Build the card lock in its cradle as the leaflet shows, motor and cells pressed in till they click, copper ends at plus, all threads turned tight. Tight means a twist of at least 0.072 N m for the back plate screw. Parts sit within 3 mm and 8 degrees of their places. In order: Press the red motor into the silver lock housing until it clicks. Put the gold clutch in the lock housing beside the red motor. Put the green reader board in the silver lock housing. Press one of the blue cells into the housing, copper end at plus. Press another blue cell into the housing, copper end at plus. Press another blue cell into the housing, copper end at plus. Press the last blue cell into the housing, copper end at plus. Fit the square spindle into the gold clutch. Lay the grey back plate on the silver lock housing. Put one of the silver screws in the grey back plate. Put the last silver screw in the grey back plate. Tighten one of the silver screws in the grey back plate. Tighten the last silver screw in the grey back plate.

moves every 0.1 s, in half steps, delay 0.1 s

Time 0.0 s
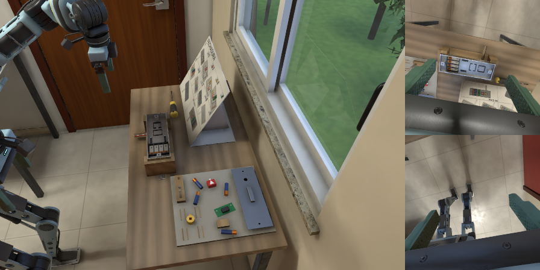C545 R394640350501600500511500401110e352584284 L426638447500600500488500599110e370602497

hold
B503498497
B510494489
B521488477
B531482466
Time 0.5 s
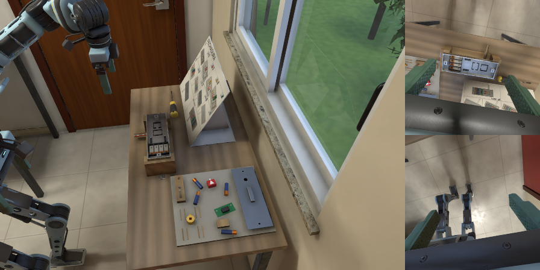C545 R395640347501600500509500400110e352584283 L429637444500600500490500600110e373602495

B540476457
B546471449
B551468443
B553466440
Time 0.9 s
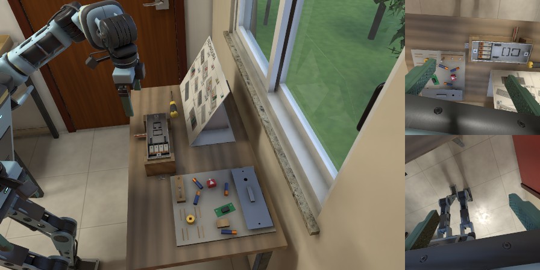C545 R407640324501600500495500400110e354584269 L454638416500600500504500600110e402602476

B555466439
B553466441
B551468443
B546471449
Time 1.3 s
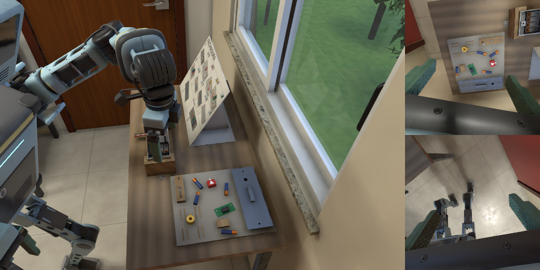C545 R417640292501600500477500403110e354584248 L480638374500600501522500597110e439602443

B539476456
B530481465
B521487476
B511494487
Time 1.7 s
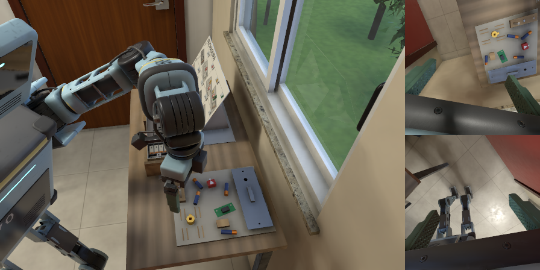C545 R419640269501600500465501406110e352584232 L492638342500600501534499594110e462602414

hold
hold
hold
hold
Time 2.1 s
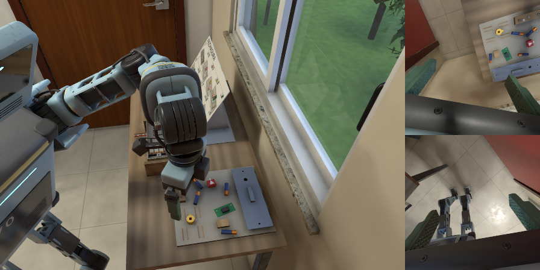C545 R419640268501600500464500407110e351584230 L492638340500600500536500593110e465602409

hold
hold
hold
hold
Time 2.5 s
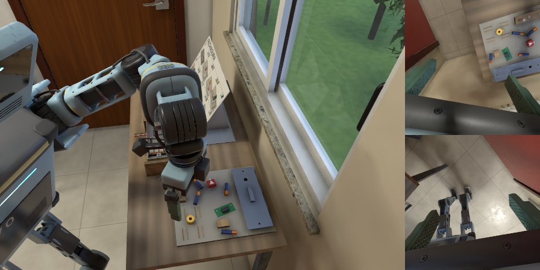C545 R419640268501600500464500407110e351584230 L492638340500600500536500593110e465602410

L502510510500488500460
L507524524500474500460
L513544546498454500460
L516560564498438500460
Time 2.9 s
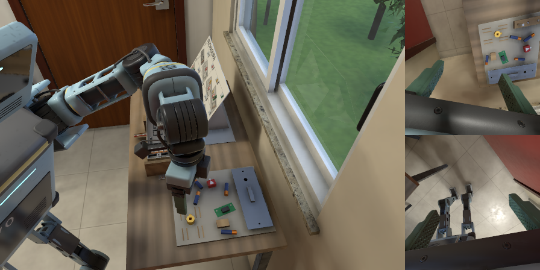C545 R419640268501600500464500407110e351584230 L493641343500600500523500597080e466603412

L518568576500428502471
L520570577500424502500e496524572
L520570577500424500500e492524570
L518570576500424500500e490528568
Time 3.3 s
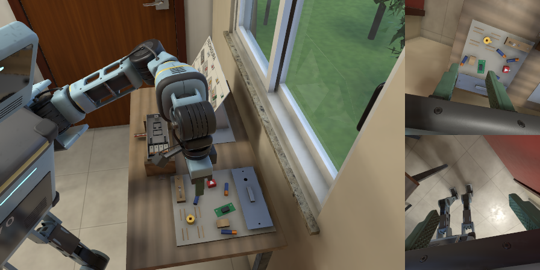C545 R419640268501600500464500407110e351584230 L497656360500600500469500595044e466608428

L518572578500422500500e488528564
L520570577500422500500
L520570577500422500500
L520574577500422502500
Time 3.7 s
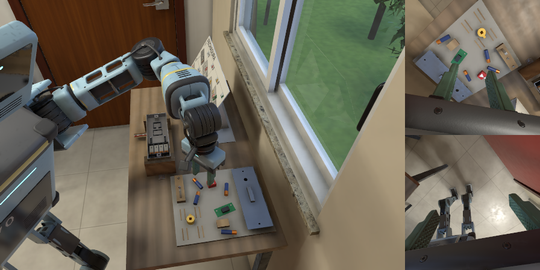C545 R419640268501600500464500407110e351584230 L501672376500600500421500562044e463615442

L520572577500424502500
L518572578502424500500e481530546
L518570574502426500500e479526542
L518570570500430500500e481526538
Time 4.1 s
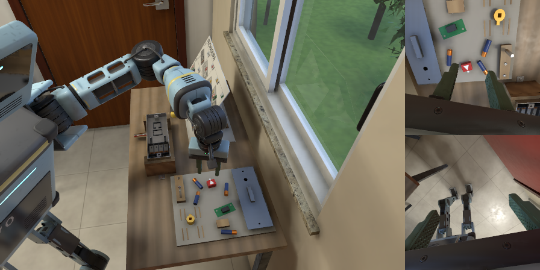C545 R419640268501600500464500407110e351584230 L505688393500600500400500509044e460622453

L515574558500442500500
L511574540500456498500
L507574524500472500500
L506568514500486500500
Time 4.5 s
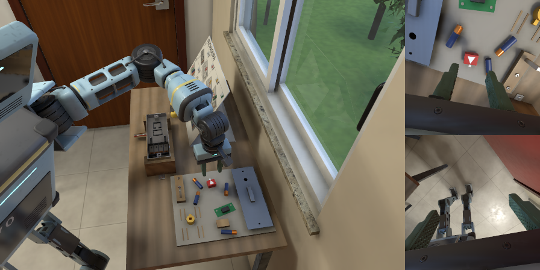C545 R419640268501600500464500407110e351584230 L508704405500600500405500469044e457629459

L502556506
L500542502
L500520500
L500506500
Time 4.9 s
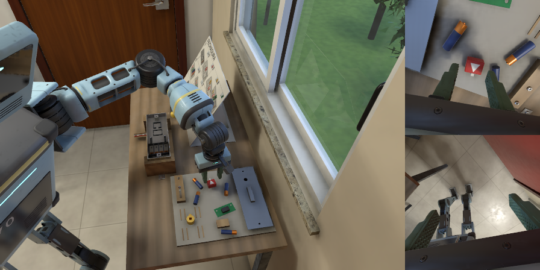C545 R419640268501600500464500407110e351584230 L508715406499600500406499466044e458633459

hold
hold
L498510498500500500497
L496522496500500500497
L496528496
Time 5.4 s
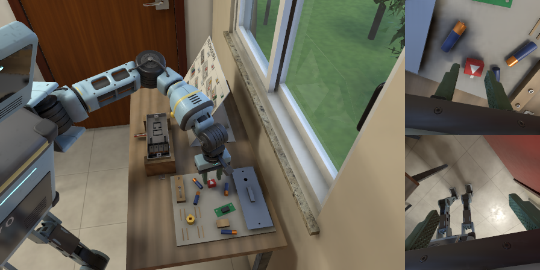C545 R419640268501600500464500407110e351584230 L508717406500600500406500466041e458634458

L498524498
L500514500500502500500
L500504500
Le502490496
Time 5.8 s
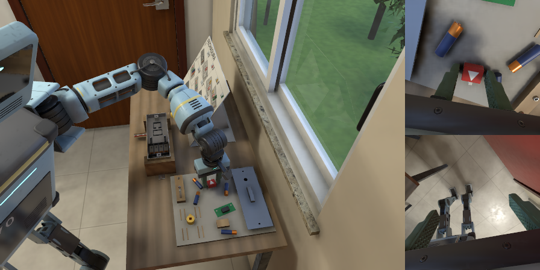C545 R419640268501600500464500407110e351584230 L508721405500600500406500467041e459636457

hold
hold
L500502502500500500460
hold
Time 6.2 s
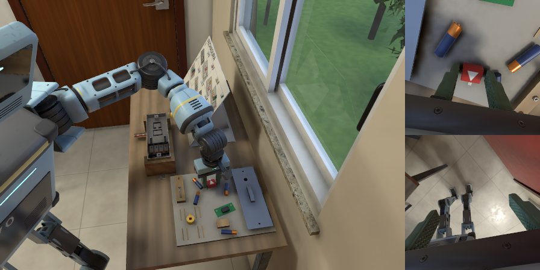C545 R419640268501600500464500407110e351584230 L508721405500600500406500467041e459634457

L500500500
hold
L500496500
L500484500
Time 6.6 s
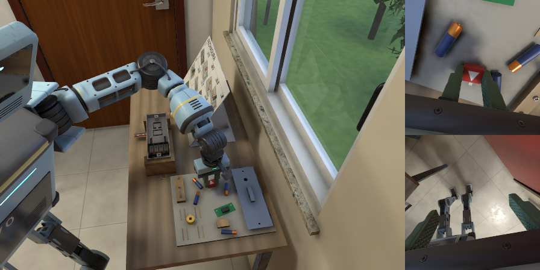C545 R419640268501600500464500407110e351584230 L508721405500600500406500467029e459634457

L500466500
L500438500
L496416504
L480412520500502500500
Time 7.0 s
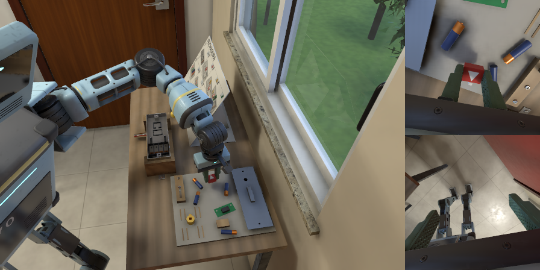C545 R419640268501600500464500407110e351584230 L508711405500600500406500467030e458632459

L461426539500504500500
L445454559500506500500
L432482570502506502500
L428496576502508502500
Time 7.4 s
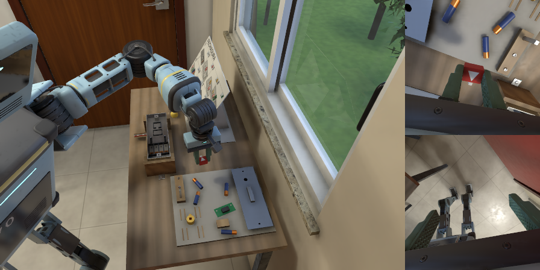C545 R419640268501600500464500407110e351584230 L498698415501600500405500470029e448631470

L428500576500508502500
L426502576500508500500
L426502576500508500500
L426502576500508502500e399560538
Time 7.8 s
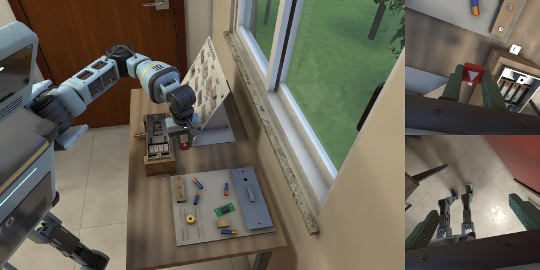C545 R419640268501600500464500407110e351584230 L482697432501600500403501476029e429640484

L428502574500506502500e399562528
L428502574500506500500e394556519
L428502574502508500500e394534513
L430506572502508502500e396512510
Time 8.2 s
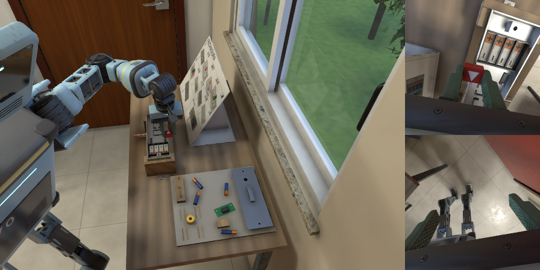C545 R419640268501600500464500407110e351584230 L466697448501600499402501481029e406653490

L438512565502506502500e410506502
L461522541e440504499
L484528518500502500500e472504497
L498520504
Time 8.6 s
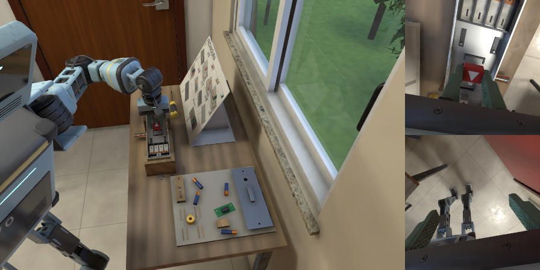C545 R419640268501600500464500407110e351584230 L455701459500600500401500485029e386655491

hold
L500500500
hold
hold
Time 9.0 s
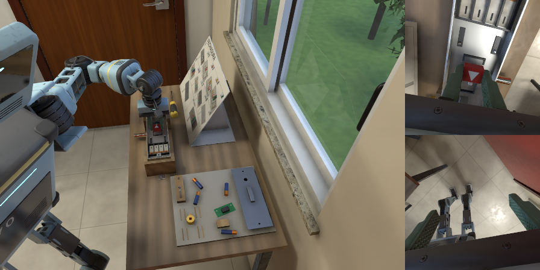C545 R419640268501600500464500407110e351584230 L455703460500600500401500485029e385656491

hold
L502506496
L504514492
L504514492
L500512496
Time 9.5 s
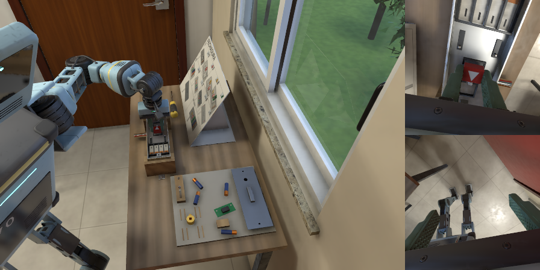C545 R419640268501600500464500407110e351584230 L456705458500600500401500485029e386655491

L500506500
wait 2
L498502502
L498500502
L498502502
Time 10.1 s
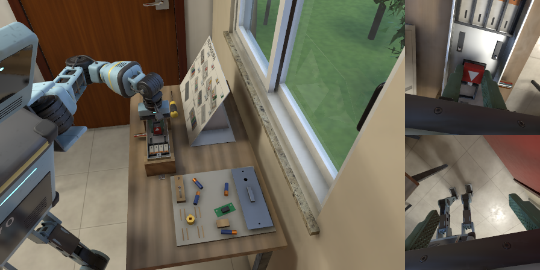C545 R419640268501600500464500407110e351584230 L456705458500600500401500485029e386655491

L500504500
L500504500
hold
hold
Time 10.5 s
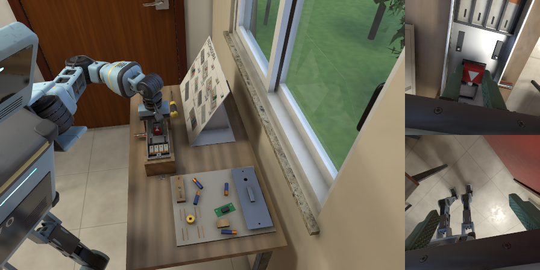C545 R419640268501600500464500407110e351584230 L456706458500600500401500485029e386655491

L500512500
L500520500
L500528500
L500534502
L498534502e496506498
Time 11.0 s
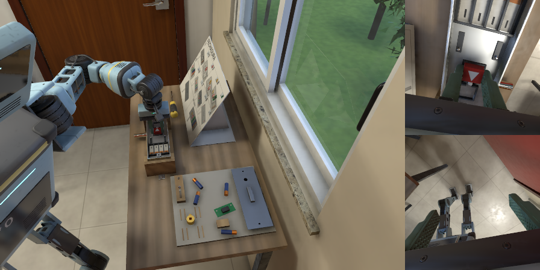C545 R418640267501600500464501407110e351584230 L456706458500600500401500485029e386654491

L498532502e494510498
L498520502e498504498
L498506502e496500500
L500504500e498502500
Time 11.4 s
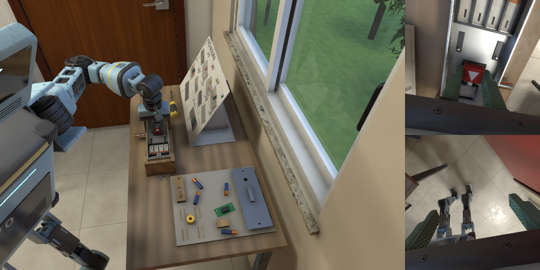C545 R419640268501600500464500407110e351584230 L456706458500600500401500485029e386655491

hold
hold
hold
L498504500500500502511
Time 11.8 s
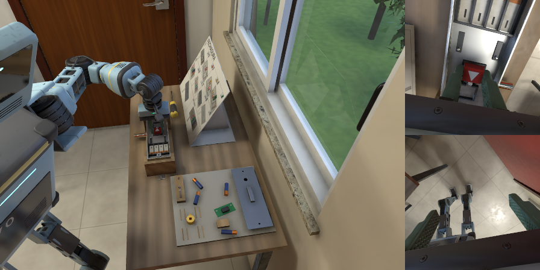C545 R419640268501600500464500407110e351584230 L456706458500600500401500485029e386655491

hold
hold
hold
L500496500
L502482500
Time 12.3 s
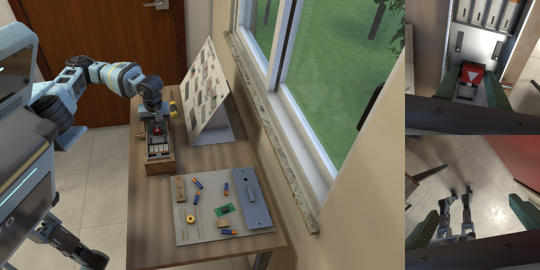C545 R419640268501600500464500407110e351584230 L455706458500600500401500485040e386655491

L504468494
L513464464
L526470433e564488504
L536482409500502500500e590478500
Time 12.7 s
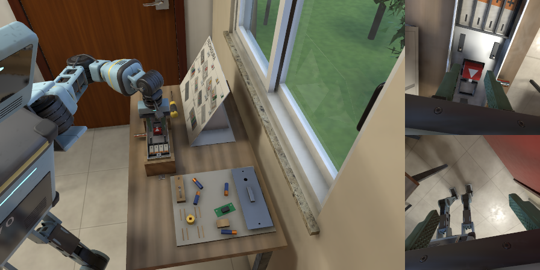C545 R419640268501600500464500407110e351584230 L457701455500600500401500485040e389654491

L540494399e606468493
L539500395
L541500395
L541500393
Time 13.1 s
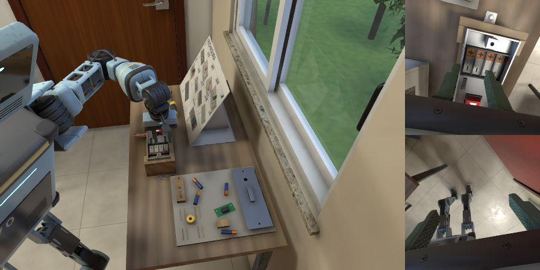C545 R419640268501600500464500407110e351584230 L465699434500600500401500486040e411647490

L541500395
L539500395
L541498395e604456428
L541500395e596458418
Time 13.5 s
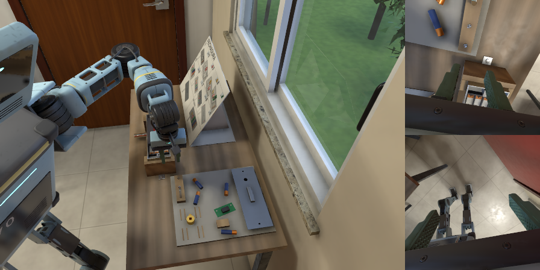C545 R419640268501600500464500407110e351584230 L474699411499600500401499486040e437637479

L541498395500502498500e586464414
L539500395e578472406
L538502397
L536516407
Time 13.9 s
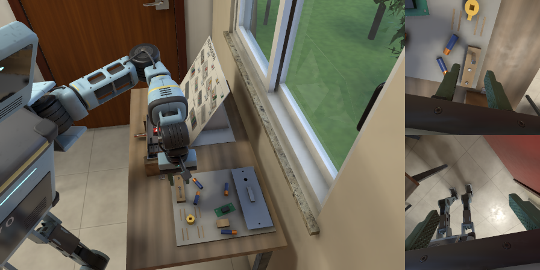C545 R419640268501600500464500407110e351584230 L482699388500600501401500486040e457629459

L532532419
L521550444
L513562470
L504558490
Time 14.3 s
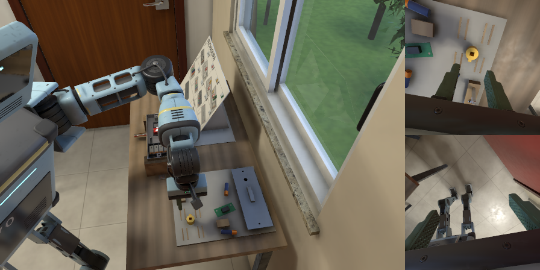C545 R419640268501600500464500407110e351584230 L489705371500600501401500487040e467630442

L502544500
L500524502
hold
hold
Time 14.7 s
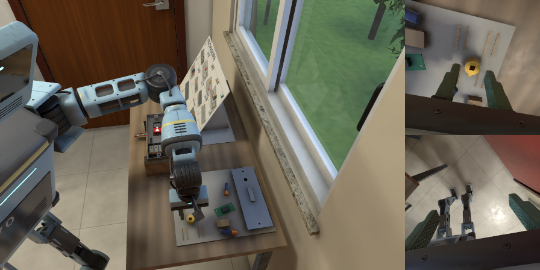C545 R419640268501600500464500407110e351584230 L490715370500600500401500487040e469635440

L500512500500506500500
L502522500500510500500
L502526500e502506496
L500524500500504500500e502504494
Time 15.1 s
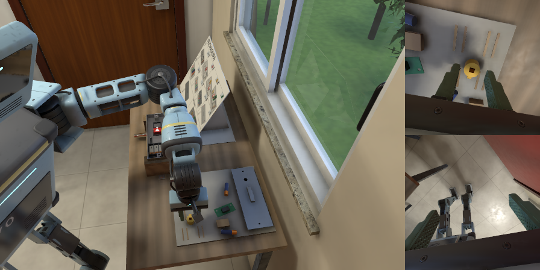C545 R419640268501600500464500407110e351584230 L490717370500600500400500490040e469636439

L500514500
L500506500
hold
hold
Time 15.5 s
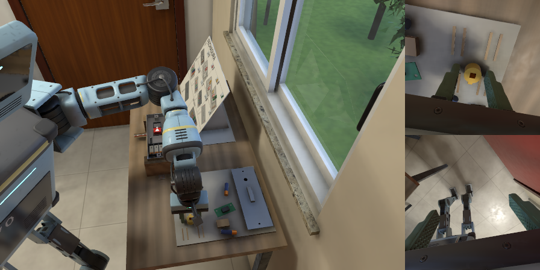C545 R419640268501600500464500407110e351584230 L490721370500600500400500492040e469637438

L500500500500500500460
hold
hold
hold
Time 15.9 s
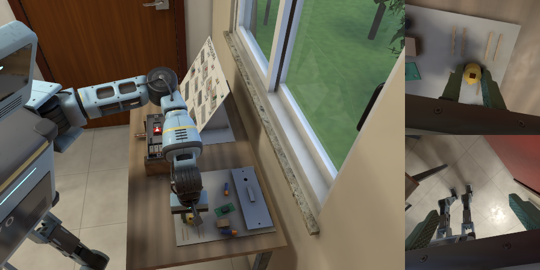C545 R419640268501600500464500407110e351584230 L490721370500600500400500492025e469637438

L500496500
L500482500
L500462500
L498432500500498500500
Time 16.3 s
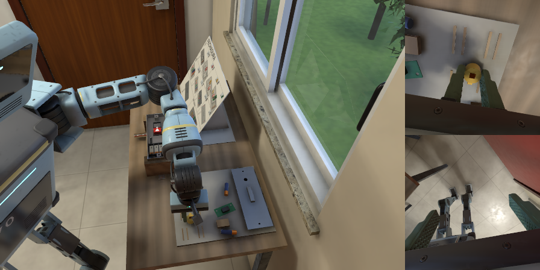C545 R419640268501600500464500407110e351584230 L490718370500600500400500492025e469636439

L496410508500492500500
L487410532500470500500
L479426560500446502500e464468565
L470458585500424502500e452482581
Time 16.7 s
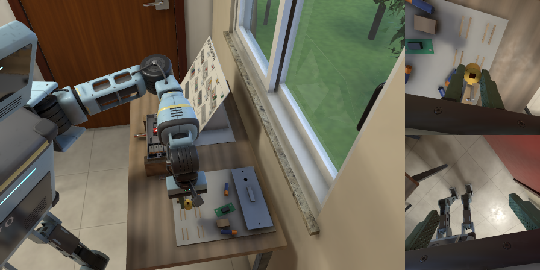C545 R419640268501600500464500407110e351584230 L488700374500600500403500477025e466630445

L466486599500408500500
L464496603500404500500
L461502607500402502500
L464502603500404502500
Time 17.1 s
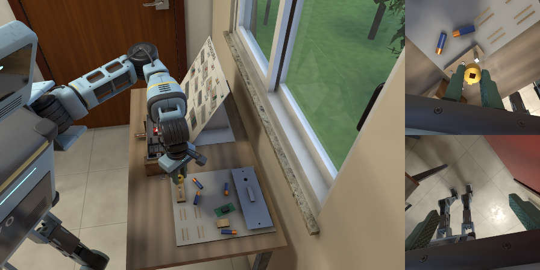C545 R419640268501600500464500407110e351584230 L480696395500600499439500421025e453630464

L464500603502402500500
L461500605502402502500
L463500605500402502500
L463502605500402500500e389552547
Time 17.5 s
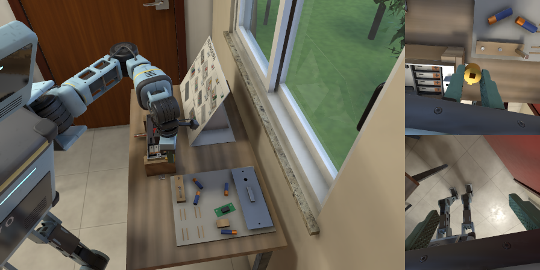C545 R419640268501600500464500407110e351584230 L472696418500600499508499400025e433638481

L464502603502404500500e391558537
L462500601502404502500e393554527
L462500603500404502500e396546516
L463502605500404502500e400528510
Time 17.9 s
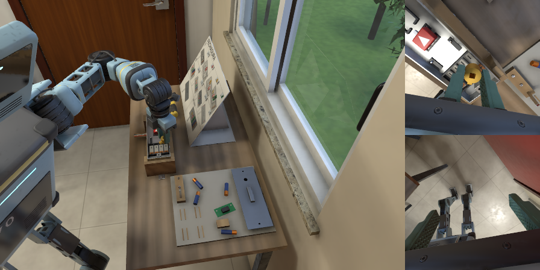C545 R419640268501600500464500407110e351584230 L464697441500600500573500432025e409650490

L466500603500404500500e406500506
L464504601502406502500e414492502
L468508591502416502500
L481520562502444500500
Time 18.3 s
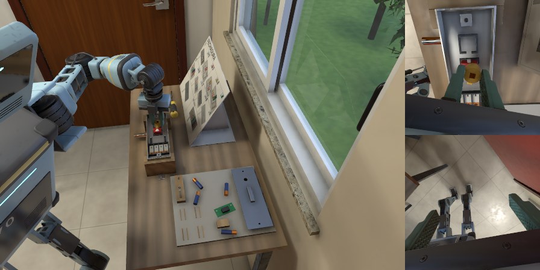C545 R419640268501600500464500407110e351584230 L456697463500600499600500496025e387653491

L491528528502474500500
L498520506
hold
hold
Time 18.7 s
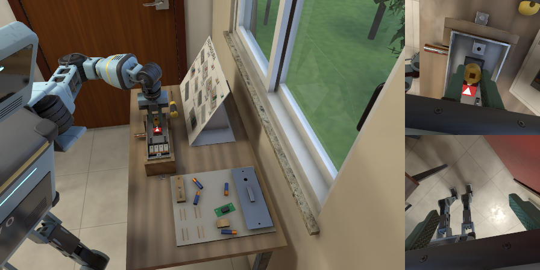C545 R419640268501600500464500407110e351584230 L454702469500600500599500515025e380653491

L500500500
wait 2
L502510500
L502518500
L500520500
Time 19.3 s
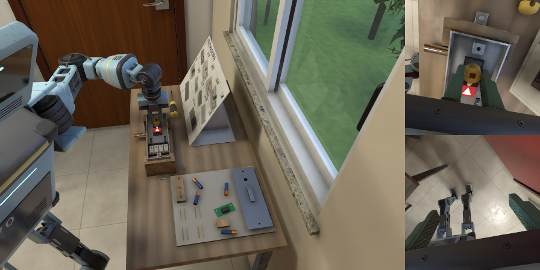C545 R419640268501600500464500407110e351584230 L454702469500600500599500514025e381653491

L500514500
L500508500
hold
hold
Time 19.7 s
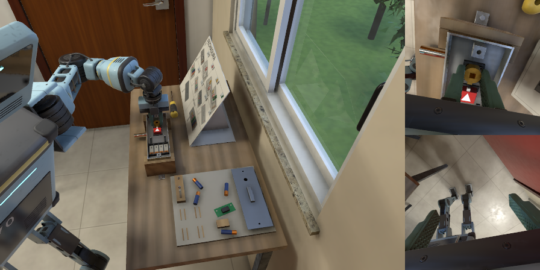C545 R419640268501600500464500407110e351584230 L454706469500600500599500514025e380653491

L500500500500500500510
hold
hold
hold
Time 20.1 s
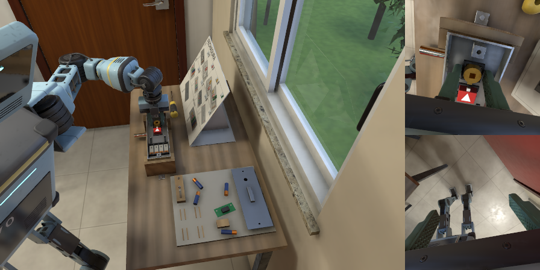C545 R419640268501600500464500407110e351584230 L454706469500600500599500514035e380653491

L500498498
L500484498e500506500
L504470496500502500500e506508500
L521468472500512500500
L539472445500522500500
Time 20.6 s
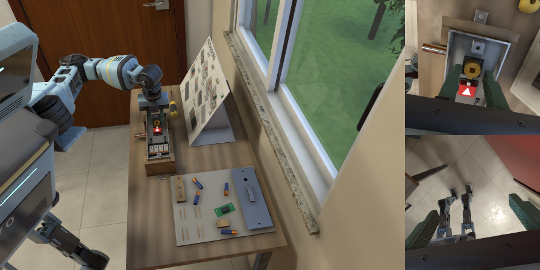C545 R419640268501600500464500407110e351584230 L455702468500600500599500513035e381654491

L554484427500530500500
L560494417500534500500
L560498413500536500500e604478490
L562498413498536500500
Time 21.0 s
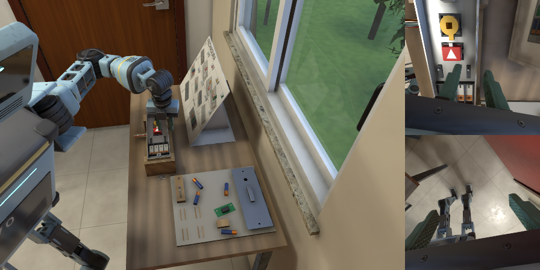C545 R419640268501600500464500407110e351584230 L467699451500600501599500490035e398649492

L562498415498536500500
L560502413500536500500
L562500413500536498500
L562498413500536498500
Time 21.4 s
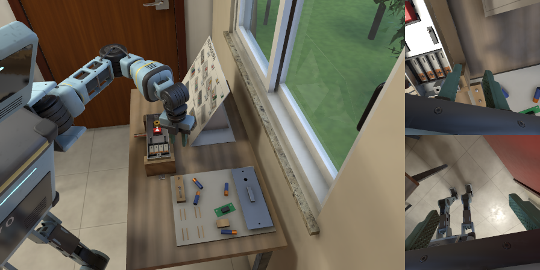C545 R419640268501600500464500407110e351584230 L480699433499600500593501463035e422642487

L562498415500536500500
L562500413498536500500e589472438
L560500413498536498500e584472430
L562498415500536498500
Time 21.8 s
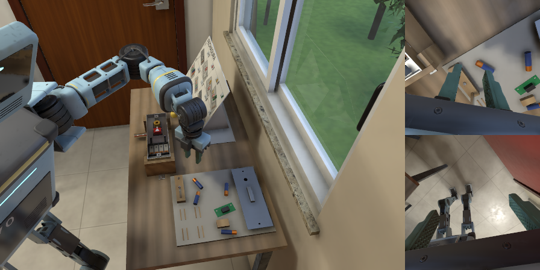C545 R419640268501600500464500407110e351584230 L494699414499600500579501439035e443636475

L560500413500536500500
L560500415498536500500
L562500415498536498500
L560502417500534498500
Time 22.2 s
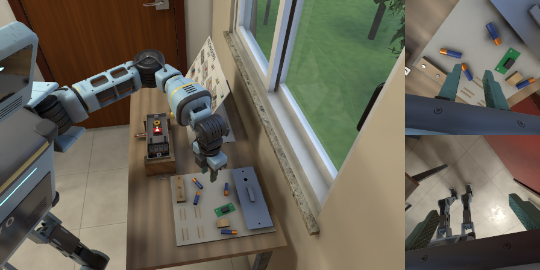C545 R419640268501600500464500407110e351584230 L507699395499600500560500420035e459633458

L552518425500530498500
L543536439500524498500
L529554463500516500500e523518447
L516562482500508500500
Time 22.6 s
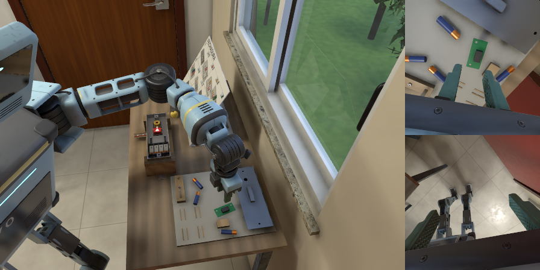C545 R419640268501600500464500407110e351584230 L518704380499600500541501409035e469634440

L506554494
L500540498
L500520502498500498500
L500506502
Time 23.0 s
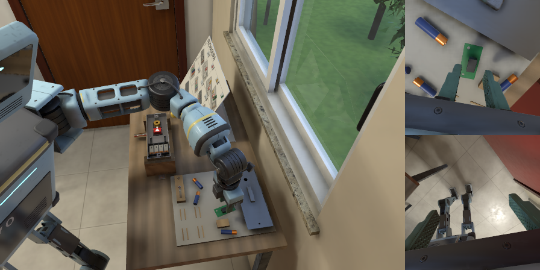C545 R419640268501600500464500407110e351584230 L519715379499600500539501408035e471639435

hold
hold
L500514500500500500493
L500526502
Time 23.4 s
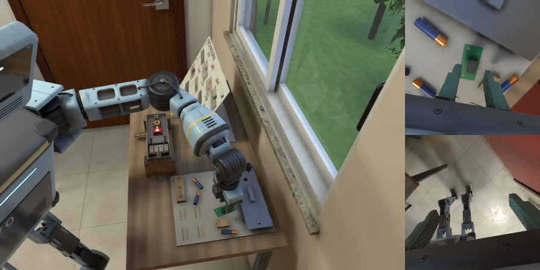C545 R419640268501600500464500407110e351584230 L519715379500600500539500408035e470639436

L498530502
L500524500500498500500
L500514500
hold
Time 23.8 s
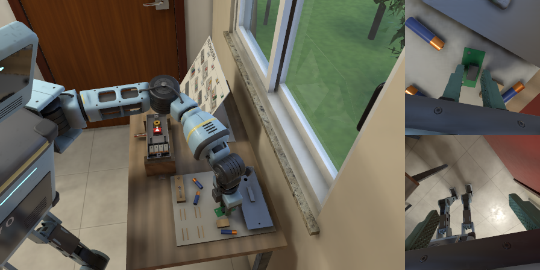C545 R419640268501600500464500407110e351584230 L519721379500600500540500408028e471642435

L500500500
hold
L500500500500500500472
hold
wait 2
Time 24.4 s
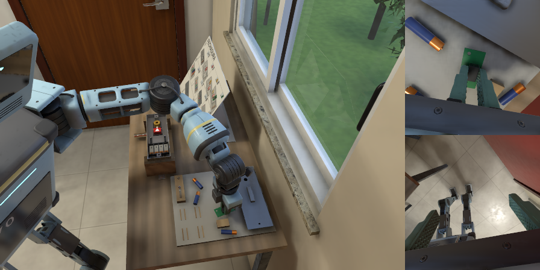C545 R419640268501600500464500407110e351584230 L519721379500600500540500408014e471642435

L500498500
L500484500
L500464500
L500434500
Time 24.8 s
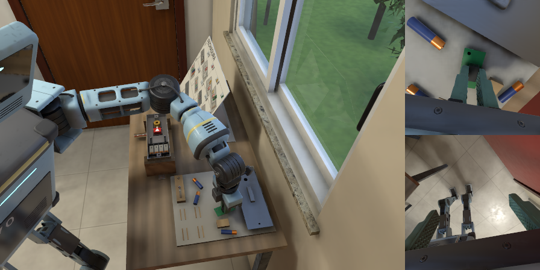C545 R419640268501600500464500407110e351584230 L519719379500600500540500408014e471641435

L494412506
L477410521500504500500
L461426543500506500500e473462559
L444454565500506502500
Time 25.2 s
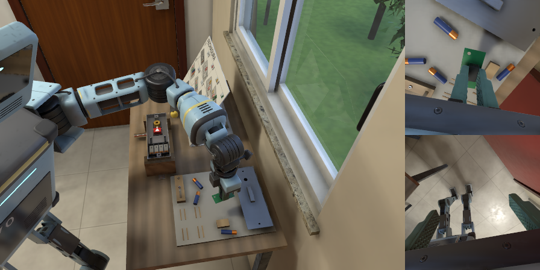C545 R419640268501600500464500407110e351584230 L516701382501600500538499408014e468634440

L432482576502508502500
L428498582502510502500
L428500582500510500500
L428500580500508500500
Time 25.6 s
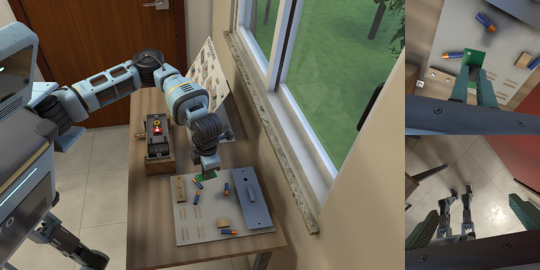C545 R419640268501600500464500407110e351584230 L501697399500600500533500405014e458632458

L428502580500508502500
L428502582500508502500
L428502582500508502500
L428500580502510500500
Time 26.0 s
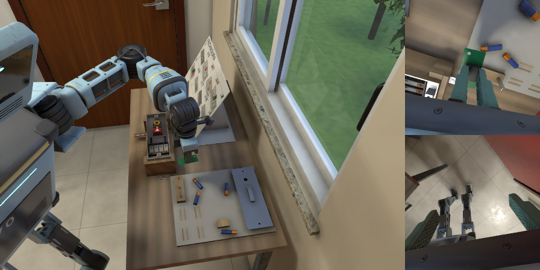C545 R419640268501600500464500407110e351584230 L485697416500600499527499404014e441637476

L428500580502510500500
L428500580500508502500
L428502580500508502500e385538535
L430502578500508500500e383544527
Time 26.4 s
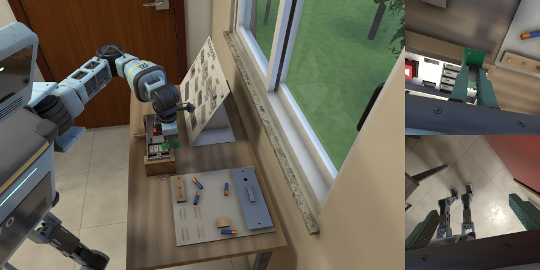C545 R419640268501600500464500407110e351584230 L470697434500600500520500402014e419643488

L436504573500508500500e392540515
L455512551502506502500
L477520525
L494516508
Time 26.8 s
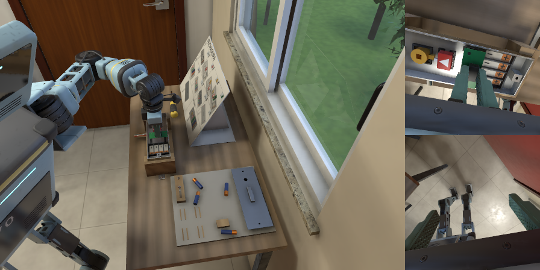C545 R419640268501600500464500407110e351584230 L458698447500600500515500401014e396651492

L500506502500500500500
hold
hold
hold
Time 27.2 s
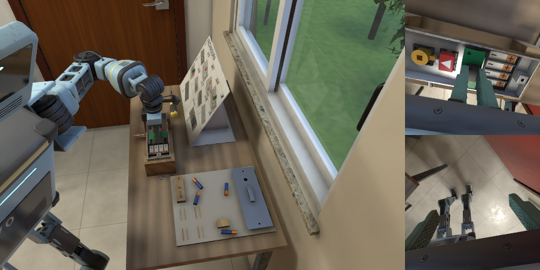C545 R419640268501600500464500407110e351584230 L457700447500600500515500401014e395651492

hold
L498510500
L498520500
L498520500
L500514500
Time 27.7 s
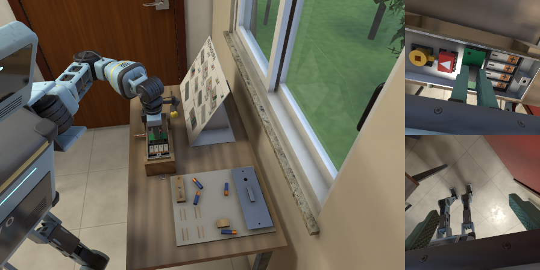C545 R419640268501600500464500407110e351584230 L457702447500600500515500401014e394650492

L500508500
hold
hold
L500504500
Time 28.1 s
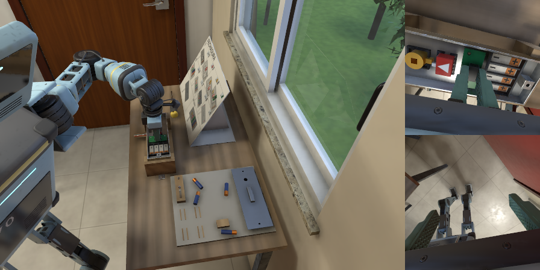C545 R419640268501600500464500407110e351584230 L457704447500600500515500401014e394650492

L500508500
hold
L502502500
hold
L500502500
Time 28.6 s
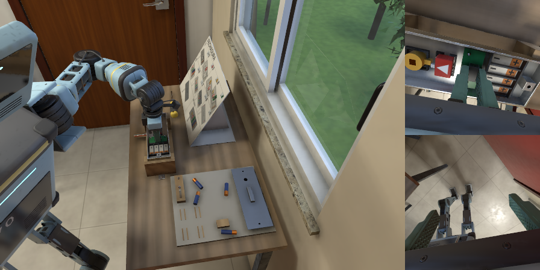C545 R419640268501600500464500407110e351584230 L457705447500600500515500401014e394650492

L500502500500500500510
L500502500500500500508
hold
hold
L500498500
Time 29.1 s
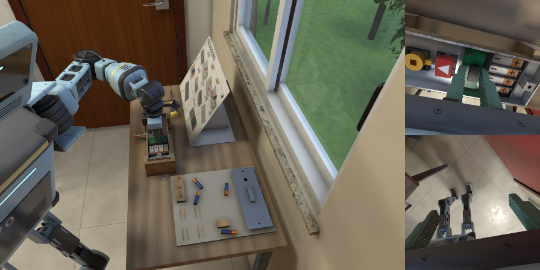C545 R419640268501600500464500407110e351584230 L457705448500600500515500401022e394650492

L500486500
L504472494500498500500
L521468468500488500500e544494497
L539474443500476500500e580488492
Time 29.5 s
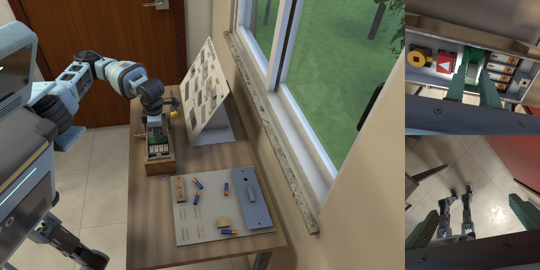C545 R419640268501600500464500407110e351584230 L458701446500600500517500401022e395650492

L554486425500466500500
L560496415500464500500
L558500411500464500500
L558498413500462500500
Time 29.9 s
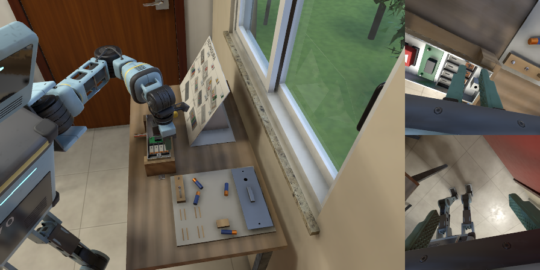C545 R419640268501600500464500407110e351584230 L470699430499600500540500408022e416645489

L560498413500460500500
L560500413500462500500
L560500413498462498500e590468434
L560500413498462498500
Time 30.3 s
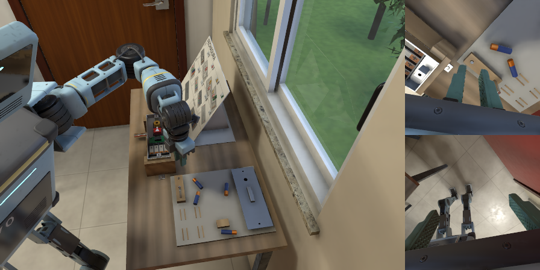C545 R419640268501600500464500407110e351584230 L483699411499600501564501423022e439637477

L560498413500464498500
L558500413500464500500
L560498413498462500500
L560498413498462500500
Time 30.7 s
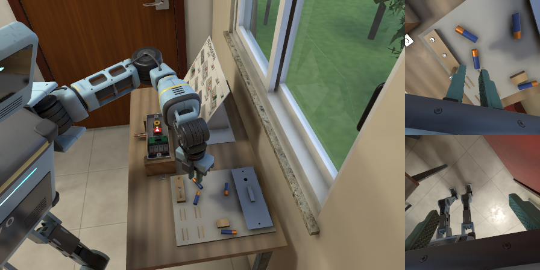C545 R419640268501600500464500407110e351584230 L496699392500600500583500445022e457632460

L558500413500464500500e550486407
L558500413500464500500e544488403
L560498415500462498500
L558504417500464498500
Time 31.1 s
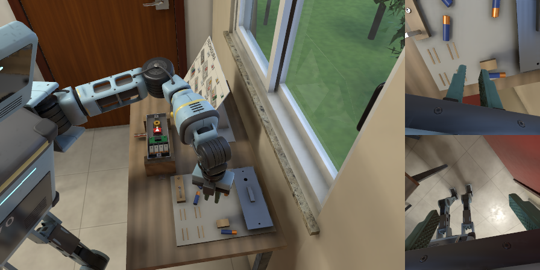C545 R419640268501600500464500407110e351584230 L509699373499600500595501470022e468629440

L550520425500468498500
L541538439500474500500
L529554463500484500500
L514562482498492498500
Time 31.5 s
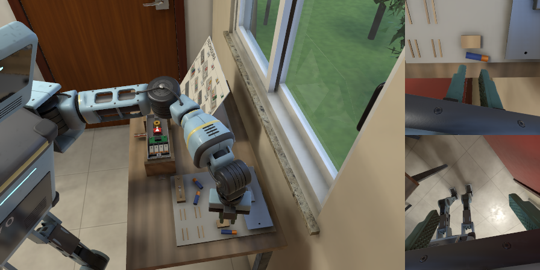C545 R419640268501600500464500407110e351584230 L519704358499600500600501492022e474633420

L506556496
L502540500
L500520500500500500500
hold
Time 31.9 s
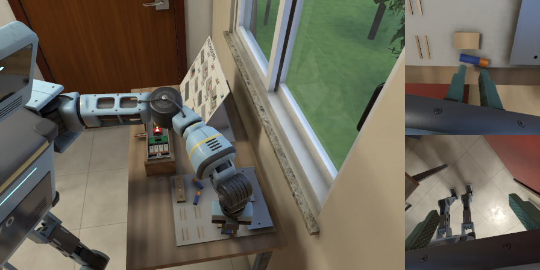C545 R419640268501600500464500407110e351584230 L520715357500600500600500494022e474639416

hold
hold
L500504500500500500539
L500508500
L502512500
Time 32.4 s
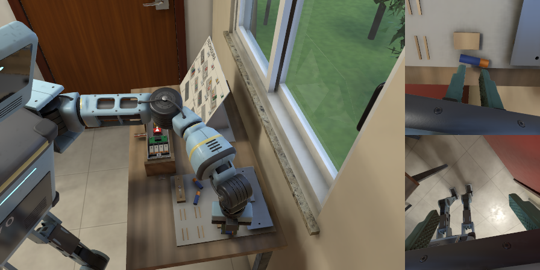C545 R419640268501600500464500407110e351584230 L520715357500600500600500494030e474640415

L502514500
L500520500500498500500
L500522500
L500514500
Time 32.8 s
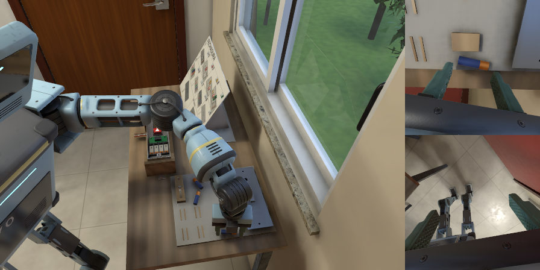C545 R419640268501600500464500407110e351584230 L520718356500600500600500495061e475642415

hold
hold
L500498500500500500460
L500500500500500500460
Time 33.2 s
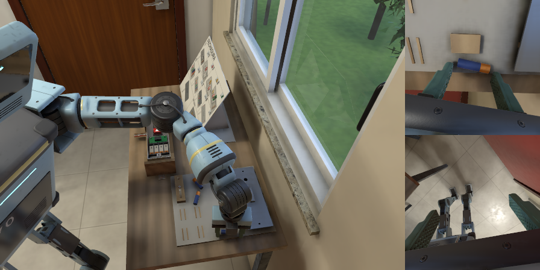C545 R419640268501600500464500407110e351584230 L520720356500600500600500495061e475642414

L500500500500500500460
L500500500500500500490
L500498500500500500490
L500484500500500500490
L500464500
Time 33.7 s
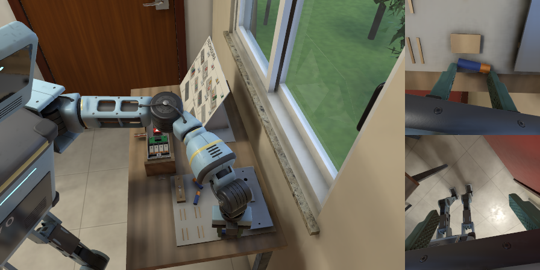C545 R419640268501600500464500407110e351584230 L520720356500600500600500495049e475642414

L500434500
L494412506500504500500
L479408524500512500500
L463424545500522500500
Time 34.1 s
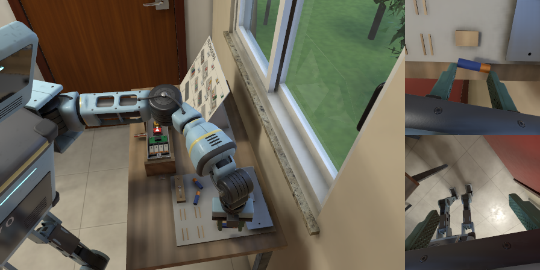C545 R419640268501600500464500407110e351584230 L520707357500600500600500494049e474636417

L446454565500532500500e480466586
L436482579502538502500
L430498582502542502500
L430502582500542502500
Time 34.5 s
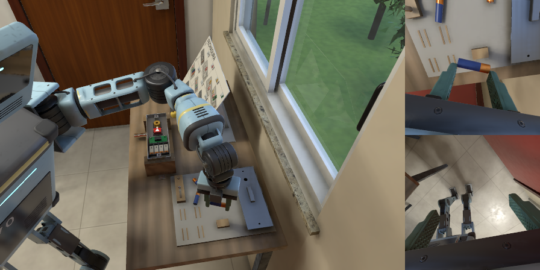C545 R419640268501600500464500407110e351584230 L509696370500600500596500473049e470629435

L430502584500542500500
L430502584500542500500
L430502582502542502500e442510587
L430502584502542502500e436510581
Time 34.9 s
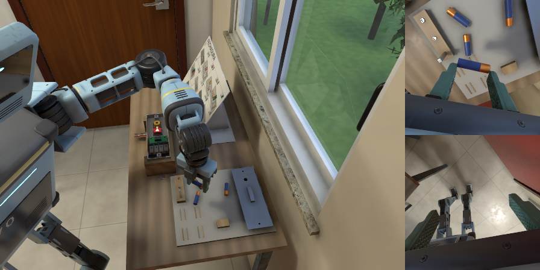C545 R419640268501600500464500407110e351584230 L494696388501600499583499444049e459631456

L430502582500540500500
L430500582500540500500
L432500582502542500500
L432500582502542502500
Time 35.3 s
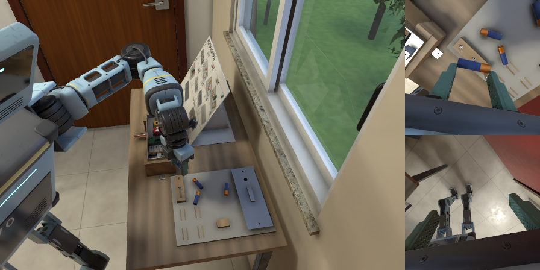C545 R419640268501600500464500407110e351584230 L479696406501600499561499421049e443635474

L430502582500542502500
L430502582500540502500
L432502582502540500500
L438506575502538500500e387540527
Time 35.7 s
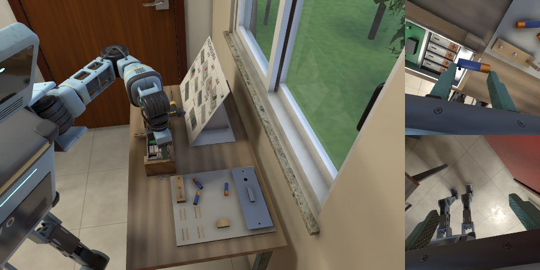C545 R419640268501600500464500407110e351584230 L464696424500600499534499406049e420643487

L459518549500526500500e418534514
L481526524500512502500
L496518508
hold
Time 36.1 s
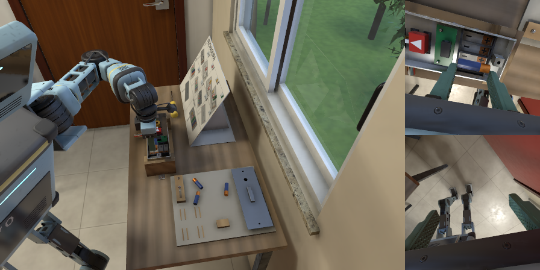C545 R419640268501600500464500407110e351584230 L454699435500600500515500401049e402650491

hold
hold
L502506498
L502512498500498498500
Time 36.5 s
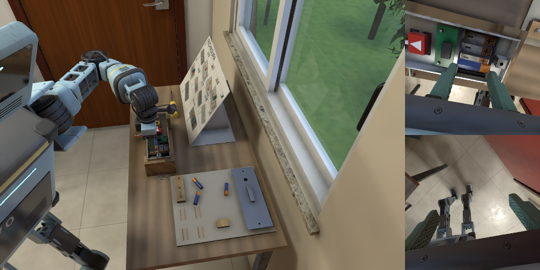C545 R419640268501600500464500407110e351584230 L454700435499600500515500401049e402650491

L502512498
L500510500500498500500
L500510500
L500508500
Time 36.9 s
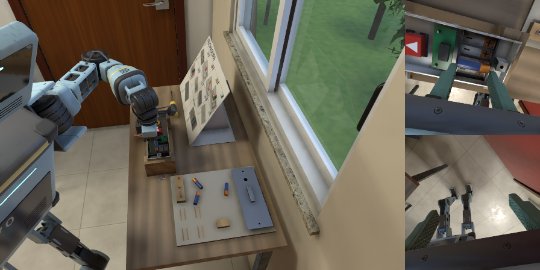C545 R419640268501600500464500407110e351584230 L454702435500600500516500401049e402649491

L500504500
hold
hold
L500510500
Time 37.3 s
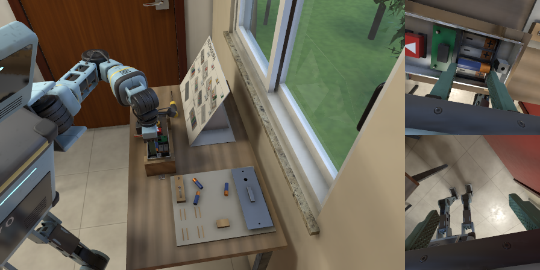C545 R419640268501600500464500407110e351584230 L454703435500600500516500401049e402649491

L500520500
L500522500
L500518500
hold
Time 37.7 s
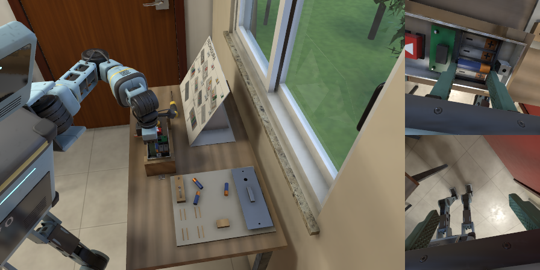C545 R419640268501600500464500407110e351584230 L454705435500600500516500401049e402649491

hold
L500510500
L500504500
L500502500
hold
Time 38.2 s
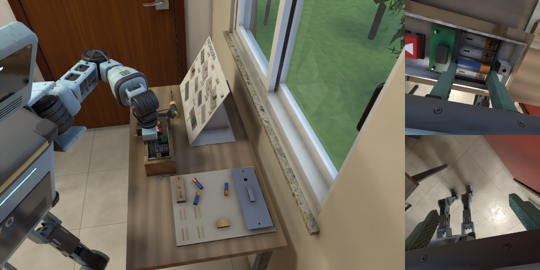C545 R419640268501600500464500407110e351584230 L454705435500600500516500401049e402649491

hold
L500502500500500500510
L500502500500500500506
hold
hold
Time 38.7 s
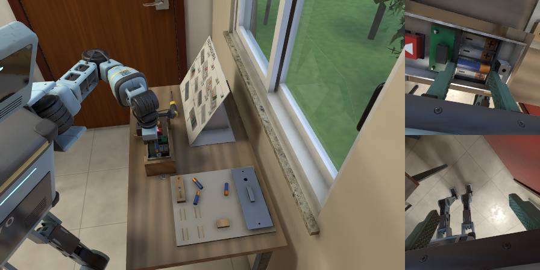C545 R419640268501600500464500407110e351584230 L454705434500600500516500401055e402649491

L500500500
L500490500
L502480500
L510480502
L516486502
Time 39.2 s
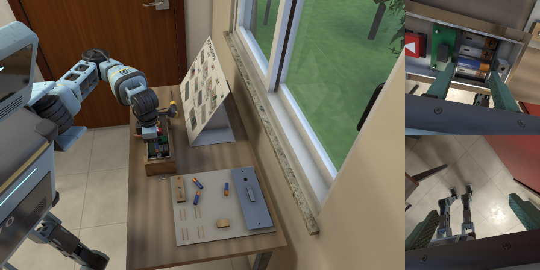C545 R419640268501600500464500407110e351584230 L454703435500600500516500401055e402649491

L514494502
hold
hold
hold
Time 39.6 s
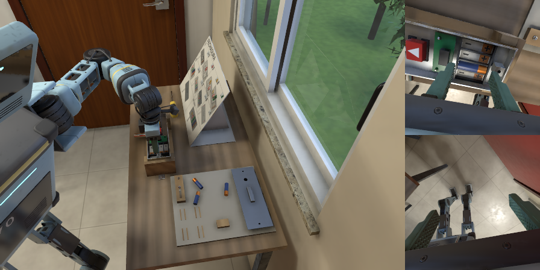C545 R419640268501600500464500407110e351584230 L457701435500600500516500401055e404648491

L500500500500500500460
L500500500500500500460
L500500500500500500460
L500500500500500500461
hold
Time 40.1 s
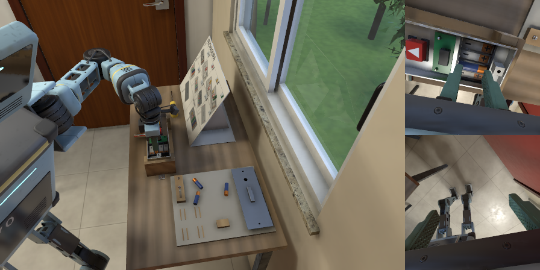C545 R419640268501600500464500407110e351584230 L457701435500600500516500401025e404648491

hold
hold
hold
L500504500
L500510500
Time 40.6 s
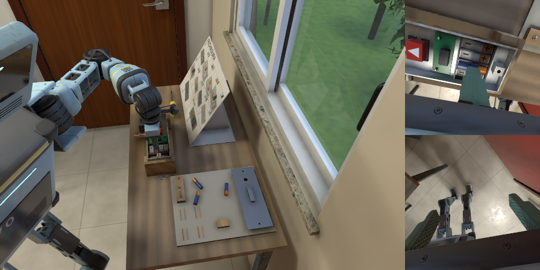C545 R419640268501600500464500407110e351584230 L457701435500600500516500401000e404648491

L500516500
L500520500e498508500
L500522500
L500524500
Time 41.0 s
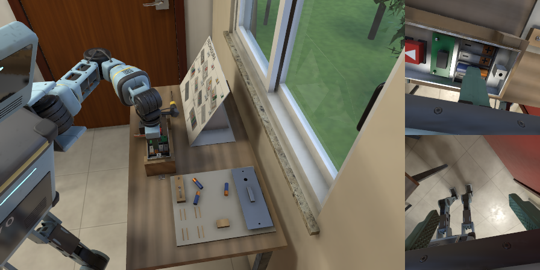C545 R419640268501600500464500407110e351584230 L457704435500600500516500401000e404649491

L500528500
hold
L500522500
L500508500
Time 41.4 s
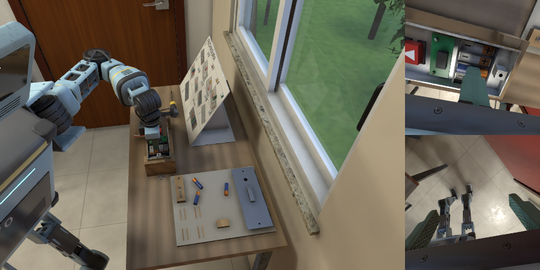C545 R418640268501600500464501407110e351584230 L457704435501600501516500401000e404649491

L500502500
L500502500
hold
hold
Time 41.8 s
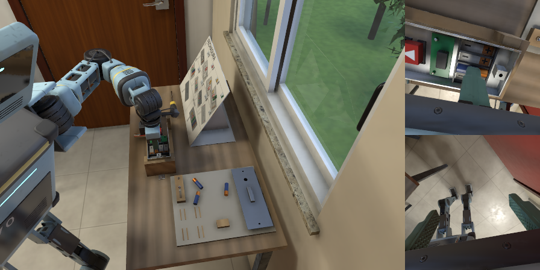C545 R419640268501600500464500407110e351584230 L457704435500600500516500401000e404649491

hold
L500486498500500500540
L504472492500502500540
L527472467500508500540
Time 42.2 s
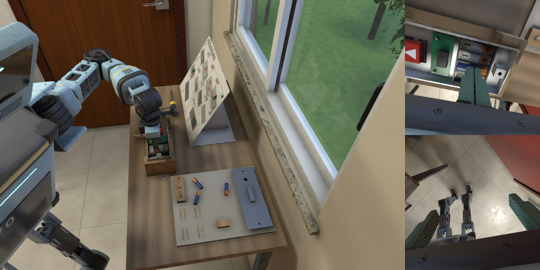C545 R419640268501600500464500407110e351584230 L457702435500600500516500401008e404649491

L549480439500514500540
L564490423500518500500
L568496418500520500500
L568500416500520500500
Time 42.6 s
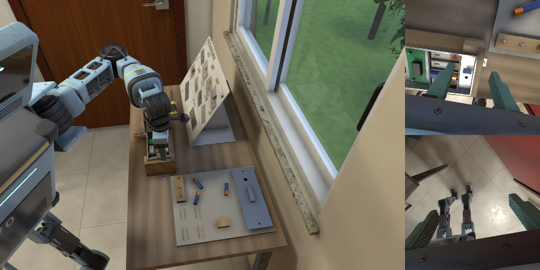C545 R419640268501600500464500407110e351584230 L468699421500600500505500400055e422643487

L568500416498520500500e601462438
L568500416498520500500e592462432
L566502420500520498500e582468428
L560518427500518498500
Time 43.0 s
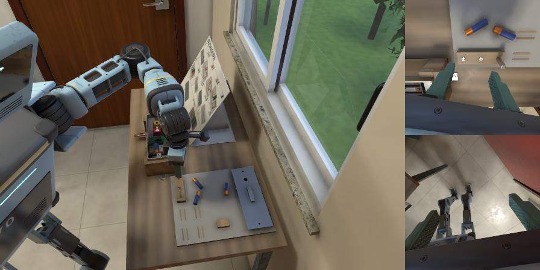C545 R419640268501600500464500407110e351584230 L483699403499600500490500401055e445634473

L549536439498514500500
L533554461498510500500
L516562480500506498500
L506554494
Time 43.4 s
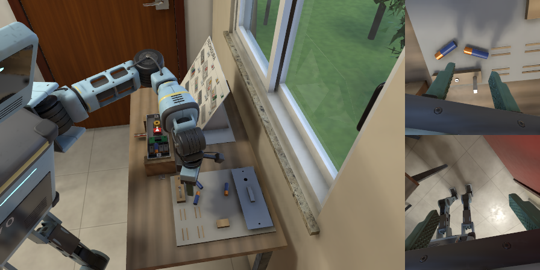C545 R419640268501600500464500407110e351584230 L492708392499600500480500402055e458633459

L502542500
L500524502
hold
hold
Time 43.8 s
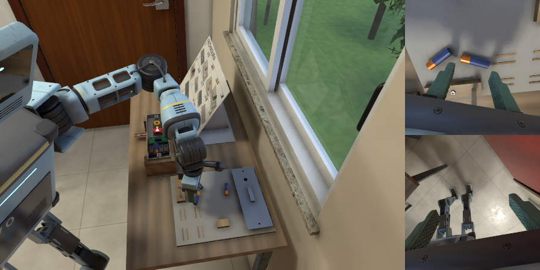C545 R419640268501600500464500407110e351584230 L492715392500600500479500402055e459637457

hold
L498510498500504500500
L498518496500506500500
L500522498
L502520500500502500500
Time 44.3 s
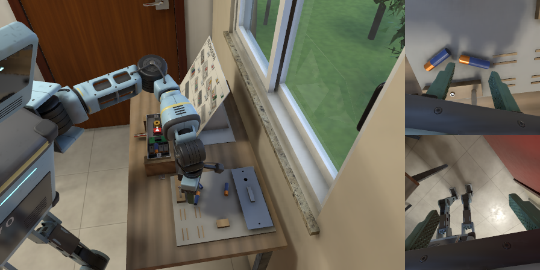C545 R419640268501600500464500407110e351584230 L492717391500600500477500403055e460637457

L500512500
L498504500
hold
hold
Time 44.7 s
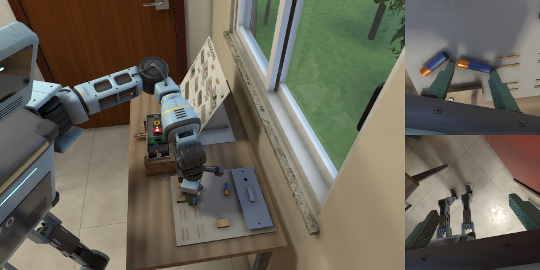C545 R419640268501600500464500407110e351584230 L492720391500600500476500403055e460638456

L500500500500500500460
L502500500500500500460e502492496
L500500500500500500460
L500500500500500500490
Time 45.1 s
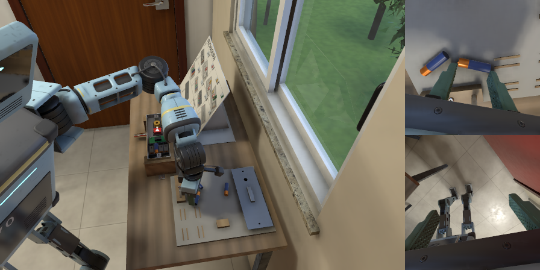C545 R419640268501600500464500407110e351584230 L492720391500600500476500403049e460638456

L500498500500500500490
L500484500500500500490
L500464500
L500434502500502500500
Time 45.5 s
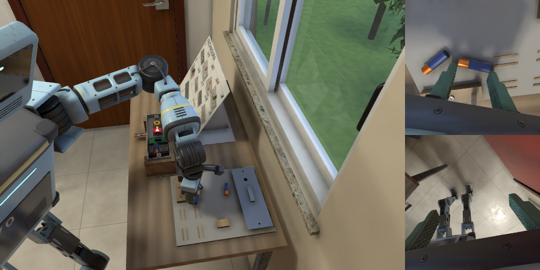C545 R419640268501600500464500407110e351584230 L492717391500600500476500403049e460637456

L496410506500510500500
L486410520500538500500
L475428539500566502500
L467456551500588502500e457494549
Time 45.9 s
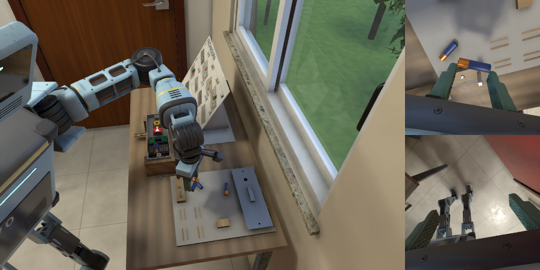C545 R419640268501600500464500407110e351584230 L490700394500600500458500409049e456632461

L465480557500598500500e453500549
L463494559502604500500
L463500559502604500500
L465502557500604500500
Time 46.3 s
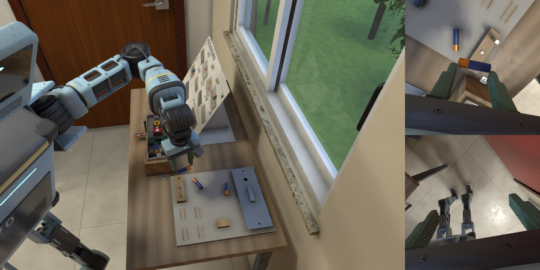C545 R419640268501600500464500407110e351584230 L482695407500600500408500461049e446633472

L465502557500604500500
L465500557500602500500
L465500557500600500500
L465500555502600500500
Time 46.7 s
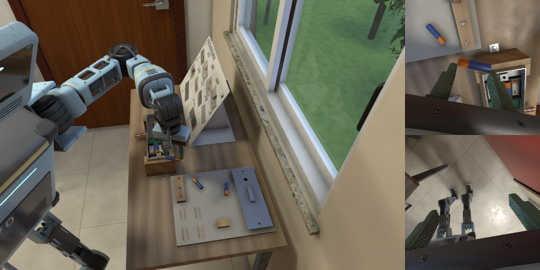C545 R419640268501600500464500407110e351584230 L474695419500600500407500536049e432639482

L465502555502600500500
L465502553500598500500e431530522
L467504553500594500500e431532520
L473512541500576500500e448522513
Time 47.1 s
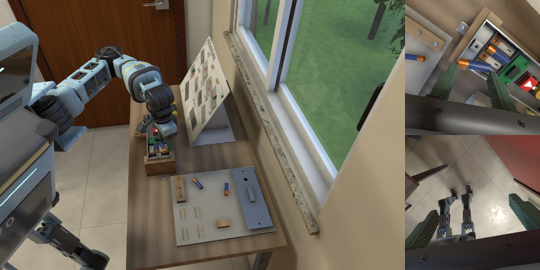C545 R419640268501600500464500407110e351584230 L467696431500600499456501590049e417644488

L483524526502546502500e468514507
L494522512502522502500e488506504
L500508504500508500500
hold
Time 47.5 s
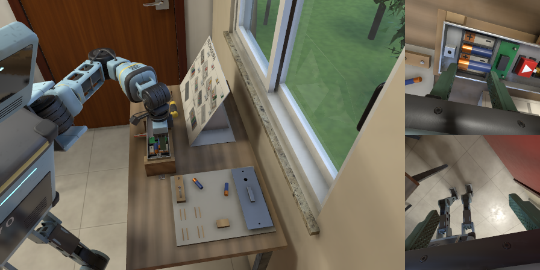C545 R419640268501600500464500407110e351584230 L464700436499600500485500599049e409648490

hold
hold
hold
L502508500
L502514500
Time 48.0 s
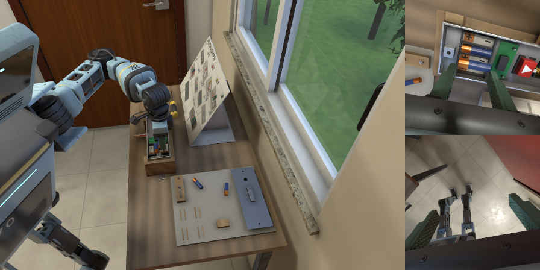C545 R419640268501600500464500407110e351584230 L464699436500600500485500599049e409648490

L502514500
L502512500
L500510500
L500508500
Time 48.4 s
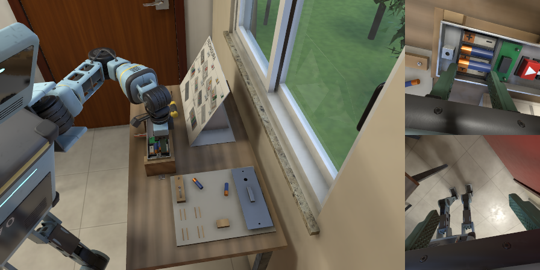C545 R419640268501600500464500407110e351584230 L464702436500600500485500599049e409647490

hold
hold
hold
L500510500
L500520500
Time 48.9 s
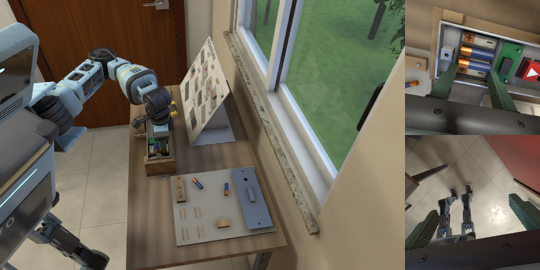C545 R419640268501600500464500407110e351584230 L464703436500600500485500599049e409647490

L500522500
L500522500
hold
L500514500
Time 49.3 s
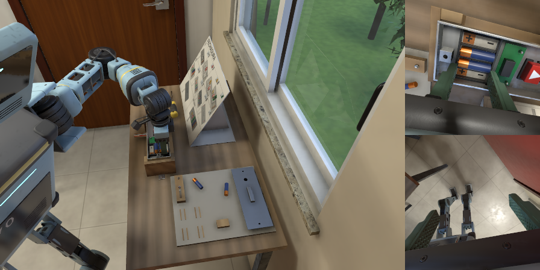C545 R419640268501600500464500407110e351584230 L464705436500600500485500599049e409647490

L500508500
L500502500
L500500500
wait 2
L500500500500502500510
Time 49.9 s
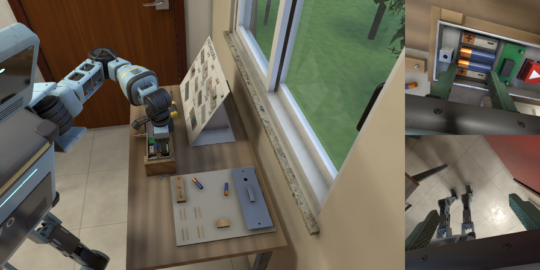C545 R419640268501600500464500407110e351585230 L464705436500600500485500599049e409647490

L500500500500502500506
L500498500
L500484498
L506470494
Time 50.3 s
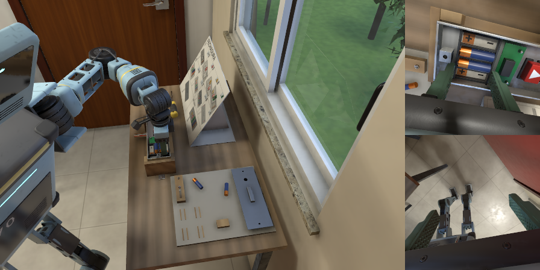C545 R419640268501600500464500407110e351584230 L464705436500600500486500599055e409647490

L533470479500504500500
L563478459500508500500
L583488446500510500500
L589496442500510500500
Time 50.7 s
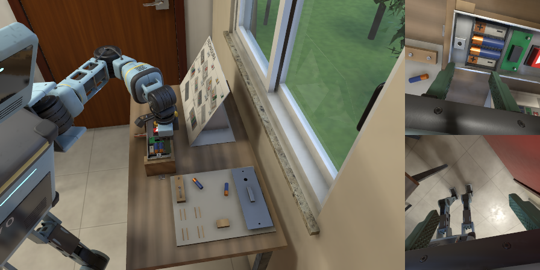C545 R419640268501600500464500407110e351584230 L471699432500600500489500599055e418644488

L589498440500510500500e601462448
L589500440500510500500e591460442
L591498440500510498500e586466434
L589502440500512498500e580474428
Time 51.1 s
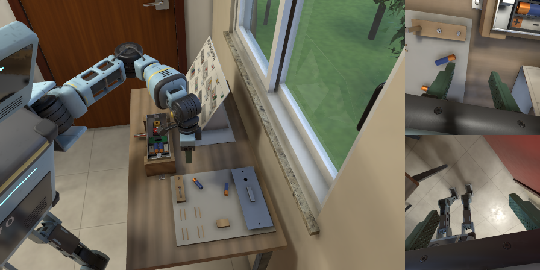C545 R419640268501600500464500407110e351584230 L490698419499600500496500600055e440636477

L589500440500512498500
L589502442498510498500
L579520448498510500500
L565536458500508500500
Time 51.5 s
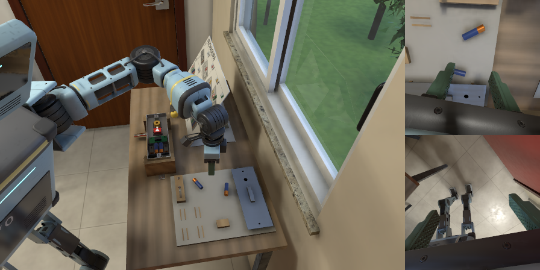C545 R419640268501600500464500407110e351584230 L510699406500600500505500600055e457632460

L543552473
L522560487500502498500
L510556498e510514484
L504542502e504510494
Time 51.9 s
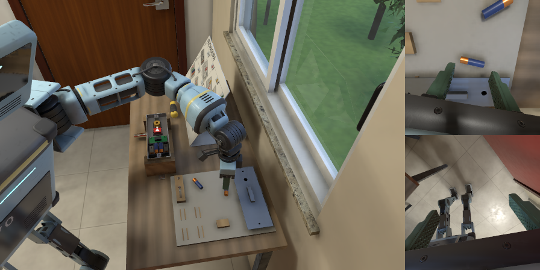C545 R419640268501600500464500407110e351584230 L520709399499600500509500600055e464636449

L500522500
hold
hold
hold
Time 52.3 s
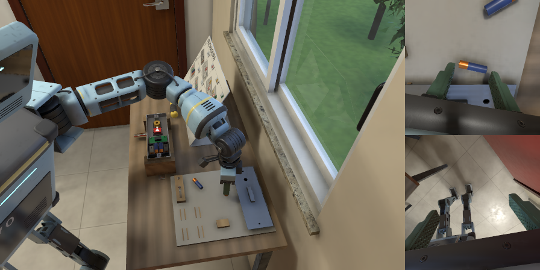C545 R419640268501600500464500407110e351584230 L521715399500600500509500600055e465637448

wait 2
L500510500500502500506
L502518500500504500500
L502522500
L502520500
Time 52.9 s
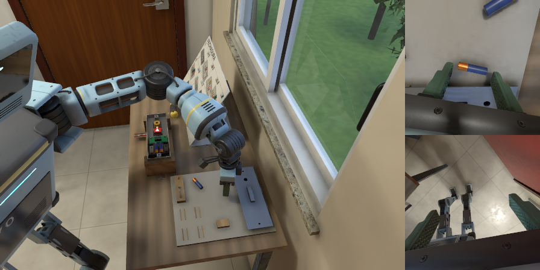C545 R419640268501600500464500407110e351584230 L521717399500600500510500599061e465638448

L500514500
hold
hold
L500500500500500500460
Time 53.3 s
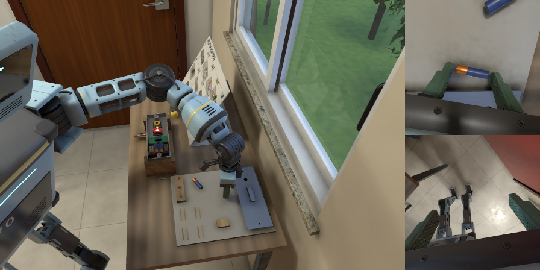C545 R419640268501600500464500407110e351584230 L521720399500600500511500599061e466639447

L500500500500500500460
L500500500500500500460
L500500500500500500490
L500496500500500500490
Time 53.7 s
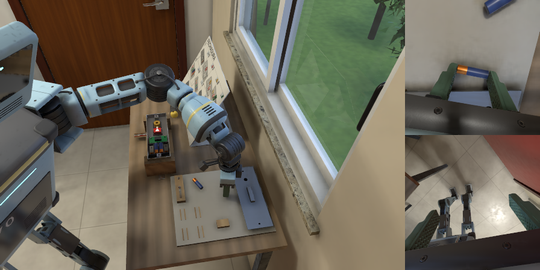C545 R419640268501600500464500407110e351584230 L521720399500600500511500599049e466639447

L500484500500500500490
L500466500
L500438500
L494414504
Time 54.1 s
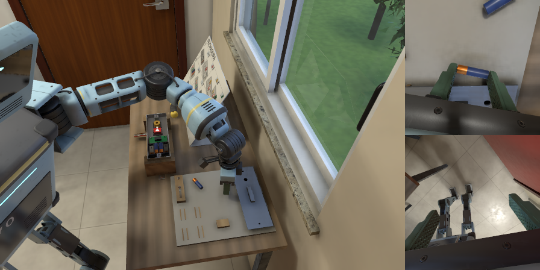C545 R419640268501600500464500407110e351584230 L521715399500600500511500599049e465638448

L474412513500498500500
L449426527500494502500e465466551
L427454538500492502500
L413482546500490502500
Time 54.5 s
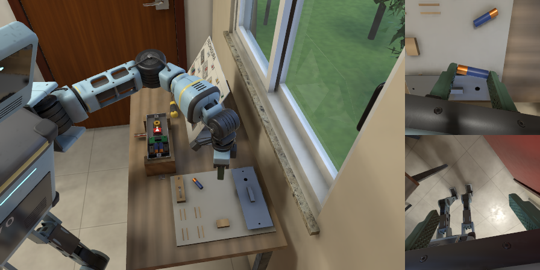C545 R419640268501600500464500407110e351584230 L514697403500600500508500600049e460631455

L407500550500490502500
L407500548500490500500
L405500548500490500500
L405500548500490502500
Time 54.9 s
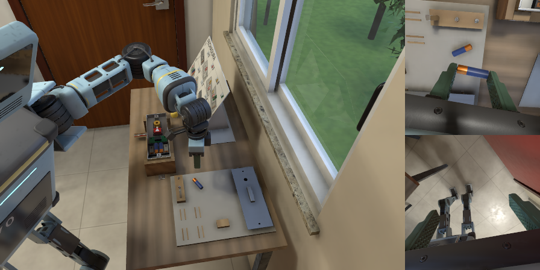C545 R419640268501600500464500407110e351584230 L493696413501600500500500600049e446633471

L407502550500490502500
L407502550502490502500
L405502550502490502500
L407502548500490502500e397542540
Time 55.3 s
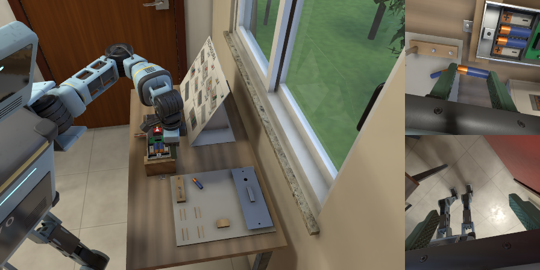C545 R419640268501600500464500407110e351584230 L473696424500600500493500600049e428640484

L411504546500490500500e395552530
L417508542500492500500e398548520
L445516529500494502500
L474524513
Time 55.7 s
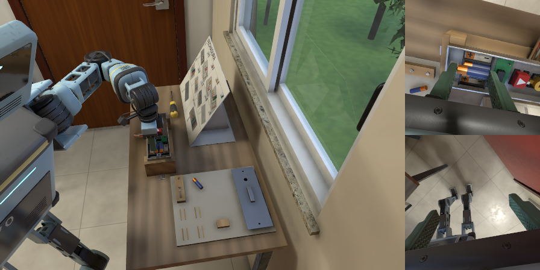C545 R419640268501600500464500407110e351584230 L454697433501600500486500599049e405650491

L494518504
hold
hold
L500500500
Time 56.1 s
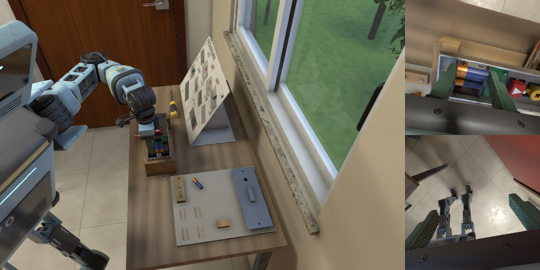C545 R419640268501600500464500407110e351584230 L452700434500600500485500599049e400651491

hold
hold
L500506500
L500512500500502500500
L500512500
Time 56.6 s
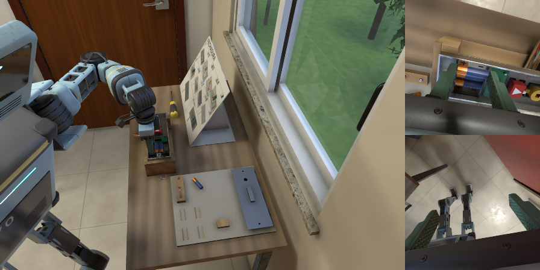C545 R419640268501600500464500407110e351584230 L452701434500600500485500599049e400651491

L502510500
L500510500
L500508500
L500504500
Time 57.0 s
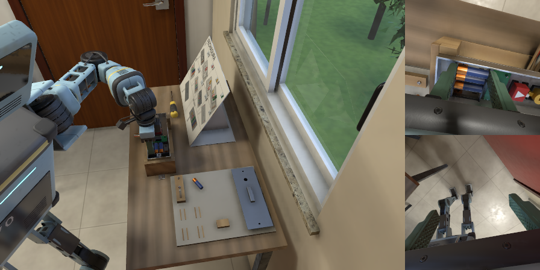C545 R419640268501600500464500407110e351584230 L452703434500600500486500599049e400651491

hold
hold
L500514500
L500522500
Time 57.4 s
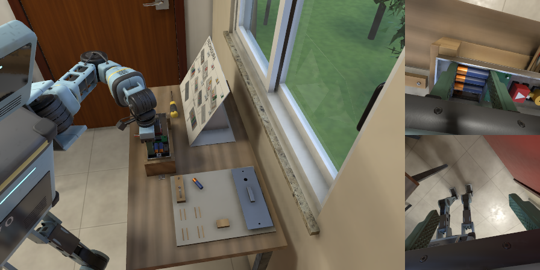C545 R419640268501600500464500407110e351584230 L452704434500600500486500599049e400651491

L502522500
L502520500
L502520500500500500500
hold
L502512500
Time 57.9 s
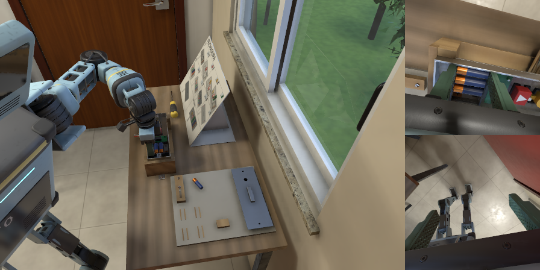C545 R419640268501600500464500407110e351584230 L452705434500600500486500599049e400650491

L500506500
L502504500
hold
hold
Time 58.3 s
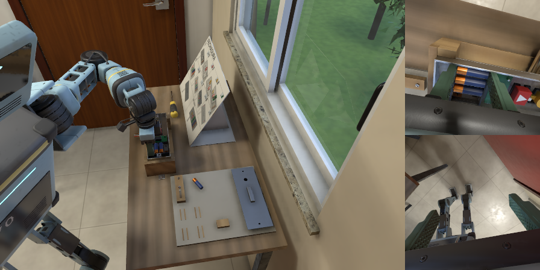C545 R419640268501600500464500407110e351584230 L452705434500600500486500599049e400650491

hold
L502504500500500500510
L502504500500500500506
hold
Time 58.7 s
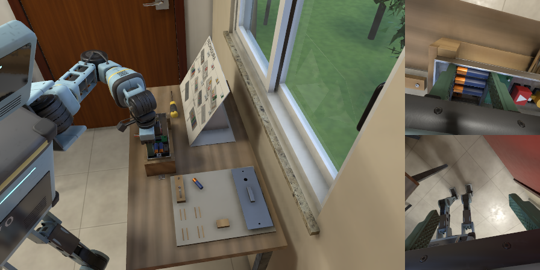C545 R419640268501600500464500407110e351584230 L452705434500600500486500599057e401650491

L500504500
hold
L500496500
L500488500e498510500
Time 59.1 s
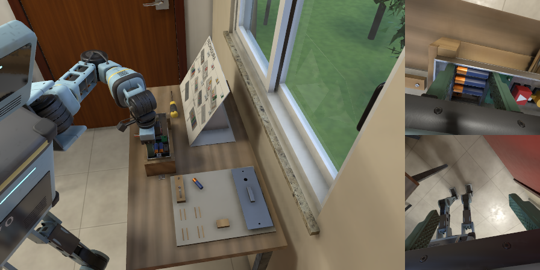C545 R419640268501600500464500407110e351584230 L452705434500600500486500599055e400650491

L500482500e500506500
L498482500e500500500
L498488500
hold
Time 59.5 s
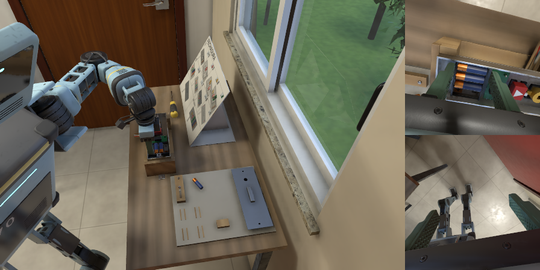C545 R419640268501600500464500407110e351584230 L452702434500600500486500599055e400651491

hold
hold
L500500500500500500460
L500500500500500500460
L500500500500500500460
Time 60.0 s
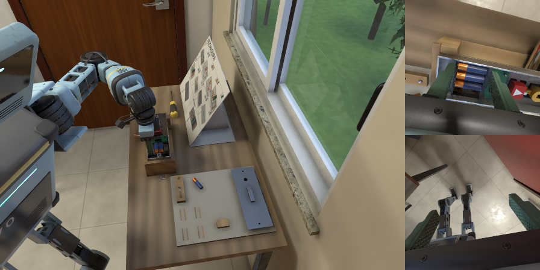C545 R419640268501600500464500407110e351584230 L452701434500600500486500599046e400651491

L500500500500500500468
hold
hold
L500504500
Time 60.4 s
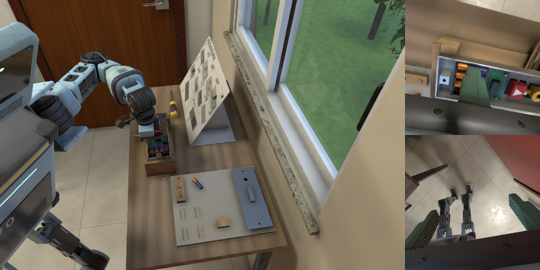C545 R419640268501600500464500407110e351584230 L452701434500600500486500599000e400651491

L500510500
L500516500
L500520500
L500522500
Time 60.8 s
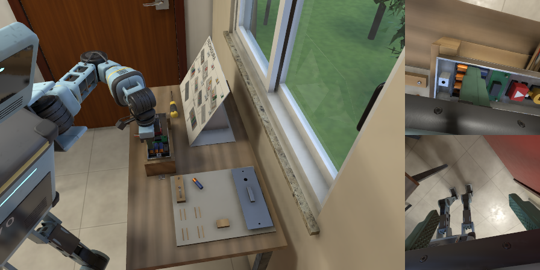C545 R419640268501600500464500407110e351584230 L452703434500600500486500599000e400651491

L500526500
L500530502
hold
L500524502
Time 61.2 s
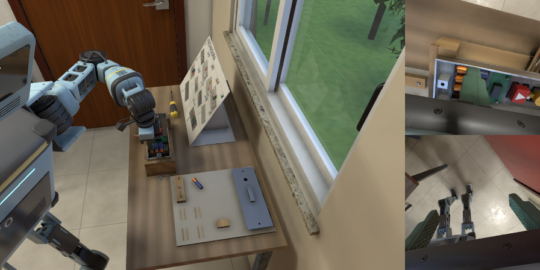C545 R418640267501600500464501407110e351584230 L452704434501600501486500599000e400650491

L500512500e498510500
L500504500e500506500
hold
hold
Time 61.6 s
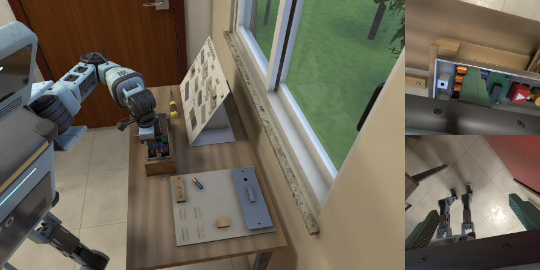C545 R419640268501600500464500407110e351584230 L452704434500600500486500599000e400651491

hold
hold
L502490500500500500540
L506476496500498500540
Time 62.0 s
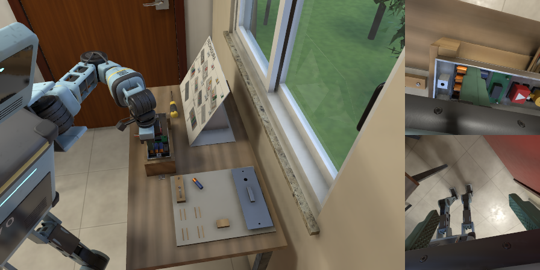C545 R419640268501600500464500407110e351584230 L452704434500600500486500599000e400651491

L531472479500490500540
L559478461500482500533
L577488448500478500500
L583496444500476500500
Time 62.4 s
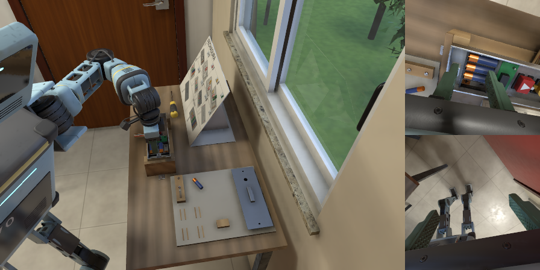C545 R419640268501600500464500407110e351584230 L459699430500600500479500598051e410647490

L585498442500474500500
L585500442498474500500e599460450
L583502442498474500500e587462448
L581504446500476498500e579468442
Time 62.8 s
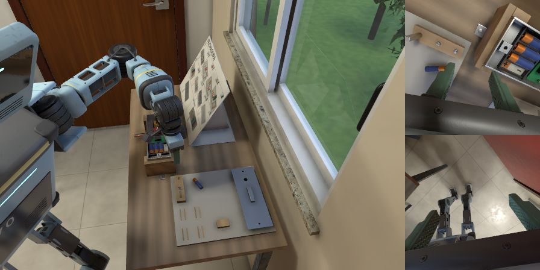C545 R419640268501600500464500407110e351584230 L477699418499600500461499592055e434638481

L571522454500480498500e565478448
L559538461500482498500
L537554477500488500500
L518560488
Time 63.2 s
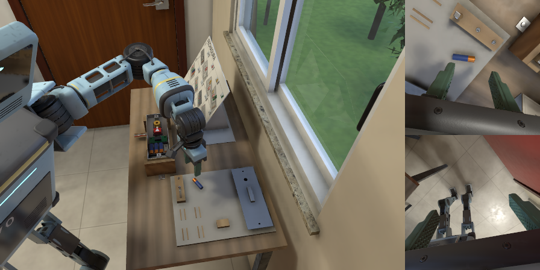C545 R419640268501600500464500407110e351584230 L493703407500600501447499585055e449633469

L506552496
L502538500
L500520500
hold
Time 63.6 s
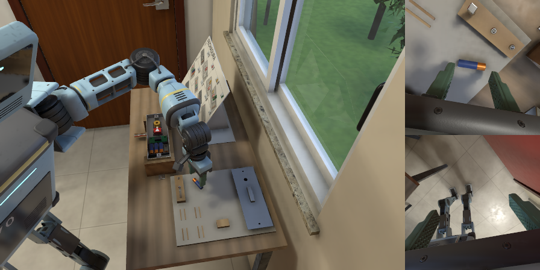C545 R419640268501600500464500407110e351584230 L495714406499600500445499583055e453636466

hold
L500508500500494500506
L500516500500488500500
L500520500
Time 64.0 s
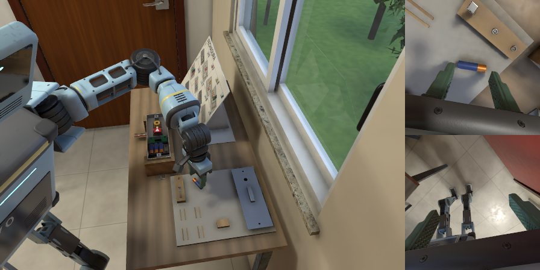C545 R419640268501600500464500407110e351584230 L495715406500600500444500583056e453636465

L500518500
L500512500
hold
hold
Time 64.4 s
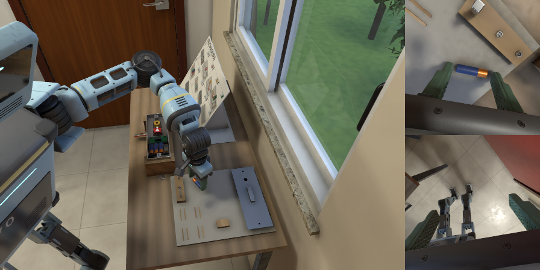C545 R419640268501600500464500407110e351584230 L495719406499600500441499581061e453637465

L500500500500500500460
L500500500500500500460
L500500500500500500460
L500500500500500500490
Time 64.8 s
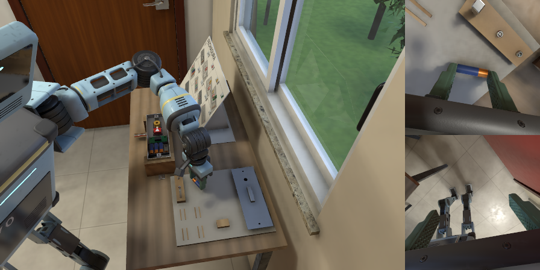C545 R419640268501600500464500407110e351584230 L495719406500600500441500581049e453637465

L500498500500500500490
L500484500500500500490
L500466500
L498448500498498500461
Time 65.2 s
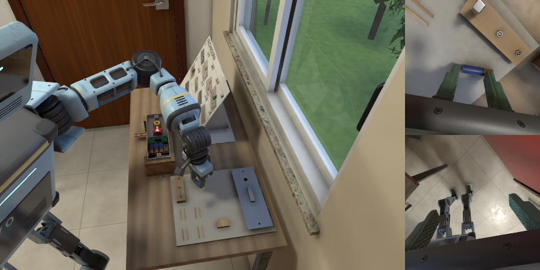C545 R419640268501600500464500407110e351584230 L495718406500600500441499581039e453637465

L498456500
hold
L500500500502500500500
Le502494498
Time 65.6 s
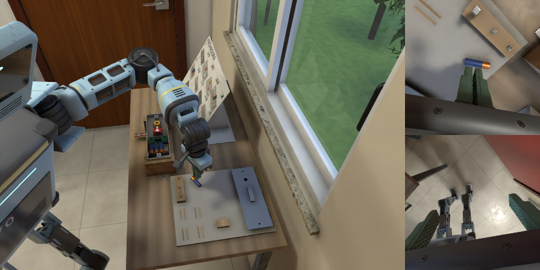C545 R419640268501600500464500407110e351584230 L495710406500600499440500580000e451635467

hold
L500500500
R500500500 L500500500500500500540
L500506502500500500540
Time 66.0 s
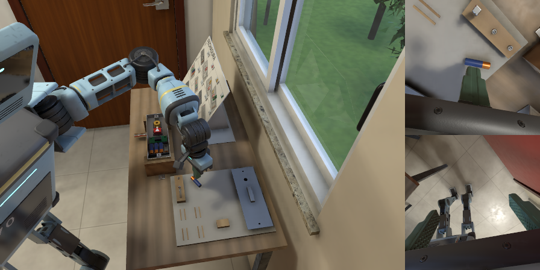C545 R419640268501600500464500407110e351584230 L495710406500600500440500580000e452635466

L498512504500500500540
L496514506500498500540
L496516506500498500533
L498516506
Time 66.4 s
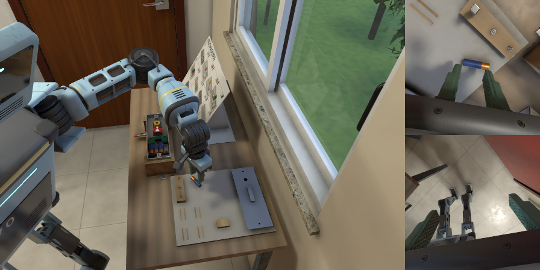C545 R419640268501600500464500407110e351584230 L495712406500600500440500580042e452635467

L498516506500498500500
L498518506
L496520506
L498522504
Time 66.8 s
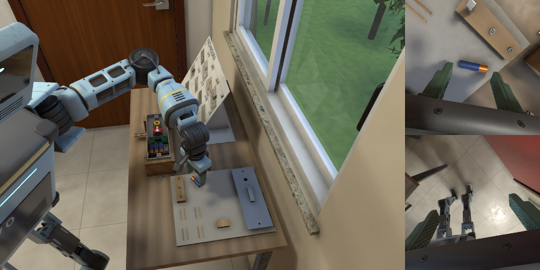C545 R419640268501600500464500407110e351584230 L494716408500600500439500579061e451637467

L500522502
L500514500
hold
hold
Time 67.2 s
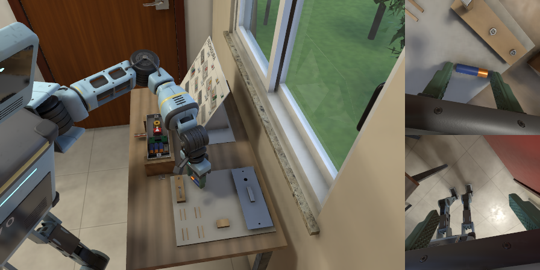C545 R419640268501600500464500407110e351584230 L494720408500600500439500579061e451638467

L500500500
L500500500500500500460
L500500500500500500460
L500500500500500500460
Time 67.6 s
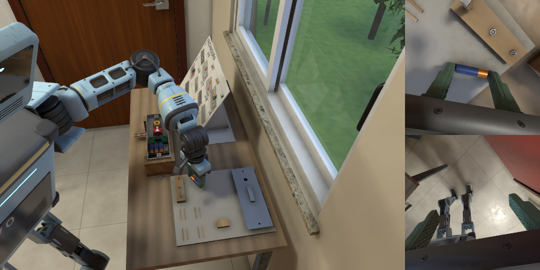C545 R419640268501600500464500407110e351584230 L494720408500600500439500579050e451638467

L500500500500500500490
L500500500500500500490
L500488500500500500490
L500472500
L500442500500498500500
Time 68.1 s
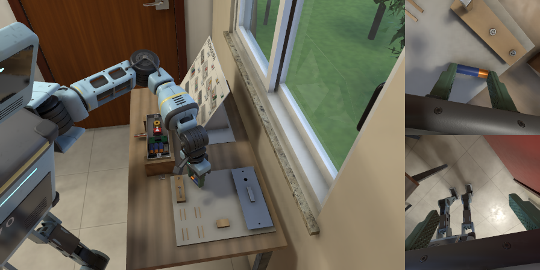C545 R419640268501600500464500407110e351584230 L494719408500600500439500579049e451638467

L498418500500496500500
L488414510500472500500
L477422521500442500500e469486527
L469446531500420502500e463492533
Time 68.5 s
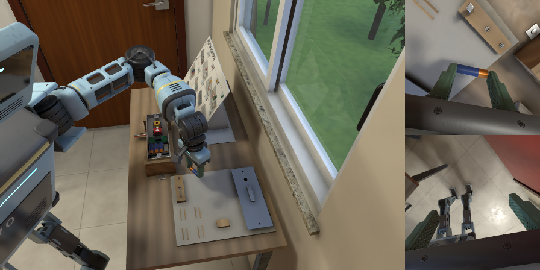C545 R419640268501600500464500407110e351584230 L493704409500600500432500573049e448635470

L467472535500408502500
L465490537500402502500
L465496537500400500500
L463502537500402500500
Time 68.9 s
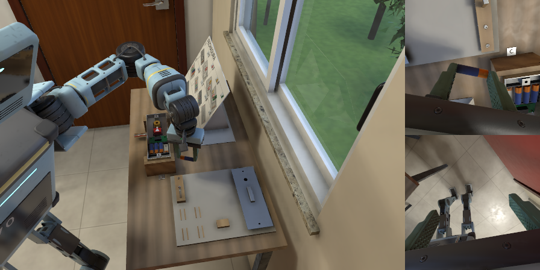C545 R419640268501600500464500407110e351584230 L486696416500600500401500516049e439636477

L463502537500402500500
L463500537500400502500
L463500537500400502500
L463502537500400500500
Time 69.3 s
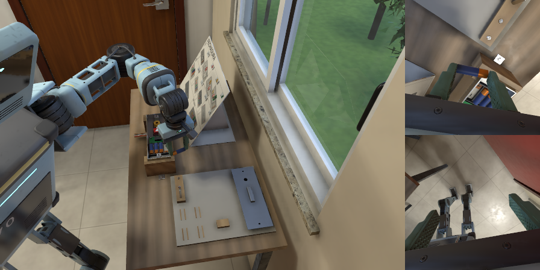C545 R419640268501600500464500407110e351584230 L478696424500600500417500445049e428640484

L465500537500400500500e448528519
L465502537500402502500e450528515
L465506535500404502500e448528515
L473514525500426500500e460518509
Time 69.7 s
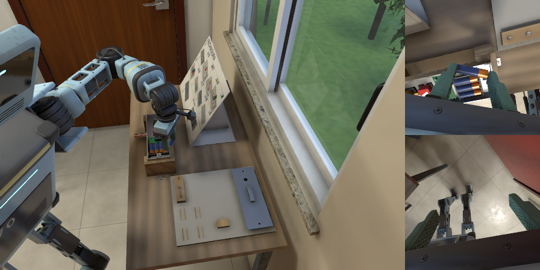C545 R419640268501600500464500407110e351585230 L470696432500600500477500403049e417646488

L484526516502458502500e478510505
L494520506502482500500e490508502
L500508502500494500500e498500500
Le500498500
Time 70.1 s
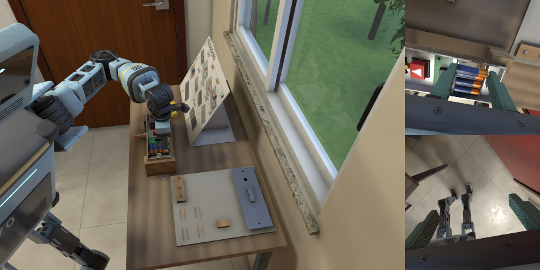C545 R419640268501600500464500407110e351585230 L466700436500600500514500401049e411649490

L500500500
hold
hold
L498506500
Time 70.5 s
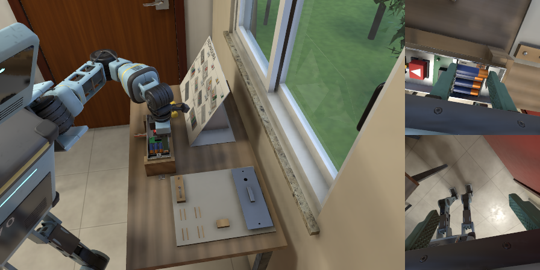C545 R419640268501600500464500407110e351585230 L466700436500600500515500401049e411649490

L498512500
L500514500500498500500
L500512500
L500510500
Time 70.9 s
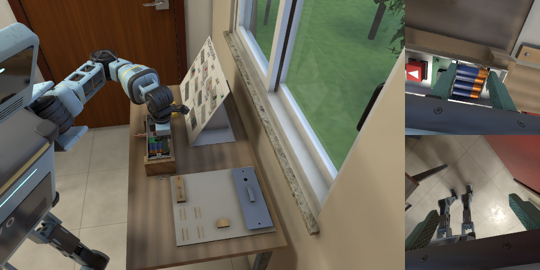C545 R419640268501600500464500407110e351585230 L466702436500600500516500401049e410649490

L500508500
hold
hold
hold
L500510500
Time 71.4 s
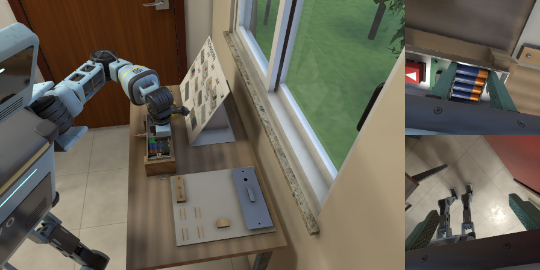C545 R419640268501600500464500407110e351585230 L466703436500600500515500401049e410649490

L500520500
L500522500
L500520500
L500516500
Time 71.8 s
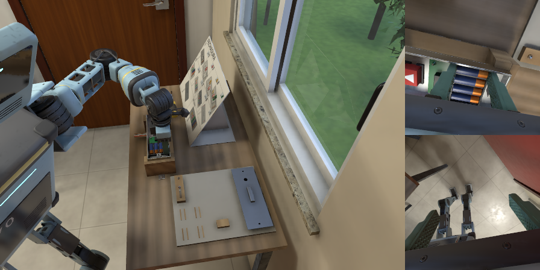C545 R419640268501600500464500407110e351584230 L466705436500600500515500401049e410648490

hold
L500510500
L500502500
hold
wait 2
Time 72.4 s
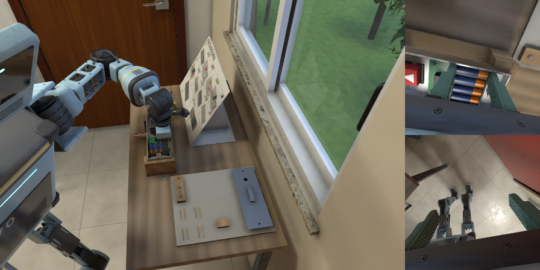C545 R419640268501600500464500407110e351585230 L466705436500600500515500401049e410648490

hold
L500502500500500500510
L500502500500500500506
L500500500
L500494500
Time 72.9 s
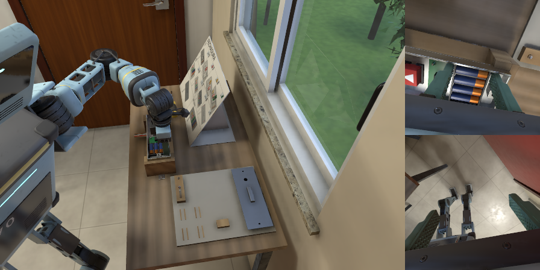C545 R419640268501600500464500407110e351585230 L466705436500600500515500401055e410648490

L500486500
L500482500
L500482500
hold
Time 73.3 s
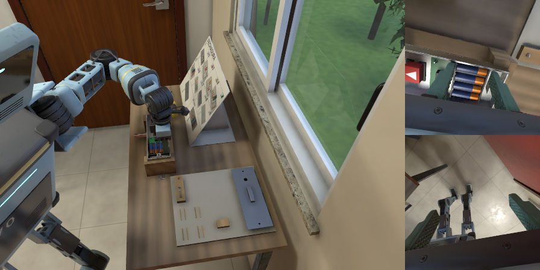C545 R419640268501600500464500407110e351585230 L466703436500600500516500401055e410648490

L500496500
hold
hold
L500500500500500500460
L500500500500500500460
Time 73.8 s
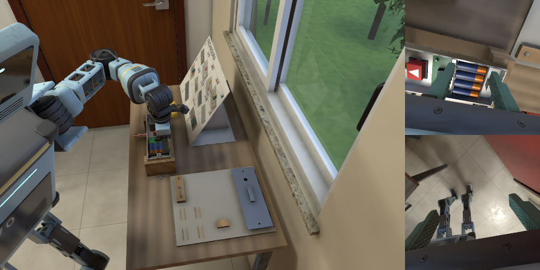C545 R419640268501600500464500407110e351585230 L466701436500600500515500401055e410648490

L500500500500500500460
L500500500500500500460
hold
hold
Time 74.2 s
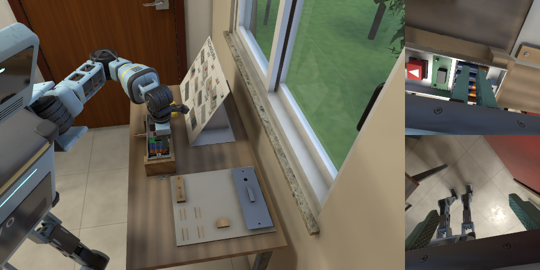C545 R419640268501600500464500407110e351585230 L466701436500600500515500401005e410648490

L500502500
L500506500
L500512500
L500518500
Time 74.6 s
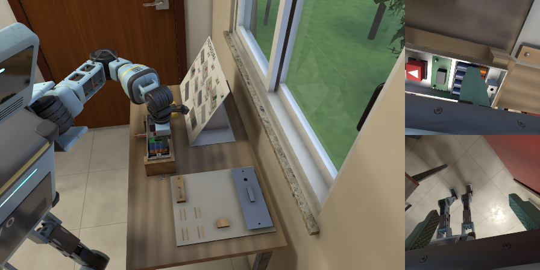C545 R419640268501600500464500407110e351585230 L466702436500600500515500401000e410648490

L500522500
L500524500e498508500
L500526500
L500528500
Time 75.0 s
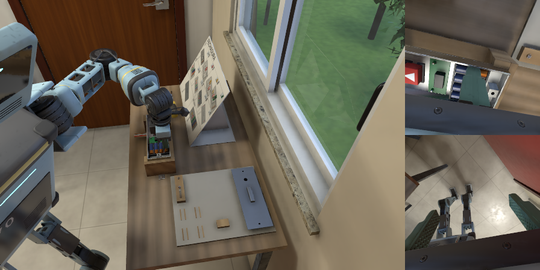C545 R418640268501600500464500407110e351584230 L466704436501600501515500401000e410648490

hold
L500516500
L500504500
L500502500
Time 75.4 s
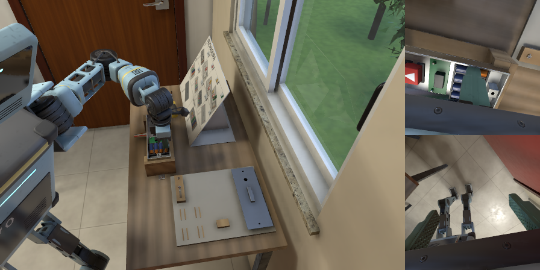C545 R419641268501600500464500407110e351585230 L466704436500600501515501401000e411649490

L500502500
hold
hold
L500484498498500500540
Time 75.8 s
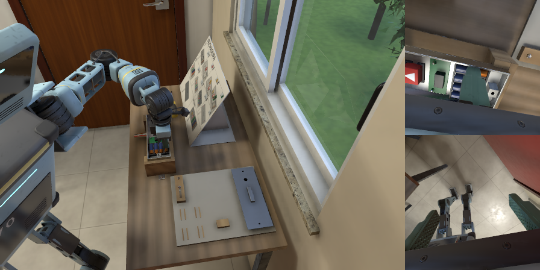C545 R419640268501600500464500407110e351585230 L466704436500600500515500401000e411649490

L502470490498500500540
L515470456500500500540
L526482419502500500534
L534492399
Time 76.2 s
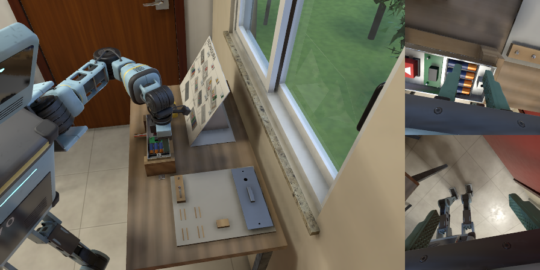C545 R419640268501600500464500407110e351585230 L468699430500600500515500401042e415647489

L537498393500502500500
L535500393e610450435
L535500395e600450426
L534504399
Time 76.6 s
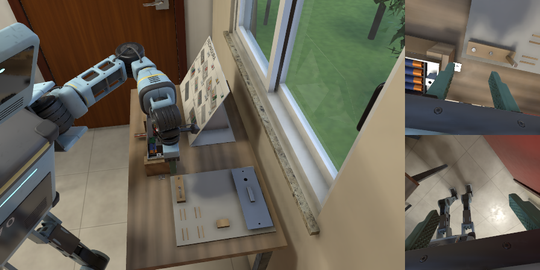C545 R419640268501600500464500407110e351584230 L476699407500600501514501401055e439636477

L530514407
L519526438
L509532476
L502522496
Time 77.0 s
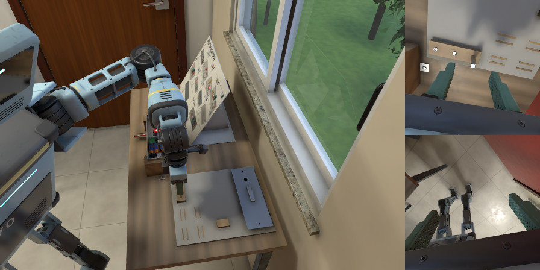C545 R419640267501600500464500407110e351584230 L481703390500600501515501401055e455631462

L500508502
hold
L500500500
hold
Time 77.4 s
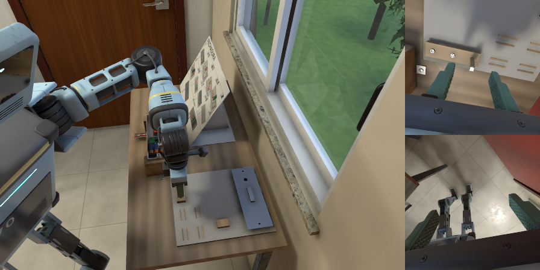C545 R419640268501600500464500407110e351584230 L481705390500600500515500401055e456632461

hold
L500508502500498500469
L500518502500496500500
L500526502500496500500
L500526500
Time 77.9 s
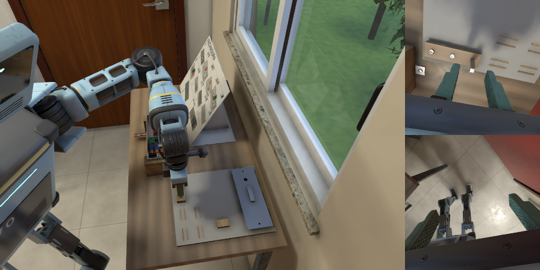C545 R419640268501600500464500407110e351585230 L481706391500600500516500401033e456632461

L500524500
L500520500
hold
L500504500
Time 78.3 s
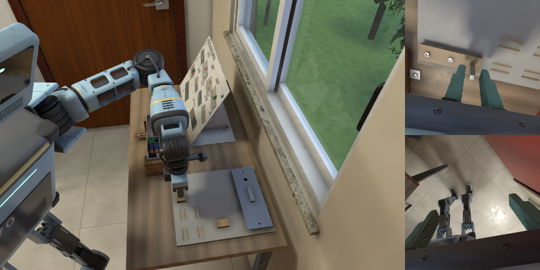C545 R419640268501600500464500407110e351585230 L481712391500600500517500401024e457634461

hold
hold
L500500500500500500476
hold
hold
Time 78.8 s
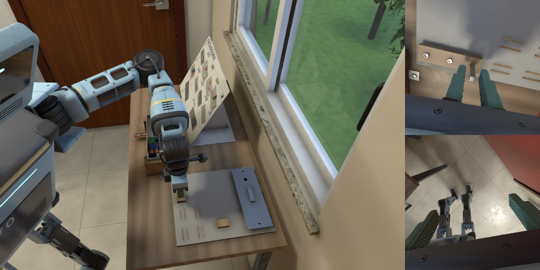C545 R419640268501600500464500407110e351585230 L481712390500600500517500401015e457634460

hold
L500496500
L500482500
L500464500e496482502
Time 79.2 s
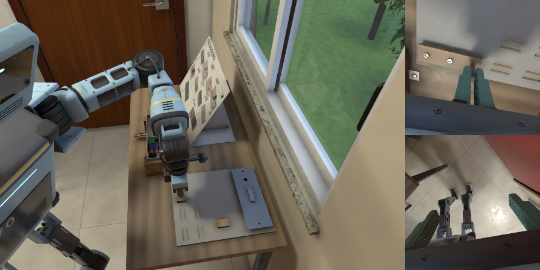C545 R419640268501600500464500407110e351585230 L481712391500600500517500401007e457634460

L500434502e490472508
L496410508e482472520
L485410532e467484537
L477428561e445502555
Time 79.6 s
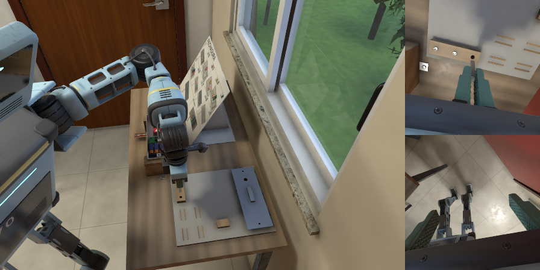C545 R419640268501600500464500407110e351584230 L481698391501600500517500401007e454629463

L470456585e426518570
L464486597
L462498601500502502500
L462502603
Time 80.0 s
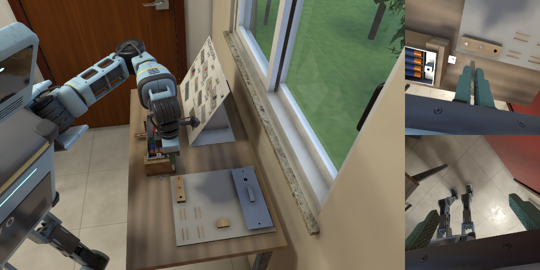C545 R419640268501600500464500407110e351584230 L475688408500600500517500401007e439633477

L461502605
L461502605
L462502603e393562529
L462502603502502500500e398544520
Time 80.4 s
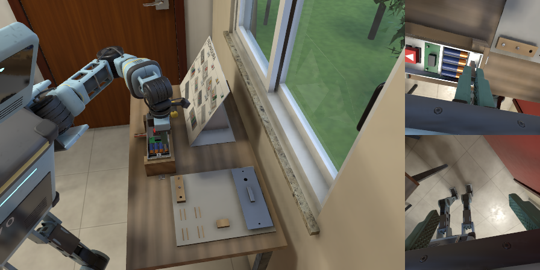C545 R419640268501600500464500407110e351584230 L466688431500600499516499401007e416646489

L462502603e394522515
L462500603e398494512
L464498601e402476504
L466502595e408464502
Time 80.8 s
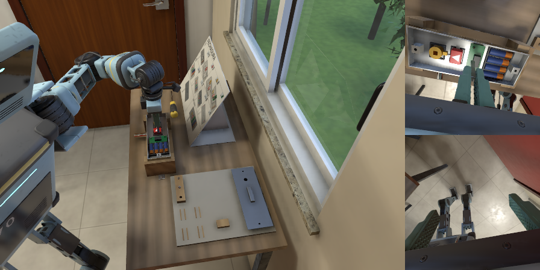C545 R419640268501600500464500407110e351584230 L457688453500600499515499401007e393652492

L476510567e436462498
L489518536e464468499
L496516514e484484500
hold
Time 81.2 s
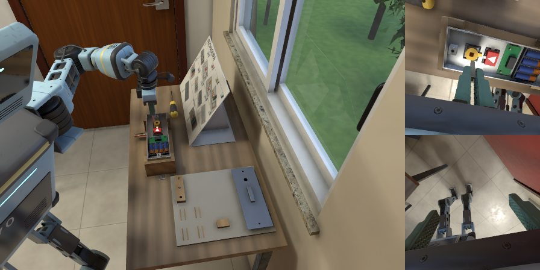C545 R419640268501600500464500407110e351585230 L452690468500600500515500401007e379644492

hold
hold
L510506500500502500500
L518512502
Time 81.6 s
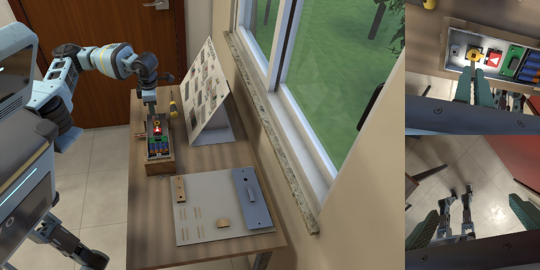C545 R419640268501600500464500407110e351584230 L452691468500600500515500401007e379644492

L514514502
L506512500
hold
L500502500
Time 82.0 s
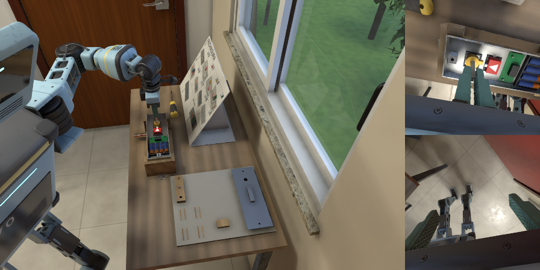C545 R419640268501600500464500407110e351584230 L454694469500600500514500401007e381643492

hold
hold
L500506500
L500510500
L500512500
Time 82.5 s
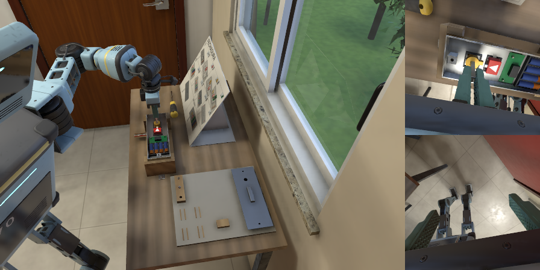C545 R419640268501600500464500407110e351584230 L454694469500600500514500401007e381643492

L500512500
L500508500
hold
hold
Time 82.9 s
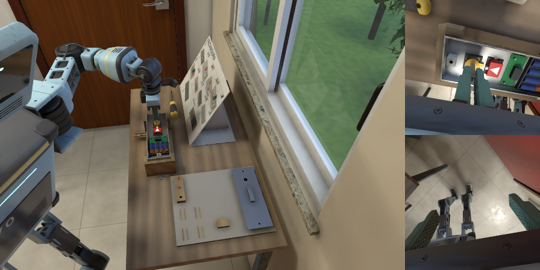C545 R419640268501600500464500407110e351584230 L454697469500600500514500401007e381643492

L500502500500500500513
hold
hold
hold
L500490500
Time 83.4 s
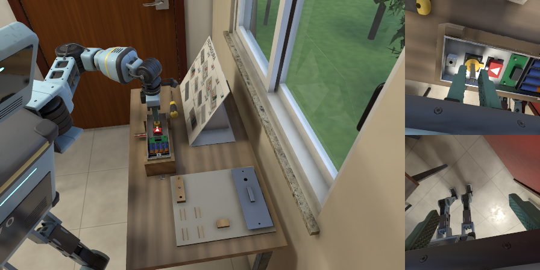C545 R419640268501600500464500407110e351584230 L454697469500600500514500401020e381643492

L500474500
L512464488500514500500
L535460469500536500500e554502503
L559468449500560500500e580502504
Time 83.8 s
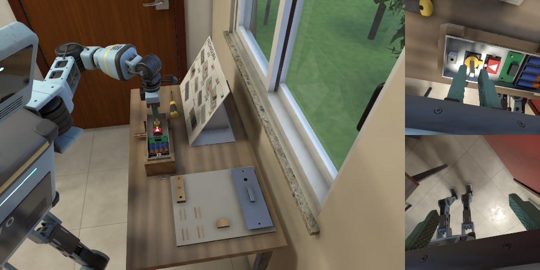C545 R419640268501600500464500407110e351584230 L455692468500600500510500401020e382642492

L576484436500576500500e602494498
L580496428500582500500e610488491
L582500426500586500500e614492483
L582502426500586500500
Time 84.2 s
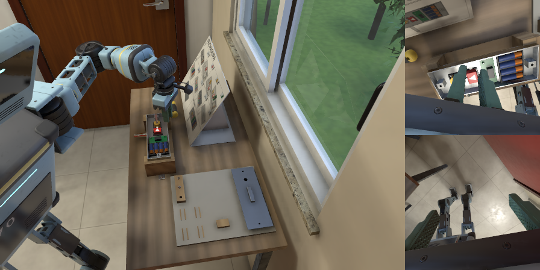C545 R419640268501600500464500407110e351585230 L470688455500600500459500409020e403641492

L584498426500586498500
L582500428498586498500
L582500428498586498500
L582500428500586498500
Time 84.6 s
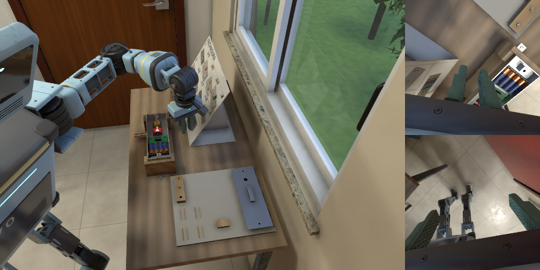C545 R419640268501600500464500407110e351584230 L488688439500600500412500453020e427640485

L582500428500584498500
L582500426500586500500
L582498426500586500500e582490426
L582498426500586498500
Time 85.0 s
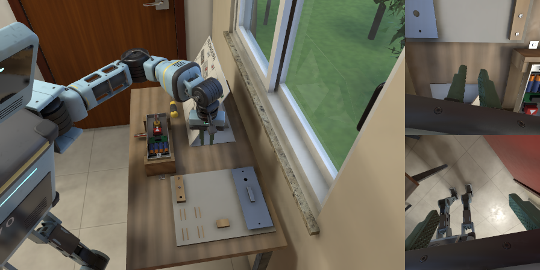C545 R419640268501600500464500407110e351584230 L506688423499600500401499515020e447639471

L582498428500586498500
L582500428500586498500
L582500428498586498500
L578508432498582498500
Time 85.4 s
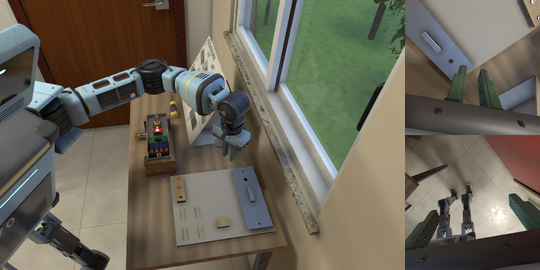C545 R419640268501600500464500407110e351585230 L524688407499600500430499572020e463638453

L570522438500574498500
L553542453500556498500
L535560473500536498500
L518568490500518498500
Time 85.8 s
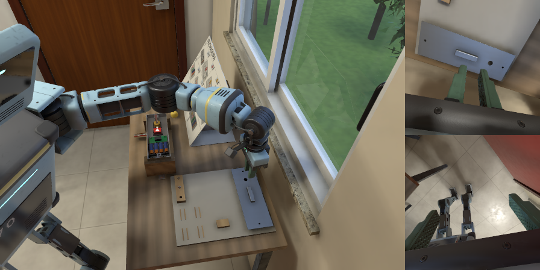C545 R419640268501600500464500407110e351585230 L539693393499600500477500597020e472640431

L506568498
L502560500
L500548500
L500532500
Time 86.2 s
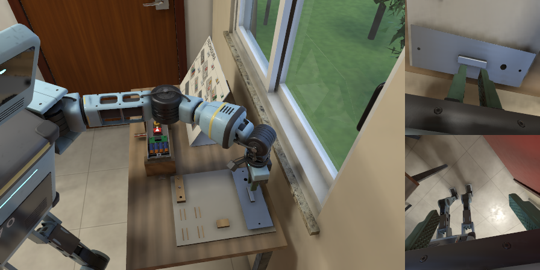C545 R419640268501600500464500407110e351585230 L541707392500600500485500599020e473646427

hold
L500502502
L500500500
hold
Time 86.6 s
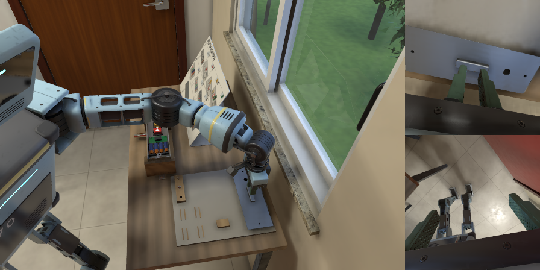C545 R419640268501600500464500407110e351585230 L541711392500600500485500599020e473648427

hold
hold
L500504500500500500540
L502510500500500500540
L502514500500500500540
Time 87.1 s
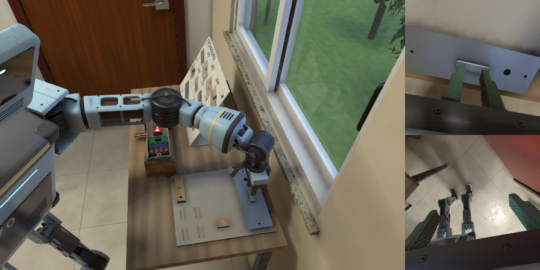C545 R419640268501600500464500407110e351585230 L541712392500600500485500599032e473648427

L500516500500500500533
L500518502
L502520502
L502522500
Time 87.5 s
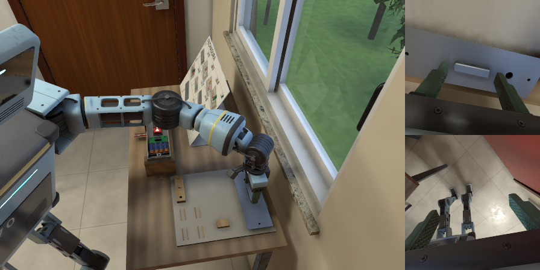C545 R419640268501600500464500407110e351585230 L541715392500600500485500599073e473650426

L500522498
hold
L500504502
hold
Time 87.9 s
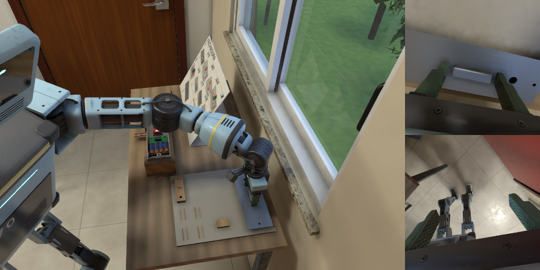C545 R419640268501600500464500407110e351585230 L542719392500600500485500599073e473652425

L500500500
L500500500500500500460
L500500500500502500460
L500500500500500500460
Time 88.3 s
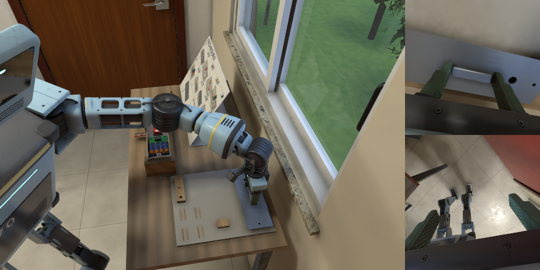C545 R419640268501600500464500407110e351585230 L542719392500600500485500599060e473652425

L500500500500500500490
L500498500500500500490
L500484500500500500490
L500464500
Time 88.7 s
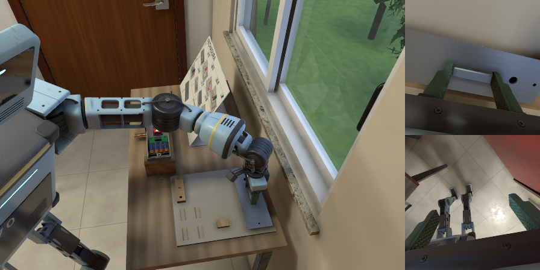C545 R419640268501600500464500407110e351585230 L542719392500600500486500599059e473652425

L500434500
L498410500e500452510
L496398500
L486398500
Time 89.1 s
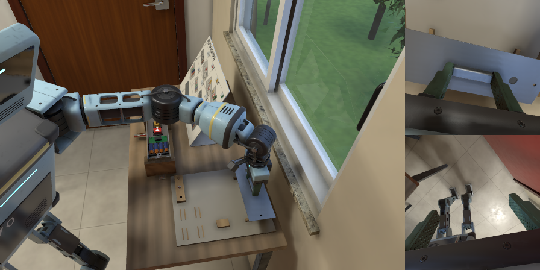C545 R419640268501600500464500407110e351585230 L542703392500600500485500599059e473645427

L460420503
L434436506
L412464510
L400486508
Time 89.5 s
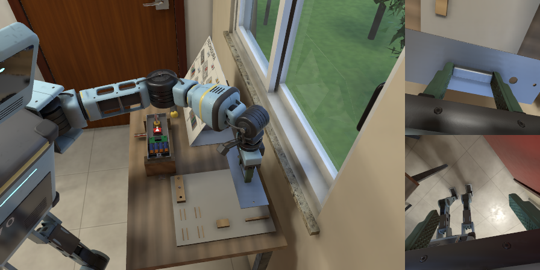C545 R419640268501600500464500407110e351584230 L531687393501600500485500599059e470637437

L394500507
L394502509
L394502509
L394502511e461494555
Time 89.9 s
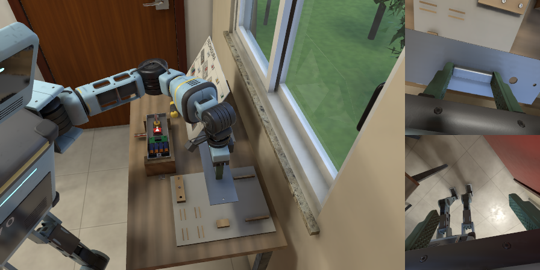C545 R419640268501600500464500407110e351584230 L509686395501600500485500599059e462638454

L396502520
L399500530500500502500
L407502548
L417502562
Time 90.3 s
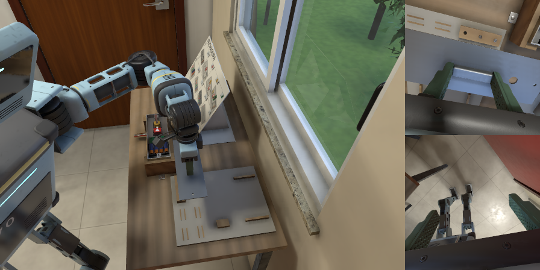C545 R419640268501600500464500407110e351584230 L487686400501600500486500599059e452637467

L430500578
L446500589
L462502597
L474500601
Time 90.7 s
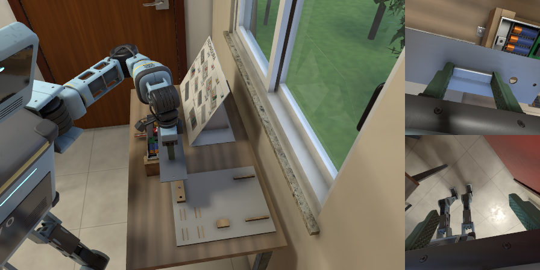C545 R419640268501600500464500407110e351584230 L473686418500600499485501599059e434639481

L482500604
L486500604e409510532
L486498602e417512522
L486500594e426510516
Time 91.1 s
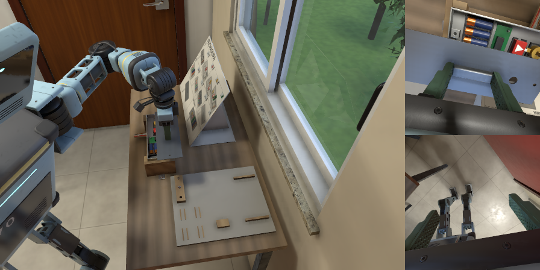C545 R419640268501600500464500407110e351584230 L469687440500600499485501599059e413640490

L490506570e450508509
L495514538e474502503
L500510516
L500504504
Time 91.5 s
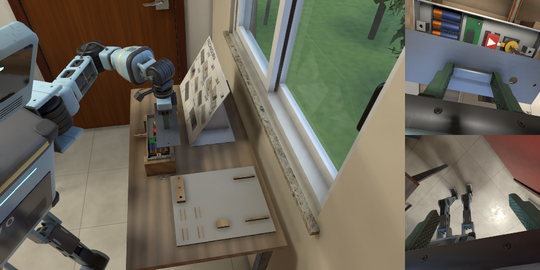C545 R419640268501600500464500407110e351584230 L467689453499600500485500599059e401642492

hold
hold
hold
L490500498
L478502495
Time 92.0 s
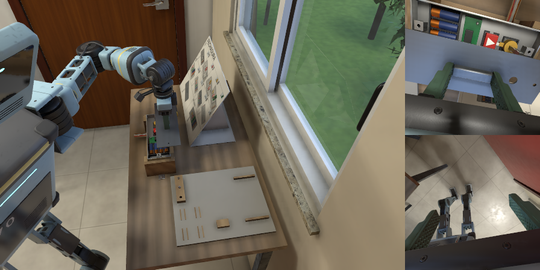C545 R419640268501600500464500407110e351584230 L467689453500600500485500599059e401642492

L468502495
L464504497
L466506495
L470508495
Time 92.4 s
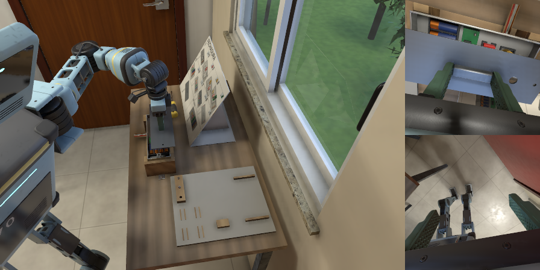C545 R419640268501600500464500407110e351584230 L461690452500600500485500599059e395642492

L482518498
L496528500e490506502
L500536500e498508500
L502540500
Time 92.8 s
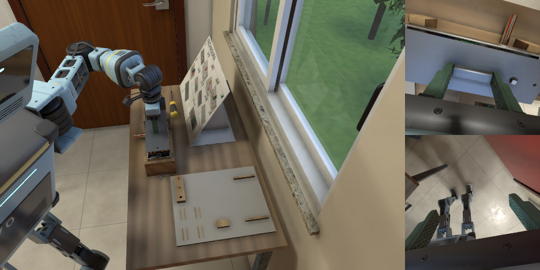C545 R419640268501600500464500407110e351585230 L457694452500600500485500599059e391642492

L500534500
L500524500
L500512500
hold
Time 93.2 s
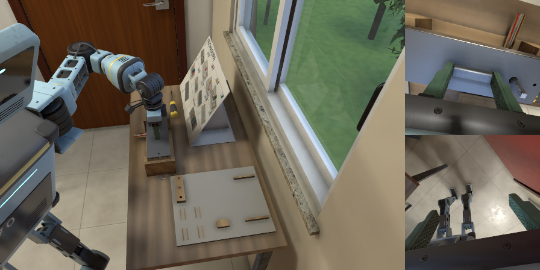C545 R419640268501600500464500407110e351585230 L457701452500600500485500599059e391642492

hold
L500502500502500500510
hold
hold
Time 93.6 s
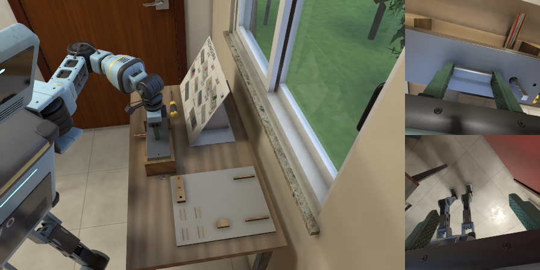C545 R419640268501600500464500407110e351585230 L457702452500600500485500599066e391642492

hold
L500496500
L500484500
L500468498498496500500
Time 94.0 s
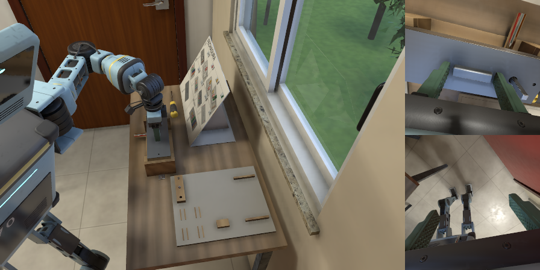C545 R419640268501600500464500407110e351585230 L457701452500600500485500599069e392642492

L506446488500480500500
L513432476500460500500e532504499
L519450460500436500500e546504499
L525478451500418500500e562496493
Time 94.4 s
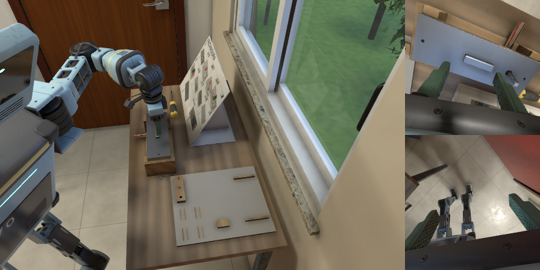C545 R419640268501600500464500407110e351585230 L459689448500600500465500593069e395642492

L529496445500412502500e568490492
L529500445500408500500e566496490
L529498445500406500500
L527500443498406500500
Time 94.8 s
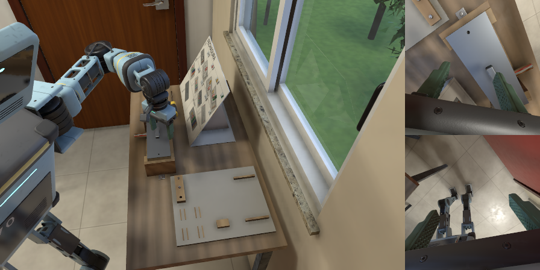C545 R419640268501600500464500407110e351584230 L465688436500600501414500552069e409641491

L529500443498404500500
L529500443500404500500
L529502443500404500500
L529504441500402500500
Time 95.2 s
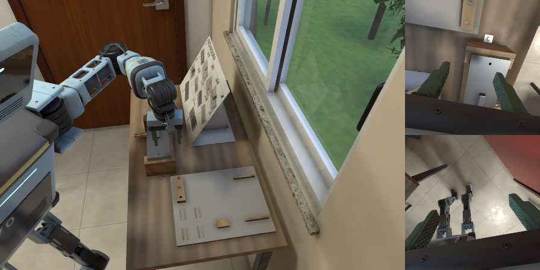C545 R419640268501600500464500407110e351584230 L471688424500600500401500483069e423640486

L529516443500404500500
L527536449500414500500
L521554462500434500500
L510562480500462500500e522504485
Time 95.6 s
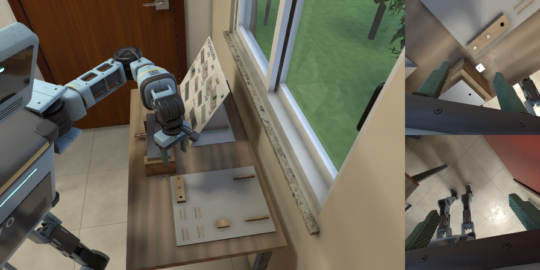C545 R419640268501600500464500407110e351584230 L477694412499600500433500426069e437640479

L504564492500484498500
L502562498
L500560500
L500548500
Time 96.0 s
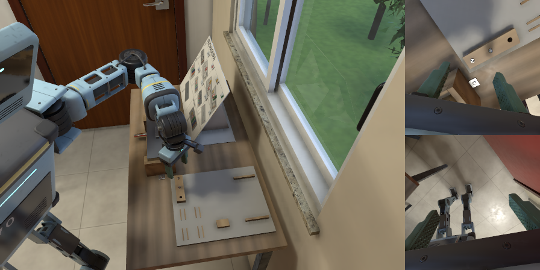C545 R419640268501600500464500407110e351584230 L478708410500600500443500418069e440642477

L500530500
L500514500
hold
hold
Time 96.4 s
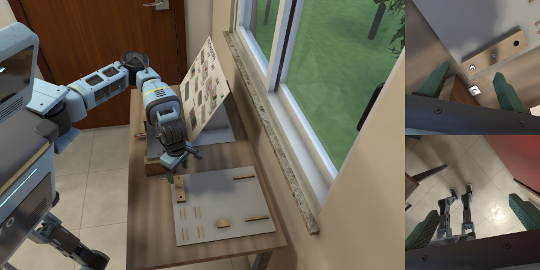C545 R419640268501600500464500407110e351584230 L478713410500600500442500418069e441644476

hold
L500506500500500500460
L500512500500500500460
L500516500500500500462
L500518500
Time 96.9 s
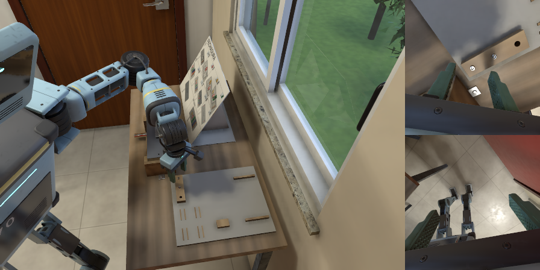C545 R419640268501600500464500407110e351584230 L478715410500600500442500418045e441644476

L500520500
L500518500
L500510500
hold
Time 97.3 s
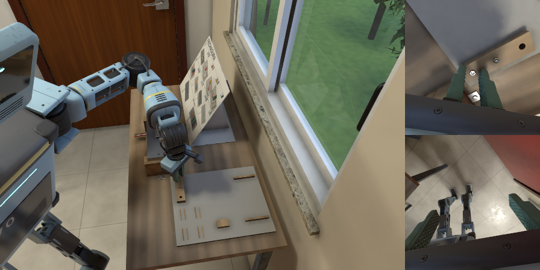C545 R419640268501600500464500407110e351584230 L478719410500600500442500418022e441645476

hold
L498502500500500500478
hold
hold
L500502500
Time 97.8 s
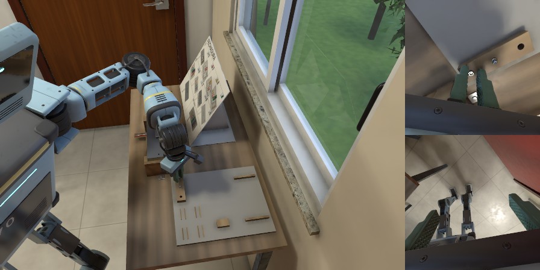C545 R419640268501600500464500407110e351584230 L478719410500600500442500418009e441645476

hold
hold
L500492500
L500476500
L500448500
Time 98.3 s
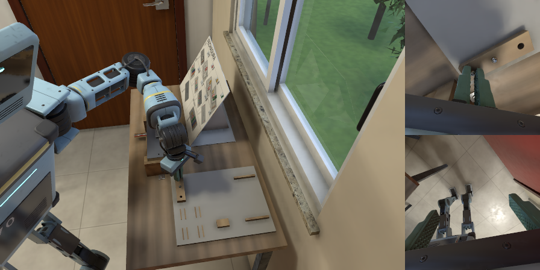C545 R419640268501600500464500407110e351584230 L478718410500600500442500418008e441645476

L500418500
L498400502500494502500
L496394504500486502500
L490410508500462500500
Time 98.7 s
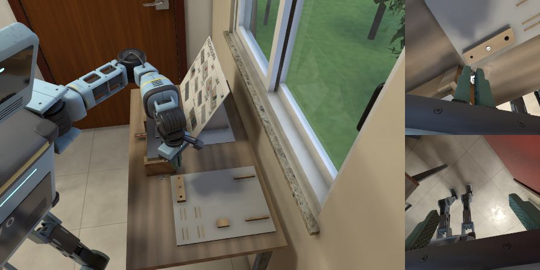C545 R419640268501600500464500407110e351584230 L478699411500600500445500416008e439642477

L482434516500428500500
L475460521500406502500
L475478523500400502500
L475490523500398502500
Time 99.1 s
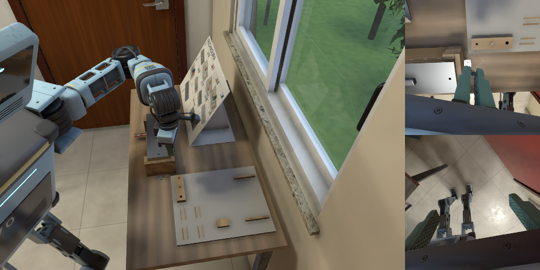C545 R419640268501600500464500407110e351584230 L474686414500600500497500400008e435639480

L473496521500396500500
L473500521500396500500
L473502523500396502500
L473506523500396502500
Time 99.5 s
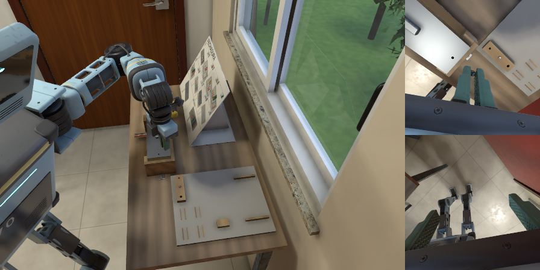C545 R419640268501600500464500407110e351584230 L468685419500600500568500427008e428639484

L475512521500396500500e466504517
L477524521500400500500e466508515
L478542519500408502500e466508513
L484548516500432502500e474504511
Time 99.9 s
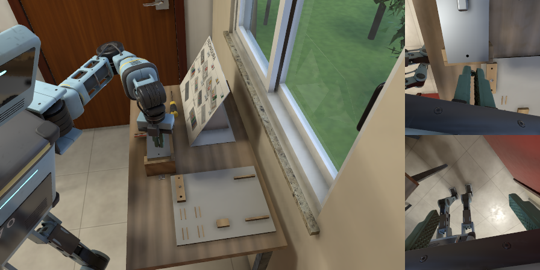C545 R419640268501600500464500407110e351585230 L463689424500600500600500494008e420640487

L492546508500464500500
L498530502500486498500
L498516500
hold
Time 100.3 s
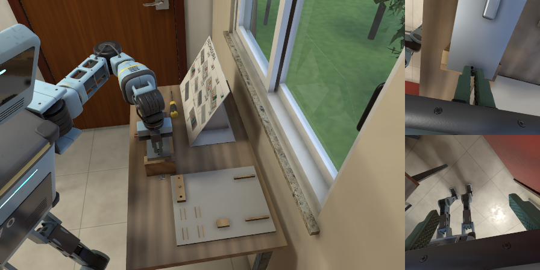C545 R419640268501600500464500407110e351585230 L461698425500600500598500519008e416641489

hold
hold
L502504502
L502510504
L500512502
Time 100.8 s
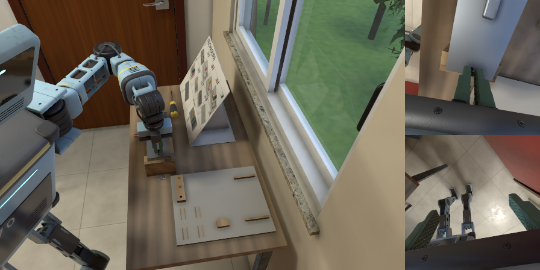C545 R419640268501600500464500407110e351585230 L461699425500600500598500519008e416641489

L500510500
hold
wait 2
L498502498
L498504498
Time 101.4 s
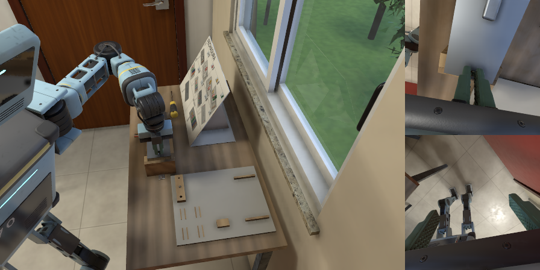C545 R419640268501600500464500407110e351585230 L461700426500600500598500519008e416641489

L498506498
hold
L500502502
L500504500
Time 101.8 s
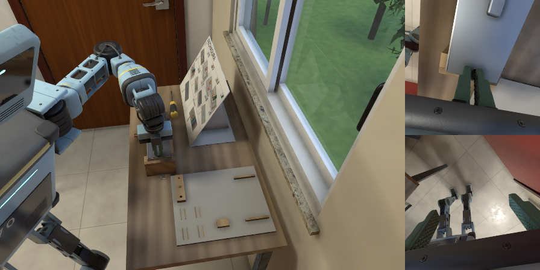C545 R419640268501600500464500407110e351585230 L461701425500600499598500519008e416641489

hold
hold
hold
hold
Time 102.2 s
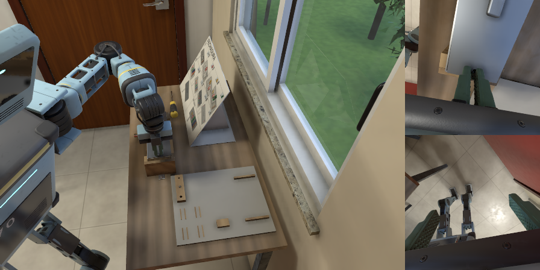C545 R419640268501600500464500407110e351585230 L461701425500600500598500519008e417641489

hold
hold
hold
hold
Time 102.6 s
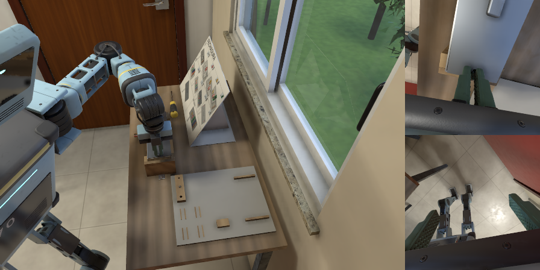C545 R419640268501600500464500407110e351585230 L461701425500600500598500519008e417641489

hold
L504490494502502502500
L516480486506504502500
L543490471514510502500
L567508454522518503500e621502441
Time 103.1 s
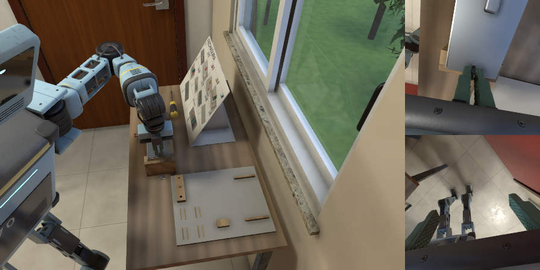C545 R419640268501600500464500407110e351585230 L462699424500600502598500517008e420641487

L579518444528520503500e632502421
L581518444528520501500e620502411
L577522446528522501500
L577518446528522499500
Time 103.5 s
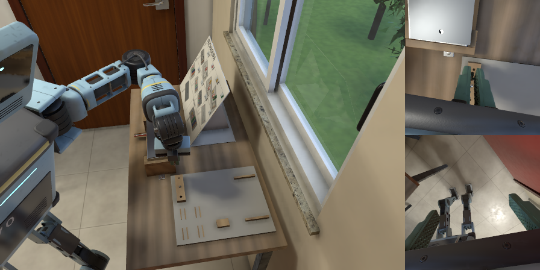C545 R419640268501600500464500407110e351584230 L478702413499598520600501504008e446641472

L575522446526520497500
L569528452524518497500
L545536469516512498500
L518544486506506498500
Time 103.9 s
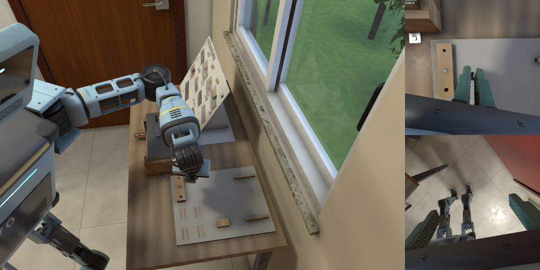C545 R419640268501600500464500407110e351585230 L494707402504592539599501488008e464644451

L504548498e504512490
L502546502
L500540500
L500534500
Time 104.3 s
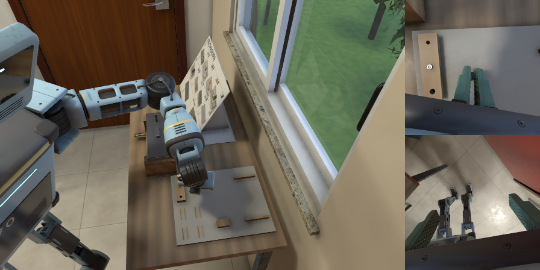C545 R419640268501600500464500407110e351585230 L497717400506591542599500486008e466647446

L500518500
hold
L500500500
hold
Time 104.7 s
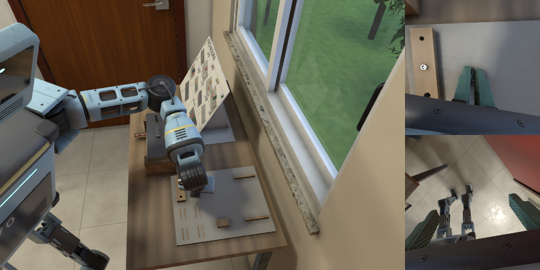C545 R419640268501600500464500407110e351585230 L497721400506591542599500486008e466649446

hold
hold
L500500500500500500510
hold
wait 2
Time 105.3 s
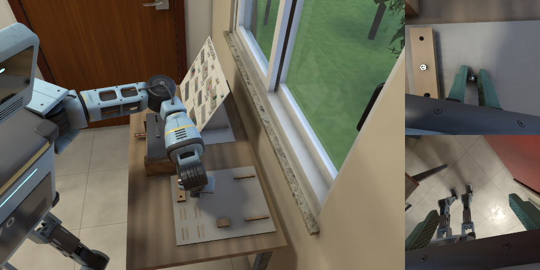C545 R419640268501600500464500407110e351585230 L497721400506591542599500486018e466649446

hold
hold
L500492500
L500478500
L490468500494502500500
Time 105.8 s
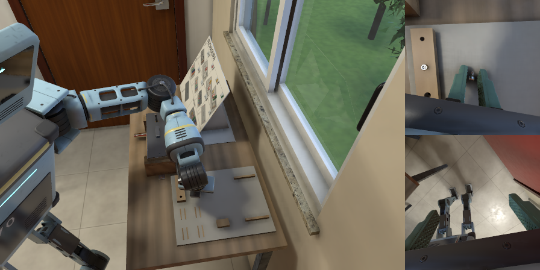C545 R419640268501600500464500407110e351585230 L497720400506591542599500486018e466649446

L474466501484504504500
L464472503474504505500
L458486503468506505500
L454496503468506505500
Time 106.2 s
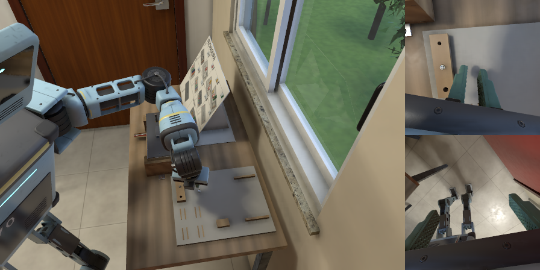C545 R419640268501600500464500407110e351585230 L491714400505596528599500483018e462646453

L454498501468506507500
L458498501470506507500
L464498501474506505500
L476498501484504504500
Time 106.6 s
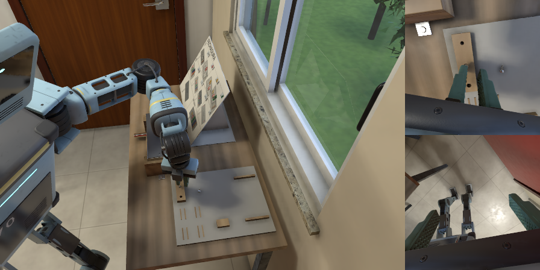C545 R419640268501600500464500407110e351585230 L481713400501600505598500478018e452646466

L490500500492502502500
L498502498498500502500
hold
hold
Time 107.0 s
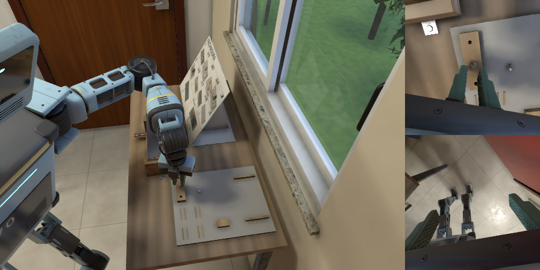C545 R419640268501600500464500407110e351585230 L479713400500600500597500477018e448646470

hold
L502510502500500500504
L502524504
L502528504
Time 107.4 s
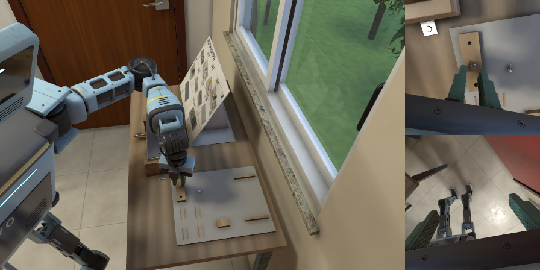C545 R419640268501600500464500407110e351585230 L479715401500600500597500477022e448646470

L502524502
L500516500
L500506500
hold
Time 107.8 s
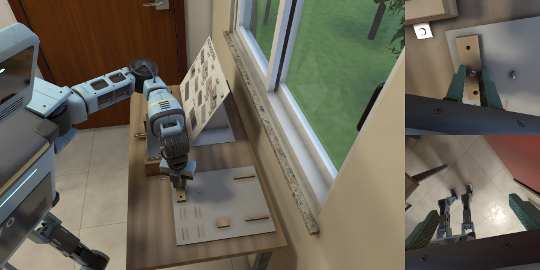C545 R419640268501600500464500407110e351585230 L480719401500600500597500477022e448647470

hold
L500500500500500500478
hold
hold
hold
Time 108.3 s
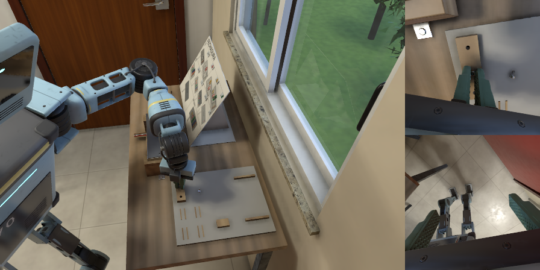C545 R419640268501600500464500407110e351585230 L480719401500600500597500477008e448647470

L500494500
L500480500
L500456500e498480504
L500430500
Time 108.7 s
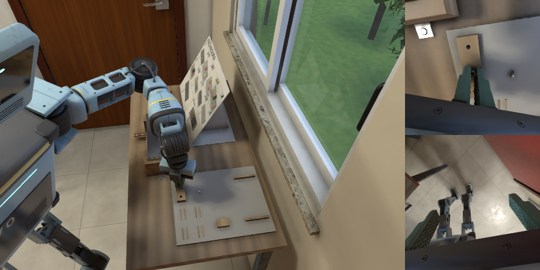C545 R419640268501600500464500407110e351585230 L480717401500600500597500477008e448647470

L498412500
L498402500
L492406512500494500500
L477416531500486500500
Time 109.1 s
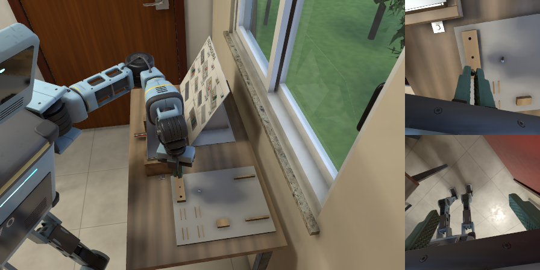C545 R419640268501600500464500407110e351585230 L480699401500600500597500477008e447642471

L461440551500476502500
L448470569500466502500
L446494577500464500500
L446510575500464500500
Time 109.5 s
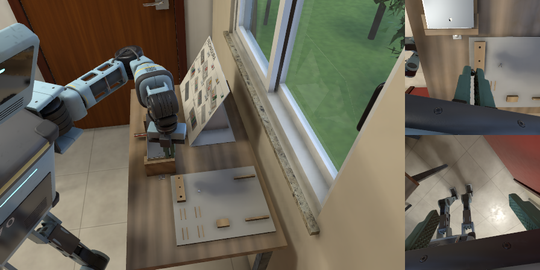C545 R419640268501600500464500407110e351585230 L472686411500600500600500495008e436639479

L455528561500470502500
L469548541502480502500
L483552524502488500500
L494544510
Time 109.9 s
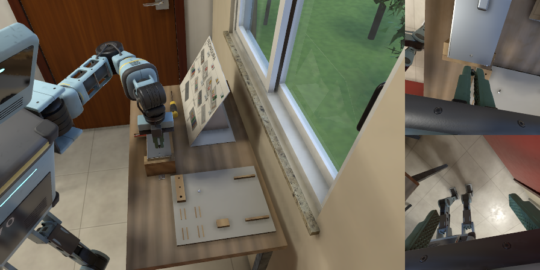C545 R419640268501600500464500407110e351585230 L462691424500600500599500516008e419640488

L498528504
hold
L500502500
hold
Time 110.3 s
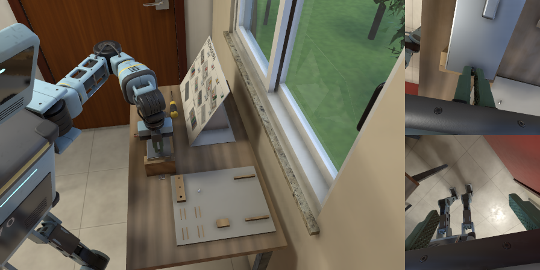C545 R419640268501600500464500407110e351585230 L461698426500600500598500519008e416640489

hold
L500506500
L500510500
L500512500
L500510500
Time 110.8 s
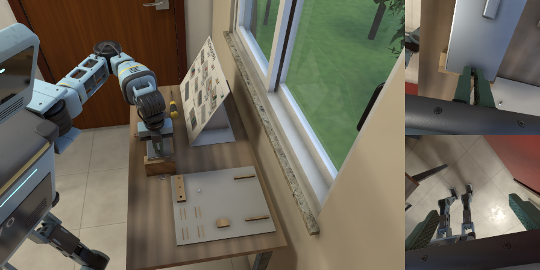C545 R419640268501600500464500407110e351585230 L461699426500600500598500518008e416640489

hold
hold
hold
L498500498
hold
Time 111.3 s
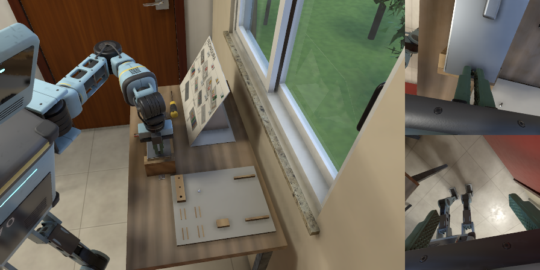C545 R419640268501600500464500407110e351585230 L461700426500600500598500518008e417640489

L496500496
hold
hold
hold
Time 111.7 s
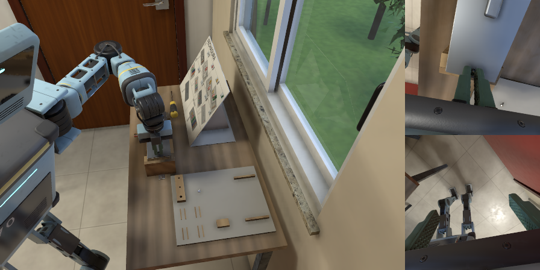C545 R419640268501600500464500407110e351585230 L460700425500600500598500518008e417640489

L498500498
hold
L498500498
hold
L500500502
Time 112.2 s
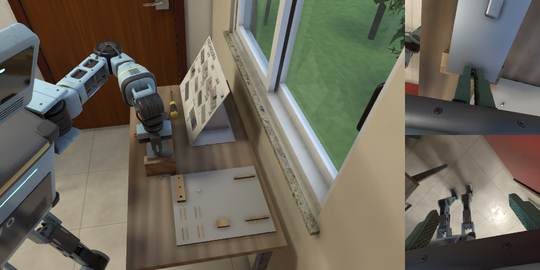C545 R419640268501600500464500407110e351585230 L460700425500600500598500518008e417640489

L502500502
L502502502
L500504500
L500506500
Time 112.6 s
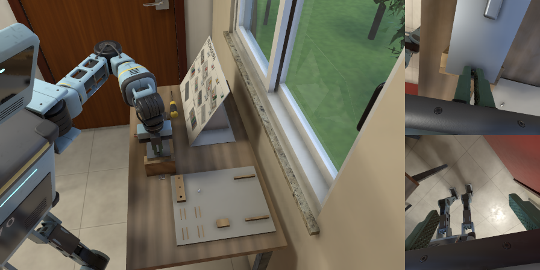C545 R419640268501600500464500407110e351585230 L460701425500600500598500518008e417640489

L500506500
hold
hold
L500504500500548500500
L500504500500598500500e500506502
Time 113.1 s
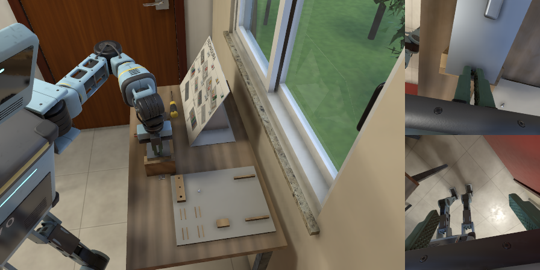C545 R419640268501600500464500407110e351585230 L460701425500600500598500518008e417640489

L500504500500618500500
L500504500500620500500
L500504500500620500500
L500504500500620500500
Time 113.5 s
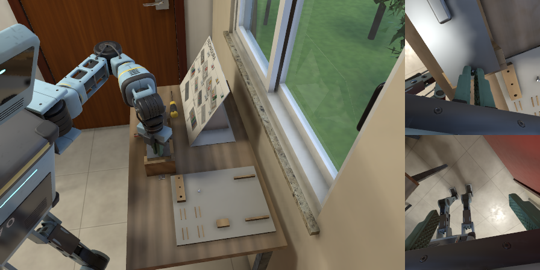C545 R419640268501600500464500407110e351585230 L460701425500600500582500443008e417640489

L500504500500618500500
L500504500500618500500e502504500
L500504500500620500500
L500504500500620500500
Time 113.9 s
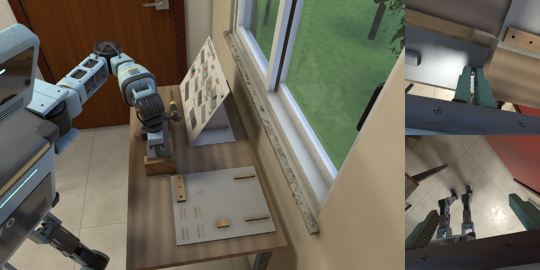C545 R419640268501600500464500407110e351585230 L460701425500600500508500400008e416640489

L500504500500620500500
L500504500500620500500
L500504500500620500500e502504500
L500504500500620500500
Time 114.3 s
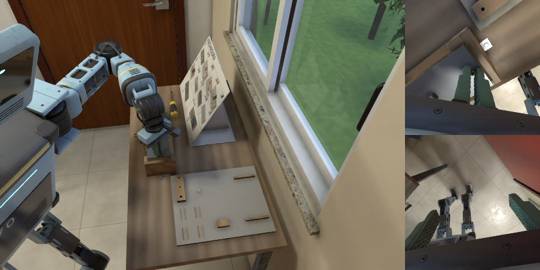C545 R419640268501600500464500407110e351585230 L460701425500600500428500431008e417640489

L500502500500620498500
L500502500500620498500
L500502500500620500500
L500502500500620500500e502504500
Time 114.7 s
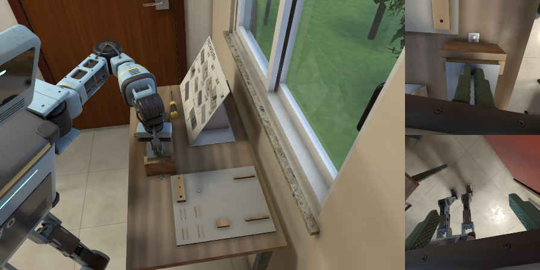C545 R419640268501600500464500407110e351585230 L460701425500600500401500513008e416640489

L500502500500618500500
L500502500500618500500
L500502500500618500500
L502502500500620500500
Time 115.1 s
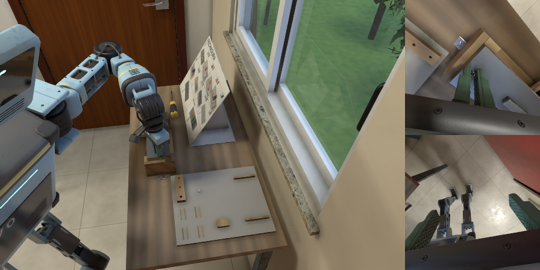C545 R419640268501600500464500407110e351585230 L460701425500600500448500585008e417640489

L502502500500618500500
Re500498500 L502502500500618500500e500506500
L502502500500618500500
L502502500500612498500
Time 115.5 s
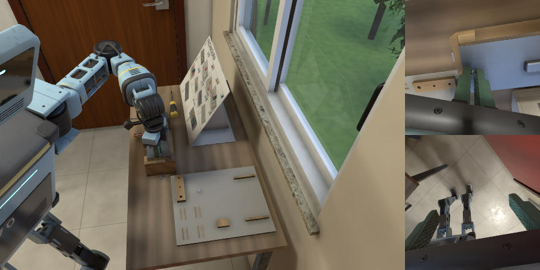C545 R419640268501600500464500407110e351585230 L460701425500600500533500594008e417640489

L500502500500570500500
L500502500500524500500
hold
hold
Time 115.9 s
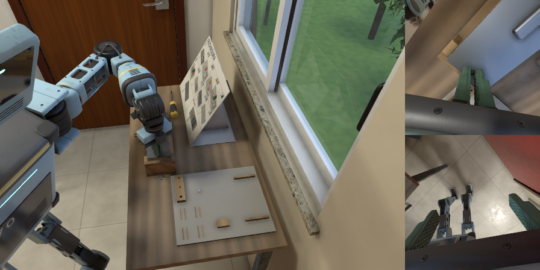C545 R419640268501600500464500407110e351585230 L460701425500600500577500564008e417640489

L500502500500500500512
hold
hold
hold
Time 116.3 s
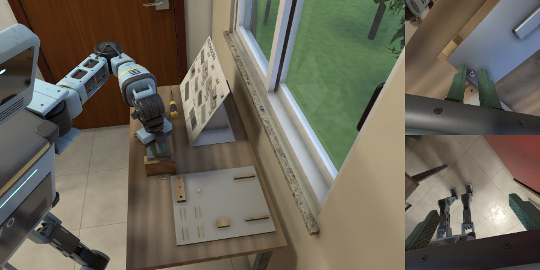C545 R419640268501600500464500407110e351585230 L460701425500600500577500564020e417640489

L500490500500498500500
L502476500500496500500
L510474492500482498500
L525484479498456498500
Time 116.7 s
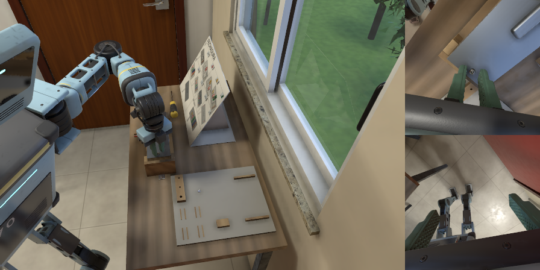C545 R419640268501600500464500407110e351585230 L460699425500600500576500565020e417640489

L537496471496436498500
L541506467496430496500
L541510467498428496500
L539512467498428496500
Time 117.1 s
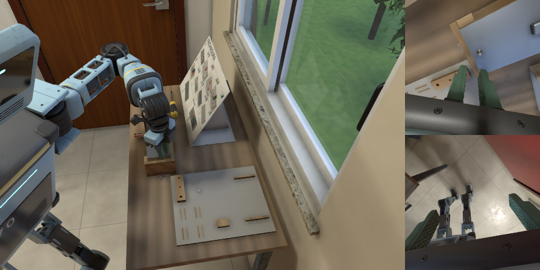C545 R419640268501600500464500407110e351585230 L467698420502600499544500590020e425640486

L541512467500428496500e553502475
L541512467500428496500e551502469
L541512467500428494500e551498467
L537516467500428496500e549504465
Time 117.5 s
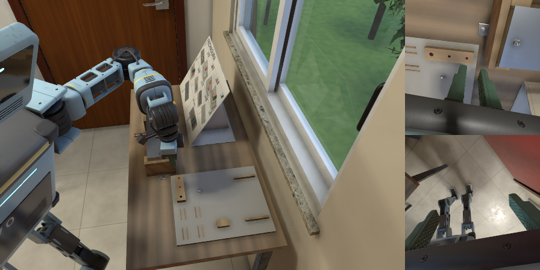C545 R419640268501600500464500407110e351584230 L476700412506600501491500600020e436641480

L541510467502428494500
L539512467502428496500
L539512467502428496500
L541512467502428496500
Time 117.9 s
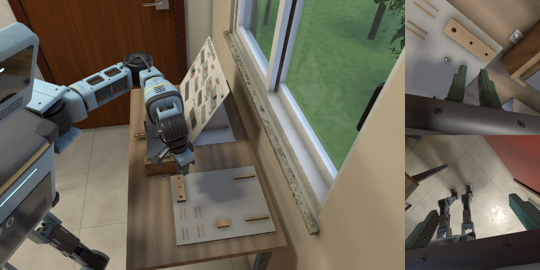C545 R419640268501600500464500407110e351584230 L485703405507600506441500581020e447643471

L539514467504428496500
L539514469504428498500e543504449
L533522473502440498500
L522534483502460498500
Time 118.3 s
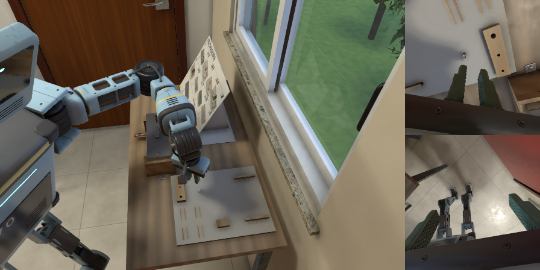C545 R419640268501600500464500407110e351584230 L493706398504599512408499538020e457644461

L510542492502480500500
L504538498
L500526500
hold
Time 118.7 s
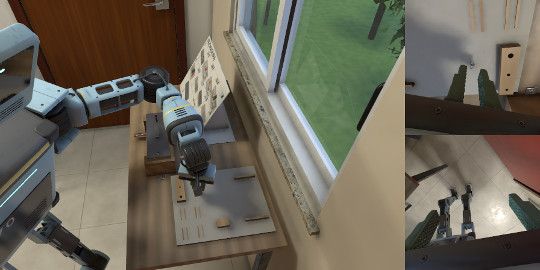C545 R419640268501600500464500407110e351585230 L497714396502599514402499520020e460647456

hold
hold
L500510500500494500500
L500520500500490500500
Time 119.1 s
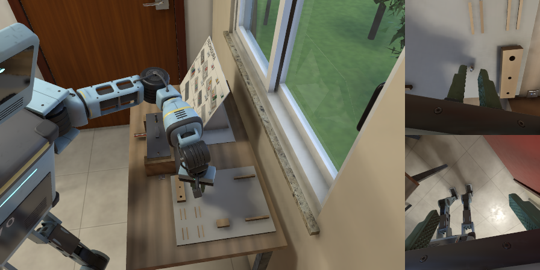C545 R419640268501600500464500407110e351585230 L496715396502599514402500520020e460648456

L500524500500490500500
L500522500
L500522500500498498500
L500518500
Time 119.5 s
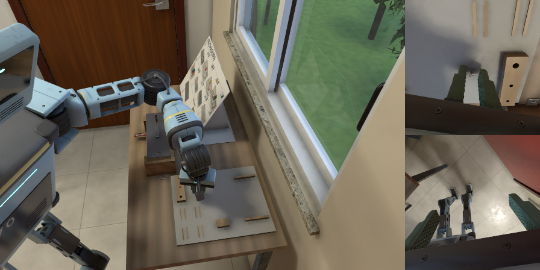C545 R419640268501600500464500407110e351585230 L496720396502599514401500514020e460650455

hold
L500502498
hold
hold
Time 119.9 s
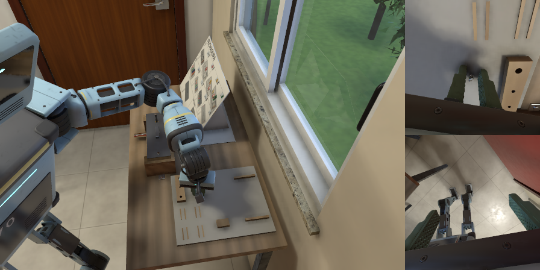C545 R419640268501600500464500407110e351585230 L496722396502599514401500514020e460651455

L500500500500500500480
hold
hold
hold
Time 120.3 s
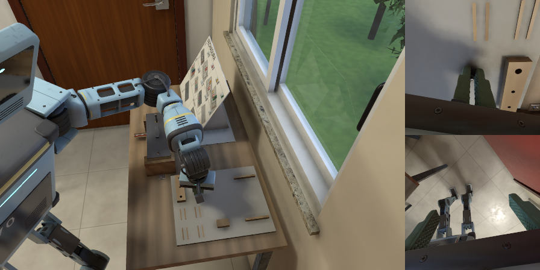C545 R419640268501600500464500407110e351585230 L496722396502599514401500514008e460651455

L500498500
L500484500
L500466500
L500440500
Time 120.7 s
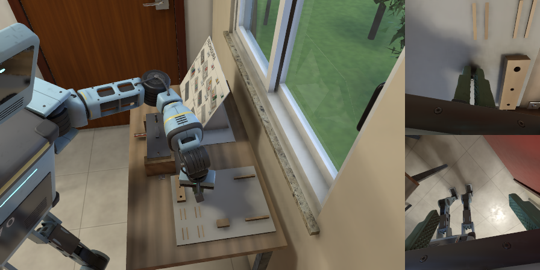C545 R419640268501600500464500407110e351585230 L496720396502599514401500514008e460650455

L500422500
L500412502500500502500e498464506
L498412502e500462502
L500412500
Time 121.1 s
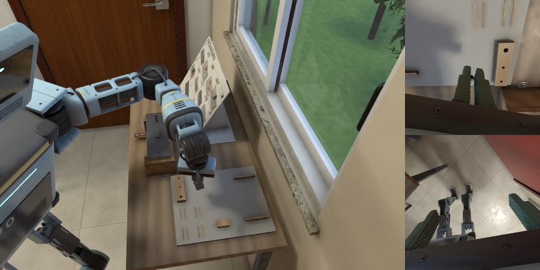C545 R419640268501600500464500407110e351584230 L497702396502599514401500513008e460645457

L498420504498498500500
L487438528488496502500
L473464553478492503500
L464486569472488503500
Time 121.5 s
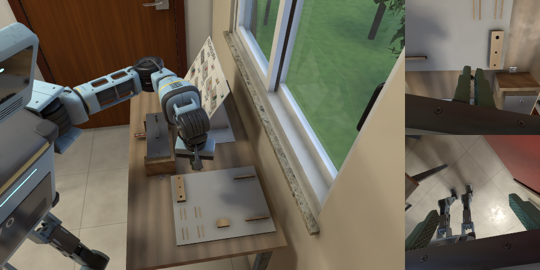C545 R419640267501600500464500407110e351584230 L495687400501600508401500511008e457639460

L464498571470488501500
L464502571470488501500
L464500571470488501500
L464500571470488501500
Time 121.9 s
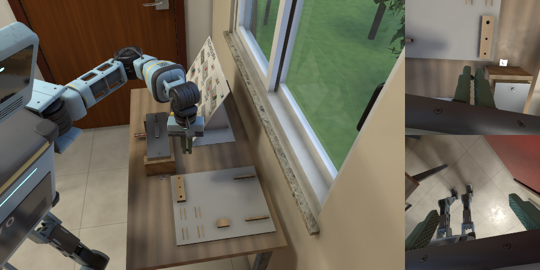C545 R419640268501600500464500407110e351584230 L487686415500599485400500502008e438640478

L464500571470488501500
L464500571470488499500e391500539
L464500573470488497500e391504529
L464500571470488497500e393508521
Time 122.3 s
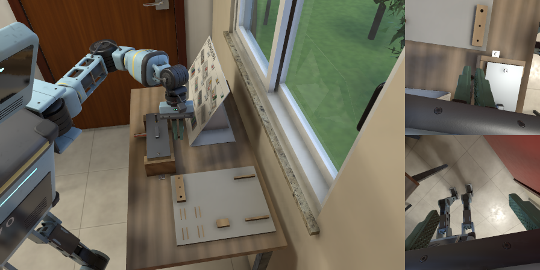C545 R419640268501600500464500407110e351584230 L479686431503593464400500493008e414639489

L464502571470488497500e400510514
L464500571470488497500e412512506
L464500573470488495500e418516500
L464502573470488495500e426520496
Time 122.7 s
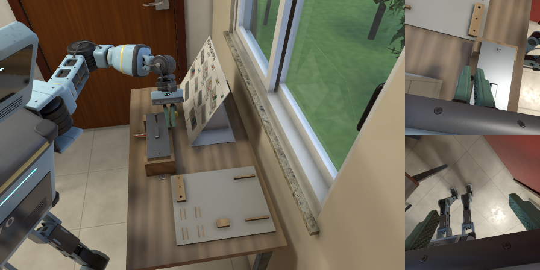C545 R419640268501600500464500407110e351584230 L471686446510582444401500483008e392641493

L464502573470488495500e436524492
L464500571470490493500
L464500571470490491500
L464498571470488491500
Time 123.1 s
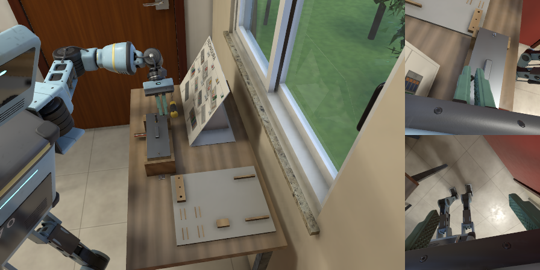C545 R419640268501600500464500407110e351585230 L463686462519567428403500475008e377646491

L464502571472488493500
L462504571472488491500e474536489
L466506567474488491500
L477522547480492494500
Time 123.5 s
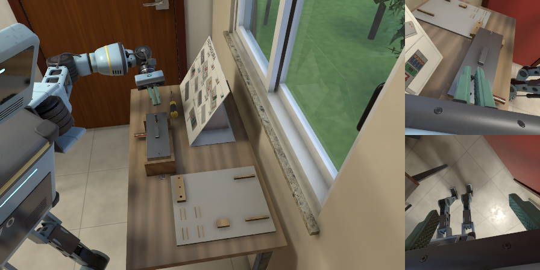C545 R419640268501600500464500407110e351585230 L455686478531548418406500465008e370653489

L487538526490496496500
L496538510
L500532502
L500518500
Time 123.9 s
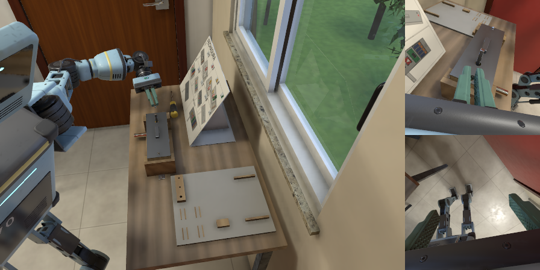C545 R419640268501600500464500407110e351584230 L452694483534541416407500463008e370658488

L500506500
hold
hold
L502500492
L502502484
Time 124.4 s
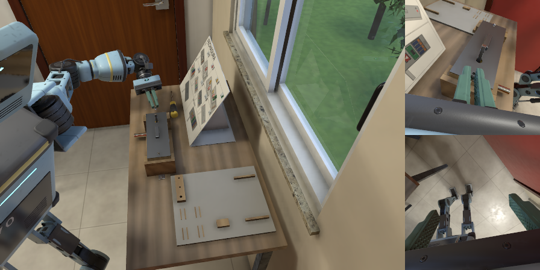C545 R419640268501600500464500407110e351584230 L452695483534542416407500463008e370659488

L503504476
L505504472
L503506478
L500510488
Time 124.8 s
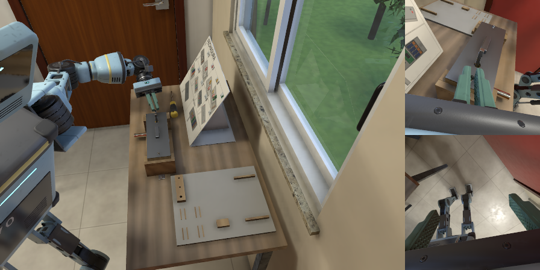C545 R419640268501600500464500407110e351584230 L453696478534542416407500463008e368659487

hold
L502502498
hold
L500500500
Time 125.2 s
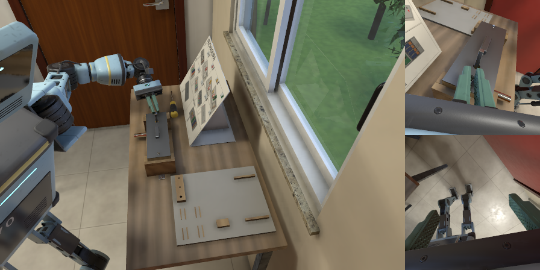C545 R419640268501600500464500407110e351584230 L453697477534542416407500463008e368659487

hold
L500504500
L500508500
L500510500
L500508500
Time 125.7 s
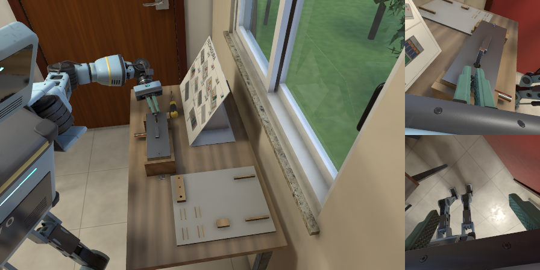C545 R419640268501600500464500407110e351584230 L453698477534542416407500463008e368660487

L500506500
hold
hold
hold
hold
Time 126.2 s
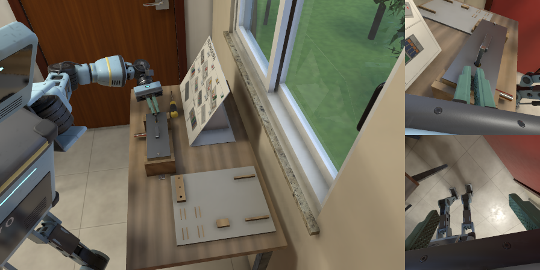C545 R419640268501600500464500407110e351584230 L453699477534541416407500463008e368660487

hold
L500502500500500502510
hold
L500502500500500500500
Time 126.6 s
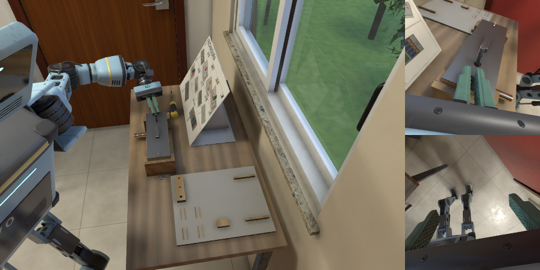C545 R419640268501600500464500407110e351584230 L453699477534541415407500463012e368660487

hold
L500492500
L500478500
L500464500504500502500e494486502
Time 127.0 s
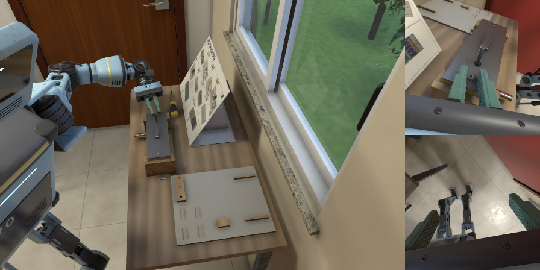C545 R419640268501600500464500407110e351584230 L453699477534541415407500463018e368660487

L500456500512500504500e488478504
L500462500513490522500
L500478500509472554500
L500490500504456574500
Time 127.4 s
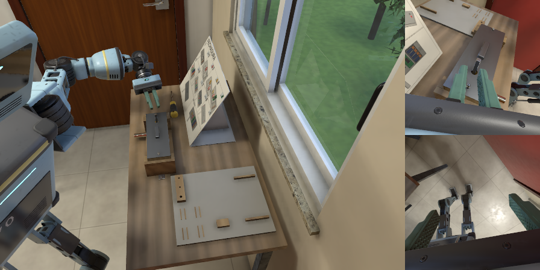C545 R419640268501600500464500407110e351584230 L453690477533549420409496460018e366654487

L500496502502446580500
L500500502502438580500e508414500
L500500500504432578500
L500500500506428574500
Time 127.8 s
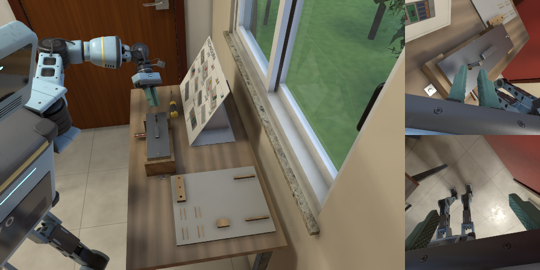C545 R419640268501600500464500407110e351584230 L453689477527569433446453430018e367635489

L500498500508424568500
L500500502511420562500e524414483
L500500502511416558500
L498500502513414554500
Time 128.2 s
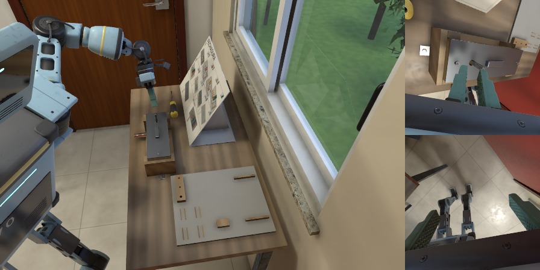C545 R419640268501600500464500407110e351584230 L453689477520585452519448416018e372615486

L498500502515412548500
L500500500519408544500
L500500500521406539500e565412450
L500502502521404533500
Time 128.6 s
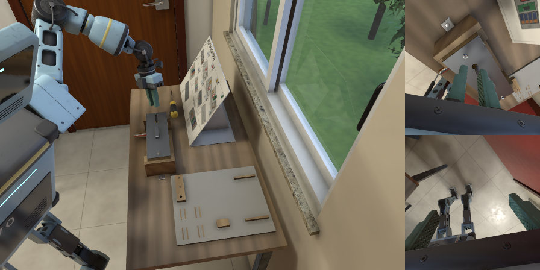C545 R419640268501600500464500407110e351584230 L453689478511596473582476447018e383595478

L500500502523404527500
L500500502522404521500
L498502500516404514500
L498510500510406508500
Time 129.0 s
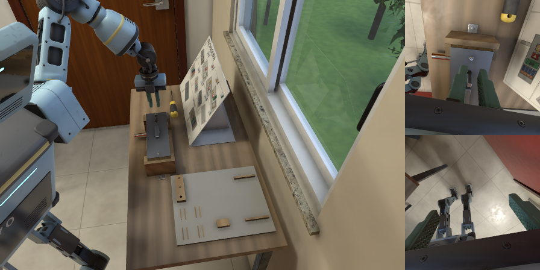C545 R419640268501600500464500407110e351584230 L453689478502600495599498513018e401578464

L500520502504414502500
L500526504500436500500
L498530502500470500500
L500526500500492500500
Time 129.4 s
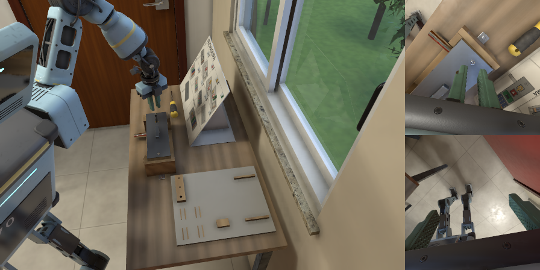C545 R419640268501600500464500407110e351584230 L453693478500600500573500568018e414575456

hold
L500502500
hold
hold
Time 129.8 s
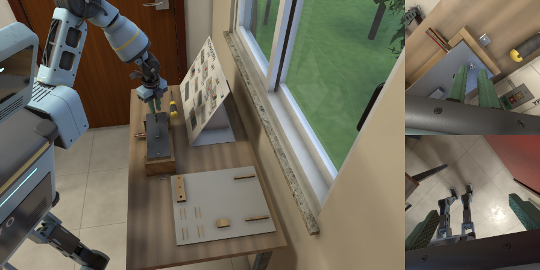C545 R419640268501600500464500407110e351584230 L452696478500600500571500571018e416576456

L498510500
L498520502
L498524502
L500522500
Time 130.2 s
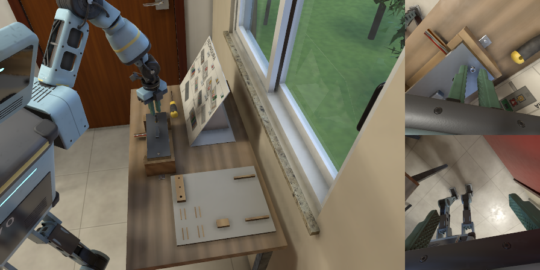C545 R419640268501600500464500407110e351584230 L452699478500600500571500571018e417577457

hold
L500504500
hold
hold
L500500500500550500482e478506519
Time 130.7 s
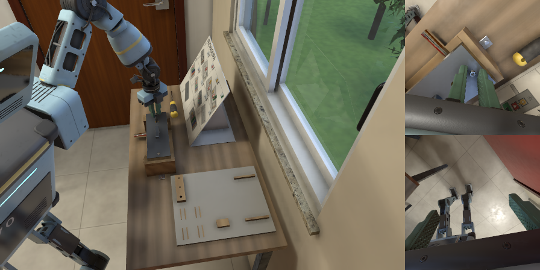C545 R419640268501600500464500407110e351584230 L452701478500600500571500571018e419579458

L500500500500598500500
L500500502500614500500
L500500502500616500500
L500500502502618500500
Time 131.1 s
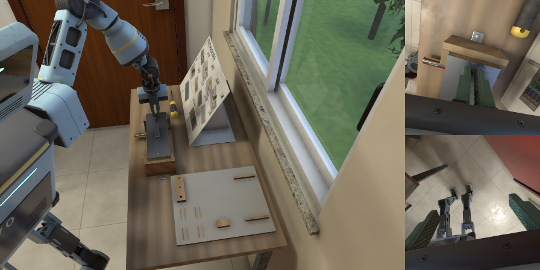C545 R419640268501600500464500407110e351584230 L452701478500600500599500510008e413581464

L500500502502618498500e453526537
L500500502500616498500
L500500502500616500500
L500500502500616500500
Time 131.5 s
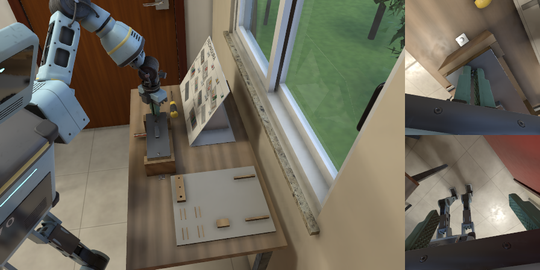C545 R419640268501600500464500407110e351584230 L452701478500600500571500429008e403587472

L500500502500616498500
L500500500500616498500
L500500500500618500500
L500500500500618500500
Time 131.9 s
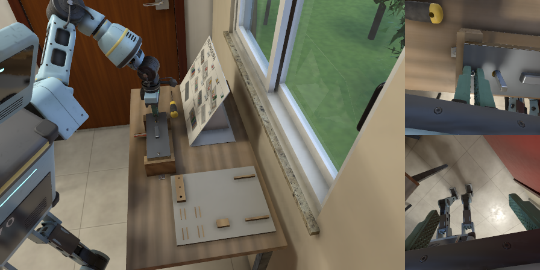C545 R419640268501600500464500407110e351584230 L452701478500600500491500400008e396593478

L500500500500616500500
L500500500500616500500
L500500500500618498500e478528515
L500500500500616498500
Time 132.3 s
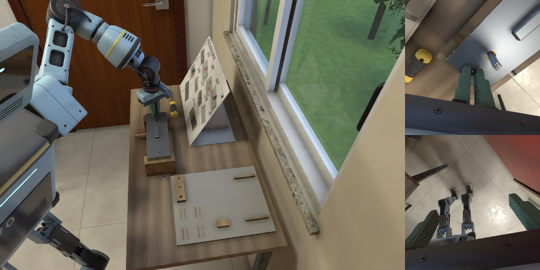C545 R419640268501600500464500407110e351584230 L452701478500600500417500444008e392598481

L500500500500618500500
L498500500500618500500
L498500500500616500500
L498500500502616500500
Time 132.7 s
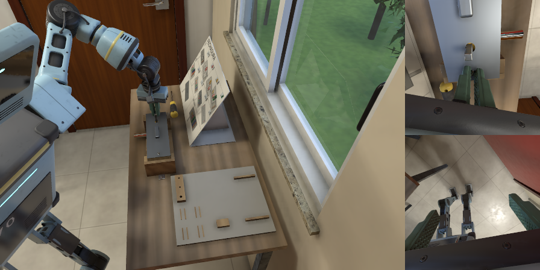C545 R419640268501600500464500407110e351585230 L452701478500600500404500528008e388604484

L498500500500610500500e488520510
L498500500500570500500
hold
hold
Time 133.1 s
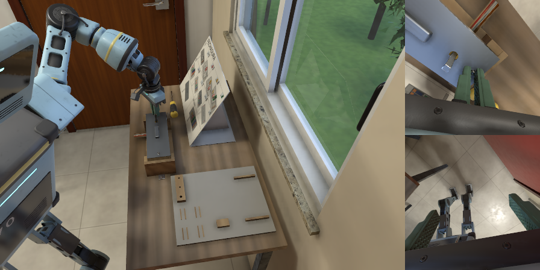C545 R419640268501600500464500407110e351584230 L452701478500600500440500580008e386607485

L498500500500500500500
hold
hold
L498500500500450500510
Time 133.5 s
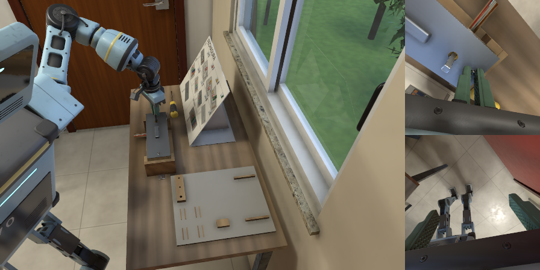C545 R419640268501600500464500407110e351584230 L452701478500600500440500580008e386607485

L498500500500402502506
L500498500500384502500e510484492
L502498500500382500500
L500500500500384500500
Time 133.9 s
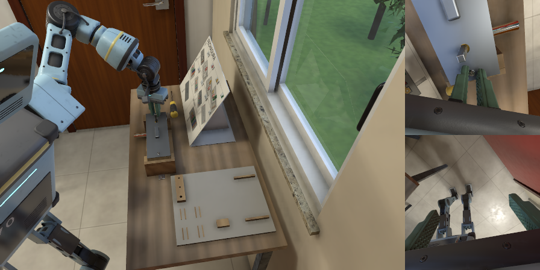C545 R419640268501600500464500407110e351584230 L452701478500600500403500524014e388605484

L500500500500384500500
L500500500500384500500e512480490
L502500500500384498500
L500500500500384498500
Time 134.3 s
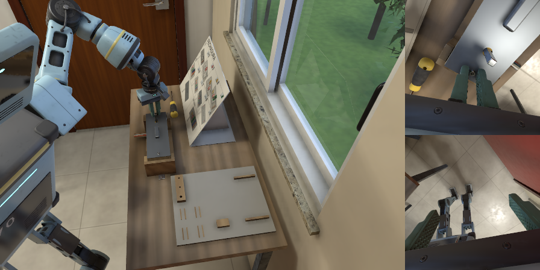C545 R419640268501600500464500407110e351584230 L452701478500600500419500441014e391600482

L500500500498384500500
L500500500498384500500
L500500500500384500500e522476485
L500500500500384500500
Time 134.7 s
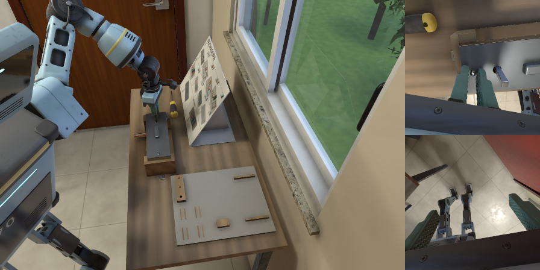C545 R419640268501600500464500407110e351584230 L452701478500600500493500400014e395594479

L500500500500384500500
L500500500500384500500
L502500498498386500500
L500500498498384500500
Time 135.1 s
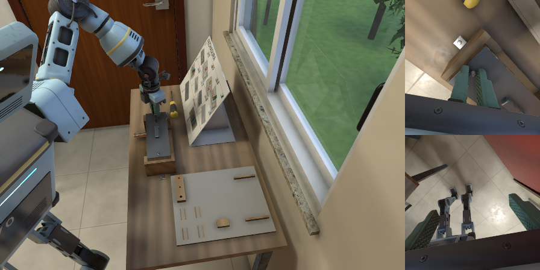C545 R419640268501600500464500407110e351584230 L452701478500600500572500430014e401588474

L500500500500384500500
L500500500500384500500
L500500500498384500500e537482469
L502500500498384500500
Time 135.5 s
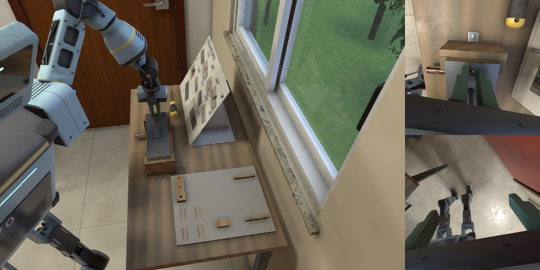C545 R419640268501600500464500407110e351584230 L452701478500600500599500511014e410582466

L502500500500386500500
L500500500500386502500
L500500498498394500500e531492473
L500500500498434500500
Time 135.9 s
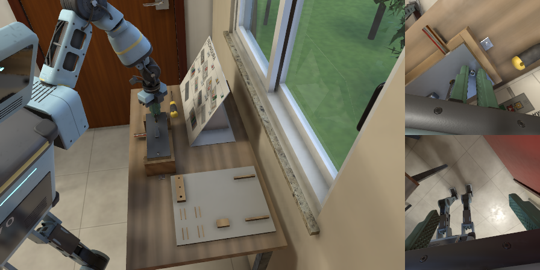C545 R419640268501600500464500407110e351584230 L452701478500600500557500583014e419579459

L498500500500476500500
hold
hold
L500500500500550500486
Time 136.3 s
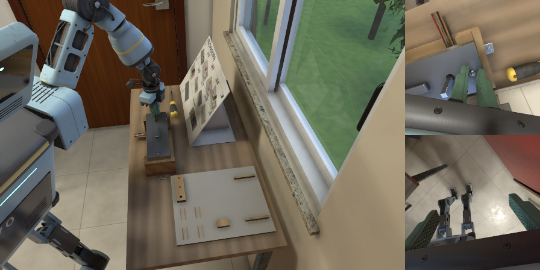C545 R419640268501600500464500407110e351584230 L452701478500600500539500592014e422579456

L500500500500598500500
L500500502500614500500e457514537
L500500502500616500500
L500500502500616500500
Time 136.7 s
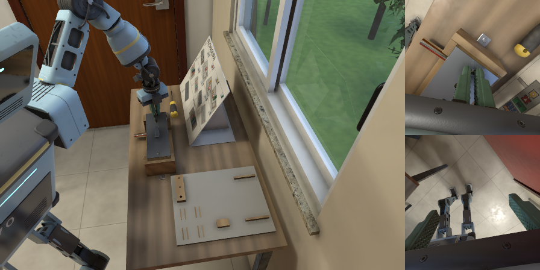C545 R419640268501600500464500407110e351584230 L452701478500600500588500547008e416580461

L500500502502614500500
L500500502502614498500e455524537
L502500502500616498500
L502500502500616498500
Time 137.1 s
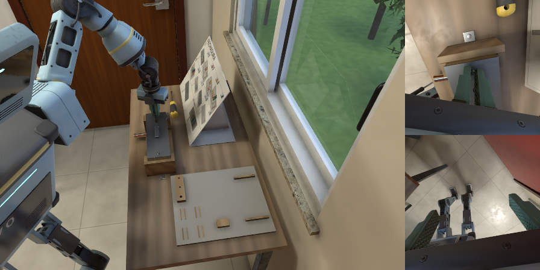C545 R419640268501600500464500407110e351584230 L452701478500600500593500462008e407584469

L502500502500614498500
L502500502500616498500
L502500502500616498500
L502500502500616498500
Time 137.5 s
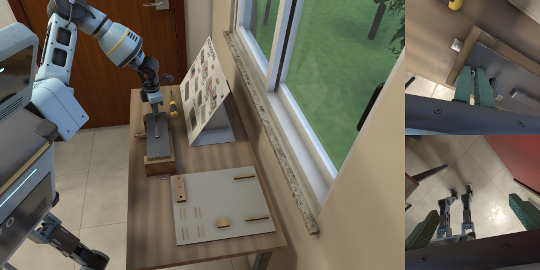C545 R419640268501600500464500407110e351584230 L452701478500600500531500405008e398591476

L502500502500616498500
L502500500500616498500
L502500500500616500500
L502500500500614500500
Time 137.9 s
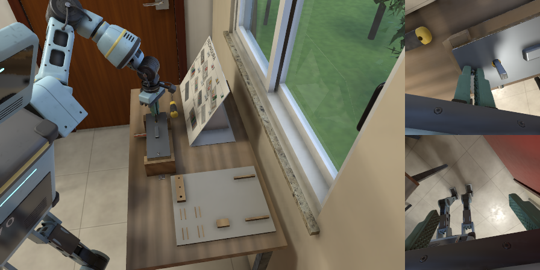C545 R419640268501600500464500407110e351584230 L452701478500600500447500415008e393597480

L502500500500614498500e480526516
L500500498500616498500
L500500498500616500500
L500500498500616500500
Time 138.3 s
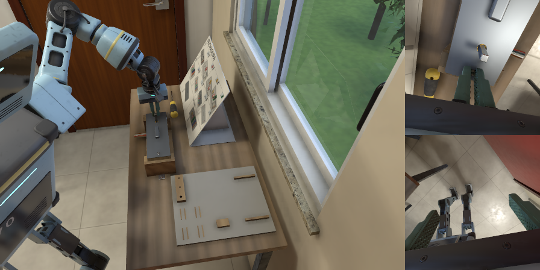C545 R419640268501600500464500407110e351584230 L452701478500600500401500486008e389602483

L500500498500616500500
L498500498500616500500e486522510
L498500498500608500500
L498500498500568500500
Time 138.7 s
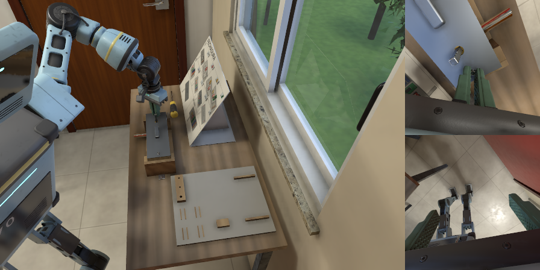C545 R419640268501600500464500407110e351584230 L453701478500600500425500566008e387606485

hold
hold
hold
L498500500500452502510
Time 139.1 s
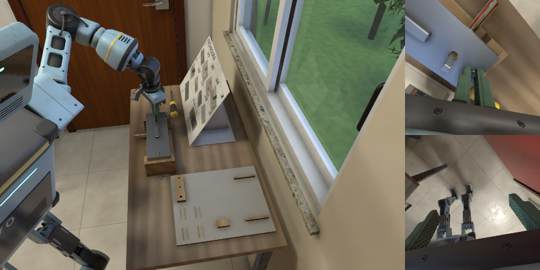C545 R419640268501600500464500407110e351584230 L453701478500600500440500580008e386607486

L498500500498402502506
L498500500498384500500e506484492
L500500500500382500500
L500500500500384500500
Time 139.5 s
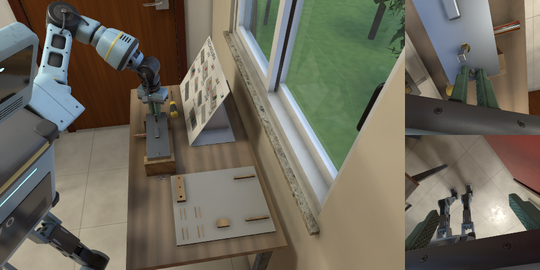C545 R419640268501600500464500407110e351584230 L452702478500600500403500524014e387605485

L500498500500386500500e510482492
L500500500500384500500
L500500500500384500500
L500500500500384500500
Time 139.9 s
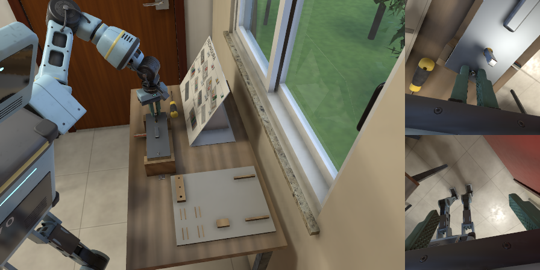C545 R419640268501600500464500407110e351584230 L452702478500600500419500442014e390601483

L500500498498384500500
L500500500498384500500e516478486
L500500500500384500500
L500500500500384500500
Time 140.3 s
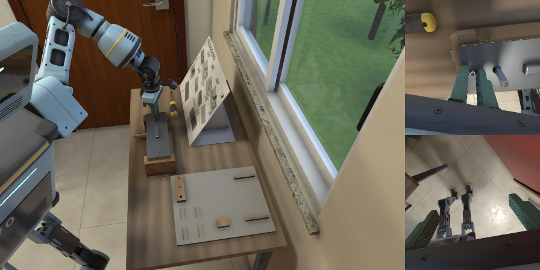C545 R419640268501600500464500407110e351584230 L452701478500600499493499400014e394595479

L500500500500384500500
L502500500500386500500e527474477
L502500500500384500500
L500500500500384500500
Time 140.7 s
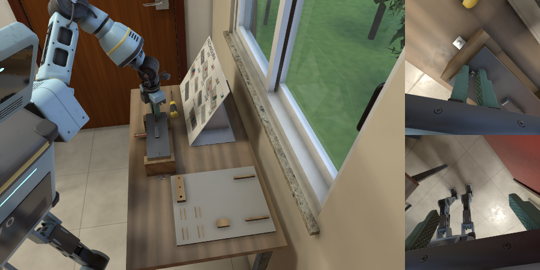C545 R419640268501600500464500407110e351584230 L452702478500600500571500430014e400589475

L500500500498386500500
L500500498498384500500
L500500500500384500500
L500500500500386502500e539482467
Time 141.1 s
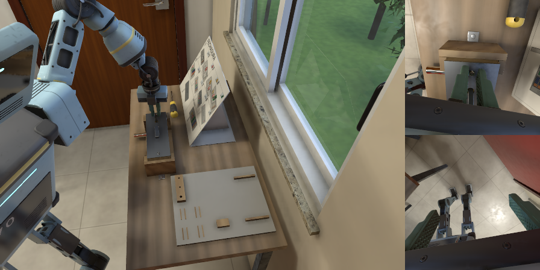C545 R419640268501600500464500407110e351584230 L452702478500600500599500510014e409583467

L500500498498386500500
L500498500498384500500
L500500500500394500500
L502500500500434500500
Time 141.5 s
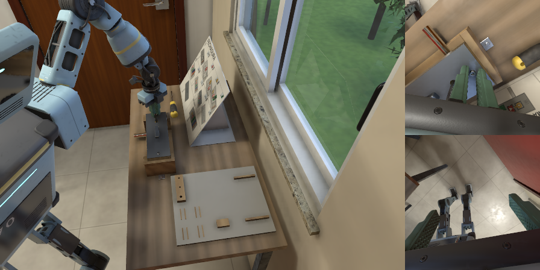C545 R419640268501600500464500407110e351584230 L452701478500600500557500582014e417580460

hold
hold
L498500500500500500500
L500500500
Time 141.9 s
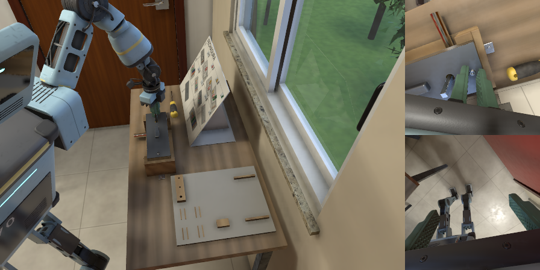C545 R419640268501600500464500407110e351584230 L452701478500600500540500592014e421579457

hold
L500500500500510500486
L500500500500550500500
L498500500500590500500e465510531
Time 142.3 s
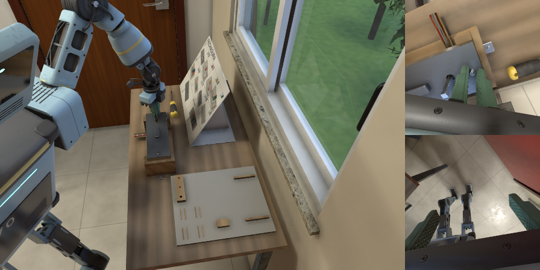C545 R419640268501600500464500407110e351585230 L452701478500600500546500589009e420579457

L500500500500612500500
L500500502500614500500
L500500502500614500500
L500500502502614498500e455524539
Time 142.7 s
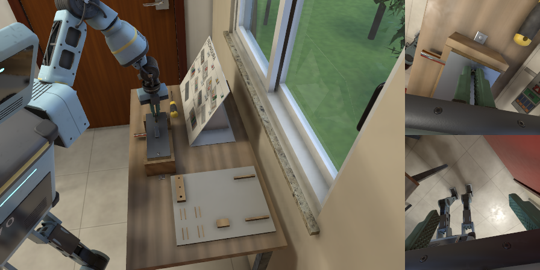C545 R419640268501600500464500407110e351584230 L452701478499600500597501526008e413582464

L500500502502616498500
L500500502500616498500
L502500502500614500500
L502500502500614500500
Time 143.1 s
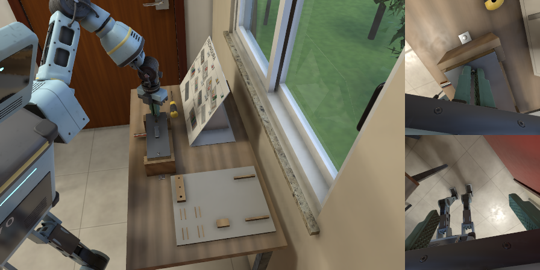C545 R419640268501600500464500407110e351584230 L452701478500600500582500443008e403587472

L502500502500616498500
L502500502500614498500
L502500502500614498500
L502500502500614498500
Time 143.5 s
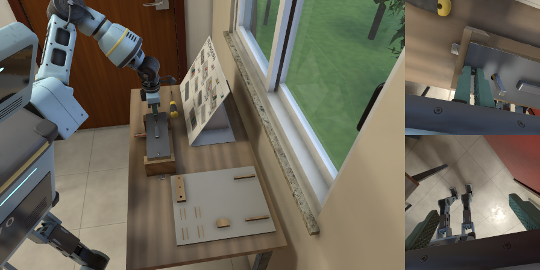C545 R419640268501600500464500407110e351584230 L452701478499600500509500400008e396593478

L502500500500616498500e474530517
L502500500500616500500
L500500500500616500500
L500500500500616498500
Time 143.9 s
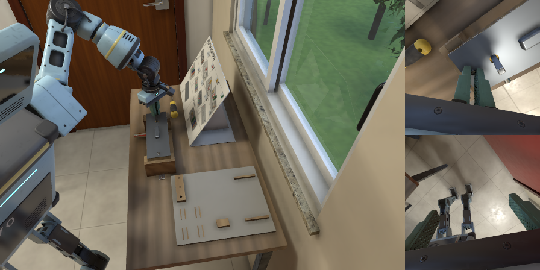C545 R419640268501600500464500407110e351585230 L452702478499600500430500429008e391599481

L500500498500614500500
L498500498500616500500
L498500498500616500500e484524512
L498500498500616500500
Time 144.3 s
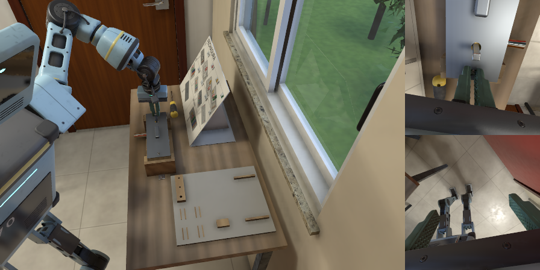C545 R419640268501600500464500407110e351585230 L452702478500600500400500507008e388603484

L498500498500616500500
L498500498500608500500
L498500498500568500500
L498500500500524502500
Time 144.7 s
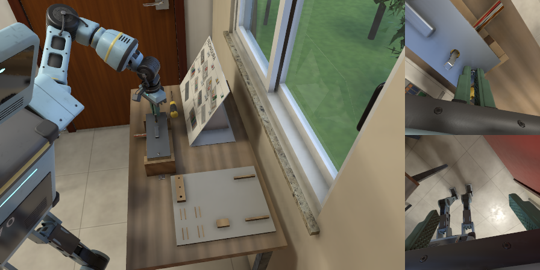C545 R419640268501600500464500407110e351585230 L453702478501600500436500577008e386607485

hold
hold
L498500500500450500510
L498500500500402500506e504488496
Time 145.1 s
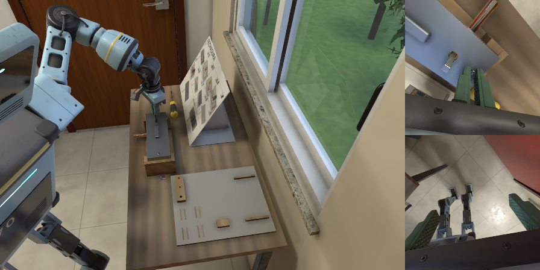C545 R419640268501600500464500407110e351585230 L453702478500600500437500578008e386608486

L498500500498384500500
L500500500498384500500
L500500500500382500500
L500500500500382502500e512482492
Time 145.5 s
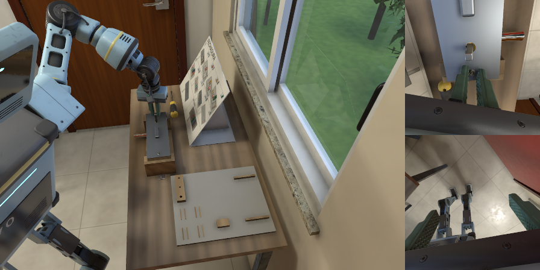C545 R419640268501600500464500407110e351584230 L452702478500600500400500503014e388604484

L500500500500384500500
L502500500500384500500
L500500500498386500500
L500500500498384500500e514480488
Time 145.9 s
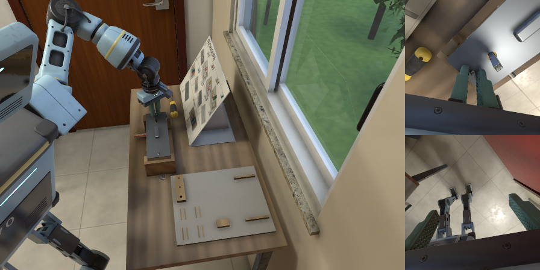C545 R419640268501600500464500407110e351584230 L452702478500600500434500425014e391600482

L500500500500384500500
L500500500500384500500
L500500500500384500500
L502498500500384500500e524476481
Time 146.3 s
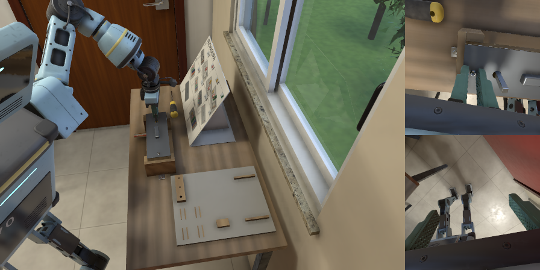C545 R419640268501600500464500407110e351584230 L452702478500600500515500401014e395594479

L500500500500384500500
L500500500500384500500
L500500498500386500500
L502500498500384500500
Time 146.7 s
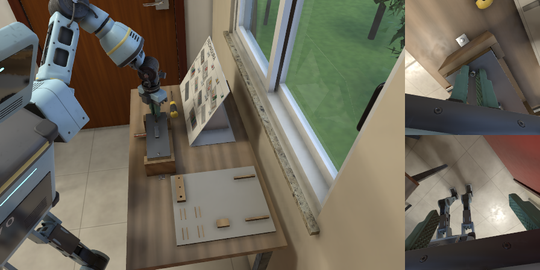C545 R419640268501600500464500407110e351584230 L452702478500600500585500448014e401588474

L502500500498384500500
L500500500498384500500e535480469
L500500500498386500500
L500500500500384500500
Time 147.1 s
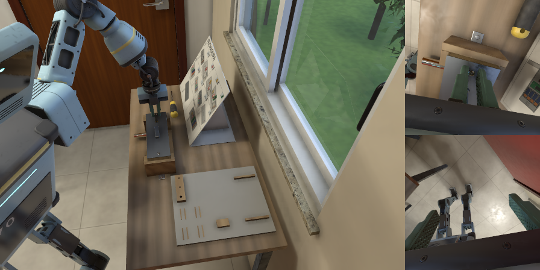C545 R419640268501600500464500407110e351584230 L452702478500600500595500531014e410583467

L500500500500384500500
L500500498498394500500e535490473
L500500500498434500500
L500500502500476500500
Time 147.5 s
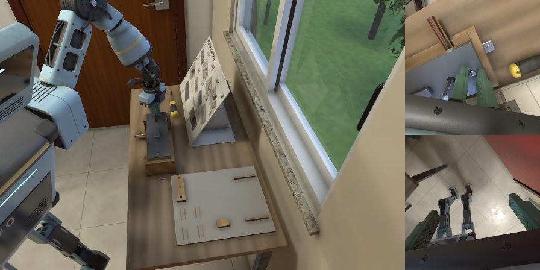C545 R419640268501600500464500407110e351584230 L452702478500600500543500590014e419579459

L500500500
hold
hold
hold
L500500500500548500486
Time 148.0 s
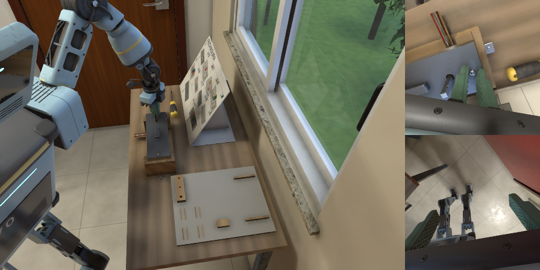C545 R419640268501600500464500407110e351584230 L452701478500600500539500592014e420579458

L500500500500596500500e463512531
L498500502500614500500
L498500502502616500500
L500500502502616500500
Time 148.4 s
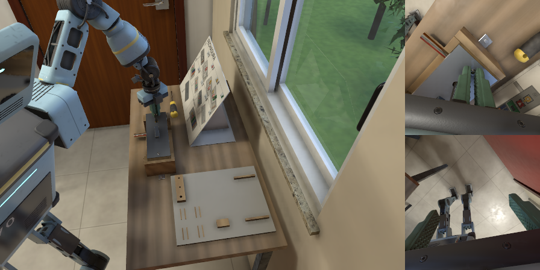C545 R419640268501600500464500407110e351585230 L452702478500600499583500556008e414581463

L500500504500614500500e453526541
L500500504500614498500
L500500504500614498500
L502500504502616498500
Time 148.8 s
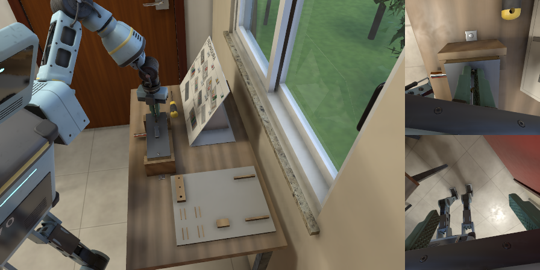C545 R419640268501600500464500407110e351584230 L452702478499600499596500473008e404586471

L502500504502616498500
L502500504502616498500
L502500502500616498500
L502500502500616498500e471532523
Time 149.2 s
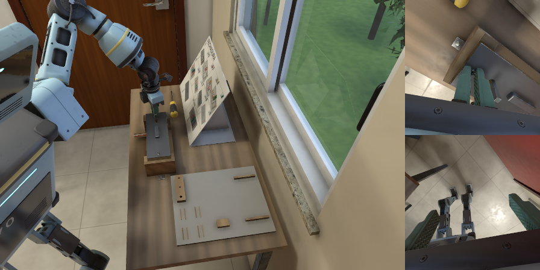C545 R419640268501600500464500407110e351584230 L452702478499600500541500409008e397592477

L502500502500614498500
L502500500500616498500
L502500500500616500500
L502500500500614500500
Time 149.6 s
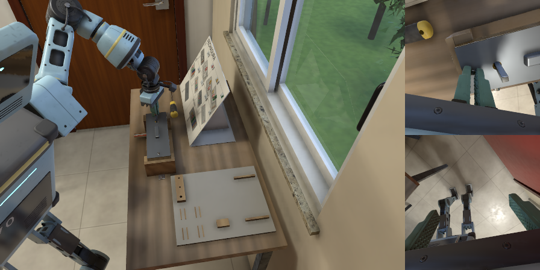C545 R419640268501600500464500407110e351584230 L452702478500600500456500410008e392598481

L502500498500614500500e482526514
L500500498500616498500
L500500498500616498500
L500500498500616500500
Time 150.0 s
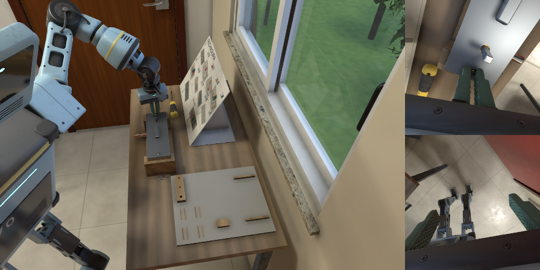C545 R419640268501600500464500407110e351584230 L452702479500600500403500475008e388603484

L498500498500616500500
L498500498500616500500
L498500498500608502500e490520508
L498500498500568502500
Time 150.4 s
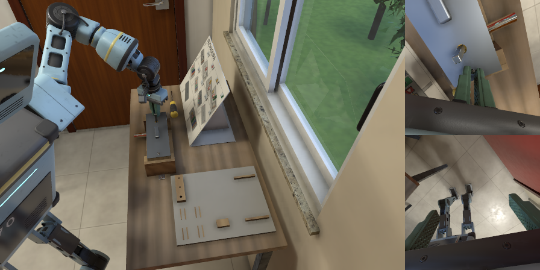C545 R419640268501600500464500407110e351584230 L453702479501600500418500558008e386606485

L496500498500524500500
hold
L496500498500500502500
hold
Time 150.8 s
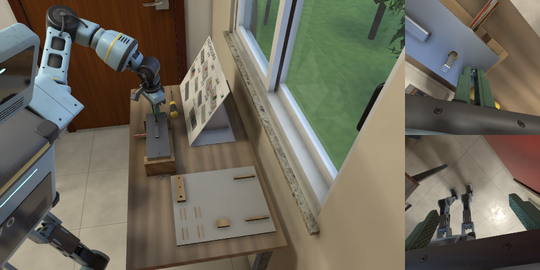C545 R419640268501600500464500407110e351585230 L453702478501600500440500580008e385608486

hold
L496500500498450502510
L496500500498402502506
L496500498500384502500e508484494
L500500500500382500500
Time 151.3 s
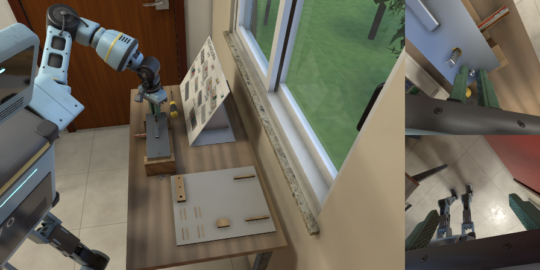C545 R419640268501600500464500407110e351585230 L452702478500600500416500555014e386607485

L502500500500384500500
L500500500500384500500
L500500500500384500500
L500500500498384500500e510484492
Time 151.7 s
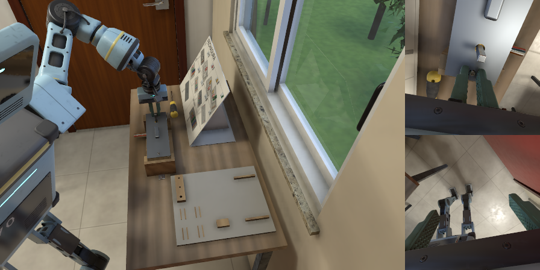C545 R419640268501600500464500407110e351585230 L452702478500600500404500471014e389602483

L500500500498384500500
L500500500500384500500
L500500500500384500500
L500500500500384500500e518478486
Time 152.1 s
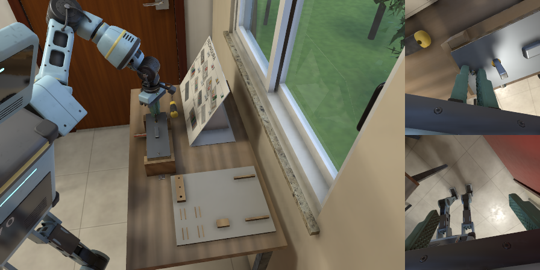C545 R419640268501600500464500407110e351584230 L452702478500600500461500408014e392598481

L500500500500384500500
L502500500500384500500
L500500500500384500500
L500500500500386500500
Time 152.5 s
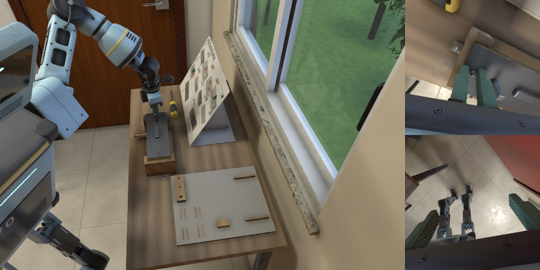C545 R419640268501600500464500407110e351584230 L452702478500600500546500411014e397592477

L500500498498384500500e529476475
L500500500498384500500
L500500500500386500500
L500498500500386500500
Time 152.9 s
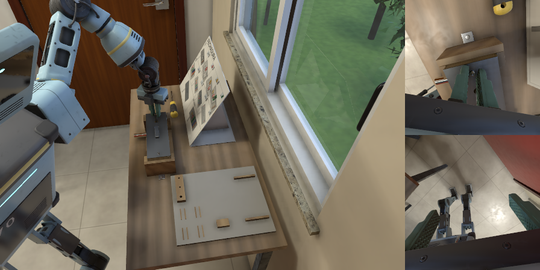C545 R419640268501600500464500407110e351585230 L452702478500600500597500477014e404587471

L500500498498384500500e539478469
L500500500498384500500
L502500500500386502500
L502500500500394502500
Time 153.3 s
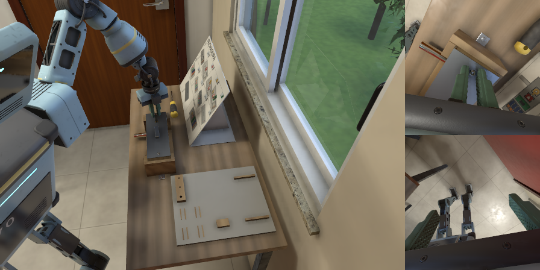C545 R419640268501600500464500407110e351584230 L452702478500600500580500560014e413581464

L500500500500434500500e516496484
L500500500500476500500
L498500500
hold
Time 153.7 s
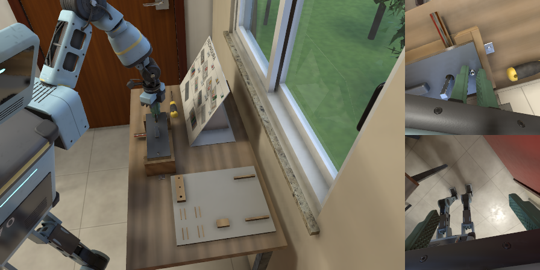C545 R419640268501600500464500407110e351585230 L452702478500600500540500592014e419580459

L500500500500510500486
L500500500500550500500
L500500500500592500500
L500500500500612498500
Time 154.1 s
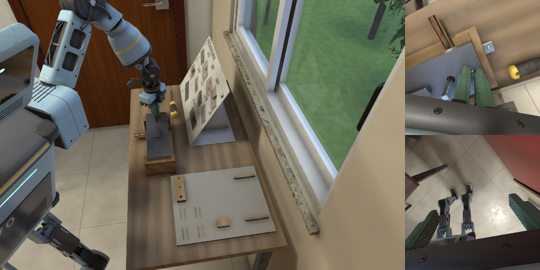C545 R419640268501600500464500407110e351585230 L452702478499600500553500585008e417580460

L500500502500616498500
L500500502500616500500e453524541
L500500502500616500500
L500500502500614500500
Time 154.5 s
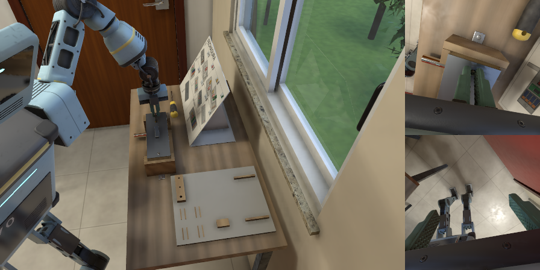C545 R419640268501600500464500407110e351584230 L452702478500600500599500515008e408584468

L500500502500614498500
L500500502500616498500
L502500502500616498500
L502500502500614498500
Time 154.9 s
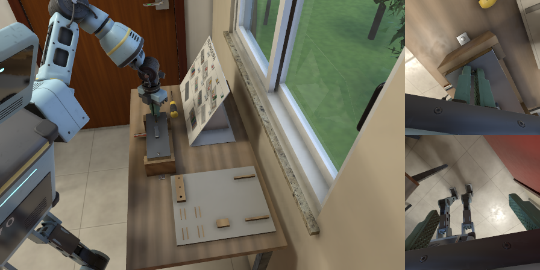C545 R419640268501600500464500407110e351584230 L452702478499600500575500434008e400590475

L502500502502614498500e469530523
L502500502502616498500
L502500502500616498500
L502500500500614500500
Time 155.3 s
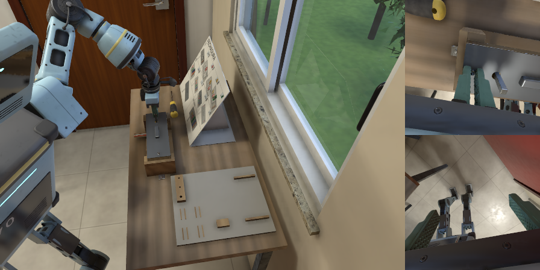C545 R419640268501600500464500407110e351584230 L452702478500600500498500400008e394596480

L502500500500614500500
L500500500500616500500
L500500500500616498500e482524512
L500500500500616500500
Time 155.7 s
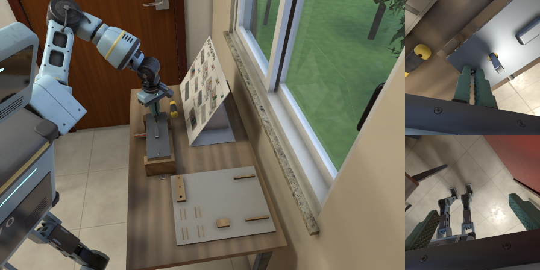C545 R419640268501600500464500407110e351584230 L452702478500600500422500437008e390601483

L500500500500616500500
L500500500500614500500
L500500498500616500500e488520510
L498500500500616500500
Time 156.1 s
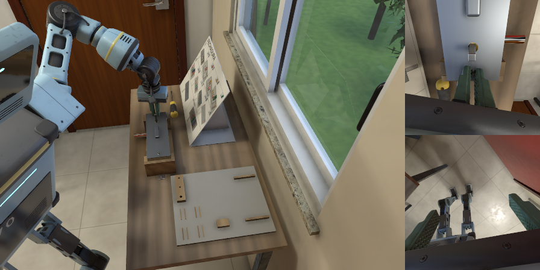C545 R419640268501600500464500407110e351584230 L452702478500600500402500518008e388605485

L498500500500608500500
L498500500500568500500
hold
hold
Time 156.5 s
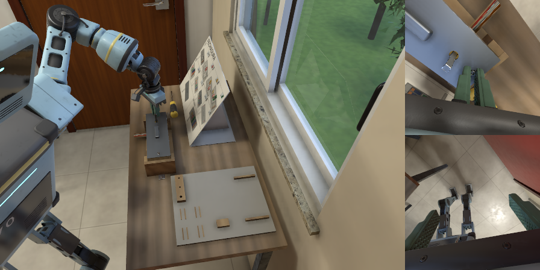C545 R419640268501600500464500407110e351584230 L453702478500600500438500579008e386608486

hold
L498500500500452500510
L498500500500404502506e504490496
L498500500498384502500
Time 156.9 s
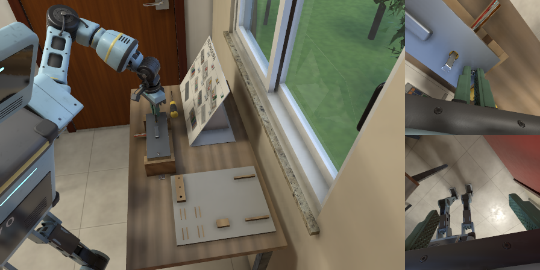C545 R419640268501600500464500407110e351584230 L452702478500600500430500571009e386608486

L500500500498382500500
L500500500500382500500
L500500498500384500500e510484492
L500500500500384500500
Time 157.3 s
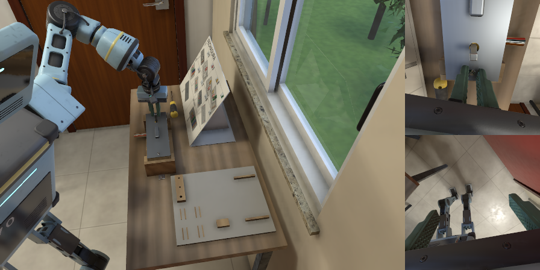C545 R419640268501600500464500407110e351584230 L452702478500600500400500492014e388604484

L500500500500386500500
L502500500500386500500
L500500500500384500500e514482490
L500500500500384500500
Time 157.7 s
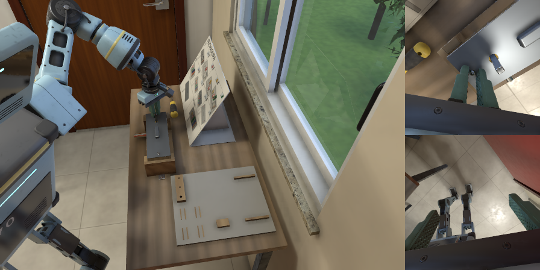C545 R419640268501600500464500407110e351584230 L452702478500600500441500419014e391600482

L500500500500384500500
L500500500500384500500
L502500500500384500500
L502500500498384500500
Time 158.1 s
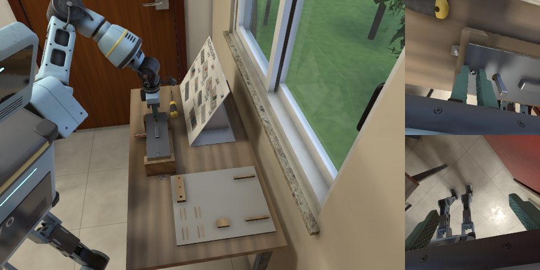C545 R419640268501600500464500407110e351584230 L452702478500600500525500403014e395594479

L500498500500384500500e523476479
L500500500500384500500
L500500500500386500500
L500500500500386500500
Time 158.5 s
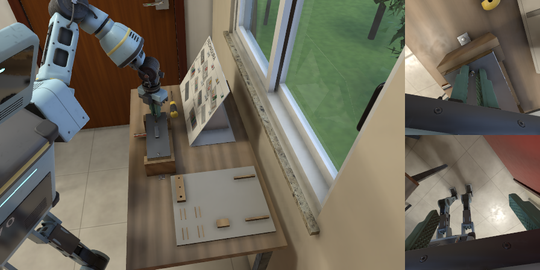C545 R419640268501600500464500407110e351585230 L452702478500600500590500457014e401589474

L500500498500386500500
L500500500500384500500
L500500500498384500500
L502500500498384500500e535484471
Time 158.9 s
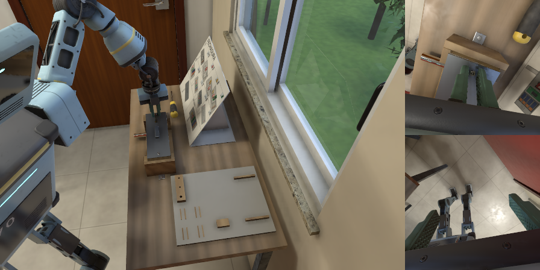C545 R419640268501600500464500407110e351584230 L452702478500600500591500541014e411583466

L502500500500394500500
L500500500500434500500
hold
hold
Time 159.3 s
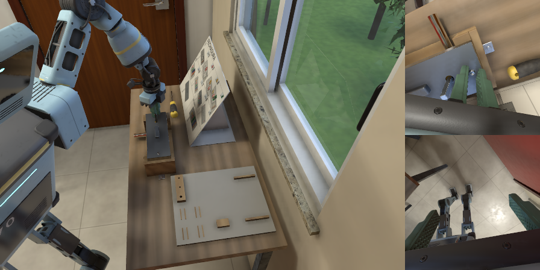C545 R419640268501600500464500407110e351584230 L452702478500600500542500591014e418580460

L500500500500500500500
L500500500
hold
L500500500500510500486
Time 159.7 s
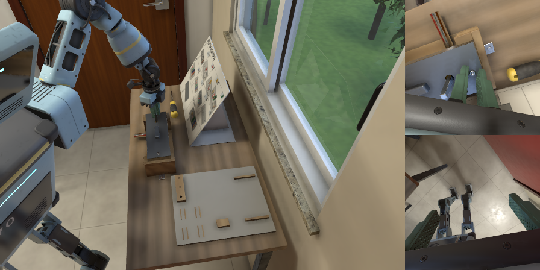C545 R419640268501600500464500407110e351584230 L452702478500600500540500592014e418580460

L500500500500550500500
L498500500500592500500
L500500502500610500500e455518539
L500500502500614500500
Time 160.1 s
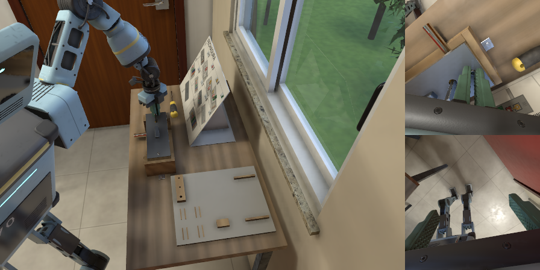C545 R419640268501600500464500407110e351584230 L452702478500600500570500571008e414581463

L500500502500614498500
L500500502502614498500
L500500502502616498500
L500500502500616498500e459532533
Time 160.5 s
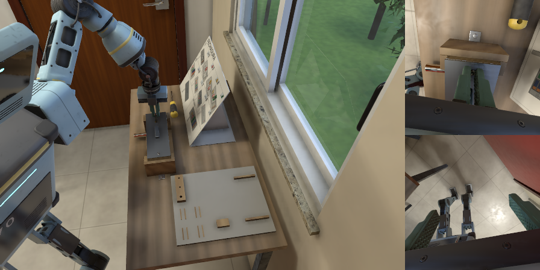C545 R419640268501600500464500407110e351584230 L452702478500600500600500493008e405586471

L502500502500616500500
L502500502500614498500
L502500502500614498500
L502500502500616498500
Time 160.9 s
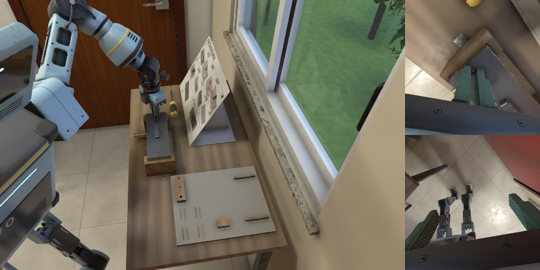C545 R419640268501600500464500407110e351584230 L452702478499600500559500420008e398592477

L502500502500616498500e474528519
L502500502500614498500
L502500500500616498500
L502500500500616498500
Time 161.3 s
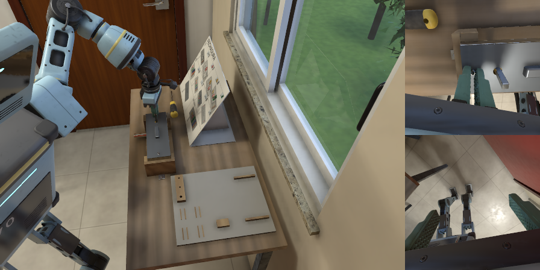C545 R419640268501600500464500407110e351584230 L452702478500600500477500403008e392598481

L502500500500616500500e482524514
L502500500500616500500
L500500498500614498500
L500500498500616498500
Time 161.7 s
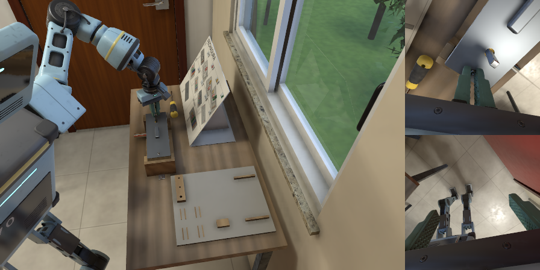C545 R419640268501600500464500407110e351584230 L452702478500600500411500455008e389603484

L500500498500616500500e488522510
L500500498500616500500
L498500498500616500500
L498500498500608500500
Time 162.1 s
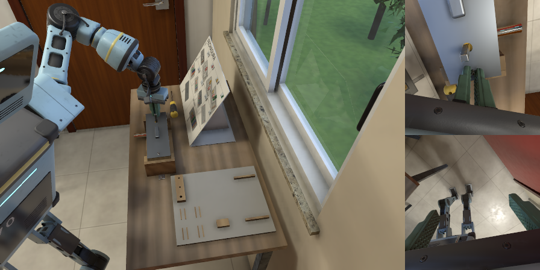C545 R419640268501600500464500407110e351584230 L452702478500600500408500539008e387607485

L498500498500568500500
L498500500500524500500
hold
hold
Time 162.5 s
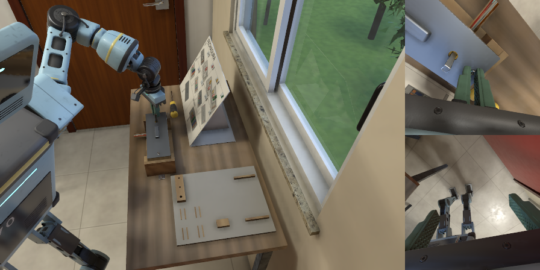C545 R419640268501600500464500407110e351584230 L453702478500600500439500580008e386609486

L498500500500452500510e498498498
L498500500500404500506
L498500500498386500500
L500500500498384500500e506484494
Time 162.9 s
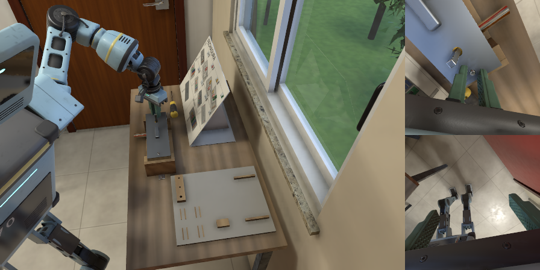C545 R419640268501600500464500407110e351585230 L452702478500600500416499554017e386608485

L500500500500384500500
L500500500500386500500
L500500500500386500500e510484492
L502500500500386500500
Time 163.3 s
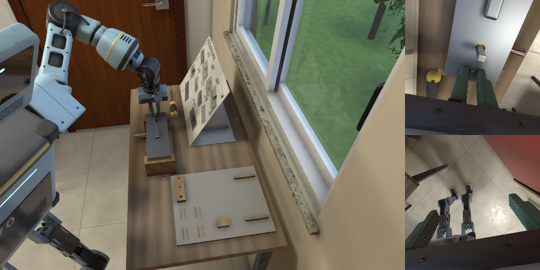C545 R419640268501600500464500407110e351585230 L452702478500600500404500471014e388603484

L500500500500386500500
L500500500500384500500
L500500498500384500500e514480490
L500498500500384500500
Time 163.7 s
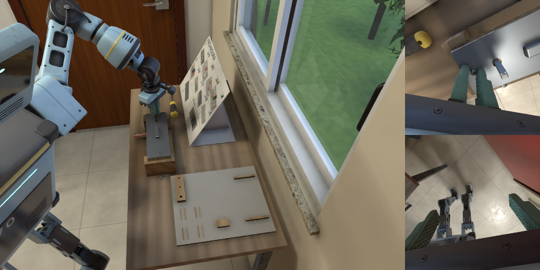C545 R419640268501600500464500407110e351585230 L452702478500600500459500409014e392599481

L500500500500384500500
L500500500500386500500
L502500498500386500500
L500500500500394500500
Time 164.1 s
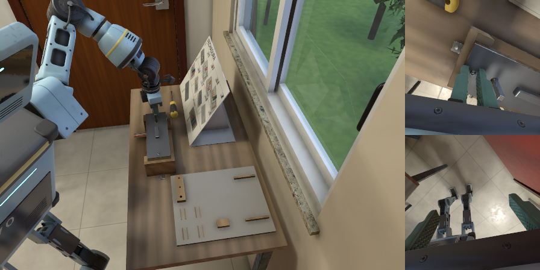C545 R419640268501600500464500407110e351584230 L452702478500600500544500410014e396594478

L500500500500434500500e510488490
L500500500500476500500
hold
hold
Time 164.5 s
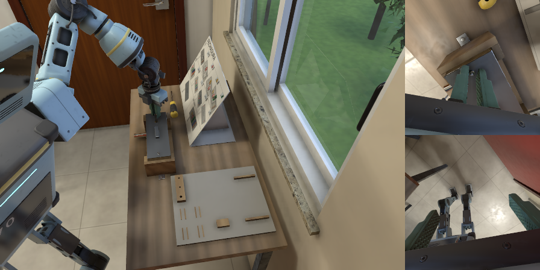C545 R419640268501600500464500407110e351584230 L452702478500600500582500443014e399591476

L500500500500550500486
L500500500500598500500
L500500500500614500500
L500500500500616500500
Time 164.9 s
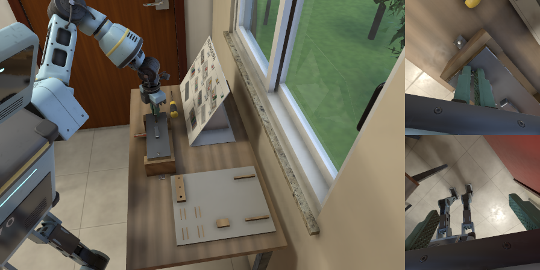C545 R419640268501600500464500407110e351584230 L452702478500600500557501418008e397593478

L500500500500618500500
L500500500500618500500
L500500500500616500500e478528517
L500502502500616500500
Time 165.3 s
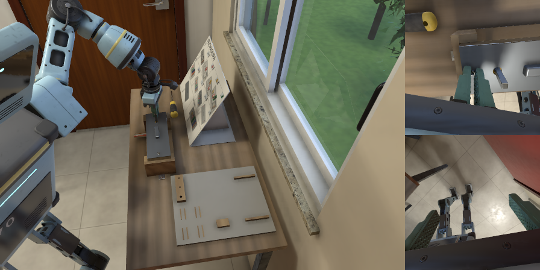C545 R419640268501600500464500407110e351584230 L452702478500600500473500404007e392598481

L500502502500618500500
L500502502500618500500
L500502502500616500500
L500502502500616500500e486522510
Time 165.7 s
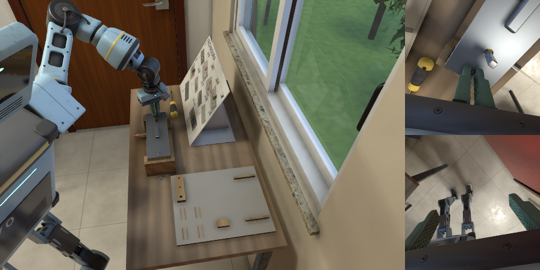C545 R419640268501600500464500407110e351584230 L452702478500600500409500459007e389603484

L500502502500618500500
L500502500500610500500
L500502500500570500500
L498502500500526500500
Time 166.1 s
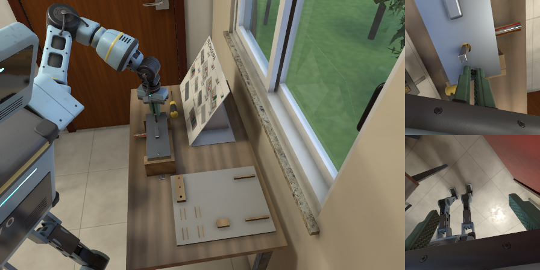C545 R419640268501600500464500407110e351584230 L452702478500600500409500541008e386607485

hold
hold
L498502500500542500500
L498502500500578500500e494514506
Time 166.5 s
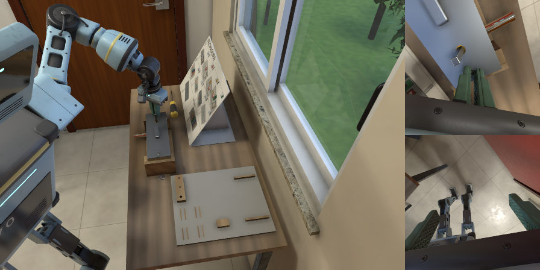C545 R419640268501600500464500407110e351584230 L452702478500600500414500552007e386607486

L498502500500558500500
hold
hold
hold
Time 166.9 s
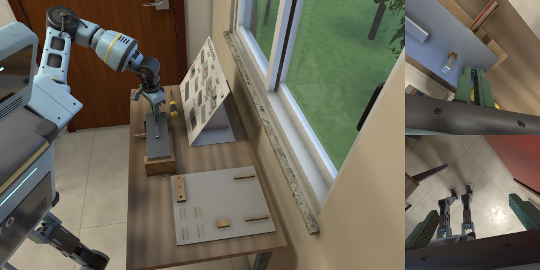C545 R419640268501600500464500407110e351584230 L452702478500600500439500579007e385609486

L500502502500500500510
hold
hold
hold
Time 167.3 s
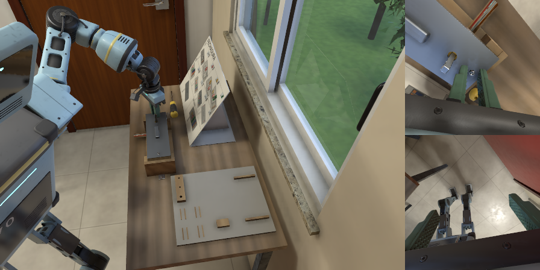C545 R419640268501600500464500407110e351584230 L452702478500600500439500580017e385609486

L500492500
L500478500
L500458494500490500500
L500438486500470500500
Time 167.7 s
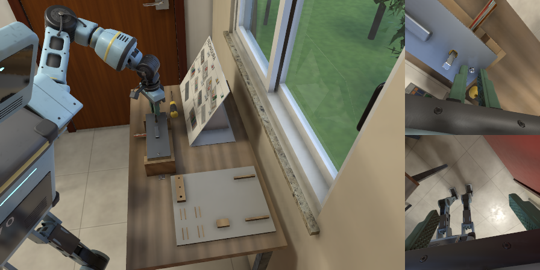C545 R419640268501600500464500407110e351584230 L452699478500600500439500579017e384608486

L503440476500446502500
L505460466500422502500
L507482458498406500500e512480490
L507496456498400500500
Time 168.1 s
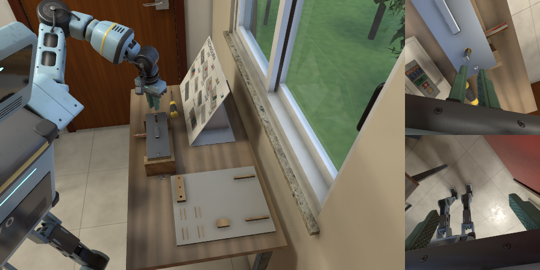C545 R419640268501600500464500407110e351584230 L453688472500600500410500543017e383603483

L507500458500400500500
L507500458500400500500
L507500458500400500500
L507500458500400500500
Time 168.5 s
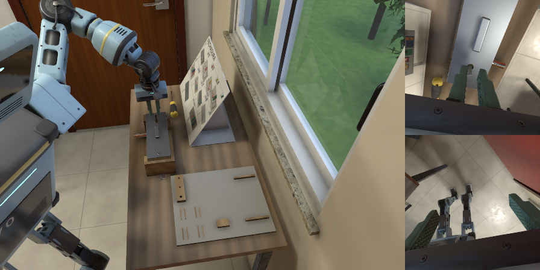C545 R419640268501600500464500407110e351584230 L455688463500600500405500470017e388597481

L507500458498400500500
L507500458498400500500
L505500456500402500500e528476481
L505500458500402500500
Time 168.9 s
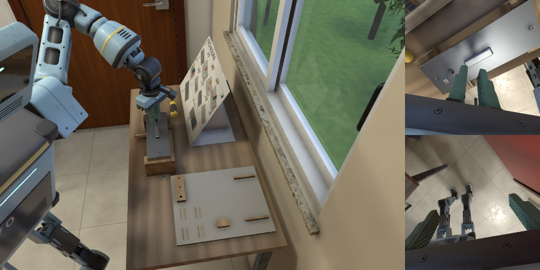C545 R419640268501600500464500407110e351584230 L456688454499600500450500413017e394591477

L507500458500400500500
L507500458500398500500
L507500456500400500500
L507500456498400498500
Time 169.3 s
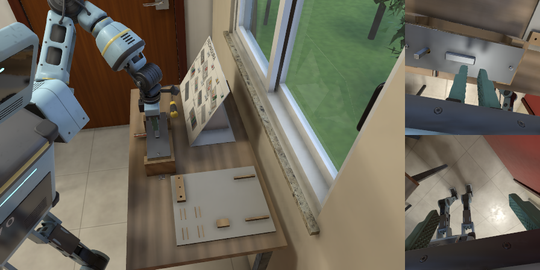C545 R419640268501600500464500407110e351584230 L457688445499600500523500403017e402585470

L507500456498400498500
L507500458500400500500
L507500458500400500500
L507502458498402500500e533474449
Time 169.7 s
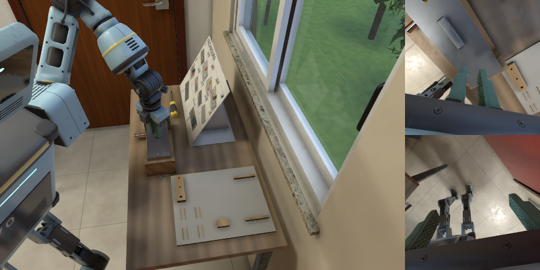C545 R419640268501600500464500407110e351584230 L459688435500600501583500444017e411576459

L505508460498408500500e531492473
L505522462498410500500e540504481
L505532470500424500500e546510485
L504536482500454500500e542518495
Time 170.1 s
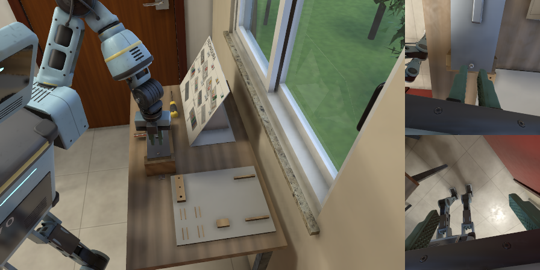C545 R419640268501600500464500407110e351584230 L460691427500600500600500509017e419573450

L502530492500482500500e528518505
Le514510506
hold
L500500500
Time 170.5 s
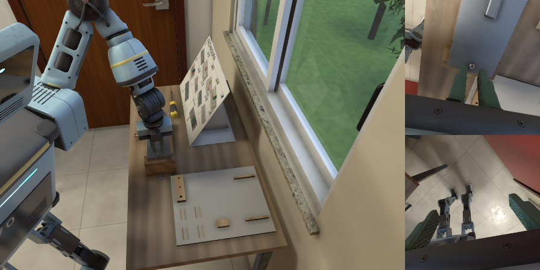C545 R419640268501600500464500407110e351584230 L460696425500600500597500523017e426576450

hold
hold
hold
L498510502
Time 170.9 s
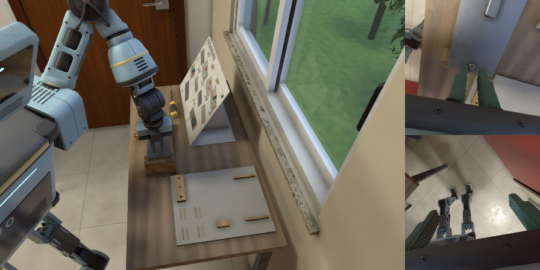C545 R419640268501600500464500407110e351584230 L460696425500600500597500523017e426576450

L496520502e514512504
L498524502e516518510
L500522500e516516508
L500512500e510508502
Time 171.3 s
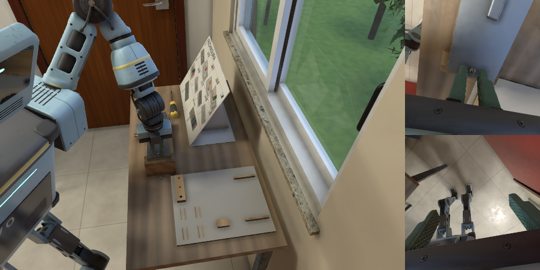C545 R419640268501600500464500407110e351584230 L460700425500600500597500523017e429578450

L500504500e504502500
hold
hold
L500500500500548500483e480538566
L500500500500598500500e474558593
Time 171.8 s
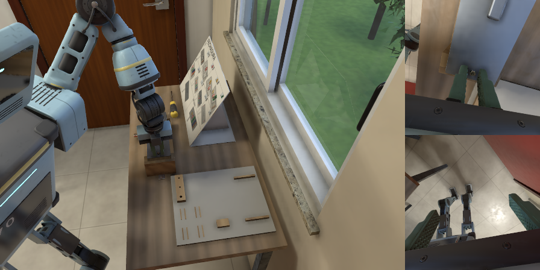C545 R419640268501600500464500407110e351584230 L460701425500600500597500523017e430579451

L502500502500618500500
L500500504502620500500
L502500502502618500500
L502500502500618500500
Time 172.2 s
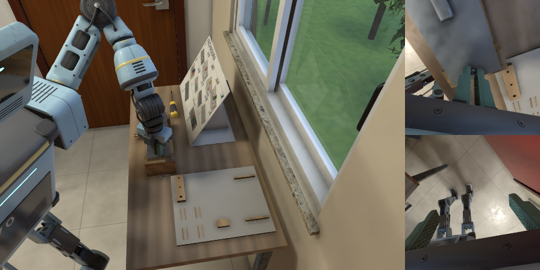C545 R419640268501600500464500407110e351584230 L460701425500600500584500445008e426590466

L502500502500620500500
L500500502500620500500e494516516
L500500502500618498500
L500500502500618498500
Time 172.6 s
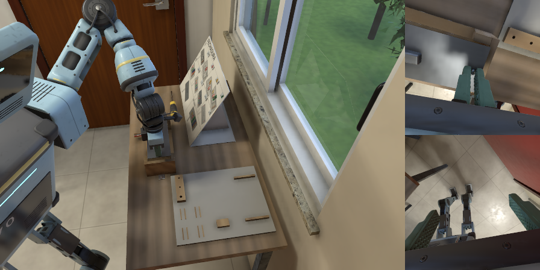C545 R419640268501600500464500407110e351584230 L460701425499600500510500400008e424595471

L500500500500620500500
L500500500502620500500e500514510
L500500500502620500500
L500500498500620500500
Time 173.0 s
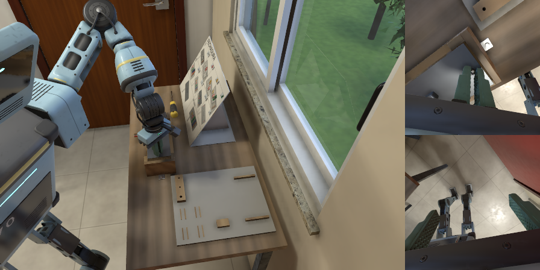C545 R419640268501600500464500407110e351584230 L460701426500600500428500430008e423598474

L500500498500620500500
L498500498500620500500e496510508
L498500498500620500500
L498500498500618502500
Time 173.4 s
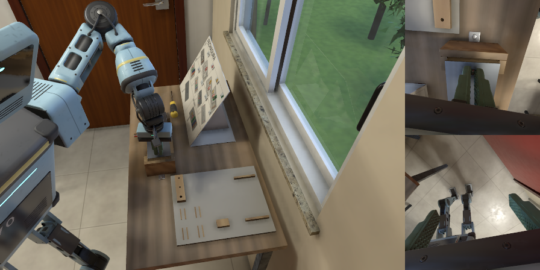C545 R419640268501600500464500407110e351584230 L460701426500600500401500513008e422601476

L498500500500616502500
L498500500500614500500e498508504
L498500500500614500500
L498500500502614500500
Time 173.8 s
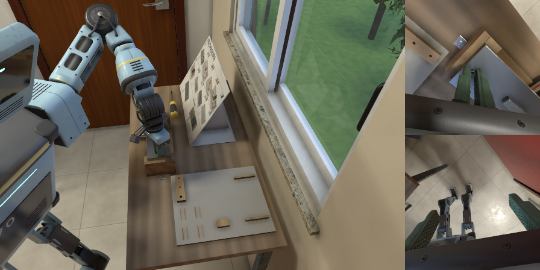C545 R419640268501600500464500407110e351584230 L460701425500600500446500584008e422604478

L498500500502614500500
L498500502502614502500
L496500502502614502500e500502502
L498500502502614500500
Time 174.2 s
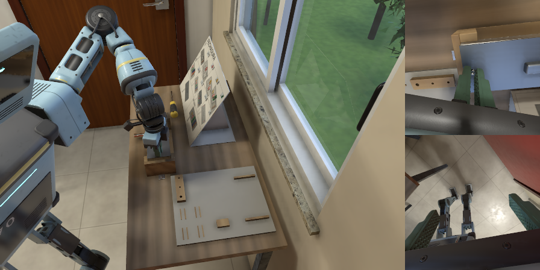C545 R419640268501600500464500407110e351584230 L460701425500600500528500596008e421607479

L498500502502586500500
L498500504500538500500
L498500504500508500500
hold
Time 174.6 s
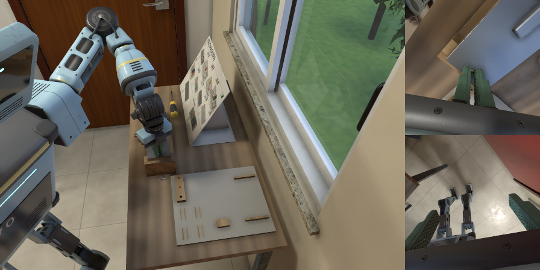C545 R419640268501600500464500407110e351584230 L460701425500600499577500564008e421607480

hold
L498500504502492502510
L498500504502452502506
L498500502502408500500
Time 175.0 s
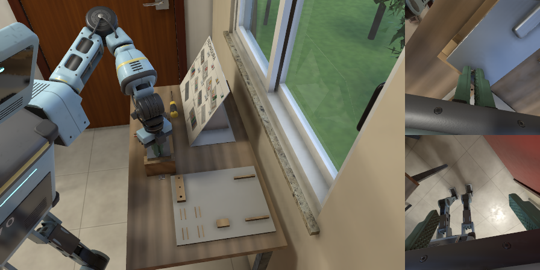C545 R419640268501600500464500407110e351584230 L460701425500600499577500564009e421607480

L500500500500388500500
L500500500500386500500
L500500500500386500500e502486492
L500500500500386500500
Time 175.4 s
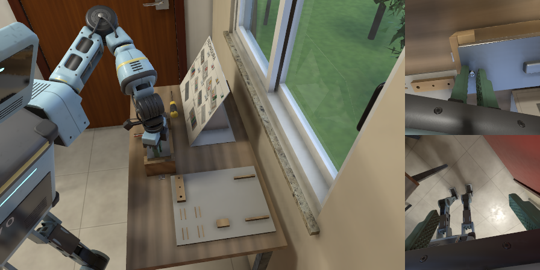C545 R419640268501600500464500407110e351584230 L460701425500600500511500599014e421606479

L500500500498388500500
L502500500498386500500
L500500500500386500500
L500500500500386500500
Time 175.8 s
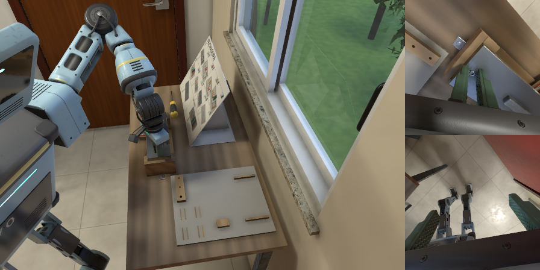C545 R419640268501600500464500407110e351584230 L460701425500600500433500574014e422604477

L500500500500384500500e504484490
L500500500500382500500
L500500500500382500500
L500500500500382500500
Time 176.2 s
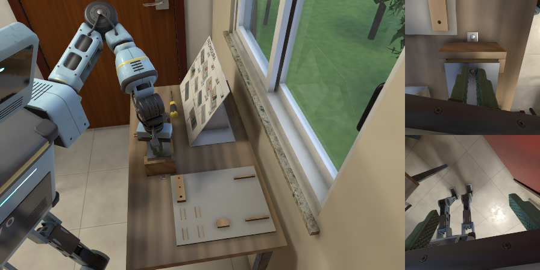C545 R419640268501600500464500407110e351584230 L460701425500600500400500496014e423601476

L500500500500380498500
L500500500500380498500e502482486
L500500500498380500500
L500500498498380500500
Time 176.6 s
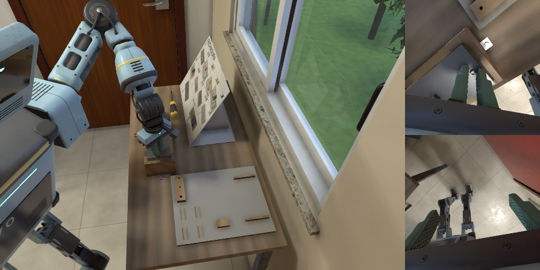C545 R419640268501600500464500407110e351584230 L460701426500600500441500420014e423598473

L500498500500380500500
L500500500500382500500e508478480
L500500500500382500500
L500500500500380500500
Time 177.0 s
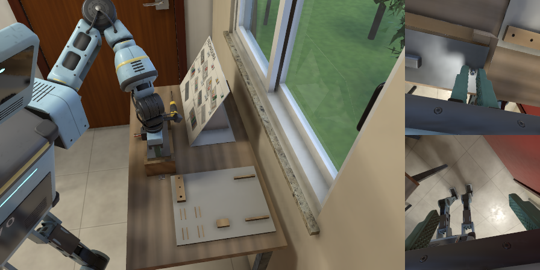C545 R419640268501600500464500407110e351584230 L460701425500600500526500403014e424594470

L500500500500380500500
L500500500498382500500e507476474
L500500500498382500500
L500500500500380500500
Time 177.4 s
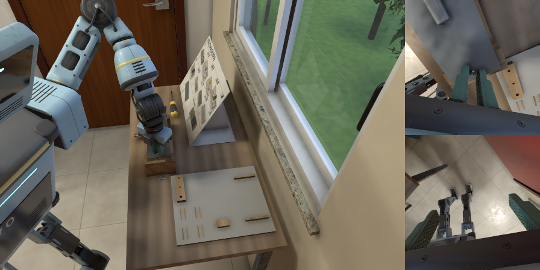C545 R419640268501600500464500407110e351584230 L460701425500600500591500459014e426589465

L500500500500408500500
L500500498500454500500
L500500500
hold
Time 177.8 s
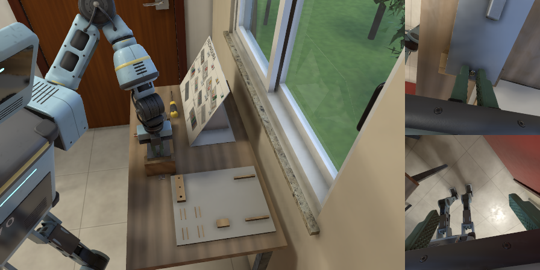C545 R419640268501600500464500407110e351584230 L460701425500600500597500523014e428585460

hold
L500500500500550500486
L500500500500600500500
L500500500500618500500
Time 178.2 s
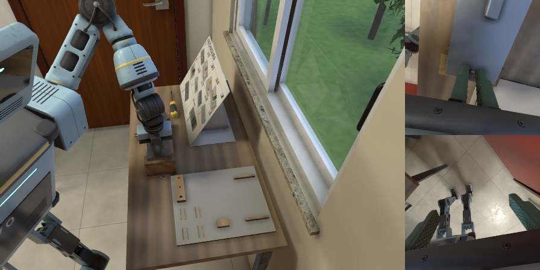C545 R419640268501600500464500407110e351584230 L460701425500600500600500509011e427586461

L500500500500620500500
L500500500500620500500
L500502500500620500500e496518518
L500502500500620500500
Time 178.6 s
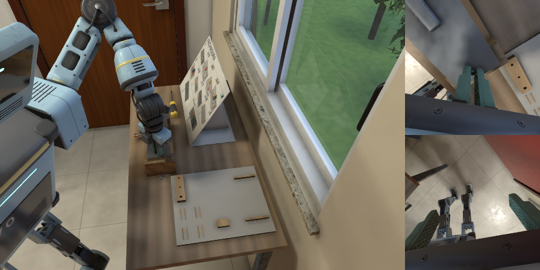C545 R419640268501600500464500407110e351584230 L460701425500600500570500428007e425592468

L500502500500620500500
L500502500500618500500
L500502500500620498500
L500502500500620498500e496512510
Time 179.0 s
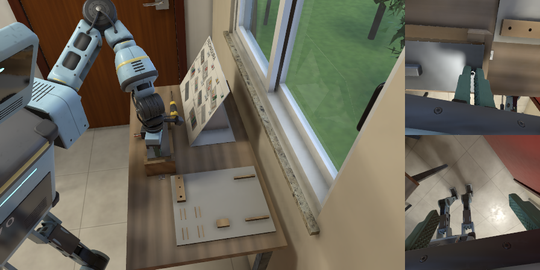C545 R419640268501600500464500407110e351584230 L460701425499600500488500401007e424597472

L500502500500618500500
L500502500500620500500
L500502500500620500500
L500502500500620500500
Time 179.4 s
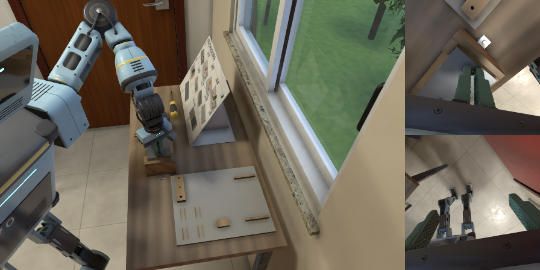C545 R419640268501600500464500407110e351584230 L460701425500600500415500448007e423600475

L500502500502620500500e500510506
L500502500502618500500
L500502500500618500500
L500502500500618502500
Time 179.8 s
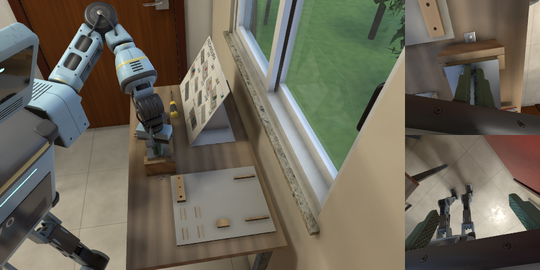C545 R419640268501600500464500407110e351585230 L460701425500600500406500534007e422602477

L500502500500616500500
L500502500500614500500e500504504
L500502500500612500500
L500502500502614500500
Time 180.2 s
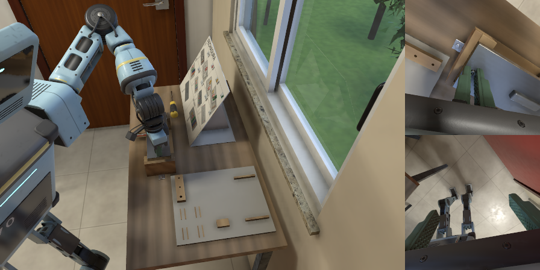C545 R419640268501600500464500407110e351584230 L460701425500600500466500594007e422605478

L500502500502614500500
L500502502500614500500
L500502502500614500500
L500502502502584500500
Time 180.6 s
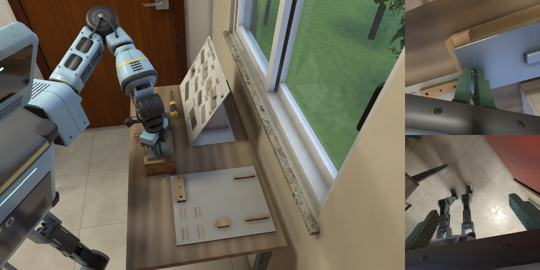C545 R419640268501600500464500407110e351584230 L460701425500600500548500587007e421607479

L500502502502538500500
hold
hold
L500502502500452500510e500492496
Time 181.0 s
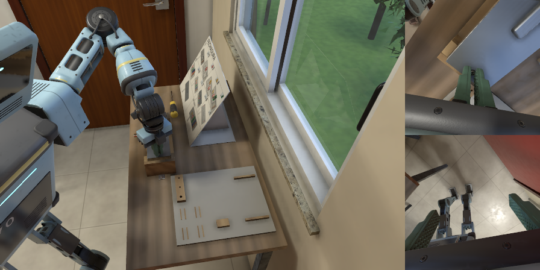C545 R419640268501600500464500407110e351584230 L460701425500600500578500563007e421608480

L500502502500404500507
L500502500500386500500
L500498498500386500500
L500498500500386500500
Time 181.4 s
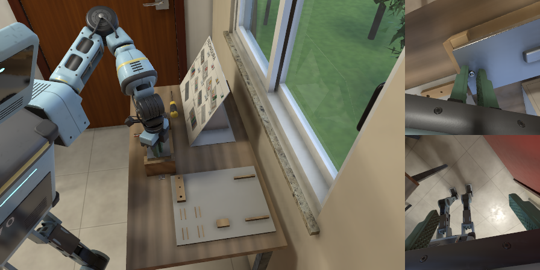C545 R419640268501600500464500407110e351584230 L460702425500600500532500595014e422606479

L500500500500386500500e502486492
L500500500500386500500
L500500500500386500500
L500500500498386498500
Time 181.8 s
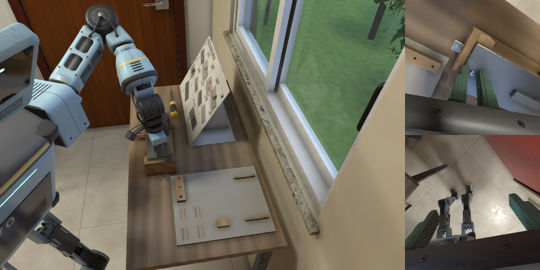C545 R419640268501600500464500407110e351585230 L460701425500600500450499586014e422604478

L500500500498386498500
L500500500500386500500
L500500500500384502500
L500500500500380500500e504484488
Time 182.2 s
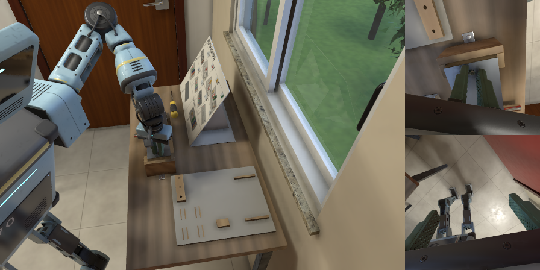C545 R419640268501600500464500407110e351585230 L460701425500600500402500519014e422602477

L500500500500380500500
L500500500500382500500
L502500500500380498500
L500500500500380500500
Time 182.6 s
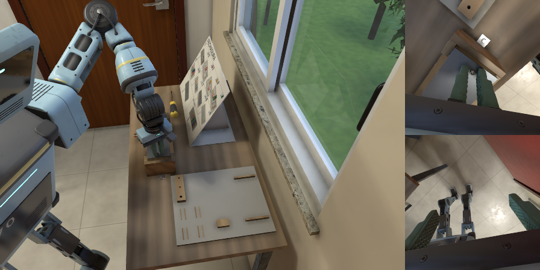C545 R419640268501600500464500407110e351585230 L460701425500600500424500435014e423600474

L500500500498380500500e504480486
L500500500498380500500
L500500500500380500500
L500502500500380500500
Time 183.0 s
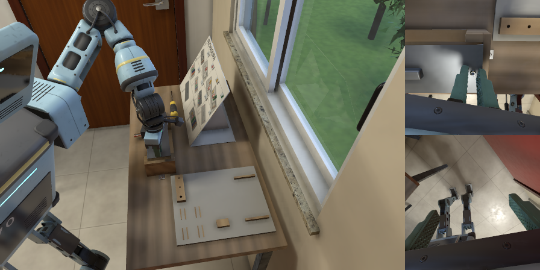C545 R419640268501600500464500407110e351584230 L460701425500600500504500400014e424596472

L500500500500382500500
L498500500500382500500
L500500498500380500500e509474474
L500500498500380500500
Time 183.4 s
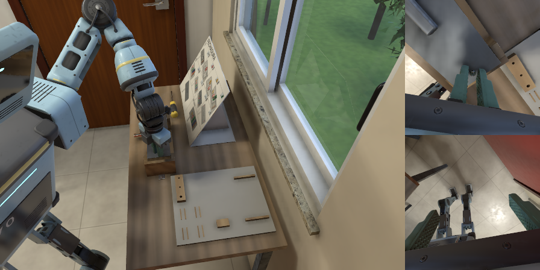C545 R419640268501600500464500407110e351584230 L460702426500600500580500440014e425592468

L500500500500382500500
L500500500500408500500
L500500502500454500500
hold
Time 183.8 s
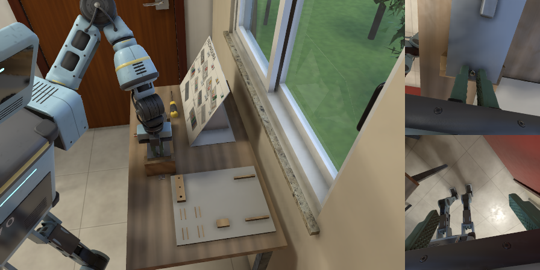C545 R419640268501600500464500407110e351584230 L460702425500600500598500518014e427587462

hold
hold
L500500500500550500486
L500500500500600500500
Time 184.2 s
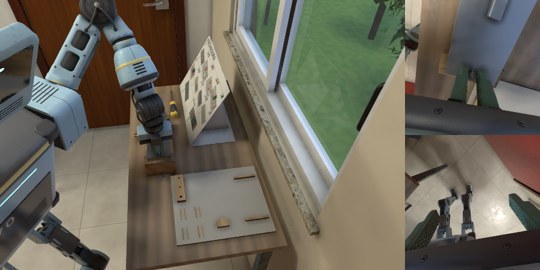C545 R419640268501600500464500407110e351584230 L460702425500600500597500523014e427587462

L500500500500618500500
L500500500500620500500
L500500500500620500500e494520520
L500500500500620500500
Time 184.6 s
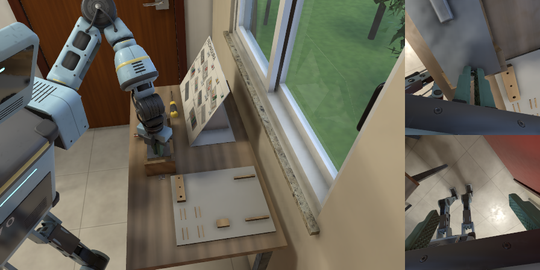C545 R419640268501600500464500407110e351584230 L460702425500600500584500446008e425592468

L500500500500620500500
L500500500500618500500
L500500500502620500500e498514512
L500500500502620500500
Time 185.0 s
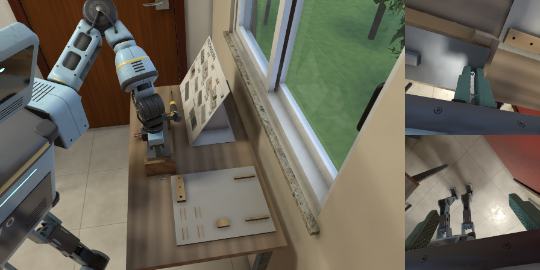C545 R419640268501600500464500407110e351584230 L460702425500600500510500401008e424596472

L500500500500620500500
L500500502500620500500
L500500502500620500500e496510508
L500500502500620500500
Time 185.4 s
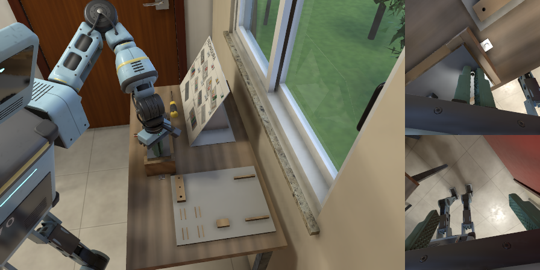C545 R419640268501600500464500407110e351584230 L460702425500600500428500430008e423600475

L500500502500618500500
L500500502500618500500
L500500502500618500500e498506504
L500500502502616500500
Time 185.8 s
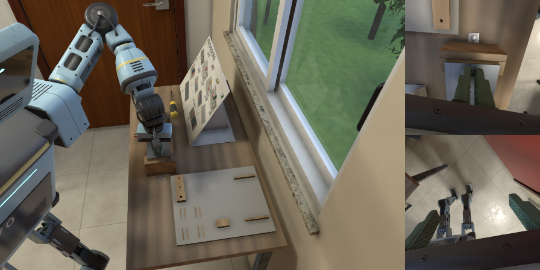C545 R419640268501600500464500407110e351584230 L460702425500600500401500512008e422603477

L500500502502614500500
L500500502500612500500
L500500502500614500500
L500500502500614500500e498504504
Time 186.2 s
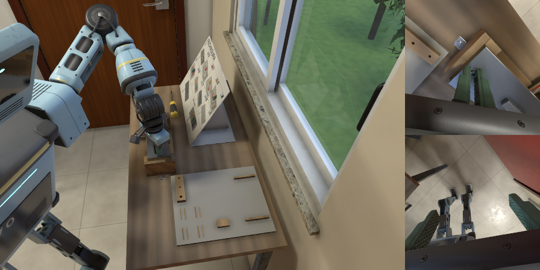C545 R419640268501600500464500407110e351585230 L460702425500600500445500583008e422605478

L500500502500614500500
L500500502500614498500
L500500500502614498500
L500500500502614500500
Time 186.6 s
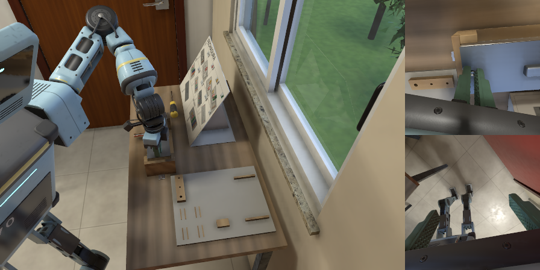C545 R419640268501600500464500407110e351584230 L460702425500600499526501597008e421606479

L500500500500588500500
L500500500500542500500
L500500500500512500500
hold
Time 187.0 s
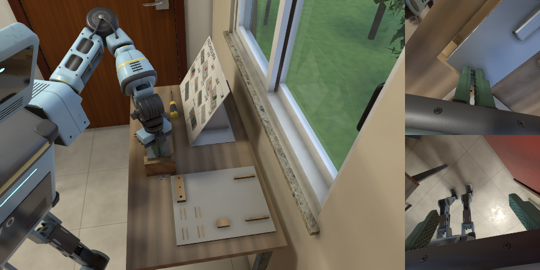C545 R419640268501600500464500407110e351584230 L460702425500600500577500564008e421608480

hold
L500500500500452500510e502490494
L500500500500404500506
L500500500500386500500
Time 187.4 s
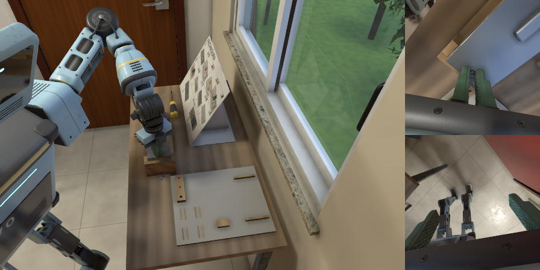C545 R419640268501600500464500407110e351584230 L460702425500600500568500573017e421607479

L500500500498386500500
L500500500498388500500
L500500500500386500500
L500500500500386500500
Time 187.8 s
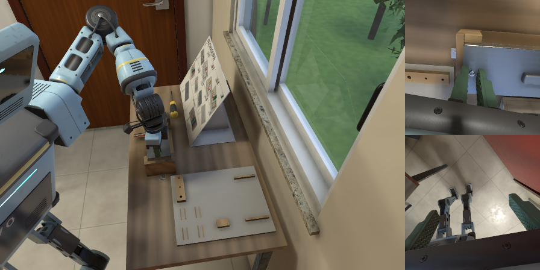C545 R419640268501600500464500407110e351584230 L460702425500600500490500600014e421606479

L502500500500386500500e504486492
L500500500500386500500
L500500500500386500500
L500500500498386500500
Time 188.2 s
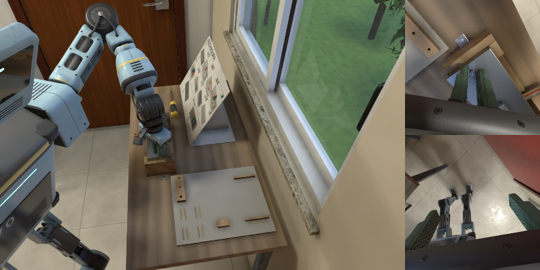C545 R419640268501600500464500407110e351584230 L460702425500600500419500558014e422603477

L500500500498386500500
L500500500500384500500
L500500500500384500500e504484488
L500500500500382500500
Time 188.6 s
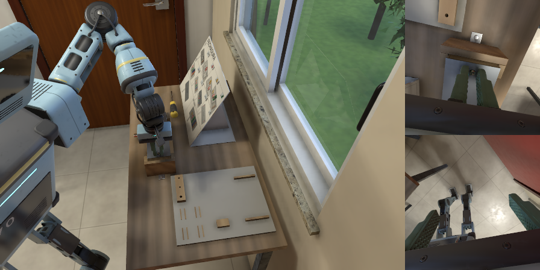C545 R419640268501600500464500407110e351584230 L460702425500600500403500476014e423602476

L500500498500380500500
L500500500500380500500
L500500500500380500500
L500500500500380500500
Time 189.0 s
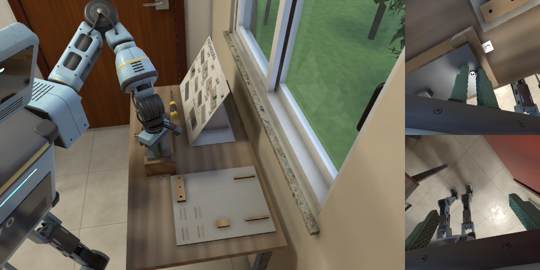C545 R419640268501600500464500407110e351584230 L460702425500600500458500409014e424599474

L500500500500380500500e504480484
L500498500500382500500
L500498500500380500500
L500500500500380498500
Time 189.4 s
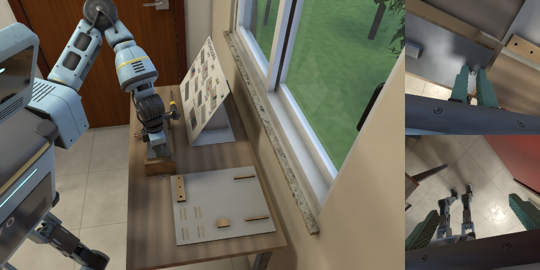C545 R419640268501600500464500407110e351585230 L460702425500600500544500410014e425595470

L500502500500380500500
L500500500498382500500
L500500500498380500500e509474472
L500500500500404500500
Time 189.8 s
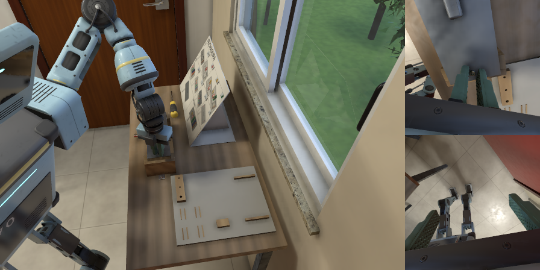C545 R419640268501600500464500407110e351584230 L460702425500600500598500479014e426591467

L502500498500450500500
L500500500
hold
hold
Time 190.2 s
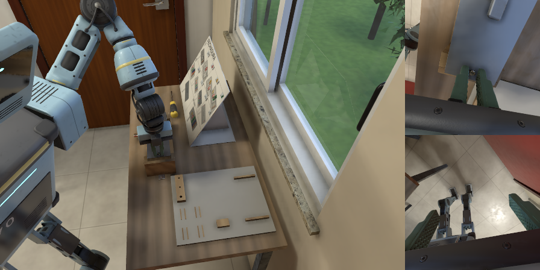C545 R419640268501600500464500407110e351584230 L460702425500600500597500523014e427587463

L500500500500550500486
L500500500502600500500
L500500500502618500500
L500500500500618500500
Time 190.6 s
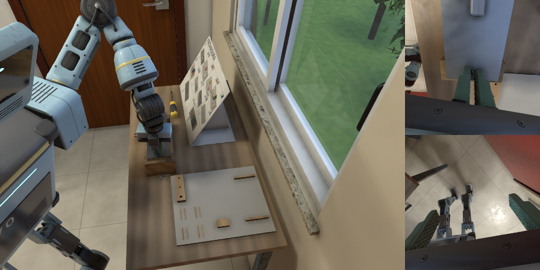C545 R419640268501600500464500407110e351584230 L460702425500600500599500487008e426590466

L500500500500620500500
L500500500500620500500
L500500500500620500500e496514512
L500500500500620500500
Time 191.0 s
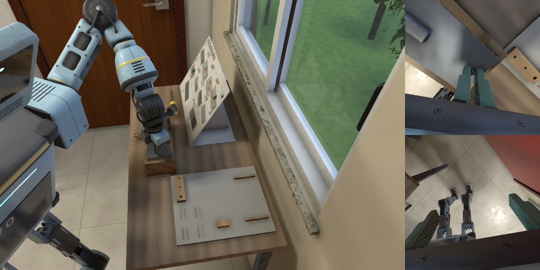C545 R419640268501600500464500407110e351584230 L460702425500600500552500415008e424595471

L500500500500620500500
L500500500500620500500
L500500500500618500500
L500500500500618500500e498510508
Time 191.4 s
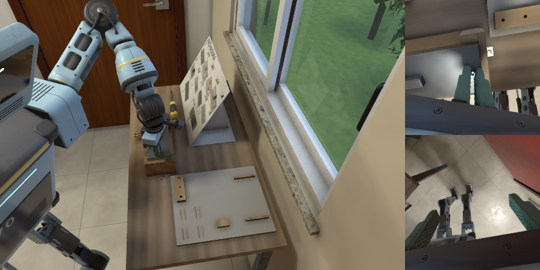C545 R419640268501600500464500407110e351584230 L460702425500600500465500406008e424599474

L500500502500620498500
L500500502500620498500
L500500502502618500500
L500500502502614500500e500508504
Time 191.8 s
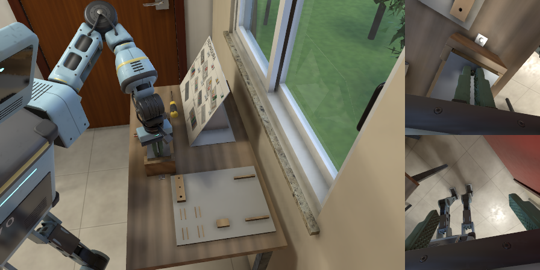C545 R419640268501600500464500407110e351584230 L460702425500600499405500468008e423602476

L500500502502614500500
L500500502500614500500
L500500502500614500500
L500500502500614500500e500504502
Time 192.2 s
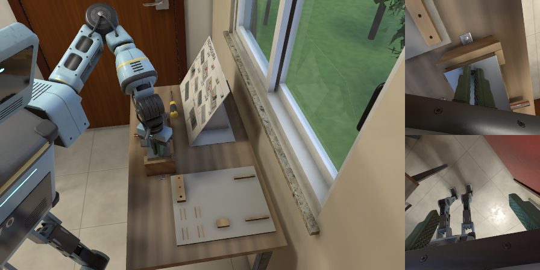C545 R419640268501600500464500407110e351584230 L460702425500600500414500551008e422604477

L500500502502614500500
L500500502502612498500
L500500502500614500500
L500500502500614500500
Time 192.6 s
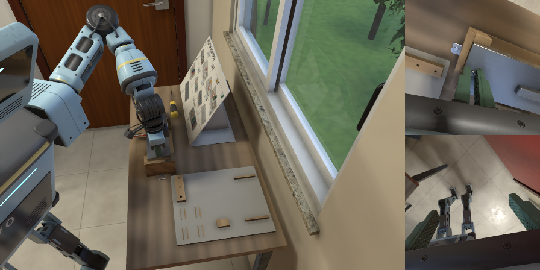C545 R419640268501600500464500407110e351584230 L460702425500600500482500598008e422605479

L500500502502614500500
L500500500502614500500
L500500500500592500500
L500500500500548500500e500496498
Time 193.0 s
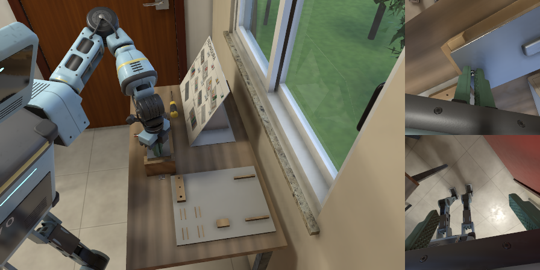C545 R419640268501600500464500407110e351584230 L460702425500600500562500578008e421608480

hold
hold
L500500500500500500500
hold
hold
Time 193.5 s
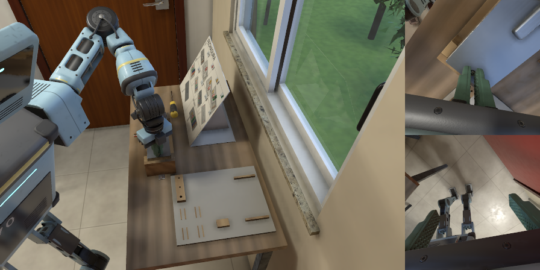C545 R419640268501600500464500407110e351584230 L460702425500600500577500563008e421607479

L500500500500450500510
L500500500500400500506
L500500500500384500500
L500500500500382500500
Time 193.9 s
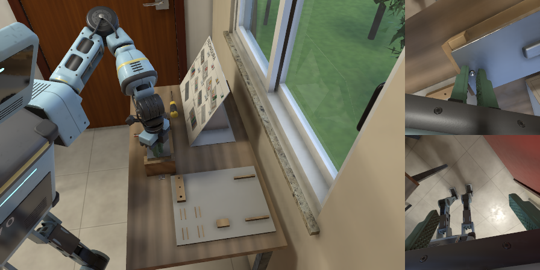C545 R419640268501600500464500407110e351584230 L460702425500600500540500592014e422607479

L500500500500380500500
L500500500500382500500
L500500500500382500500e502484492
L500500500500382500500
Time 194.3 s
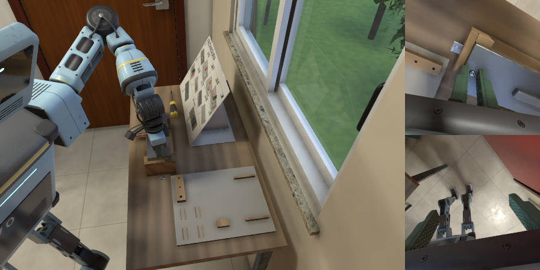C545 R419640268501600500464500407110e351584230 L460702425500600500454500589014e422606479

L500500500500380500500
L500498500500380498500
L500498500500382498500
L500500500498382500500
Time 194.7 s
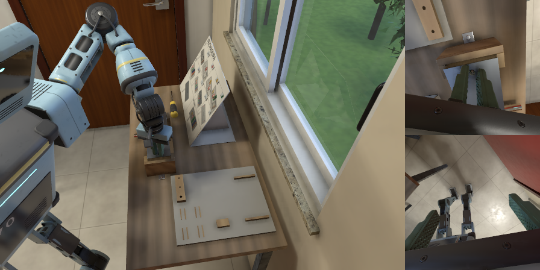C545 R419640268501600500464500407110e351584230 L460702425500600500402500519014e423603477

L500502500498382500500
L500500500500380500500e504484488
L500500500500380500500
L500500500500382500500
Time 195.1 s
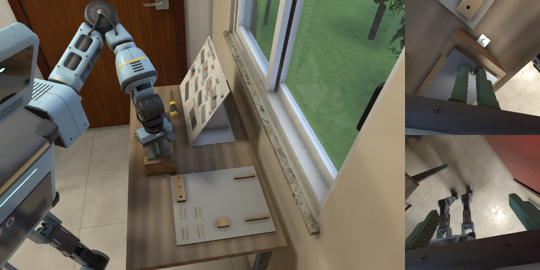C545 R419640268501600500464500407110e351584230 L460702425500600500423500436014e423601475

L500500500500382500500
L500500500500380500500
L500500500500380500500e504480486
L500500500500382500500
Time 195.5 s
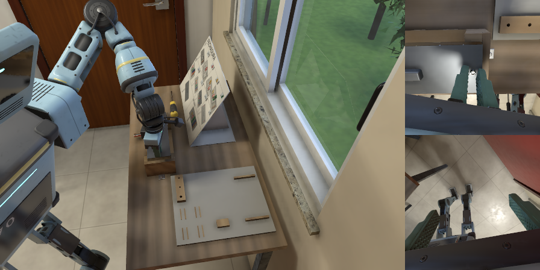C545 R419640268501600500464500407110e351584230 L460702425500600500502500400014e424598473

L502500500500382500500
L502500500500388500500
L500500500500430498500
hold
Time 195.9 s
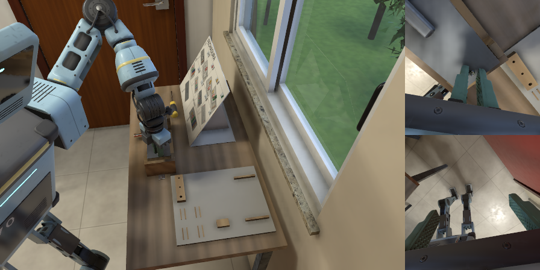C545 R419640268501600500464500407110e351584230 L460702425500600500574500433014e425594470

L500500500500496500500
hold
L500500500
L500500500500508500486
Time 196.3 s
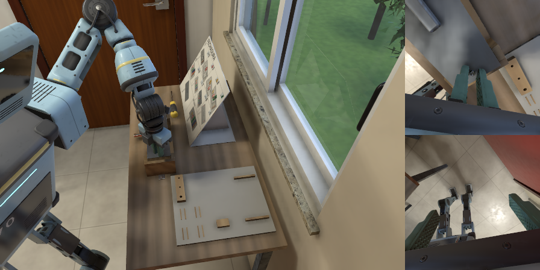C545 R419640268501600500464500407110e351584230 L460702425500600500578500437014e425593469

L500500500500546500500
L500500500500588500500
L500500500500608500500e496514512
L500500500500608500500
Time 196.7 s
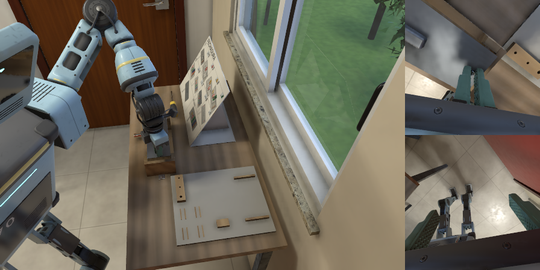C545 R419640268501600500464500407110e351584230 L460702425500600500543500410007e424595471

L498500500500608500500
L498500500500610500500
L498500500500610500500
L498500502502610500500e498508506
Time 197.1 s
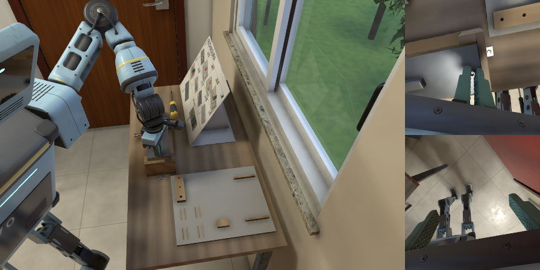C545 R419640268501600500464500407110e351584230 L460702425500600500463500407007e423599474

L500500502502610500500
L500500502502610500500
L500500502500608500500
L500500502500608500500
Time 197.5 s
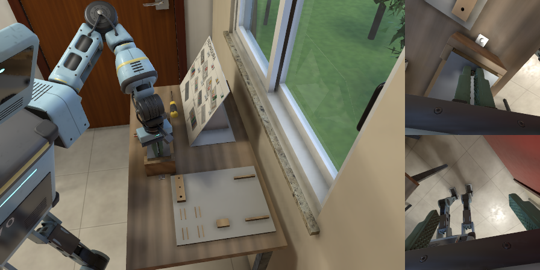C545 R419640268501600500464500407110e351585230 L460702425500600500407500464007e423601476

L500500502502610500500e500506504
L500500502502610500500
L500500502502610500500
L500500502500610500500
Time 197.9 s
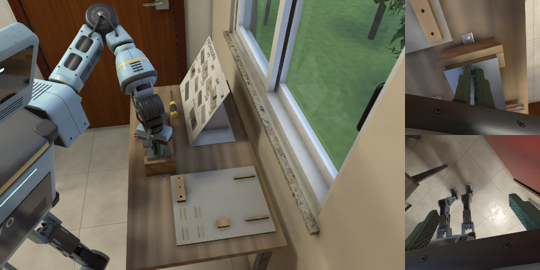C545 R419640268501600500464500407110e351584230 L460702425500600500410500543007e422603477

L500500502500610500500
L500500502502610500500e500504502
L500500502502612500500
L500500502500612500500
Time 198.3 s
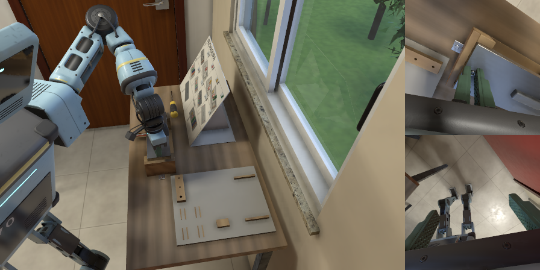C545 R419640268501600500464500407110e351584230 L460702425500600500470500595008e422605478

L500502500500610500500
L500502502502602500500
L500502502500564500500
L500502500500524500500
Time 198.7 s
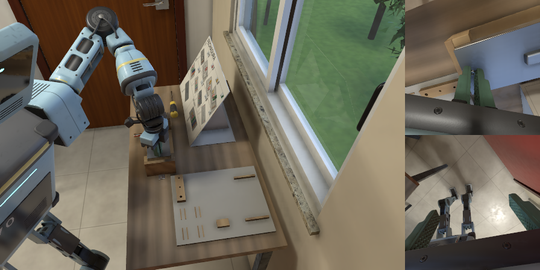C545 R419640268501600500464500407110e351584230 L460702425500600500544500590007e421607479

hold
hold
L500502500500542500500e502496498
L500502500500578500500
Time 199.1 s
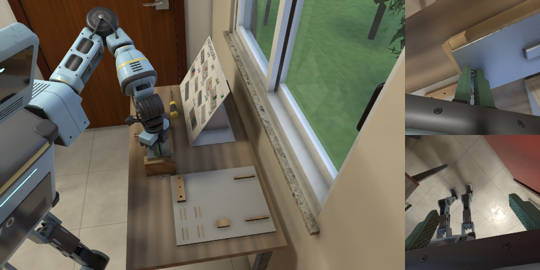C545 R419640268501600500464500407110e351584230 L460702425500600500551500586007e421607480

L500502500500560500500
hold
hold
hold
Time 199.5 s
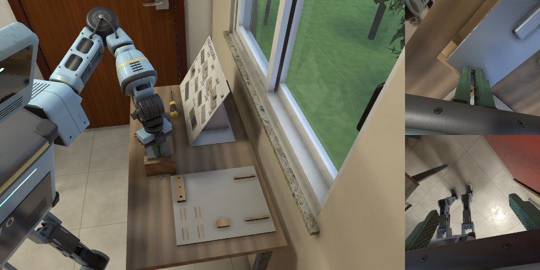C545 R419640268501600500464500407110e351584230 L460702425500600500577500563007e421607480

L500502502500500500517
hold
L500500500
hold
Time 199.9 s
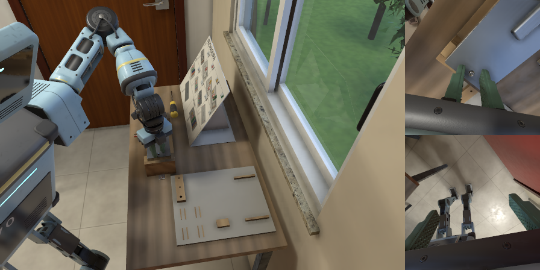C545 R419640268501600500464500407110e351584230 L460702426500600500577500563024e421607480

L500492498
L500480500
L500464500
L498450500e474508511
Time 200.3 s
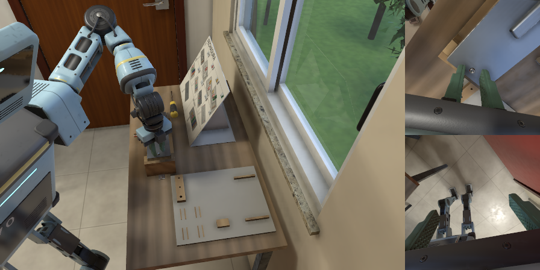C545 R419640268501600500464500407110e351584230 L460699425500600500577500563024e420606479

L498444500e469554533
L500438500e475578539
L500428502e483570530
L500430500e496546516
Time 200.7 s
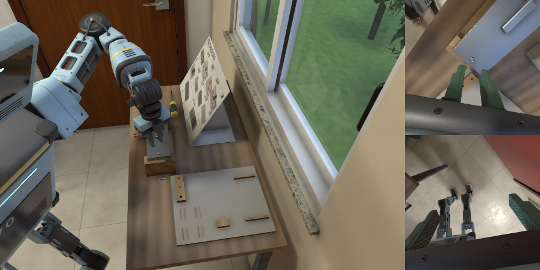C545 R419640268501600500464500407110e351584230 L460686425500600499577500563024e414614485

L500448500e500522506
L500468500
L500486500
L500496500
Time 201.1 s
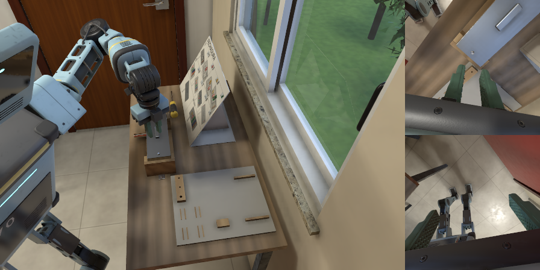C545 R419640268501600500464500407110e351585230 L460676425500600500577500563024e413620487

hold
hold
hold
hold
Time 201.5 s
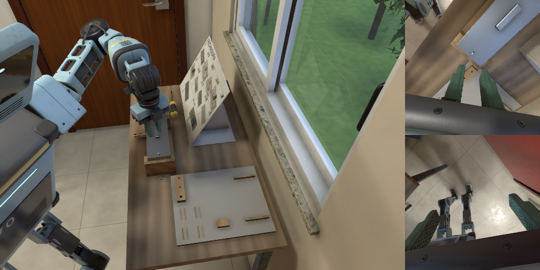C545 R419640268501600500464500407110e351584230 L460676425500600500577500563024e413620487

hold
hold
hold
hold
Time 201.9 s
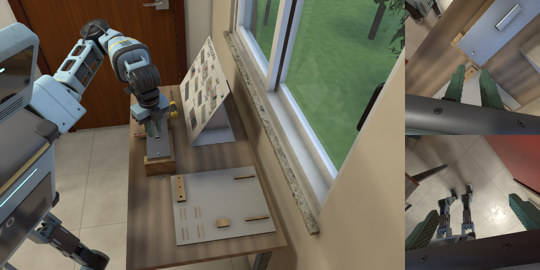C545 R419640268501600500464500407110e351584230 L460676425500600500577500563024e413620487

done
